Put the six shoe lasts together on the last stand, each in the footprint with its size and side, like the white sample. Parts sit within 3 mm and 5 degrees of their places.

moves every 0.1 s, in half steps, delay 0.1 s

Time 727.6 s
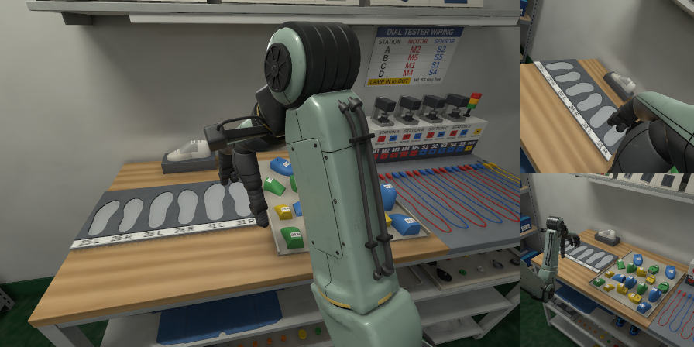C533 R492567335500600500450500587116t519487648i527625649m505626650r484626645e535580268

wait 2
Ri501500500m501500500r500488501
Ri502500500m502500500r500451492
Ri503500500m502500500r502430465
Rm502500500r503442438
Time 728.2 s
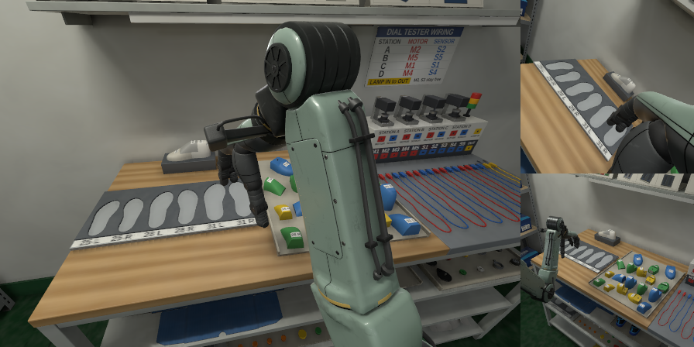C533 R492567335500600500450500587116t519487648i529625649m507626650r483590642e535580268

Rr503474446
hold
Rr500500492
hold
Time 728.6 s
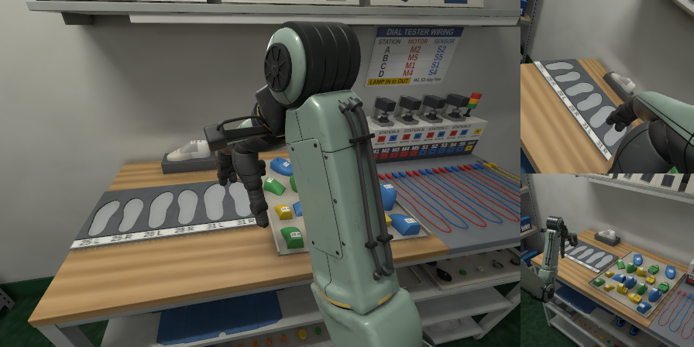C533 R492567335500600500450500587116t519487647i530625649m508626650r486548581e535580268

B503500497
B512500490
B524500480
R498504508 B534499470
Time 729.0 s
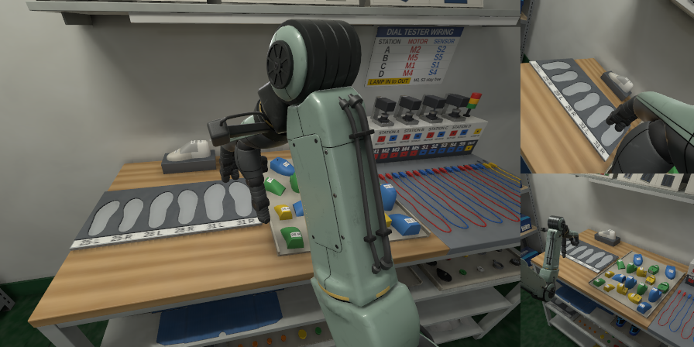C533 R493567339500600500452500588116t519487647i530625649m508626650r486548580e535580270

B543498462
B550498457
B555498454
R502500500 B556498452
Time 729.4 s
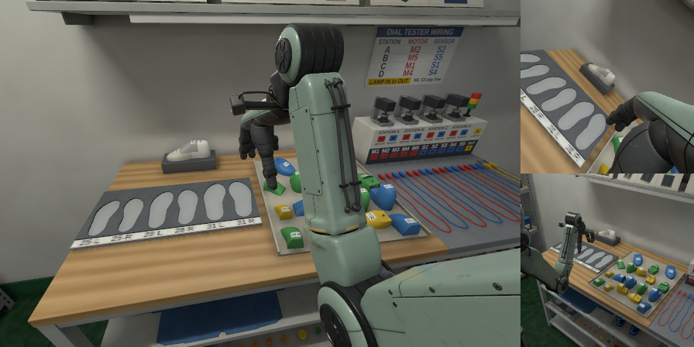C533 R500567365500600500462500593116t519487647i530625649m508626650r486548580e534580290

B555498452
B552498455
B546498460
B537499468
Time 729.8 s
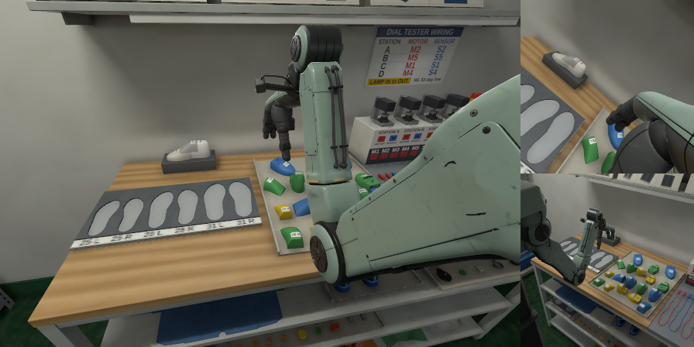C533 R513568395500600500476500597116t519487647i530625649m508626650r486548580e535580316

B527499478
B516499487
R497496494
hold
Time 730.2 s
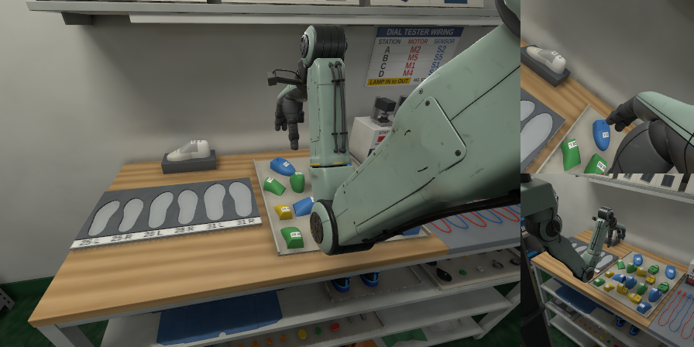C533 R520568407500600499482500598116t519487647i530625649m508626650r486548580e538580329

hold
hold
hold
hold
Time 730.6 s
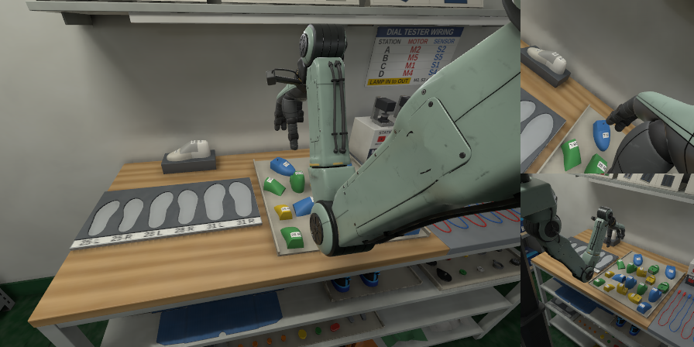C533 R519567406500600500482500598116t519487647i530625649m508626650r486548580e537580329

hold
hold
R507504507500506500500t500503501i500495501m500497500 B500500500
R515512518500514502500t500506501i500491501m500494500
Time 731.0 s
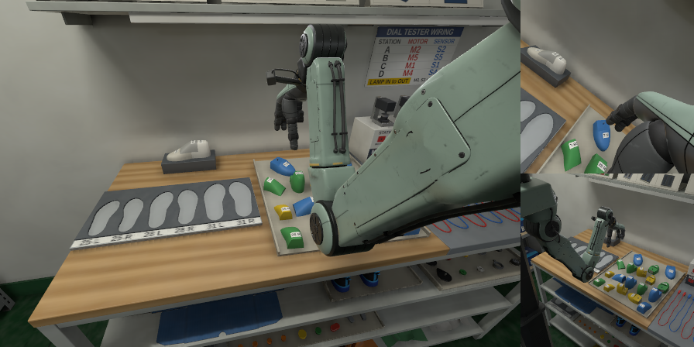C533 R519567406500600500482500598116t519487647i530625649m508626650r486548580e537580329

R524518527500520502500t500509501i500489500m500491500
R529520532500526502500t500510500i500490500m500490500
R533522538502532502500t500510500i500491500m500489500
R536526542502534502500t500510500i500495500m500489500
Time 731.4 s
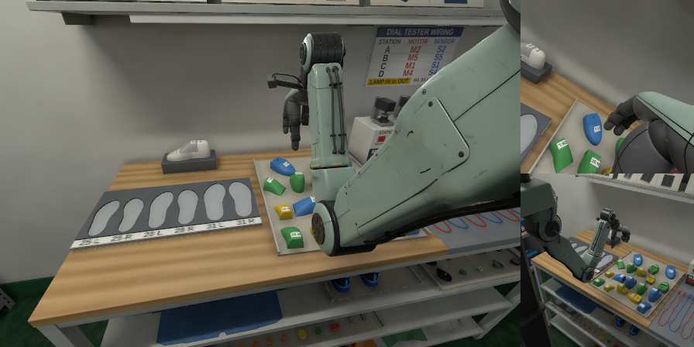C533 R525571413498600500500500600095t520498649i530611650m508614650r486548580e538580329

R538528543503536504500t500505500i500496500m500490500
R538528545503536504500t500505500i500496500m500495500
R538526545502536502500t500504500i500496500m500497500
R540528545504538501500t500501500i500501500m500499500
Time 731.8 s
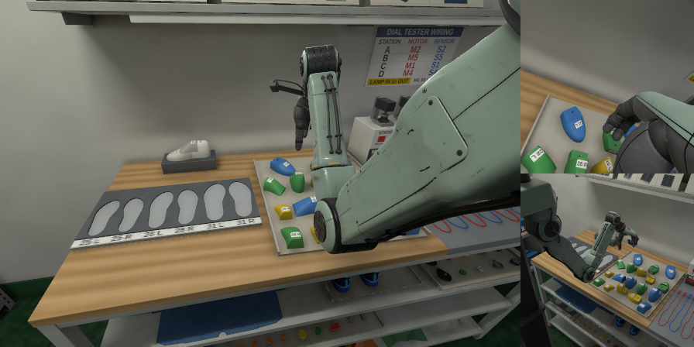C533 R533577423495600501526500596079t520506649i530604650m508604650r486548580e539580330

R538528545504538501500t500506500i500498500m500495500r500500498
R538528545504536501500t500501500i500499500m500499500r500500499
R538528545504536501500t500503500m500498500
R538528543504538501500t500499500m500502500
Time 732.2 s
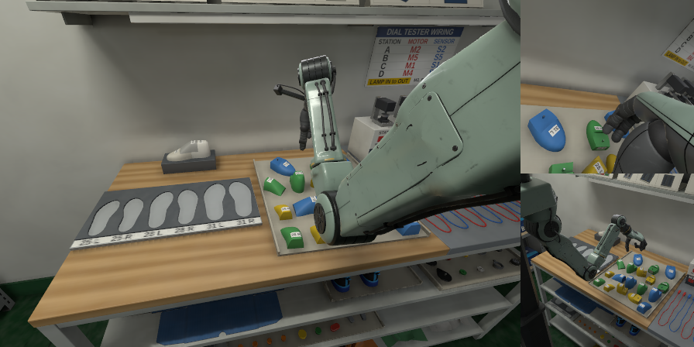C533 R541584433494600504552499585073t520510649i530603650m508601650r487548579e540578333

R538526543504538501500
R538526545504536501500
R538528545504536499500
R538528545506536499500
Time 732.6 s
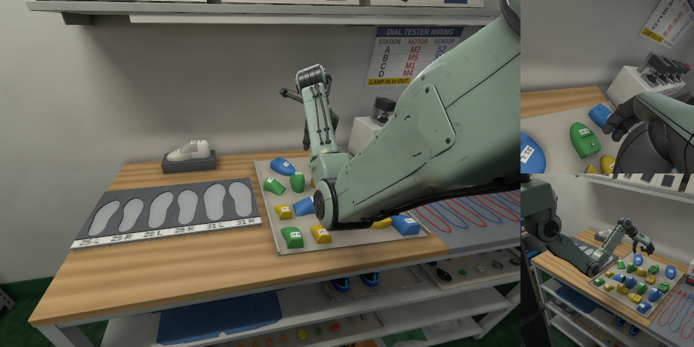C533 R550590443494600508574499567074t520510649i530603650m508602650r487548579e540574338

R536528546506538499500
R536532546504538499500
R536540544504536499500
R536550542506534499500
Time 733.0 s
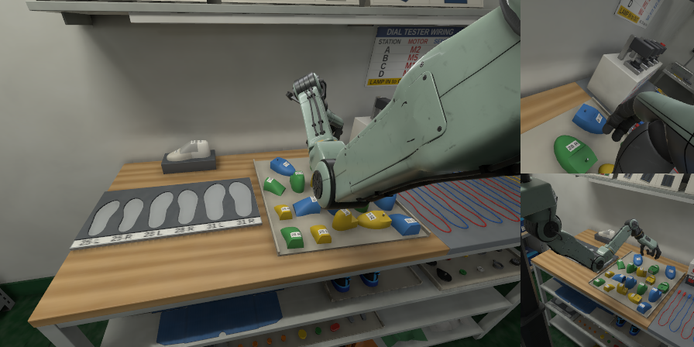C533 R558597453497599511590498544074t520510649i530603650m508602650r487548579e541568346

R529560534504528499500
R519566524504520499500
R510560513504510499500
R503550504
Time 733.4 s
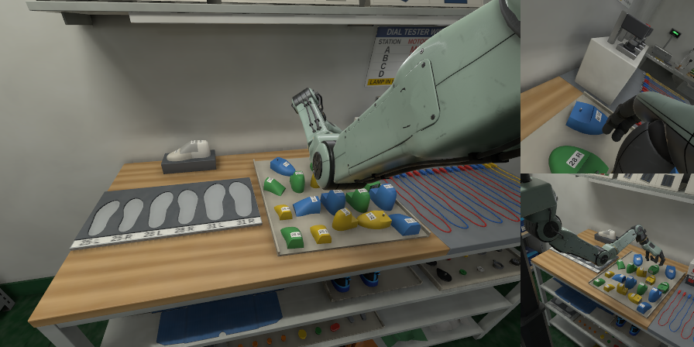C533 R564610459499599514596497527074t520510649i530603650m508602650r487548579e541562353

R500528500
hold
hold
R498514500t500501500i500499500m500499500
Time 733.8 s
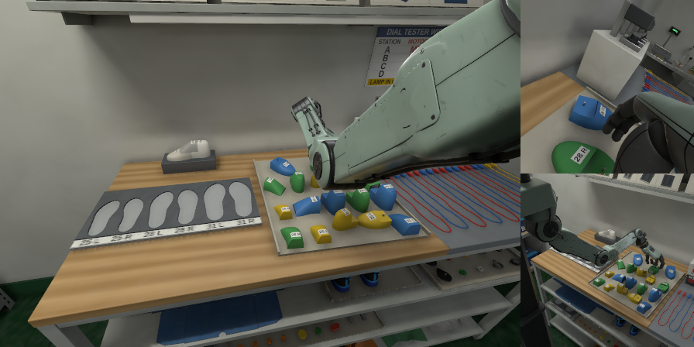C533 R564615460499599514596497526074t520510649i530603650m508602650r487548579e541562353

R498530502500502500500t500503500
R498536502t500507500i500497500m500496500r500500498
R500532502500500500500t500501500i501500500m500499500r500500501
R500524500t500498500i501500500r500500501
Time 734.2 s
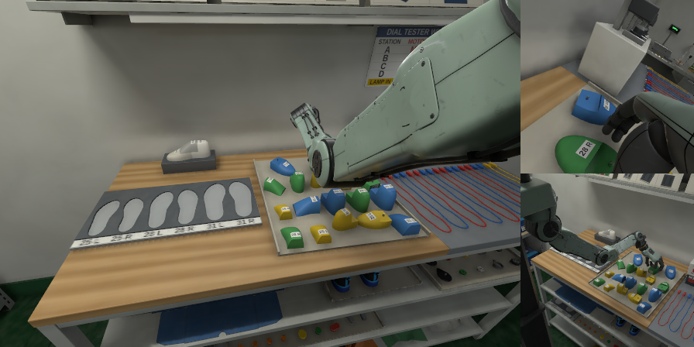C533 R564622460500599514597497526068t520514649i530601650m508600650r487548578e541561354

R500516500
Rm500501500
R500502500
hold
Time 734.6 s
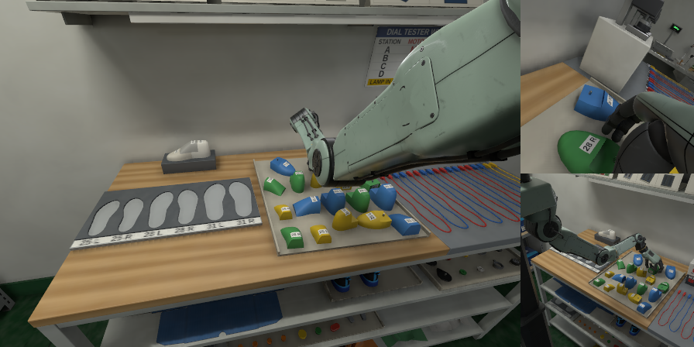C533 R564624460500599514597497526071t520511649i531602650m508601650r486548580e541561355

hold
Rt500502500i500499500m500498500
Rt500505500i500495500m500495500
Rt500508500i500492500m500492500
Rt500510500i500490500m500490500
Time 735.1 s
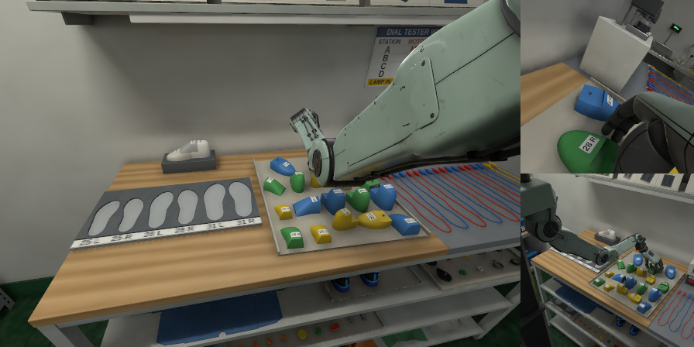C533 R564625460500599514597497526065t520514649i531598650m508598650r486548580e541561354

Rt500511500i500489500m500490500
Rt500505499i499498499m500498499r500500499
Rt501521496i498492498m500492497r500500497
Rt503536491i498485497m500486495r500500496
R500496500t503538490i498482497m500483495r500500496
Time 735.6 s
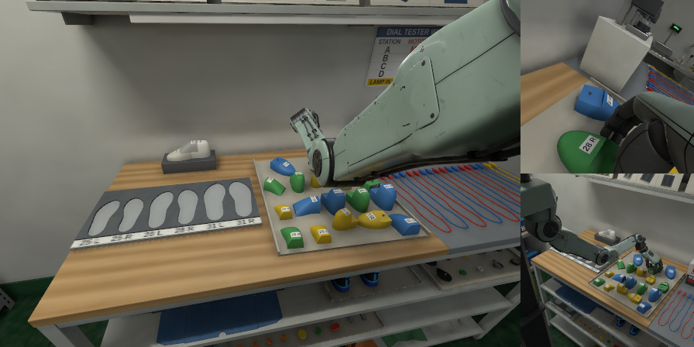C533 R564625460500599514597497526055t520519649i531593650m508593650r486548579e541561354

R500478500t503539489i498479496m499479494r500500497
R496460499i498478496r500500497
R483448494r500501497
R466446484r500501497
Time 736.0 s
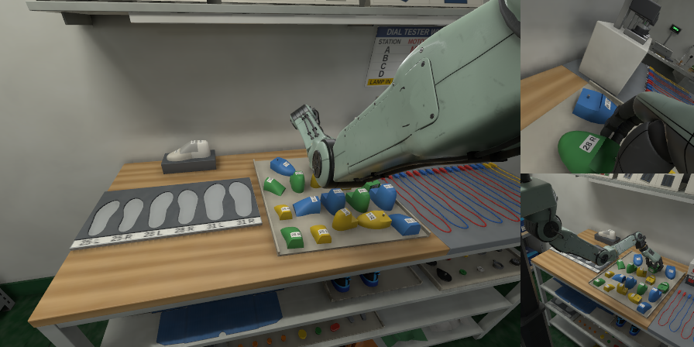C533 R564620460500599514597497526053t520520648i530592650m507592650r487548574e541561354

R442456476500498500500r500501497
R423470468
R410482464498498500500t503538490i499481496m500480494r500501497
R402492461498496500500
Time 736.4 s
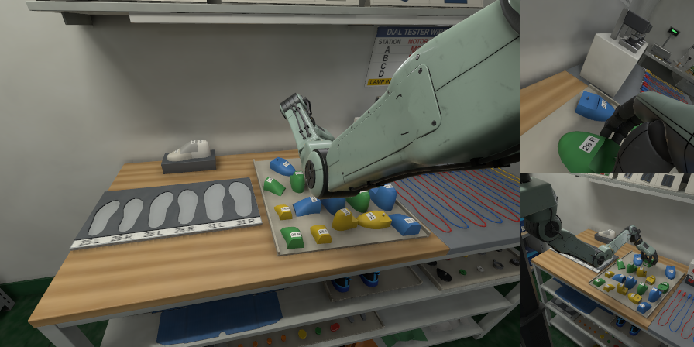C533 R552611455499599515596497527053t520520649i531592650m507592650r486550570e536565350

R400496461t503536491m500481495r500501498
R400498459500498500500
R400496459500498500500t503535491i498482497r500501499
R400498459498496500500m500482495
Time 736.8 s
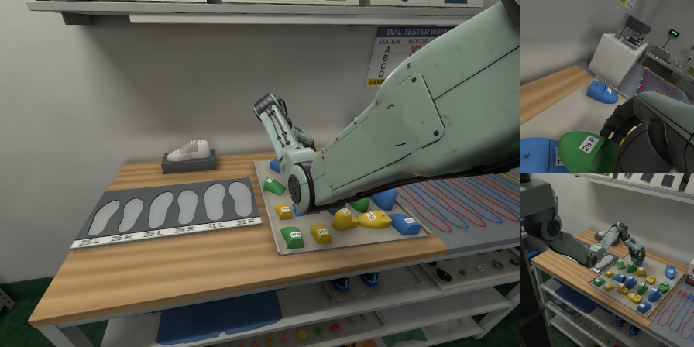C533 R531609446499599515596496529053t520520649i531592650m508592650r486551568e527569344

R400498459t503534491i498483497
R402498459
R402496459500496502500
R400496461
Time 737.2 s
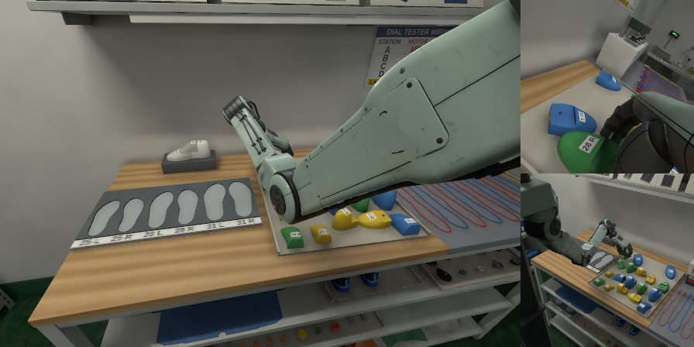C533 R509609437499599514595496530053t520520649i531592650m508592650r486552567e518569339

R400498459498498500500
R400496459498498500500
R402498459500496500500
R402496461
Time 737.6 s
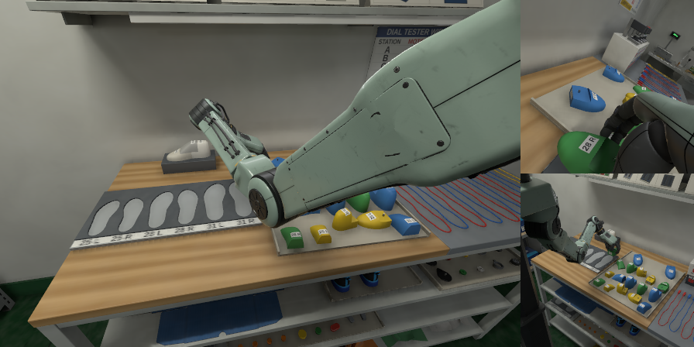C533 R487609428499599514595496532053t520520649i531592650m508592650r486552567e508567336

R402496459498496502500
R402496459
R404496459
R404496461500496500500
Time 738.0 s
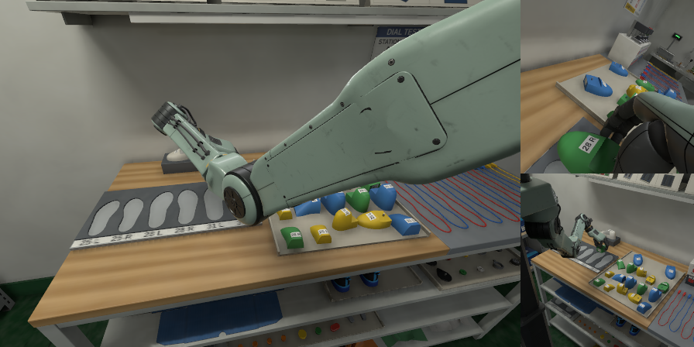C533 R468608420498599514594496535053t520520649i531592650m508592650r486552567e497563334

R408496464
R417496465
R430496471500498502500
R444496477
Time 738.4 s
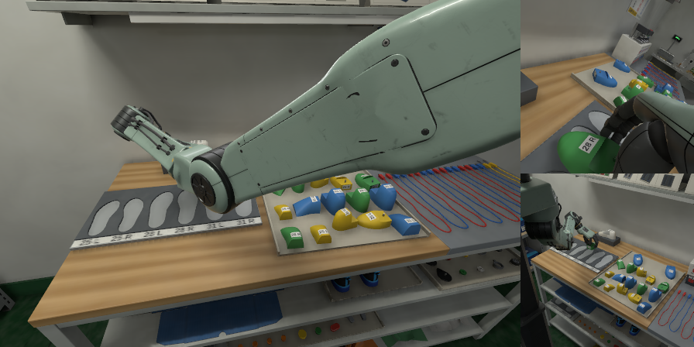C533 R447608412499599515593496536053t520520649i531592650m508592650r486552567e484554332

R470496486498498502500
R489498495
hold
hold
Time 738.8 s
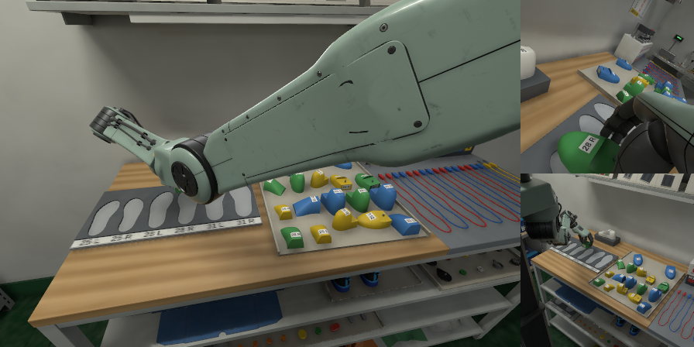C533 R437607407498599514593497537053t520520649i531592650m508592650r486552567e480549332

hold
hold
R502504500
R502516500e500518500
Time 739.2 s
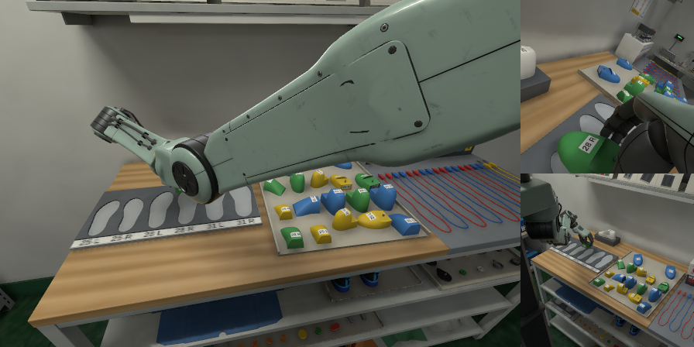C533 R437607408498599514593497537053t520520649i531592650m508592650r486552567e480549332

R500532500e500534500
R500544500e500542500
R500544500e500540500
R500536500e500538500
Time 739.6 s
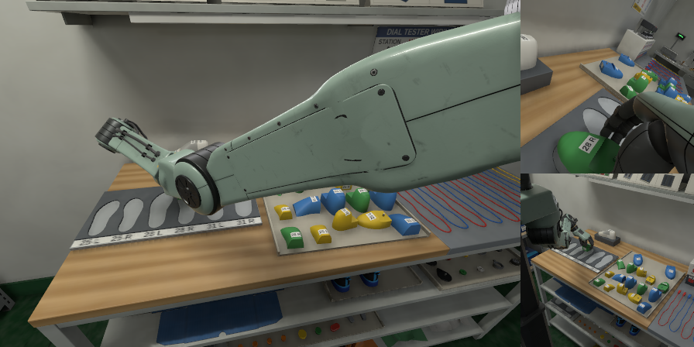C533 R437616408498599514593497537053t520520649i531592650m508592650r486552567e480555332

R500520500e500534500
hold
hold
hold
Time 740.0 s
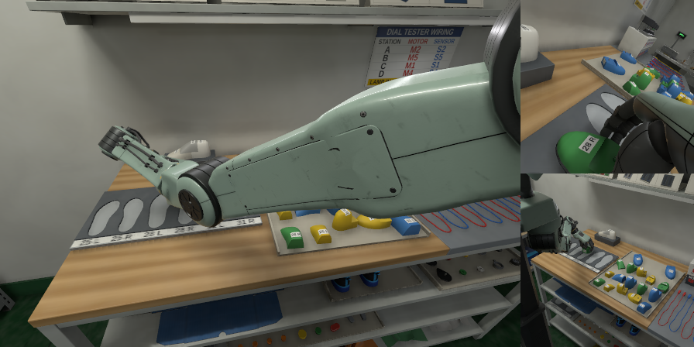C533 R437619408498599514593497537053t520520649i531592650m508592650r486552567e480562332

hold
hold
R502504498506500499500
R503510496510500501500
R503512496
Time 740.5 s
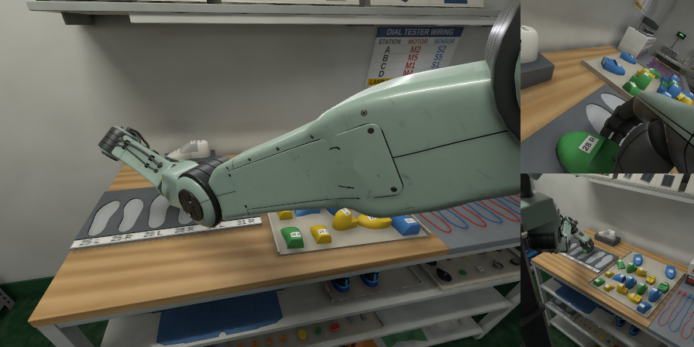C533 R437620408498599516593496537053t520520649i531592650m508592650r486552567e480563331

R500508498
R500508500
R500510500
R500508500
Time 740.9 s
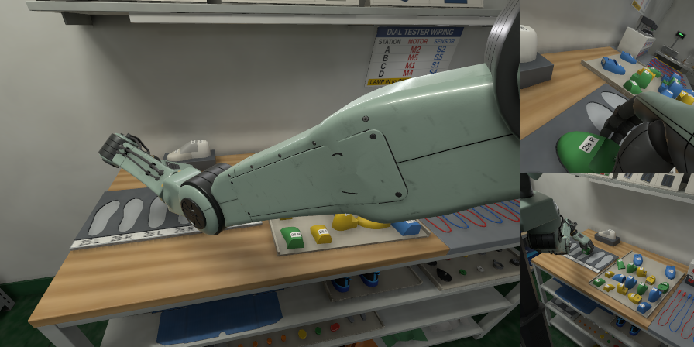C533 R438622407497598518593495537053t520520649i531592650m508592650r486552567e481564330

R500506498502500500500
hold
hold
hold
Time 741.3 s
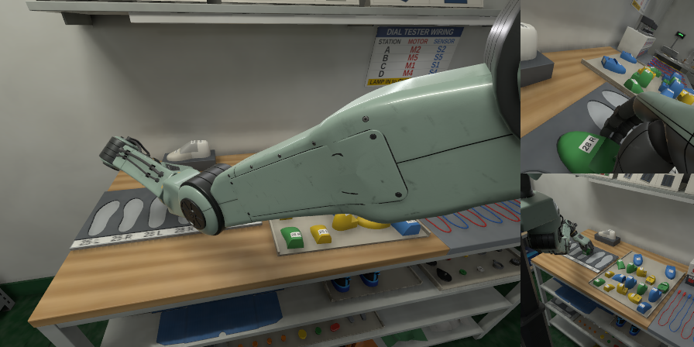C533 R438624407498598519593495537053t520520649i531592650m508592650r486552567e481565329

Rt502525495i499487498m499486496
Rt501509499i500496500m500495499
Rt500499500i500501500m501500500
R500500500m500501500
R500498500i500501500m500501500
R500494502t500500499i500501500m500501500
R502476502t500498500i500503500m500503500
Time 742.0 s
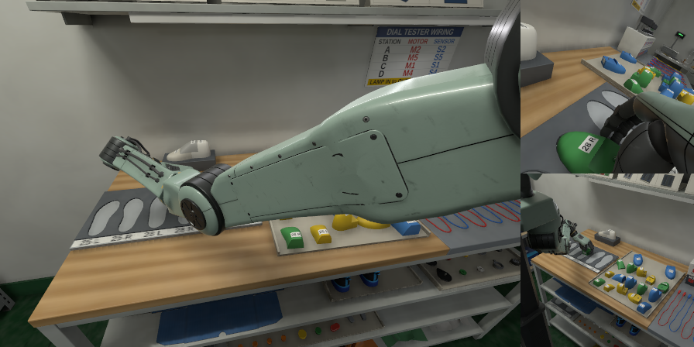C533 R438623407498598519593495537058t520518649i531594650m508594650r486552567e481565329

R504456501t500493500i500506500m500507500r500499504
R519448508t500491500i499509500m500509500r500499506
R539446519498498500500t500491500i499510500m500509500r500499506
R565456534498496500500t500493500i500508500m500507500r500499507
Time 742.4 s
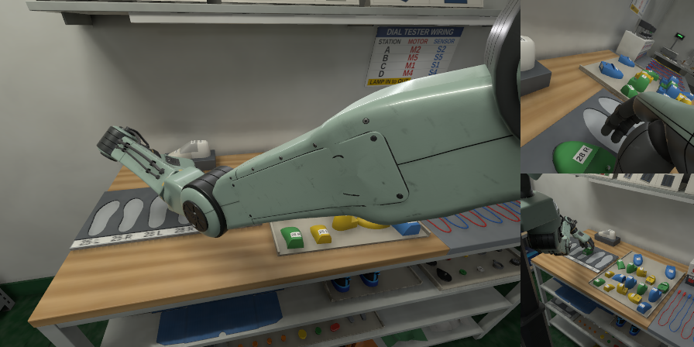C533 R439615408498598519593495537070t520512649i531600650m508601650r486551571e482566329

R585470543500496500500t500496500i500504500m500504500r500499506
R595484546500496498500i500501500m500501500r500498505
R597492545500494498500i500499500
R597496545500494498500
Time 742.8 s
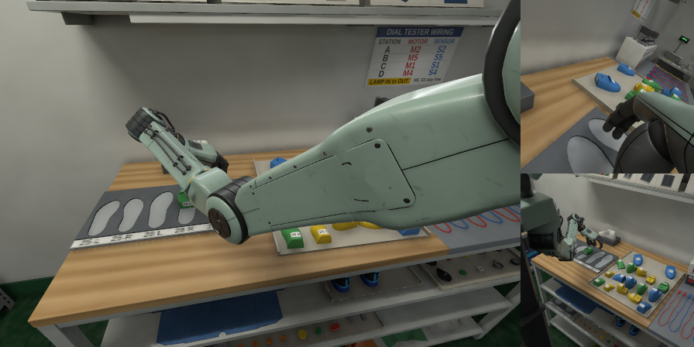C533 R456608416497598518591496540083t520505648i531607650m508607650r487549578e492573332

R597496547500494498500
R597494547500494500500
R595496548500496500500
R595496546500496498500
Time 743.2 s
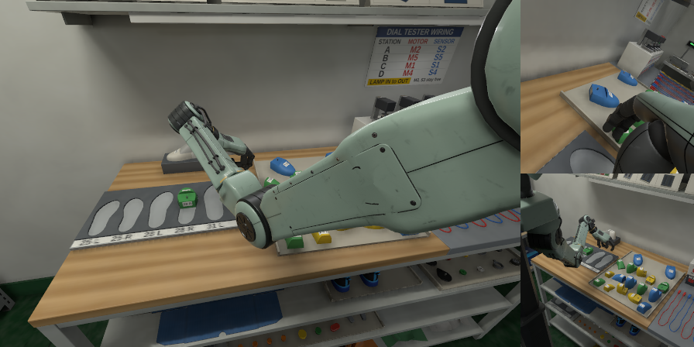C533 R477607427496598517589496545083t520505648i531607650m508607650r487548579e504579334

R597494545500494498500
R597496545500494500500
R597496547500494500500
R597494547500494500500
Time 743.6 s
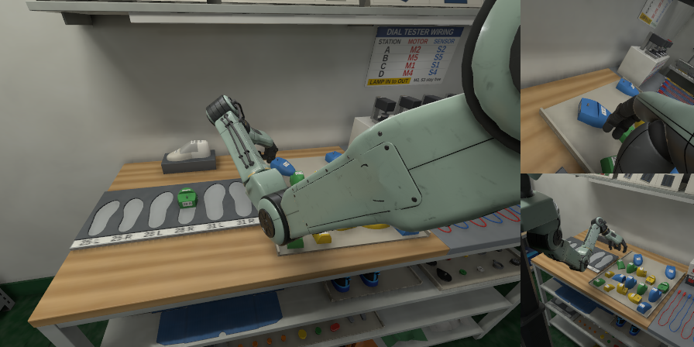C533 R499606437495599516587496549083t520505648i531607650m508607650r487548579e515581338

R595494546500494500500
R595496546500496498500
R597496547502496498500
R597494547502494500500
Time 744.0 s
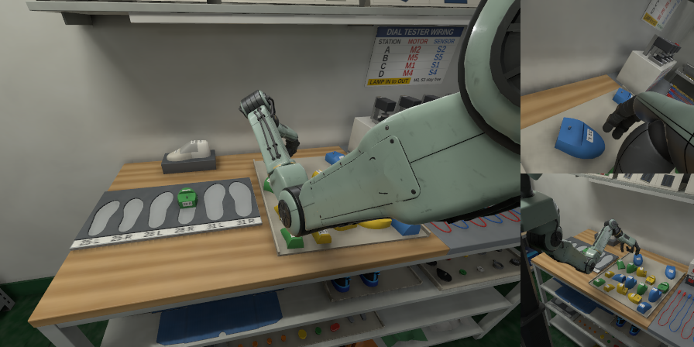C533 R520605447495599515585497553083t520505648i531607650m508607650r487548579e525581343

R597494545500494500500
R595494546500494500500
R595494546502494500500
R597496547502496498500
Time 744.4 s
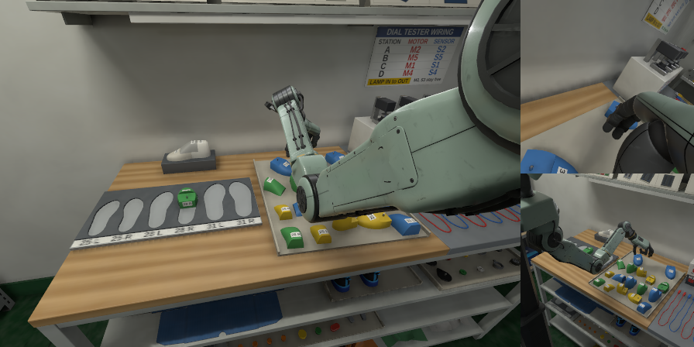C533 R541604458494599514582497557083t520505648i531607650m508607650r487548579e535578349

R597496547500496498500
R595494546500494500500
R595494546502494500500
R593502546502494500500
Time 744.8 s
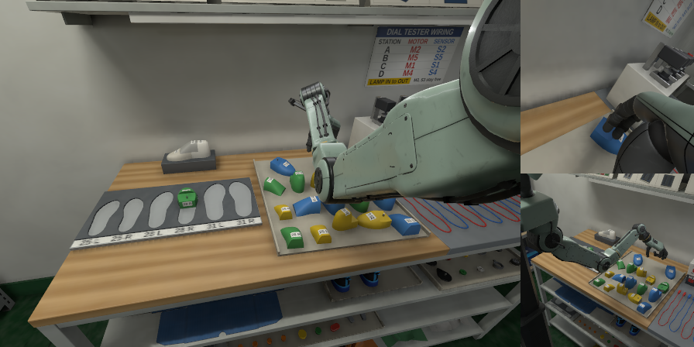C533 R562603468493599513580498560083t520505648i531607650m508607650r487548579e545571356

R589512545500494500500
R576526538
R560538528502498498500
R535544518
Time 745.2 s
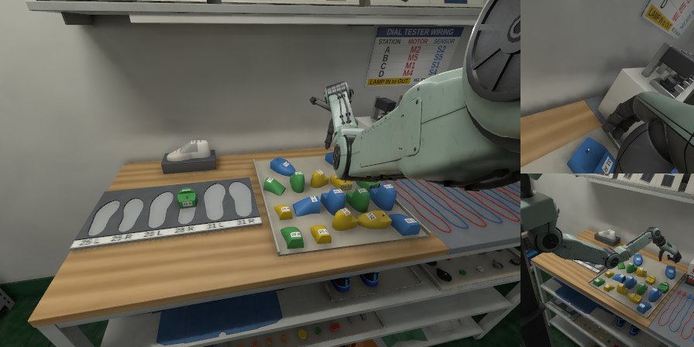C533 R582606477493599512577498563083t520505648i531607650m508607650r487548579e555562363

R515542508502498500500
R503528504
hold
hold
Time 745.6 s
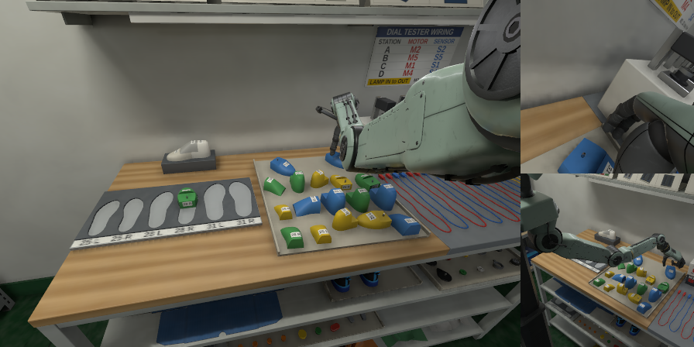C533 R587614480493599512576498565083t520505648i531607650m508607650r487548579e558559365

hold
R498516500t500503500i500499500m500498500
R498532500t500502501i500501500m500500499
R500540500t500509500i500497500m500496499r500500499
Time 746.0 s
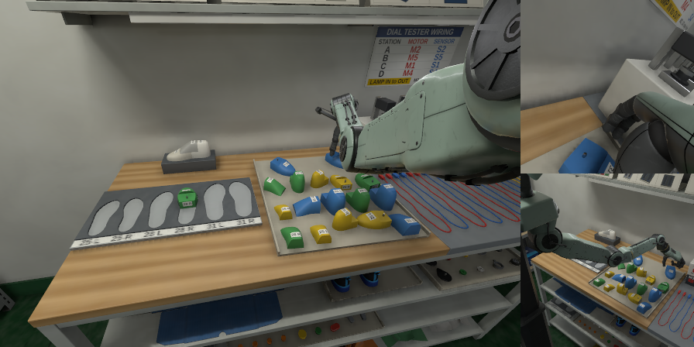C533 R587616480493599512576497565082t520506648i531607650m508607650r487548579e558559365

R500538500t500502500i500499500m500499500r500500501
R500528500
R500518500i500498500m500499501r500500501
hold
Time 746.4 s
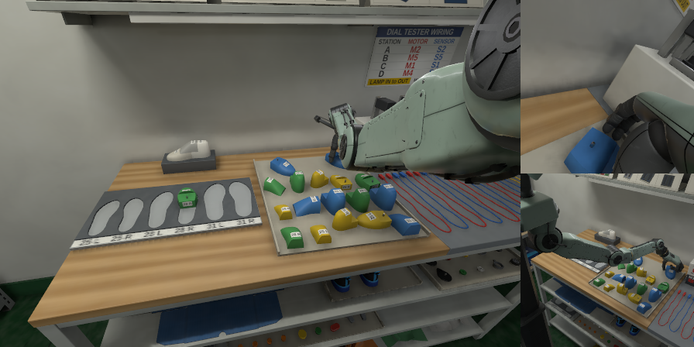C533 R587623480493599512576498565075t520511649i531605650m508605650r487548580e558558366

Rm500499500
hold
hold
Rt500503500i500497500m500496500
Rt500507500i500494500m500493500
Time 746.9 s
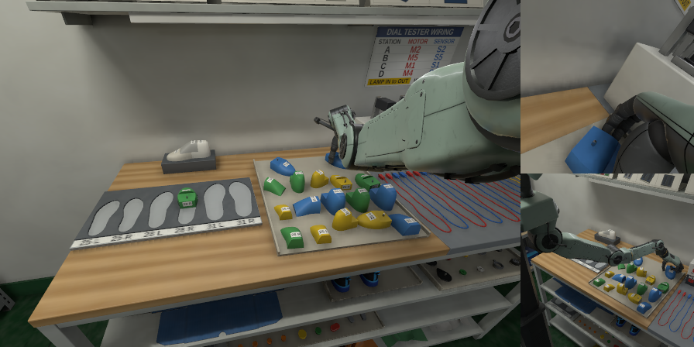C533 R587625480493599512576497565075t520509649i531603650m508603650r487548580e558558366

Rt500510500i500491500m500490500
Rt500510500i500490500m500500499
Rt500513499i499495499m500494498r500501498
Rt502528496i499489499m499487497r500500496
Rt503540491i498483497m499481495
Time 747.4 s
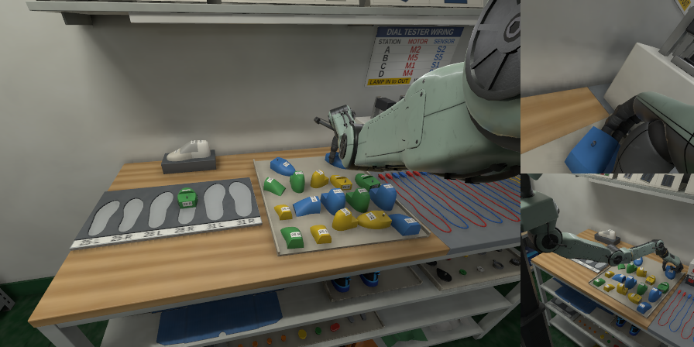C533 R587625480493599512576497565066t519514649i531597650m508599650r487548580e558558366

R500500500m499481496r500500496
R500490500t503540490i499479497m500478495r500500497
R498470498i499479497r500500497
R491456495502494500500r500501497
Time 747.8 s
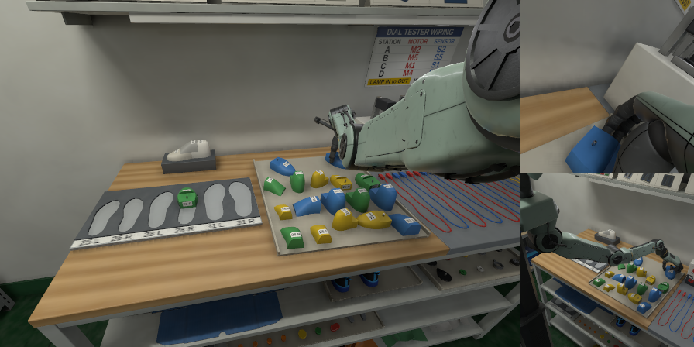C533 R587624480493599512576498565063t520516649i531597650m508598649r487548575e558558366

R478456487502482500500r500501497
R465466479500472500500
R458478475498466500500t502538492i498481498m499480496r500501497
R454486476498464500500t502536492i498482497m499481496r500501497
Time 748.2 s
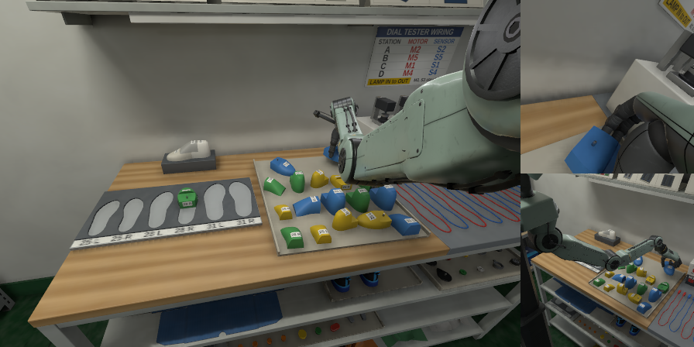C533 R582615477492599512568496573063t520516649i531597650m509598649r487549571e557566360

R452490474500462500500t502535492
R452492472500462502500t502534493i499483498m499482496r500501498
R452492472500462502500t502533493i499484498m499483496r500502499
R452490474498462500500t502532494i499485498
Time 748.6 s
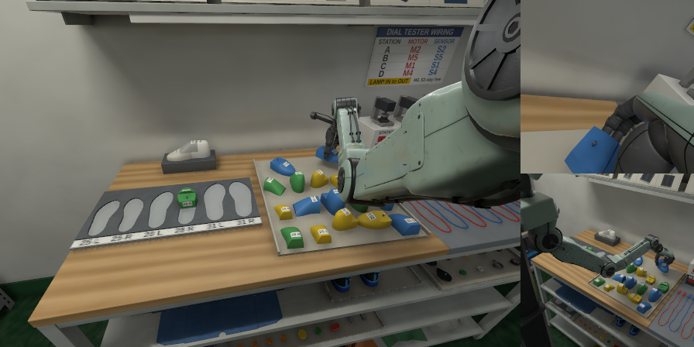C533 R572613471489599509545496589063t520515649i531596650m508597650r486551568e556574353

R452492474498462500500m500484497
R450492474500460502500
R450494472498460502500
R452492474498462502500t502533493i499484498m499483496
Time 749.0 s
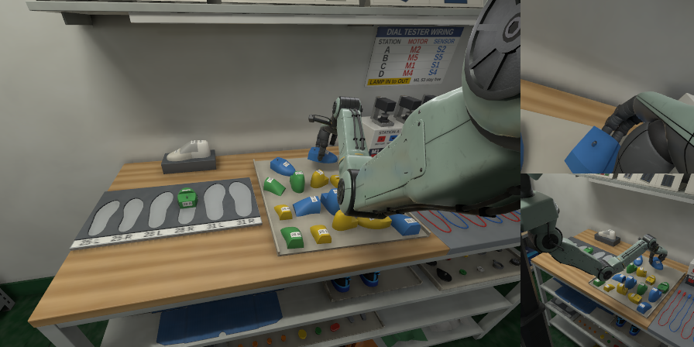C533 R561611465488599506518496598063t520515649i531597650m508597650r486552567e556578349

R452490474500462502500t502535493i498483498m499482496
R452492474500462502500
R450492474498462500500t503536492i498482497
R450490474498462500500
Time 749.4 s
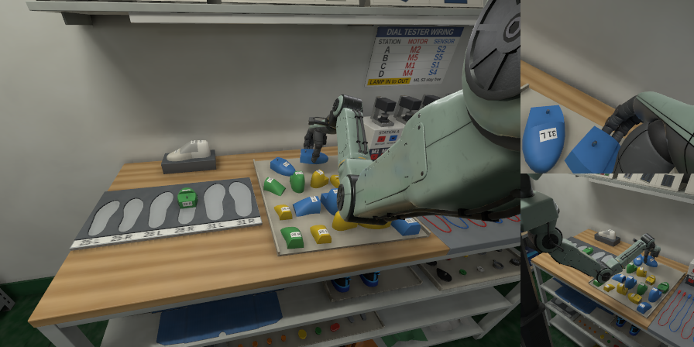C533 R551610459486599502489496599063t520515649i530597650m508597650r486552567e555579347

R450490474498462502500t502537492
R450492472498460502500
R450492474498460502500
R450492474498462500500
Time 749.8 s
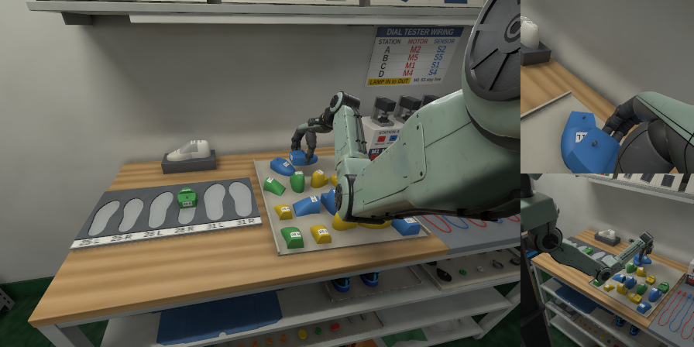C533 R541608454486599498464497593063t520515649i530596650m508597650r486552567e554579348

R450492474498462500500
R450492472500462502500
R450490472500462502500
R452490474498462500500
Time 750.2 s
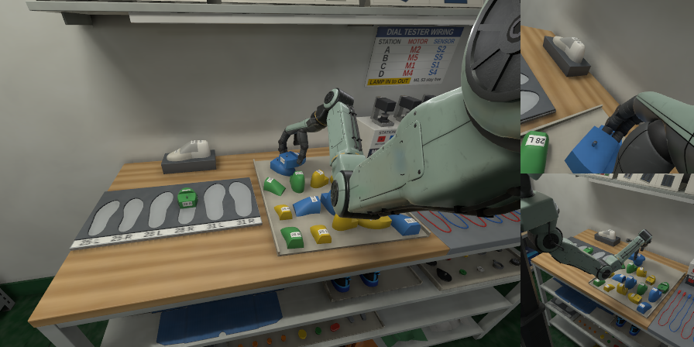C533 R529607447488599494436497577063t519515649i530596650m508597650r486552567e552578350

R452490474498462500500
R450492474498462500500
R450490474500462500500
R450488474500462502500
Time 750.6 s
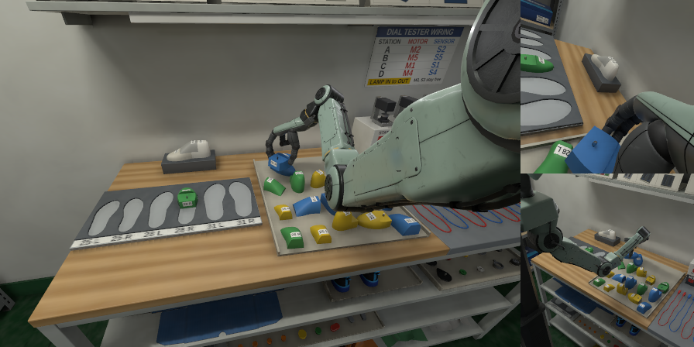C533 R518605441491599490416498555063t519515649i530596650m508597650r486552567e549575353

R450490472498464500500
R450492472498464500500
R450492472500462500500
R450492472500462500500t502536493i499483498
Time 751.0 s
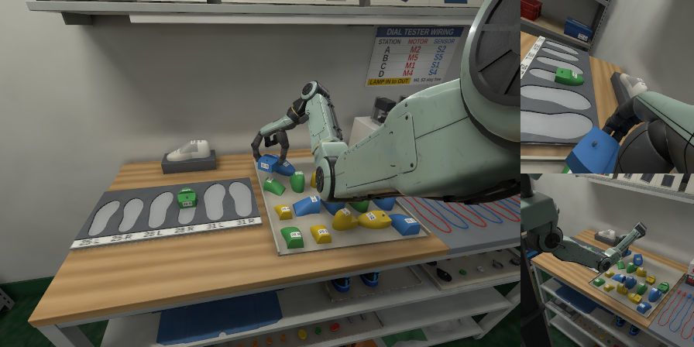C533 R507603435494599488404497529063t519515649i530596650m508597650r486552567e544572356

R450488474498462500500
R450490472498462500500
R452490472500462500500
R452494472500464500500
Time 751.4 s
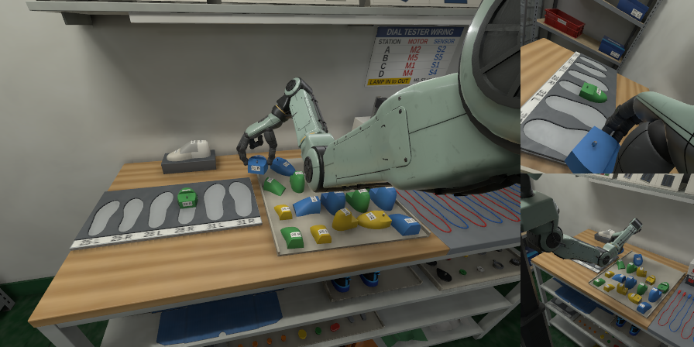C533 R497601429498599486400498500063t519515649i530596650m508597650r486552567e537567360

R450498474498464502500
R454514474498466500500
R461534477500470500500
R472552484500478500500
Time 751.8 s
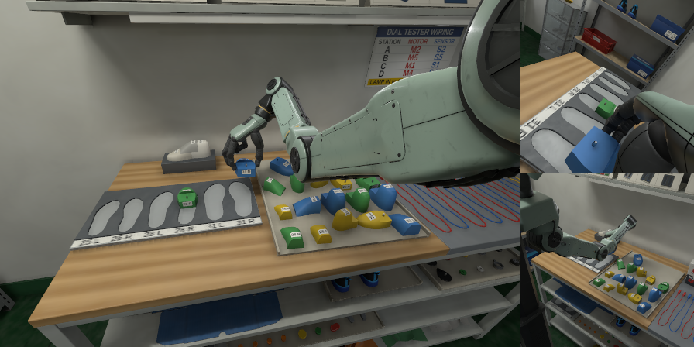C533 R486602423501599486404497472063t519515649i530596650m508597650r486552567e530562362

R485562492500488500500
R496558497
R500548500
R500530500
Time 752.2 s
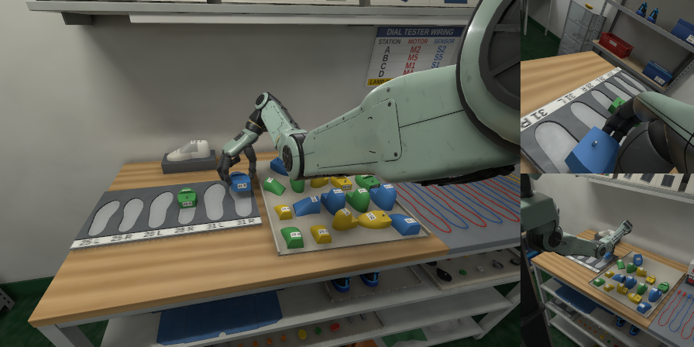C533 R482615421503599486408497462063t519515649i530596650m508597650r486552567e526561362

R500512500
hold
hold
R502502498506498501500
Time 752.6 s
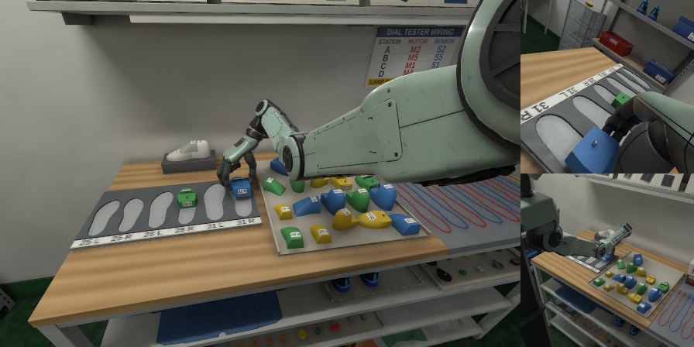C533 R482619421503599486408497462063t519515649i530596650m508597650r486552567e526562362

R502506498508498503500
R500508498506500503500
R500508500502500502500
R500510500
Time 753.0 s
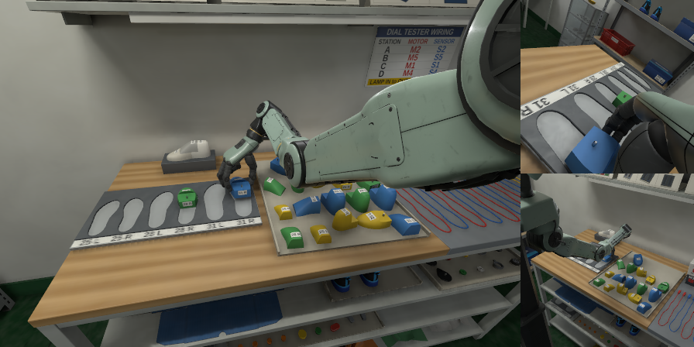C533 R482621421501600490408498461063t519515649i530596650m508597650r486552567e527565360

R500508500
R500506500
R500506500
R500502500
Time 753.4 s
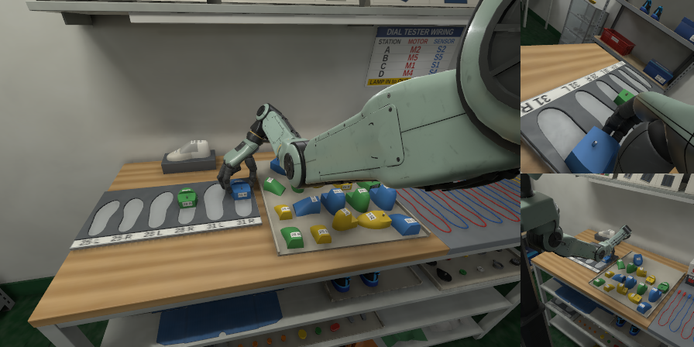C533 R482623421501599490408497461063t519515649i530596650m508597650r486552567e527565360

hold
hold
Rt501519497i499491499m500491498
Rt499500500i500499500m500499500
Rt500499500i500501500m500501500
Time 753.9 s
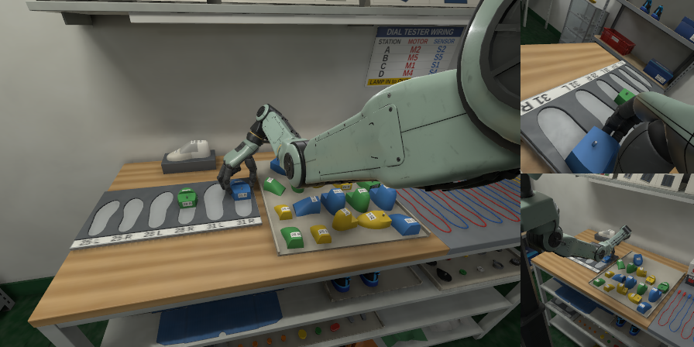C533 R482623421502600490408498461063t519515649i530597650m508597650r486552567e527565360

hold
R502498500t500501500i500501500m500501500
R502494500t501500500i500501500m500501500
R500476500t500496500i500505500m500505500r500500501
R502458500t500494500i500507500m500506500r500498505
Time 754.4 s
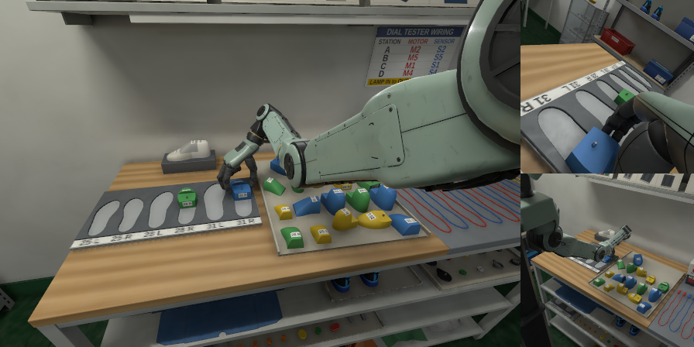C533 R482623421501600490408497461068t519513649i531599650m508599650r486552567e527565360

R516446500502500500500t500496500i500505500m500504500r500499506
R537444503504502501500t500499500i500501500m500500499r500499506
R561454504509508505500t500501500i500498500m500498500r500499506
R583470505515512506500r500498505
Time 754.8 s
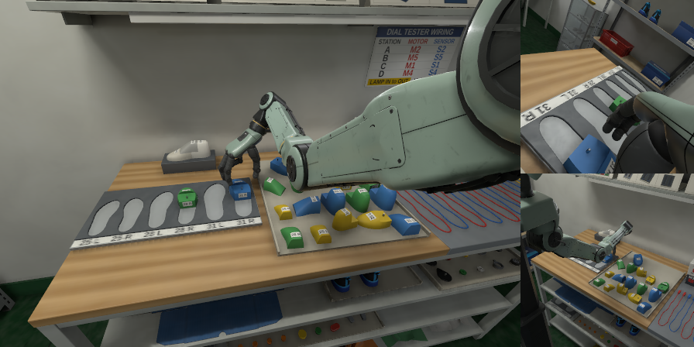C533 R486612421501600492408498462078t519508649i531605650m508604650r486551573e529566359

R600484505519516506500t500501500r500498504
R606488506519516507500
R606492506519516506500
R608494508519514504500r500500501
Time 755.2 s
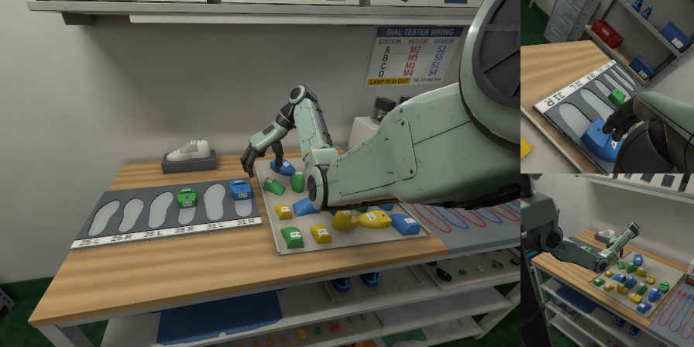C533 R506607423495600506404497472075t519509649i531603650m508603650r487548579e541576352

R608496506516512502500
R606496506514510500500
R606494508514510500500
R606494508512510498500
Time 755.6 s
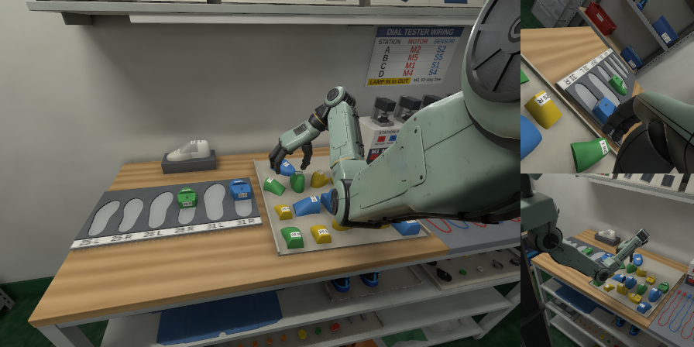C533 R529605425494598520402498481075t519509649i531603650m508603650r487548580e553581346

R606494508512508496500
R604492508512508496500
R604492508510508497500
R604494508508506497500
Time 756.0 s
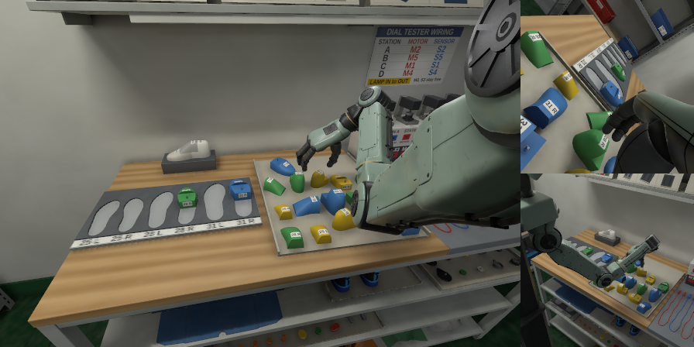C533 R553604427496595530401500487075t519509649i531603650m508603650r487548580e563581343

R604494508508504497500
R604494508505504495500
R606494510
R602496510501500496500
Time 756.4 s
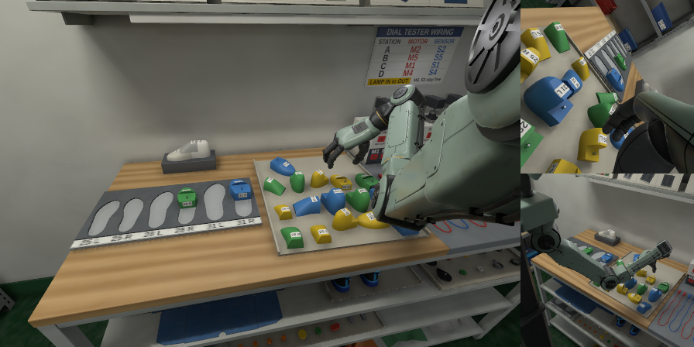C533 R573602429499594535400502491075t519509649i531603650m508603650r487548580e574577344

R590504508498498498500
R578514508492494499500
R566520507490492499500
R549530507492492501500
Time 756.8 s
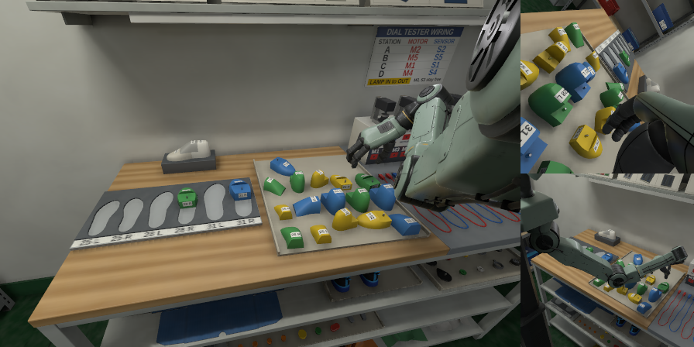C533 R596604431499595533401502489075t519509649i531603650m508603650r487548580e585567349

R533538506492492501500
R518544502
R508542499
R502528500
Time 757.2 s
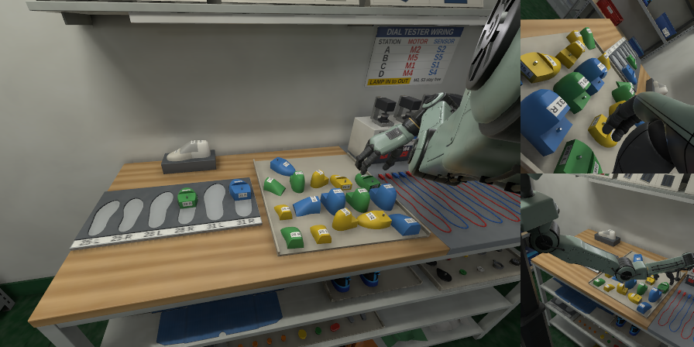C533 R604612432495596527401500483075t519509649i531603650m508603650r487548580e591557354

R500508500
hold
hold
R498514500t500501500i500499500m500498500
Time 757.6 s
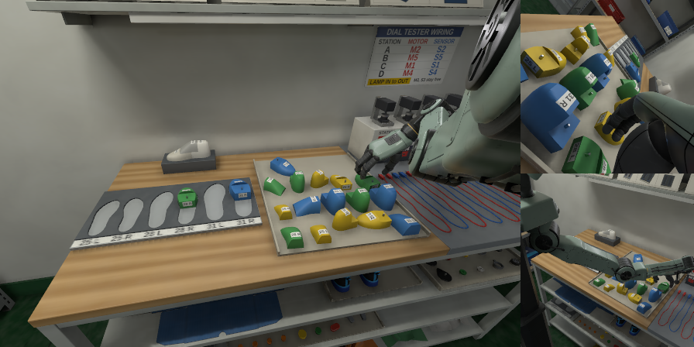C533 R605615432496596527401501483075t519509649i531603650m508603650r487548580e591558354

R498528500t500504500i500496500m500496500
R500534500t501509500m500496499r500500499
R500532500t500501500i500499500m500499500r500500499
R500526500t500500499i500499500m500499500r500501500
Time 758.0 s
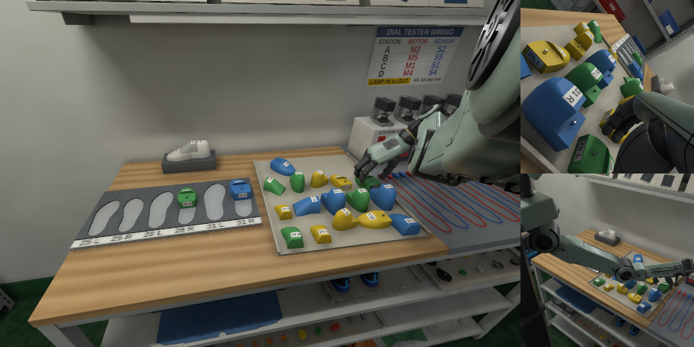C533 R604619432496596527401501483070t519511649i530600650m508600650r487548580e591557354

R500518500t500499500r500500501
R500508500
hold
hold
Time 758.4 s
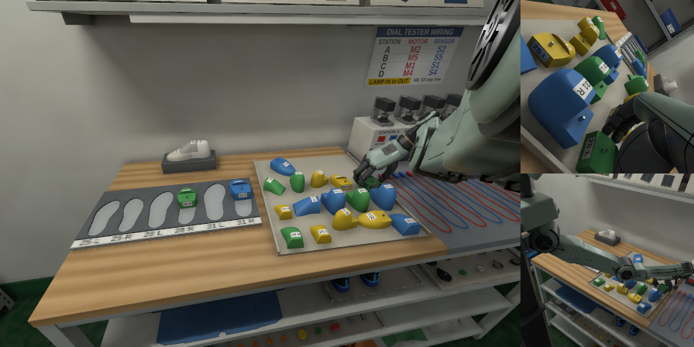C533 R605625432496596527401501483066t520514649i530599650m508598650r487548580e591556355

Rt500502500i500498500m500498500
Rt500505500i500495500m500495500
Rt500508500i500492500m500492500
Rt500510500i500490500m500490500
Rt500503500i500499500m500499500r500500499
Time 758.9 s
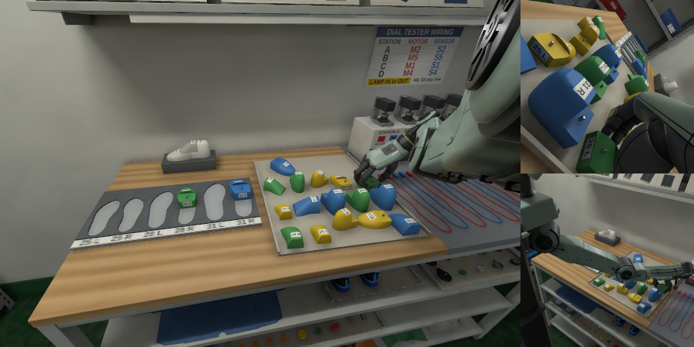C533 R605625432496596527401501483059t520516649i530594650m508594650r487548580e591557354

Rt500508499i500500499m500499499r500500498
R498498500t500512498i500497499m500496498r500500497
R498480500t500513498i500495499m500494498r500500497
R500456500i500494500m500493499r500501497
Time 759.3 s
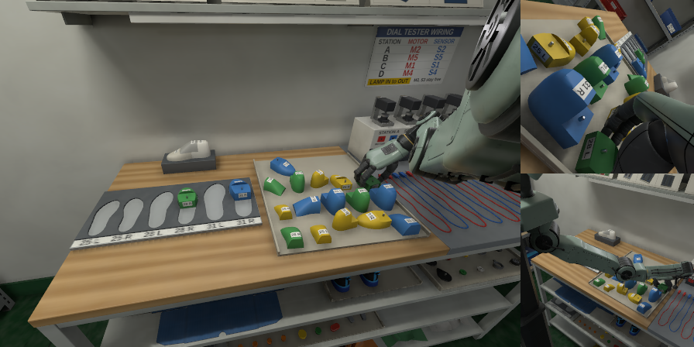C533 R604624432496596527401501483055t520519649i531592650m508593650r487548578e591557354

R500434500t500512499m500492499
R496426499t501513499i499493500r500501498
R484436498504504501500t501514498i499492499
R473452496508508499500t501515498m500492498
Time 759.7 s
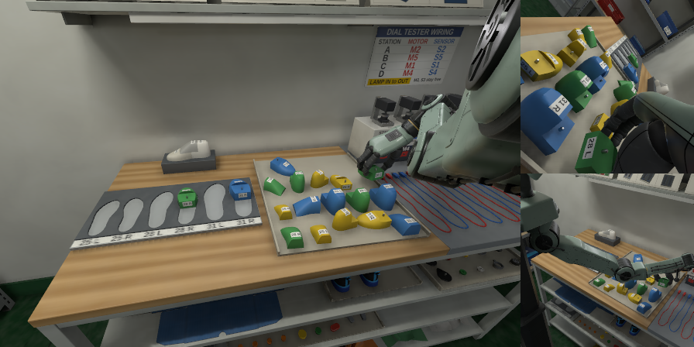C533 R604610432497596528401501484054t520519649i531592650m508592650r487550575e591558354

R462464491508508499500t501517498r500500499
R444472489510510501500t501517497i499491498
R428478488510510501500t501519497m500491497r500500499
R413486485506506501500
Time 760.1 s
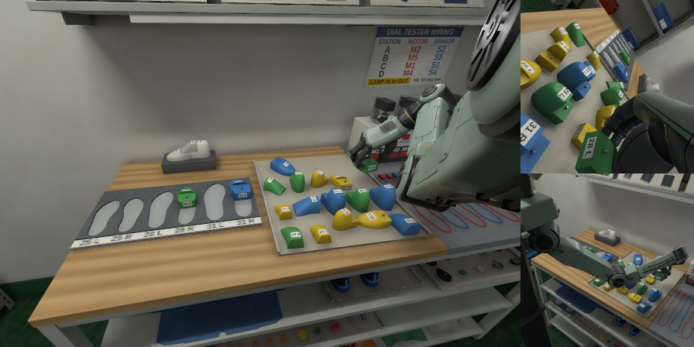C533 R596603431499594534401503490054t520519649i531592650m508592650r487550574e585569348

R401496485503504504500t501520496i499490498m500490497r500500499
R393502484499500504500t501521496i498489498r500500499
R391504484495498505500t501522496m500489498r500500499
R391504484495498505500t502523495i498488498m500489497r500500499
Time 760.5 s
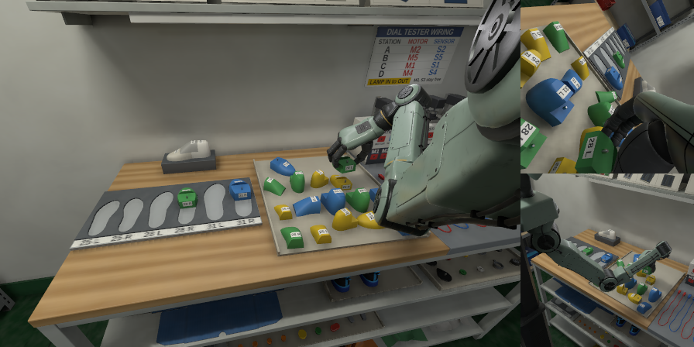C533 R572601427500593536400502494053t520520649i531592650m508592650r487550573e573580342

R391502484494496503500t502524495m500488497
R391502482492496501500t502525495i499487498r500501499
R391502482490496501500t501526495m499487497
R391502484492496501500t501527494i499486498m499487496
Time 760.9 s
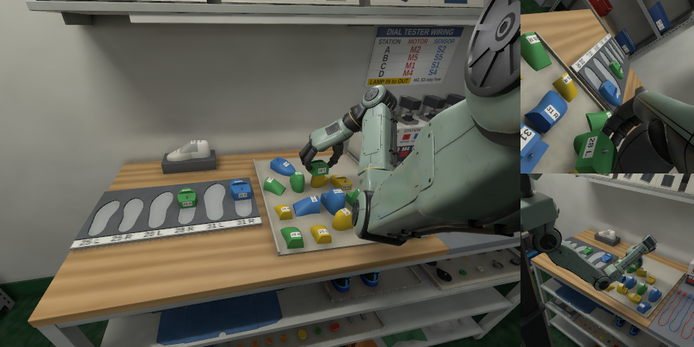C533 R551602424498595531400501492053t520520648i531592650m508592650r487550572e562584339

R391504484496500501500t502528494m499486496r500500499
R391504482498502500500
R393502482t502530494i498484498m500485496r500500499
R391500482500502502500t502531493i498484497r500500499
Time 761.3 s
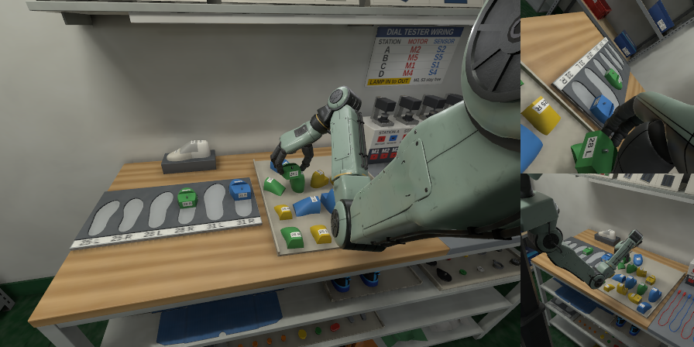C533 R524603419499596527400501492053t520520648i531592650m507591650r487551570e551587337

R391502482500504502500
R391504482t502533492i498483496m500484495
R391502482502502502500t502534492r500501499
R391502482502502502500t502535491i498482496m500483495
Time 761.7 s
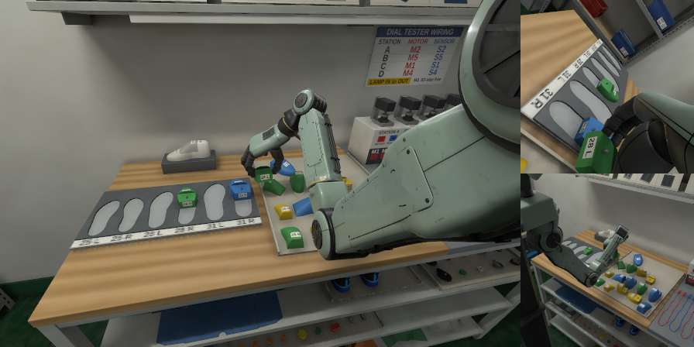C533 R500604416499596527400501494052t520520649i531591650m508591650r487551570e540590334

R393502482500504502500t503536491
R391502482t503537490m500482494r500500499
R391502482500502502500
R391502482502502502500t503539489i498480496m500481494
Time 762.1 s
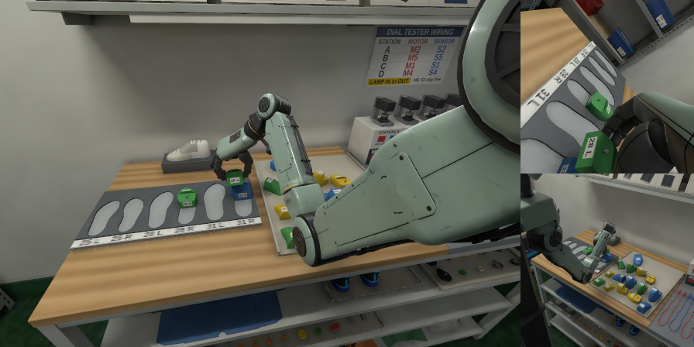C533 R476605412500596527400501496052t520520649i531591650m508591650r487551568e530590331

R391502482502504502500
R391502482
R393502484500502502500t503537490i498481496m499482494
R393502484500502502500t503536491r500500499
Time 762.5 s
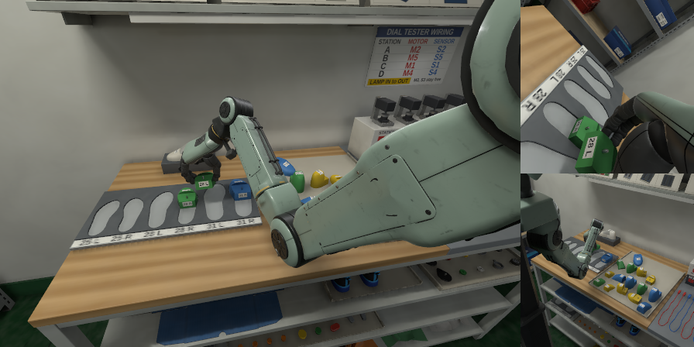C533 R451606408501596527400501499052t520520649i531591650m508591650r487551568e520588330

R391502484502504502500t503535491i498482497m499483495
R395510484t503534492m500483495
R401518483502502502500i498483497
R418528487500502502500t502533492m500484495
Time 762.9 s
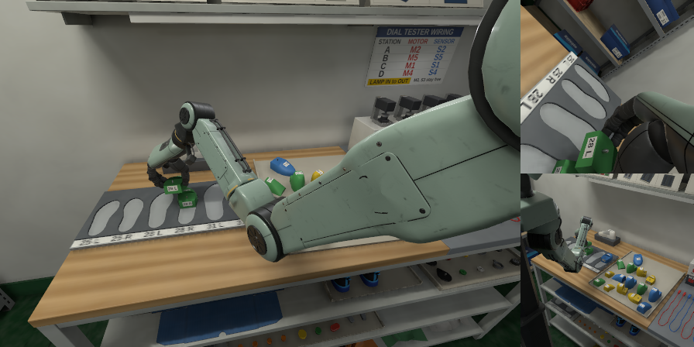C533 R428608404502596527400501501052t520520649i531592650m508591650r487551567e508583331

R438540490
R461544495
R484542498502500502500
R496528501
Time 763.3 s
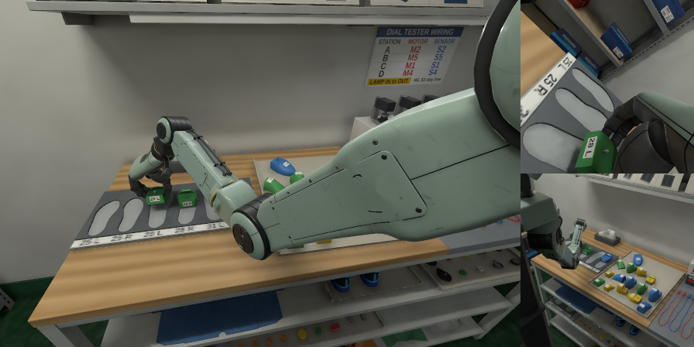C533 R416616402502596527400501502052t520520649i531592650m508591650r487551567e501580330

R500512502
hold
hold
R502500500
R502502498506500501500
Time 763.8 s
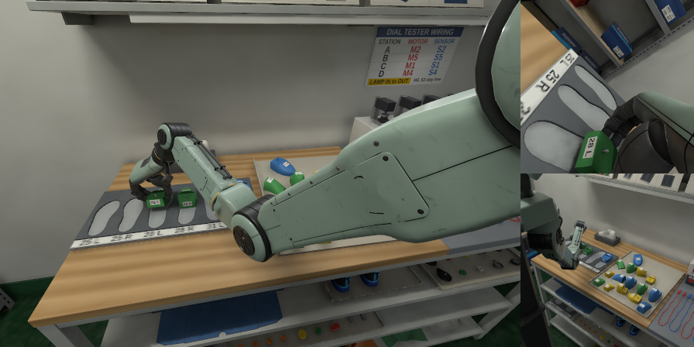C533 R415619402501596527400501502052t520520649i530592650m508591650r487551567e502581329

R501502496510500503500
R501502496512498502500
R502502498514498502500
R502504498514500502500
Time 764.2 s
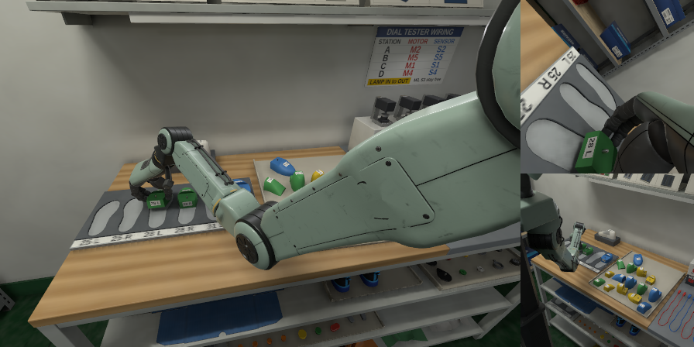C533 R415620402500594533400499502052t520520649i530592650m508591650r487551567e503583326

R502504498512500502500
R502506498
R502508498
R500510500
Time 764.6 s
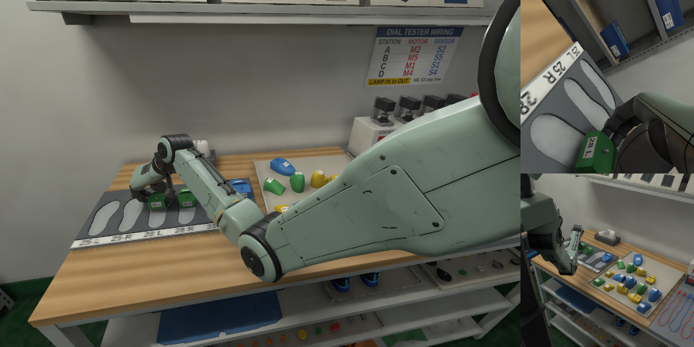C533 R416621402498591541400497501052t520520649i530592650m508591650r487551567e505586323

R500510500
R500508500
R502506498
hold
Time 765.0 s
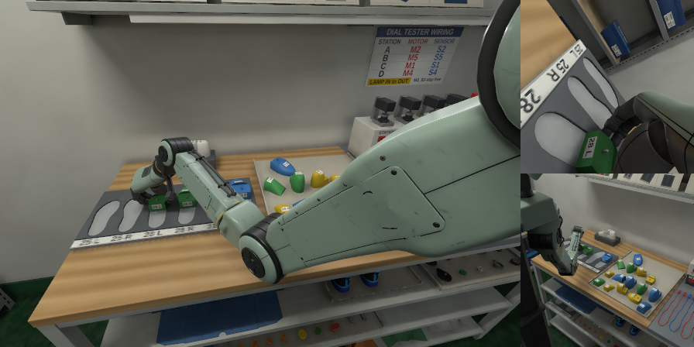C533 R416623402498591541400498501052t520520649i530592650m508591650r487551567e506587322

hold
R500502500
hold
Rt501525495i499487498m500488497
Rt500508499i500496499m500496499
R500500500t500499500i500501500m500501500
hold
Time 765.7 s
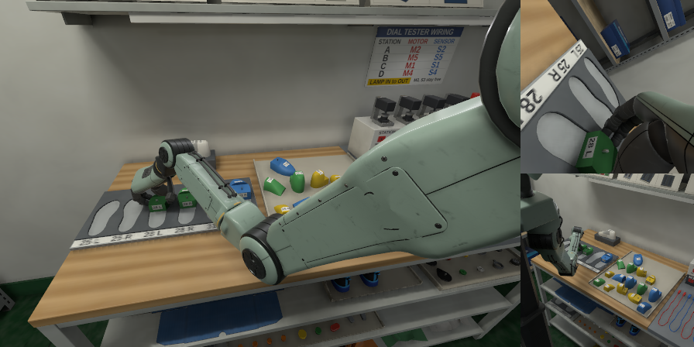C533 R416623402498591541400497501054t520519649i531592650m508592650r487551567e506587322

Ri500501500m500501500
R500498500t500499500
R500494500t500498500i500503500m500503500
R500476500t500493500i500507500m500507500r500499504
R504456501t500495500i500505500m500506500r500497507
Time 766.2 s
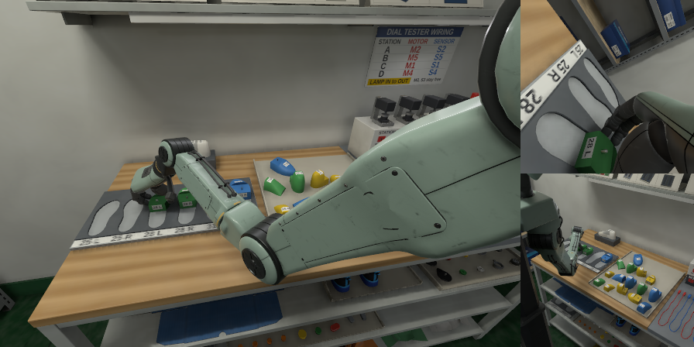C533 R416622402498591541400498501060t520517649i531595650m508595650r487551567e506587322

R523448507498504500500t500498500i500502500m500502500r500497508
R546452512496510501500i500499500r500499507
R573464520496516501500r500500505
R592476526494518501500
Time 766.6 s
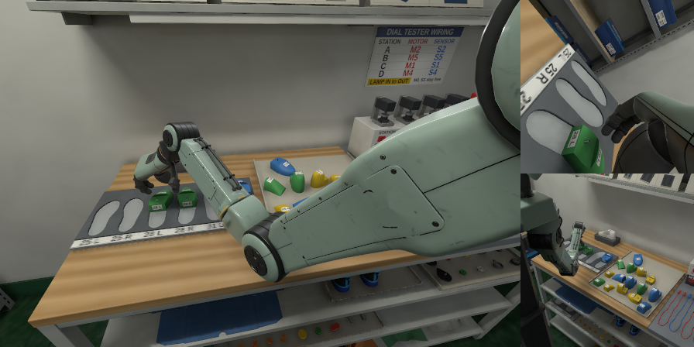C533 R423612403500592540400497506067t520513649i531599650m508599650r487548577e507587323

R603484529494520501500r500500502
R607490528494522499500
R607492528494522499500t500501500
R605492528492522501500
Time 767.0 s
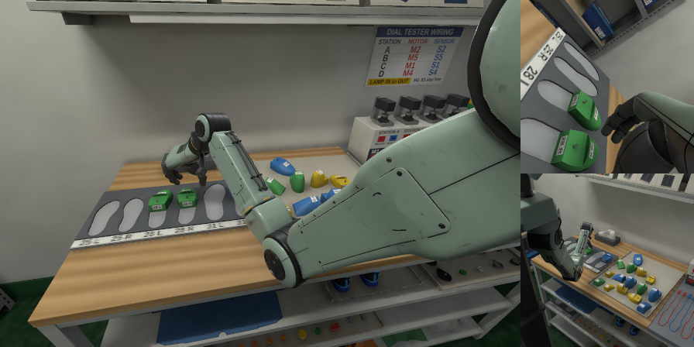C533 R445608409504593536402497521066t520513649i531599650m508599650r487548579e516591323

R607490528492522501500
R607492528494522501500
R607492530494522501500
R607492528494522501500
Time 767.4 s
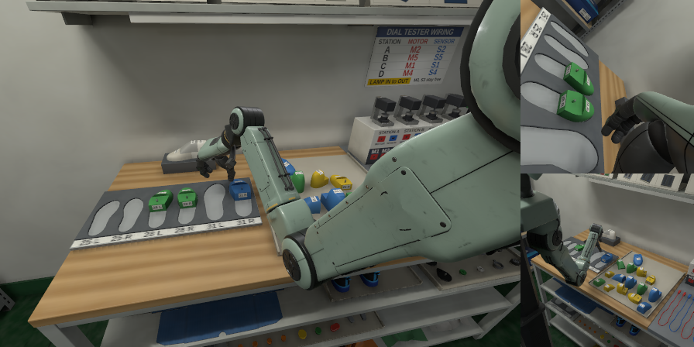C533 R469606415508595530407496537066t520514649i531599650m508599650r487548580e525593323

R605490528494522501500
R607490528494522501500
R607490528494522501500
R607490528494522503500
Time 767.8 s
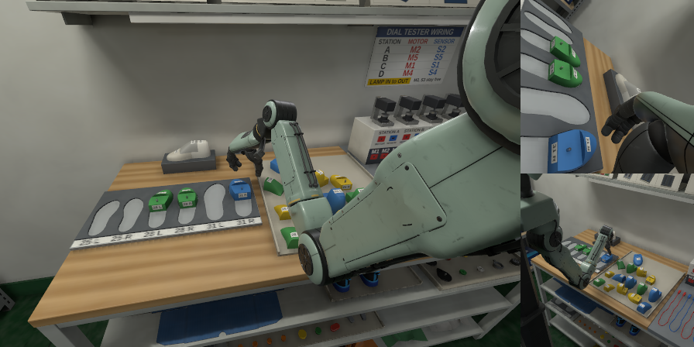C533 R492604421510596525414496552066t520514649i531599650m508599650r487548580e533594324

R607490530496522503500
R605490528496522503500
R604490526494522503500
R605492528494522503500
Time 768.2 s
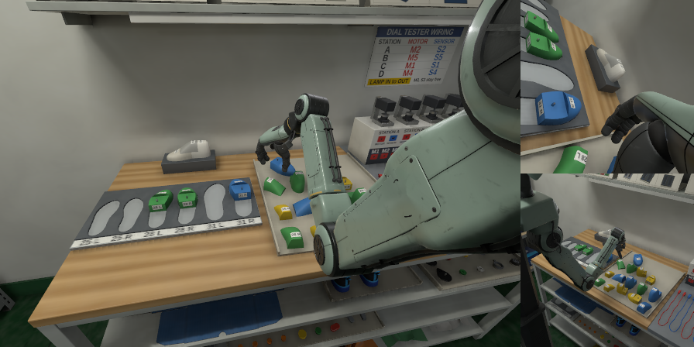C533 R515602427511598519424496565066t520514649i531599650m508599650r487548580e541593327

R607492528496522503500
R607490528496522503500
R604496526496520503500
R600506525496520503500
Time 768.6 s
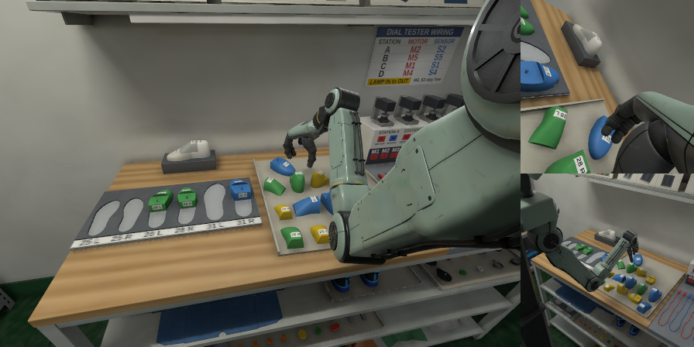C533 R536601432511598515435496576066t520514649i531599650m508599650r487548580e549591332

R586522521498518502500
R569534519498514502500
R544544512500510500500
R521544505
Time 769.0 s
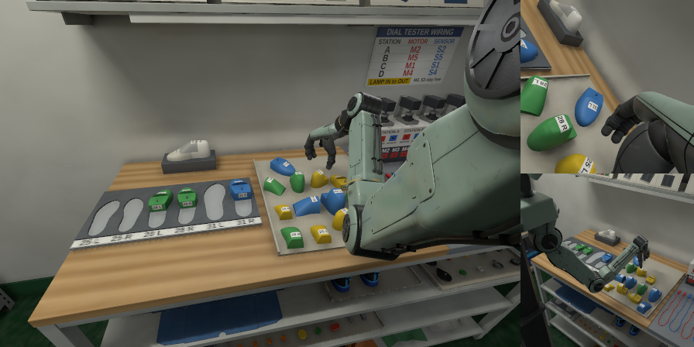C533 R556606437509599510446496584066t520514649i531599650m508599650r487548580e556589334

R506528499
hold
R498500500500500500500
hold
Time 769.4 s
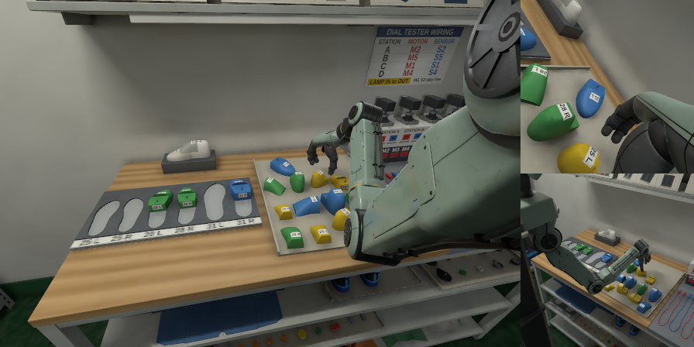C533 R558611437510599511447496585066t520514649i531599650m508599650r487548580e556590332

R500504500t500502500i500498500m501498500
R500522500t500505500i500495500m501495500
R500542500i500495500m500495500
R500556500t499504500i500495500m500495500
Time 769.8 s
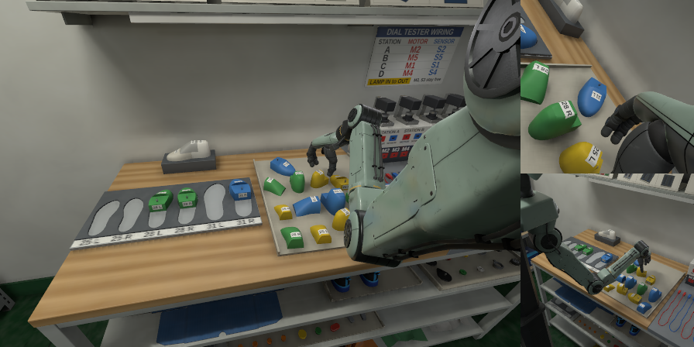C533 R558614437510599510447496585060t520517649i531595650m508595650r487548580e556590331

R500556500t499504500i500495500m500495500
R500542500t500499500i500499500m500499500
R500522500t500507499i500496499m500497499r500500499
R500508500t500501500i500499500m500499500r500500501
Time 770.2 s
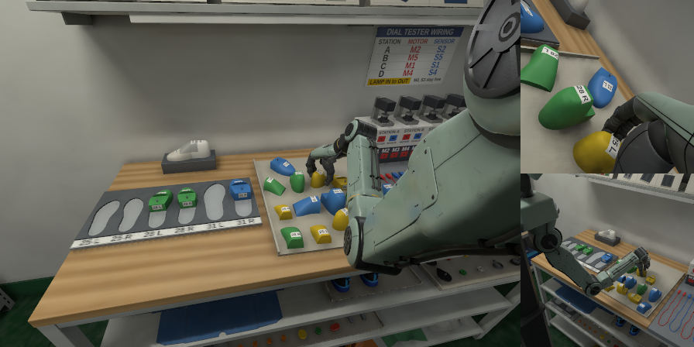C533 R558625438510599510447497585053t519520649i531591650m508591650r487548580e556592328

Rt500502500i500499500r500500501
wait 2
Rt500503500i500497500m500496500
Rt500506500i500493500m500493500
Rt500509500i500490500m500490500
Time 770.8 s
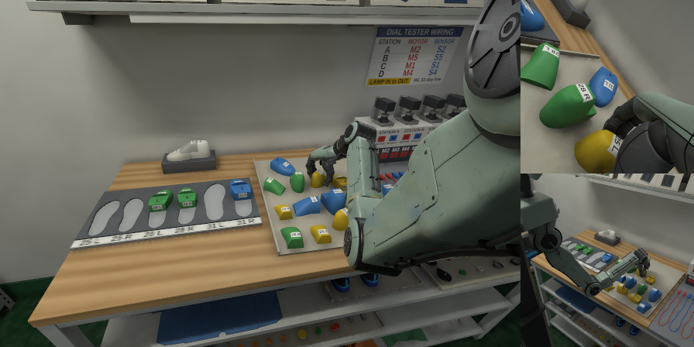C533 R558625438510599511447496585047t519523649i531589650m508589650r487548580e555592328

Rt500510500i500494500m500495500
Rt500506499i500498500m500497499r500500499
Rt502521495i499492498m499490496r500500497
Rt503534489i498484495m499483493r500500496
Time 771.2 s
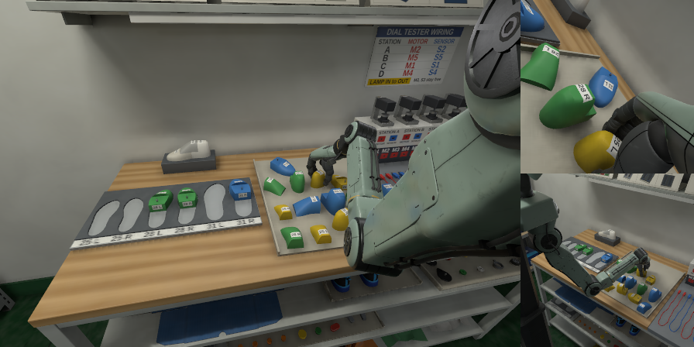C533 R558625438510599511447496585038t519527649i531583650m508584651r487548580e555592328

Rt504538486i498481494m499481492r500500496
R500490500t504539486i498479494m499479492r500500496
R500468500r500500497
R498446500r500500497
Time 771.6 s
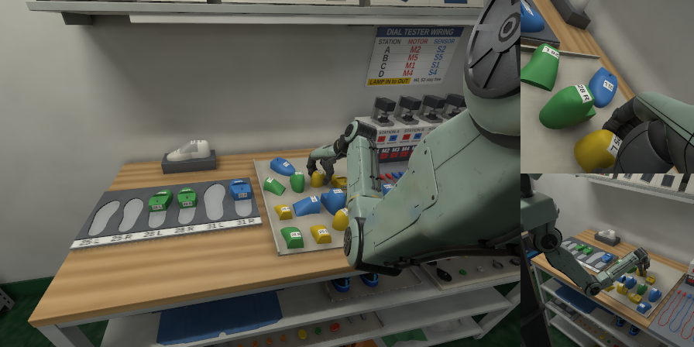C533 R558624437510599510447496585036t520528649i531582650m508584650r487549574e555592328

R498430498r500501497
R487426496500498500500
R471430492500494500500t503539486i497480494r500501497
R447446483498490500500
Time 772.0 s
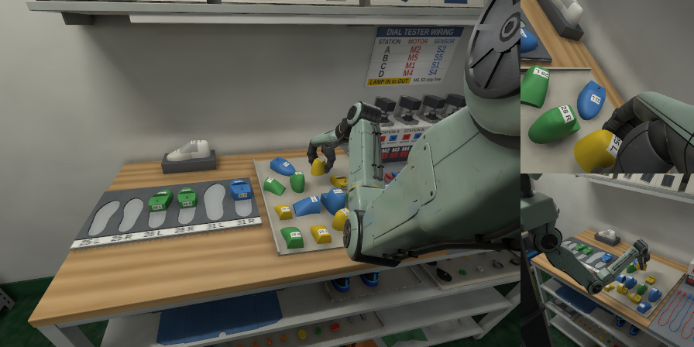C533 R556609437510599511446496584036t520528649i531582650m508583650r487549571e556590331

R424464476498486500500r500501497
R409480470500484500500
R401494467500482500500
R397502468498480500500t503538487r500501499
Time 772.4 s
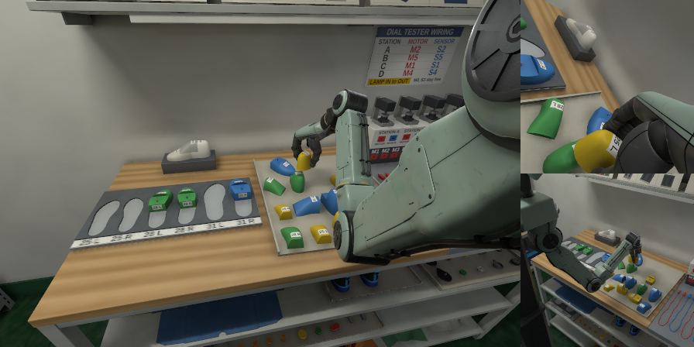C533 R539602431509599512437496578036t520528649i531582650m508583650r487551568e551591332

R397504468498480502500
R396506466500480502500
R396504466500480502500
R396504466498480500500
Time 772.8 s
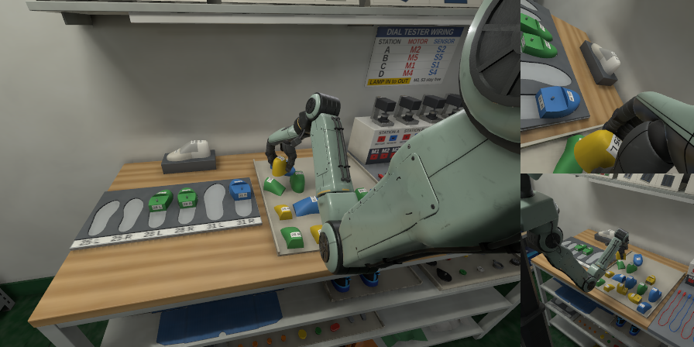C533 R516603424507599514426496567036t520528649i531582650m508583650r487551567e543593328

R399504467498480500500
R399504467500480502500
R398504465500480502500
R396504466500480502500
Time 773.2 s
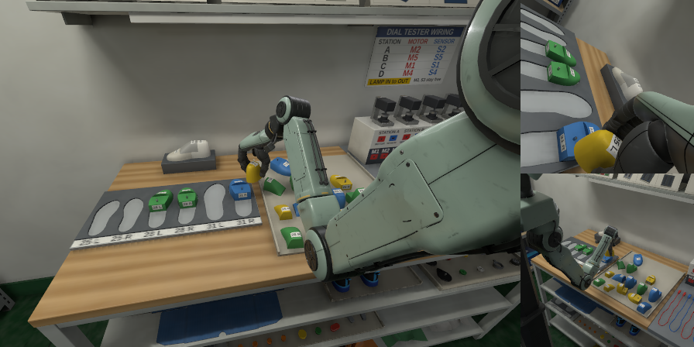C533 R493604416505599514417497555036t520528649i531582650m508583650r487551567e536594326

R397504468500480502500m499481493
R397504468498480502500
R399504467498480502500
R396504466500480502500
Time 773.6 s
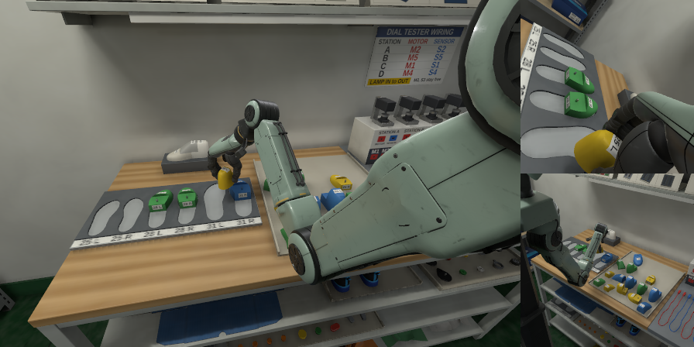C533 R470605409503599514409497542036t520528649i531582650m508583650r487551567e528593325

R396504466500480502500
R398504465500480502500
R399504467500480502500
R397504468500480502500
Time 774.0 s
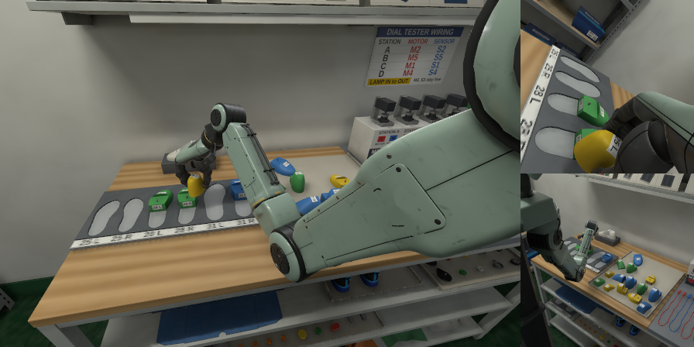C533 R447607401501599514404497528036t520528649i531582650m508583650r487551567e519590325

R399504467500480502500
R399502467500480502500
R397502468500480502500
R396504466500480502500
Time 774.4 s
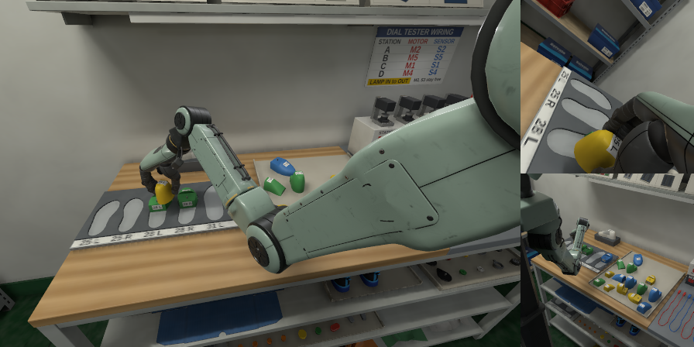C533 R425608394499599514401497513036t520528649i531582650m508583650r487551567e509586327

R399504467500480502500
R399502467500480502500
R399502467500480502500
R401506469500480502500
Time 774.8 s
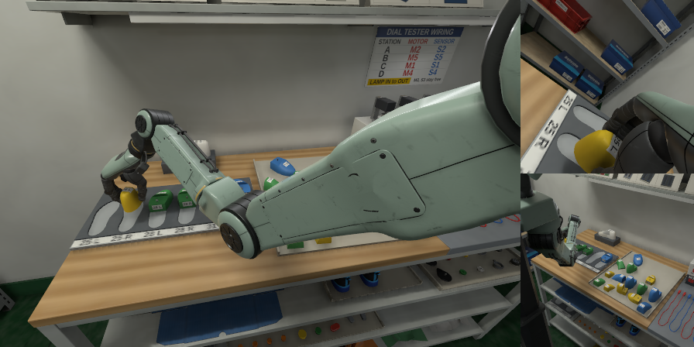C533 R402609387497599514400497497036t520528649i531582650m507583650r487551567e496578328

R405514470500482502500
R418522475500484502500
R435530481500488502500
R456534488501492504500
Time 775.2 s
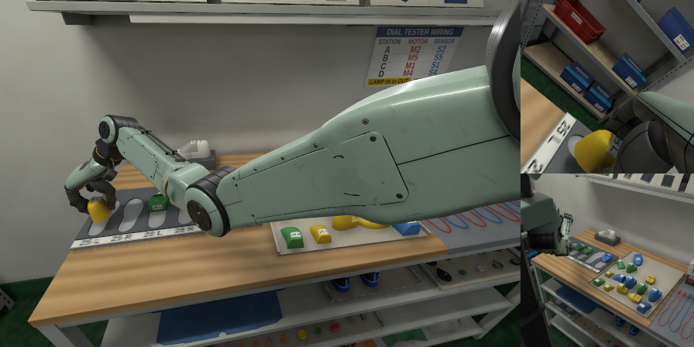C533 R382613380496599513401498484036t520528649i531582650m507583650r487551567e483566330

R477536495
R492528499500498502500t502538487m500481493
R498512500
hold
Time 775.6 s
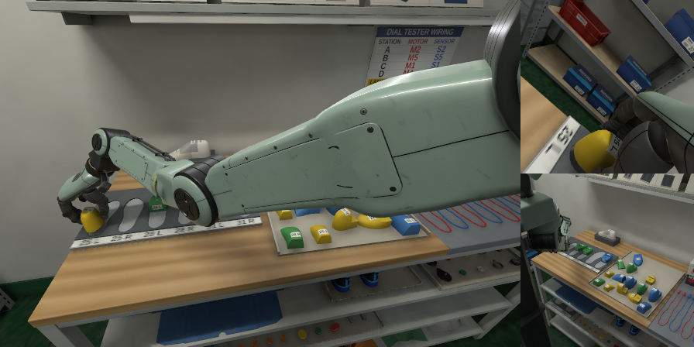C533 R377620378494599512402497481036t519528649i531582650m508583650r487551567e478561331

hold
hold
hold
R500506502500496500500
R501510504500494500500
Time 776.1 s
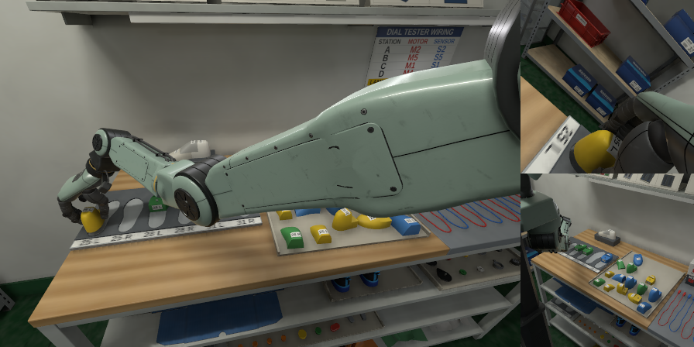C533 R377620379494599513402496481036t519528649i531582650m508584650r487551567e478561331

R501510504
R500510500
R500510498
R500508500
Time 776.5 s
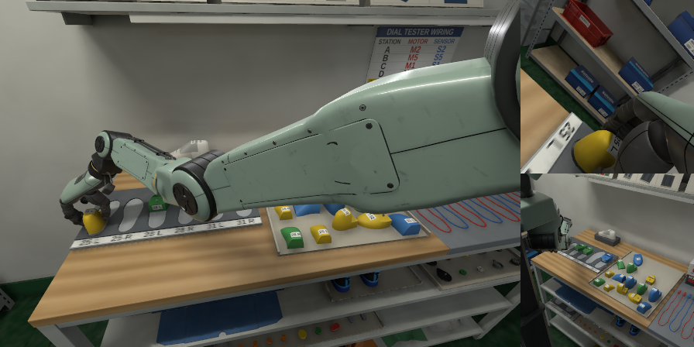C533 R377622379494599512402496479036t519528649i531582650m508584650r487551567e478559332

R500508500
R502506500
R502502500
hold
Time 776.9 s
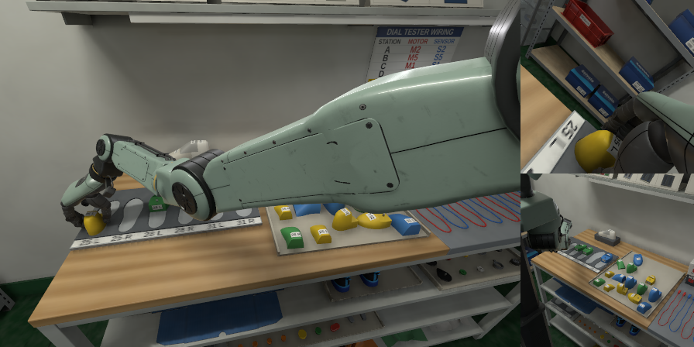C533 R377624379493599512402496479036t519528649i531582650m508584650r487551567e478559332

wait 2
Rt502528492i498485496m499486496
R500500500t501510498i499495499m500495499
Rt500499500i500501500m500500499
Rm500501500
R500498500i500501500
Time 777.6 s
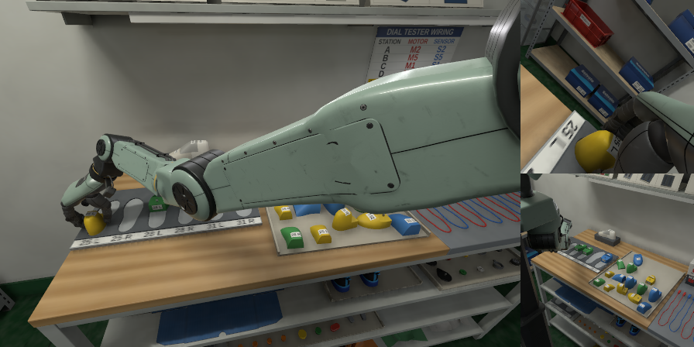C533 R377624379493599512402496479039t519526649i531584650m508585650r487551567e478559332

R500494500t500500499m500501500
R500476500t500498500i500503500m500503500
R502456500t500494500i500507500m500506500r500499504
R510440503500500498500t500492500i500509500m500508500r500498506
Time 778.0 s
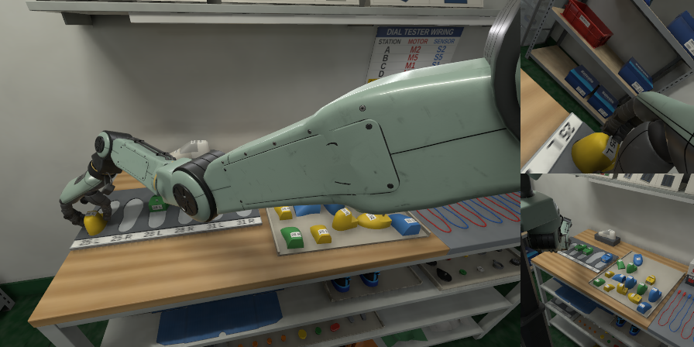C533 R377621379493599513402496479043t519525649i531586650m508588650r487551567e478559332

R523434507t500491500i500509500m500509500r500499507
R548440514t500491500i500509500m500510500r500499507
R573454520m500506500r500499506
R592472526t501497500r500499504
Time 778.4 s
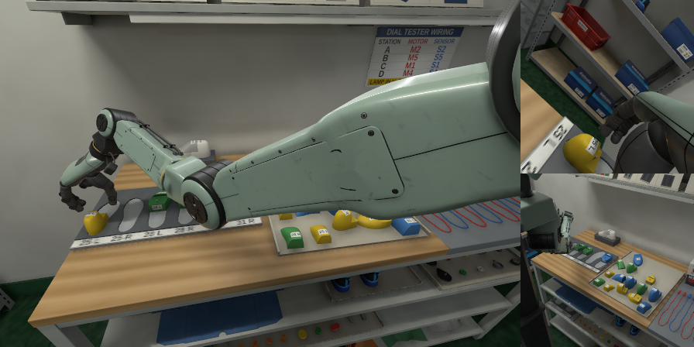C533 R382609380494599513402497479063t519515649i531596650m508598650r487550575e481564332

R601488529
R605500530498502498500r500500501
R605502530
R605502530
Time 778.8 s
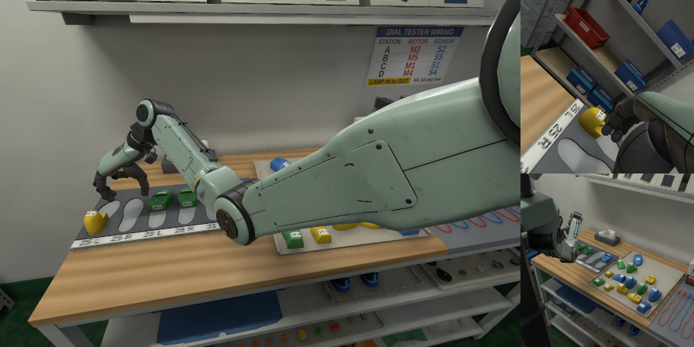C533 R406605387493599513402496479069t520512649i531600650m508600650r487549579e494574332

R605502530
R605504530
R605504528500502498500
R605502528
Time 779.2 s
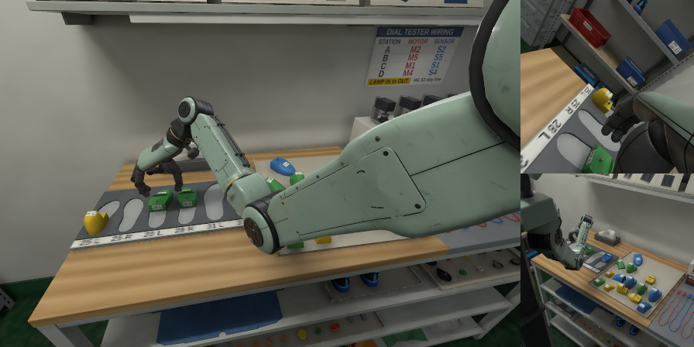C533 R426605393493599513402496479069t520512649i531600650m508600650r487549579e507581333

R605502528
R605502530
R605502530
R605504530
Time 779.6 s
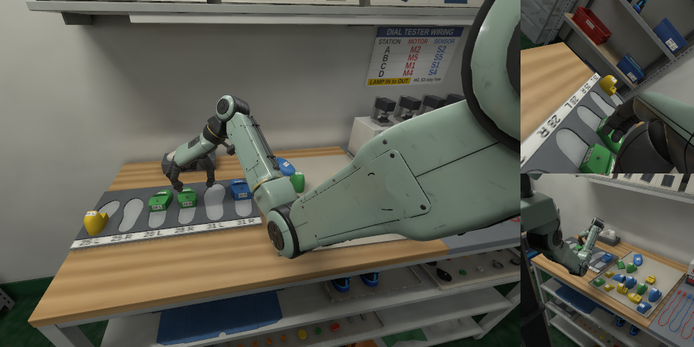C533 R452605399494599513402496480069t520512649i531600650m508600650r487549579e518585333

R605502530500502498500
R605502530
R605502528
R605504528
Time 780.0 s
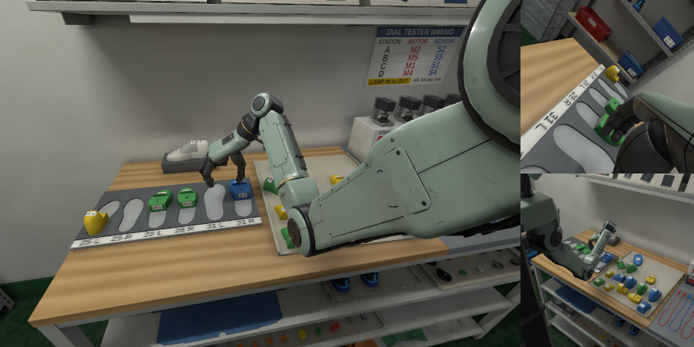C533 R475606406494599513402496481069t520512649i531600650m508600650r487549579e528587335

R603502530
R603502530498502498500
R605502530
R605502528500502498500
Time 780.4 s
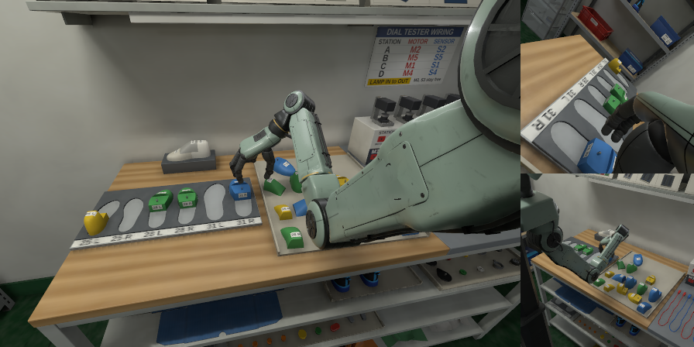C533 R498606412494599513402496482069t520512649i531600650m508600650r487549579e538587338

R602500527502502500500
R602500527506504501500
R604502526506506501500
R602502527506508499500
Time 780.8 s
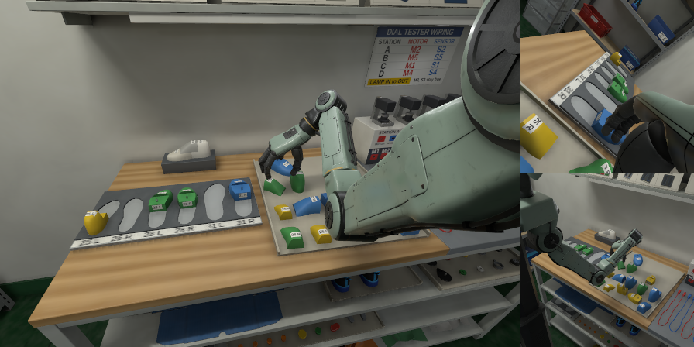C533 R520606418493599516401495484069t520512649i531600650m508600650r487549579e548585341

R602502527506508499500
R603500529506506499500
R603500529506504497500
R602502527505504495500
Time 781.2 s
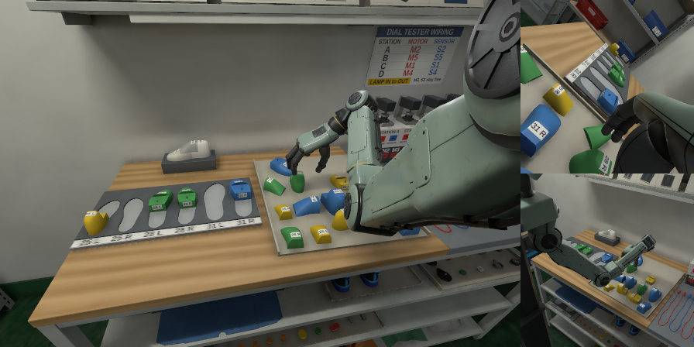C533 R543607425493598520401495489069t520512649i531600650m508600650r487549579e558582343

R600502527
R599506527497500496500
R597512527494498497500
R578518524492494497500
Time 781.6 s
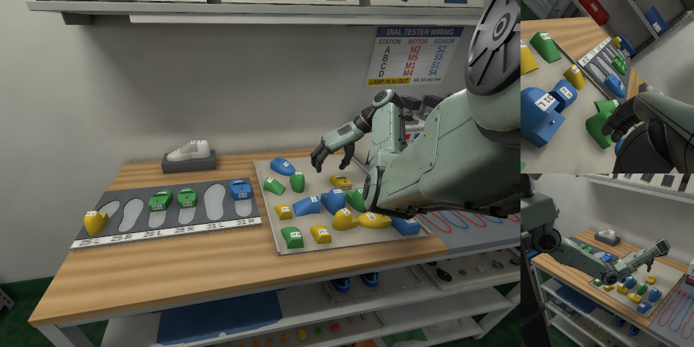C533 R565608431495598520401497489069t520512649i531600650m508600650r487549579e569575349

R557520519490492497500
R540526513492494497500
R525534507496496499500
R515534504
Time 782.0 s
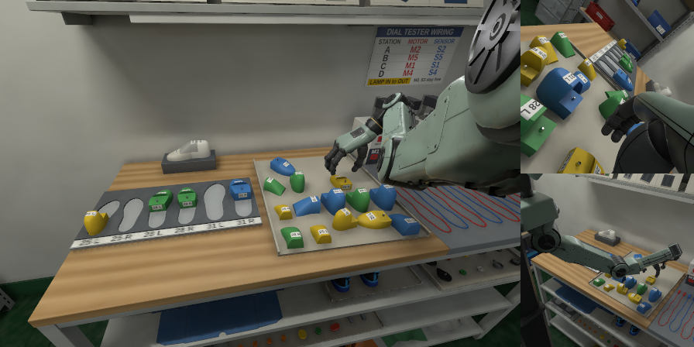C533 R577614434495599513401497485069t520512649i531600650m508600650r487549579e577563357

R508518501
hold
hold
R498500500
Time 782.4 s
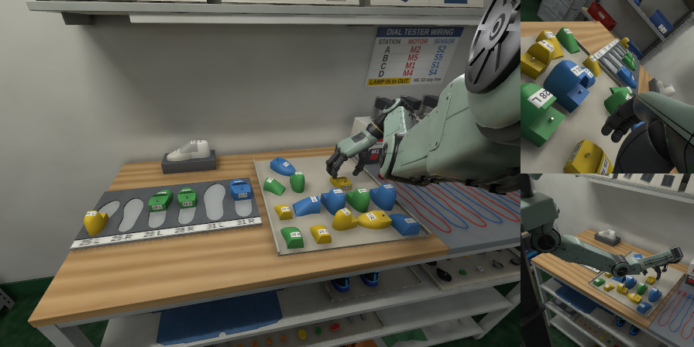C533 R579617434495599513401497484069t520512649i531600650m508600650r487549579e578561358

R498506500t500503500i500498500m500497500
R500516500i500499500m500498499
R500526500t500512499i499495499m500494498r500500498
R500528500t500502500i500498500m500498500r500500501
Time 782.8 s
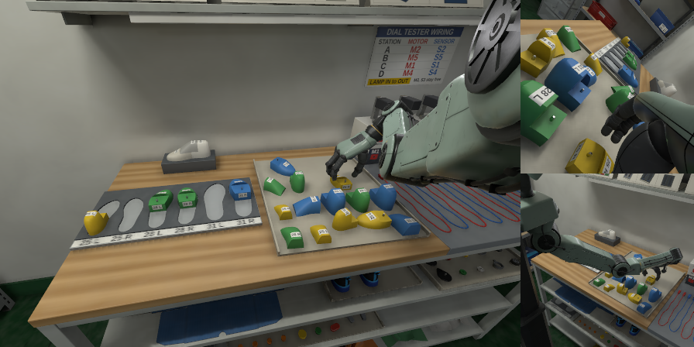C533 R579620434495599513401497484065t520515649i531598650m508598650r487549579e578561358

R498526500t500506500i500496500m500496500r500499500
R500522500t500496500i500501500m500501500r500500501
R500514500i500501500m500501500
hold
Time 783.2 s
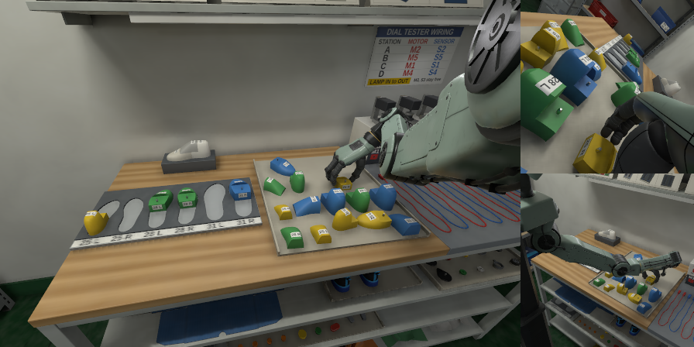C533 R579625434495599513401497484058t520519648i531596650m508595649r487548579e578561358

hold
hold
Rt500503500i500497500m500497500
Rt500507500i500494500m500494500
Rt500510500i500491500m500491500
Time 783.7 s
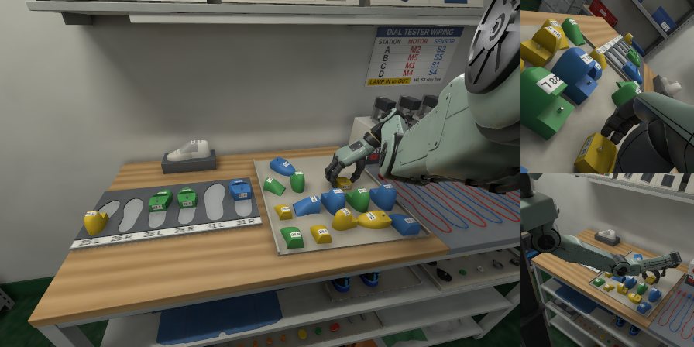C533 R579625434495599513401497484059t520517648i531595650m508595650r487549580e578561358

Rt500510500i500490500m500490500
Rt500509499i500497499m499496499r500500499
Rt502525495i499491498m499490496r500500497
Rt503539489i498485496m499483494r500500496
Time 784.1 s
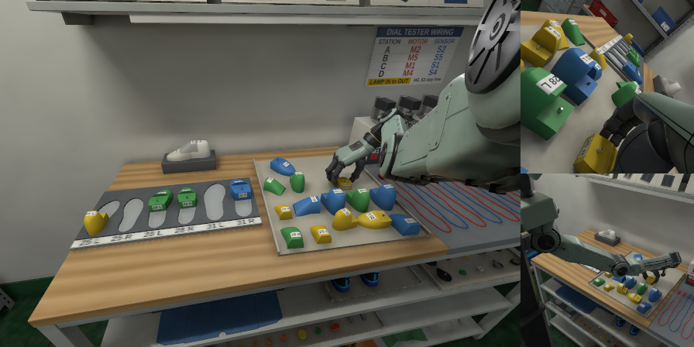C533 R579625434495599513401497484050t520521649i531589650m508591650r487549579e578561358

Ri498484496
R500492500t503539489i498480496m500479494r500500497
R500474500r500500497
R498452500t503539488r500500497
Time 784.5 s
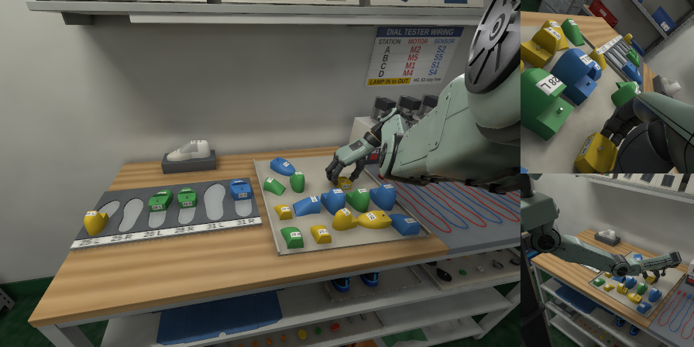C533 R579624434495599513401497484048t520523649i531589650m508591650r487549574e578561358

R498434500t503539488i498482496r500501497
R494430499502502500500t503538489m499481494r500501497
R485444496508506499500t503537489i498483496r500501497
R479460493512510498500t503536489m499482494r500501497
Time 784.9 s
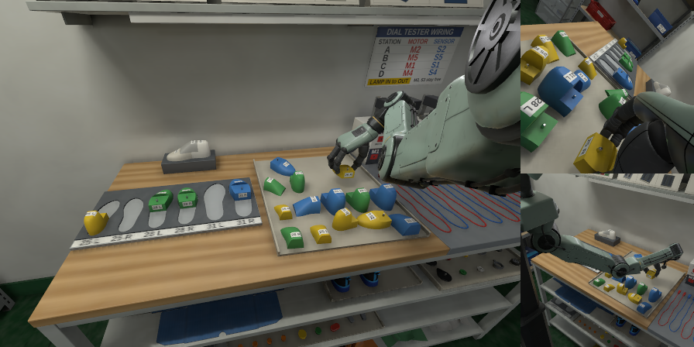C533 R578612435496599514401498485048t520523649i531588650m508590650r487550571e578562357

R458466488512512500500t502535490i498484496
R429468483512510502500r500501498
R407478480508504503500m500482495r500501499
R396492480501500504500
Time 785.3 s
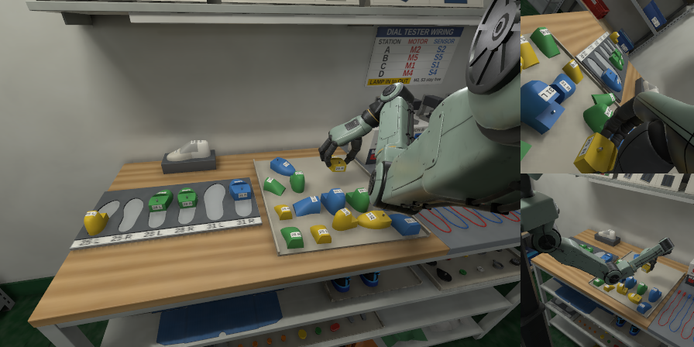C533 R567603432497597525400499493048t520523649i530589650m508590650r487551568e572573350

R394502480495496505500
R394504480495494505500
R394504480492492503500
R394504480490492501500
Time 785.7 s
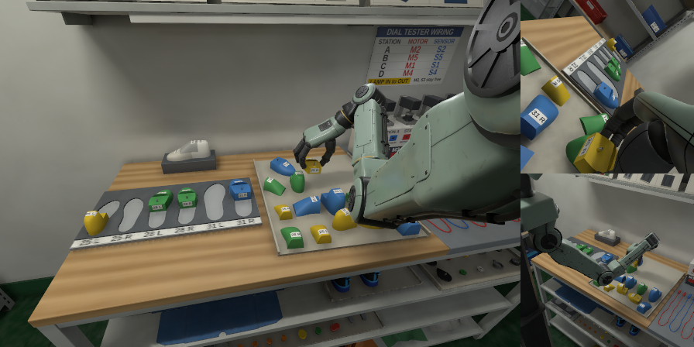C533 R543603427495597522401497491048t520523649i530589650m508591650r487551567e561580346

R392504480490492499500
R392506480490492499500
R394504480492492499500
R396504480
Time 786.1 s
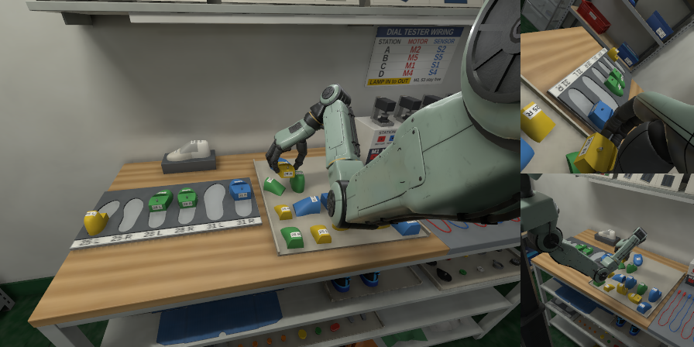C533 R520604423495599514401497485048t520523649i530589650m508591650r487551567e550581346

R394504478
R394504478
R394504478
R394504478
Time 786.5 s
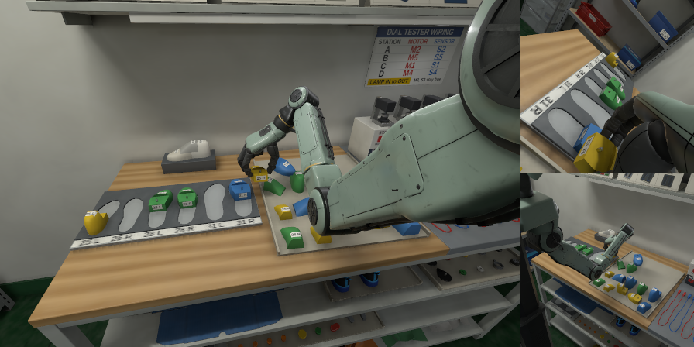C533 R499605418495599513401498483048t520523649i530589650m508591650r487551567e539583343

R394504480500498502500
R394504478
R394502478
R394502478
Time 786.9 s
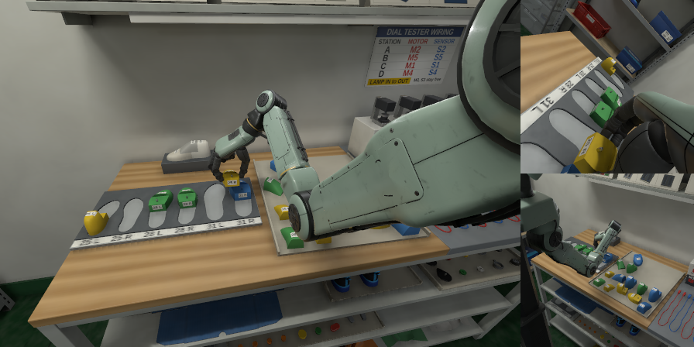C533 R473606413495599513402497483048t520523649i530589650m508591650r487551567e529583341

R394504480
R394504480
R394504480
R394502478
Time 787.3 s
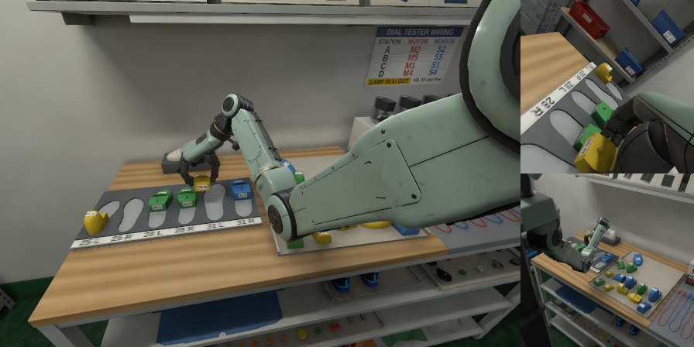C533 R449607408495599513402497483048t520523649i530589650m508591650r487551567e518581340

R394502478
R394502480502498502500
R396504480
R394504480t501535490
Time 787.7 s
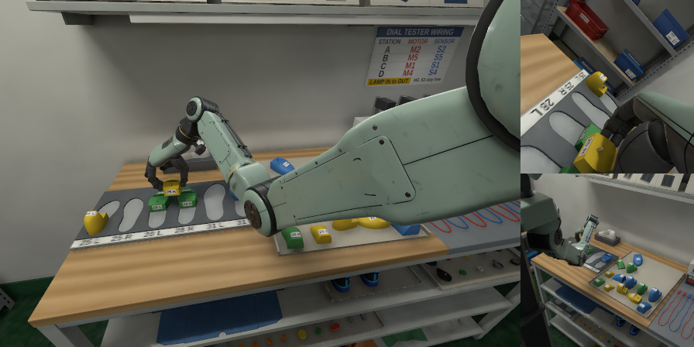C533 R426609403495599513402498482048t520523649i530589650m508591650r487551567e506577339

R396506480500500502500
R403512481
R417522483
R434530487
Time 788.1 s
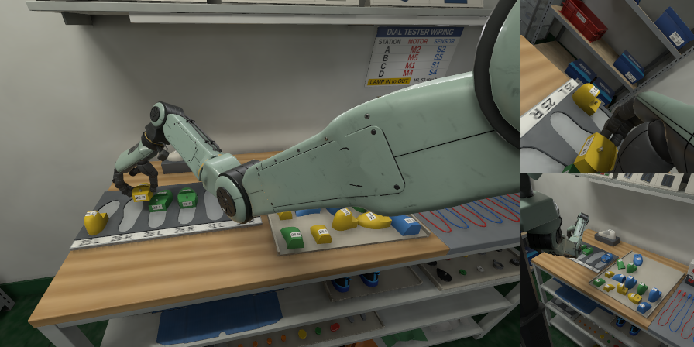C533 R404611399496599512402498481048t519523649i530589650m508591650r487551567e494568340

R455536492
R475536497
R492526501
R498512502
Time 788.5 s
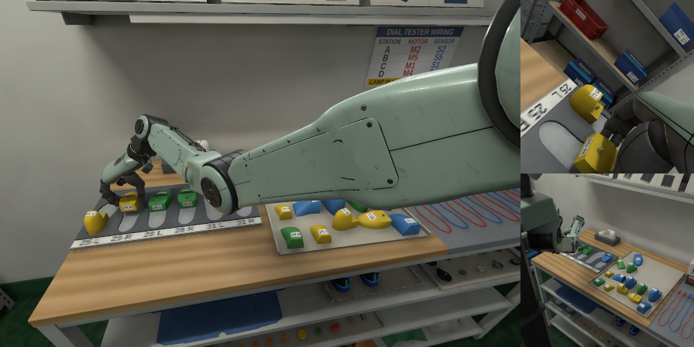C533 R395619397495599512402498482048t519523649i530589650m508591650r487551567e487562340

hold
hold
hold
R502504500504498499500
R504508499506496497500
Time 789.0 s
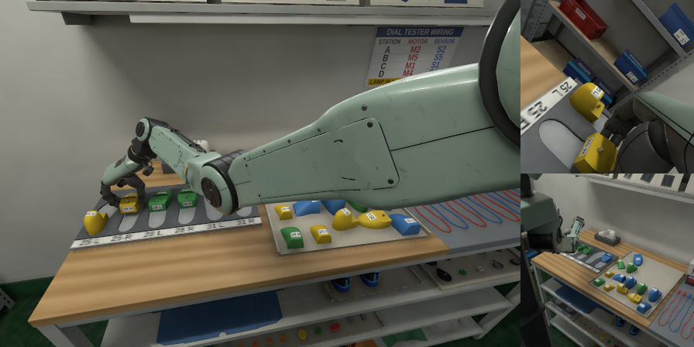C533 R395620397495599513402497482048t519523649i530589650m508591650r487551567e487563340

R502510498504498497500
R500508500502500500500
R500510500
R502508500
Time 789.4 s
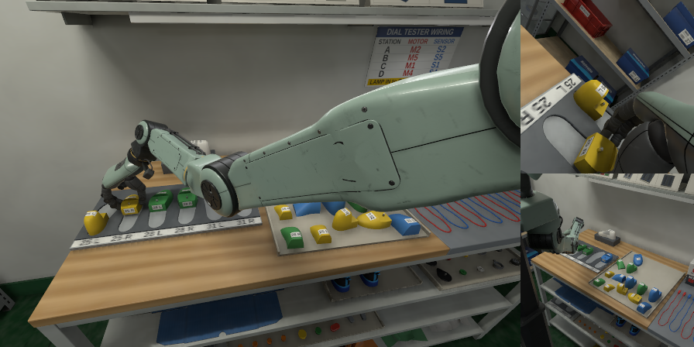C533 R395622397496599515402499480048t519523649i530589650m508591650r487551567e487563339

R502506500
R500506500
R500504500
hold
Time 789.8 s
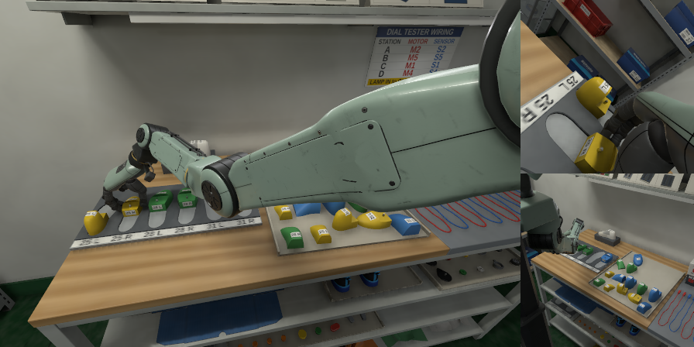C533 R395624397495599515402499480048t519523649i530588650m508591650r487551567e488563339

hold
Rt501518497i499492499m500491498
R500500500t500499500i500499500m500499500
Ri500501500m500501500
hold
R500498500t500501500i500501500m500501500
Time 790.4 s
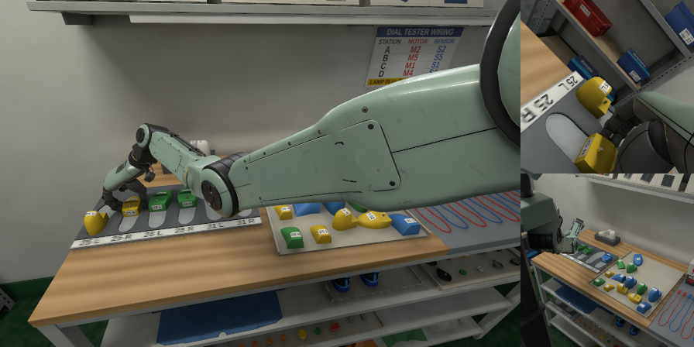C533 R395624397495599516402499480052t519520649i530589650m508592650r487551567e487563339

R500494500t500500499i500501500m500501500
R500480500t500496500i500505500m500505500r500500501
R500468500t500493500i500507500m500506500r500498506
R502478500t500495500i500505500m500504500r500499506
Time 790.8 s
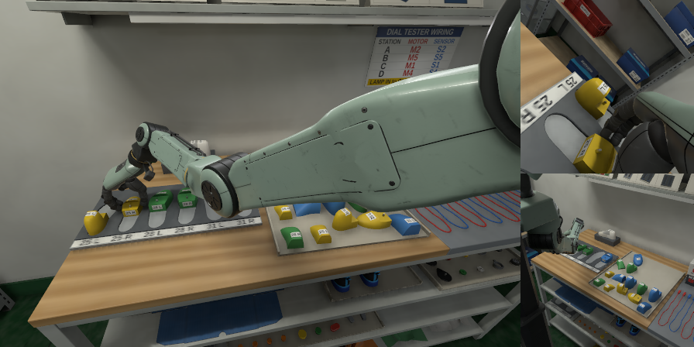C533 R395622397495599516402499480055t519519648i531592650m508594650r487551567e488564339

R502492500t500499500m500500499r500499506
Rm500499500r500499506
Rm500499500r500499506
Rr500499504
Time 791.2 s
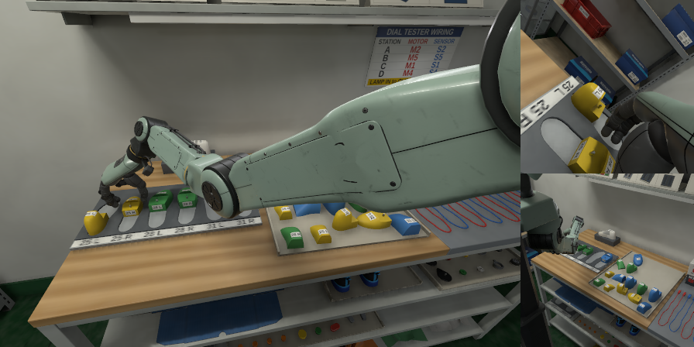C533 R395619397495599516402499480063t519515649i531597650m508597650r487549576e488564339

R500492500e500490500
R500478500e500478500
R500464500e500466500
R500454500e500460500
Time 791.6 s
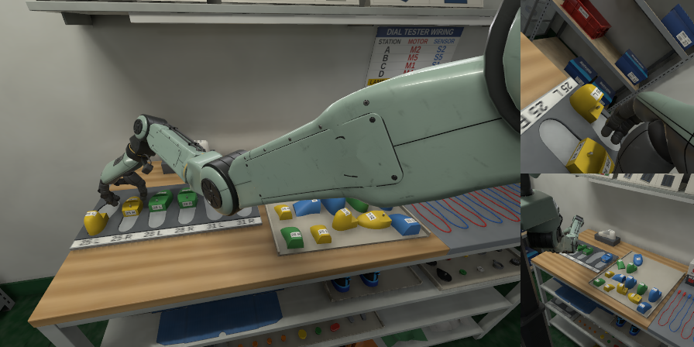C533 R395617397495599516402499480062t519516649i531597650m508597650r487548579e488561339

R500448500e500458500
R500454500e500460500
R500460500e500460500
R500462500e500460500
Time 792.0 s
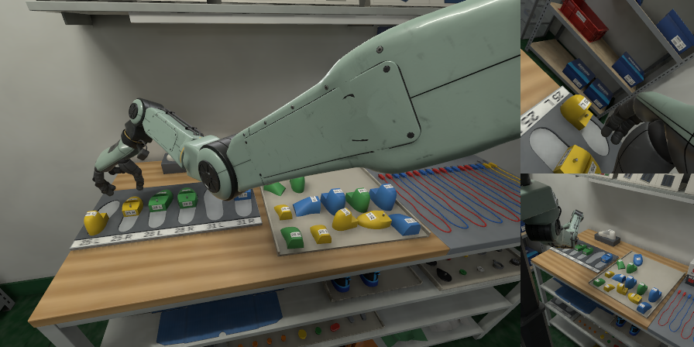C533 R395607397495599516402499480062t519516649i531597650m508597650r487548579e488553339

R500462500e500460500
R500460500e500460500
R500462500e500460500
R500460500e500460500
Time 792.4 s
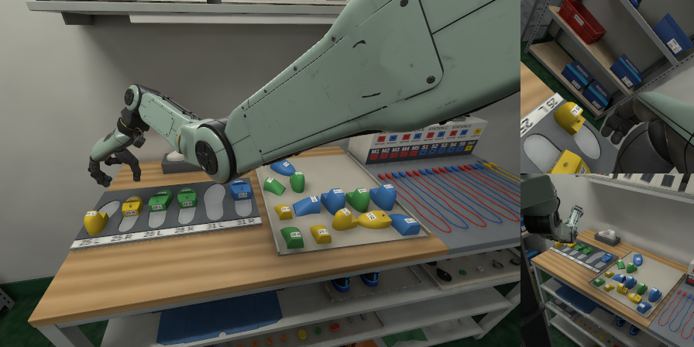C533 R395599397495599516402499480062t519516649i531597650m508597650r487548579e488544339

R500460500e500460500
R500466500e500460500
R502480500e500468500
hold
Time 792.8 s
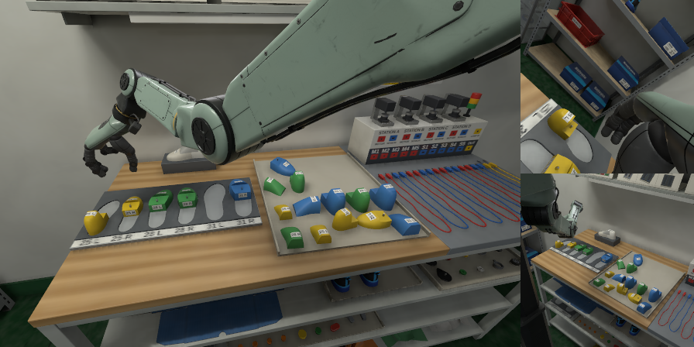C533 R395590397495599516402499480062t519516649i531597650m508597650r487548579e488535339

hold
hold
hold
hold
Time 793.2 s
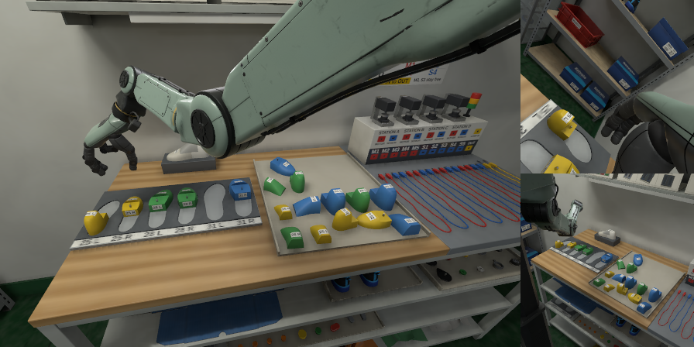C533 R395589397495599516402499480062t519516649i531597650m508597650r487548579e488533339

R524500501t500498500i500502500m500502500
R551502503
R573504504500502500500i500501500
R586502507
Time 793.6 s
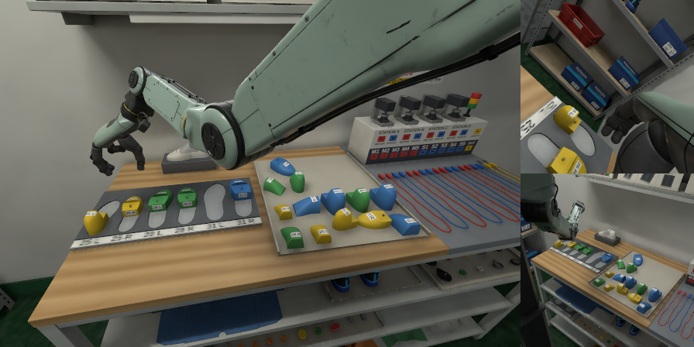C533 R402589397495599516402498480065t519514649i531598650m508598650r487548579e492538338

R596504507500502498500
R602504506
R606506506498502498500
R608506508
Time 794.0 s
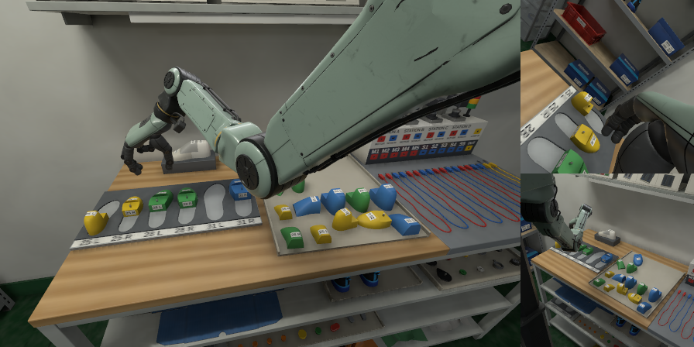C533 R424590399495599516402499482066t519514649i531598650m508599650r487548579e504549334

R608504508498502498500
R608504508
R608506508499502496500
R608506506
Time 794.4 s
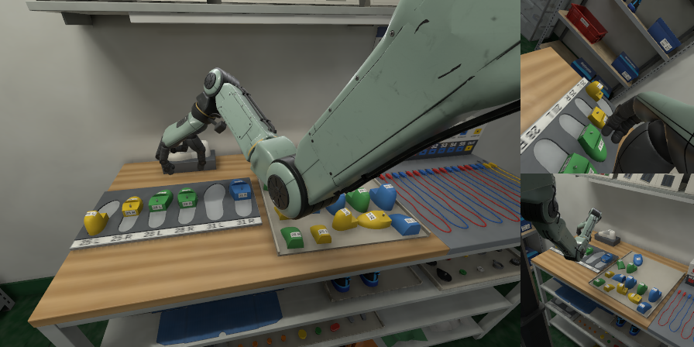C533 R447591401496599516401498483066t519514649i531598650m508598650r487548579e517557330

R608504506497502496500
R608504508
R608504508498502498500
R608506508
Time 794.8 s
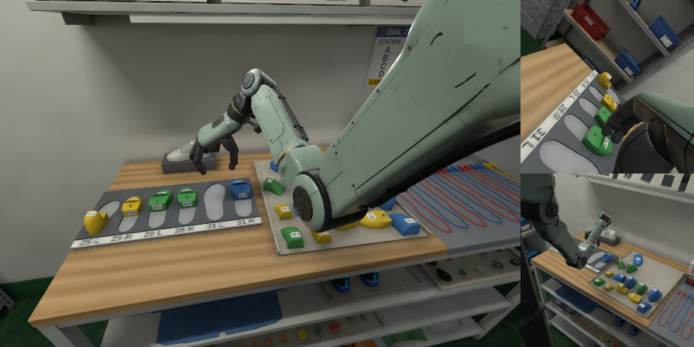C533 R471592402497599516401499484066t519514649i531598650m508599650r487548579e528561327

R606504508500502498500
R606504508499502496500
R608504508497502496500
R608504508498502498500
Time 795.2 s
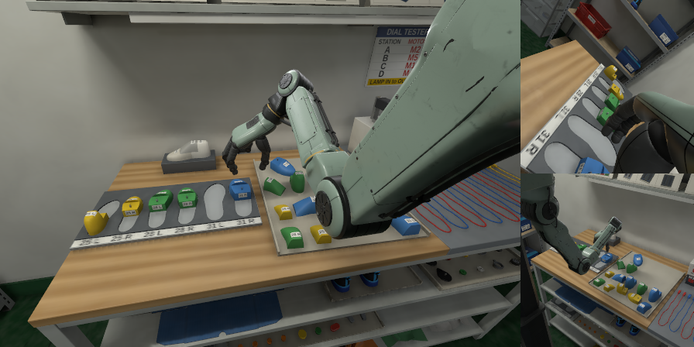C533 R494592404498599516401500486066t519514649i531598650m508599650r487548579e537564325

R608506508500502498500
R608506506500502498500
R608504506498502498500
R608504508497502496500
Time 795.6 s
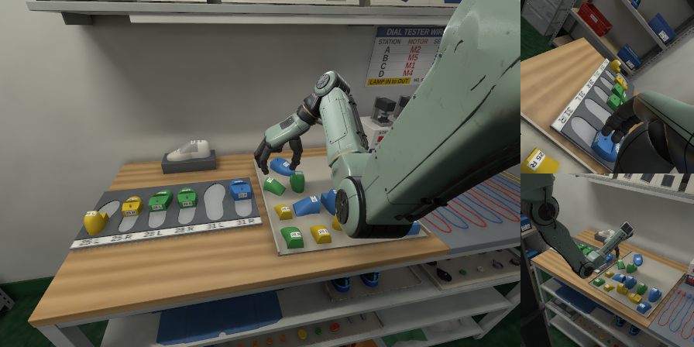C533 R517593405498599515401500487066t519514649i531598650m508599650r487548579e546564324

R608504508499502496500
R608504508500504498500
R608504508504506497500
R608504506508508497500
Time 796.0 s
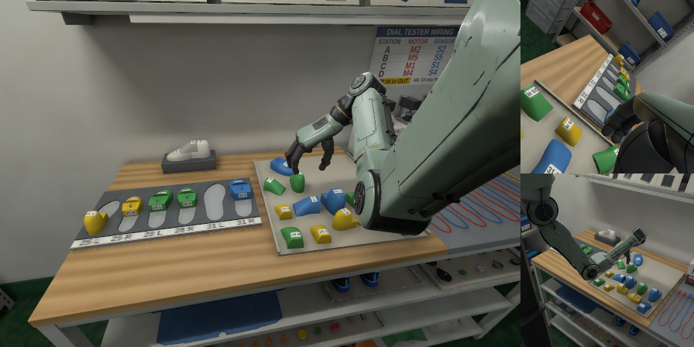C533 R541594407499599516401500490066t519514649i531598650m508599650r487548579e554563326

R605504504508508497500
R605504504506508497500
R606504506505508495500
R606504508505506495500
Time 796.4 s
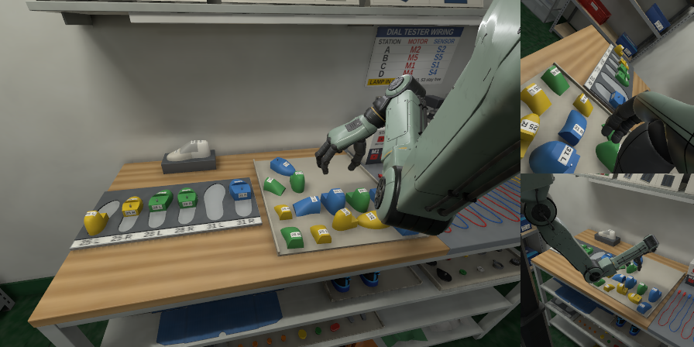C533 R564595408501598521400502496066t519514649i531598650m508599650r487548579e562562326

R606504508503504496500
R606504506501504494500
R604510506497502494500
R598514507494498497500
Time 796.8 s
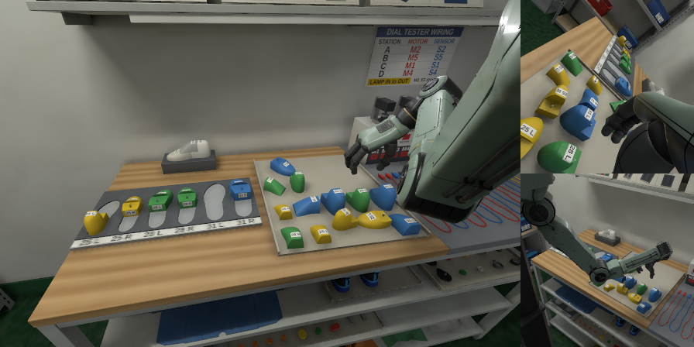C533 R588596409504597523400505499066t519514649i531598650m508599650r487548579e572558329

R580520507490494499500
R557524506488492502500
R537530505490494503500
R525536503496496501500
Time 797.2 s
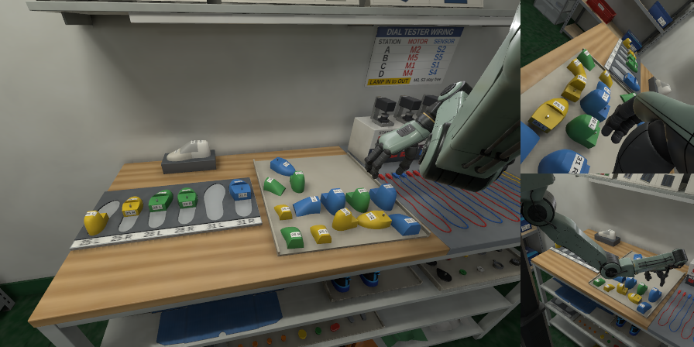C533 R604602411502599515400503494066t519514649i531598650m508599650r487548579e584548337

R512530500
R504512499500500498500
R500502500
hold
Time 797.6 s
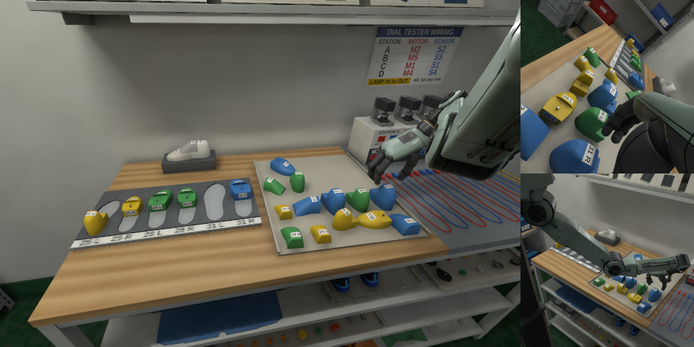C533 R606607411501599514400502493066t519514649i531598650m508599650r487548579e587544340

Rt501501500
R500516500t501504500i500497500m500496500
R500542500t501508500r500500499
R500552500t500501500i500499500m500499500r500500501
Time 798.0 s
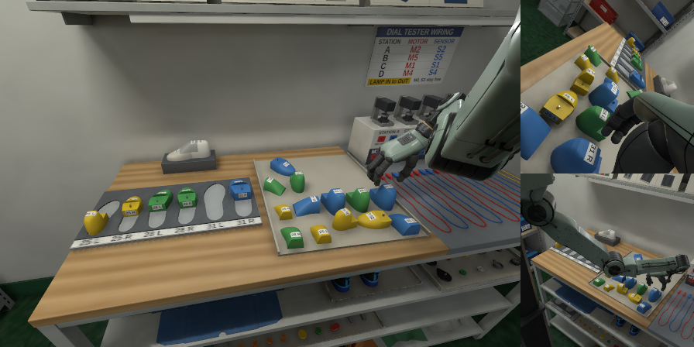C533 R606609411502599514400503493062t520516649i531597650m508596650r487548579e587545340

R498546500t500503500i500498500m500498500r500500501
R498540500t499498500i500499500m500499500
R500536500m500499500
R500530500t500499500
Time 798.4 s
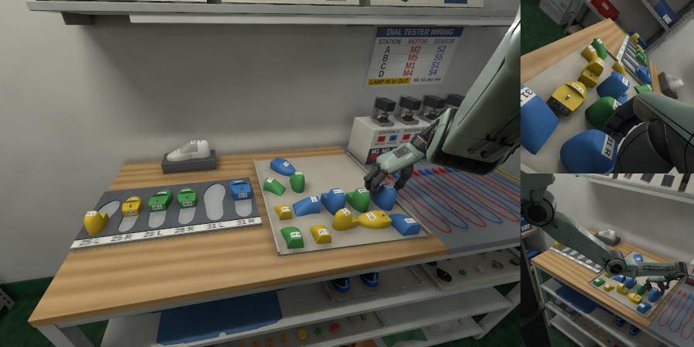C533 R606620411501599514400502493058t520518649i531595650m508594650r487548580e587543341

R500522500
R500514498
hold
hold
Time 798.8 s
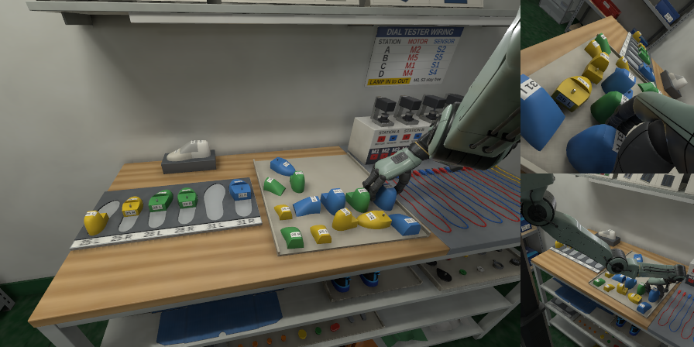C533 R606624411502599514400503493058t519518649i531595650m508594650r487548580e588541343

Rm500499500
Rt500504500i500496500m500496500
Rt500507500i500493500m500493500
Rt500510500i500490500m500490500
Rt500499500i500498500m500499500
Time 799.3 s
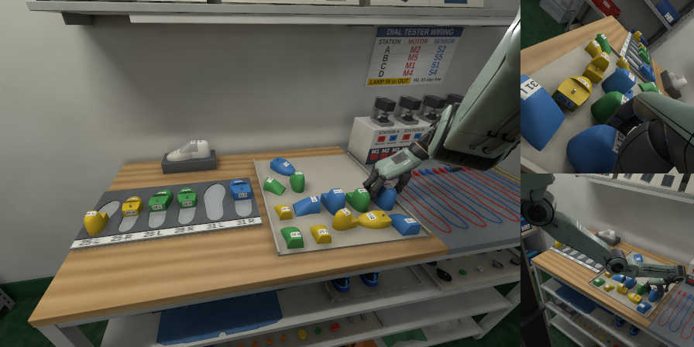C533 R606624411502599514400503493050t520521649i531590650m508591650r487548580e588541343

Rt501515498i499495499m500493498r500500498
Rt502531492i499489497m500487495r500500496
Rt503540488i499483496m500482493
Rr500500496
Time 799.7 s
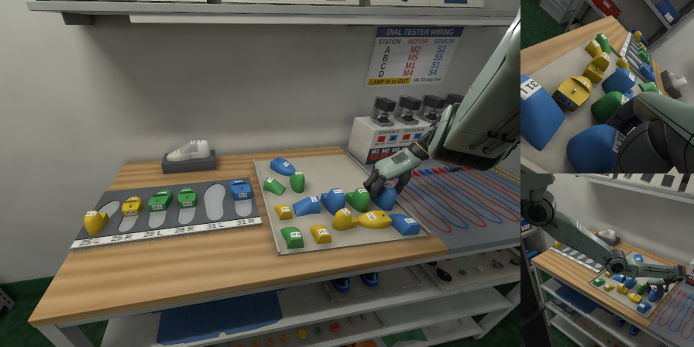C533 R606624411502599514400503493047t520523649i530589650m508590650r487548577e588541342

R500486500t503539488i498480495m499479493r500500497
R500466500r500500497
R498446500r500500497
R498430500
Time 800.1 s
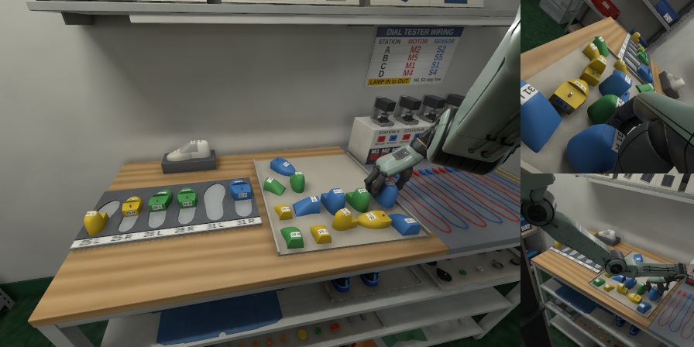C533 R606621411502599514400503493046t520524649i531588650m508590650r487548574e588543341

R486426500r500501497
R469432498
R447448495502502500500r500501497
R428466494506506499500
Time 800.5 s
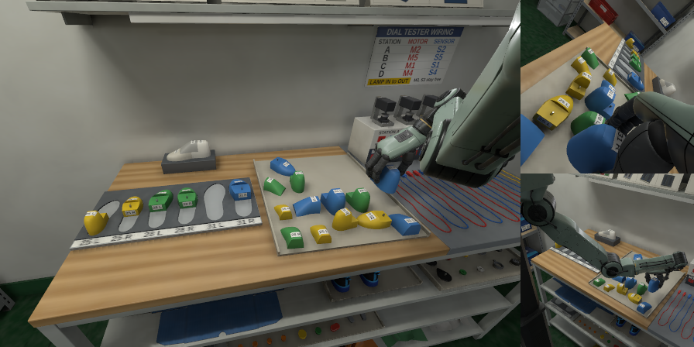C533 R602604411502599515400503493046t520524649i531588650m508590650r487549570e584547338

R414482491506506499500r500501498
R404492491
R396500492496498503500r500502499
R394502492494496503500
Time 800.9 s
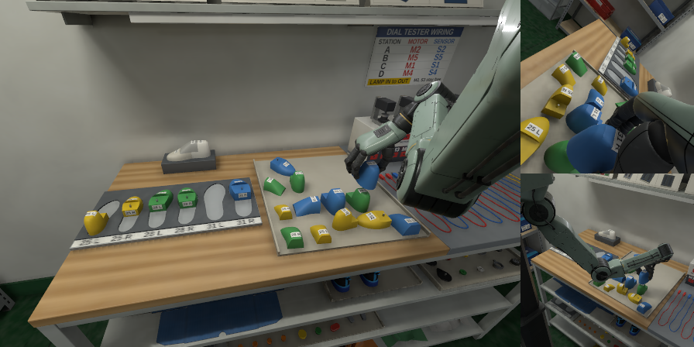C533 R582601409504598518400505496046t520524649i531588650m508590650r487551568e573557331

R392504494494496503500
R392504492
R392504490
R394502490
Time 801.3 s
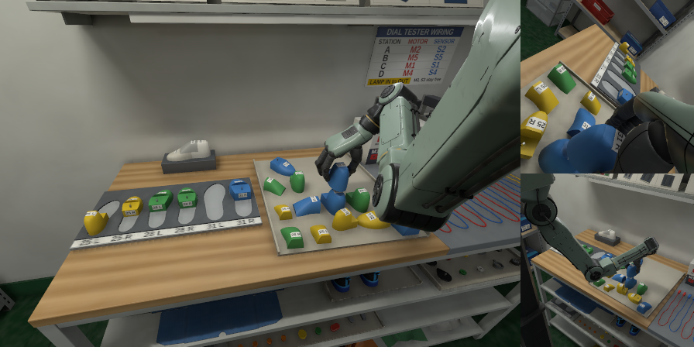C533 R558602407503599514400504494046t520524649i531588650m508590650r487552567e562561327

R394502490
R394504492
R394504492
R394502492
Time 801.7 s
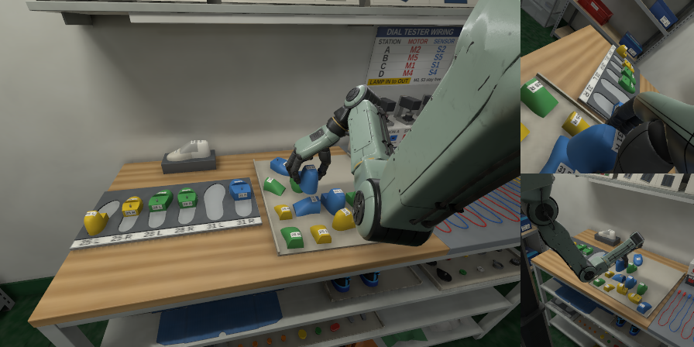C533 R535603405503599514400504494046t520524649i531588650m508590650r487552567e552565322

R392504490
R394504490500502502500
R394504490
R394506492
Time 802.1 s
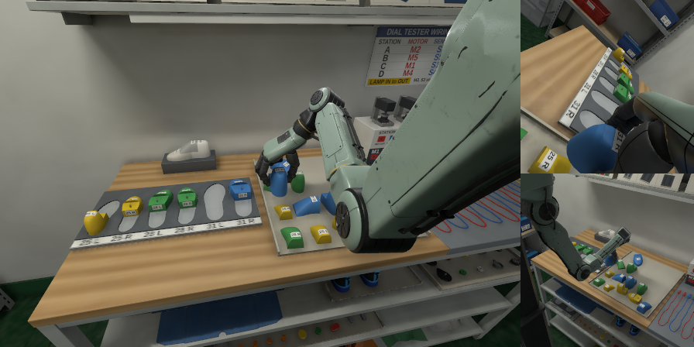C533 R511604403503599514400504495046t520524649i531588650m508590650r487552567e545567319

R400512493
R412520494
R428530494
R455544496
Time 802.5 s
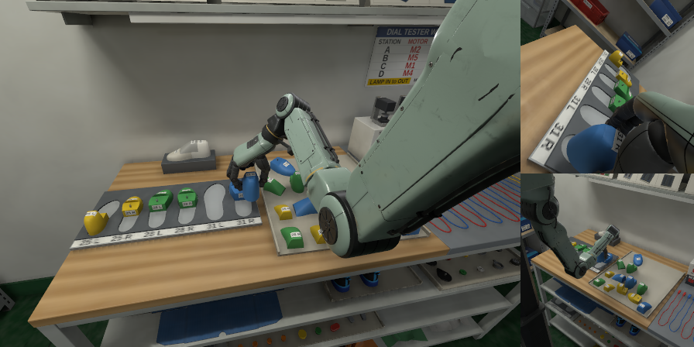C533 R490607401503599514400504495046t520524649i531588650m508590650r487552567e538567318

R480550499
R494548501
R500534500500500502500
R502516500
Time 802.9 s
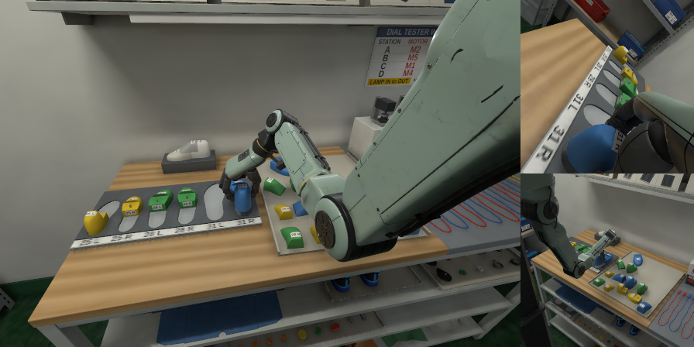C533 R486618401503599514400503495046t520524649i531588650m508590650r487552567e536567317

hold
hold
R501500506500496500500
R499504510498494498500
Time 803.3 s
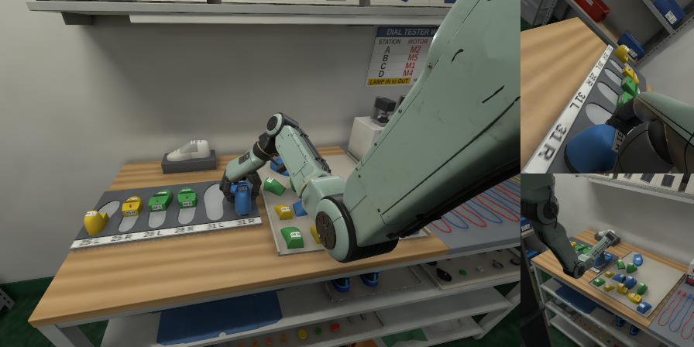C533 R486619401502599514400503494046t520524649i531588650m508590650r487552567e536567317

R499508508
R501510504
R500508500
R500508500
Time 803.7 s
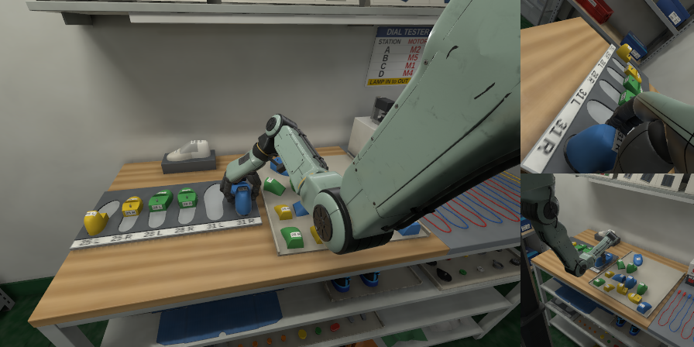C533 R486621402502599513400503492046t520524649i531588650m508590650r487552567e536566319

R500510498
R500508500
R500506498
hold
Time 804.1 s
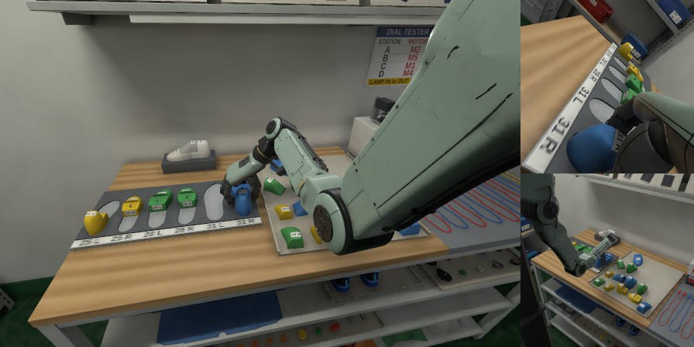C533 R486623402502599513400503492046t520524649i531588650m508589650r487552567e536566319

R502500498
hold
Rt502530492i499485497m499484495
Rt500510498i500495499m500494499
Rt500499500i500501500m501500500
Rm500501500
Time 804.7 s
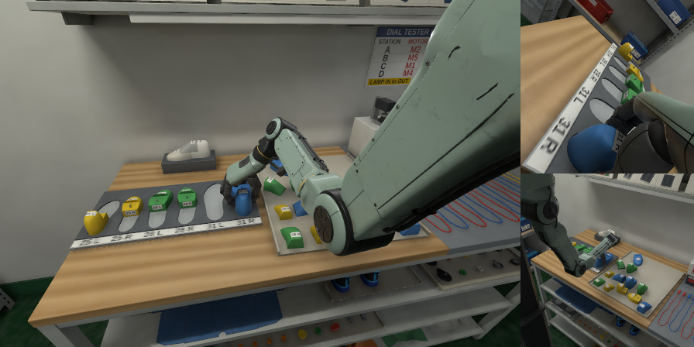C533 R486623402502599513400503492047t520523649i531588650m508590650r487552567e536566319

R500498500i500501500m500501500
Rt500501500i500501500m500501500
R500494500t500498500i500503500m500503500
R500476500t500493500i500507500m500507500r500498503
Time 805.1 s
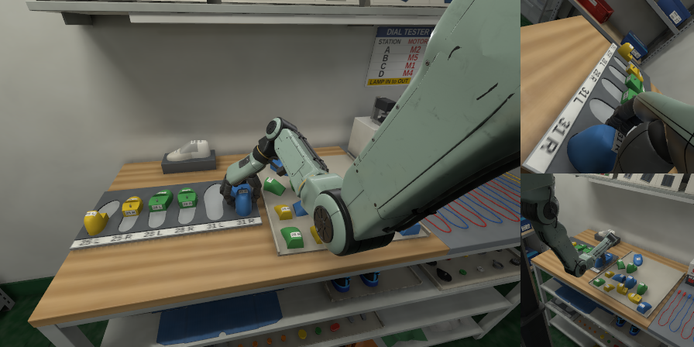C533 R486623402502599513400503492052t520521649i531591650m509592650r487552567e536566319

R500454500i500506500m500505500r500497507
R500436500t500497500i500503500m500502500r500497508
R503426504t500501500i500499500m500499500r500499507
R520418513m500498500r500500505
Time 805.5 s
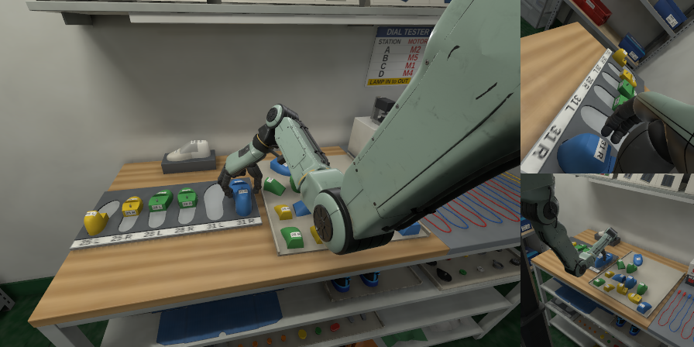C533 R486612402502599514400503492063t520515649i531597650m509597650r487548575e536566319

R539420523498502500500r500500504
R564440538498504500500
R581462550498506500500
R590480554500506500500
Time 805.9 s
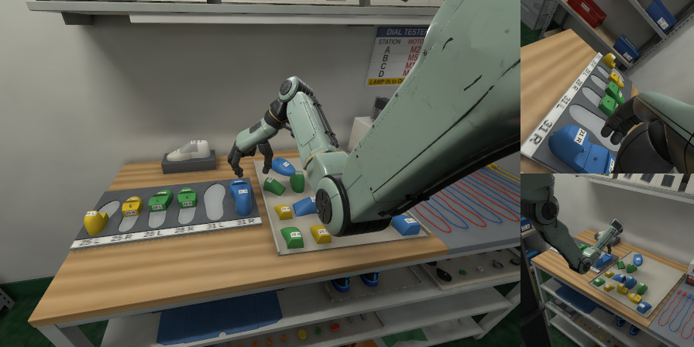C533 R496597408502599513400503494060t520516649i531595650m509596650r487548579e538563325

R594490556500506500500
R592496556500506500500
R592498556502506500500
R592506554502506500500
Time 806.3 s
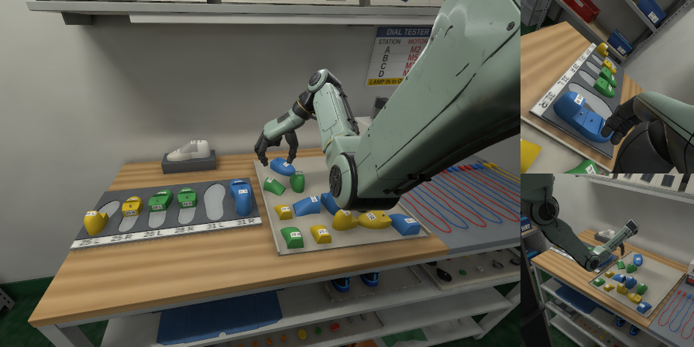C533 R517595421502599513400502499060t520516649i531595650m509595650r487548580e545559335

R586518551500506500500
R568536541502506500500
R548550528
R526554515
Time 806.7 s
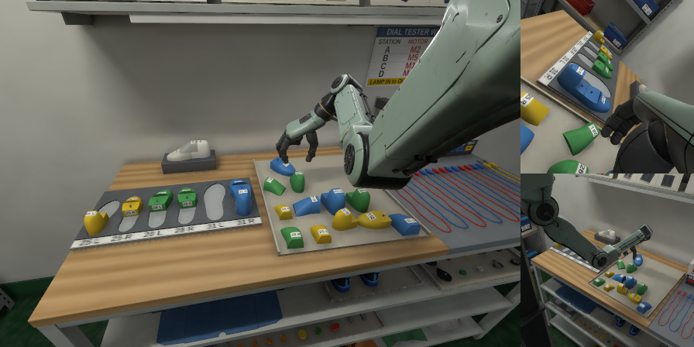C533 R534601431501599514400501503060t520516649i531595650m509595650r487548580e553553342

R509548505
R500528500
hold
hold
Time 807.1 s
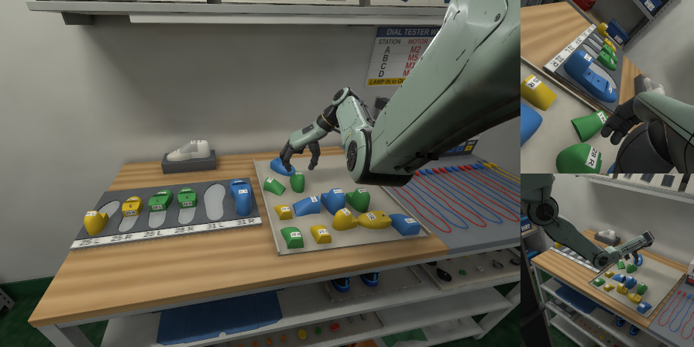C533 R536609432502599514400501503060t520516649i531595650m509595650r487548580e554552344

hold
R500526500t500502500i500498500m500498500
R500552500t500501500i500499500m500499500
R500566498t500508499i500496500m500496499r500500499
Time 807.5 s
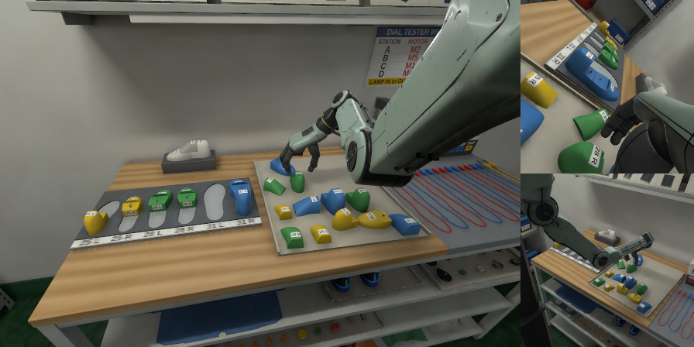C533 R536613432502599514400502503058t520517649i531594650m508594650r487548580e554552343

R500564500t499501500i500499500m500498500r500500501
R500546500t500503500i500498500m500498500r499500500
R500524500t500499500r500500501
hold
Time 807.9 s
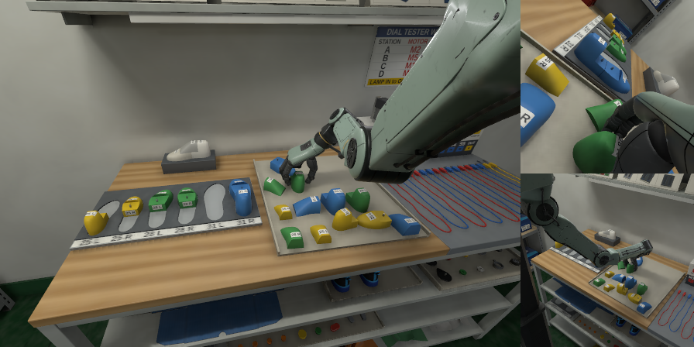C533 R536624432502599514400502503053t520521649i531592650m508592650r486548580e554551345

hold
R500500500
hold
Rt500501500i500499500m500498500
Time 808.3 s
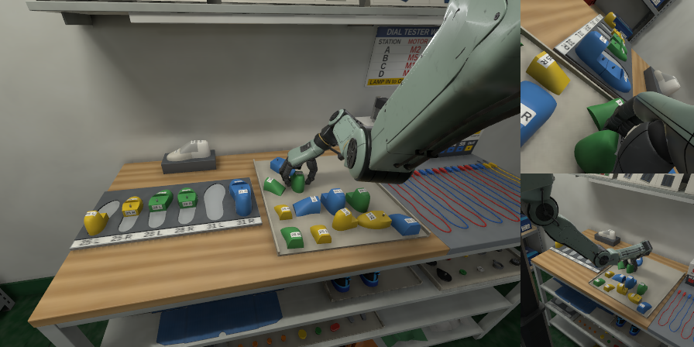C533 R536625432502599514400502503053t520520648i531592650m508592650r487548580e554551345

Rt500505500i500495500m500495500
Rt500508500i500492500m500492500
Rt500510500i500490500m499500500
Rt500505500i500499500m500497499r500500499
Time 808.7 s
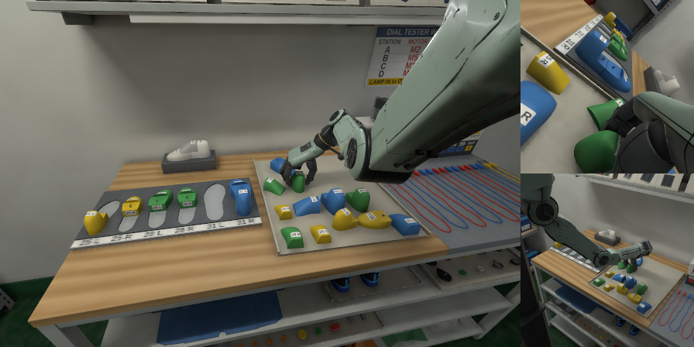C533 R536625432502599514400502503044t520524649i531586650m508588650r487548580e554551345

Rt501520495i499493498m499490496r500500497
Rt503533490i498486496m499482494r500500496
Rt504536488i498483495m499481493r500500496
R498496500t503537488i498480495m500479493r500500496
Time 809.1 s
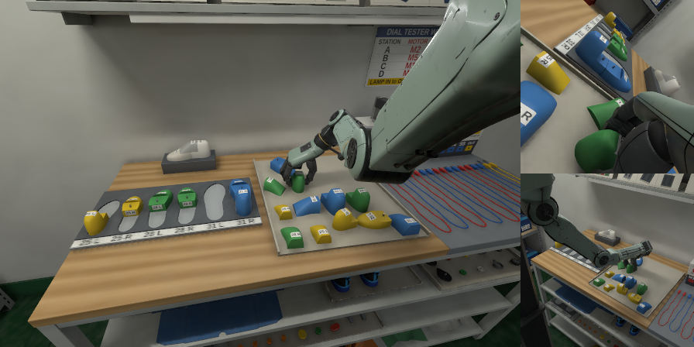C533 R536625432502599514400502503041t520527648i531586650m508587649r487548577e554551345

R498478500r500500497
R500458500r500500497
R498440498t503538487r500501497
R491430495
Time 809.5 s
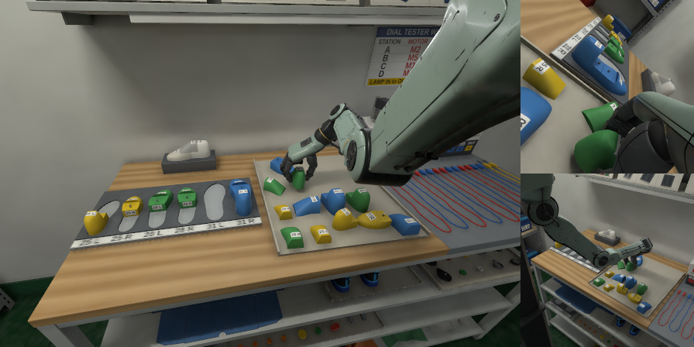C533 R536619432502599515400502503041t520527649i531586650m509587649r487549573e554552344

R472432488r500501497
R453442480
R431458471498498500500r500501497
R414470461
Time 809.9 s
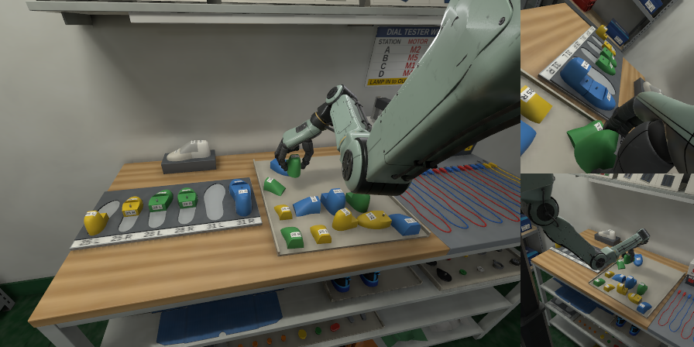C533 R528605429502599515400502503041t520527649i531586650m509587649r487550569e551555340

R408482458500498500500
R403490457500498500500r500501499
R403494457498496500500
R403494457
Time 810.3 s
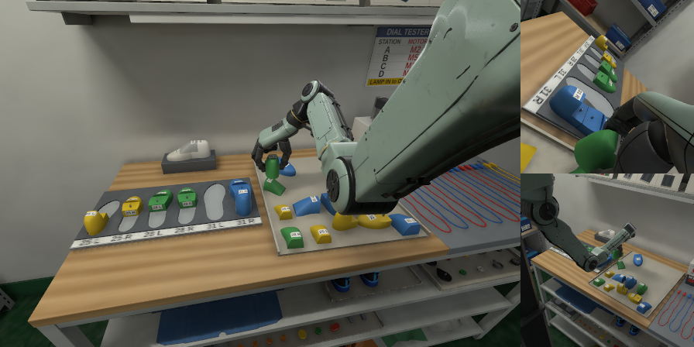C533 R508601419503599514400503501041t520527649i531586650m509587649r487551567e543560333

R403494457500498502500
R403494457500498502500
R403492457500496502500
R403492457
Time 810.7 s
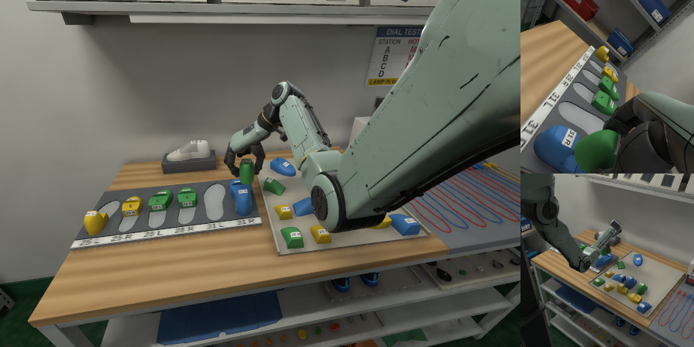C533 R486600410502599514400503499041t520527649i531586650m509587649r487551567e536563327

R403494455
R405494456500498502500
R403494457500496502500
R403498457500496502500
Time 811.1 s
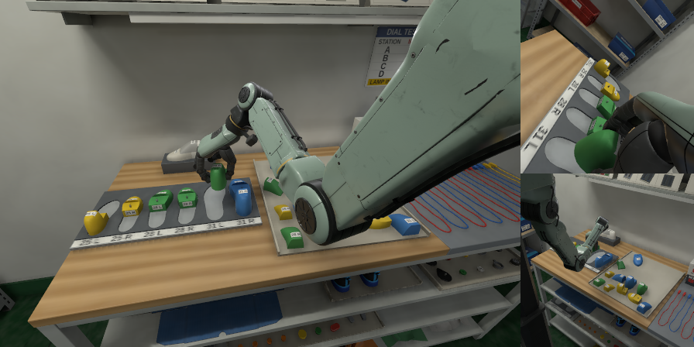C533 R465599400502599514400502497041t520527649i531586650m509587649r487551567e528564322

R410508460
R418518463500498502500
R435534470
R455550478500498502500
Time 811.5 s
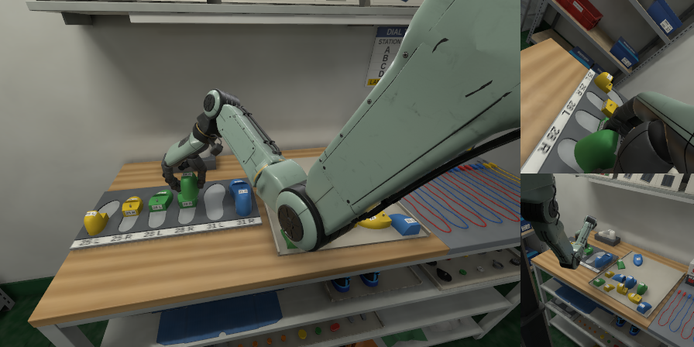C533 R446602391502599514400502496041t520527649i531586650m509587649r487551567e521563320

R476562489
R494564497
R502556500
R502540502
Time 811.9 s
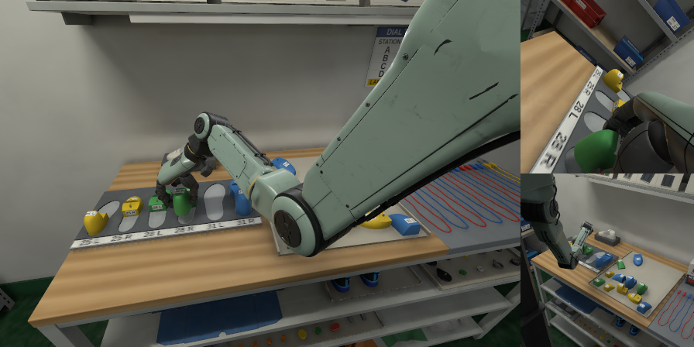C533 R441615389501599514400502495041t520527649i531586650m509587649r487551567e520563318

R502520502
R502506500
hold
hold
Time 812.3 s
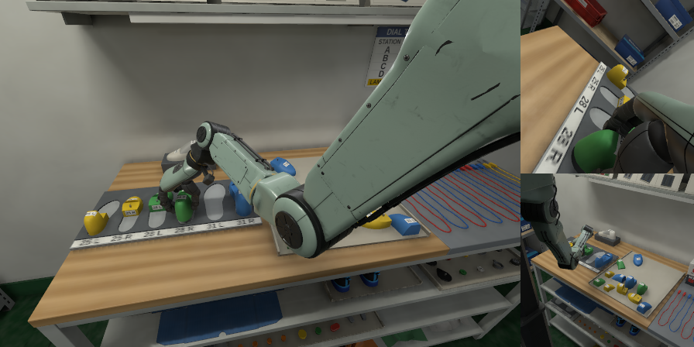C533 R441620389501599514400502495041t520527649i531586650m509587649r487551567e520564318

R501502506500496500500
R499506510500492500500
R499508508
R501510504
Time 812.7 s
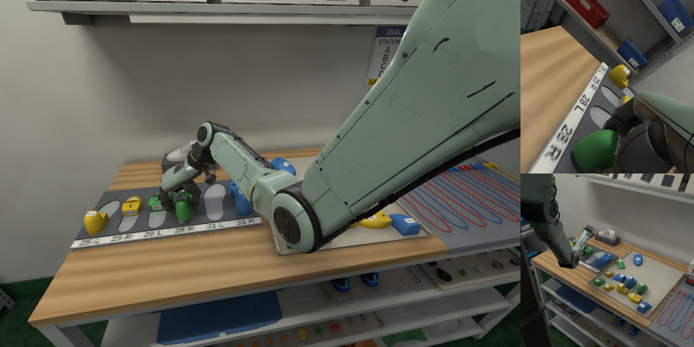C533 R441620390500599515400502492041t520527649i531586650m509587649r487551567e519563319

R500512502
R500510500
R502510498
R502510498
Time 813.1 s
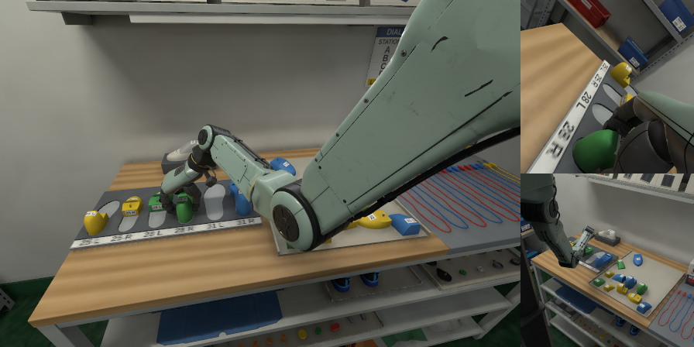C533 R441623391500599515400502491041t520527649i531586650m509587649r487551567e519563320

hold
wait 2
Rt501520495i499490498m499490497
Rt501500500i500499500m500499500
Rt500499500i500501500m500501500
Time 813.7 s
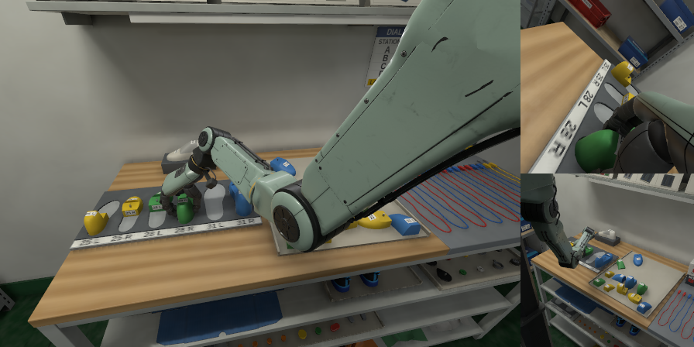C533 R441624391500599515400502491042t520526649i531586650m508587650r487551567e519563319

R500498500
Rt500501500i500501500m500501500
R500494500t500500499i500501500m500501500
R500476500t500496500i500505500m500505500r500500501
R500454500t500491500i500508500m500508500r500498506
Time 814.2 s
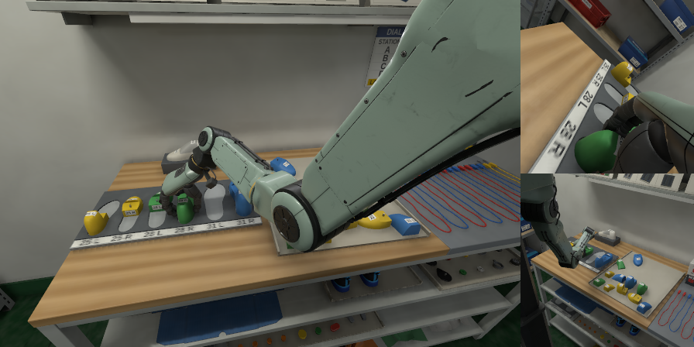C533 R441623391500599515400502491046t520524649i531588650m509589650r487551567e519563319

R504434499500502498500t499490500i500509500m500509500r500497508
R514426500498506498500t499494500m500505500r500497508
R539432505496516501500i500502500m500501500r500499506
R564444510494528501500r500500504
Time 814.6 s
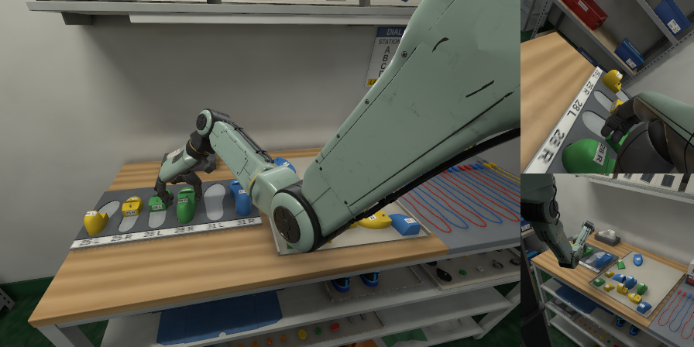C533 R442610391501599514400502494065t520514649i531598650m509599650r487548575e520563319

R580466509492536501500t500501500
R586486509492538501500r500500502
R586498511492538501500
R584500511492538501500
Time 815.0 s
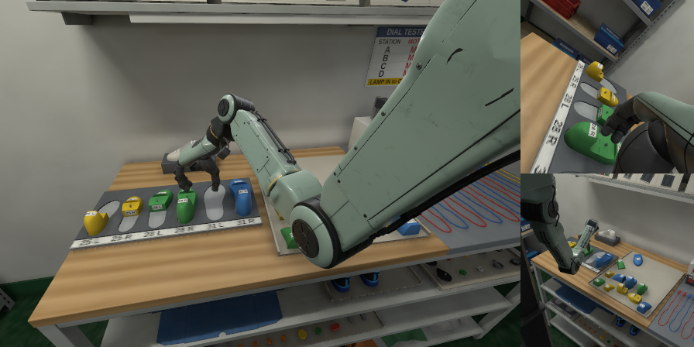C533 R458602392502600509402500518065t519514649i531598650m509598650r487548579e528567314

R584502511494538501500
R586502511494538501500
R586502509494538503500
R586502509494538503500
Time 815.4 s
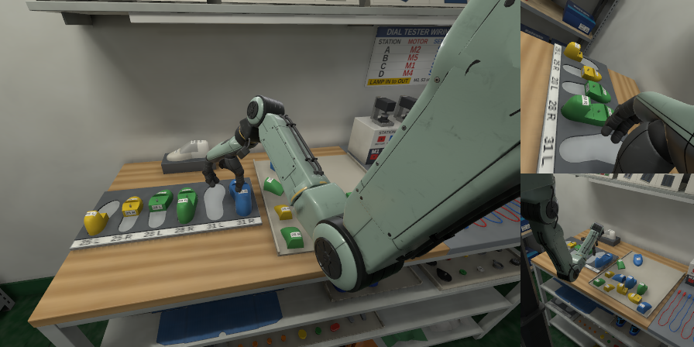C533 R477602394502600504411500545064t519515649i531598650m509598650r487548580e535570307

R586504511494538503500
R584504511496538503500
R584502509497536504500
R586500509497536504500
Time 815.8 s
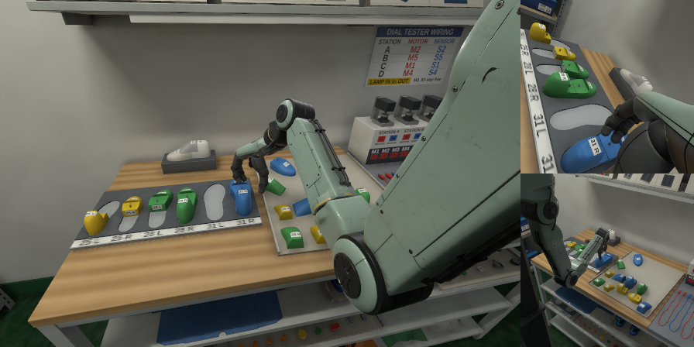C533 R495603396499600499427499569064t519515649i531598650m509598650r487548580e541572300

R586502509497538504500
R586502509497538504500
R586502509497538504500
R584504509499538504500
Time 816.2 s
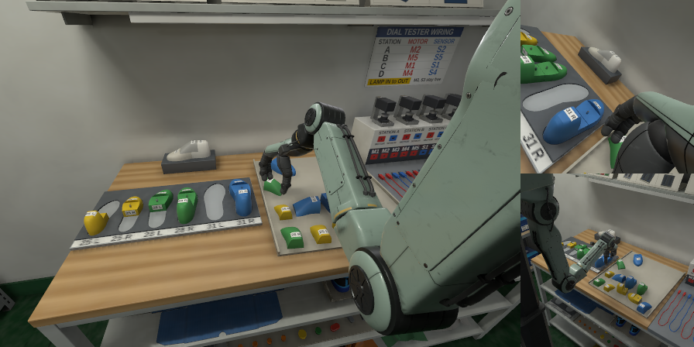C533 R514603398493600498450499586064t519515649i531598650m509598650r487548580e544573295

R584510507499536504500
R582514507499536504500
R574530508501532504500
R559546506500526502500
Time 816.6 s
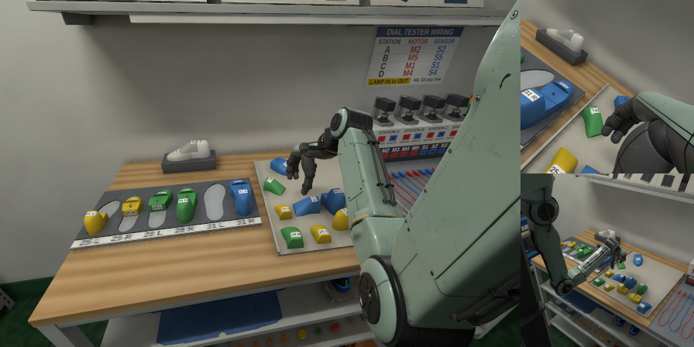C533 R532604400488599499476498597064t519515649i531598650m509598650r487548580e546573290

R537552503500516500500
R518548502500508500500
R506530499
hold
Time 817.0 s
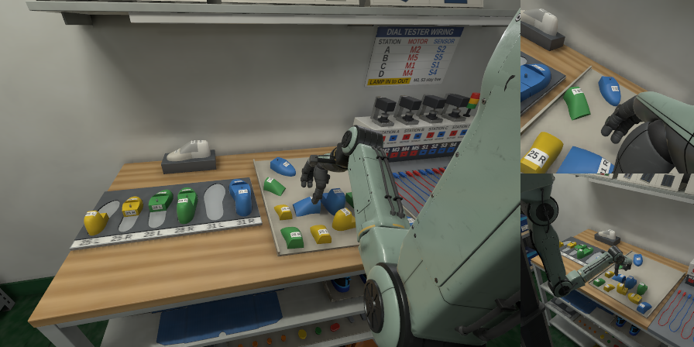C533 R541614401486599500490498599064t519515649i531598650m509598650r487548580e546574287

hold
hold
R500518500t500502500i500498500m500498500
R500536500500502500500m500499500
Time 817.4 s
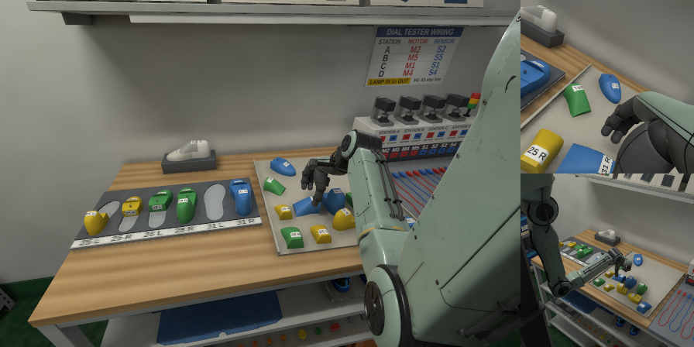C533 R541616401486599501490498599064t519515649i531598650m509598650r487548580e546574287

R500544500t501512499i499494500m499494499r500501498
R500542500t500502500i500498500m500497500r500501500
R500532500t500507500i499496500m500496500r500500499
R500518500t499496501i500501500m500501501r500500501
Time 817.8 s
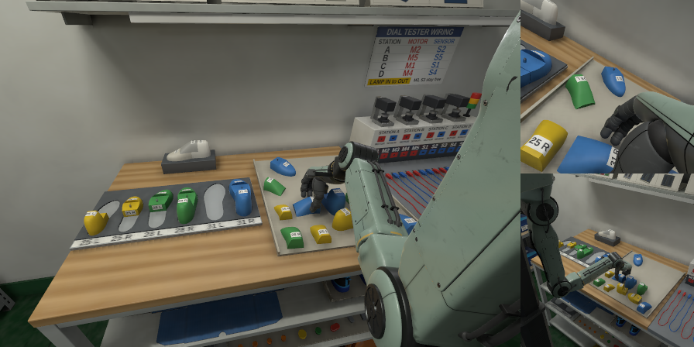C533 R541624401486599500491498600053t520522648i531593650m508593649r487549579e546574286

R500508500m500501500
Rt500495500r500500501
Rt500498500
hold
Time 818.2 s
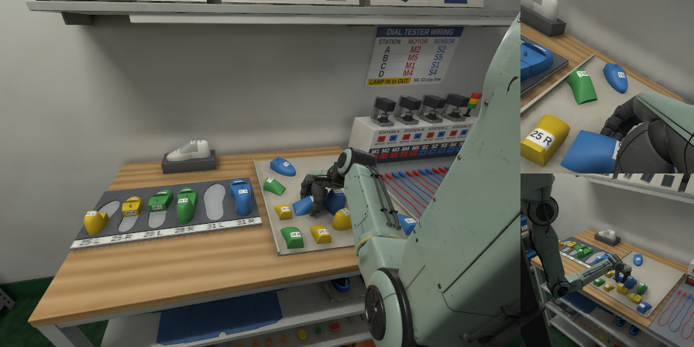C533 R541627401486599501491498600057t519518649i531594650m508594650r487549580e546574286

Rt500503500i500498500m500498500
Rt500507500i500495500m500495500
Rt500510500i500492500m500492500
Rt500506500i500490500m500490500
Rt501507498i500497499m500497499r500500499
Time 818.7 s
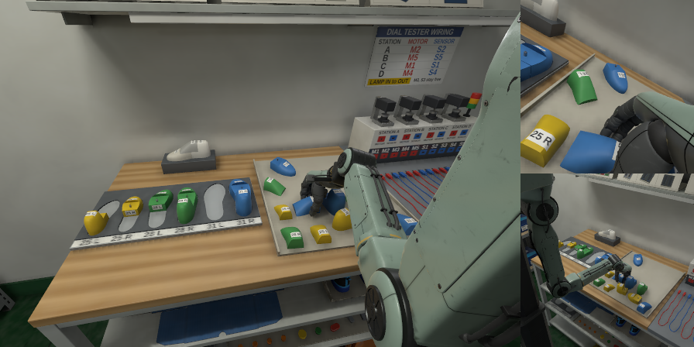C533 R541627401486599501491498600051t519521649i531591650m508591650r487549580e546574286

Rt502524495i499491498m499492497r500500497
Rt504539489i498485496m499486494r500500496
Rt504540488i498482496m499483494
R500496500t504541488i498479496m500481494r500500497
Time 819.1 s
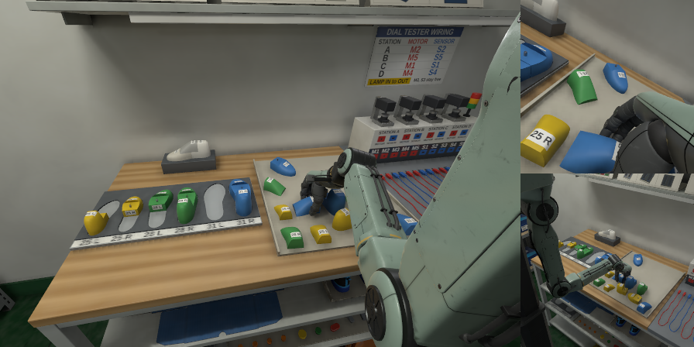C533 R541627401486599501491498600048t520523649i531590650m508589650r487549577e546574286

R500478500i498479495r500500497
R498460500500502500500r500500497
R486448504500510500500m499481494r500501497
R475446505500518500500r500501497
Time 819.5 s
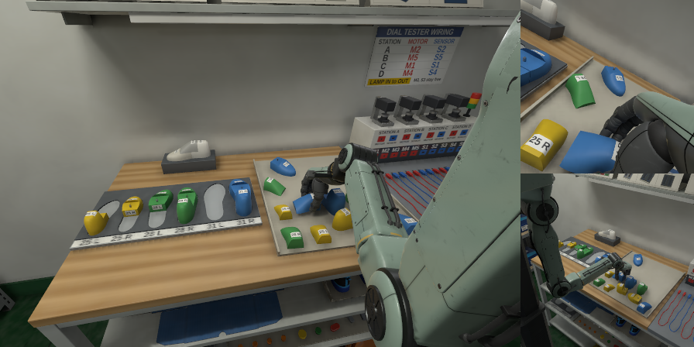C533 R541623401486599501491498600047t520523649i531589650m509589650r487549573e546574286

R463458507500526500500
R455470508500534500500r500501497
R451478509500536500500
R451480509500536500500
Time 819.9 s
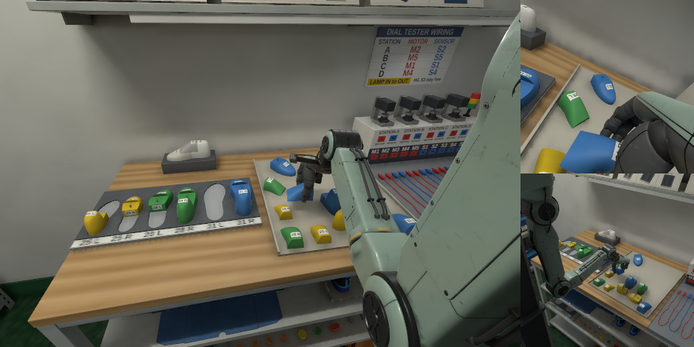C533 R534613402486599503511498599047t520523649i530589650m508589650r487550570e545574285

R449484509500538500500r500501498
R449484511500538500500
R449486509500536500500
R449484509500536502500
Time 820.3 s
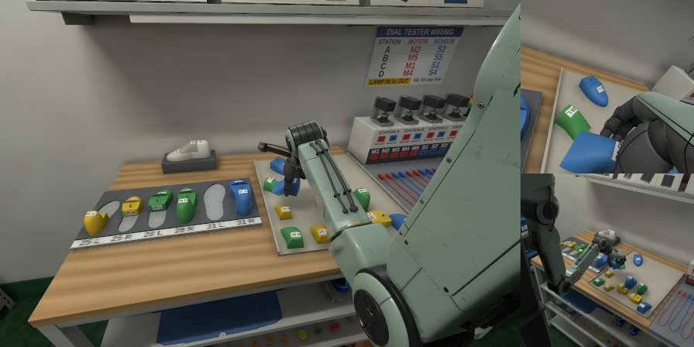C533 R523610404488599507539498592047t520523649i530589650m508589650r487551567e543573290

R451484509500536502500
R451484511500536500500
R451486509498536500500
R449484509498536500500
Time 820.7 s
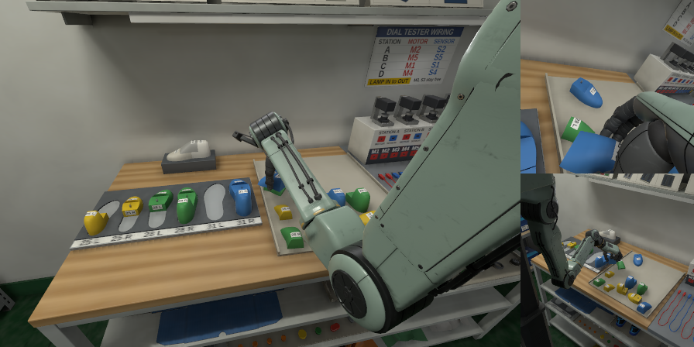C533 R512606407491599511563497578047t520523649i530589650m508589650r487551567e537572298

R449484509498536500500
R449484511498536500500
R451484511500536500500
R451486509500536500500
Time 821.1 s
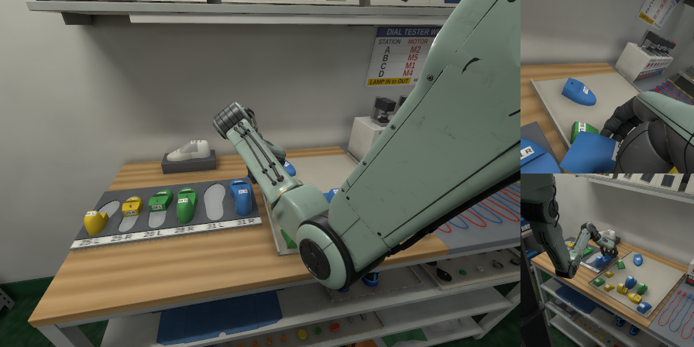C533 R501603409494599513582498557047t520523649i530589650m508589650r487551567e527568310

R451488509498536500500
R451490511498536500500
R457498510498532500500
R465508507500526502500
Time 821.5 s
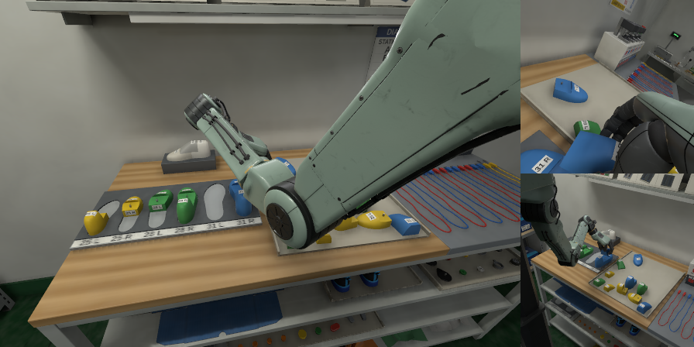C533 R490601411498599514595498532047t520523649i530589650m508589650r487551567e515560321

R478530503500516502500
R490548501500508500500
R496550501
R498540500
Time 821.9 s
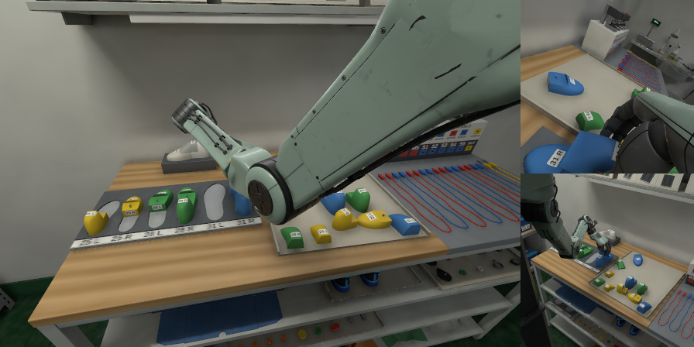C533 R485607412500599514598497518047t520523649i530589650m508589650r487551567e509556327

R500520500
hold
Rt503540487
R502500498
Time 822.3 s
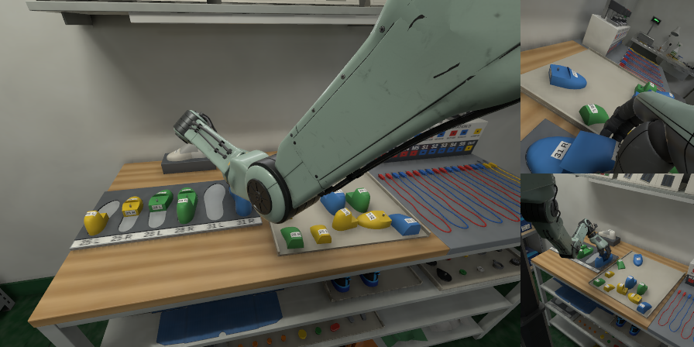C533 R485613412500599514598498518047t520523649i530589650m508589650r487551567e509556327

hold
R501502492500500502500
R502506484
R502508486500500502500
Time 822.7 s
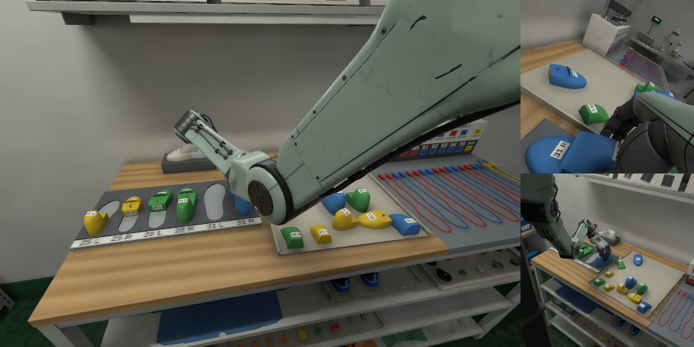C533 R485613411499599514598498518047t519523649i530589650m508589650r487551567e510556326

R501506494
R500508498
R500512498
R500512498
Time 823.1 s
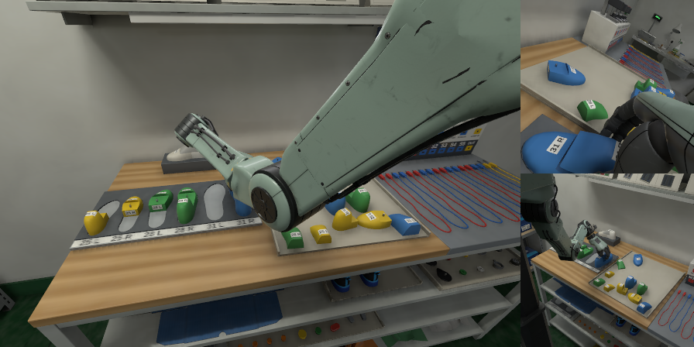C533 R485615410498599515598499518047t519523649i531589650m508589650r487551567e511557324

R500510500
R500510500
R500510502
hold
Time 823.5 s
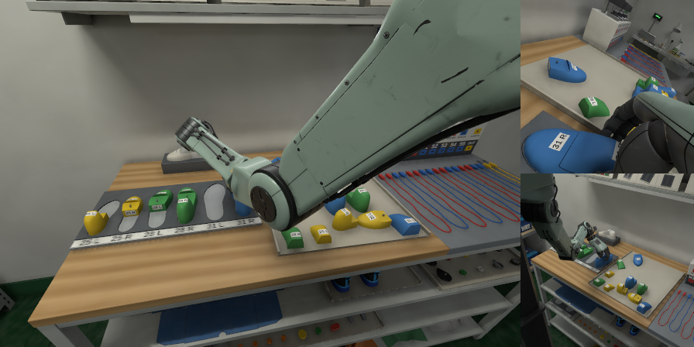C533 R485617410498599515598499518047t520523649i530589650m508589650r487551567e510557325

hold
R500502500
hold
Rt502531492i499485497m499486496
Rt501511498i500495499m500495499
R500500500t500499500i500501500m501500500
Rm500501500
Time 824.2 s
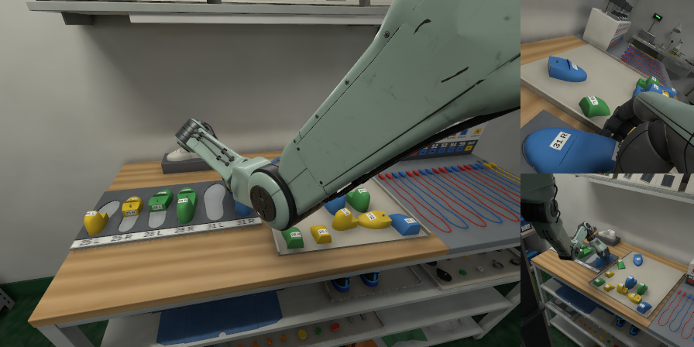C533 R485618410498599515598499518049t519522649i531590650m508589650r487551567e510557325

Ri500501500
R500498502t500500499m500501500
R500494502t500498500i500503500m500503500
R502476502t500493500i500506500m500507500r500499504
R505458507500498500500t500491500i500509500m500509500r500498506
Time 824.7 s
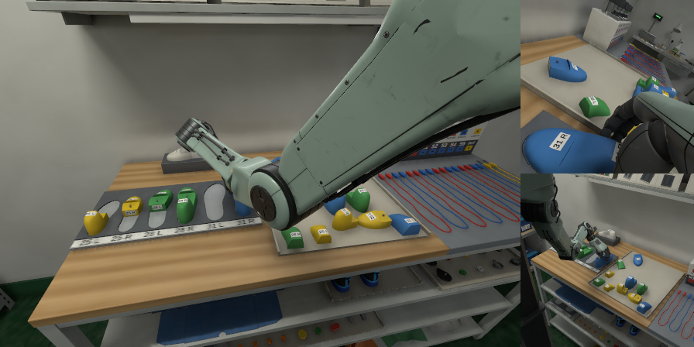C533 R485617410498599515598499518053t519520648i531592650m508592650r487551567e510557325

R517450524498494500500t500491500i500510500m500510500r500499506
R530452544498488500500t500492500i500510500m500510500r500499507
R545466567500482500500t500494500i500507500r500499506
R557484581500478500500i500503500m500503500r500499505
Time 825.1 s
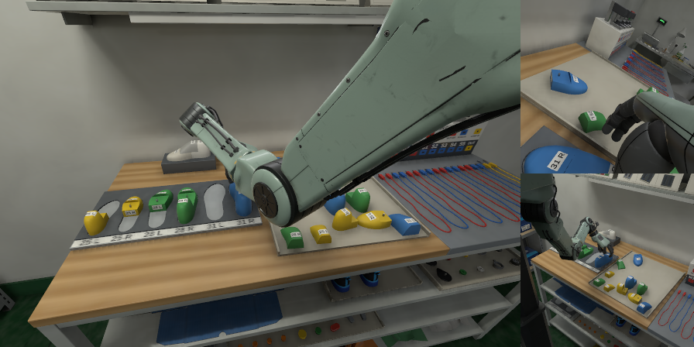C533 R488607415497599514597500523076t519509649i531604650m508604650r487550574e512557327

R562496586500476500500
R564504588502474500500i500499500
R565510590502474500500
R563512590502474500500
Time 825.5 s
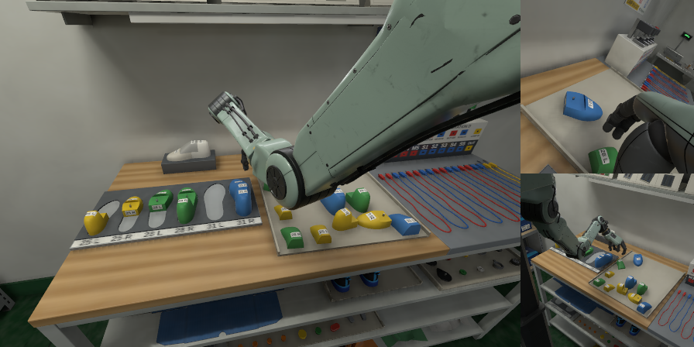C533 R500606431495599512593500538082t519506649i531607650m508607650r487549579e518554334

R563510590502476500500
R560512587502476500500
R555516577502478500500
R547520564502480502500
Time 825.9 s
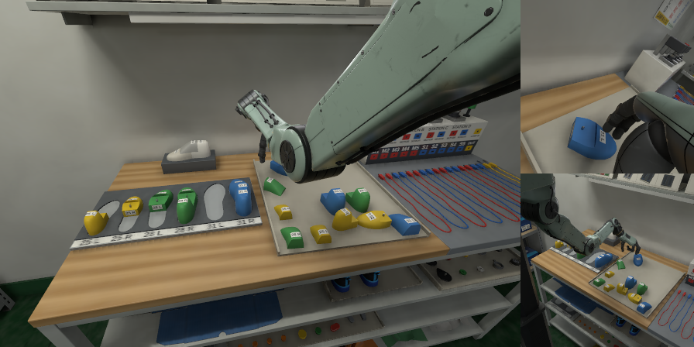C533 R515608453493599510582500557082t519506649i531606650m508607650r487549579e524549345

R535524550504486501500
R523528533504490499500
R510520517
hold
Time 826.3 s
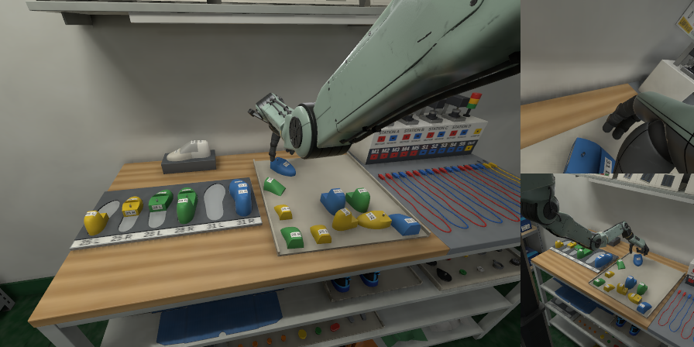C533 R523613465492599510575500566082t519506649i531606650m508607650r487549579e528542353

R500502498
hold
R500504500t500502500i500499500m500498500
R498518500i499500500m500499500
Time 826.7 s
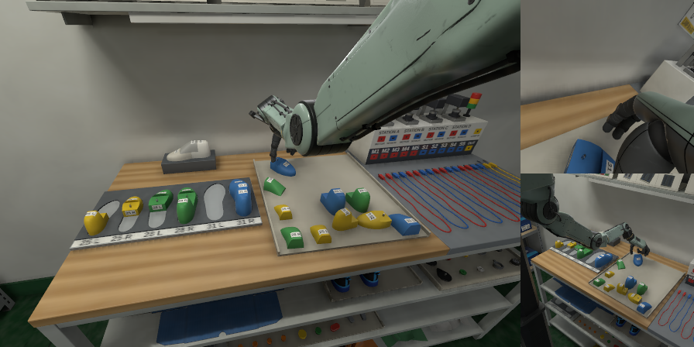C533 R523614465492599511575499566082t519506649i531606650m508607650r487549579e528542353

R498530502t501509500i500496500m500496500r500500499
R500538500t500502500i500499500m500499500r500500501
R500536500t500503500i500499500m500498500r500500501
R500530498t500498500i500499500
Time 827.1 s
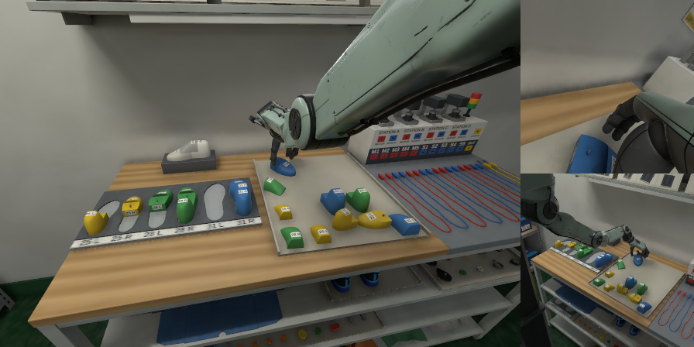C533 R523620466492599511575499566074t520511649i531604650m508604650r487549579e527539356

R500518500
hold
hold
hold
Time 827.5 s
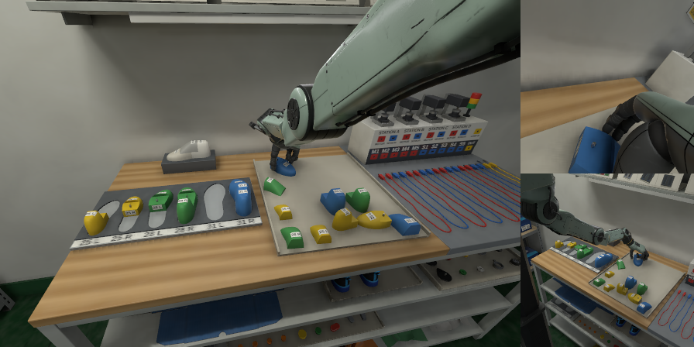C533 R523625465491599511575499566075t519510649i531603650m508603650r487549580e527536358

R500500500
hold
Rt500502500i500499500m500498500
Rt500505500i500495500m500495500
Rt500509500i500492500m500492500
Rt500511500i500490500m500490500
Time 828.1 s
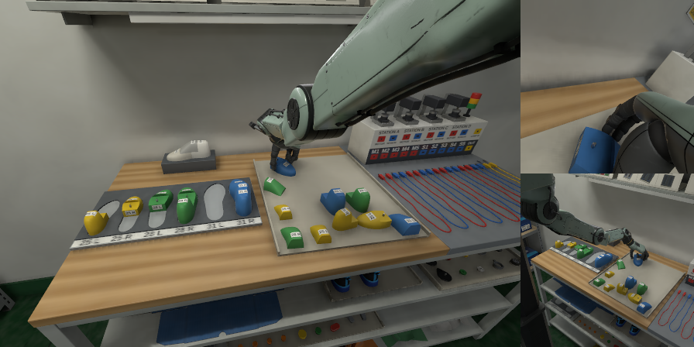C533 R523625465491599511575499566069t520513649i531600650m508600650r487549580e527536358

Rt500506500i500498500m500497499r500500499
Rt501521497i499493499m500491497r500500497
Rt503536493i499486498m499484496r500500496
Rt503540491i499482497m499481495r500500496
R500496500t503541490i499479497m499478495r500500497
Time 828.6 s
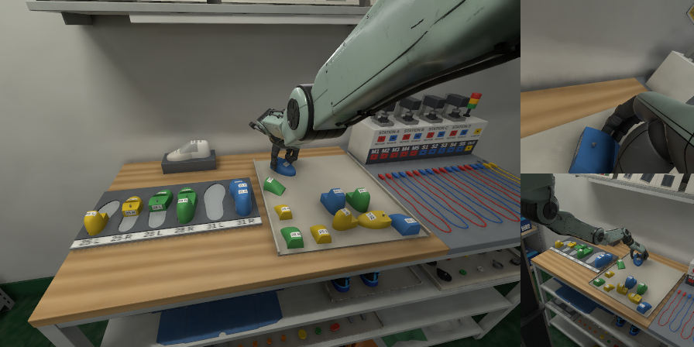C533 R523625465492599511575499566063t520516649i531597650m508598650r487549577e527536358

R500480500r500500497
R498460500500498500500i498479497r500500497
R489456491500488500500r500501497
R480462485500478500500r500501497
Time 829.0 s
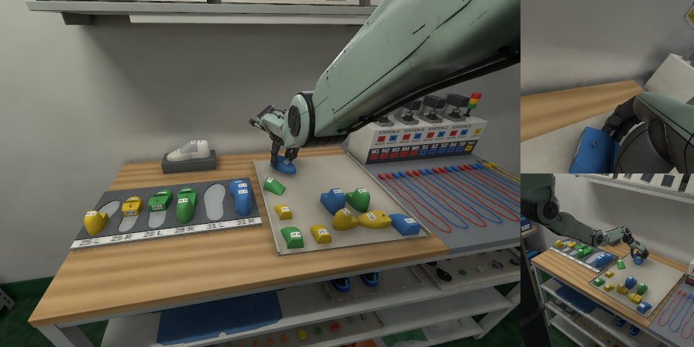C533 R523622465492599511575499567062t520516649i531597650m508598650r487549574e527539355

R473474477498470500500
R469482476500466500500t502539491i499480497m500479495r500501497
R468488474500464502500
R466490474500462502500
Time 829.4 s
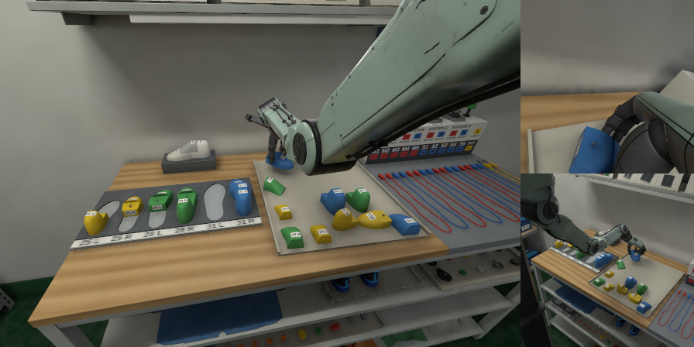C533 R517614461490599509559499581062t520516649i531597650m508598650r487550570e529549346

R467490476500462500500t502537491i498481497m500480495r500501499
R466492474500464500500
R466492474500464502500t503537492
R466494474498462502500
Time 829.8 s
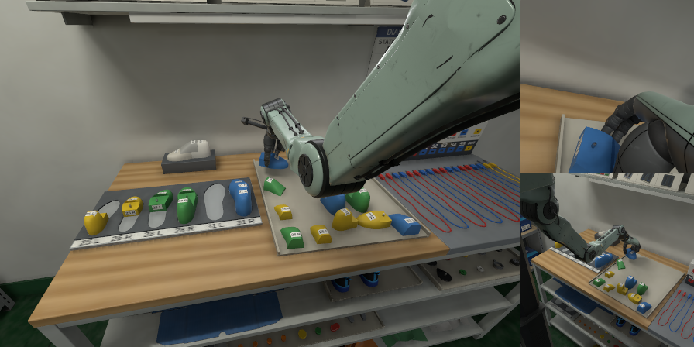C533 R510612455488599506534499594062t519516649i531597650m509598650r487551568e531555338

R467492476498462500500t503536492
R467490476500464500500i498482498
R466490474500464502500
R466492474498462502500
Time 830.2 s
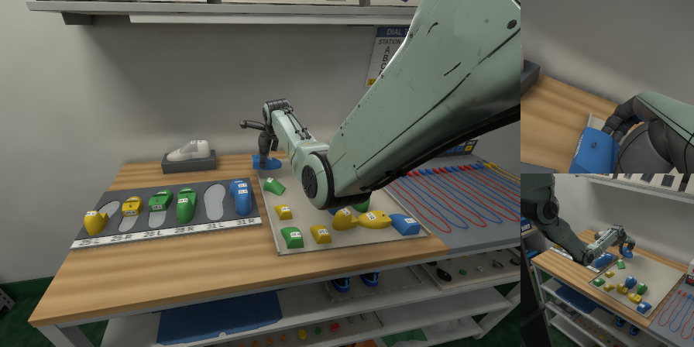C533 R502611449487599502506499600062t519516649i531597650m509598650r487551568e533558334

R466492474498462500500
R467492476500464500500
R466492474500464502500
R466490474498462502500
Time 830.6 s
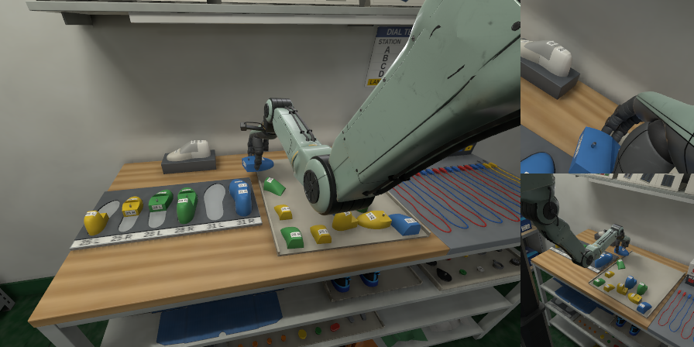C533 R495609444487599498481499598062t520516649i531597650m509598650r487551568e533559333

R466490474498462502500
R465492477498464500500
R465492477498464500500
R464492475498462502500
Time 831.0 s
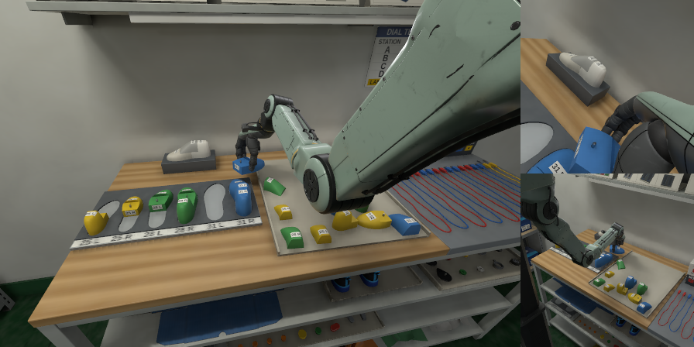C533 R487608438488599494451499587062t519516649i531597650m509598650r487551568e533558334

R466492474498462502500
R466490474500464500500
R464490475500464500500
R464492473498464500500
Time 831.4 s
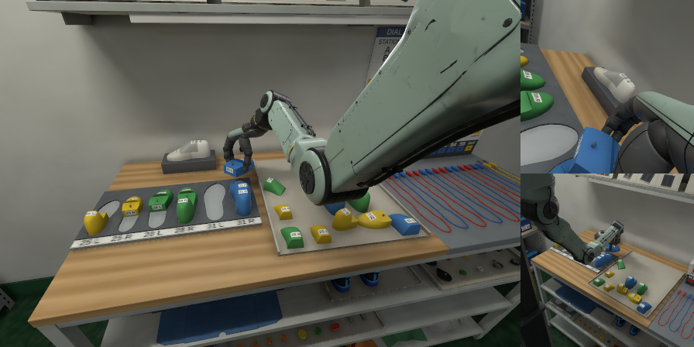C533 R479606432490599491428499569062t519516649i531597650m509598650r487551568e531556337

R464492475498464500500
R465490477498462500500
R466490474498462500500
R466490474500464502500
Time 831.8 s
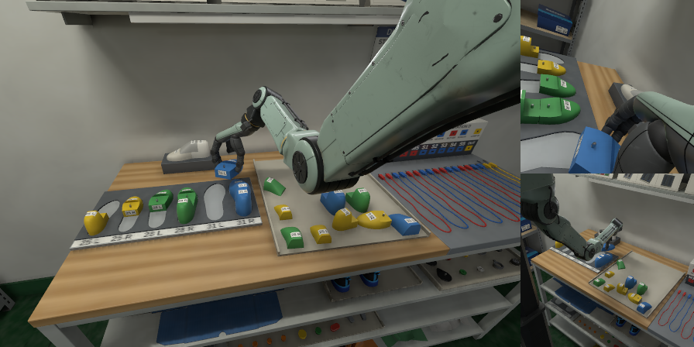C533 R471605426494599488411500546062t520516649i531597650m509598650r487551568e528553341

R466494474500464502500
R464500475500464500500
R466514474498466500500
R471530478498470500500
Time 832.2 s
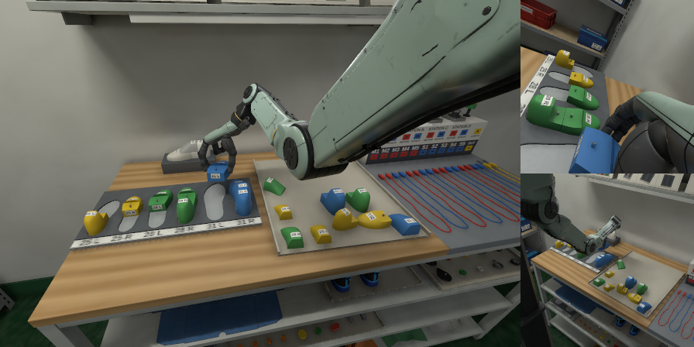C533 R464604420497599487402499520062t520516649i531597650m509598650r487551568e524548345

R480546487500480500500
R491558493500490500500
R497554496500496500500
R500538498
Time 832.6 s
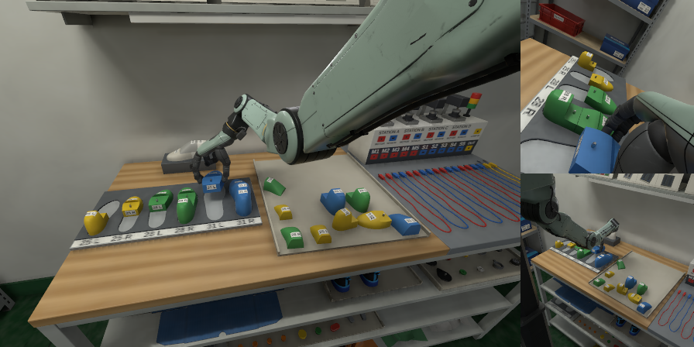C533 R459614417499599486400500503062t520516649i531597650m509598650r487551568e520543350

R500518500
R502506500
hold
hold
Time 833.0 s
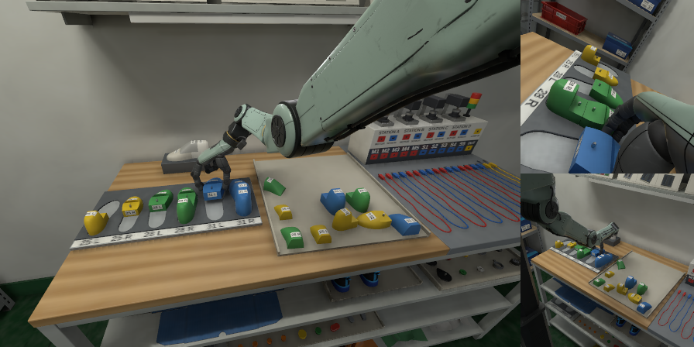C533 R459619417499599486400500503062t520516649i531597650m509598650r487551568e519541351

R500504500500500502500
R502510500
R502510500502500502500
R500508500
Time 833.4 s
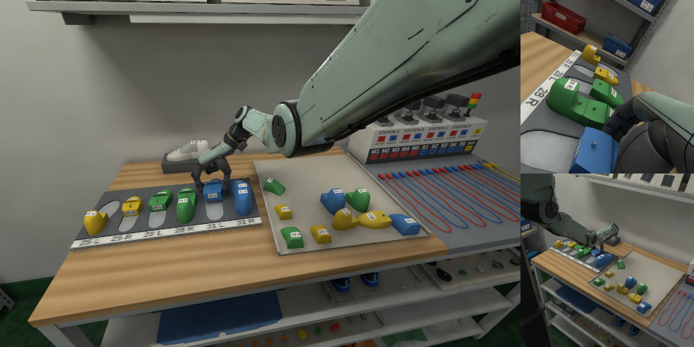C533 R459621417498599486400499503062t520516649i531597650m509598650r487551568e519541352

R500508500
R500508500
R500506500
R500504500
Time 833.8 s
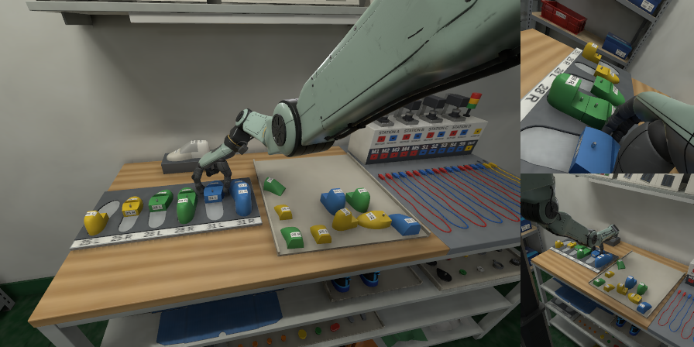C533 R459623417498599487400498503062t520516649i531597650m509598650r487551568e519541352

R500502500
hold
hold
Rt502519497i499491499m499490498
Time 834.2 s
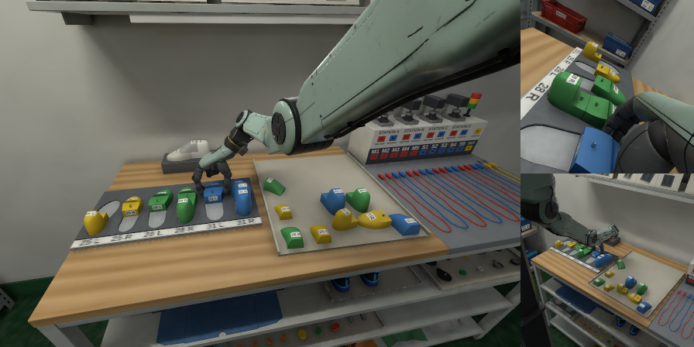C533 R459623417498599487400498503062t520516649i531597650m509598650r487551568e519540352

Rt500501500i500500501m500499500
Rt500499500i500501500m500501500
hold
R500500500t500501500i500501500m500501500
R500494500t500499500i500501500
R500476500t500496500i500505500m500505500r500500501
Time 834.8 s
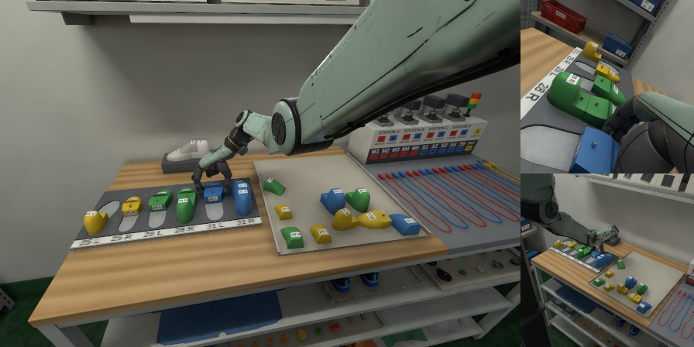C533 R459623417498599487400498503067t520514649i531599650m508600650r487551568e519540352

R502456500t500493500i500505500m500506500r500498505
R514440496t500496500i500503500m500504500r500499506
R531434494502498500500t500499500m500500499r500499506
R557442492504496499500t500501500i500499500m500498500r500499506
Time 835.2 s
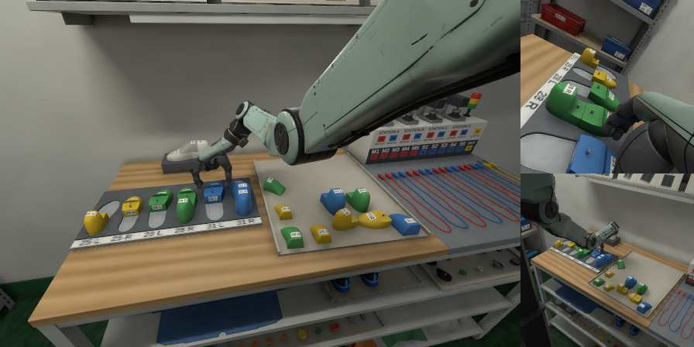C533 R460615417498599487400498503077t520508649i531604650m508605650r487550572e521545348

R581456489504496499500t500501500m500498500r500498505
R599470485504496499500t500501500r500499504
R605478484506494501500m500499500
R607484484506494501500
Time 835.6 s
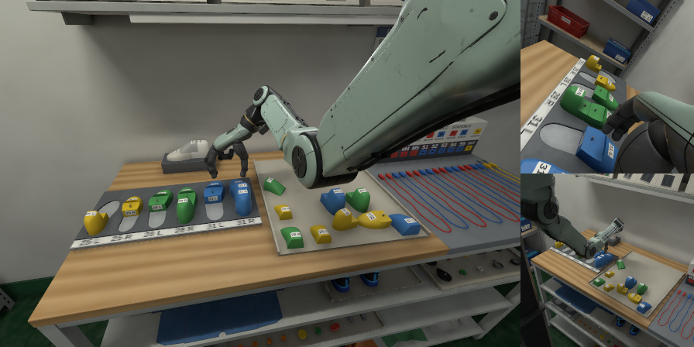C533 R477604414498600492400498500075t520509649i531603650m508603650r487548579e530553341

R609486485506494499500
R609486485506494499500
R609486485508494499500
R609488483508496499500
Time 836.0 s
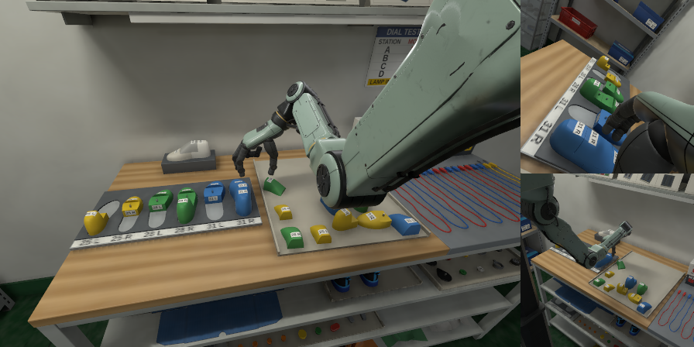C533 R500600411497600498400497496074t520510649i531603650m508603650r487548580e540559335

R609486483506496499500
R609486485506494499500
R609488485508494499500
R609488483512498498500
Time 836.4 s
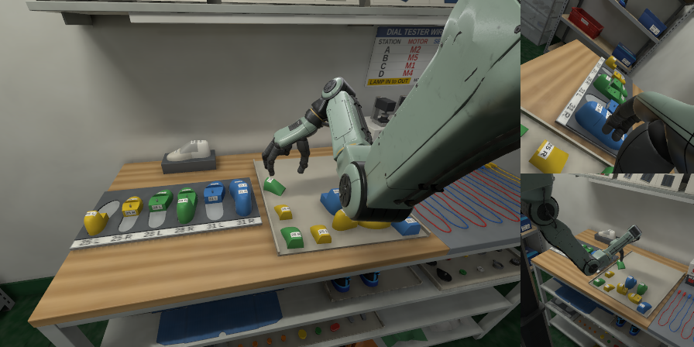C533 R524597408496600505400497492074t520510649i531603650m508603650r487548580e549561330

R611488483516502500500
R611496483516502500500
R605508482516502498500
R585528487510498499500
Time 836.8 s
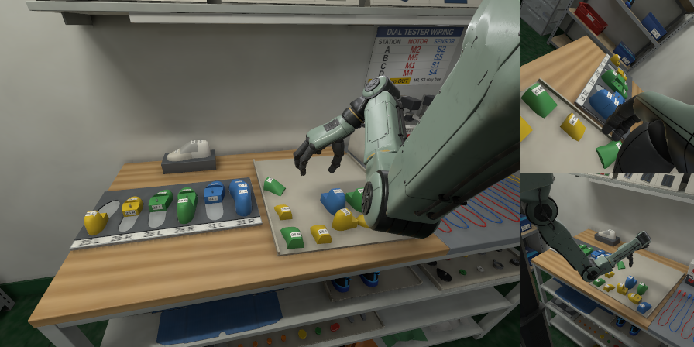C533 R547595405495599516400497492074t520510649i531603650m508603650r487548580e558563324

R563546491500494498500
R538552497492492497500
R516548502490490499500
R504530501492492499500
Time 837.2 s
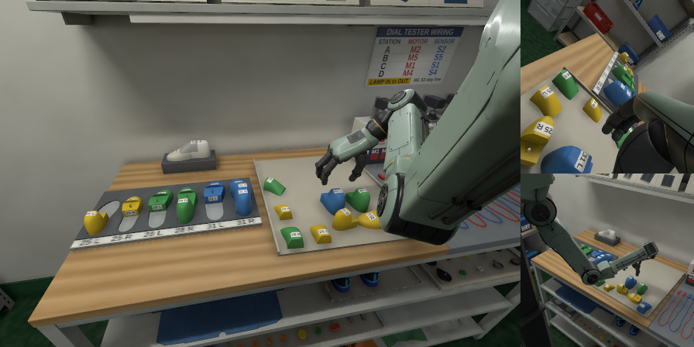C533 R562603403495598518401497489074t520510649i531603650m508603650r487548580e563563323

hold
hold
hold
hold
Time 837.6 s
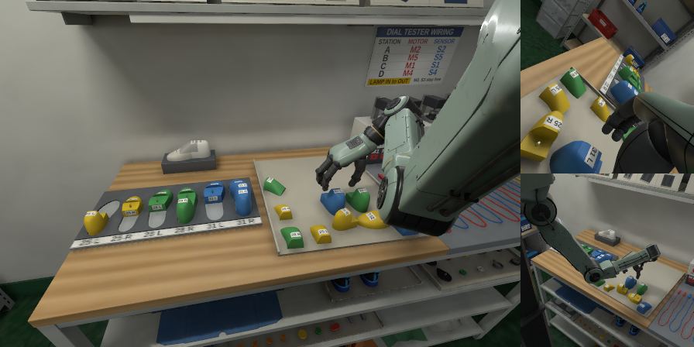C533 R562607403495599514401497485074t520510649i531603650m508603650r487548580e563562325

R500528502t500503500i500499499m500497500
R500554502498498500500t500505500i500497499m500495500
R498554500t500505500i500496500m500495500
R500540500t500505500i500494500m500495500
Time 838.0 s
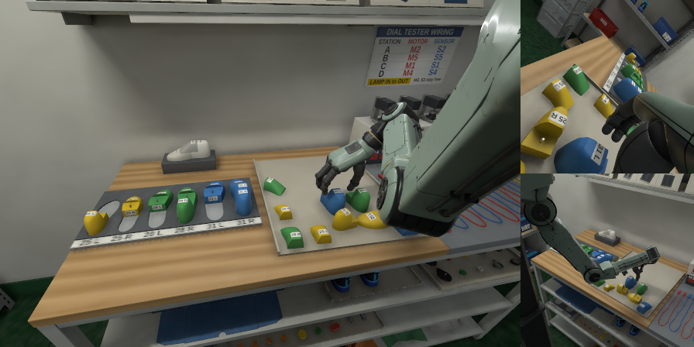C533 R562611403495599514401497485072t520511649i531602650m508601650r487548580e563562326

R500538500t500503500i500498500m500499500
R500536500t500513499i500494500m500494499r500500498
R500528498t500501500i500498500m500499500r500500501
R500518500t500506500i500495500m500496500r500500499
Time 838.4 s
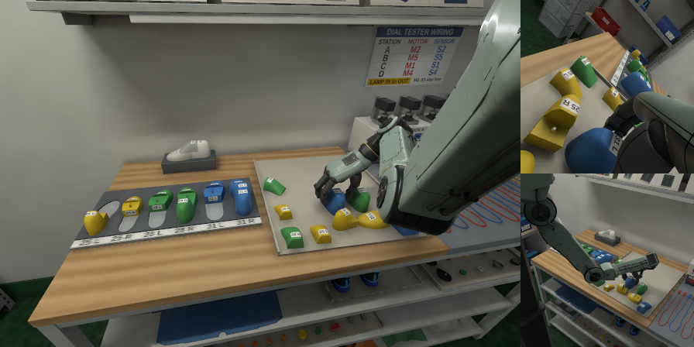C533 R562622403494599513401496484058t520519649i531596650m508595650r487548579e563562326

R500508500t500495500i500501500m500502500r500500501
R500502500
Rm500502500
hold
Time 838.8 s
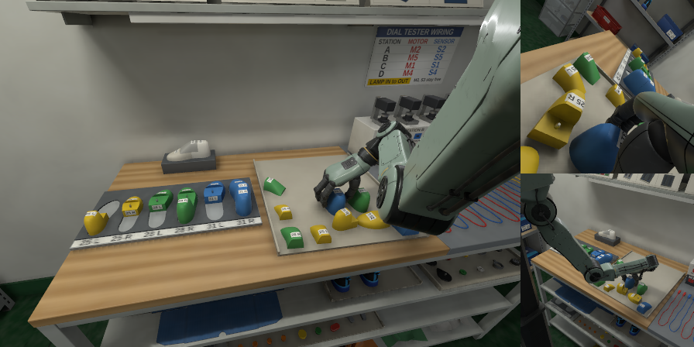C533 R562624403494599513401496484055t520520649i531593650m508594649r487548579e563562326

Rt500502500i500498500m500499500
Rt500506500i500495500m500495500
Rt500509500i500491500m500492500
Rt500511500i500490500m500490500
Rt500505499i500498499m500498499
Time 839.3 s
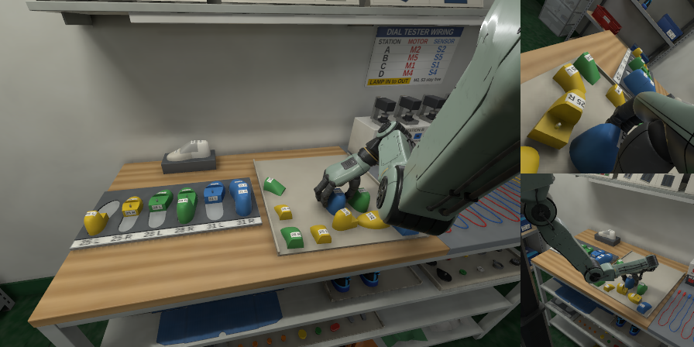C533 R562625403494599513401497484050t520522649i531590650m508592650r487548580e563562326

Rt501521496i499493498m499493497r500500497
Rt503535490i498486496m499486495r500500496
Rt503537489i498483496m499483495
R500496500t504538488i498480495m500480494r500500497
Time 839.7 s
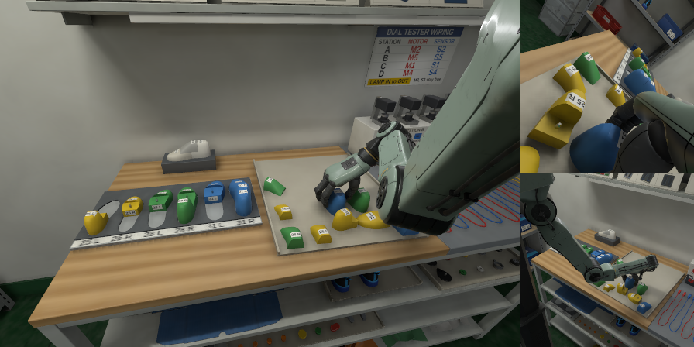C533 R562625403494599513401497484047t520524648i531589650m508591649r487549577e563562326

R498478500r500500497
R492458499r500500497
R469452498t503538488r500501497
R445454495r500501497
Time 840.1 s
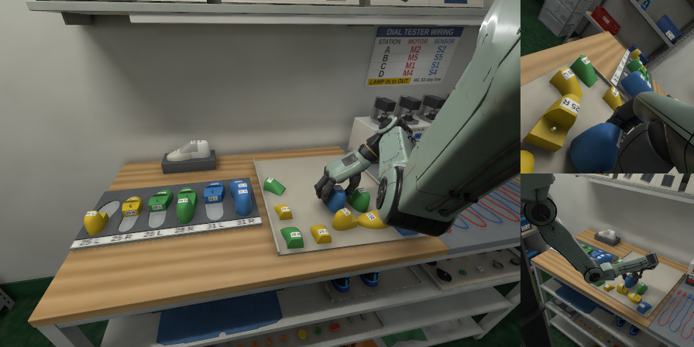C533 R561620403494599514401497484046t520525648i531589649m508590649r487549573e563562325

R420462493
R404468493r500501497
R396472492
R394472492500498502500
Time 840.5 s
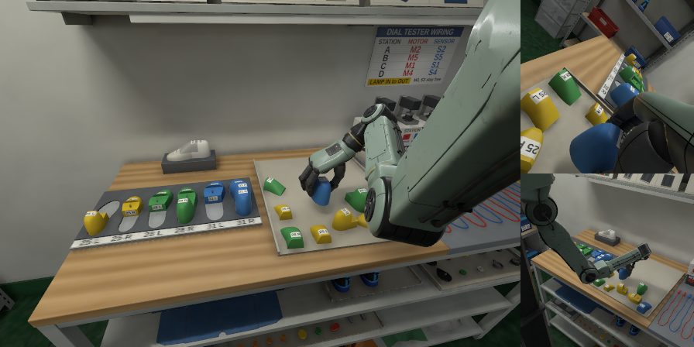C533 R545612402495599513401497484046t520524648i531589649m508590649r487550570e556565322

R394474492i498480496r500502499
R394474492500498502500
R394476492
R394476492
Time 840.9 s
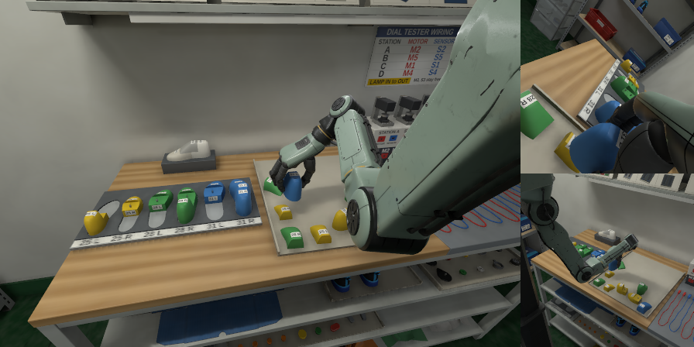C533 R522606400495599513401497483046t520524648i531589650m508590649r487552568e548567319

R394474492
R394474492500498502500
R394474492
R394476494
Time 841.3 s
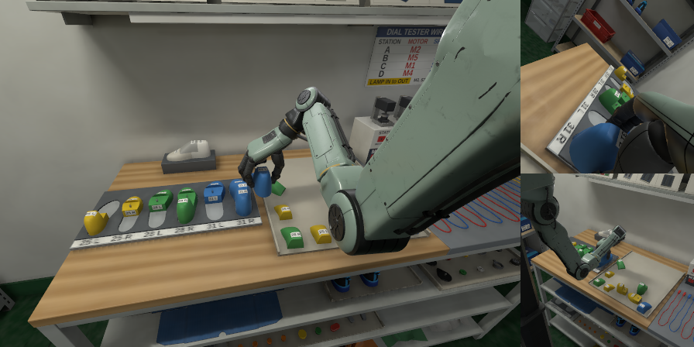C533 R499601398495599513402497482046t520524648i531589650m508590649r487552568e541567319

R394478494
R396486494
R408502494500498502500
R423520494
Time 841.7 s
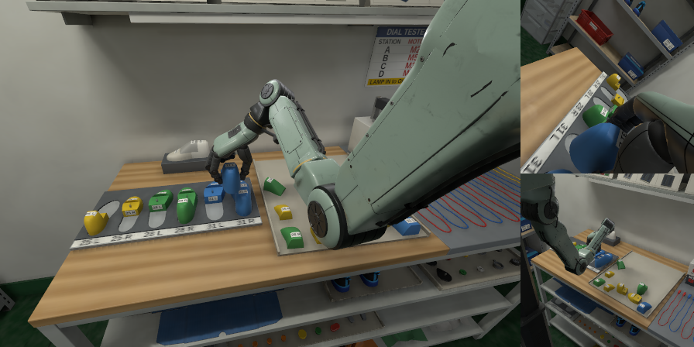C533 R475597396495599513402497482046t520524648i531589650m508590649r487552568e533565321

R449544497
R473564498
R490570499
R498568500
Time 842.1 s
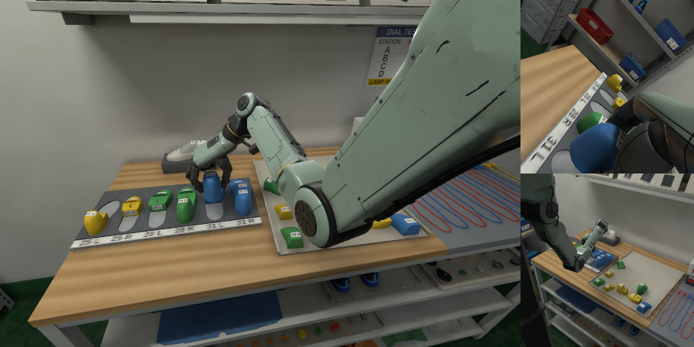C533 R463606395495599513402497481046t520524648i531589650m508590649r487552568e528564321

R502558502
R504544501
R502522502
hold
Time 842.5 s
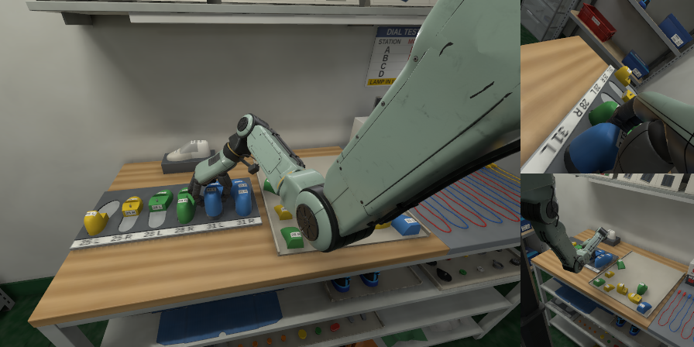C533 R463618395494599513402497481046t520524648i531589650m508590649r487552568e529565320

hold
hold
R501502504498496498500
R499506510498494498500
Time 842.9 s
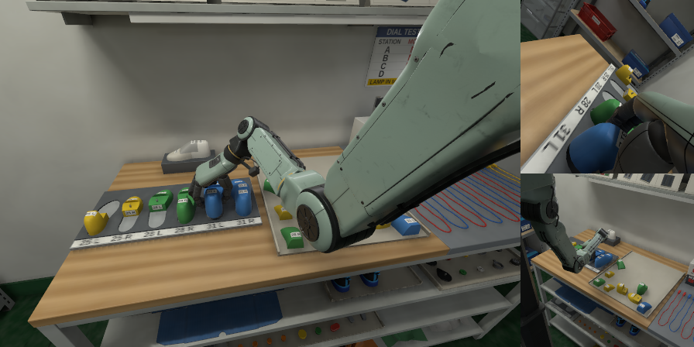C533 R463619396494599513402497481046t520524648i531589650m508590649r487552568e529565320

R499508510t502538488
R501510504
R500510500
R500510498
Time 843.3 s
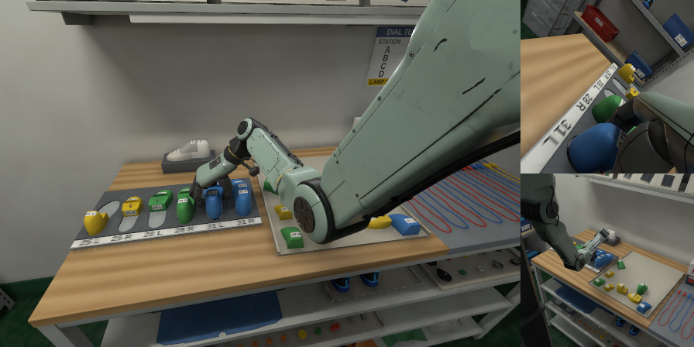C533 R463622397494599512402497479046t520524648i531589650m508590649r487552568e528563323

R500510498
R500508500
R500504500
hold
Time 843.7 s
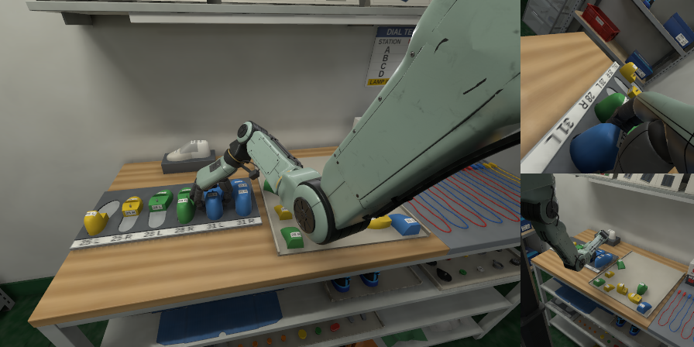C533 R463624397494599512402497479046t520524648i531589650m508590649r487552568e528563323

hold
Rt501520496i499490498m499490498
Rt501500500i500499500m500499500
Rt500499500i500501500m500501500
R500500500
Rt500501500i500501500m500501500
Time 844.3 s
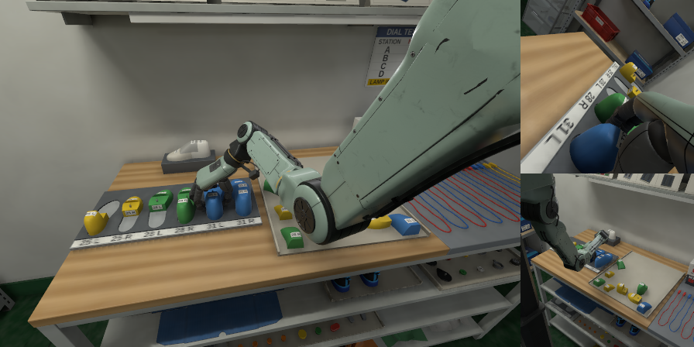C533 R463624397494599512402497479051t519522649i531590650m508592650r487552568e528563323

R500494500t500500499i500501500m500501500
R500476500t500496500i500505500m500505500r500500501
R500456500t500493500i500505500m500506500r500498505
R500438500t500495500i500503500m500504500r500499506
R504430497498500500500t500499500m500500501r500499506
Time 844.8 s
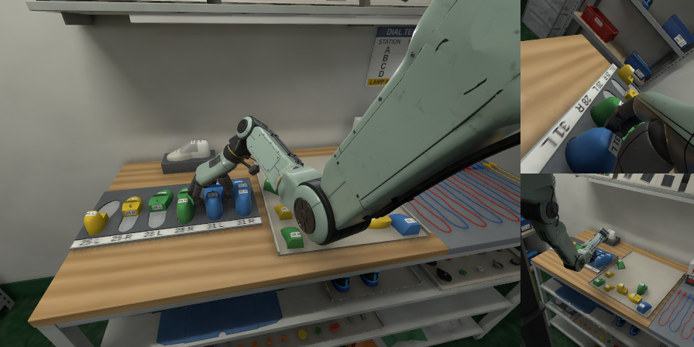C533 R463619397494599512402497479059t519518648i531595650m508596650r487551569e528564322

R525432489496502501500i500499500m500498500r500499506
R551442475496504501500m500497500r500498505
R576462462494506501500r500498504
R589480454494508501500
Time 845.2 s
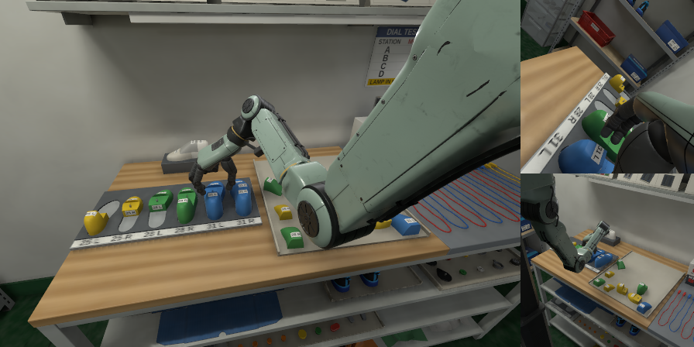C533 R468604394494599511402496480060t519517648i531595650m508596650r487549578e531565320

R594494449492510501500
R594500449492510501500
R594502451492508501500
R596502451492508501500
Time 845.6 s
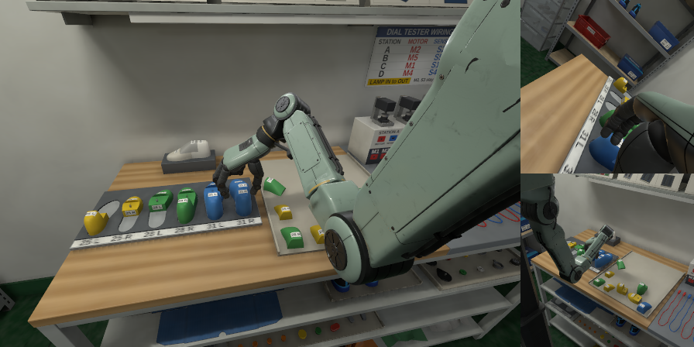C533 R488601383493599508401494487059t519517648i531594650m508595650r487548580e540570308

R596502451492510501500
R594506451492510501500
R590516451492508501500
R587526454492508501500
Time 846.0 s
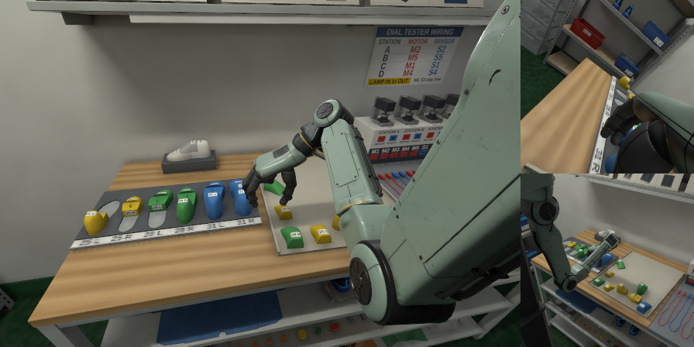C533 R508601373491600504401491495059t519517648i531594650m508595650r487548580e545573296

R570542462494506501500
R549554473496504501500
R526556486498502498500
R509550495
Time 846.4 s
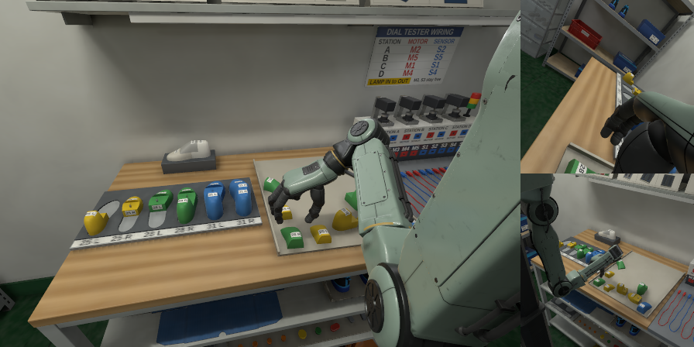C533 R523609364489599501401489500059t519517648i531594650m508595650r487548580e546574287

R502530500
hold
hold
hold
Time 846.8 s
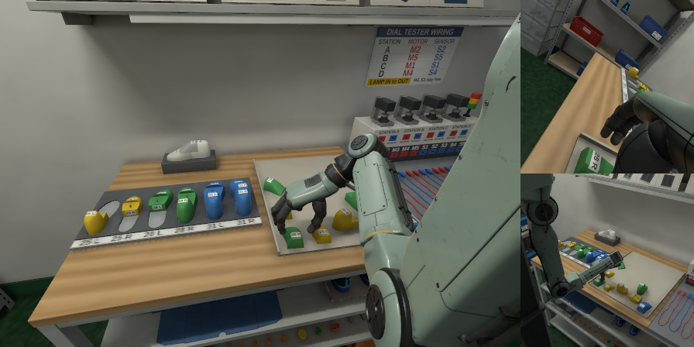C533 R525616364490599500401490500059t519517648i531594650m508595650r487548580e546574285

R500514498t500502500i500498500m500498500
R500528498t500505500i500496500m500495500
R500534500i500496500m500496500
R502532500t500508499i500496499m500496499r500500499
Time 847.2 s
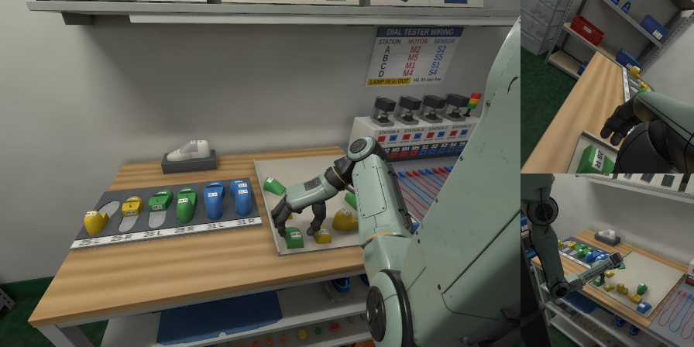C533 R525619364490599500401490500055t519519648i531593650m508593650r487548580e546574285

R502526500t500499500i500499500m500499500r500500501
R500518500t500501500i500499500m500499500r499500500
R500508500t500498501i500501501m500501501r500500501
hold
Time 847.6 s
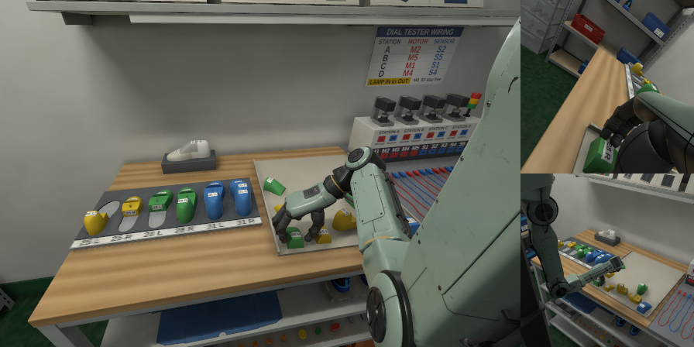C533 R525625364490599500401490500048t519522648i531590650m508589650r487548580e546574285

R500500500
hold
Rt500503500i500497500m500497500
Rt500506500i500493500m500494500
Rt500509500i500490500m500491500
Rt500506500m500501500
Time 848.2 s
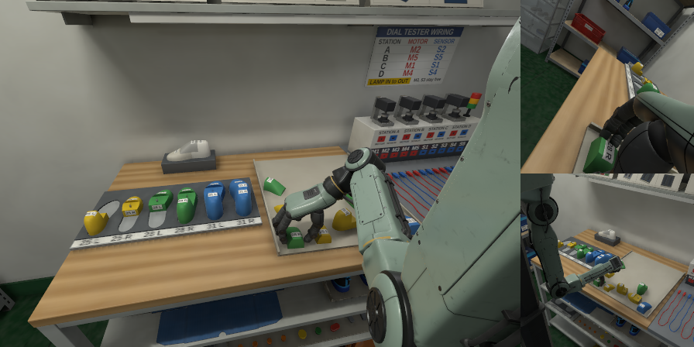C533 R525625364490599500401490500047t519523649i531589650m508589650r487548580e546574284

Rt500507498i500496498m500496498r500500499
Rt502522494i499490497m499489496r500500497
Rt504536489i498483495m499481494r500500496
Rt504539487i497480495m499480493r500500496
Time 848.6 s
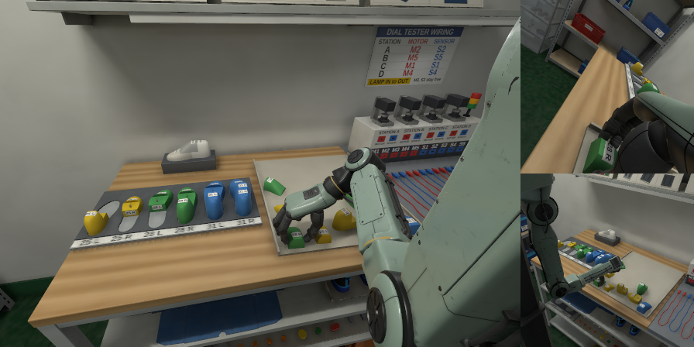C533 R525625364490599500401490500040t519526649i531584650m508586650r487548579e546574284

R500496500t504539487i497480494m499480493r500500496
R500480500t504539486i497480494r500500497
R498460500r500500497
R490442503r500501497
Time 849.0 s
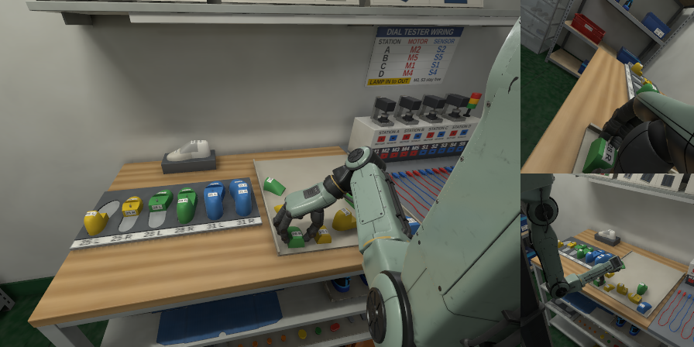C533 R525624364490599500401490500038t519527649i530583650m508585650r487548574e546574284

R477436509
R452442521500498500500i498479494r500501497
R430452532
R412464538498498502500r500501498
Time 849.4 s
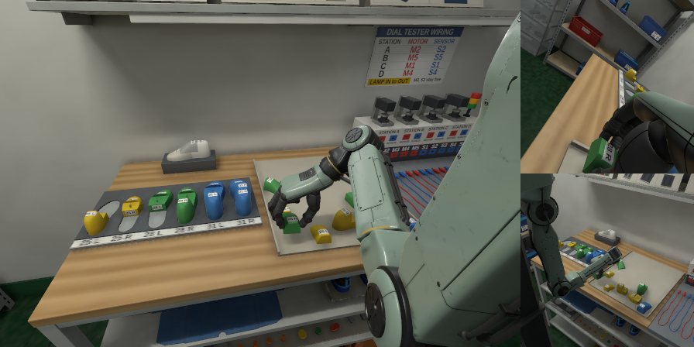C533 R519611366490600501400490500037t520528649i530583650m508585650r487549570e546574287

R405474541500496502500
R401480542r500502499
R401482542500498502500
R401482542500498502500
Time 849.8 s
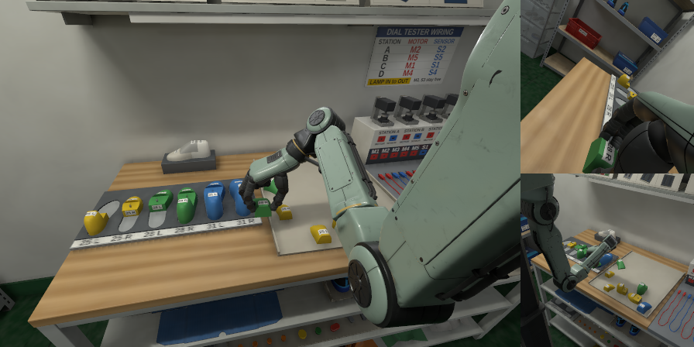C533 R499604374491600500400491497037t520528649i530583650m508585650r487551568e544572298

R401484544500496502500
R401484544
R401484544503498504500
R401484542503498504500
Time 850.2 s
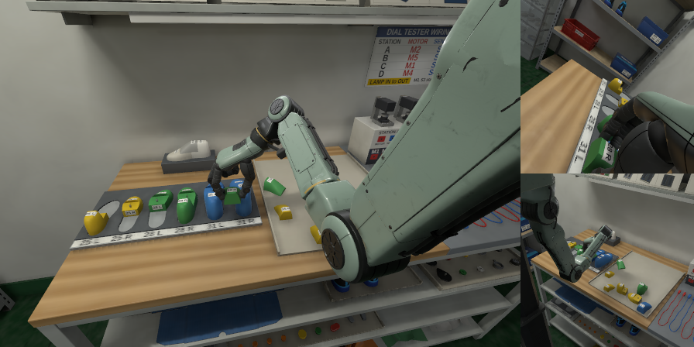C533 R477601384491600499401491495037t520528649i530583650m508585650r487552568e536569312

R403484541502498502500
R405488541502498502500
R407496541502498502500
R418510537502498502500
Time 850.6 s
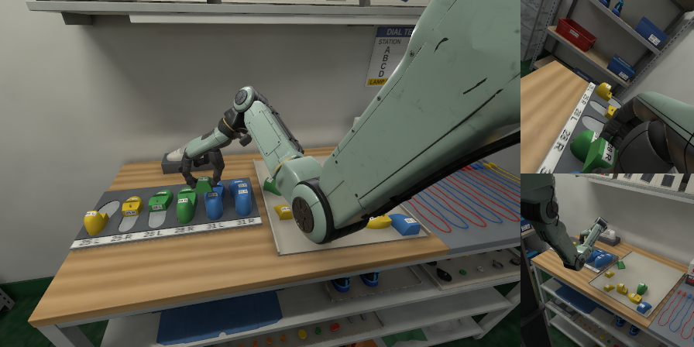C533 R456598393490600499401490493037t520528649i530583650m508585650r487552568e526562324

R435522529502498502500
R458540518
R479554511
R495554505
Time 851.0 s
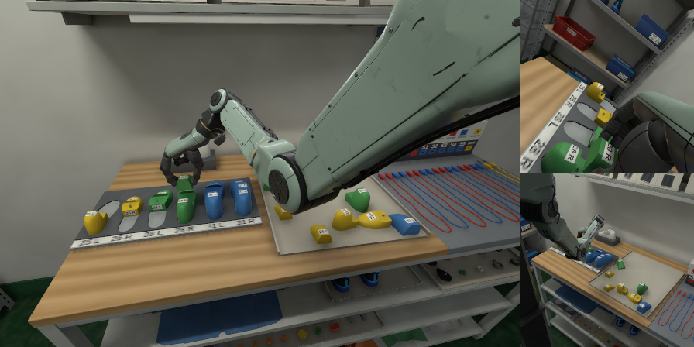C533 R441603399490600499401490491037t520528649i530583650m508585650r487552568e518556332

R500540502t503539486r499500499
R502524500
hold
R502500502500500500500
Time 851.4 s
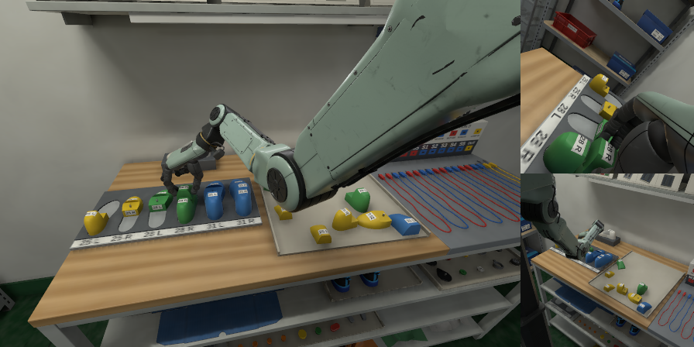C533 R440612399490599499401490491037t519528649i530583650m508585650r486552567e517555332

hold
hold
R499502492502498500500
R500506484502496500500
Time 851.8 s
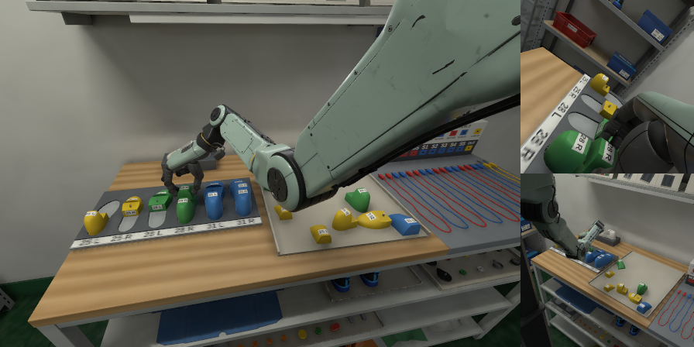C533 R440612399490599499401490491037t519528649i530583650m508585650r486552567e517555333

R500508486
R501508494
R500508498
R500510500
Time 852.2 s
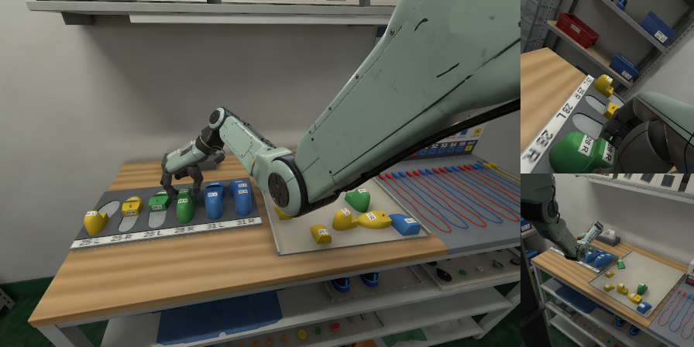C533 R440613397490600500401490490037t519528649i530583650m508585650r486552567e518557331

R500512500
R500510502
R500510502
R500510502
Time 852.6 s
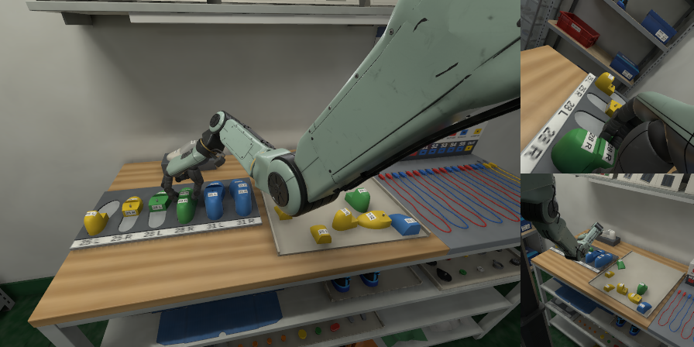C533 R440616397490600500401490489037t519528649i530583650m508585650r486552567e517556331

hold
hold
hold
Rt501520495i499489497m500490497
Rt500501500i500500501m500499500
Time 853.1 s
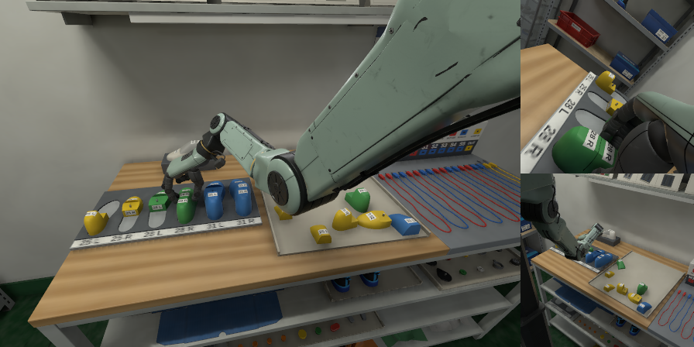C533 R440617397490600500401490490037t519528649i530583650m508585650r486552567e517556331

Rt500499500i500501500m500501500
R500500500
Rt500500499i500501500m500501500
R500494500i500501500
R500476500t500496500i500505500m500505500r500500501
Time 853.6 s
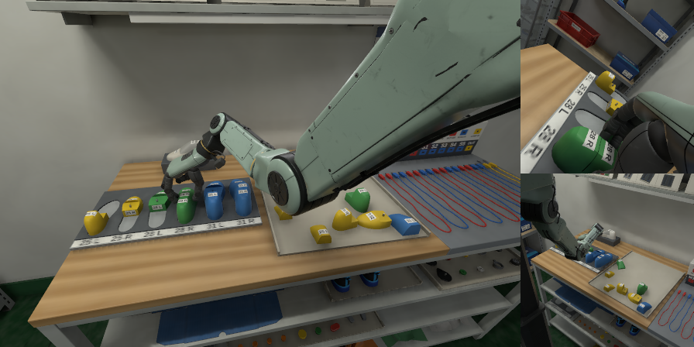C533 R440617398490600500401490490042t519525649i531585650m508587650r486552567e517556331

R504456501t500493500i500507499m500508499r500498506
R518442502t500491500i500509499m500510499
R538438501502498500500m500506500r501499506
R565448503504498499500m500502500r501499506
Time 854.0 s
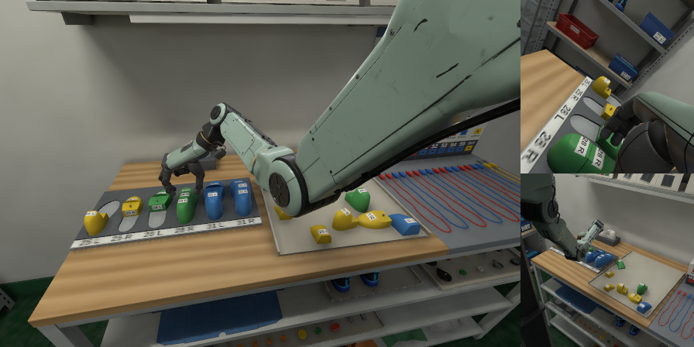C533 R442608398490599500401490490056t519519648i531592650m508595649r486550572e518557331

R590462506504498497500m500499500r501499506
R604478506504498497500r500499504
R610490505504498497500
R610498505504498497500t500501500r500500501
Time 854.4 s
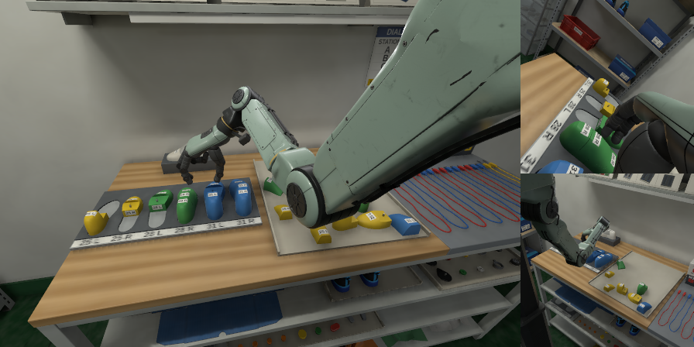C533 R460599399490599504401491488062t519516648i531596650m508597650r487549579e527561327

R610498505506498497500
R610498505506498497500
R610500505506498497500
R610500505504498497500
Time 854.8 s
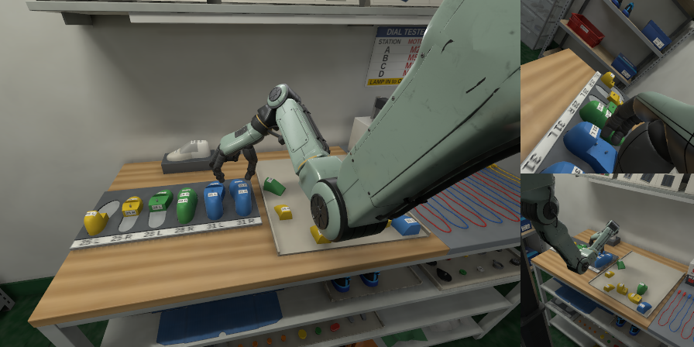C533 R484598400491599509401492486061t519516648i531596650m508596650r487549580e536564323

R610498507504498497500
R612498507505498495500
R610498505505498495500
R610498505506498497500
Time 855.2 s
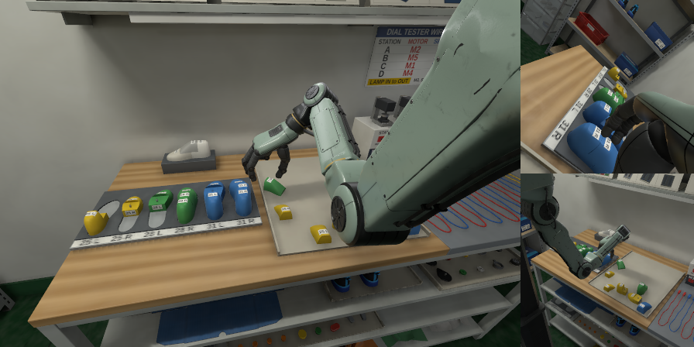C533 R508598402492599513401494485061t519516648i531596650m508596650r487549580e544566321

R610500505506498497500
R612500505506498497500
R612498505506498497500
R612498505508500497500
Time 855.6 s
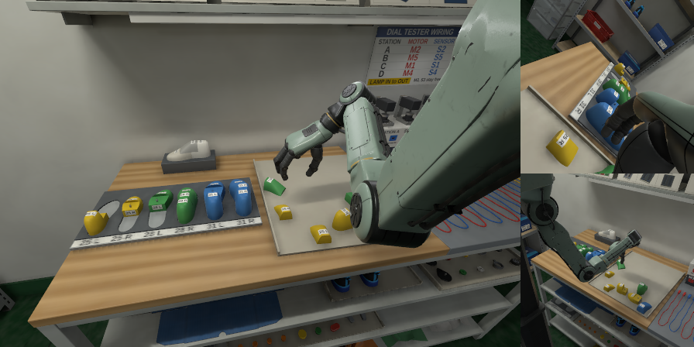C533 R528597403492598517402495483061t519516648i531596650m508596650r487549580e552565322

R610498505512504496500
R610498505514506496500
R610500505514504496500
R610506505511502494500
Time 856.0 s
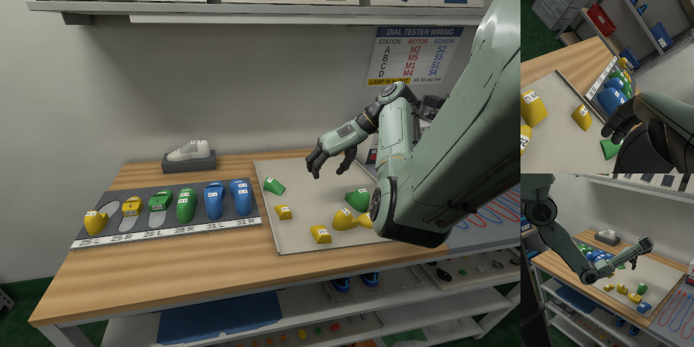C533 R556597404494596526401497485061t519516648i531596650m508596650r487549580e560564322

R603514504507502495500
R587528504501498496500
R569540505496492497500
R545546506494492499500
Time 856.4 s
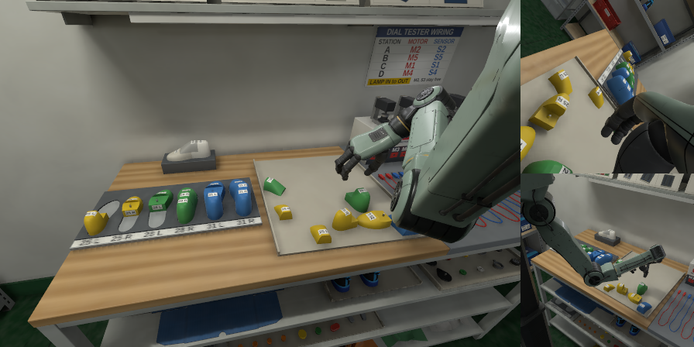C533 R578600405495595531401500485061t519516648i531596650m508596650r487549580e569562324

R523544503494494499500
R508526499496496499500
R500506500
hold
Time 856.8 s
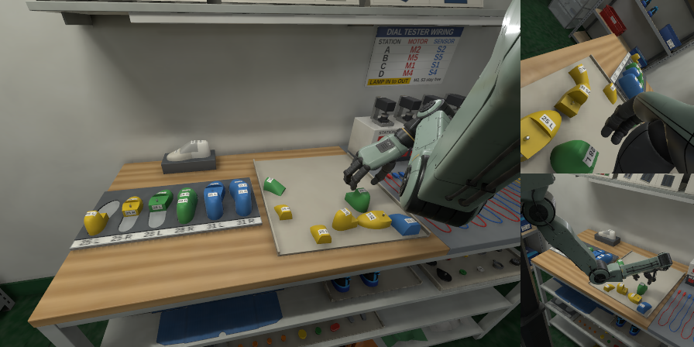C533 R584609406494596527402499480061t519516648i531596650m508596650r487549580e573558328

R500500500500500500500
hold
R500500500
R500504500t500502500i500498500m500499500
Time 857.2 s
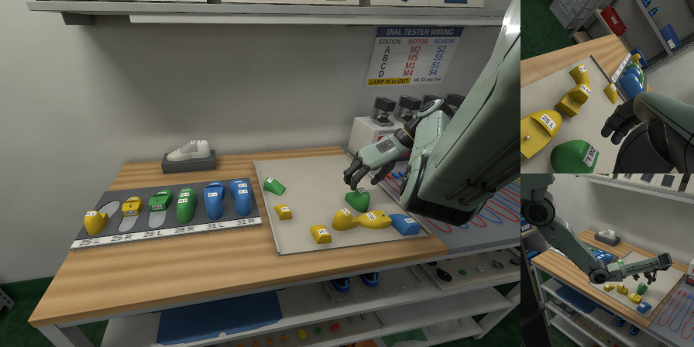C533 R584609406494596527402499480061t519516648i531596650m508596650r487549580e573558328

R500524500t500501500i500500501m501500500
R500548500t501508500i500497500m500497500r500500499
R498564500t500501500i500499500m500499500r499500500
R500566500t500501500
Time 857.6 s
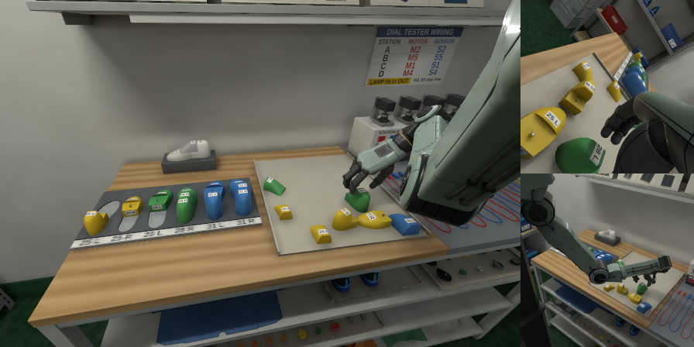C533 R584614406494596527402499480057t519519648i531595650m508596650r487549580e573558328

R500548500t500509499i500495499m500495499r500500498
R500524500t500500501i500499500m500499500r501500500
Rt500502500i500498500m500499500
R500502498t500495501i500502501m500501501
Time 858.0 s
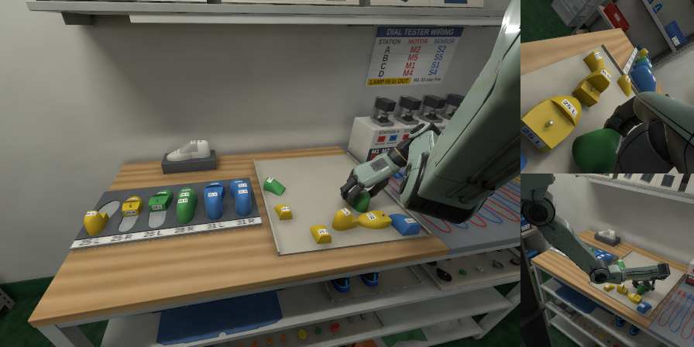C533 R584625406494596527402499480048t520525648i531591649m508592649r487549578e574558329

Rt500497500
Ri500501500
Rt500502500i500498500m500498500
Rt500507500i500494500m500495500
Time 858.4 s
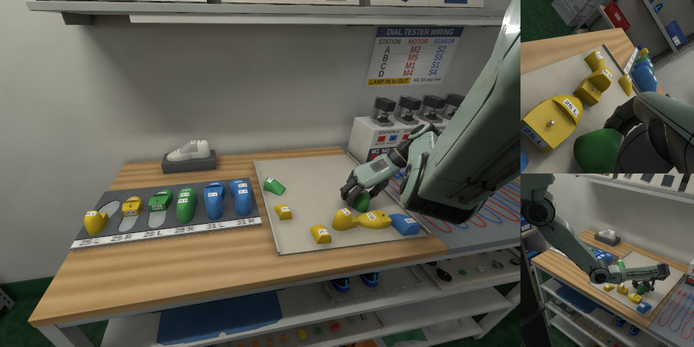C533 R584625406494596527402499480054t519520649i531592650m508593650r487549579e573558328

Rt500510500i500491500m500492500
Rt500510500m500498500
Rt500506499i500497499m500497499
Rt502521495i499491498m500490497r500500497
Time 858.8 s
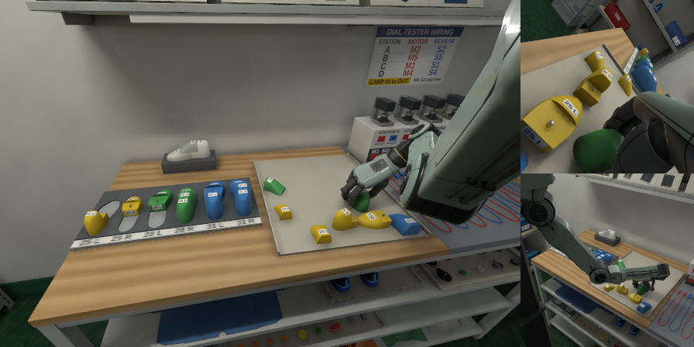C533 R584625406494596527402499480044t519525649i531587650m508589650r487549579e573558328

Rt503534489i498483495m499483494
Rt504538487i498480495m499481493r500500496
R498496500t504538487i498478495m499479493r500500497
R498478500r500500497
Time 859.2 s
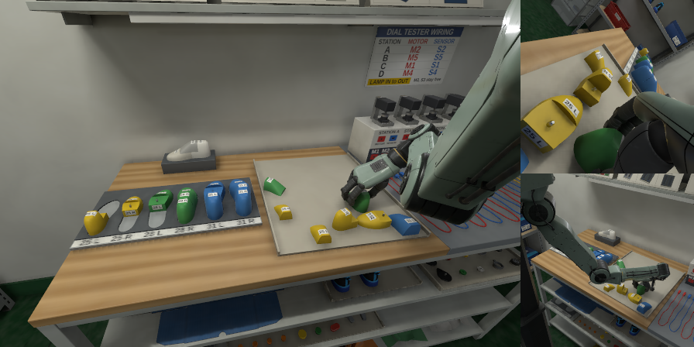C533 R584625406494596527402499480041t520528649i531587650m508588650r487549576e573558328

R496460499r499500497
R477450497r499500497
R455450494r500501497
R430460491
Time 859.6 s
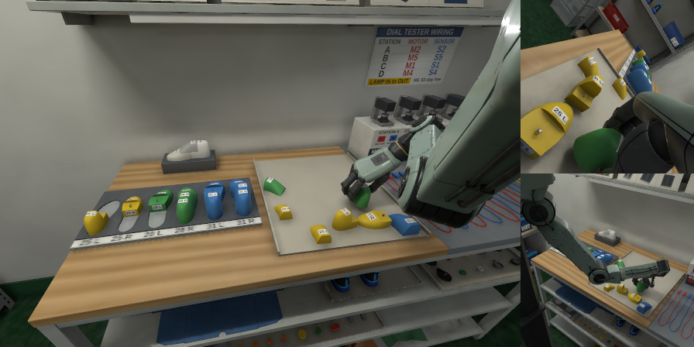C533 R582618406494596527402499480041t520527649i531586650m508588650r486549572e572559327

R412470490r500501497
R402478489
R395484488
R393486488r500502499
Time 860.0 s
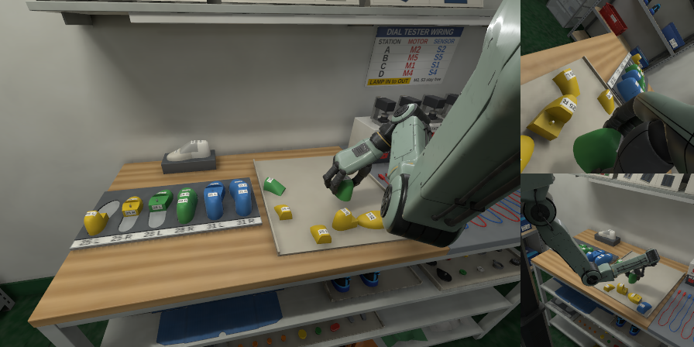C533 R564611404495596527402500480041t520527649i531586650m508588650r486550569e563564321

R395486488
R395486488
R395488486
R395488488
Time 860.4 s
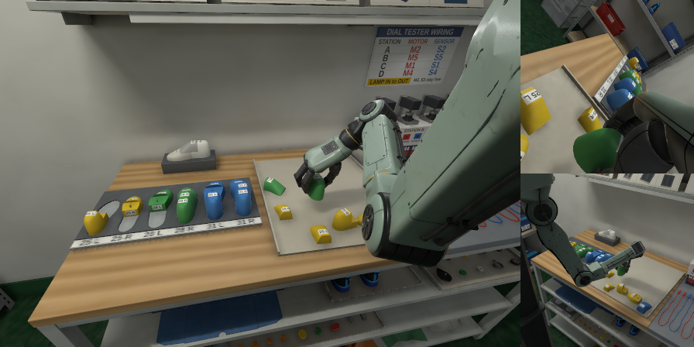C533 R541608401495596527402500480041t520527649i531586650m508588650r486552568e553568315

R393486488500502502500
R393486488
R395486486
R395486488
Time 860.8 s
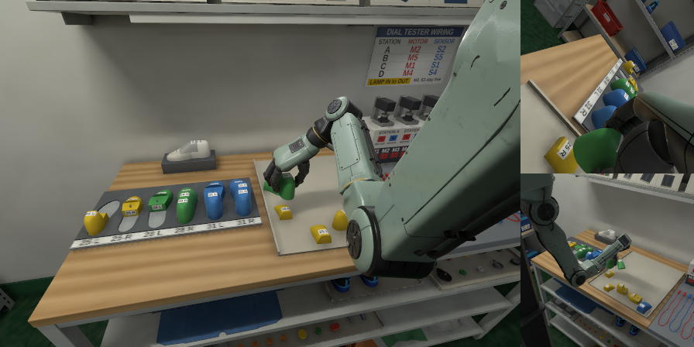C533 R517605398495596527402500481041t520527649i531586650m508588650r486552568e546570310

R395488488
R395486488
R393486488t502538487m500481494
R393486488
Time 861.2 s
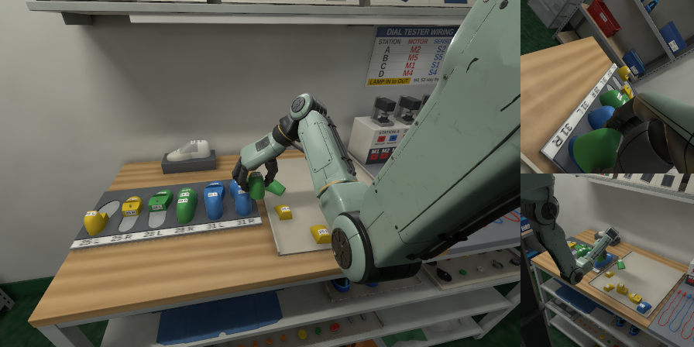C533 R494602395495596527402500481041t520527649i531586650m508588650r486552568e540570309

R393486488
R396486490
R395486488
R395486488
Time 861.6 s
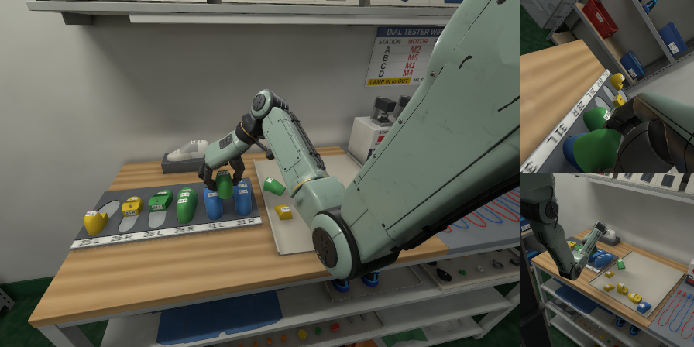C533 R471599392495596527402500481041t519527649i531586650m509588650r486552568e533568312

R393486488t503537488i497480495
R394484490
R394486490502502502500
R396492490
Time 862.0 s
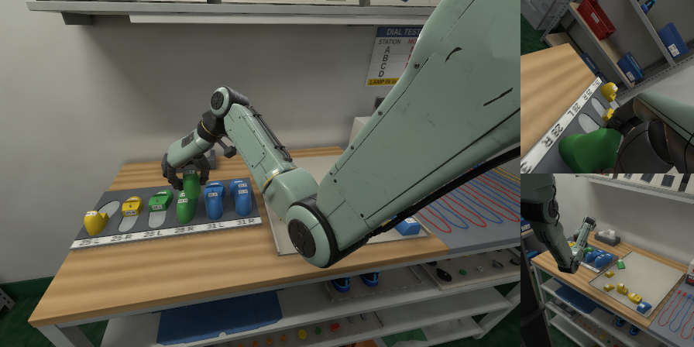C533 R448596389495596527402500481041t519527649i531586650m509588650r486552568e524565316

R400498489
R412512490
R426530492
R453552496
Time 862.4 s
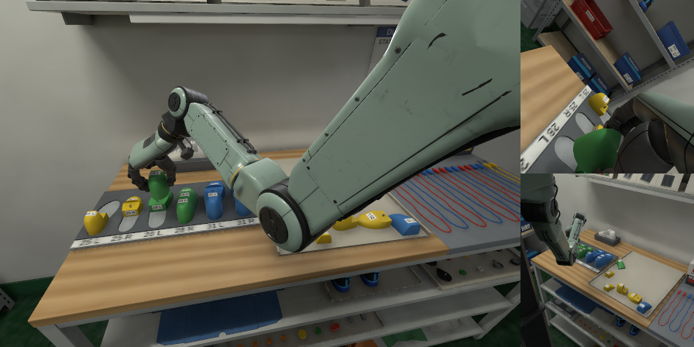C533 R428596387495596527402500482041t519527649i531586650m508588650r486552568e513561319

R476566499
R492572501
R500568502
R502556502500500502500
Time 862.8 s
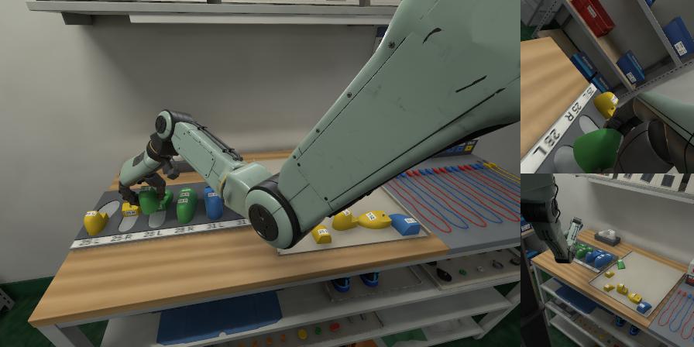C533 R419610385495596527402500482041t519527649i531586650m508588650r486552568e510560318

R503542504
R503522504
hold
hold
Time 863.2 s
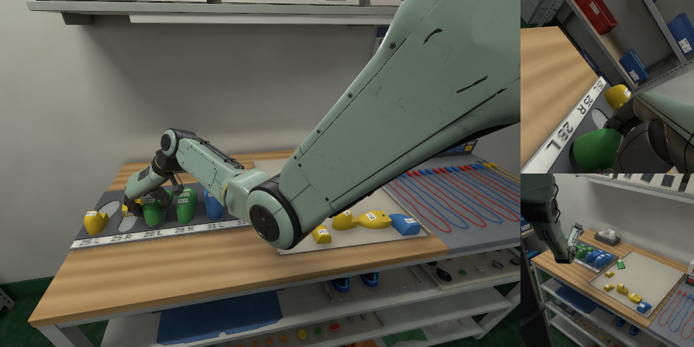C533 R419619386495596527402500482041t519527649i531586650m508588650r486552568e510560318

hold
R501504506498498500500t504537487m499481494
R499508510496498501500
R499508510
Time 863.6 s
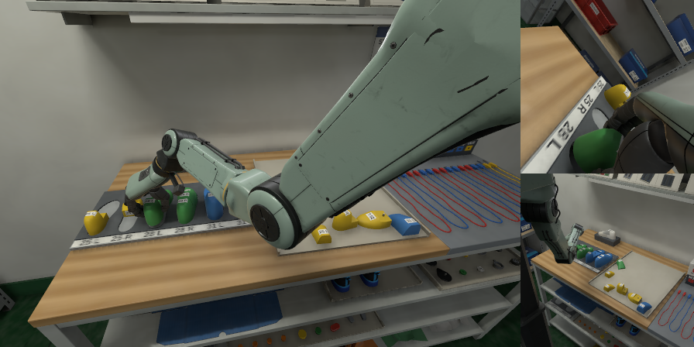C533 R419620386494596527402499481041t519527649i531586650m508588650r486552568e510560319

R501510504
R500508500500498500500
R500508500
R500508500
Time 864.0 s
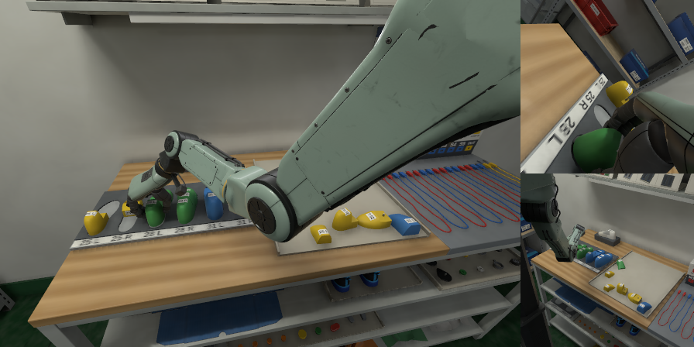C533 R419622387494597525402499480041t520527649i531586650m508588650r486552568e509559321

R500510498
hold
hold
R502502500
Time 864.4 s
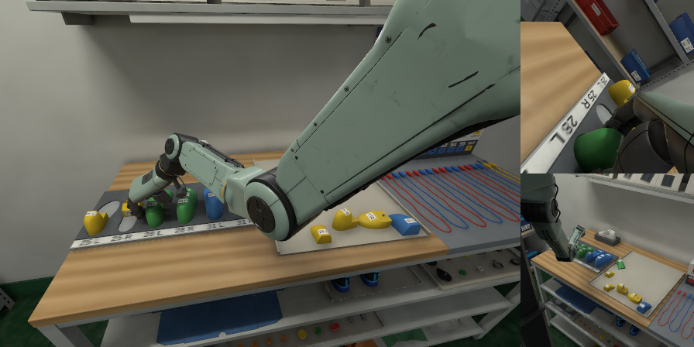C533 R419624387494597525402499480041t520527649i530586650m508588650r486552568e509558321

hold
Rt503529492i499484496m500485496
Rt501510498i500494499m500495499
R500500500t500499500i499500500m499500500
Ri499501500m500501500
R500500500
Rt500501500i500501500m500501500
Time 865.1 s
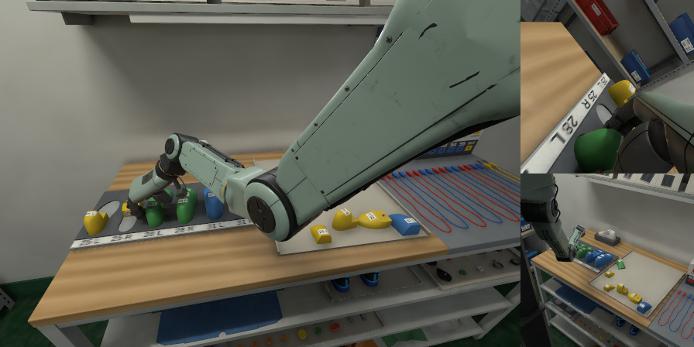C533 R419624387494597525402499480046t520525649i530588650m508590650r486552568e509558321

R500494500t500498500i500503500m500503500
R500476500t500493500i500507500m500507500r500499503
R500454500t500489499i500508499m500509499r500499506
R500434500t500490500i500509500m500510500r500499506
R502422500500502498500i500505500m500505500r500499506
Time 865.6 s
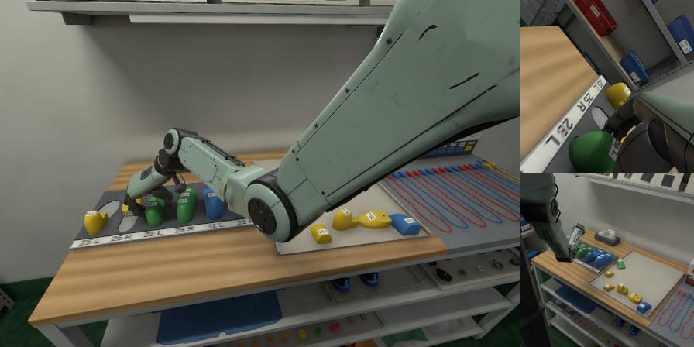C533 R419619387494597525402499480059t519518649i530595650m508596650r486551571e509559320

R514416500500506498500t500498500m500501500r500498505
R533416502498510498500m500498500r500498505
R564438499496518499500
R593466500496528499500
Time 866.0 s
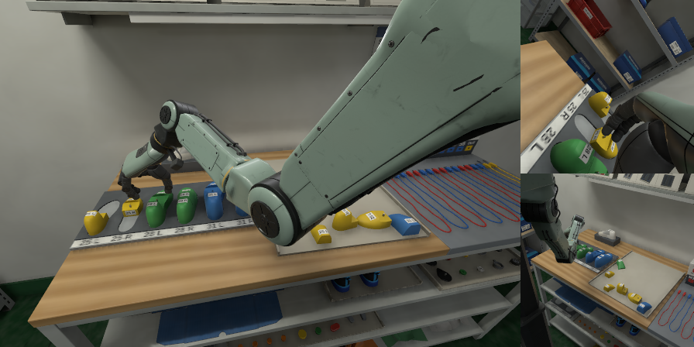C533 R422601387495597526401499484069t519513649i530600650m508601650r487549578e511560320

R607492500494532499500
R611506499494534499500
R609514499494534499500
R609514499494532499500
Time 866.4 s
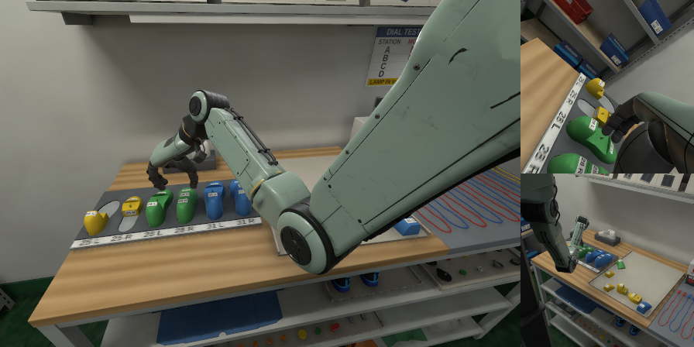C533 R444597387500597522400499507068t519513648i530600650m508600650r487548579e523567311

R609514499496532499500
R611516499496534499500
R611516499494534499500
R609514499494532499500
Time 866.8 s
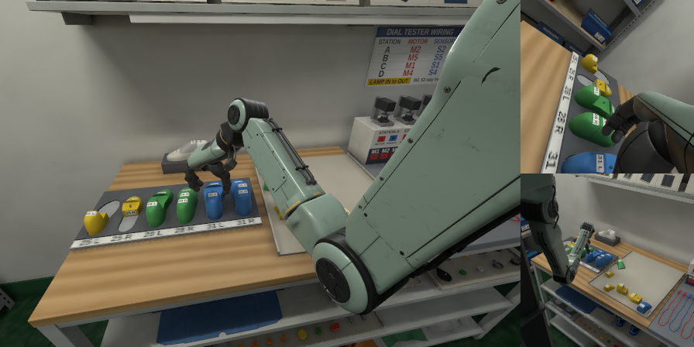C533 R468600386505598518405499531068t519513648i530600650m508600650r486548579e535571300

R609514501496532499500
R611514501496534501500
R611514499496534501500
R611514499496534501500
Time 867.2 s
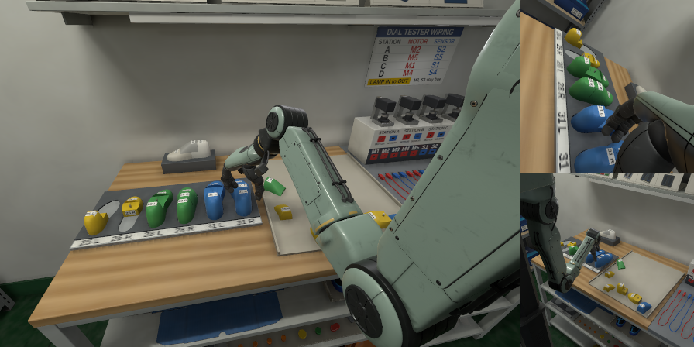C533 R492603386507599513415499553068t519513648i530600650m508600650r486548579e542573290

R611514501496534501500
R611514501496534501500
R611516499496532501500
R611514499496532501500
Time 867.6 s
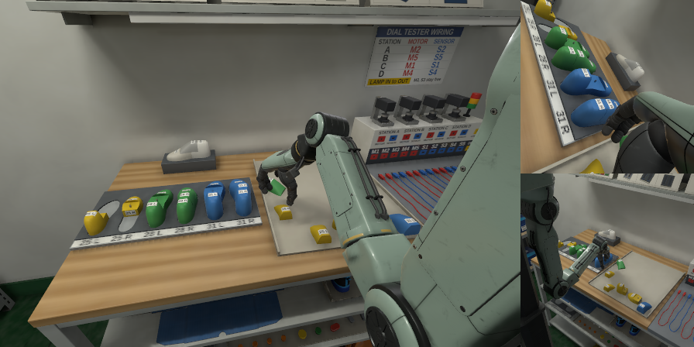C533 R516605386507599508431500573068t519513648i530600650m508600650r486548579e545574282

R613514499496534501500
R613514499496534501500
R611516499496534501500
R611514499498534502500
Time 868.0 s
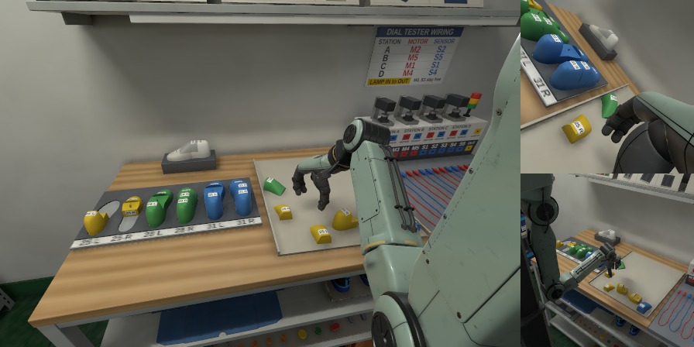C533 R540608385506600503451500587068t519513648i530600650m508600650r486548579e545574278

R613514497498532502500
R613514497498532500500
R611514499498534502500
R607514500498532502500
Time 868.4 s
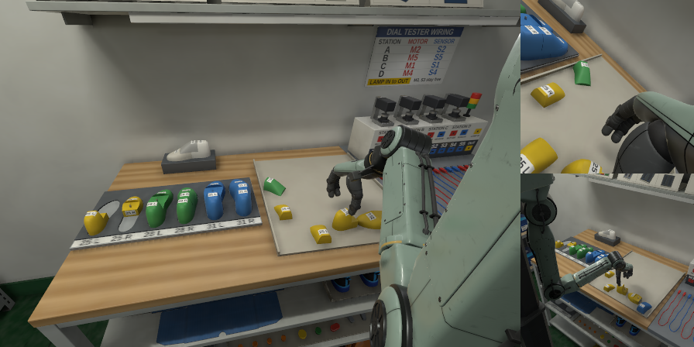C533 R564611385503600500474501596068t519513648i530600650m508600650r486548579e545574279

R599516499498530502500
R587516498498526500500
R568518499498520500500
R550520499500516500500
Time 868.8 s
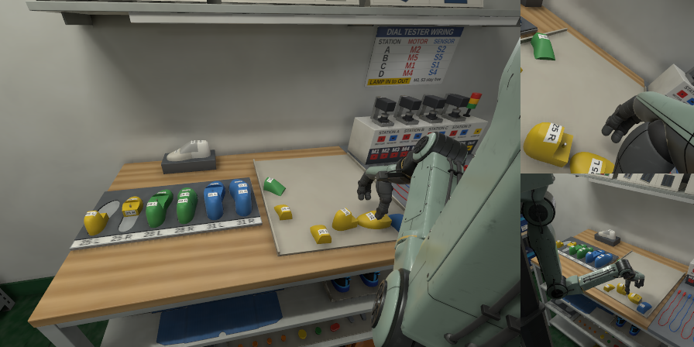C533 R585614385500600499495501600068t519513648i530600650m508600650r486548579e547574284

R528514500
hold
hold
hold
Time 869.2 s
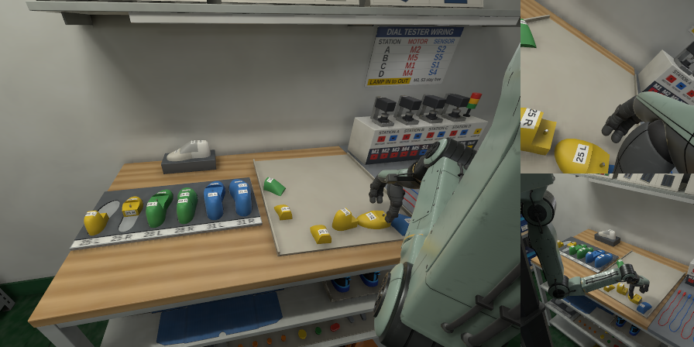C533 R592617385499600499502501600068t519513648i530600650m508600650r486548579e548574285

R500514500t500504501i500497500m500496500
R500528500t500504500i500499499m500498499
R500534500t501513499i500495499m500494499r500500498
R500532500t500501500i500498500m500499500r500500501
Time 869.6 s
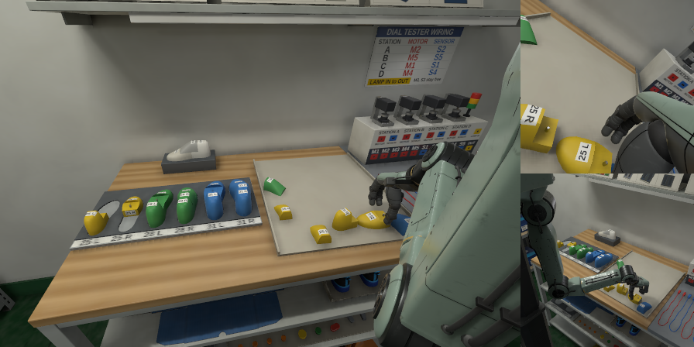C533 R592620385500600499502501600063t519516649i530598650m508597650r487548579e548574285

R500526500t500505500i500496500m500496500r500500499
R500518500t499495500i501500500m500501500r500500501
R500510500m500501500
hold
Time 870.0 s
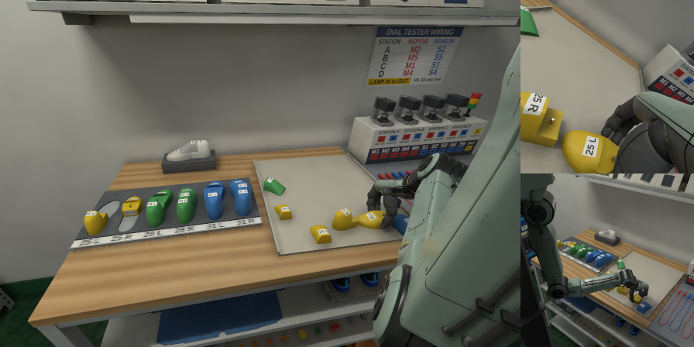C533 R592625385500600499502501600055t520520649i530594650m508594649r487548579e548574285

Rt500498500
hold
Rt500502500i500498500m500499500
Rt500506500i500495500m500495500
Rt500509500i500492500m500492500
Rt500511500i500490500m500490500
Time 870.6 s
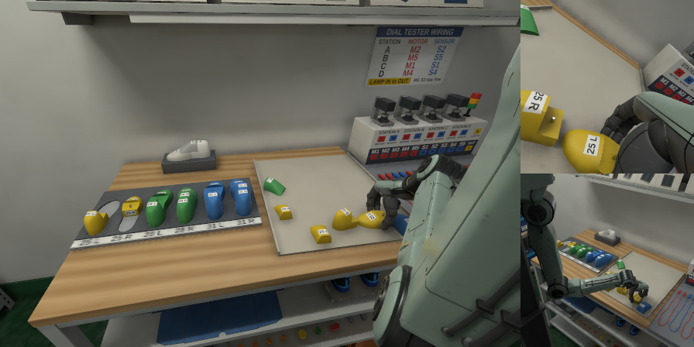C533 R592626385500600499502501600054t519520648i531593650m508592650r487548579e548574284

Rt501506500i499498500m500499500
Rt502521496i498492499m500493498r500500497
Rt504536490i498485497m499487495r500500496
Rt504538489i498481496m499484494
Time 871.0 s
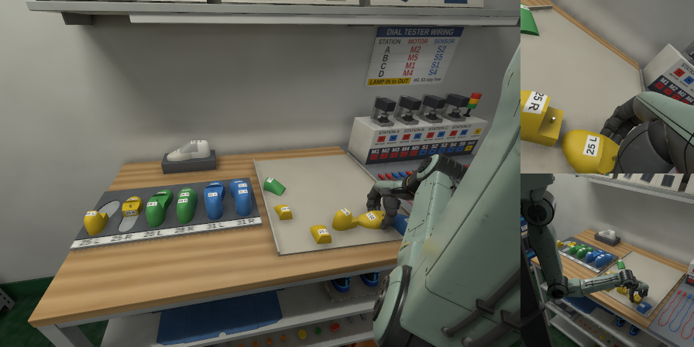C533 R592626385500600499502501600050t519522649i531591650m508590650r487548578e548574284

R500496500t504539488i498478495m499480494r500500497
R500480500r500500497
R500460500t503539488r500500497
R497446506500504500500r500501497
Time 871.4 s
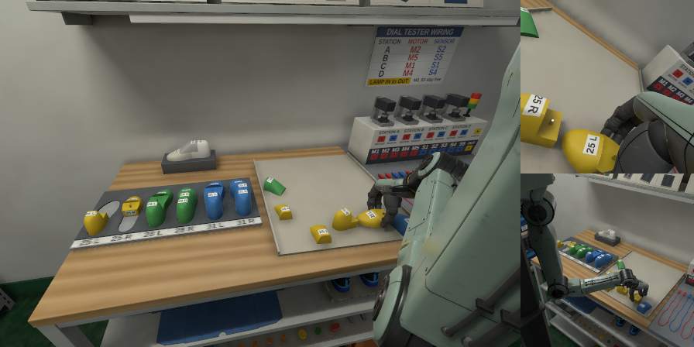C533 R592623385500600499502501600048t520523649i530591650m508590650r487548574e548574284

R494444513498508500500r500501497
R489460526500516500500
R483482539500524500500m500481494r500501497
R478498549500532500500
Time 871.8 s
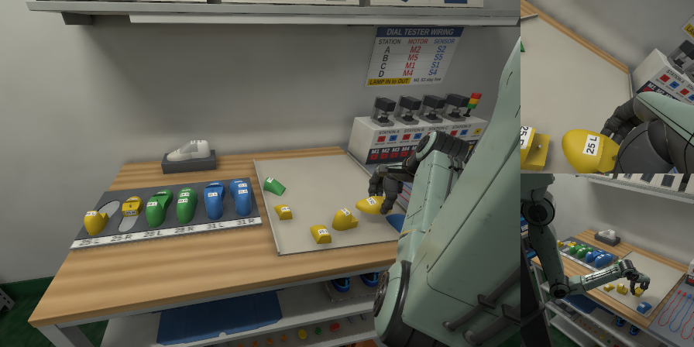C533 R591614388500600499509501600048t519523649i530591650m507590650r487549570e549574286

R475504554500536500500
R475506556500536500500r500502499
R475508556502534500500
R475508556502536500500
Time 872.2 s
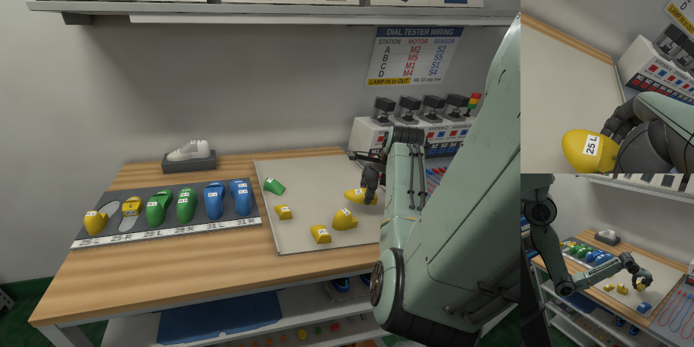C533 R585615400499600498538502593048t519523649i531591650m508590650r486551568e550573292

R473508556502536500500
R473508556502536500500
R475508556500536500500
R475508556500536500500
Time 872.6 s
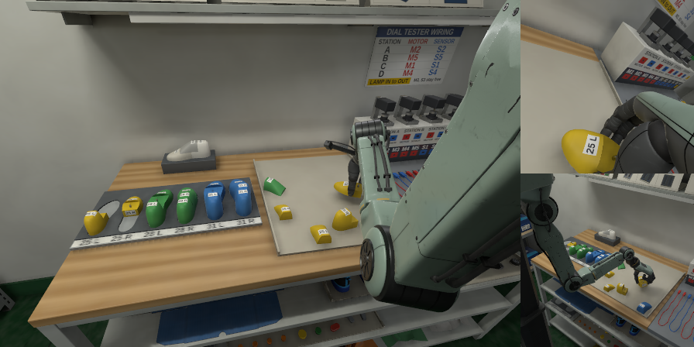C533 R579617413499600499562502579048t519523649i531591650m508590650r486552568e550572302

R475508556500536500500
R475508556502536500500
R475508556502536500500
R475508554500534500500
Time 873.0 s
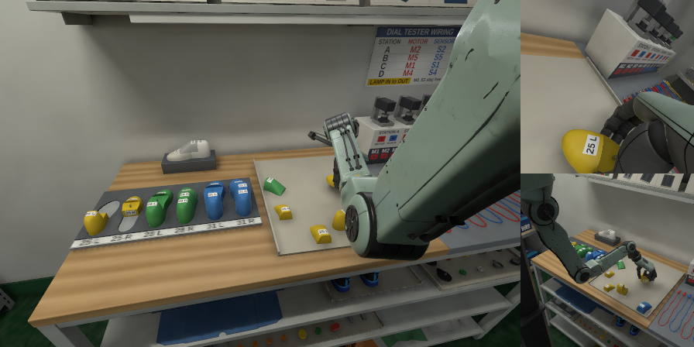C533 R574619425499600499581502559048t519523649i531591650m508590650r486552568e548567317

R476506550500532500500
R480506543500528500500
R483504537500522500500
R488502528500518500500
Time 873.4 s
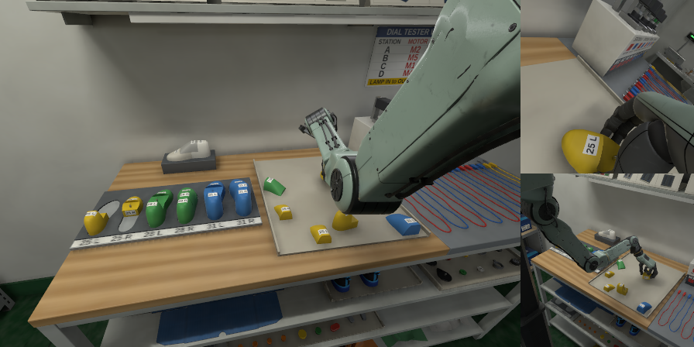C533 R570621435498600499592502540048t519523649i531591650m508590650r486552568e545560333

R491502521502514500500
hold
R498498502
hold
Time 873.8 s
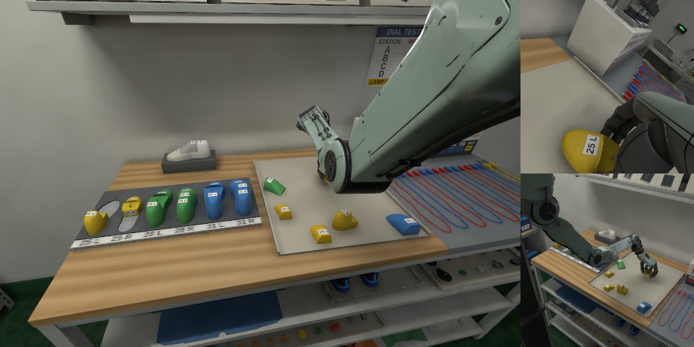C533 R568621439499600500595501530048t519523649i531591650m508590650r486552568e543555341

hold
R500508498
R500514498502500502500
R500514498
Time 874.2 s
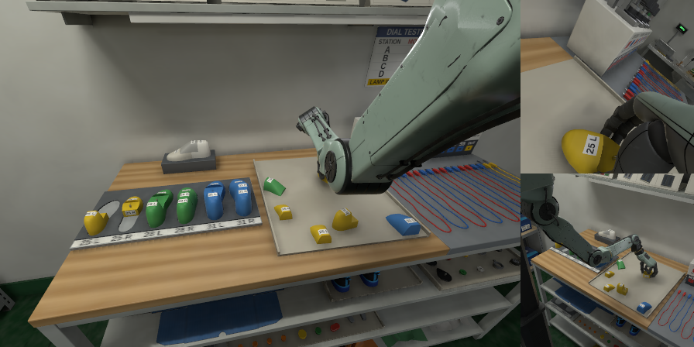C533 R567623439499600500595501531048t519523649i531591650m508590650r486552568e543555340

R500512498
R500512500
R500512500t502539488
R500508500
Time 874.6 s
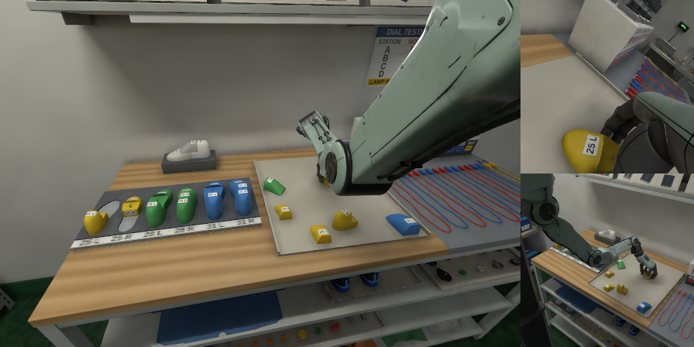C533 R567625439498600501595502531048t519523649i531591650m508590650r486552568e544555340

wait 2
Rt501520496i499489499m500490498
R500500500t500499500i500499500m500499500
Ri500501500m500501500
hold
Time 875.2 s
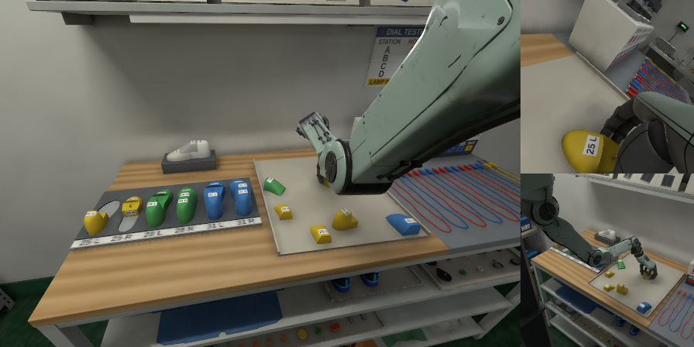C533 R567626439498600501595502531050t519522649i531591650m508590650r486552568e544555340

R500500500t500501500i500501500m500501500
R500494500t500500499i500501500m500501500
R500476500t500496500i500505500m500505500r500500501
R500456500t501491500i500508500m500508500r500498505
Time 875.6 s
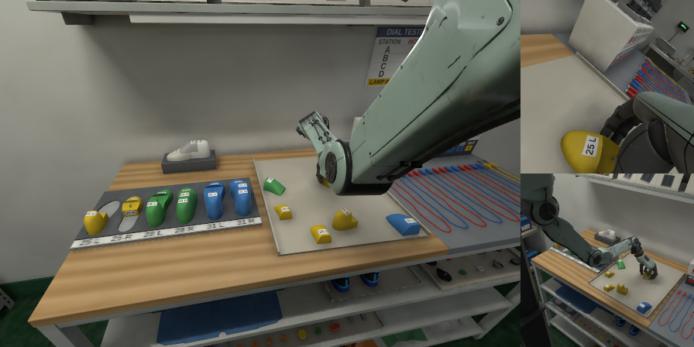C533 R567625439498600501595502531054t519520648i531593650m508592650r486552568e544555340

R500442500498494498500t501493500i500506500m500506500r500499506
R500440500498486498500t501497500i500502500m500502500r500499506
R500456500496476499500t500501500i500499500r500499506
R500476500496466497500i500498500r500498505
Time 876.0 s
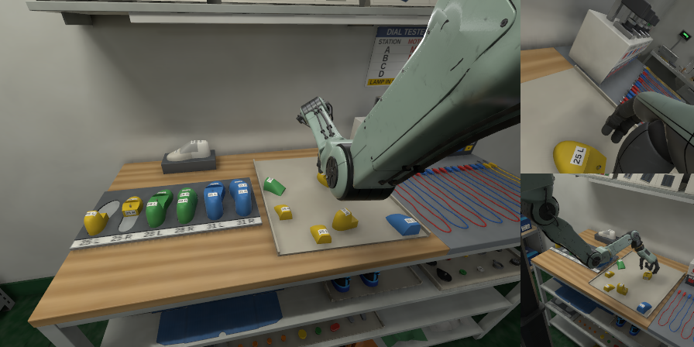C533 R567613439499600500593501538068t519513649i531600650m508599650r486550575e544556338

R500488502496462497500r500498504
R500494500496462497500
R498496500497464496500
R498496500497464496500
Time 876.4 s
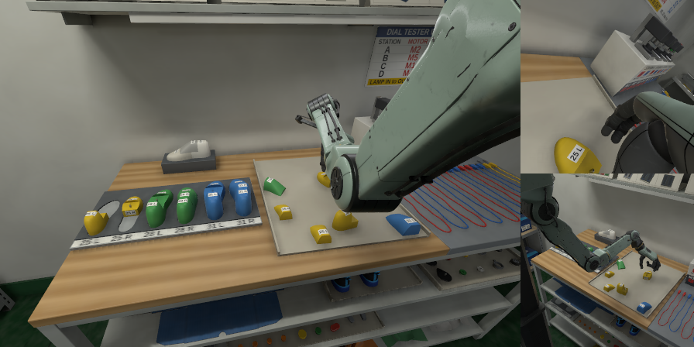C533 R567610439502600496578500562065t519514649i531598650m508598650r487548579e545559334

R500498500497462496500
R500496500497462496500
R500496500497462496500
R500496500499464496500
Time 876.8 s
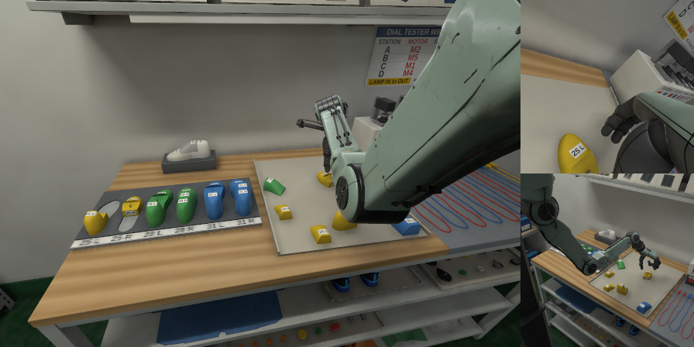C533 R567609439507600495557500582065t519514649i531598650m508598650r487548579e547562330

R498496500499464496500
R498496498499462496500
R500496498499462496500
R500496500499464496500
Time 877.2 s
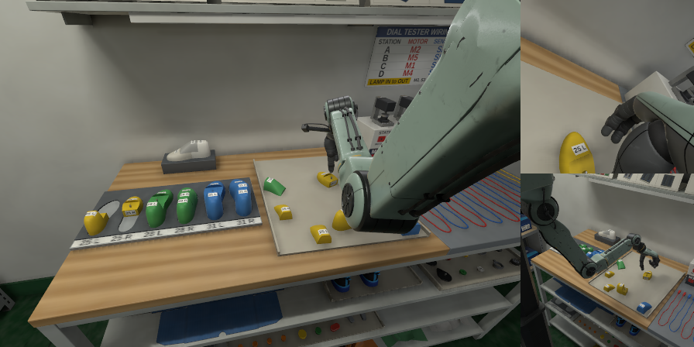C533 R567608439512599497531499595065t519514649i531598650m508598650r487548579e549563326

R500496500499464496500
R500496498501462496500
R500498498501462496500
R500498498501462494500
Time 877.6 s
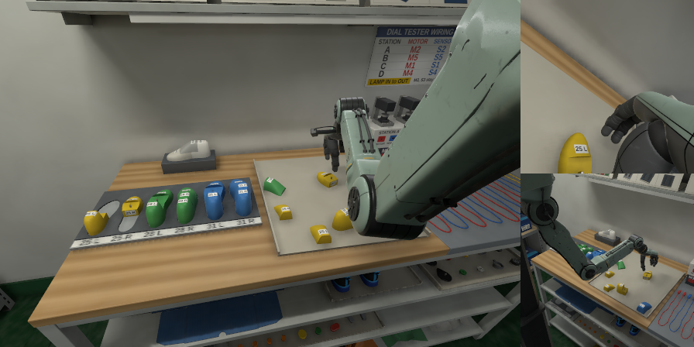C533 R567608439516599501503498600065t519514649i531598650m508598650r487548579e551564324

R500496498501462496500
R500496498501464496500
R500496498501464496500
R500496498501462496500
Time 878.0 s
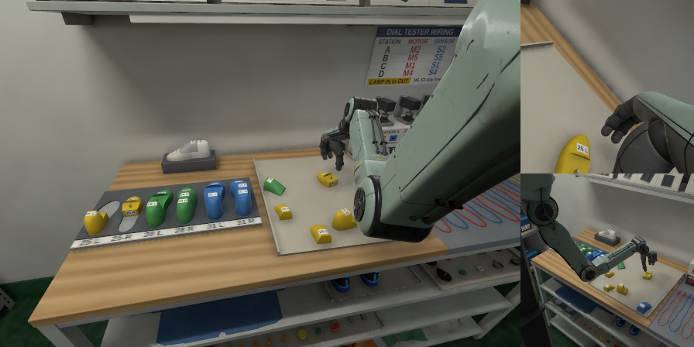C533 R567607439519598507475498597065t519514649i531598650m508598650r487548579e553564323

R502496498504462497500
R502496498504462497500
R502496498502464498500
R500496500502464498500
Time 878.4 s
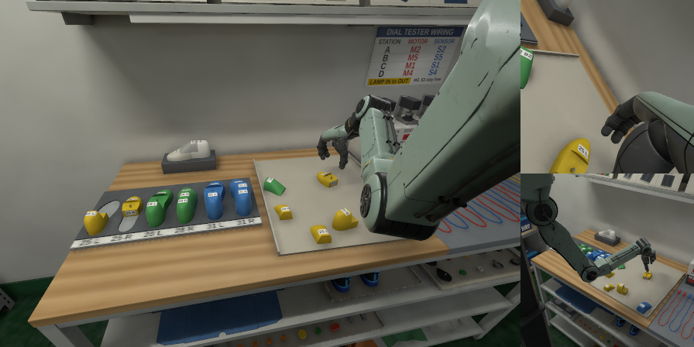C533 R567606439519597515451496587065t519514649i531598650m508598650r487548579e556564324

R502496500504462497500
R502496498504462497500
R502496498504464497500
R502496498504462497500
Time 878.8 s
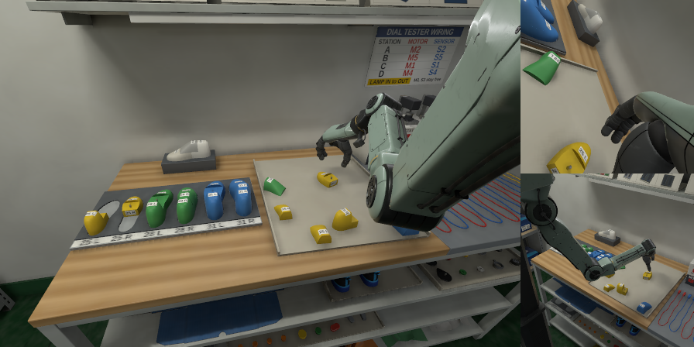C533 R568605439515596523426496567065t519514649i531598650m508598650r487548579e559562327

R502496498504462497500
R502496500504464499500
R502498498504464499500
R504496497504462499500
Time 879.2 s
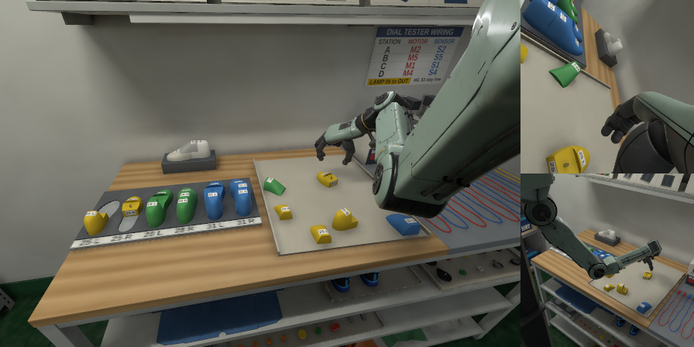C533 R568604439509595530410495543065t519514649i531598650m508598650r487548579e563559332

R504496497504462499500
R502496500504462499500
R502496500504462501500
R504496499504464501500
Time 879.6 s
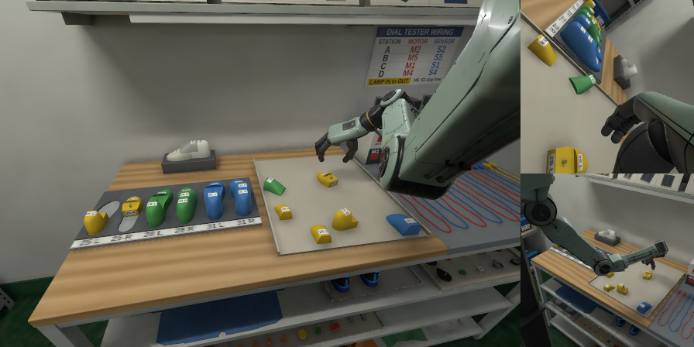C533 R568603439501594535402495518065t519514649i531598650m508598650r487548579e567554338

R504496499504464501500
R502496500504462501500
R502494500504464501500
R502496500502468502500
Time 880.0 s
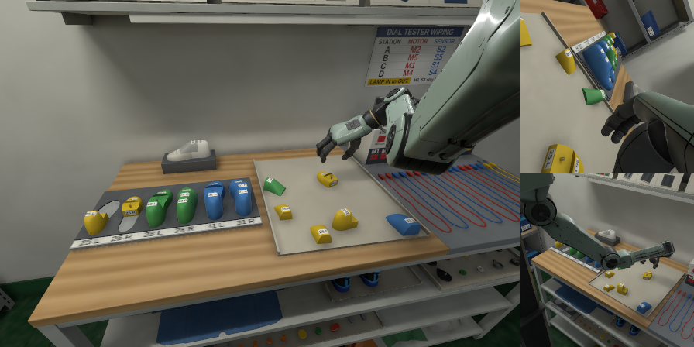C533 R568602439488592538401493485065t519514649i531598650m508598650r487548579e572546346

R502496500502474502500
R502496500502480500500
R502498500500488500500
hold
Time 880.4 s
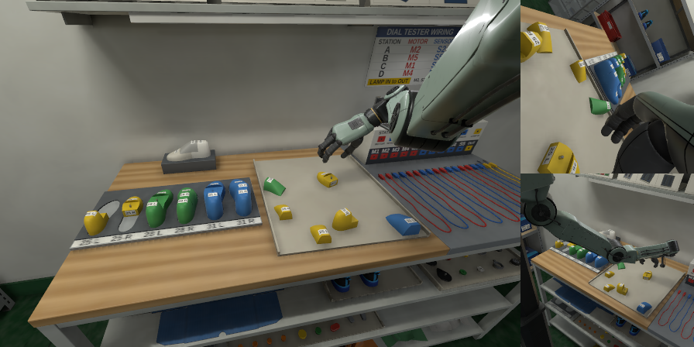C533 R568602439481591537406493468065t519514649i531598650m508598650r487548579e575538353

hold
hold
R498504500
R498518500e498520498
R500534500e500538498
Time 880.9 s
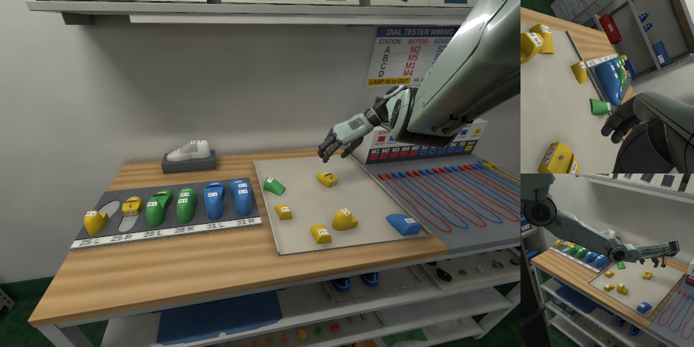C533 R568602439480591536406493467065t519514649i531598650m508598650r487548579e575537354

R500548498e500546500
R500550500e500540502
R500548500e500538502
R500538500e500540500
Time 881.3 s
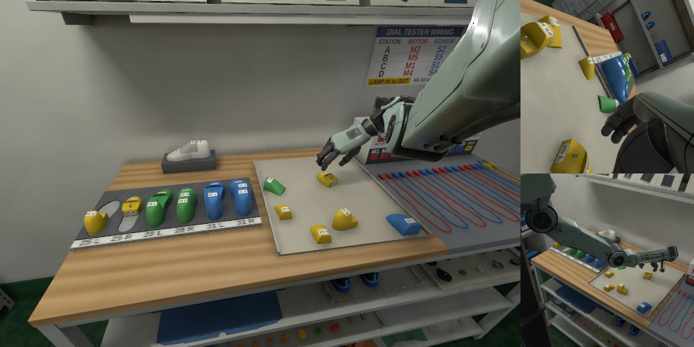C533 R568612439480591536406493467065t519514649i531598650m508598650r487548579e575545354

R500522500e500540498
hold
hold
hold
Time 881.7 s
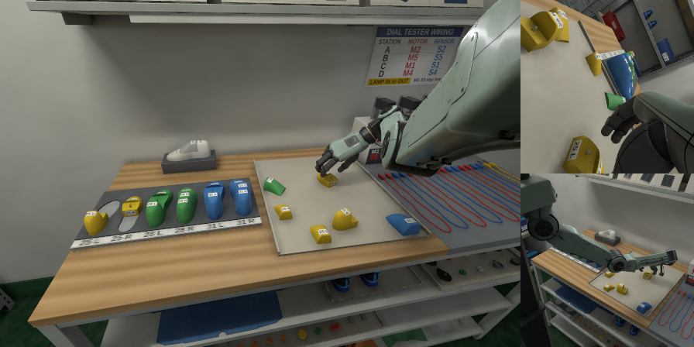C533 R568617439480591536406493467065t519514649i531598650m508598650r487548579e575553354

hold
hold
R500514500500498500500t500503500i500497500m500497500
R500526500t500504500i500498500m500498500
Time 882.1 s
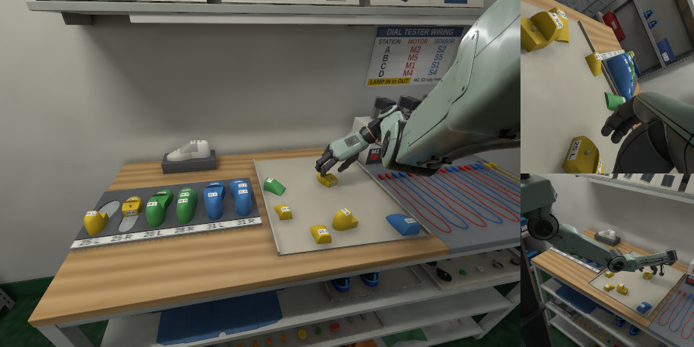C533 R568617439480591536406493467065t519514649i531598650m508598650r487548579e575552354

R498530500500498500500t501513499i499494499m500494499r500501498
R500526500t500501500i500498500m500498500r500500501
R500522498t500506500i500496500m500496500r500500499
R500518498t499495500i500501500m500501500r500500501
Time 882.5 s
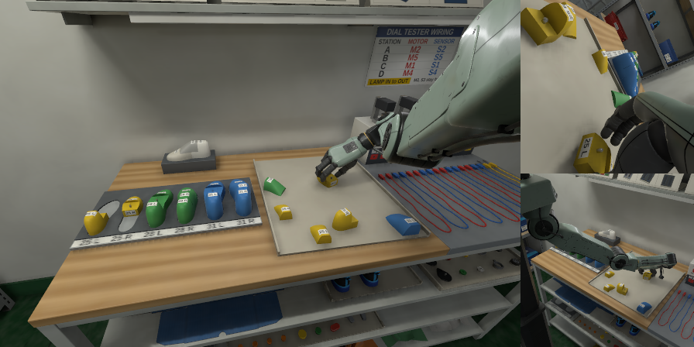C533 R568624439480591536406493466053t520521648i530593650m508594650r487548579e576549356

Ri500501500m500501500
hold
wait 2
R500500500t500504500i500497500m500497500
Rt500508500i500493500m500493500
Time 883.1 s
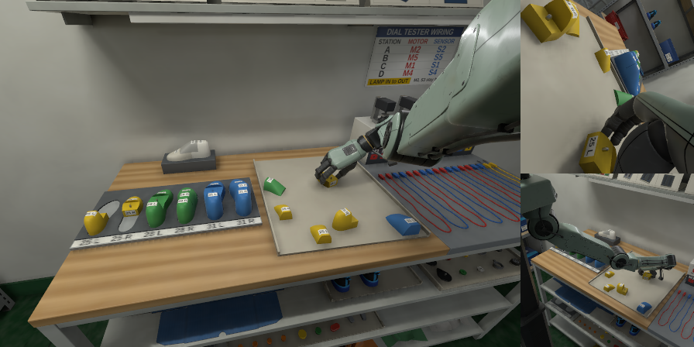C533 R568625439480591536406493466058t519518648i530594650m508594650r487549579e576549357

Rt500510500i500490500m500490500
Rt501500500i501500500m500501500
Rt502514498i499495499m500496498r500500498
Rt503529493i498488497m500489496r500500496
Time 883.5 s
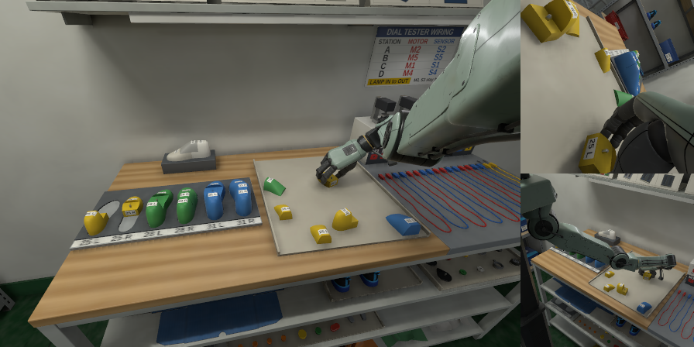C533 R568625439480591536406493466049t519521649i531589650m508589650r487549579e576549357

Rt504538489i498481496m499483495
Rt503536489r500500497
R500488500t503538488i498478495m499480494r500500497
R500468500r500500497
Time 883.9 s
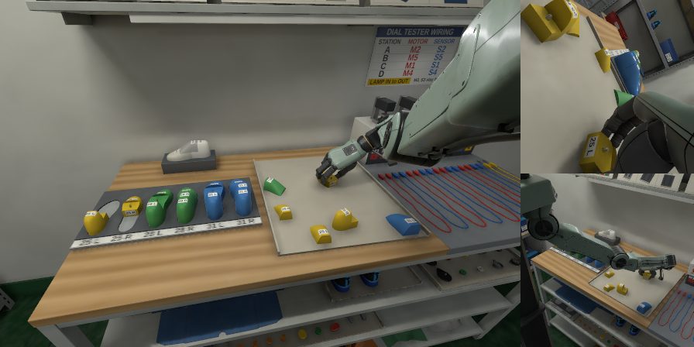C533 R568625439480591536406493466046t520525648i531590650m508589649r487549575e576549357

R498446500r500501497
R492430497i498479495r500501497
R477428495
R454440490500502500500m500481494r500501497
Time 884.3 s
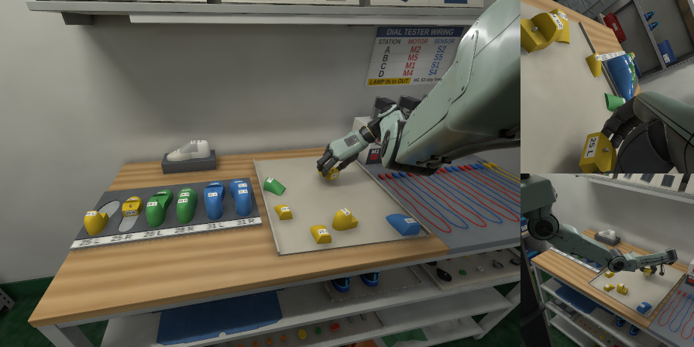C533 R567614439480591536406493466046t519524648i531589650m508589650r487550571e574553354

R431454485500504500500
R408470478500504500500
R396482476500506502500r500501498
R392492474500506502500
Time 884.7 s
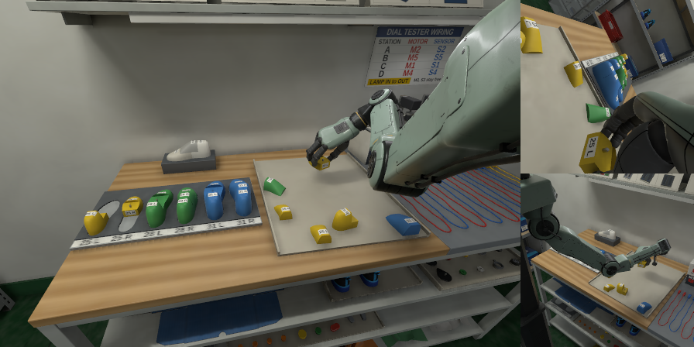C533 R556604436481591537406494468046t519525648i531589650m508589650r486551569e566562347

R392496474500504502500
R390498475500504502500
R390498475500506502500
R392498474500506502500
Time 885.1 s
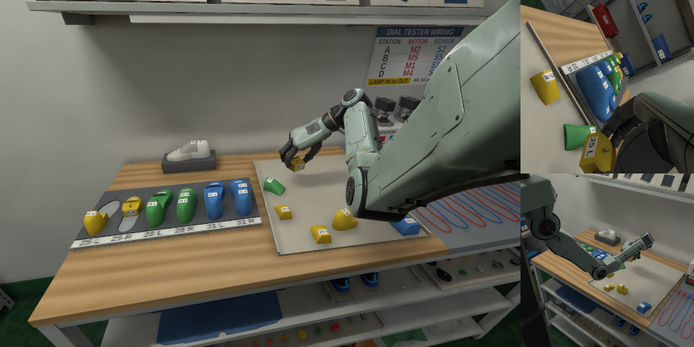C533 R529602430483591538404494472046t519525648i531589650m508589650r486551567e554571339

R392496474500504502500
R391496472500504502500
R392496474500504502500
R392496474500506502500
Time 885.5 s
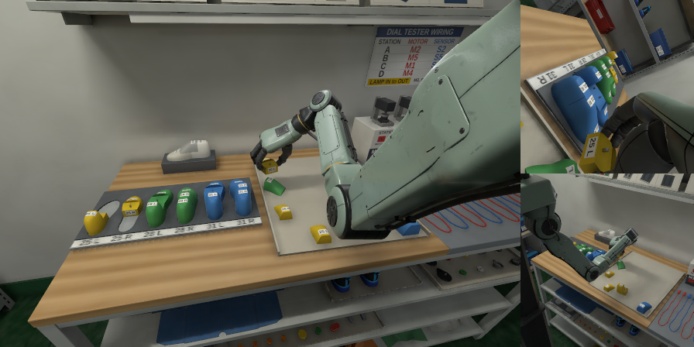C533 R505602424485591538403494476046t519525648i531589650m508589650r486551567e544575332

R392496474500506502500
R389496473500504502500
R390496475500504502500
R392496476500506502500
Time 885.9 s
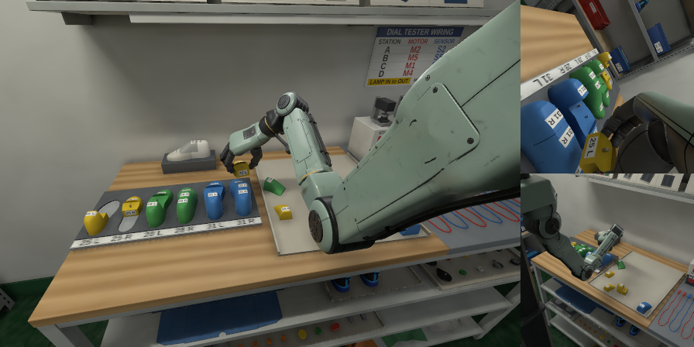C533 R481601418486591539402493481046t519525648i531589650m508589650r486551567e535577328

R392496474502506502500
R392494474502504502500
R392494474500504502500
R392496474500506502500
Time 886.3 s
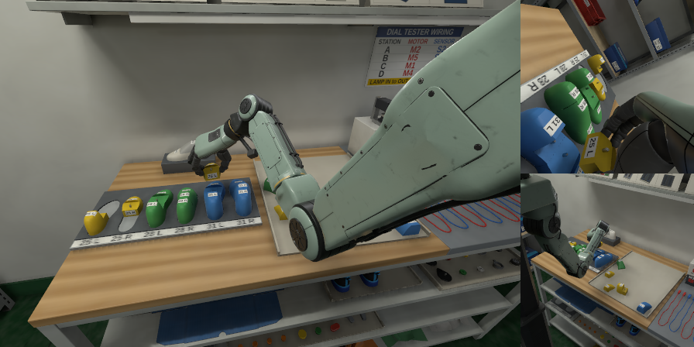C533 R457601413488591539401493485046t519525648i531589650m508589650r486551567e526577325

R392496474
R392494476502504502500
R392494476502506502500
R392496474500506500500
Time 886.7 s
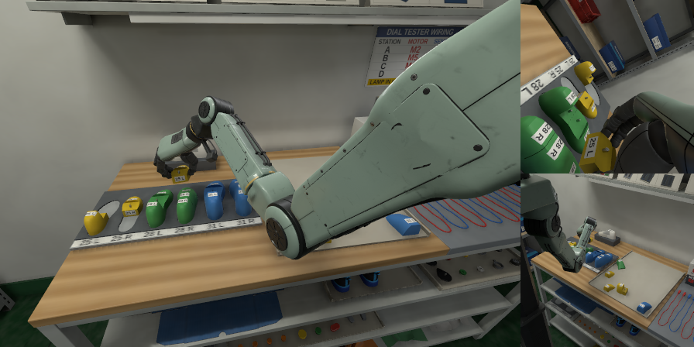C533 R433600407489591540401493489046t519525648i531589650m508589650r486551567e515574325

R392496474500506500500
R392496476502504502500
R392496474502504502500
R392494474502506502500
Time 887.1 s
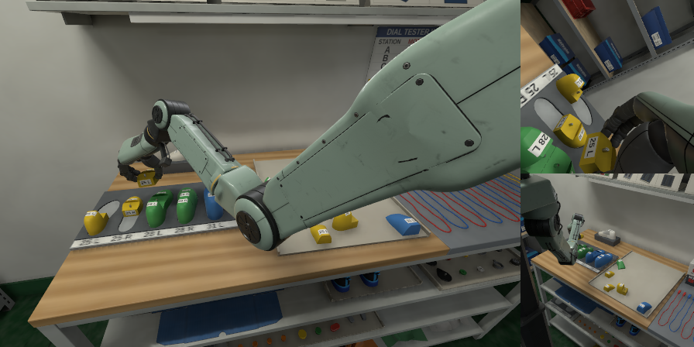C533 R412599402491591540400494493046t519525648i531589650m508589650r486551567e502568326

R394500476500506502500
R396510476500504502500
R408524478502504502500t505538488
R429540483
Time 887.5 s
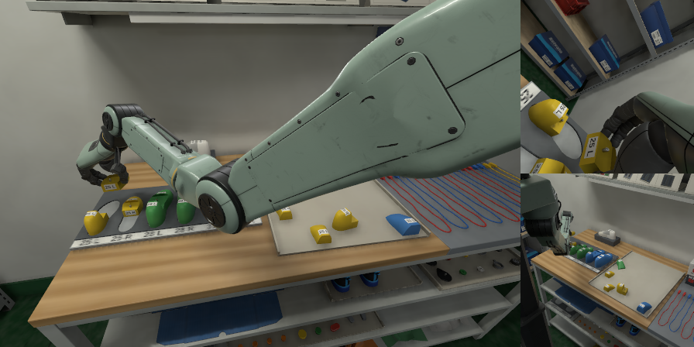C533 R386600396493591540400494498046t519525648i531589650m508589650r486551567e488558326

R454554490
R479564497500500502500
R494564501
R501554504
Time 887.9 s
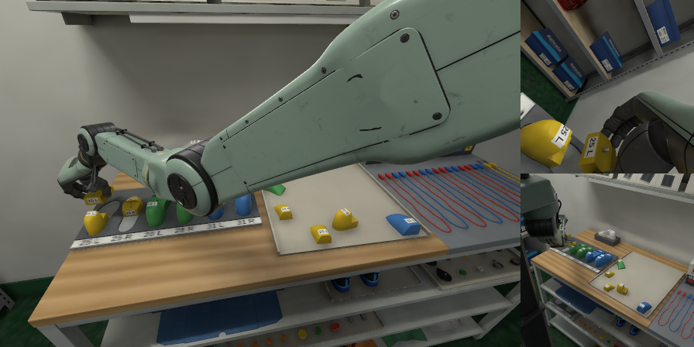C533 R374612393494591541400494499046t520524648i531589650m508589650r486551567e479550326

R504536501
R504516501
hold
hold
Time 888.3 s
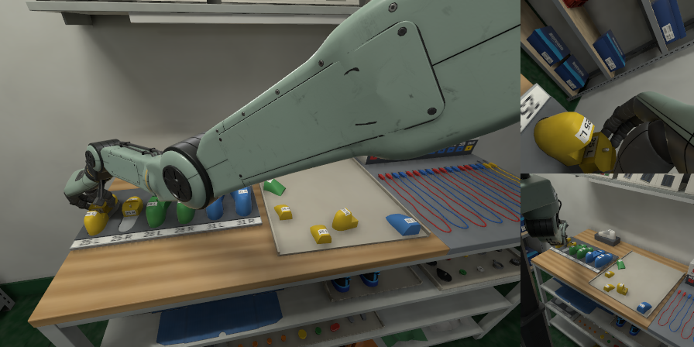C533 R374620393493591541400493499046t520524648i531589650m508589650r486551567e478548327

hold
hold
R501504496504502501500
R503508492506504501500
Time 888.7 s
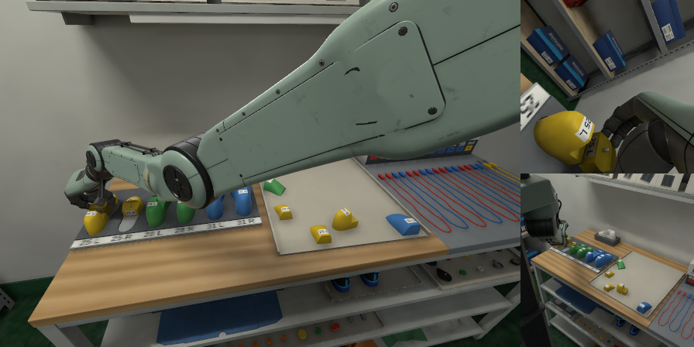C533 R375620393493591541400493499046t520524648i531589650m508589650r486551567e478548327

R505510491
R501508496502500500500
R500510500
R500510500
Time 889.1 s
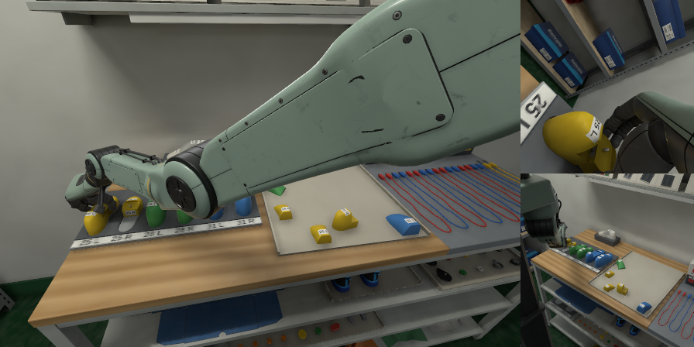C533 R375622392493590543400493500046t520524648i531589650m508589650r486551567e479551325

R500510500
R500508500
hold
hold
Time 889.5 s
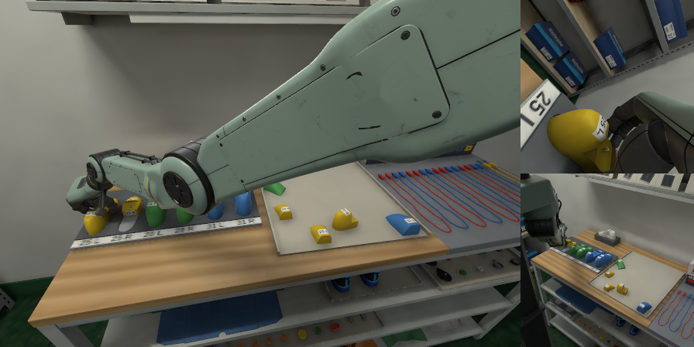C533 R375624392493590544400493500046t520524648i531589650m508589650r486551567e478550326

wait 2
Rt502520496i499489498m500490497
R500500500t501500500i500499500m500499500
Rt500499500i500501500m500501500
hold
Rt500501500i500501500m500501500
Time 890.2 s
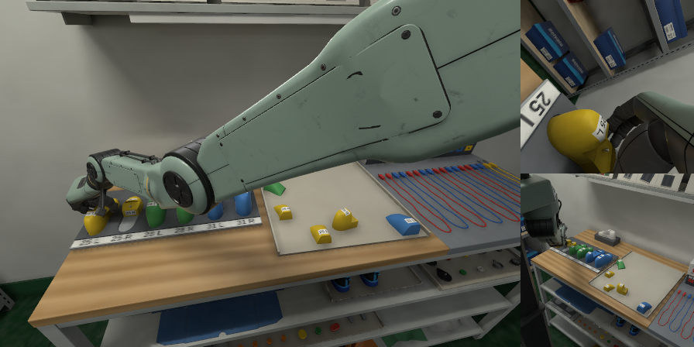C533 R375624392493590544400493500050t520522649i531591650m508590650r486551567e478550326

R500494500t500500499i500501500m500501500
R500476500t500496500i500505500m500505500r500500501
R502456502t500491500i499508500m500508500r500498506
R510438501498504500500t500493500r500497508
R522432499498508500500i500502500m500502500r500497508
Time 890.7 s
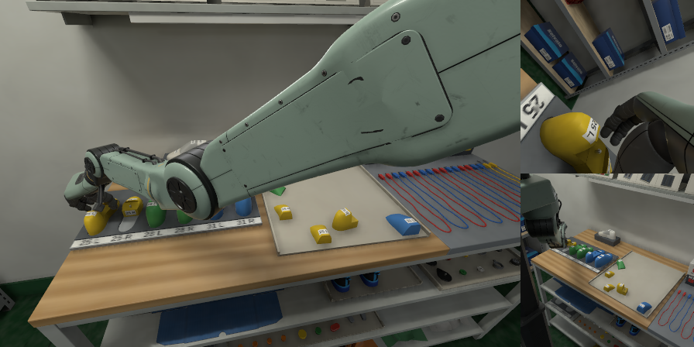C533 R375619392493590544400493500059t519518648i531596650m509595650r487551569e480552325

R542444498496514501500i500499500r500499506
R560460498494520499500t500501501r500500504
R574472496494526499500
R588482496492532501500t500501500r500500502
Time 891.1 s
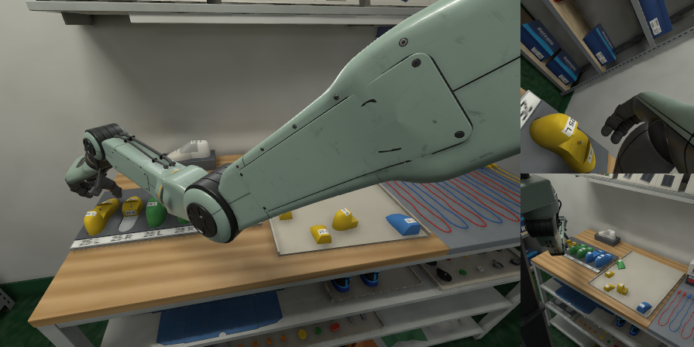C533 R384607391497591541401492510065t519514648i531598650m509597650r487548578e487561321

R600492495490536501500r500500501
R606498494490536501500
R606500496492538501500
R606502496492538501500
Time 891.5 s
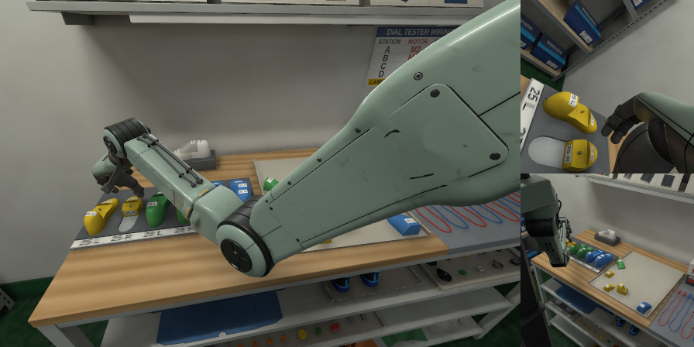C533 R405604390504594535407491535063t519515648i531598650m509597650r487548580e500572314

R606502496490536501500
R608502495490536503500
R608500495492538503500
R608500495492538503500
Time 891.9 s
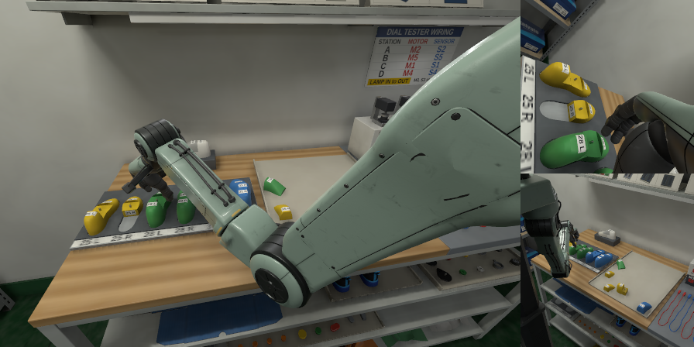C533 R429604388509596527420491559064t519515648i531598650m509597650r487548580e513580308

R608502495493538505500
R608502495493538505500
R608502493493536505500
R608500495495536505500
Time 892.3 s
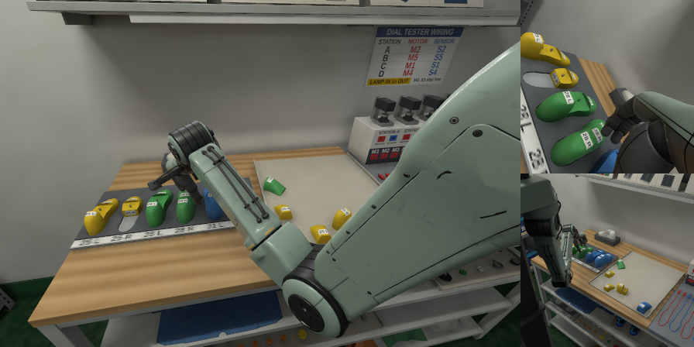C533 R452604386511598519440492580064t519515648i531598650m509597650r487548580e525585301

R608502495495538507500
R610502495497538506500
R610502493497536506500
R610502493497536506500
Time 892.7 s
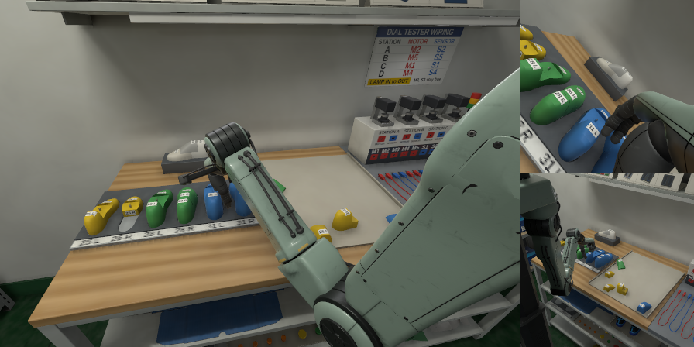C533 R476604385509599512465492593064t519515648i531598650m509597650r487548580e536588293

R608502495497538506500
R610502495497538506500
R610500493499536506500
R610500493501536508500
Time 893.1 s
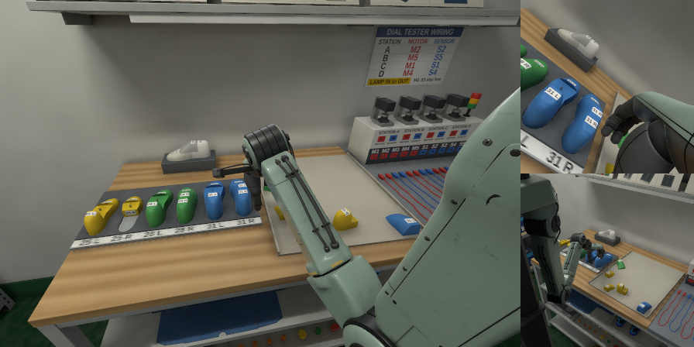C533 R500604383505600508492492599064t519515648i531598650m509597650r487548580e544589284

R610502493501538508500
R610502493501538506500
R610502493503536506500
R610502493503536508500
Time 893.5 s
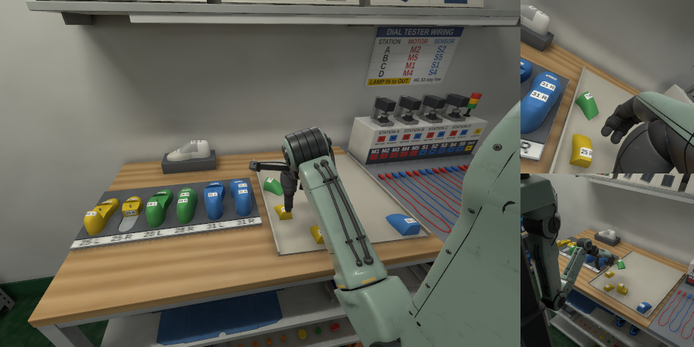C533 R524604381499600508520493598064t519515648i531598650m509597650r487548580e548589275

R610502493503538508500
R610502491503538506500
R610500491505536505500
R610502493505536505500
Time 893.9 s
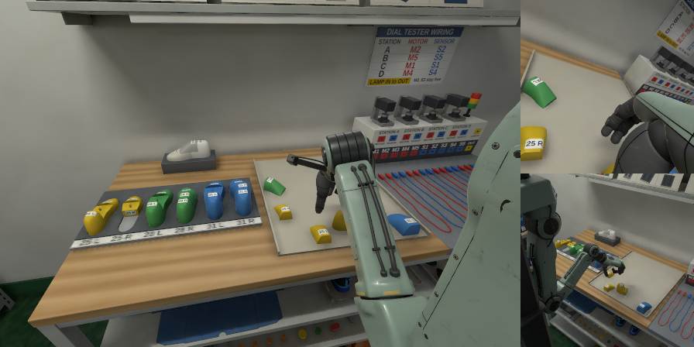C533 R547604380495599510546493588064t519515648i531598650m509597650r487548580e547588268

R610502493507538505500
R610502491506538503500
R610502491506538503500
R610502491506538503500
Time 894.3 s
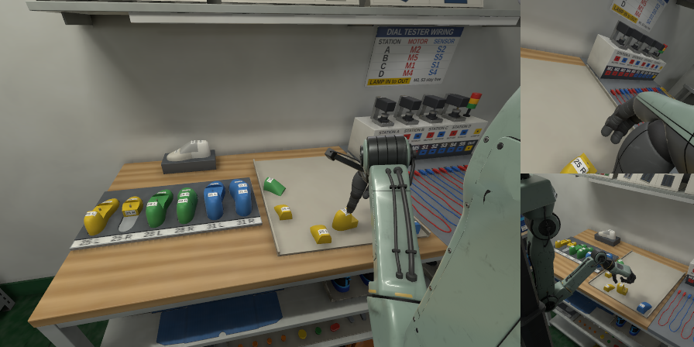C533 R571604378493598516569493572064t519515648i531598650m509597650r487548580e543588268

R610504491506538503500
R608508491508536503500
R600514493508534501500
R586526492506530501500
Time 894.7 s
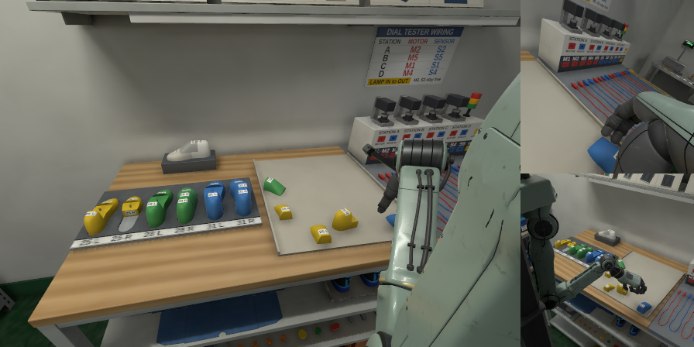C533 R594605376494597524586493551064t519515648i531598650m509597650r487548580e542589273

R568534495504524499500
R544542498504516497500
R524540499502508498500
hold
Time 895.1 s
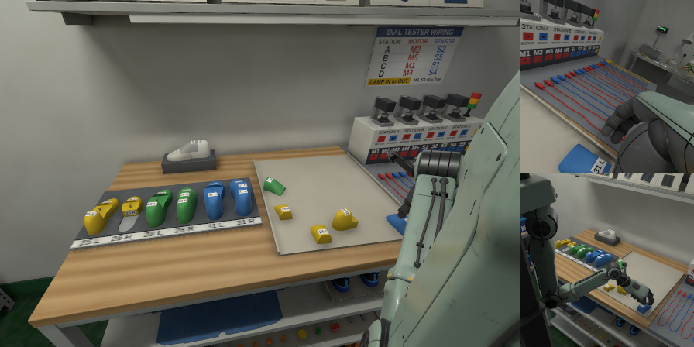C533 R609611375497596528593493535064t519515648i531598650m509597650r487548580e542589275

R502506500500502498500
hold
hold
R500520500t500503500i500497500m500497500
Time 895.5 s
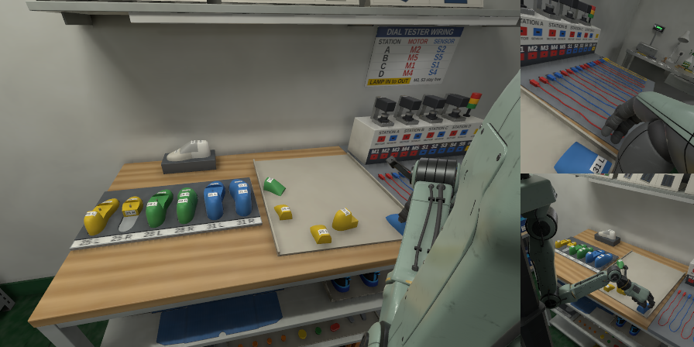C533 R610614375498596528594492533064t519515648i531598650m509597650r487548580e542589275

R500538500i500499500m500498500
R498548500t501511499i500495499m500494499r500500498
R500546500t500501500i500499500m500499500r500501500
R500536500t500507500i500495500m500496500r500500499
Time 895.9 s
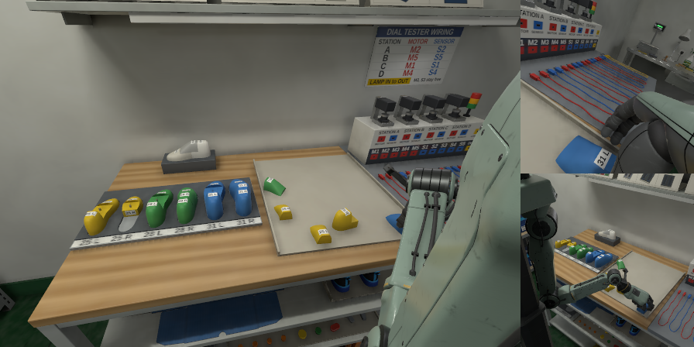C533 R610621375498596528594492533056t520519648i531595650m508594650r487548579e541589273

R500522500t499496500i500500501m500501500r500500501
Rt500497500
Rt500495500i500502500m500502500
Rt500498500
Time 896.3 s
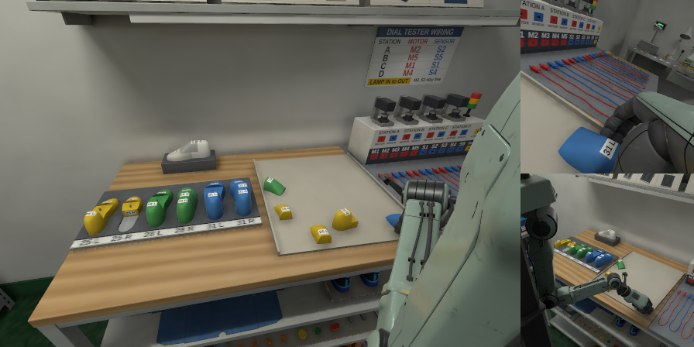C533 R610626375498596528594492533055t520520648i531594651m508593650r487548579e540589272

Ri500500499
Rt500502500i500497499m500498500
Rt500506500i500494500m500495500
Rt500509500i500491500m500492500
Rt500506500i500497500m500490500
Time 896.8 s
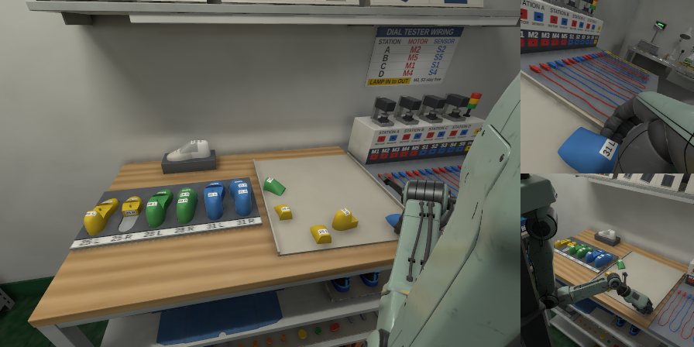C533 R610626375498596528594492533051t520521648i531591650m508590650r487548579e540589272

Rt500506499i499497499m500499499
R500502500t502521496i499490498m499494497r500500497
Rt503536491i498483497m499487495r500500496
Rt504538489i498481496m499484495
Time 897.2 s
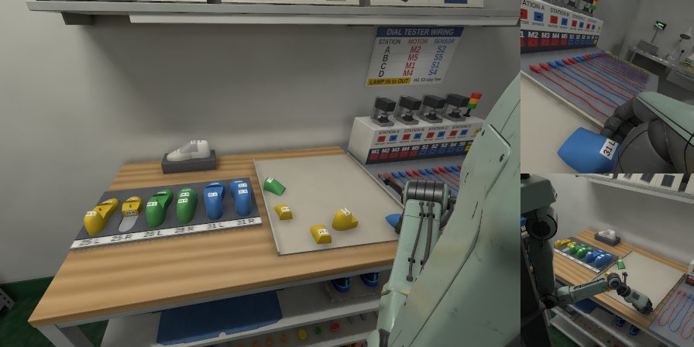C533 R610627375498596528594492533047t519523648i531590650m508587649r487548578e540589272

R500498500t504538488i498478495m499482494r500500497
R500480500m499481494r500500497
R496460501r500500497
R480446505r500501497
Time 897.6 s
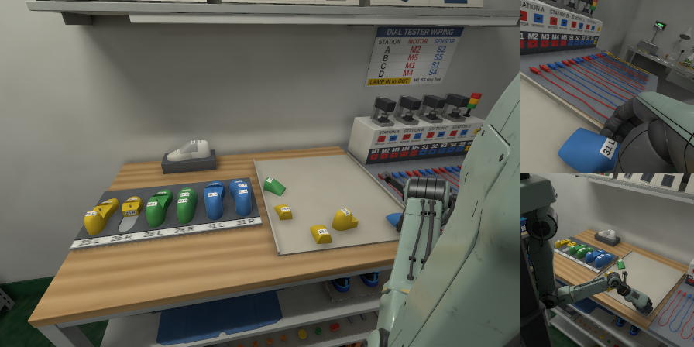C533 R610624375498596528594492533046t519525648i531590650m508587649r487549573e540589273

R463442507r500501497
R437450513
R416464517r500501497
R404476519
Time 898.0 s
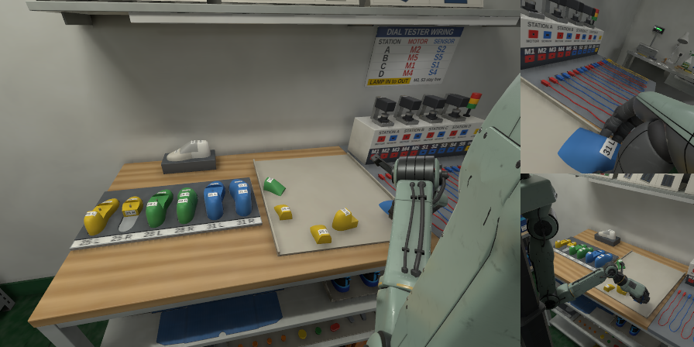C533 R600613377499596528594491533045t519524648i531590650m508587649r487550570e541589272

R400482520
R398488522500498502500i498478495r500502499
R398490522
R396490522
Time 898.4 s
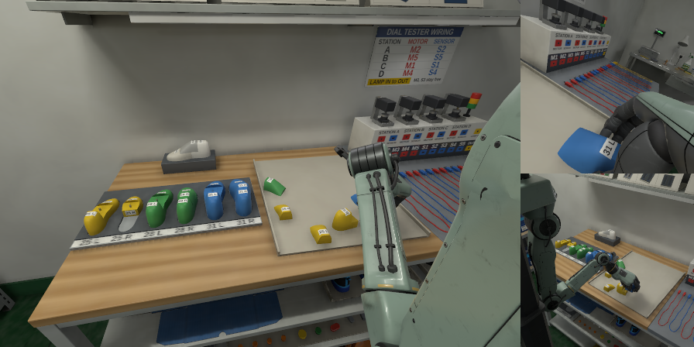C533 R581609381499596528594491533046t519524648i531590650m508587649r486551568e544589271

R394490522
R394490522
R394490522
R392490523
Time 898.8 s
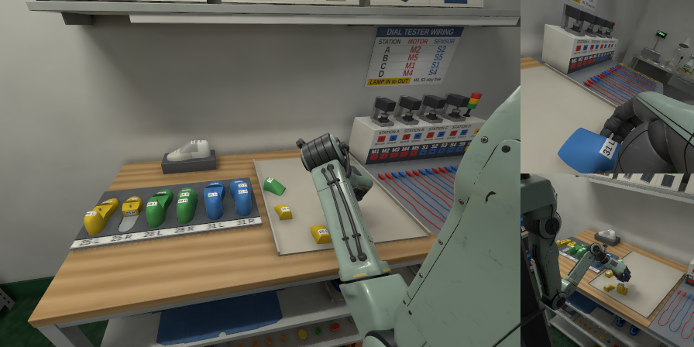C533 R555607386499596529594491533045t519524648i531590650m508587649r486552567e546589277

R392490523
R394490520498498502500
R394490520
R392490523
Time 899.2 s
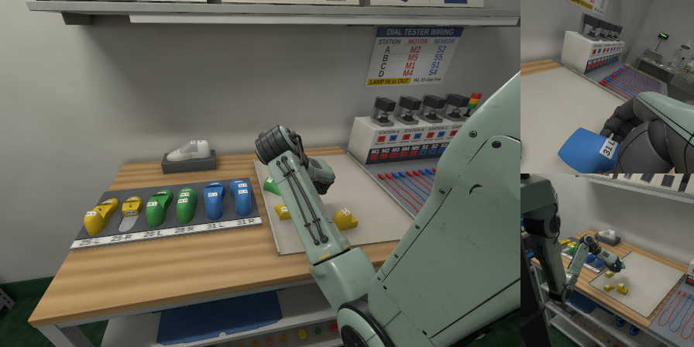C533 R535605390499596529594491533045t519524648i531590650m508587649r486552567e542589288

R392488523500498502500
R392488523
R394488522
R392488521498498502500
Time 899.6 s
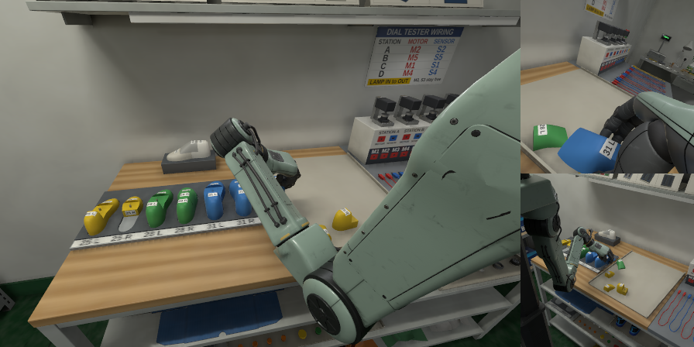C533 R509603395499596529594491534045t519524648i531590650m508587649r486552567e531586300

R392488521
R394490520500498502500
R396490520
R400490520500498502500
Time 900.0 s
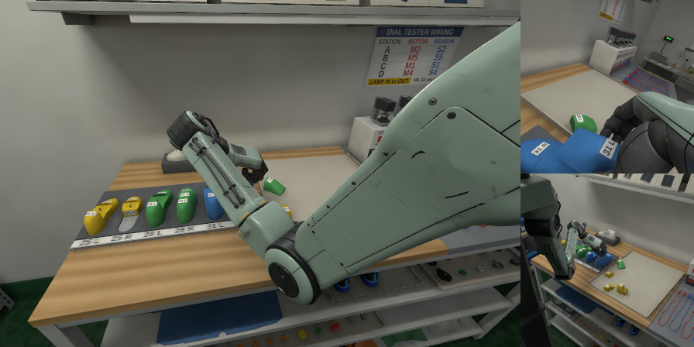C533 R485601399499596528593491535045t519524648i531590650m508587649r486552567e517581310

R404494519
R416502517
R431512513
R457530508
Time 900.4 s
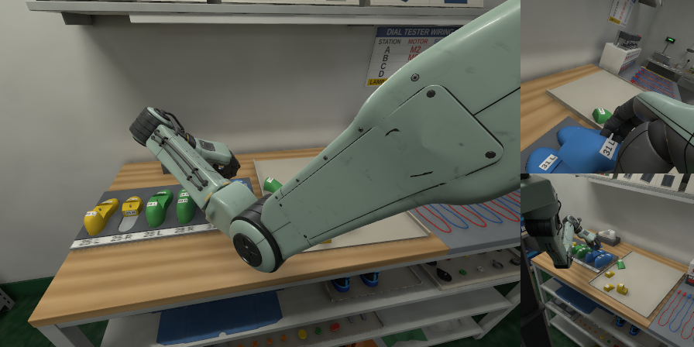C533 R465601403498596528593491535045t519524648i531590650m508587649r486552567e503572318

R482546502t505538488i498478495m500482494
R496550501500498502500
R500544500
R502524500
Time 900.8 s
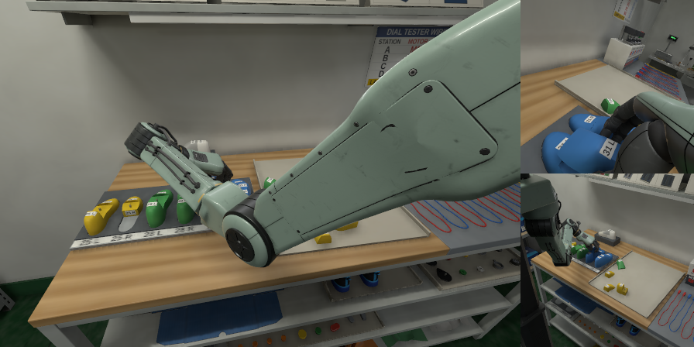C533 R461609404498596528593492535045t519524648i531590650m508587649r486552567e500570319

R502506500
hold
hold
R503504492500504502500
R504506485503510504500
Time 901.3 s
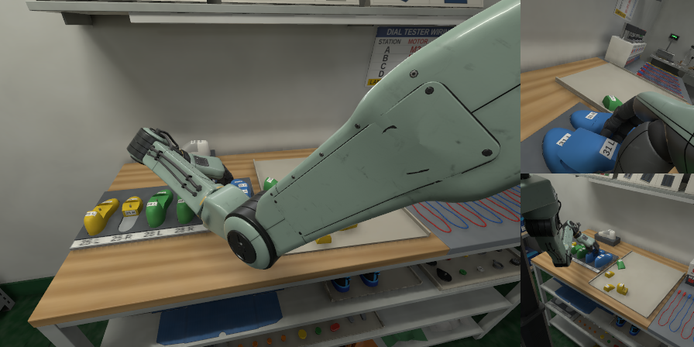C533 R461612404497596528593492536045t519524648i531590650m509587649r486552567e501571318

R502508488
R501508494
R502510498
R502510500
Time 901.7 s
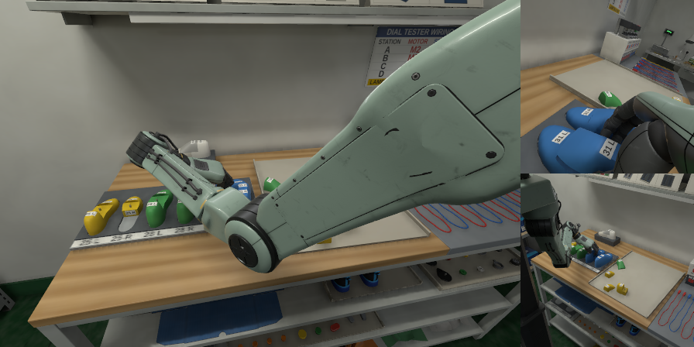C533 R461614402497595530595493531045t519524648i531590650m509587649r486552567e501572317

R500510500
R500510500
R500510502
R500510502
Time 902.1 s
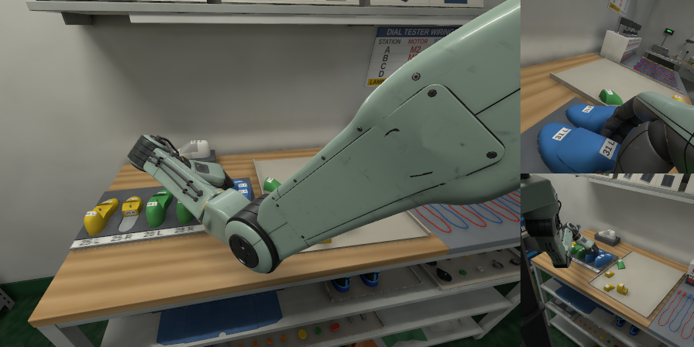C533 R461616402497596530595493531045t519524648i531590650m509587649r486552567e501572317

hold
Rt506539488
hold
R500502502
Rt504530492i498483496m499487496
Rt501510498i499494499m500495499
Rt500499500i500501500m500501500
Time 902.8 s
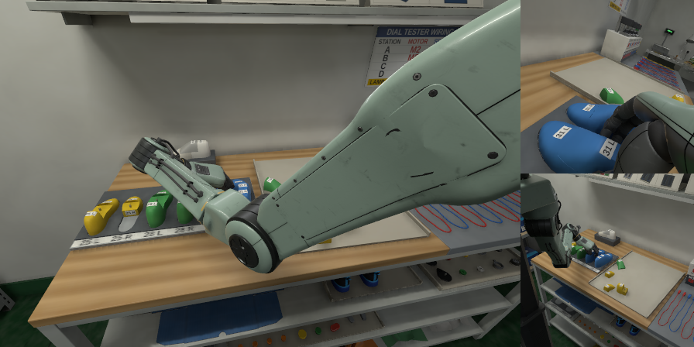C533 R461617402497595530595493532046t519524648i531590650m508587649r486552567e501572317

R498500500
R498500500i500501500m500501500
Rt501500500i500501500m500501500
R500494500t500498500i500503500m500503500
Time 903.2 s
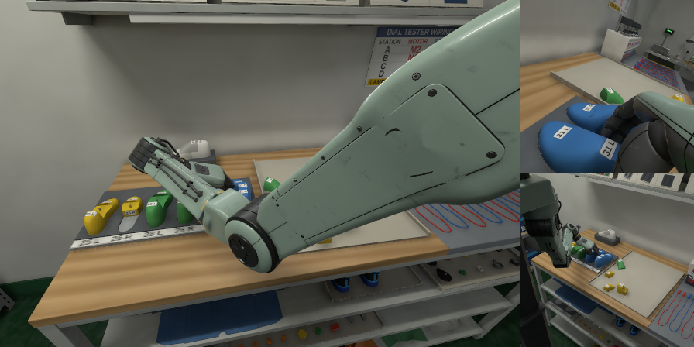C533 R461617402497596529595493531050t519521649i531592650m509589650r486552567e501572317

R500476500t501493500i500507500m500507500r500498503
R502456502r500497507
R511440505498496500500t500497500i500503500m500503500r500497508
R522434511496492499500i500499500r500499507
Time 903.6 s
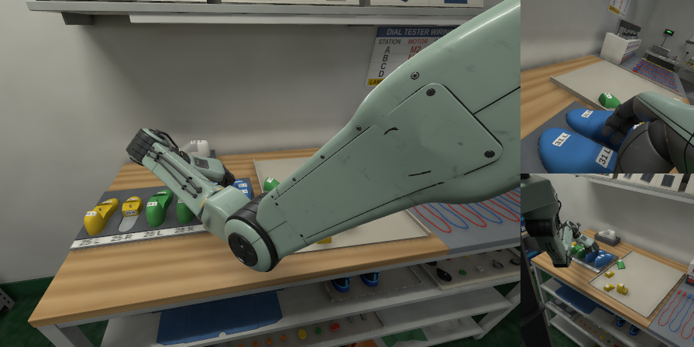C533 R462611403497596529595493532063t520516649i531598650m509596650r487549573e501571318

R548450526492482497500t500501500i500497500r500499505
R570470539490470497500
R583488545488466498500t500501500r500500502
R585496545487466496500
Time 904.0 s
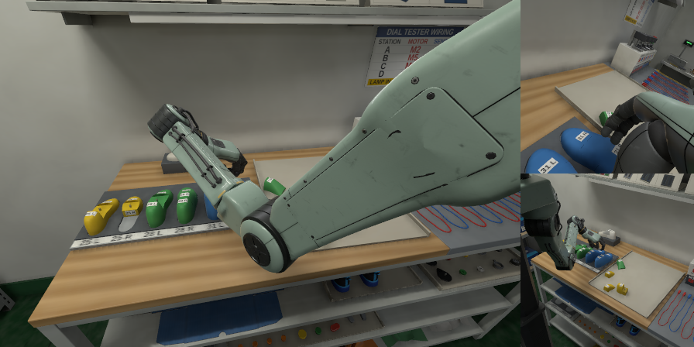C533 R473601409494597522588495548061t520516649i531596650m509596650r487548579e507574319

R583500543489466493500
R581502544489466493500
R583504543489464493500
R583504543491466493500
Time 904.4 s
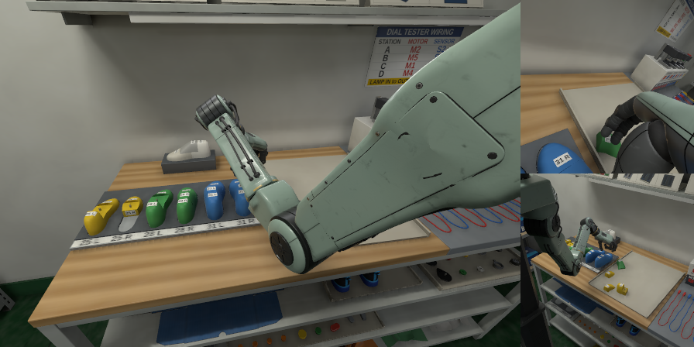C533 R491602418493599510571498570060t520517649i531596650m509596650r487549579e518577321

R581512544491466491500
R576524542491466491500
R561542534493474493500
R546556524497482494500
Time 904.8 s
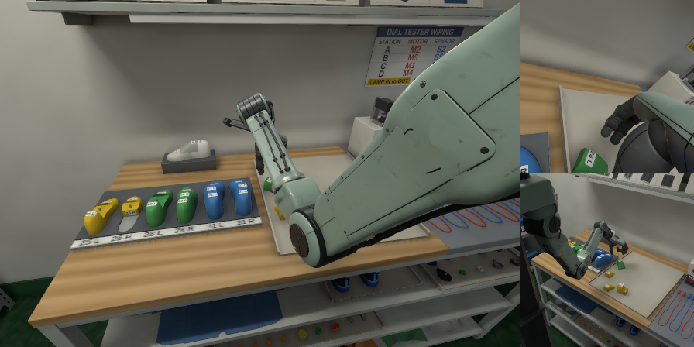C533 R508605427498600501551500586060t520517649i531596650m509596650r487549580e527578323

R526558511499490496500
R508550503502496498500
R500530500
hold
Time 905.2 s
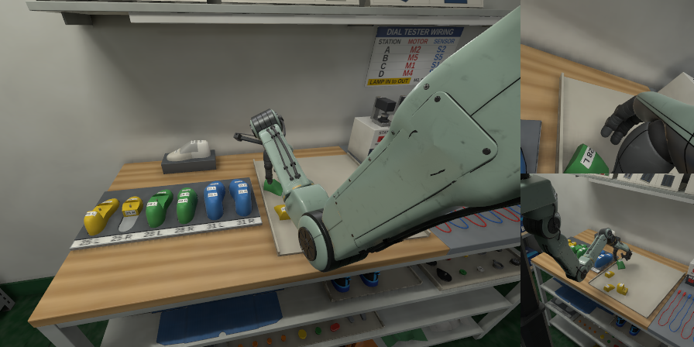C533 R513617429500600500545500589060t520517649i531596650m509596650r487549580e531580322

R498500500500500500500
R500500500
R500502500t500502500i500498500m500499500
R500516500t500501500i500499500
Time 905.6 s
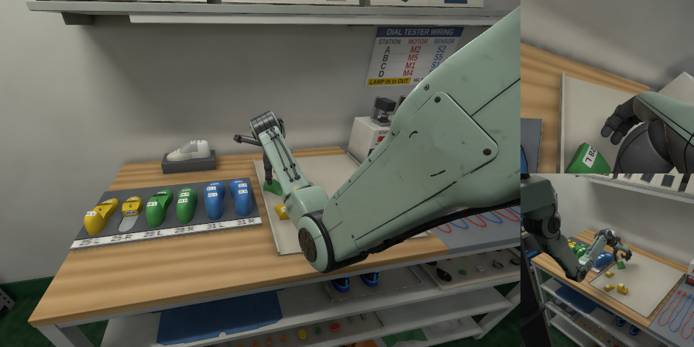C533 R513617429500600500545500589060t520517649i531596650m509596650r487549580e531580322

R500530500t500508500i500496500m499496500r500500499
R500538500t500501500i500499500m500499500r500500501
R500538500t500503500i500498500m500498500r500500501
R500528500t500499500
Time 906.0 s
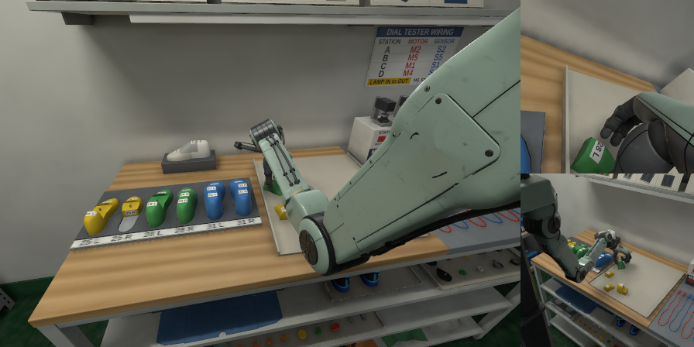C533 R513624429500600500545500589053t520521649i531593650m508593650r487548580e532580321

R500518500
R500510498
hold
hold
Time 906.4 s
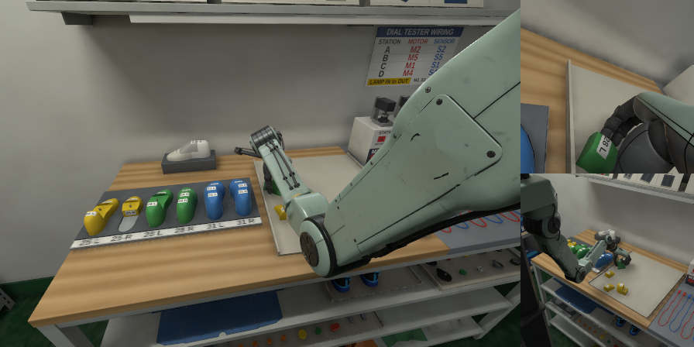C533 R513627429500600500545500589053t520521649i531592650m508592650r487549580e532581320

hold
Rt500503500i500497500m500497500
Rt500507500i500493500m500493500
Rt500510500i500490500m500491500
Rt500499500i500493500m500497500
Rt501513497i499495499m500495498r500500498
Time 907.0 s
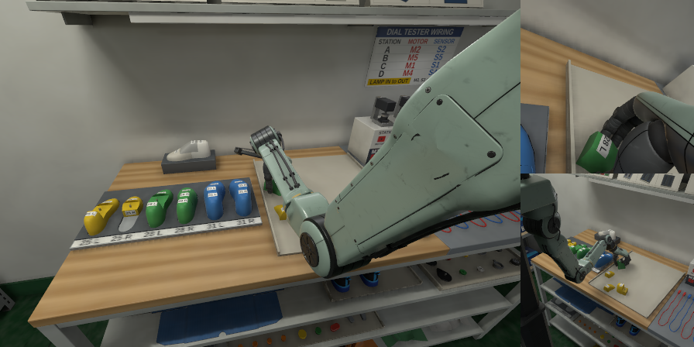C533 R513627429500600500545500589045t520523649i531586650m508587650r487549580e532581320

Rt502530492i498490497m499489496r500500496
Rt504541487i498485495m499484494
Rt504538488i498483495r500500496
R500488500t504539488i498480495m499481494r500500497
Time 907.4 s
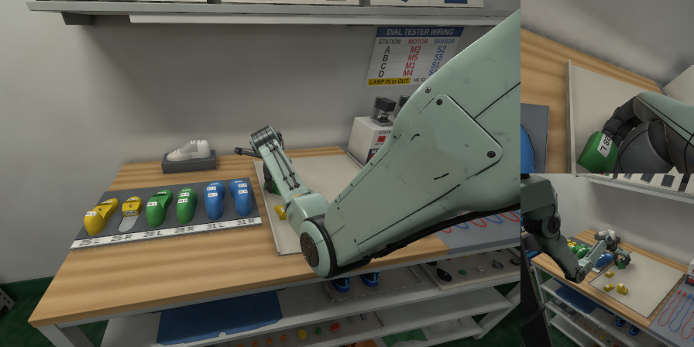C533 R513627429500600500545500589042t520526648i530587650m508587650r487549576e532581320

R500468500r500500497
R498448500r500501497
R498432500500498500500
R488428498500492500500m500481493r500501497
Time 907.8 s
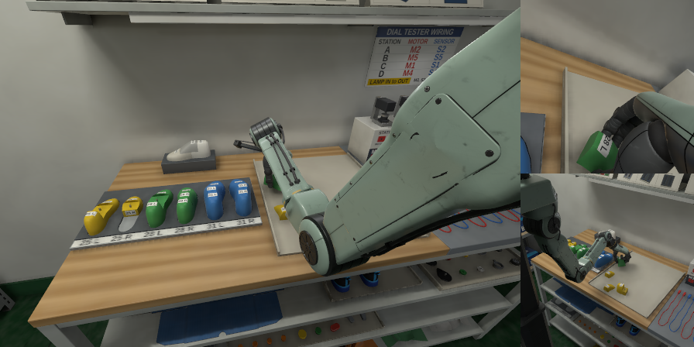C533 R513619429500600500545500589042t520526648i530586650m507587650r487549572e531580321

R473432492500482500500
R460448487498474500500t503538487r500501497
R451466484498468500500
R445482483500464500500
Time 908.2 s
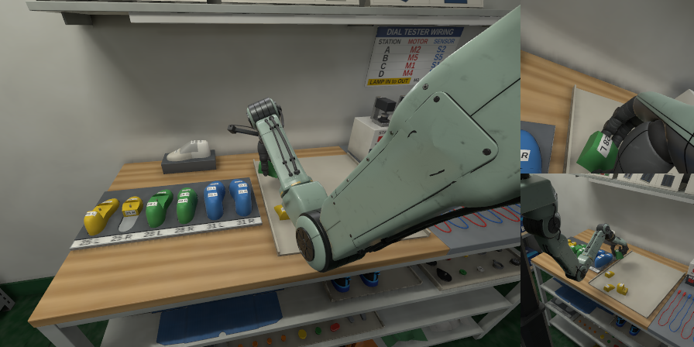C533 R506606427500600500531500595042t520526648i530586650m508587650r486550569e530579322

R445492483500464500500r500501499
R445496483500464500500
R445496481498464500500
R445496481498464502500
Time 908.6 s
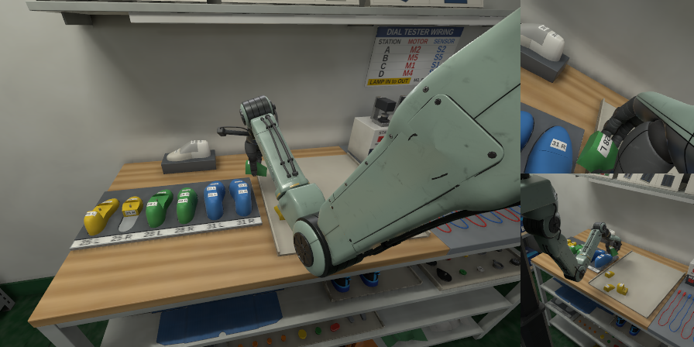C533 R494604423501600500503500600042t520526648i530586650m508587650r486552568e529580320

R445494483500464502500
R445496483500462502500
R443496483500462502500
R443496483500464500500
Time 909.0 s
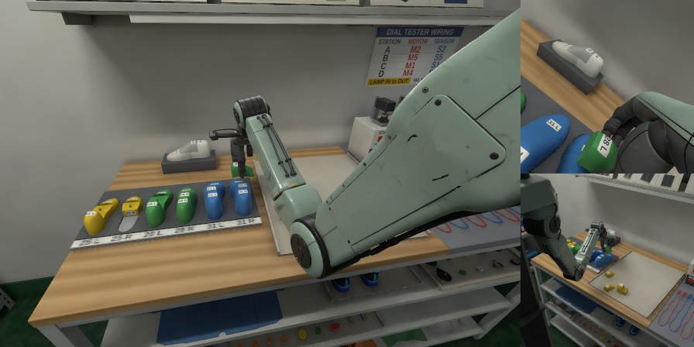C533 R482604419501600500475500597042t520526648i530586650m508587650r486552568e528580320

R445496483500464500500
R445496481498464502500
R445496481498464502500
R445496483500464502500
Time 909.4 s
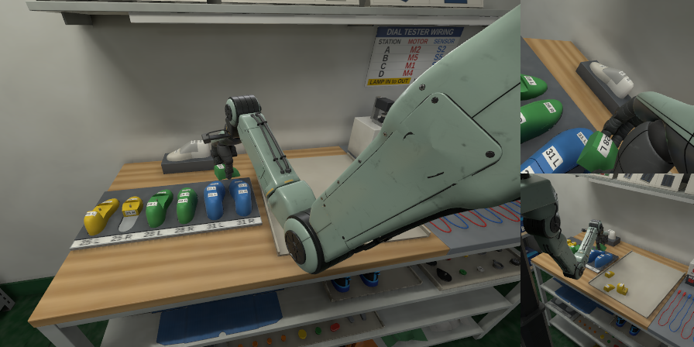C533 R469603415501600500449500586042t520526648i530586650m508587650r486552568e525579321

R445496483500464500500
R445496481500464500500
R445496481500464502500
R447496483498464502500
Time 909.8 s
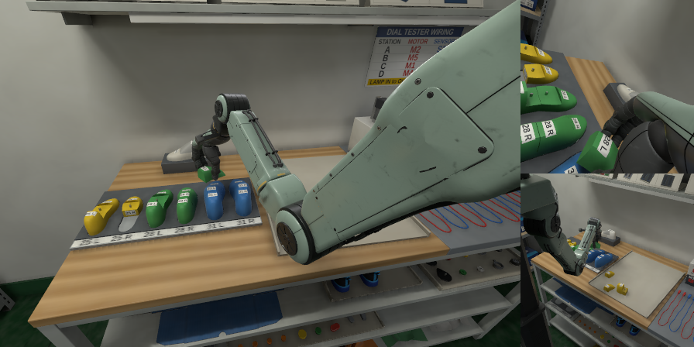C533 R457602411501600501427500569042t520526648i530586650m508587650r486552568e522577324

R447496483498464500500
R445494483500464500500
R443496481500464502500
R443496481498464502500
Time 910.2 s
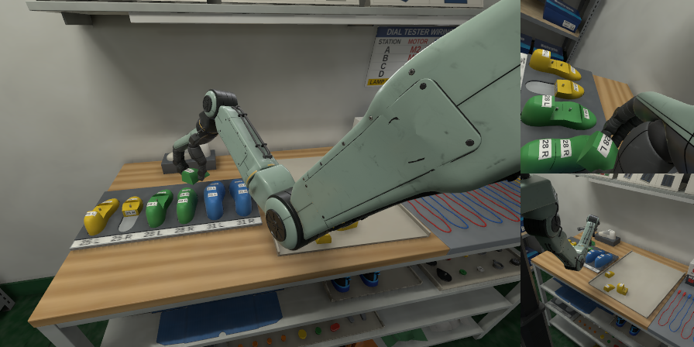C533 R445601408501600501411501546042t520526648i530586650m508587650r486552568e517573328

R445494481500462502500
R447494483500462500500
R445496483500464500500
R443496483500464502500
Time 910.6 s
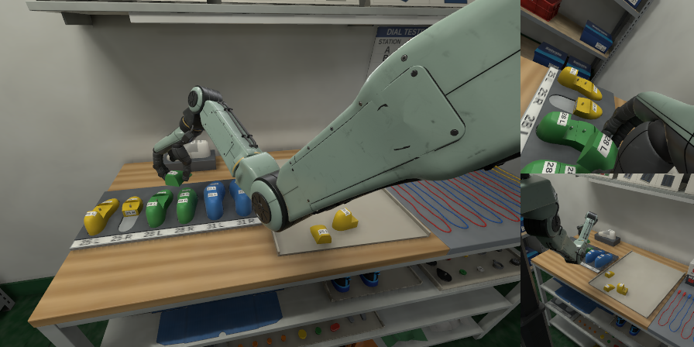C533 R433601404501600501402501519042t520526648i530586650m508587650r486552568e510567334

R445498481498464502500
R447504483498466502500
R451512484500468500500
R462528487500476500500
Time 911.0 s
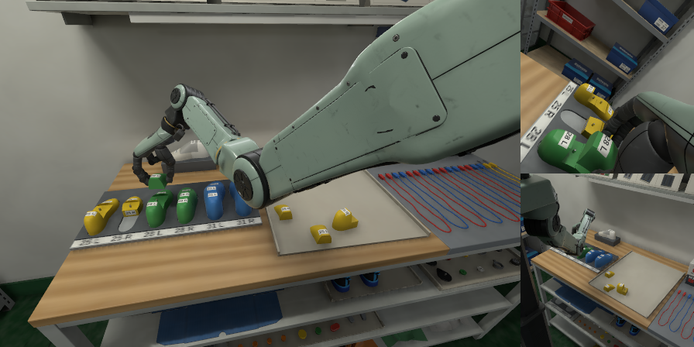C533 R421602400500600500400500492042t520526648i530586650m508587650r486552568e502559339

R475544491500484502500
R489552495500492502500
R498546500
R502530500t502538488
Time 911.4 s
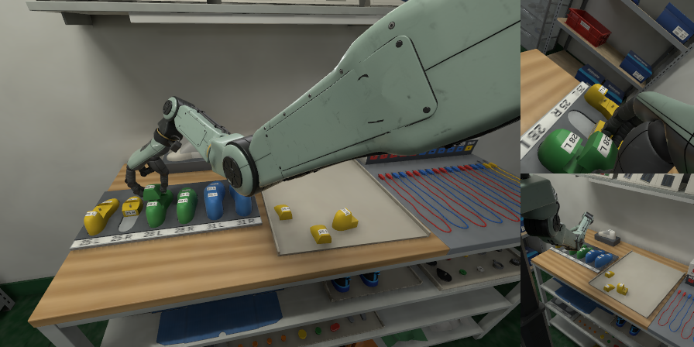C533 R416611398500600500402500481042t520526648i530586650m508587650r486552568e498554342

R502512500
hold
hold
R505502493
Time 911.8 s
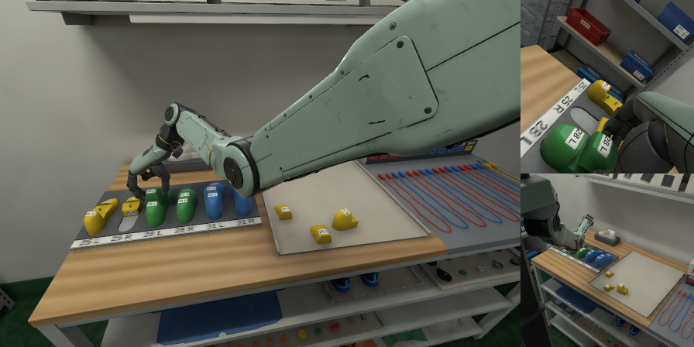C533 R416614398500600500402500481042t519526648i530586650m508587650r486552568e498554341

R508506487
R505506489
R501506494
R500508498
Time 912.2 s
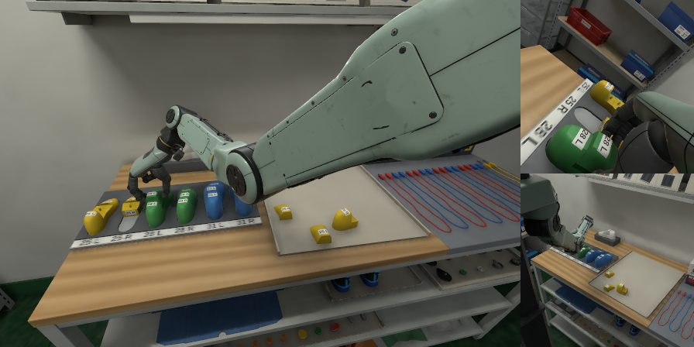C533 R417615396500600500402500481042t519526648i530586650m508587650r486552568e499557340

R500512500
R500510500
R500510500
R500512502
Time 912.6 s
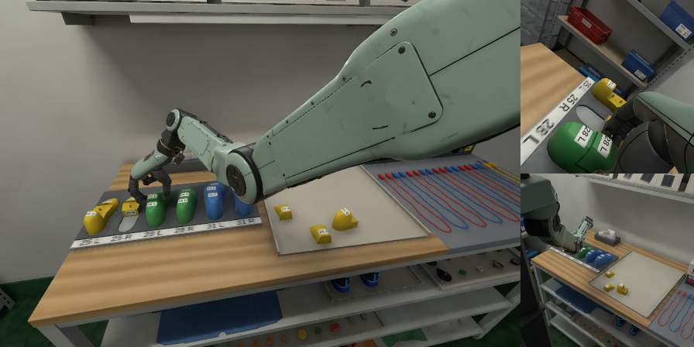C533 R417617396500600500402500481042t519526648i530586650m508587650r486552568e499557340

R500510502
R500504502
R500502502502500500500
hold
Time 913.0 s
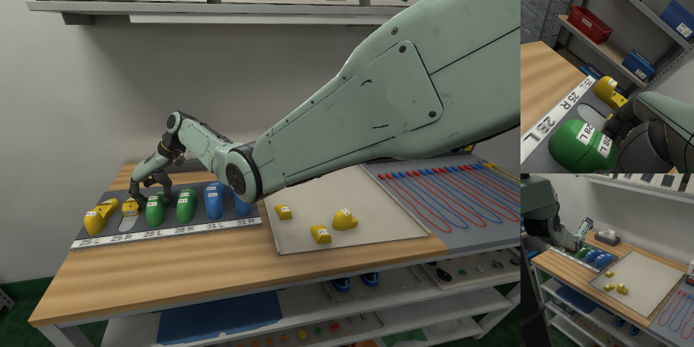C533 R417619396500600500402500481042t519526648i530586650m508587650r486552568e499556340

hold
Rt502530492i499486497m499485495
R500500500t501510498i500495499m500495499
Rt500499500i500501500m500501500
hold
Ri500501500m500501500
R500494500t500500499i500501500
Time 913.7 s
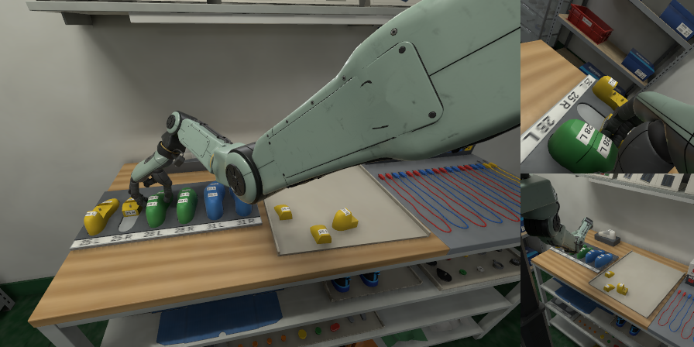C533 R417619396500600501402500481046t519523649i531588650m508589650r486552568e499557340

R500478500t500498500i500503500m500503500
R502458500t500493500i500506500m500507500r500499503
R514442498500502500500t500495500i500505500m500505500r500498507
R528438498498506500500i500502500m500502500r500497508
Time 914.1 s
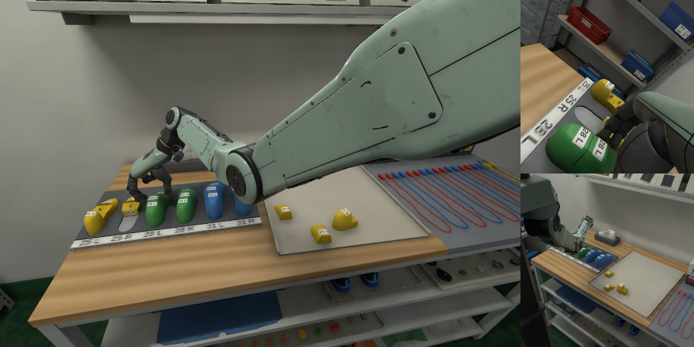C533 R417614396500600501402500481052t519521648i531591650m508592650r487551568e499557339

R550450495498512500500t500501500m500498500r500498507
R570464495500518500500r500499505
R587478490500522498500m500499500
R600488491498526498500
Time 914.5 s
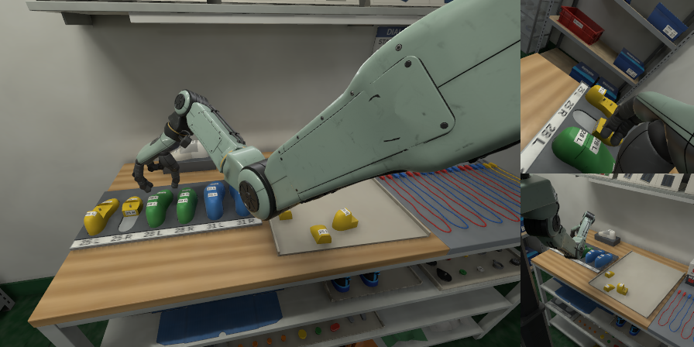C533 R427603396499600501401499490056t519519648i531593650m508593650r487548578e506564335

R606496490498526500500r500500501
R606498490498526498500
R606500490498528498500
R608500490498528498500
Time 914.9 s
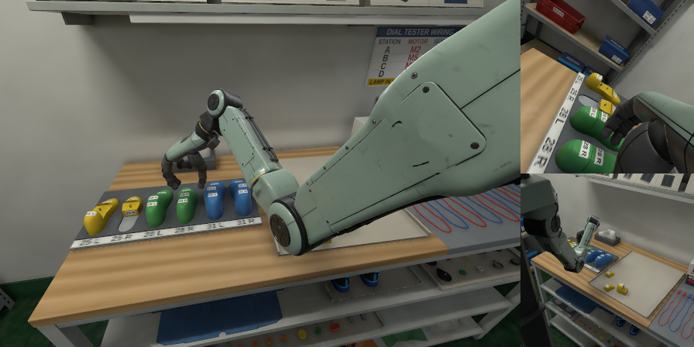C533 R449601393499600501400499509055t519519648i531593650m508593650r487548580e520575326

R608500489498526498500
R606500490500526498500
R606500490500528498500
R606500490498528498500
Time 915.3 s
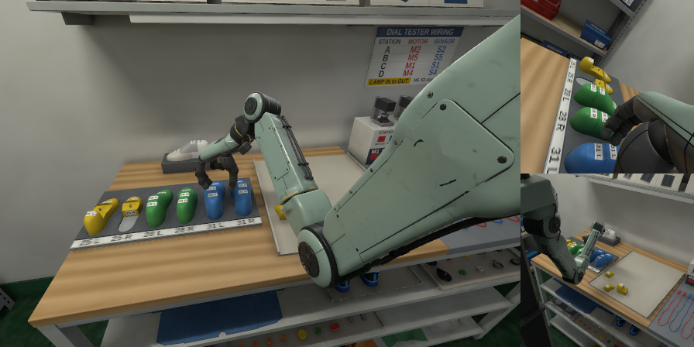C533 R472601391499600501405498530055t519519648i531593650m508593650r487548580e532582315

R608500490498528498500
R608500490500528498500
R608500490500528498500
R608500491498526498500
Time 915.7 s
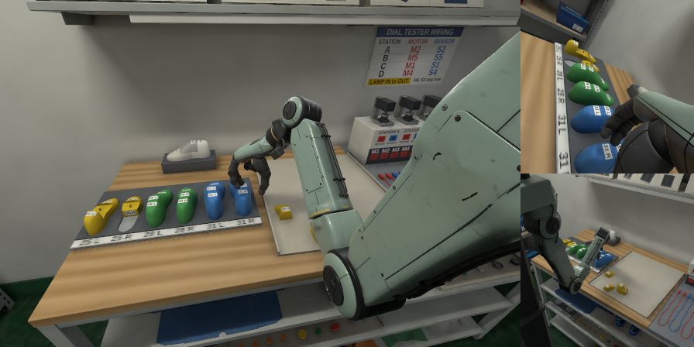C533 R496600389499600501413498550055t519519648i531593650m508593650r487548580e541586305

R606498492498526498500
R606498490500528498500
R606500490500528498500
R608500490500528498500
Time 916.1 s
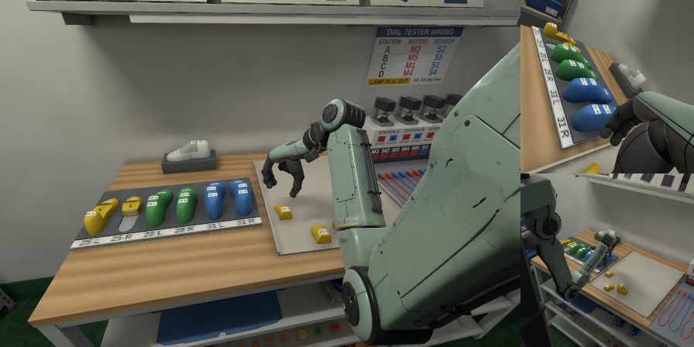C533 R516600387498600501423498564055t519519648i531593650m508593650r487548580e546588297

R608500490500528498500
R608500490497526496500
R606504492497526496500
R604510492500526498500
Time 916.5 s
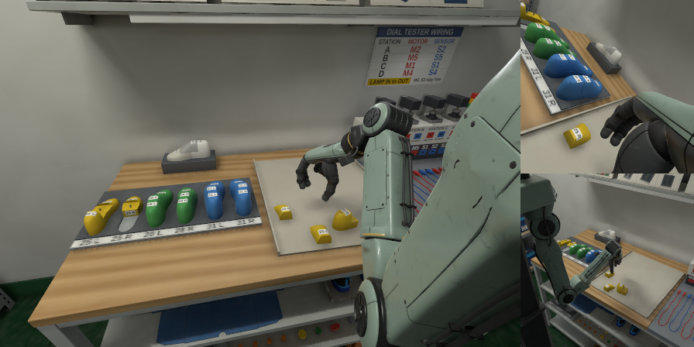C533 R539599384498600502438498579055t519519648i531593650m508593650r487548580e548589292

R592524492500524498500
R574538492500520498500
R550546495500514498500
R528548498500508498500
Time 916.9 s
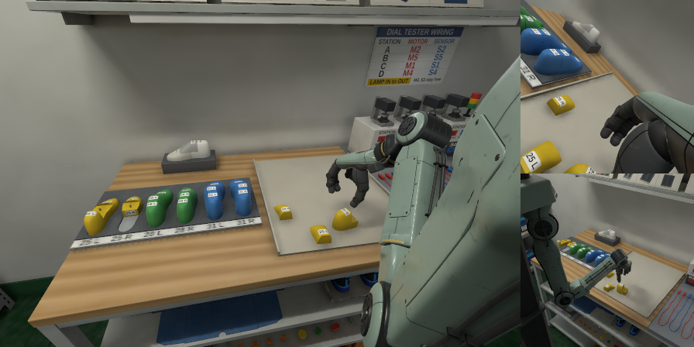C533 R561604382498600501455498589055t519519648i531593650m508593650r487548580e549589289

R512538498
hold
R502502500
hold
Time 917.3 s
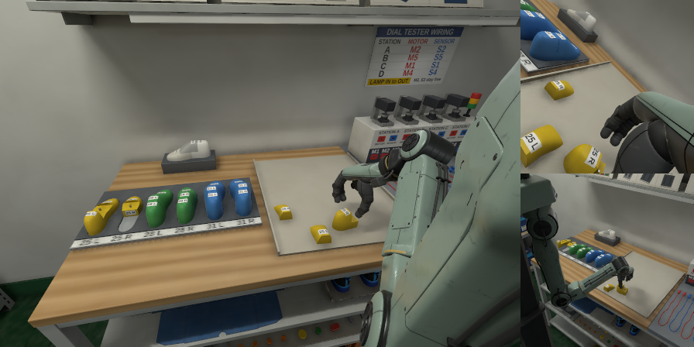C533 R565612382499600501458499591055t519519648i531593650m508593650r487548580e548589286

hold
hold
R500522500t500502500i500498500m500498500
R500546500t501502500i500499500m500499500
R500558500t501512499i500494500m500494499r500500498
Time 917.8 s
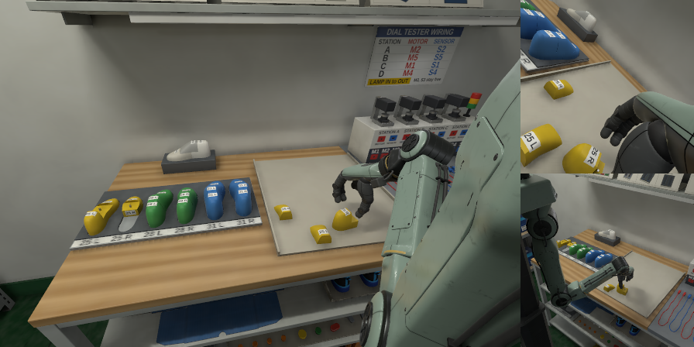C533 R565613382499600501458498591055t519519648i531593650m508593650r487548580e547589285

R500556500t500502500i500497500m500498500r500501500
R500540500t500506499i500496499m500496499r500500499
R500522500t500496501i500501500m500501501r500500501
R500510500
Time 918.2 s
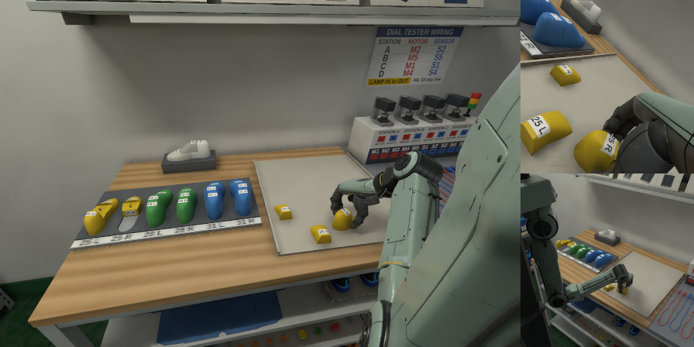C533 R565624382499600501458499591044t520526648i531588650m508589649r487549579e546589282

hold
Rt500499500
hold
Rt500503500i500498500m500497500
Rt500506500i500495500m500494500
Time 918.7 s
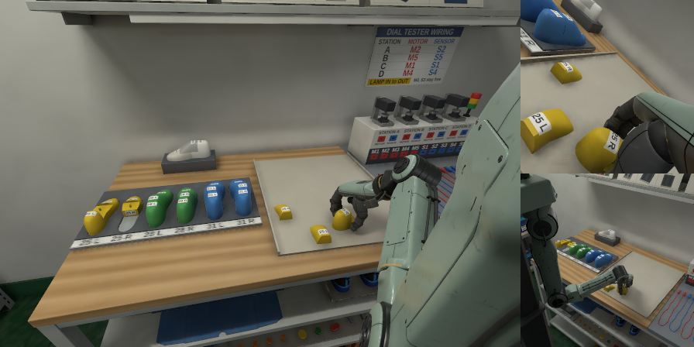C533 R566626382499600501458498591048t520523649i531589650m508590650r487548580e546589282

Rt500509500i500492500m500491500
Rt500510500i500490500
Rt500506498i500498499m500496498
Rt502522494i499492498m499491496r500500497
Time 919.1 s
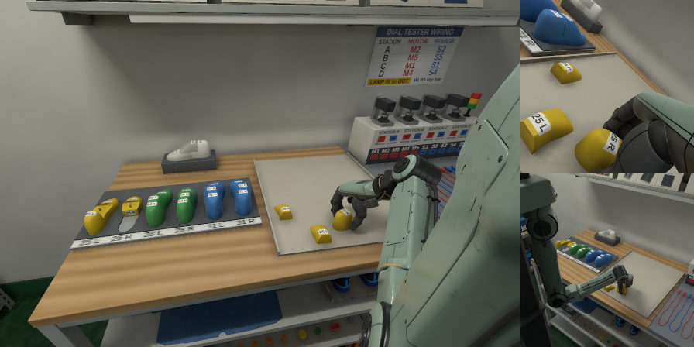C533 R565625382499600501458498591039t519527650i531584651m508584651r487548580e546589282

Rt504536488i498485495m499484493r500500496
Rt504538487i498482495m499482493
R498496500t504539486i498480494m499480492r500500497
R498478500r500500497
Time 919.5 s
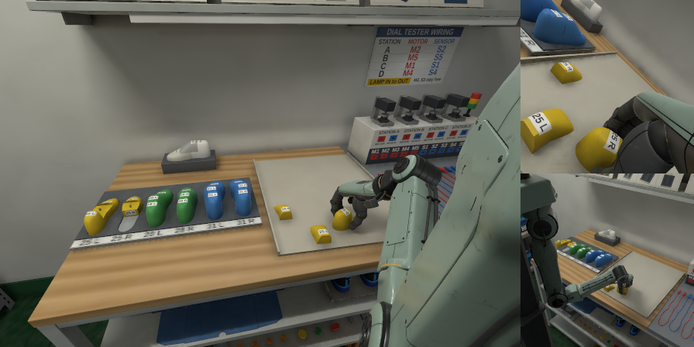C533 R565626382499600501458498591036t520529648i531584650m508584650r487548576e546589282

R498456498r500500497
R492438499500498498500r500501497
R478432501500496500500r500501497
R454438502498490500500
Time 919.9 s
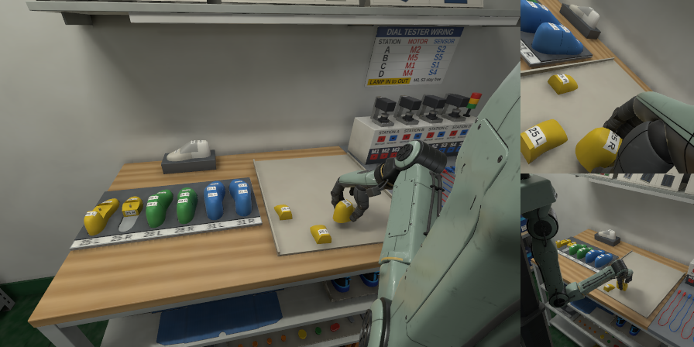C533 R564615382500600502458498591036t520529648i531584650m508584650r487549572e546589283

R427452500498482500500r500501497
R407468500500478500500
R395482500500476502500
R389490501500474502500r500502499
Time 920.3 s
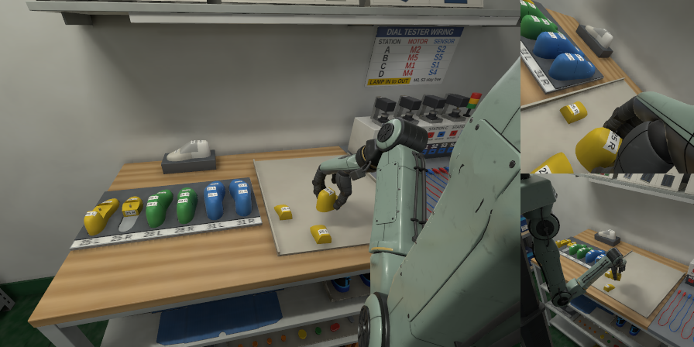C533 R547606382500600501446499584036t520529648i531584650m508584650r487550568e547589286

R387494501500474502500
R387496501500474502500
R387498499498474502500
R387496499499474504500
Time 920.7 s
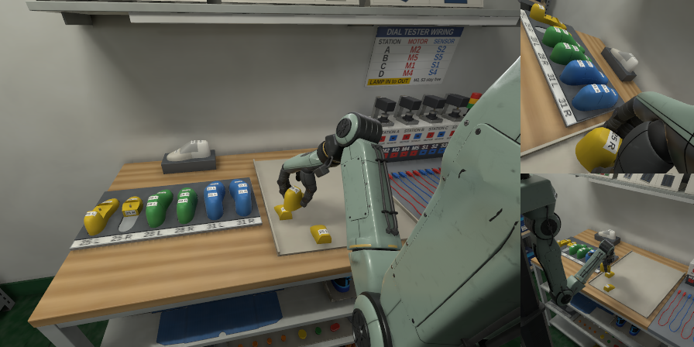C533 R523605382501600501431500572036t520529648i531584650m508584650r487552568e546589287

R387496501501474504500
R387496501501474504500
R387496501500474502500
R387496501500474502500
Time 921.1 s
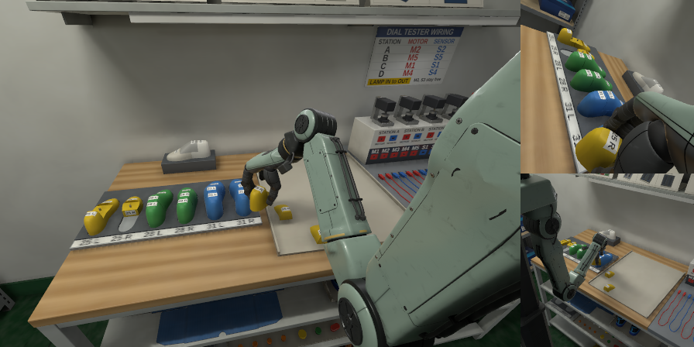C533 R498604382500600500418500557036t520529648i531584650m508584650r487552568e543588294

R387496501501474504500
R387496501501474504500
R387496501500474502500
R387496501500474502500
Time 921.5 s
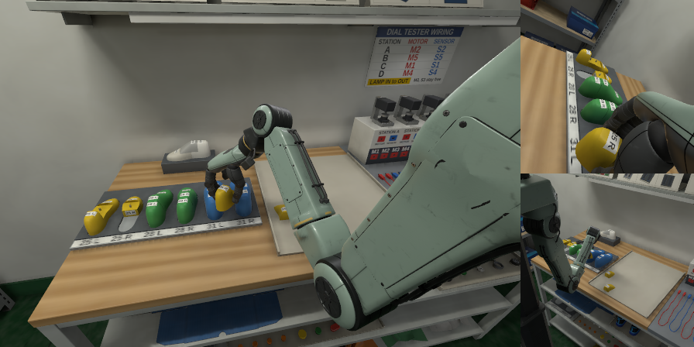C533 R473603382500600500408500540036t520529648i531584650m508584650r487552568e536586304

R387496501501474504500
R387496501501474504500
R389496501500476502500
R389494501500476502500
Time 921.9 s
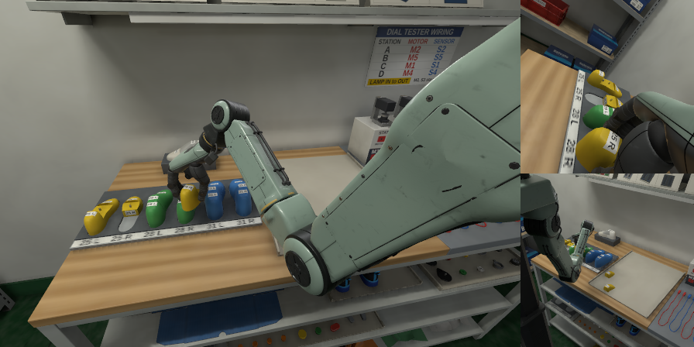C533 R449603382500600500402500521036t520529649i531584650m508584650r487552568e525582314

R387494501500474502500
R387496501500474502500
R387498501501474504500
R393502500501476504500
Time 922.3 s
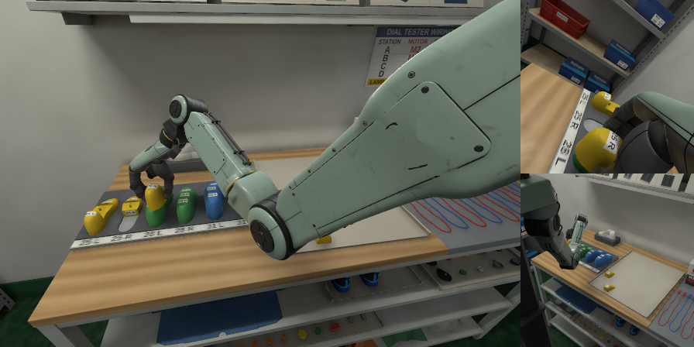C533 R424602382500600499400500502036t520529649i531584650m508584650r487552568e510573324

R401506499500478502500
R415518501500480502500
R430532503501484504500
R450546501503490504500
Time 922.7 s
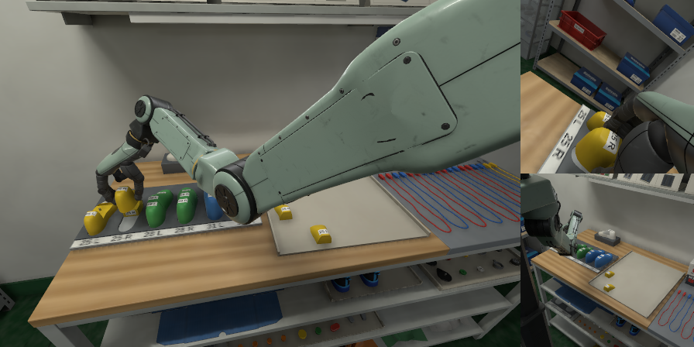C533 R404605382500600499401500485036t520529649i531584650m508584650r487552568e495560331

R472558502502494502500
R488560502
R496550503
R502536500
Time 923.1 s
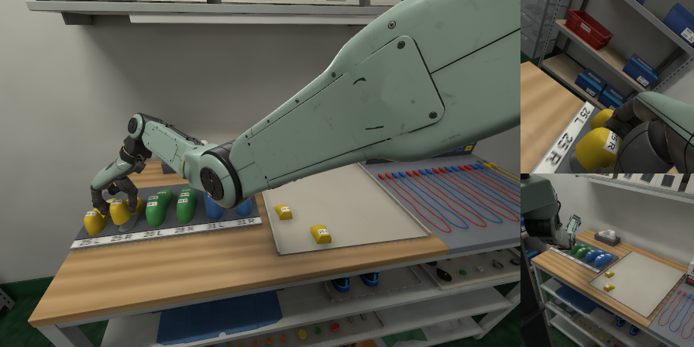C533 R398617382500600499402500481036t520529649i531584650m508584650r487552568e489554334

hold
R502502502
R500498502500500502500
hold
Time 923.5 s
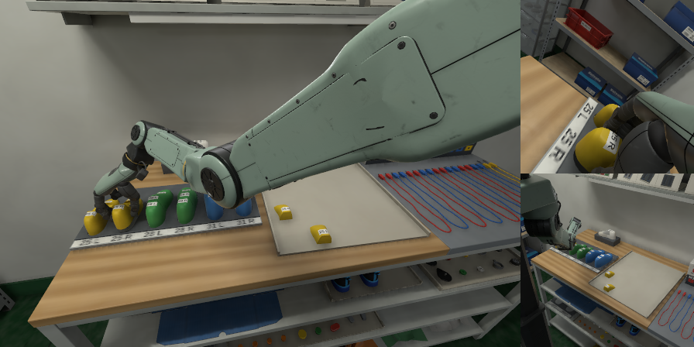C533 R398620382499600500402499482036t520529649i531584650m508584650r487552568e490554334

hold
R501504506
R501508510498500498500
R499510508
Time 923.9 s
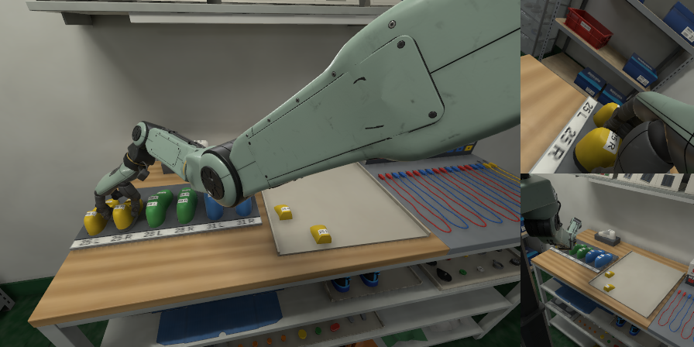C533 R398621383499600499402499482036t520529649i531584650m508584650r487552568e490554334

R499510504
R500510500
R500508500
R502510500
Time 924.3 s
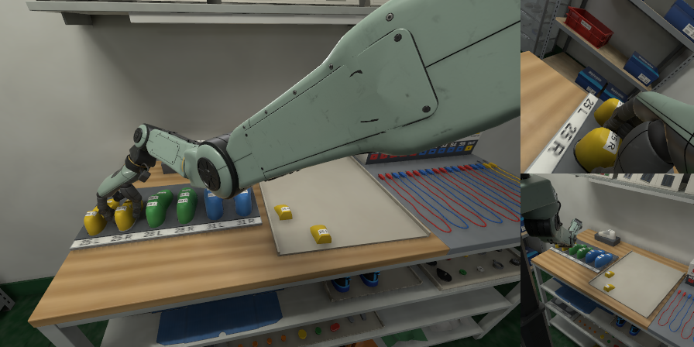C533 R398623383499600498402499482036t520529649i531584650m508584650r487552568e488551336

R502510500
R500504500i497480494m500481493
hold
hold
Rt502520495i499490498m499490497
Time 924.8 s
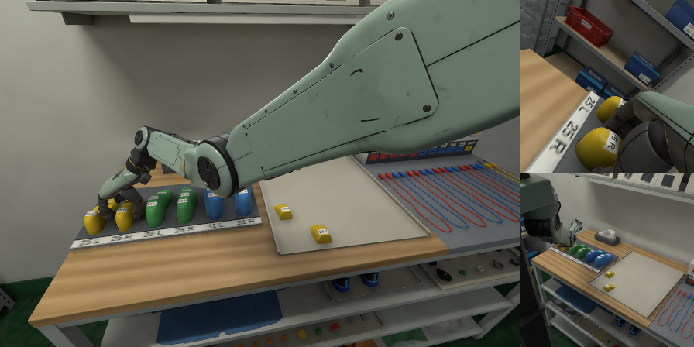C533 R398625383499600499402499482036t520529649i531584650m509584650r487552568e488551337

Rt501500500i501500500m499500500
Rt500499500i500501500
Rm500501500
R500498500t500500499i500501500
R500494500i500501500m500501500
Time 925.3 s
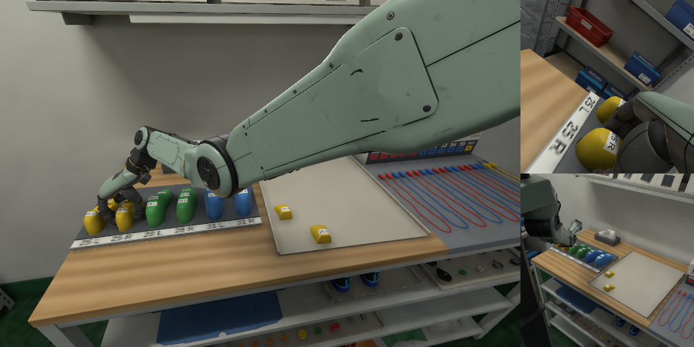C533 R398625383499600499402499482040t520526649i531586650m508585650r487552568e488551337

R500476500t500496500i500505500m500505500r500500501
R502454500t500495500m500505499r500498505
R504436499t500496501m500503500r500499506
R510428499500502500500t500499500i499500500r500499506
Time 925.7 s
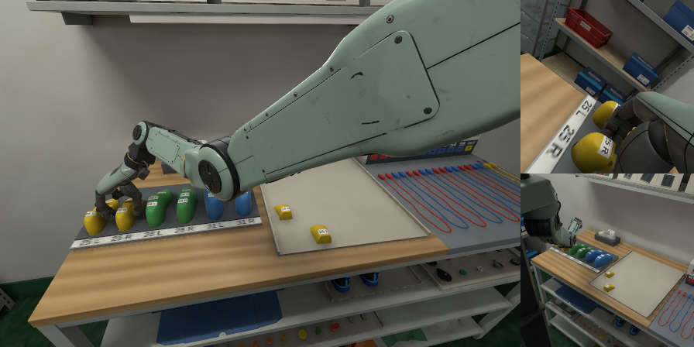C533 R398620383499600499402499482048t520523648i531590650m508589650r487551569e489552336

R531436502t500501500i500498500m500499500r500499506
R555450505498502500500i500498500r500498505
R577464506498502502500r500498504
R596476507498502502500
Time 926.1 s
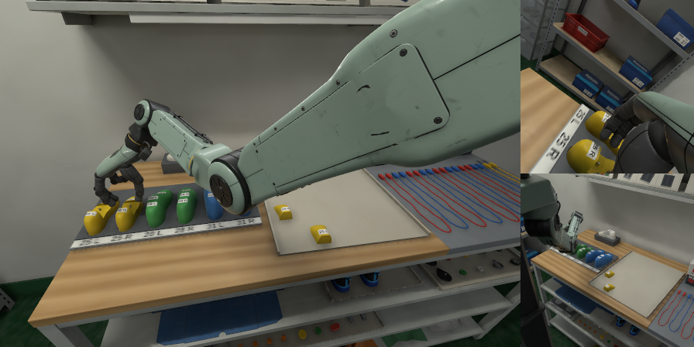C533 R404606384498600499401498483048t520522648i531589650m508589650r487549578e494558333

R606490508498502500500
R610498507498504500500
R610502507498504500500
R610502507498502500500
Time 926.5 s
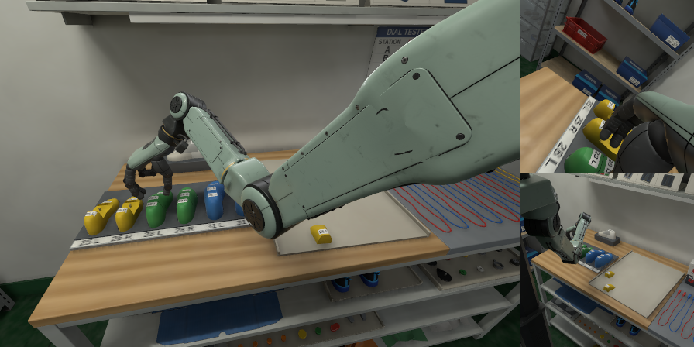C533 R426602385496600499401496485048t520523648i531589650m508589650r487548579e508569329

R610502507498502500500
R610502509498504500500
R610500509498504500500
R610500507498502500500
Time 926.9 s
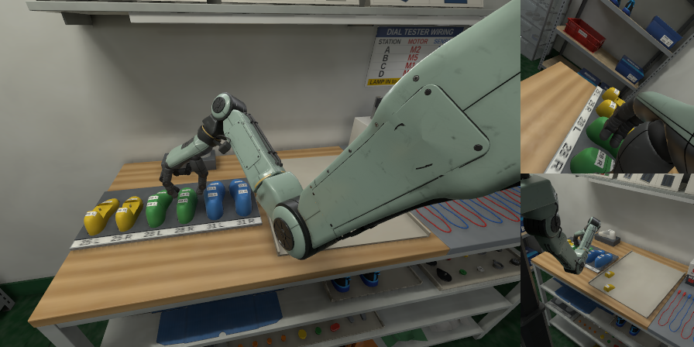C533 R450602387494600499401494488048t520523648i531589650m508589650r487548579e522576325

R610502507498502502500
R612502507
R612502507500504500500
R610500507500504500500
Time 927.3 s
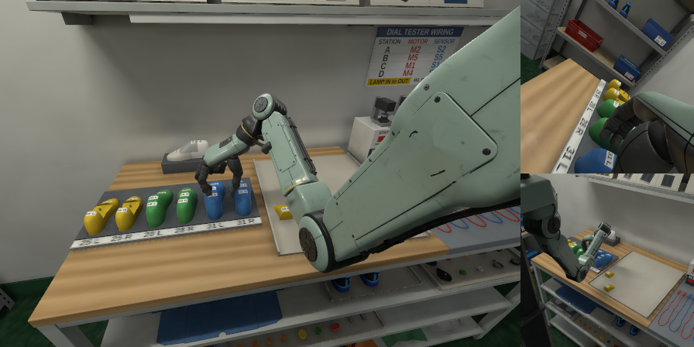C533 R474602388492600499401491490048t520523648i531589650m508589650r487548579e533580321

R610502507498502500500
R610502509498504500500
R610508509500504502500
R608518508500504502500
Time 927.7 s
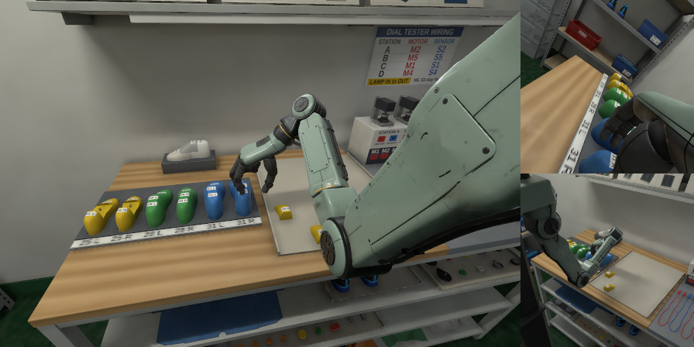C533 R498602390490599500401490493048t520523648i531589650m508589650r487548579e542582319

R594532506
R571546505
R545556504498500498500
R521556503
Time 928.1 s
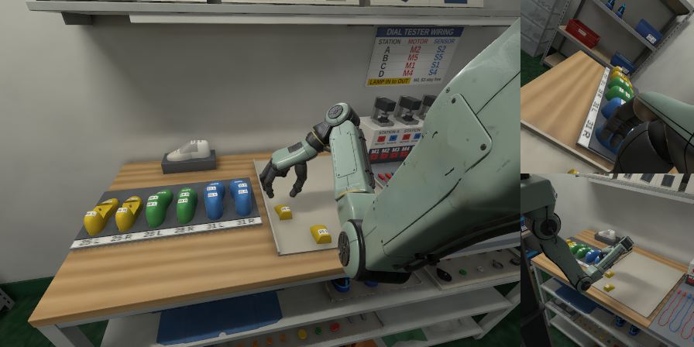C533 R518608391488599500401488495048t520523648i531589650m508589650r487548579e548583317

R506540501
R502518500
hold
hold
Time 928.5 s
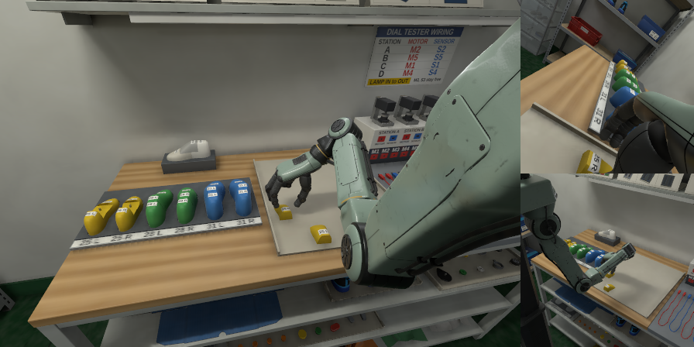C533 R521617391488599499401488495048t520523648i531589650m508589650r487548579e549583316

hold
R500514500
R500528500t500505500i500498500m500498500r500500499
R500534498t500501500i500499500m500499500r500500501
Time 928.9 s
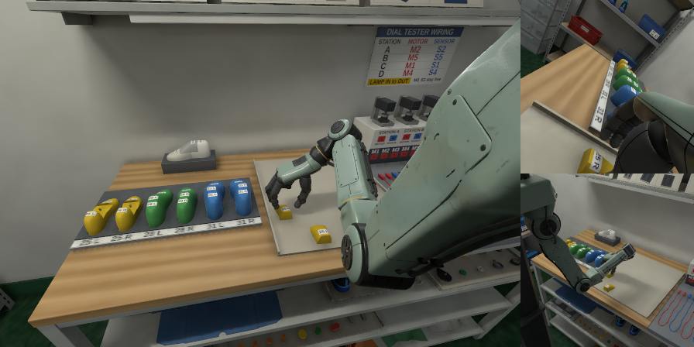C533 R521619391489599499401489495048t520523648i531589650m508589650r487548579e549583315

R500532500t500503500i500498500m500499500r500501500
R500526500t500499500i499500500r500500501
R500518500i499500500
Ri500501500
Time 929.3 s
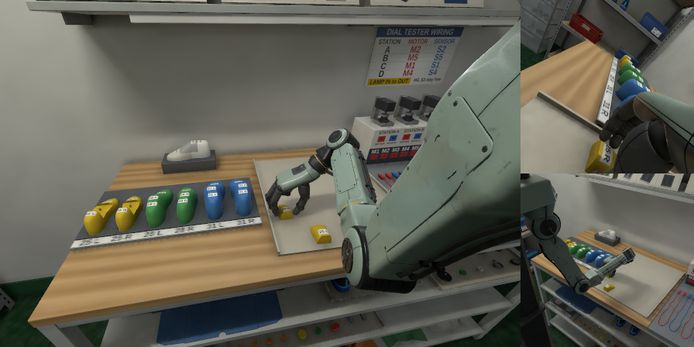C533 R521625391489599499401489495044t520525649i531587650m508588650r487549580e549584314

R500502500
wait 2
Rt500501500i500499500m500499500
Rt500505500i500495500m500495500
Rt500508500i500492500m500492500
Rt500510500i500490500m500490500
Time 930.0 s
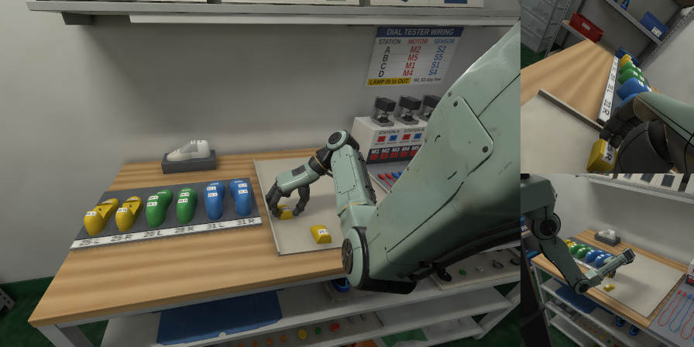C533 R521626391489599499401489495042t520526649i531587650m508586650r487548580e549584314

Rt500505499i500499500m500498499r500500499
Rt501520495i499494498m499492496r500500497
Rt503534488i498487495m499485493r500500496
Rt503537487i498483495m499482493r500500496
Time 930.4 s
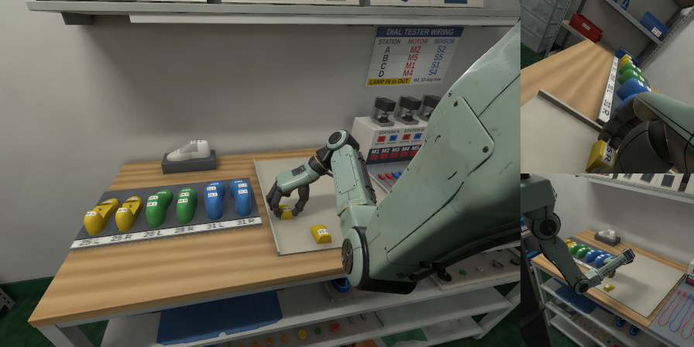C533 R521626391489599499401489495035t520529649i531582650m508584650r487548579e549584314

R500496500t503537486i498481494m499480492r500500496
R500478500r500500497
R500458500r500500497
R498438500t503536487m500480493r500501497
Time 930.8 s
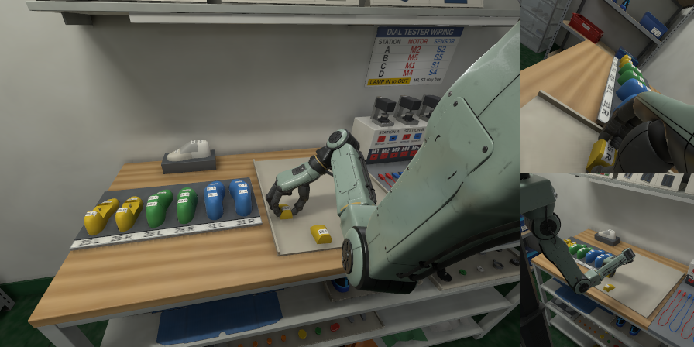C533 R521624391489599499401489495033t520531648i531582650m508584649r487548574e549584314

R494428501
R478428499500500500500r500501497
R457436498
R431452499r500501498
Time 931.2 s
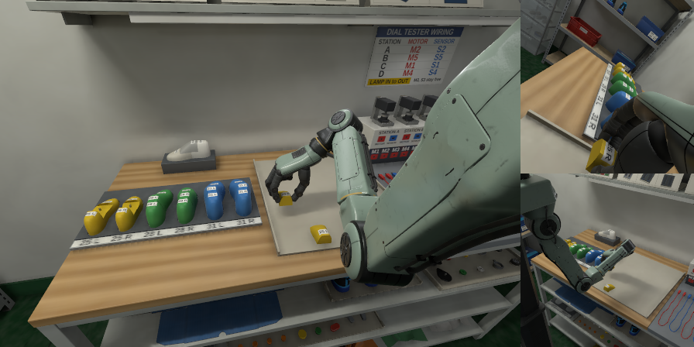C533 R519609391489599500401489495033t520531648i531582650m509584650r487549570e548583317

R411468500
R399484500r500502499
R393494500500498502500
R391498499500498502500
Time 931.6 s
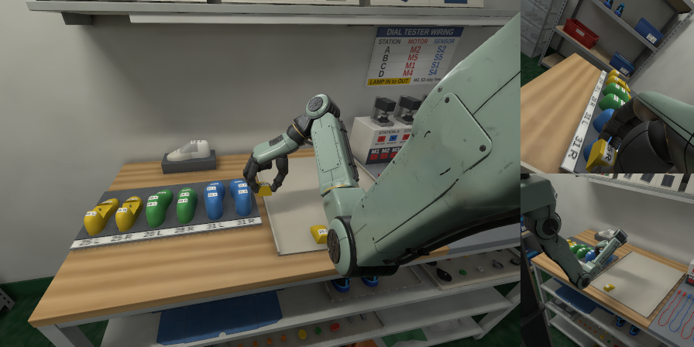C533 R501602391490599500401490495033t520531648i531582650m509584650r487551568e543582319

R391500499
R391500499
R391500499
R391500499
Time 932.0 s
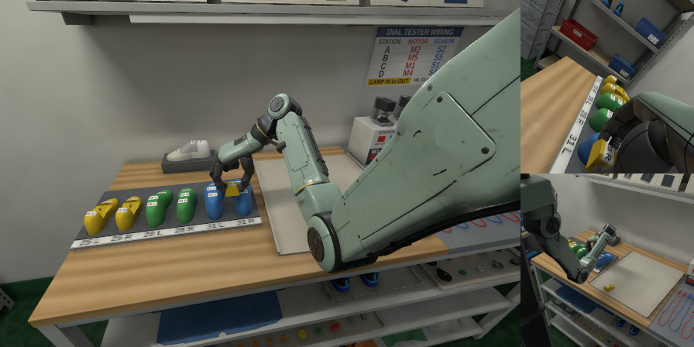C533 R477602391490599499401490494033t520531648i531582650m509584650r487552568e534580322

R393500498
R393500498
R391500499500498502500
R391500499
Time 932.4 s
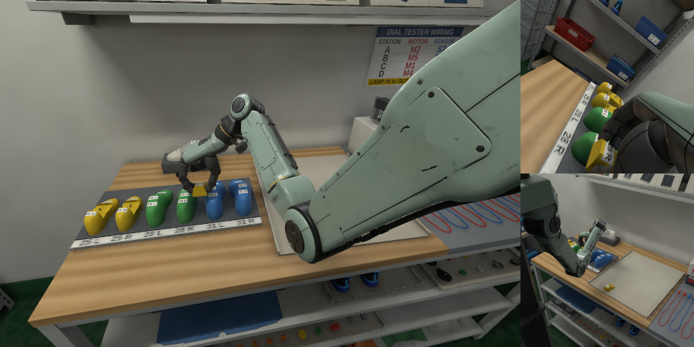C533 R456602390490599499401490494033t520531648i531582650m509584650r487552568e524577325

R391500501502500502500
R391500499
R393500498
R393500498
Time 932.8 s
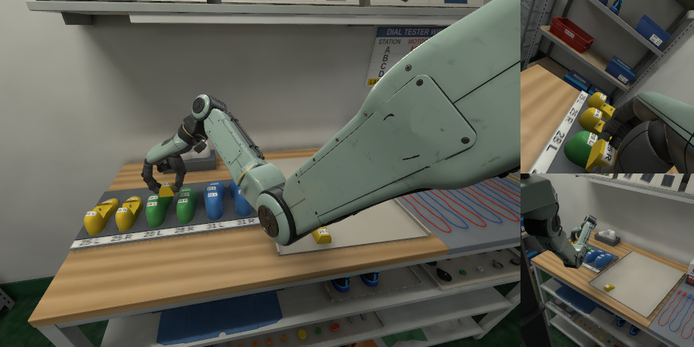C533 R429602390490599499401490493033t520531648i531582650m509584650r487552568e512570330

R395502500
R405508501
R419516501
R445530499
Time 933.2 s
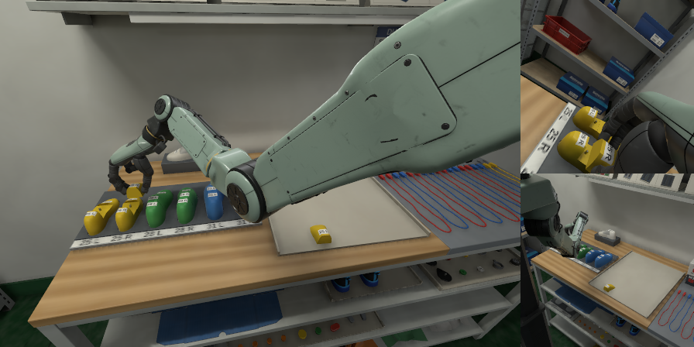C533 R406603389490599498401490493033t520531648i531582650m509584650r487552568e498561334

R470542500502498502500
R488546502
R498538502
R502524502
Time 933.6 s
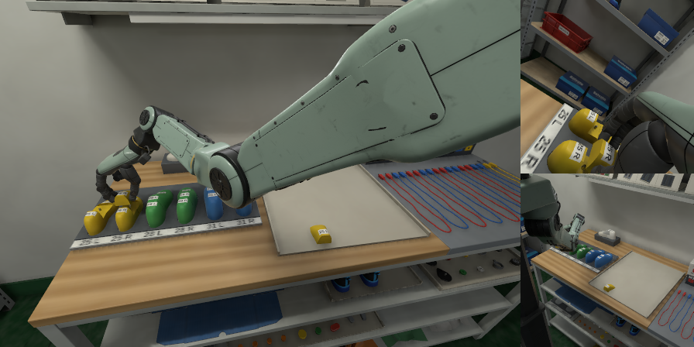C533 R397610389490599499401490492033t520531648i531582650m509584650r487552568e493555336

hold
hold
hold
R501502494502498502500
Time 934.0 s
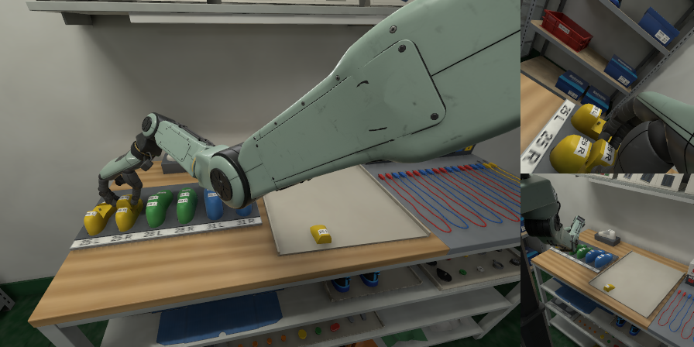C533 R397613389489599499401489492033t520531648i531582650m509584650r487552568e493556336

R502504488504496501500
R502506488
R503508494
R502510498
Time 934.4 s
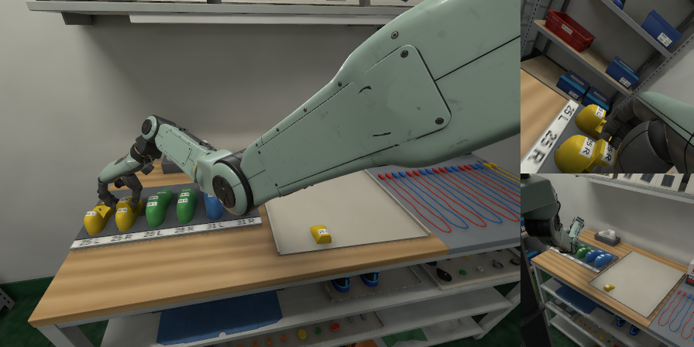C533 R398615387489599501401489490033t520531648i531582650m509584650r487552568e494558334

R500510500
R500510500
R500510500
R500510502
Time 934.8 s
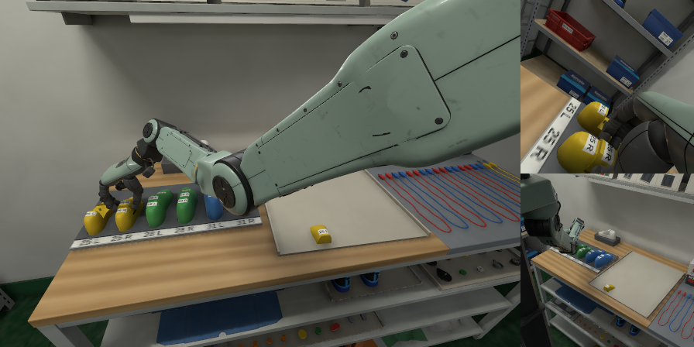C533 R398617387489599501401489490033t520531648i531582650m509584650r487552568e494558334

R500510502
R500506502
hold
hold
Rt501519495i499491498m499489497
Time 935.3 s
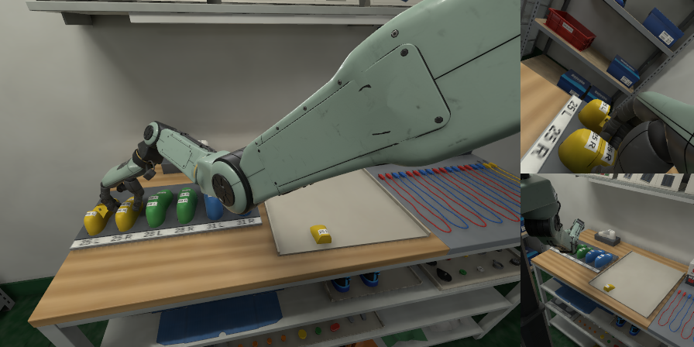C533 R398618388489599501401489490033t520531648i531582650m509584650r487552568e494557334

Rt500501500i500500501m500499500
R500500500t500499500i500501500m500501500
hold
R500500500t500500499i500501499m500501499
R500494500m500501500
R500476500t500496500i500505500m500505500r500500501
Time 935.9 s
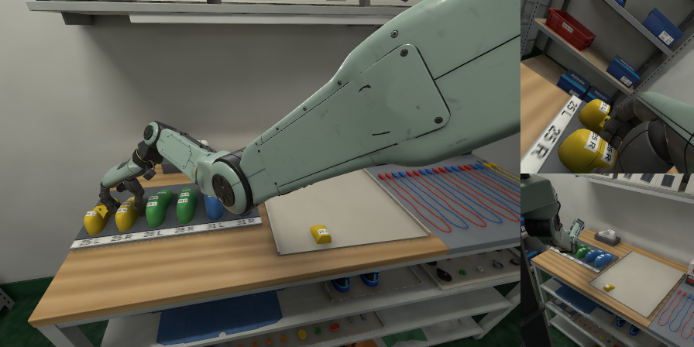C533 R398618388489599501401489490038t520528649i531584650m509586650r487552568e494557334

R504456499t500491500i500508500m500507500r500498505
R522444497502500500500t499493501m500505500r500499506
R544444494504500499500i500502500m500501500r500499506
R567460489504500499500r500499506
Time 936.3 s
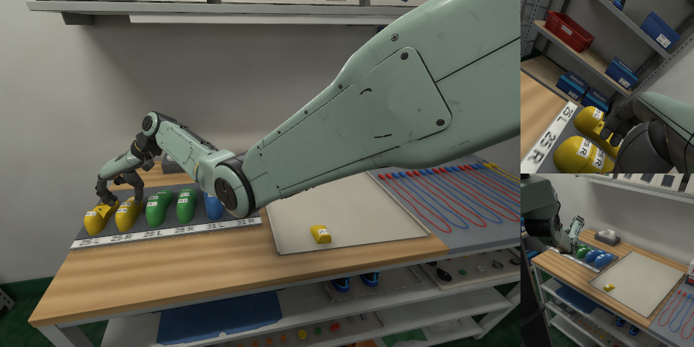C533 R400610388488599502401489490051t520522648i531591649m509592650r487550572e496560333

R585480487506500499500t500501500r500498505
R599492485506500499500
R607498484506500497500r500499502
R611502483508500497500r500500501
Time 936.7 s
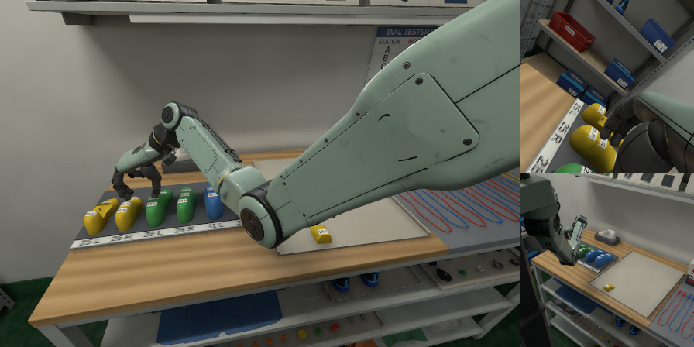C533 R417604385488599507401489490051t520521649i531590650m509591650r487548579e508571326

R613504483508500497500
R613504483508500497500
R611502483508500497500
R611504483506500497500
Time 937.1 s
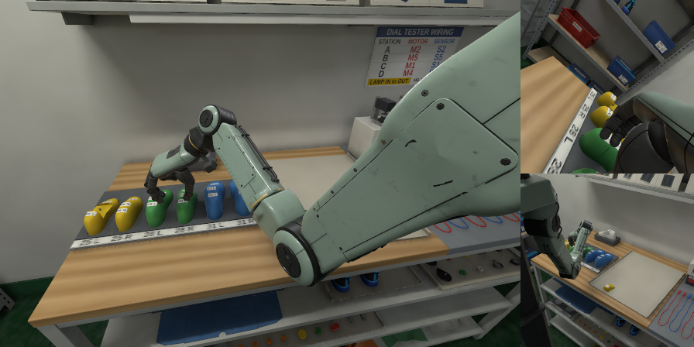C533 R441604381489598514401490490051t520522649i531590650m509591650r487548580e522581315

R613504483506500497500
R613504483508500497500
R611502483508500497500
R611504483508500497500
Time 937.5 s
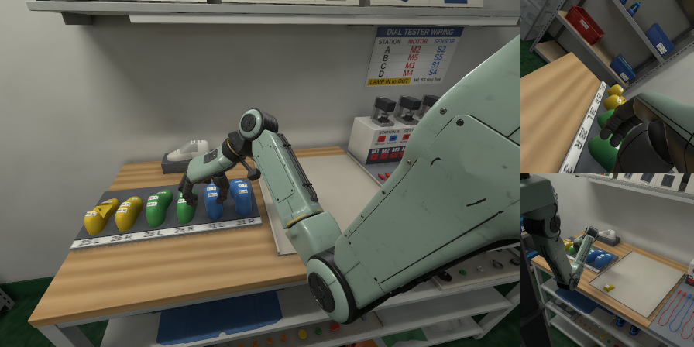C533 R466604378489597520401491489051t520522649i531590650m509591650r487548580e535586304

R611504483508500497500
R613504483508500497500
R613502483508500497500
R613504483508500497500
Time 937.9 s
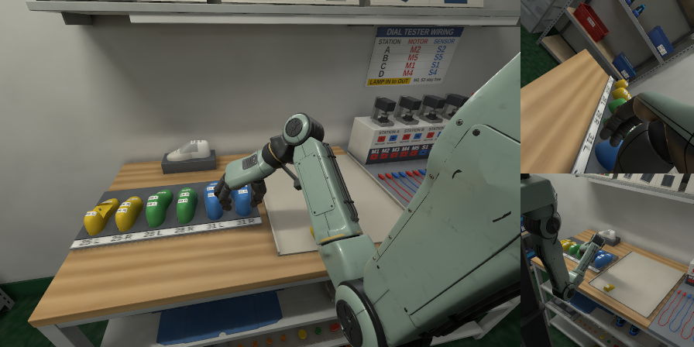C533 R490604374489596527401492489051t520522649i531590650m509591650r487548580e543588293

R611504483508500497500
R611504483508500497500
R613504483508500497500
R611508483507500495500
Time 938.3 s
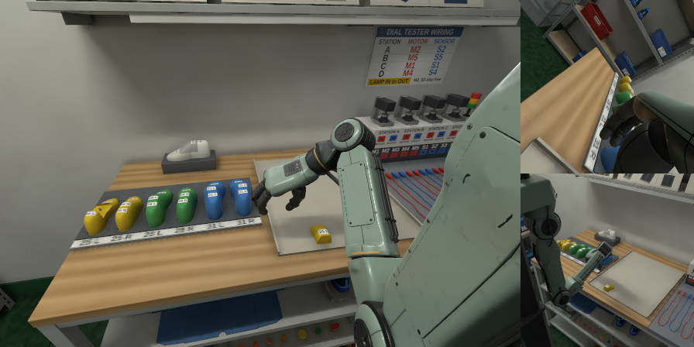C533 R514604371489594533401493488050t520522649i531590650m509591650r487548580e546589284

R609514485507502495500
R597528487506502497500
R577542490504500497500
R552550493
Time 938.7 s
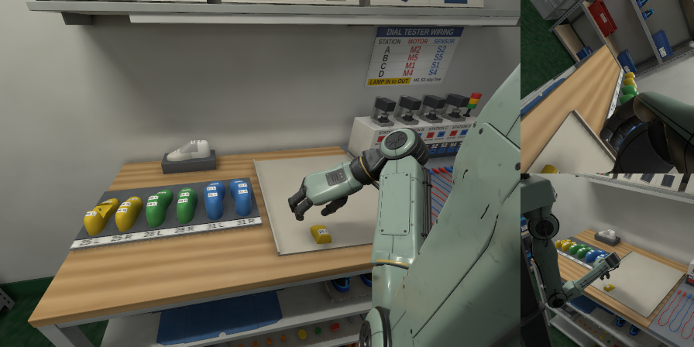C533 R537607367490592539401494488050t520522649i531590650m509591650r487548580e545589280

R530552496501500496500
R512536498
R504514497
hold
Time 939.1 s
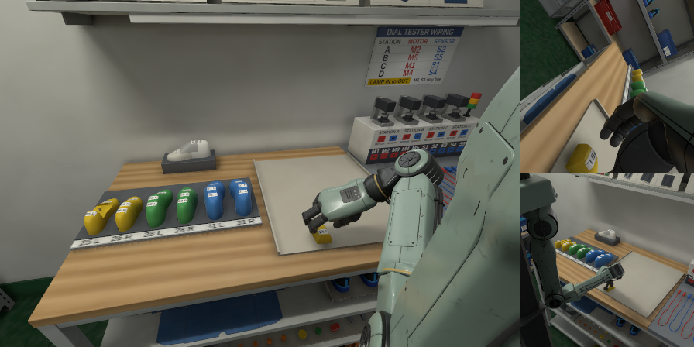C533 R545617366490591540401495487050t520522649i531590650m509591650r487548580e544589278

hold
R500514500t500501500m500499500
R498530500t500504500i500497501m500496500
R498534500t500507499i499498500m499497499r500500499
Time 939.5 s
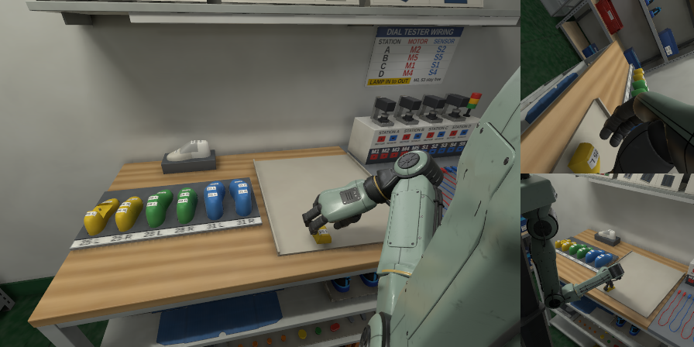C533 R545618366491591540401496488050t520522649i531590650m509591650r487548580e544589278

R500532500t500501500i499500500m500499500r500500501
R500526500t500501500i500498500m500499500r500500501
R500518500t500508498i500494499m500495499r500500498
Rt500499500i500499500m500499500r500500499
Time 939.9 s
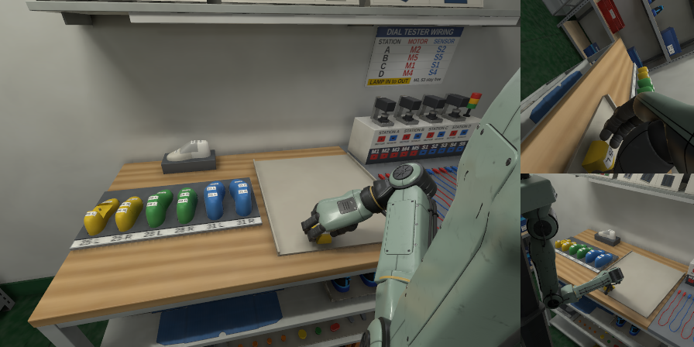C533 R545625366491591540401496488044t520525649i530589650m508588650r487548580e543589276

R500502500i500501500
Rr500500501
hold
Rt500501500i500499500m500499500
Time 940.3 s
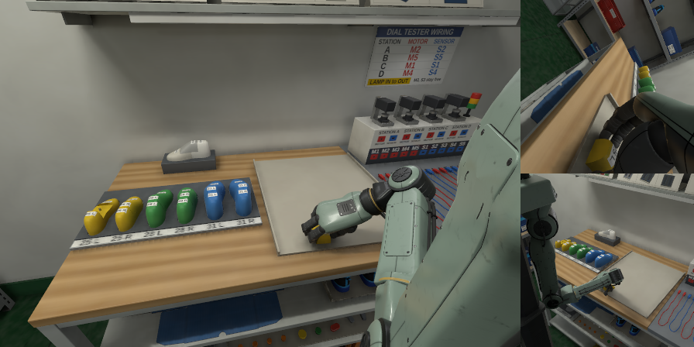C533 R545626366491591540401496488043t519525649i531587650m508587650r487548579e543589276

Rt500505500i500496500m500495500
Rt500509500i500492500m500492500
Rt500511500i500489500m500490500
Rt500506499i500498500m500498499
Rt502521494i499493497m499492496r500500497
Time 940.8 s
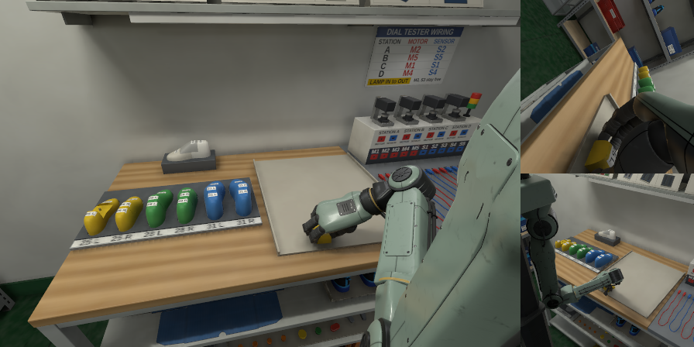C533 R545626366491591540401496488036t519528650i531582651m509582651r487548579e543589276

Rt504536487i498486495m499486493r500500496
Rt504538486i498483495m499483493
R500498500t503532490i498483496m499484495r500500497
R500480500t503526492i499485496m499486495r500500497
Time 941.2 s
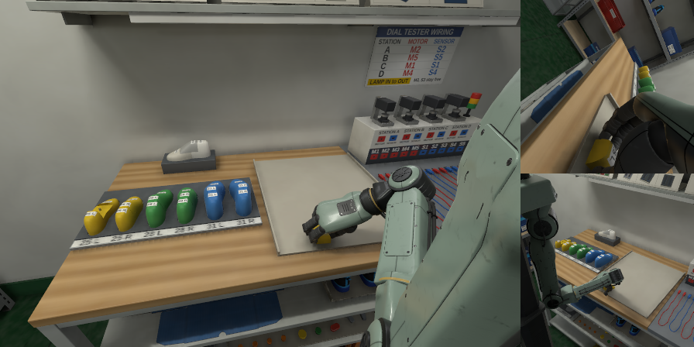C533 R545626366491591540401496488033t519531648i531584650m508583650r487548576e543589276

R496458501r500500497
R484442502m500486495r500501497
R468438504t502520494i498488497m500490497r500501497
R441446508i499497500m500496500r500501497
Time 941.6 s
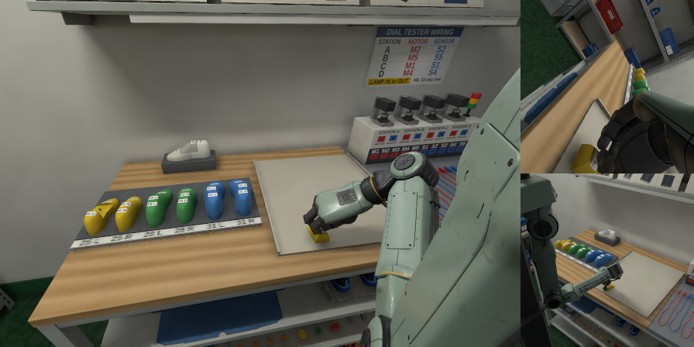C533 R543617367492591540401496488000t522554642i530570646m507569645r487549572e544589277

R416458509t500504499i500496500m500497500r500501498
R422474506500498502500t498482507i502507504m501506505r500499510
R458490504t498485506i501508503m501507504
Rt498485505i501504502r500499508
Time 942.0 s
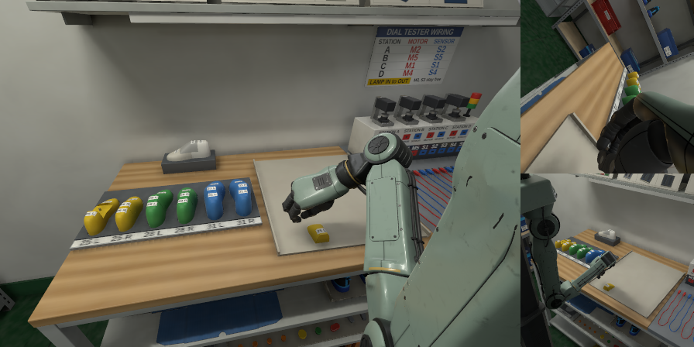C533 R527609368492591540401497487005t521547646i530573649m508570648r487549575e545589277

Rm500502501
R502500500500500500500i500499500m500501501
R512494498t500495500i500503500m500504500
R532486498500502502500t500492500i500507500m500507500
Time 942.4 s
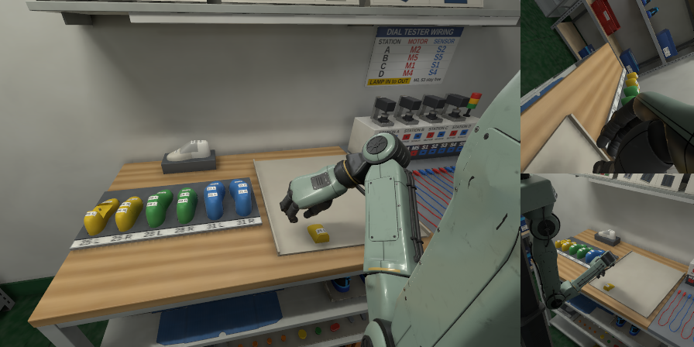C533 R528609368492591540401496487018t519538648i531575650m508574650r487548580e545589277

R554482497501502504500t500490500i500510500m500510500
R566484495499502504500t500489500i500511500m500511500
R560508496499502504500t500490500i500510500m500510500
R542542498498502502500m500507500
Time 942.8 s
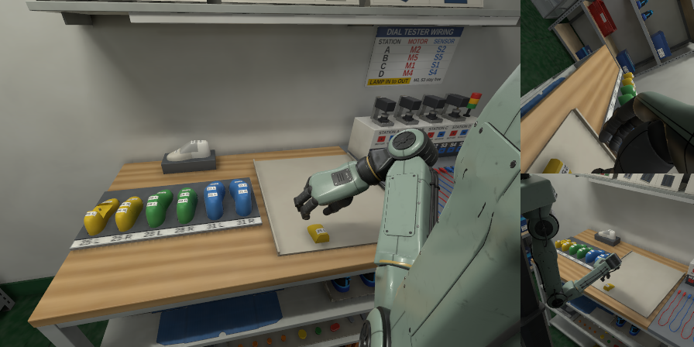C533 R539605367489591540401493489042t519526648i531587650m508586650r487548580e545589280

R522560499
R508556499
R502536500
hold
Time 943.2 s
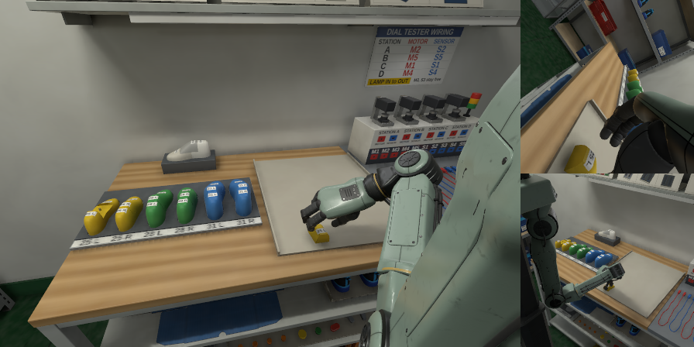C533 R543616367488591540401492489051t519521648i531591650m508592650r487548580e544589279

hold
hold
hold
R500514500t500503500i500497500m500497500
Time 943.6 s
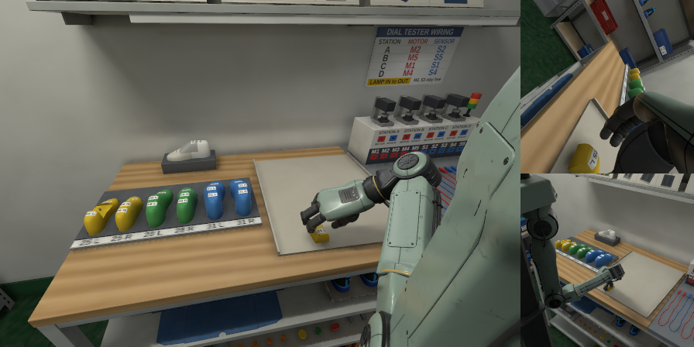C533 R544618367489591540401492489051t519521648i531591650m508592650r487548580e544589278

R498530500500502500500i500499500m500499500
R498534500t501510499i499495499m500495499r500500498
R500532498t500500501i500499500m500499500r499500500
R502526500t500505499i500496499m500496499r500500499
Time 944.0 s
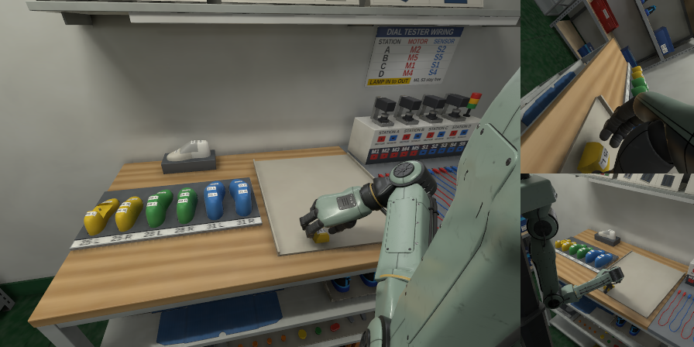C533 R543623367489591540401492490042t520527648i530588649m508588649r487548579e543589277

R500518500t500497500i500501500m500500501r500500501
R500508500t500498500
Ri500502501
Rt500497501
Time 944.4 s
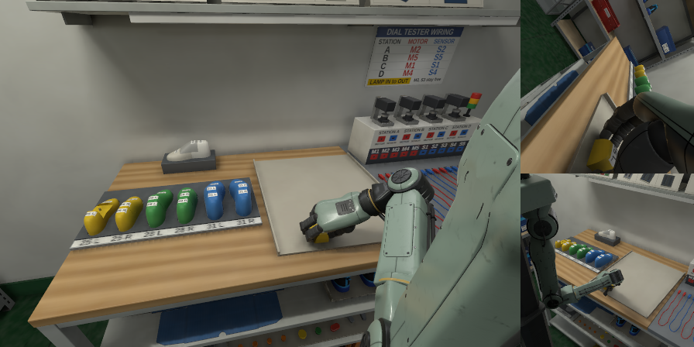C533 R544627367489591540401492490043t519526648i530588650m508588650r486548580e543589276

hold
Rt500501501i500498500m500497500
Rt500505500i500495500m500494500
Rt500508500i500492500m500491500
Ri500490500m500498500
Rt501500500i500494500m500500499
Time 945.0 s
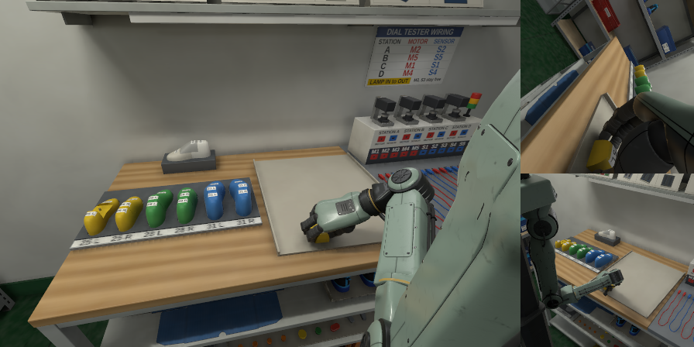C533 R544627367489591540401493490038t519527649i530584650m508584651r486548580e543589276

Rt502516496i499494498m499491496r500500499
Rt503530491i499488496m499484494r500500496
Rt504542485i498481494m499479493
R500498500t504540486r500500496
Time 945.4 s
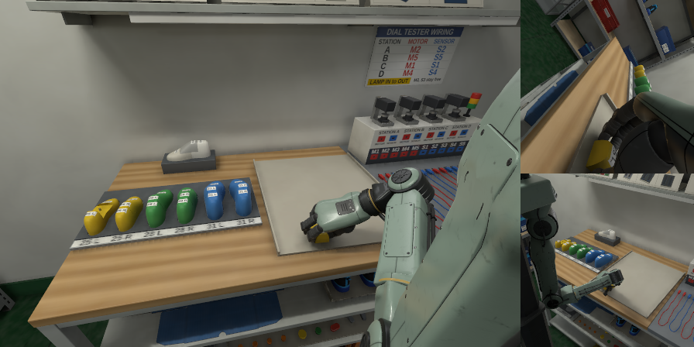C533 R543627367489591540401492490035t519529649i530582650m508583650r486548578e543589276

R500480500i498480494r500500497
R496460501m499480492r500500497
R484444502t503533489i498484496m499483494r500501497
R468438504t502529491i498487496m499485495r500501497
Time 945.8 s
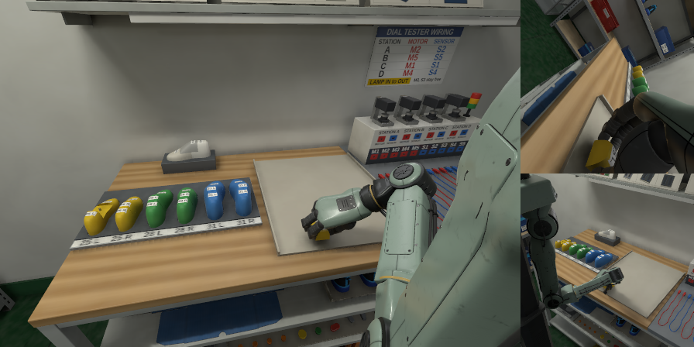C533 R543622367489591540401492490034t519529649i531581650m508582650r487548573e543589277

R443444508t503533489i498485495m499484493r500501497
R416456509t503536488i498483495m499482493r500501497
R400470509t504540485i498481494m499480492
R394482510r500501498
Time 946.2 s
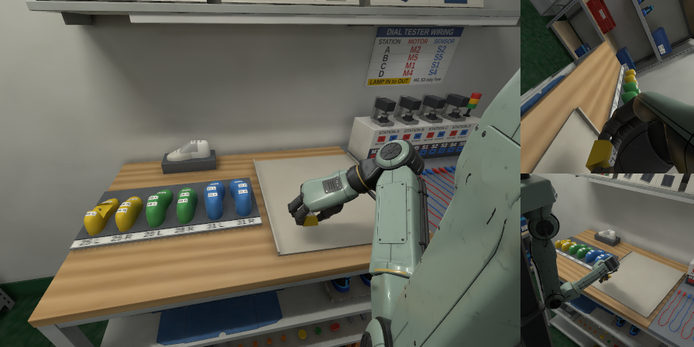C533 R531610368490591540401493490034t520529649i531582650m508582650r486550569e544589277

R392488510r500502499
R390490511501498504500
R391492513
R391492513
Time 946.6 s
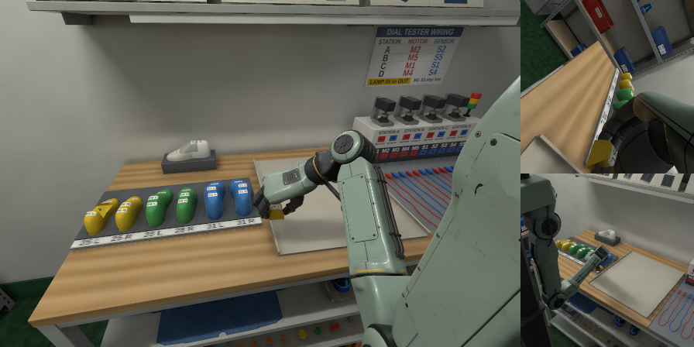C533 R508607371490591539401493490033t520530649i531582650m508582650r486552568e546589278

R390492511
R390490511
R390492511
R388492511
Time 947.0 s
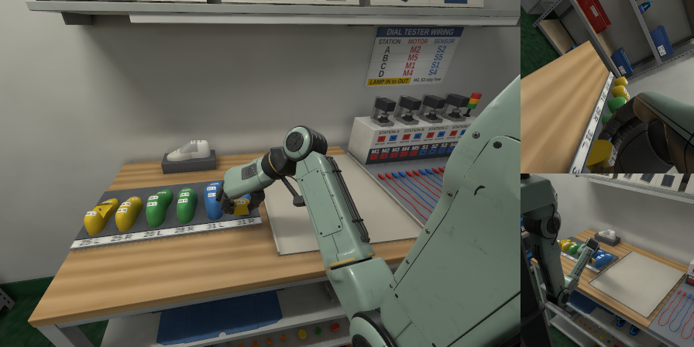C533 R484605373490591539401493490033t520530649i531582650m508582650r486552568e544589285

R390492511
R390492511502498502500
R391492513
R391490513
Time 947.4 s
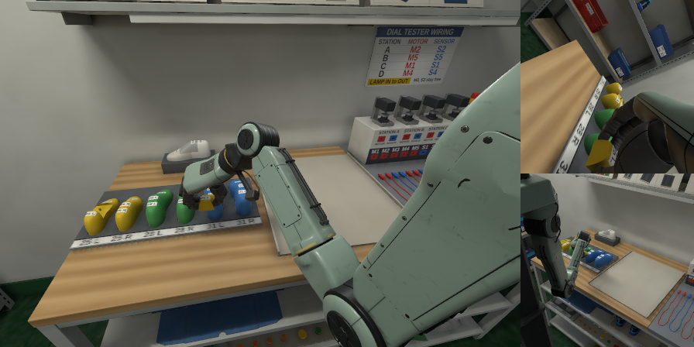C533 R460604376490591539401493490033t520530649i531582650m508582650r486552568e537588295

R390490511
R390492511t503539485
R391492513
R391492513
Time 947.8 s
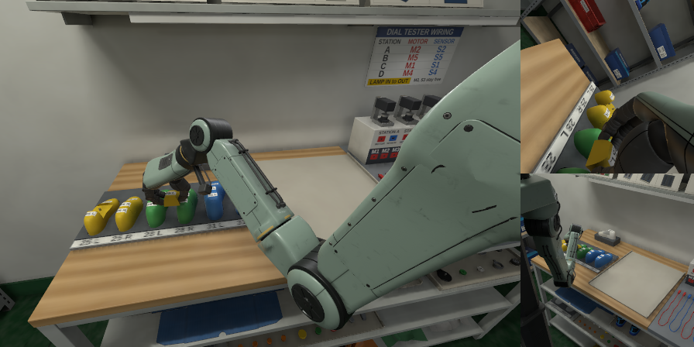C533 R436602378490591540401493489033t520530649i531582650m508582650r486552568e524584305

R391490513
R391490513
R390492511
R392492510500498502500
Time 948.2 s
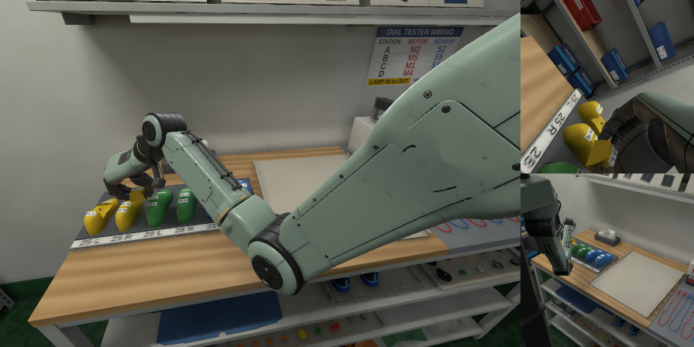C533 R411600381490591539401493489033t520530649i531582650m508582650r486552568e508577313

R393494512
R397500512
R411514510
R426528508
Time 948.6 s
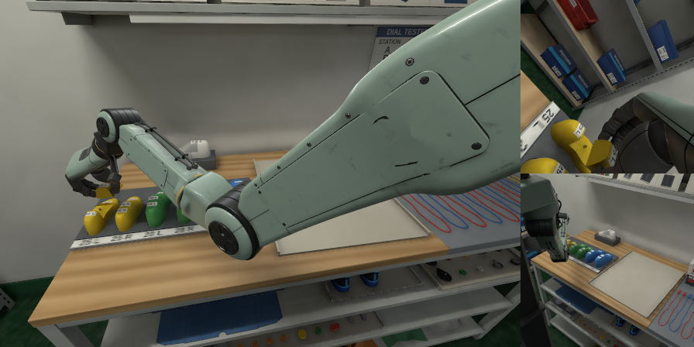C533 R388599383490592539401493489033t520529649i531582650m508582650r486552568e492565320

R452544506
R476556505
R492556503
R500544502
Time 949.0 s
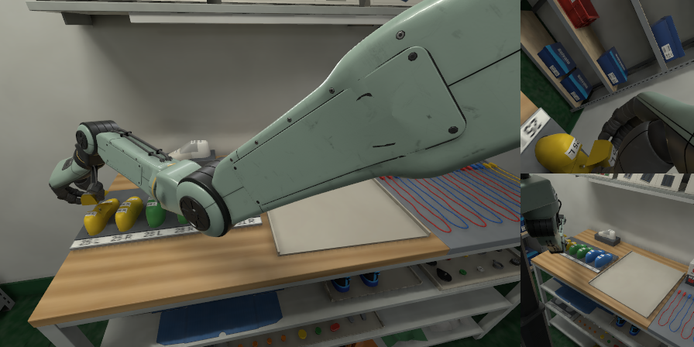C533 R376608384489591539401493489033t520529649i531582650m508582650r486552568e483557322

R502524502t502539486i497480494
Rt501537487i497482494m500482493
Rt500530491i498486496m500486495r500500499
Rt501528491
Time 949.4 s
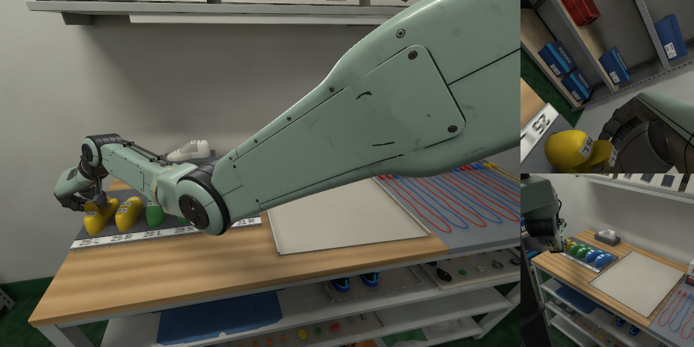C533 R376614384489591539401493489034t519529649i530582650m508582650r486552568e483557322

hold
hold
R503504492504498501500
R506508485506498503500
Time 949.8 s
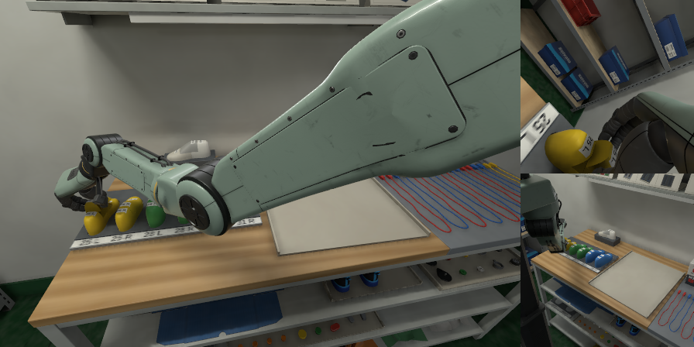C533 R376614384489591539401493489034t518529649i531581650m509582650r486552567e483557322

R504510487506498501500t502531491m499485495
R501506494
R500508498
R500512498
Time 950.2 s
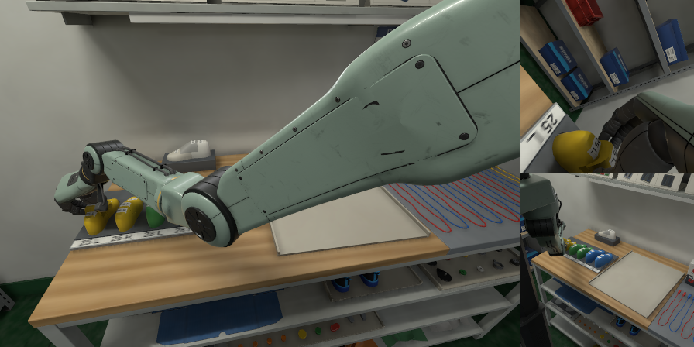C533 R377616382487589543401492487034t518529649i531581650m508582650r486552567e486560320

R500510500
R500508500
R500510502
R498510502
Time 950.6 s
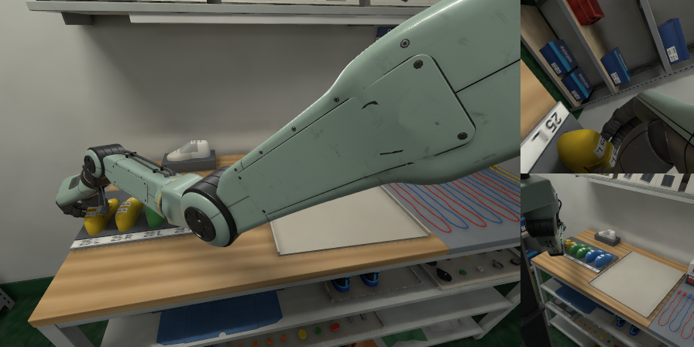C533 R377618382487589543401492487034t518529649i530581650m508582650r486552567e485560320

R500506502
hold
hold
Rt503529491m499486495
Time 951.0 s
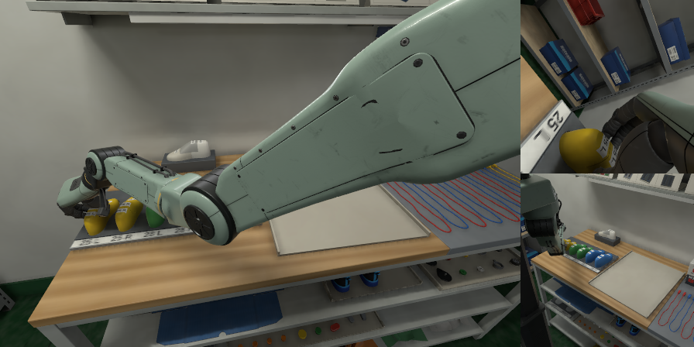C533 R376619382487589543401492487034t518529649i530581650m508582650r486552567e485560320

Rt502522494i499490497m500489496
Rt501508499i500496499m500496499
R500500500t500499500i500501500m501500500
Rm500501500
Ri500501500
Rt500500499i500501500m500501500
R500494500t500498500i500503500m500503500
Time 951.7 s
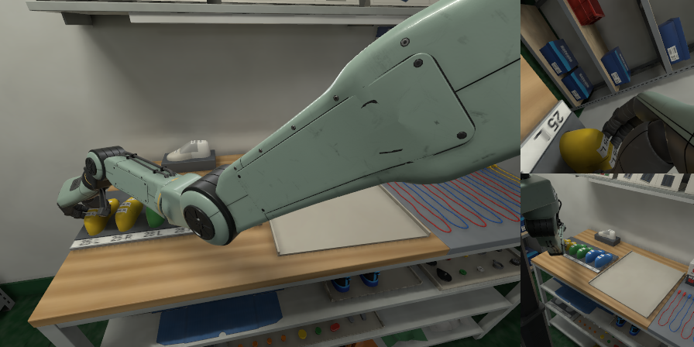C533 R376619382487589543401492487038t518527649i531583650m509584650r486552567e485560320

R503476496t500494500i500507500m500506500r500498504
R507458489t501492500i500509500m499509499r500497507
R513444474500498500500t501491500i500510500m500509499r500497509
R518438457500496500500t501491500i500510500m500509500r500499507
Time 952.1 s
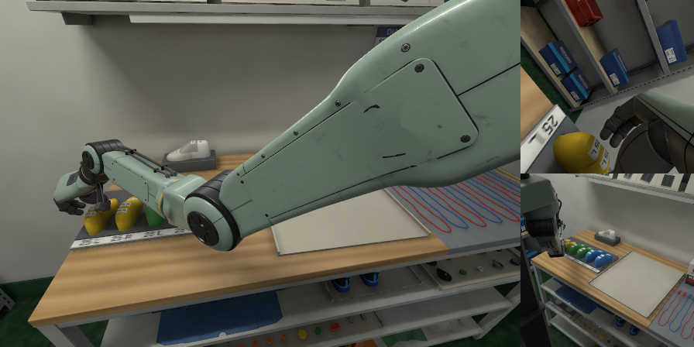C533 R377613381487589543401492487053t518520649i531592650m508592650r487549572e487561319

R525436444500494500500t501493500m500507500r500500505
R530432437498494500500m500504500r500500503
R531430431498494498500
R531432429500494498500r500500501
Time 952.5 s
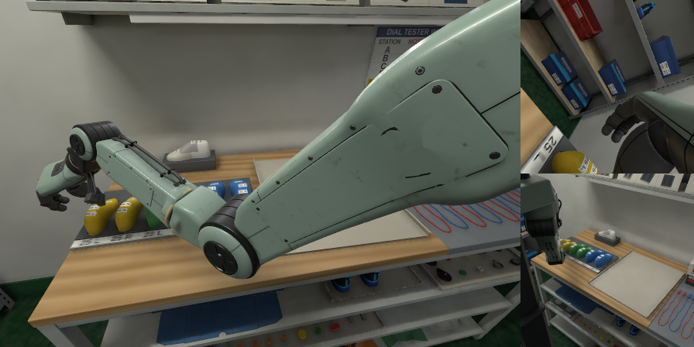C533 R383598368484589542402491482069t519512649i531600650m508600650r487549579e492568313

R529438433500496498500
R526444442498496498500
R522454453498496498500
R517464461500496498500
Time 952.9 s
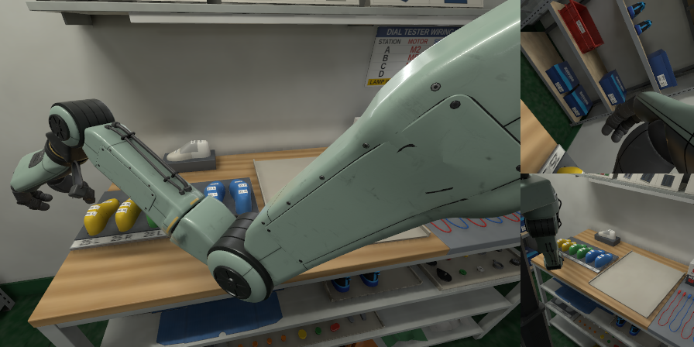C533 R390585354483589541403491478069t520512649i531600650m508600650r487549579e496573307

R509480479
R503492494
hold
R500500500
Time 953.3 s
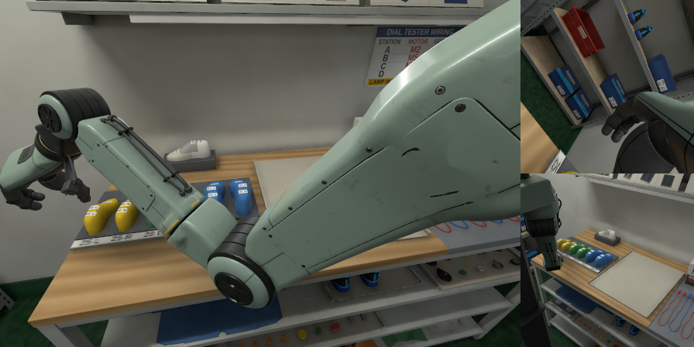C533 R391581350483589541403492477069t520512649i531600650m508600650r487549579e496573305

hold
hold
R500500500
hold
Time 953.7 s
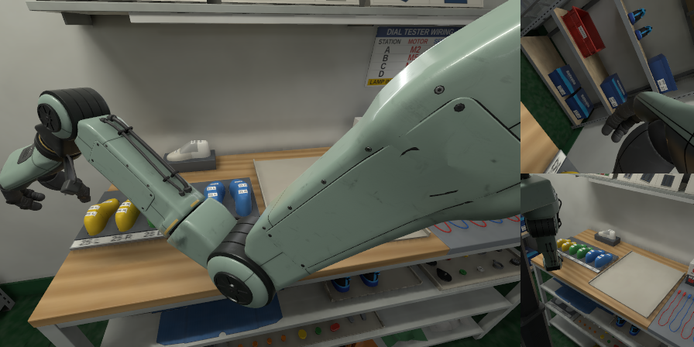C533 R391581350483590541403492477069t520512649i531600650m508600650r487549579e496573305

hold
hold
hold
hold
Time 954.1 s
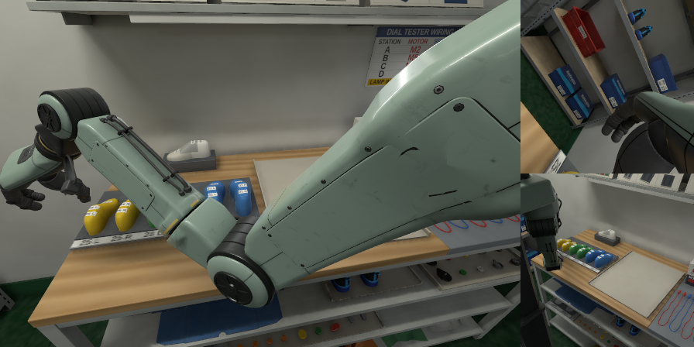C533 R391581350483590541403492477069t520512649i531600650m508600650r487549579e496573305

done
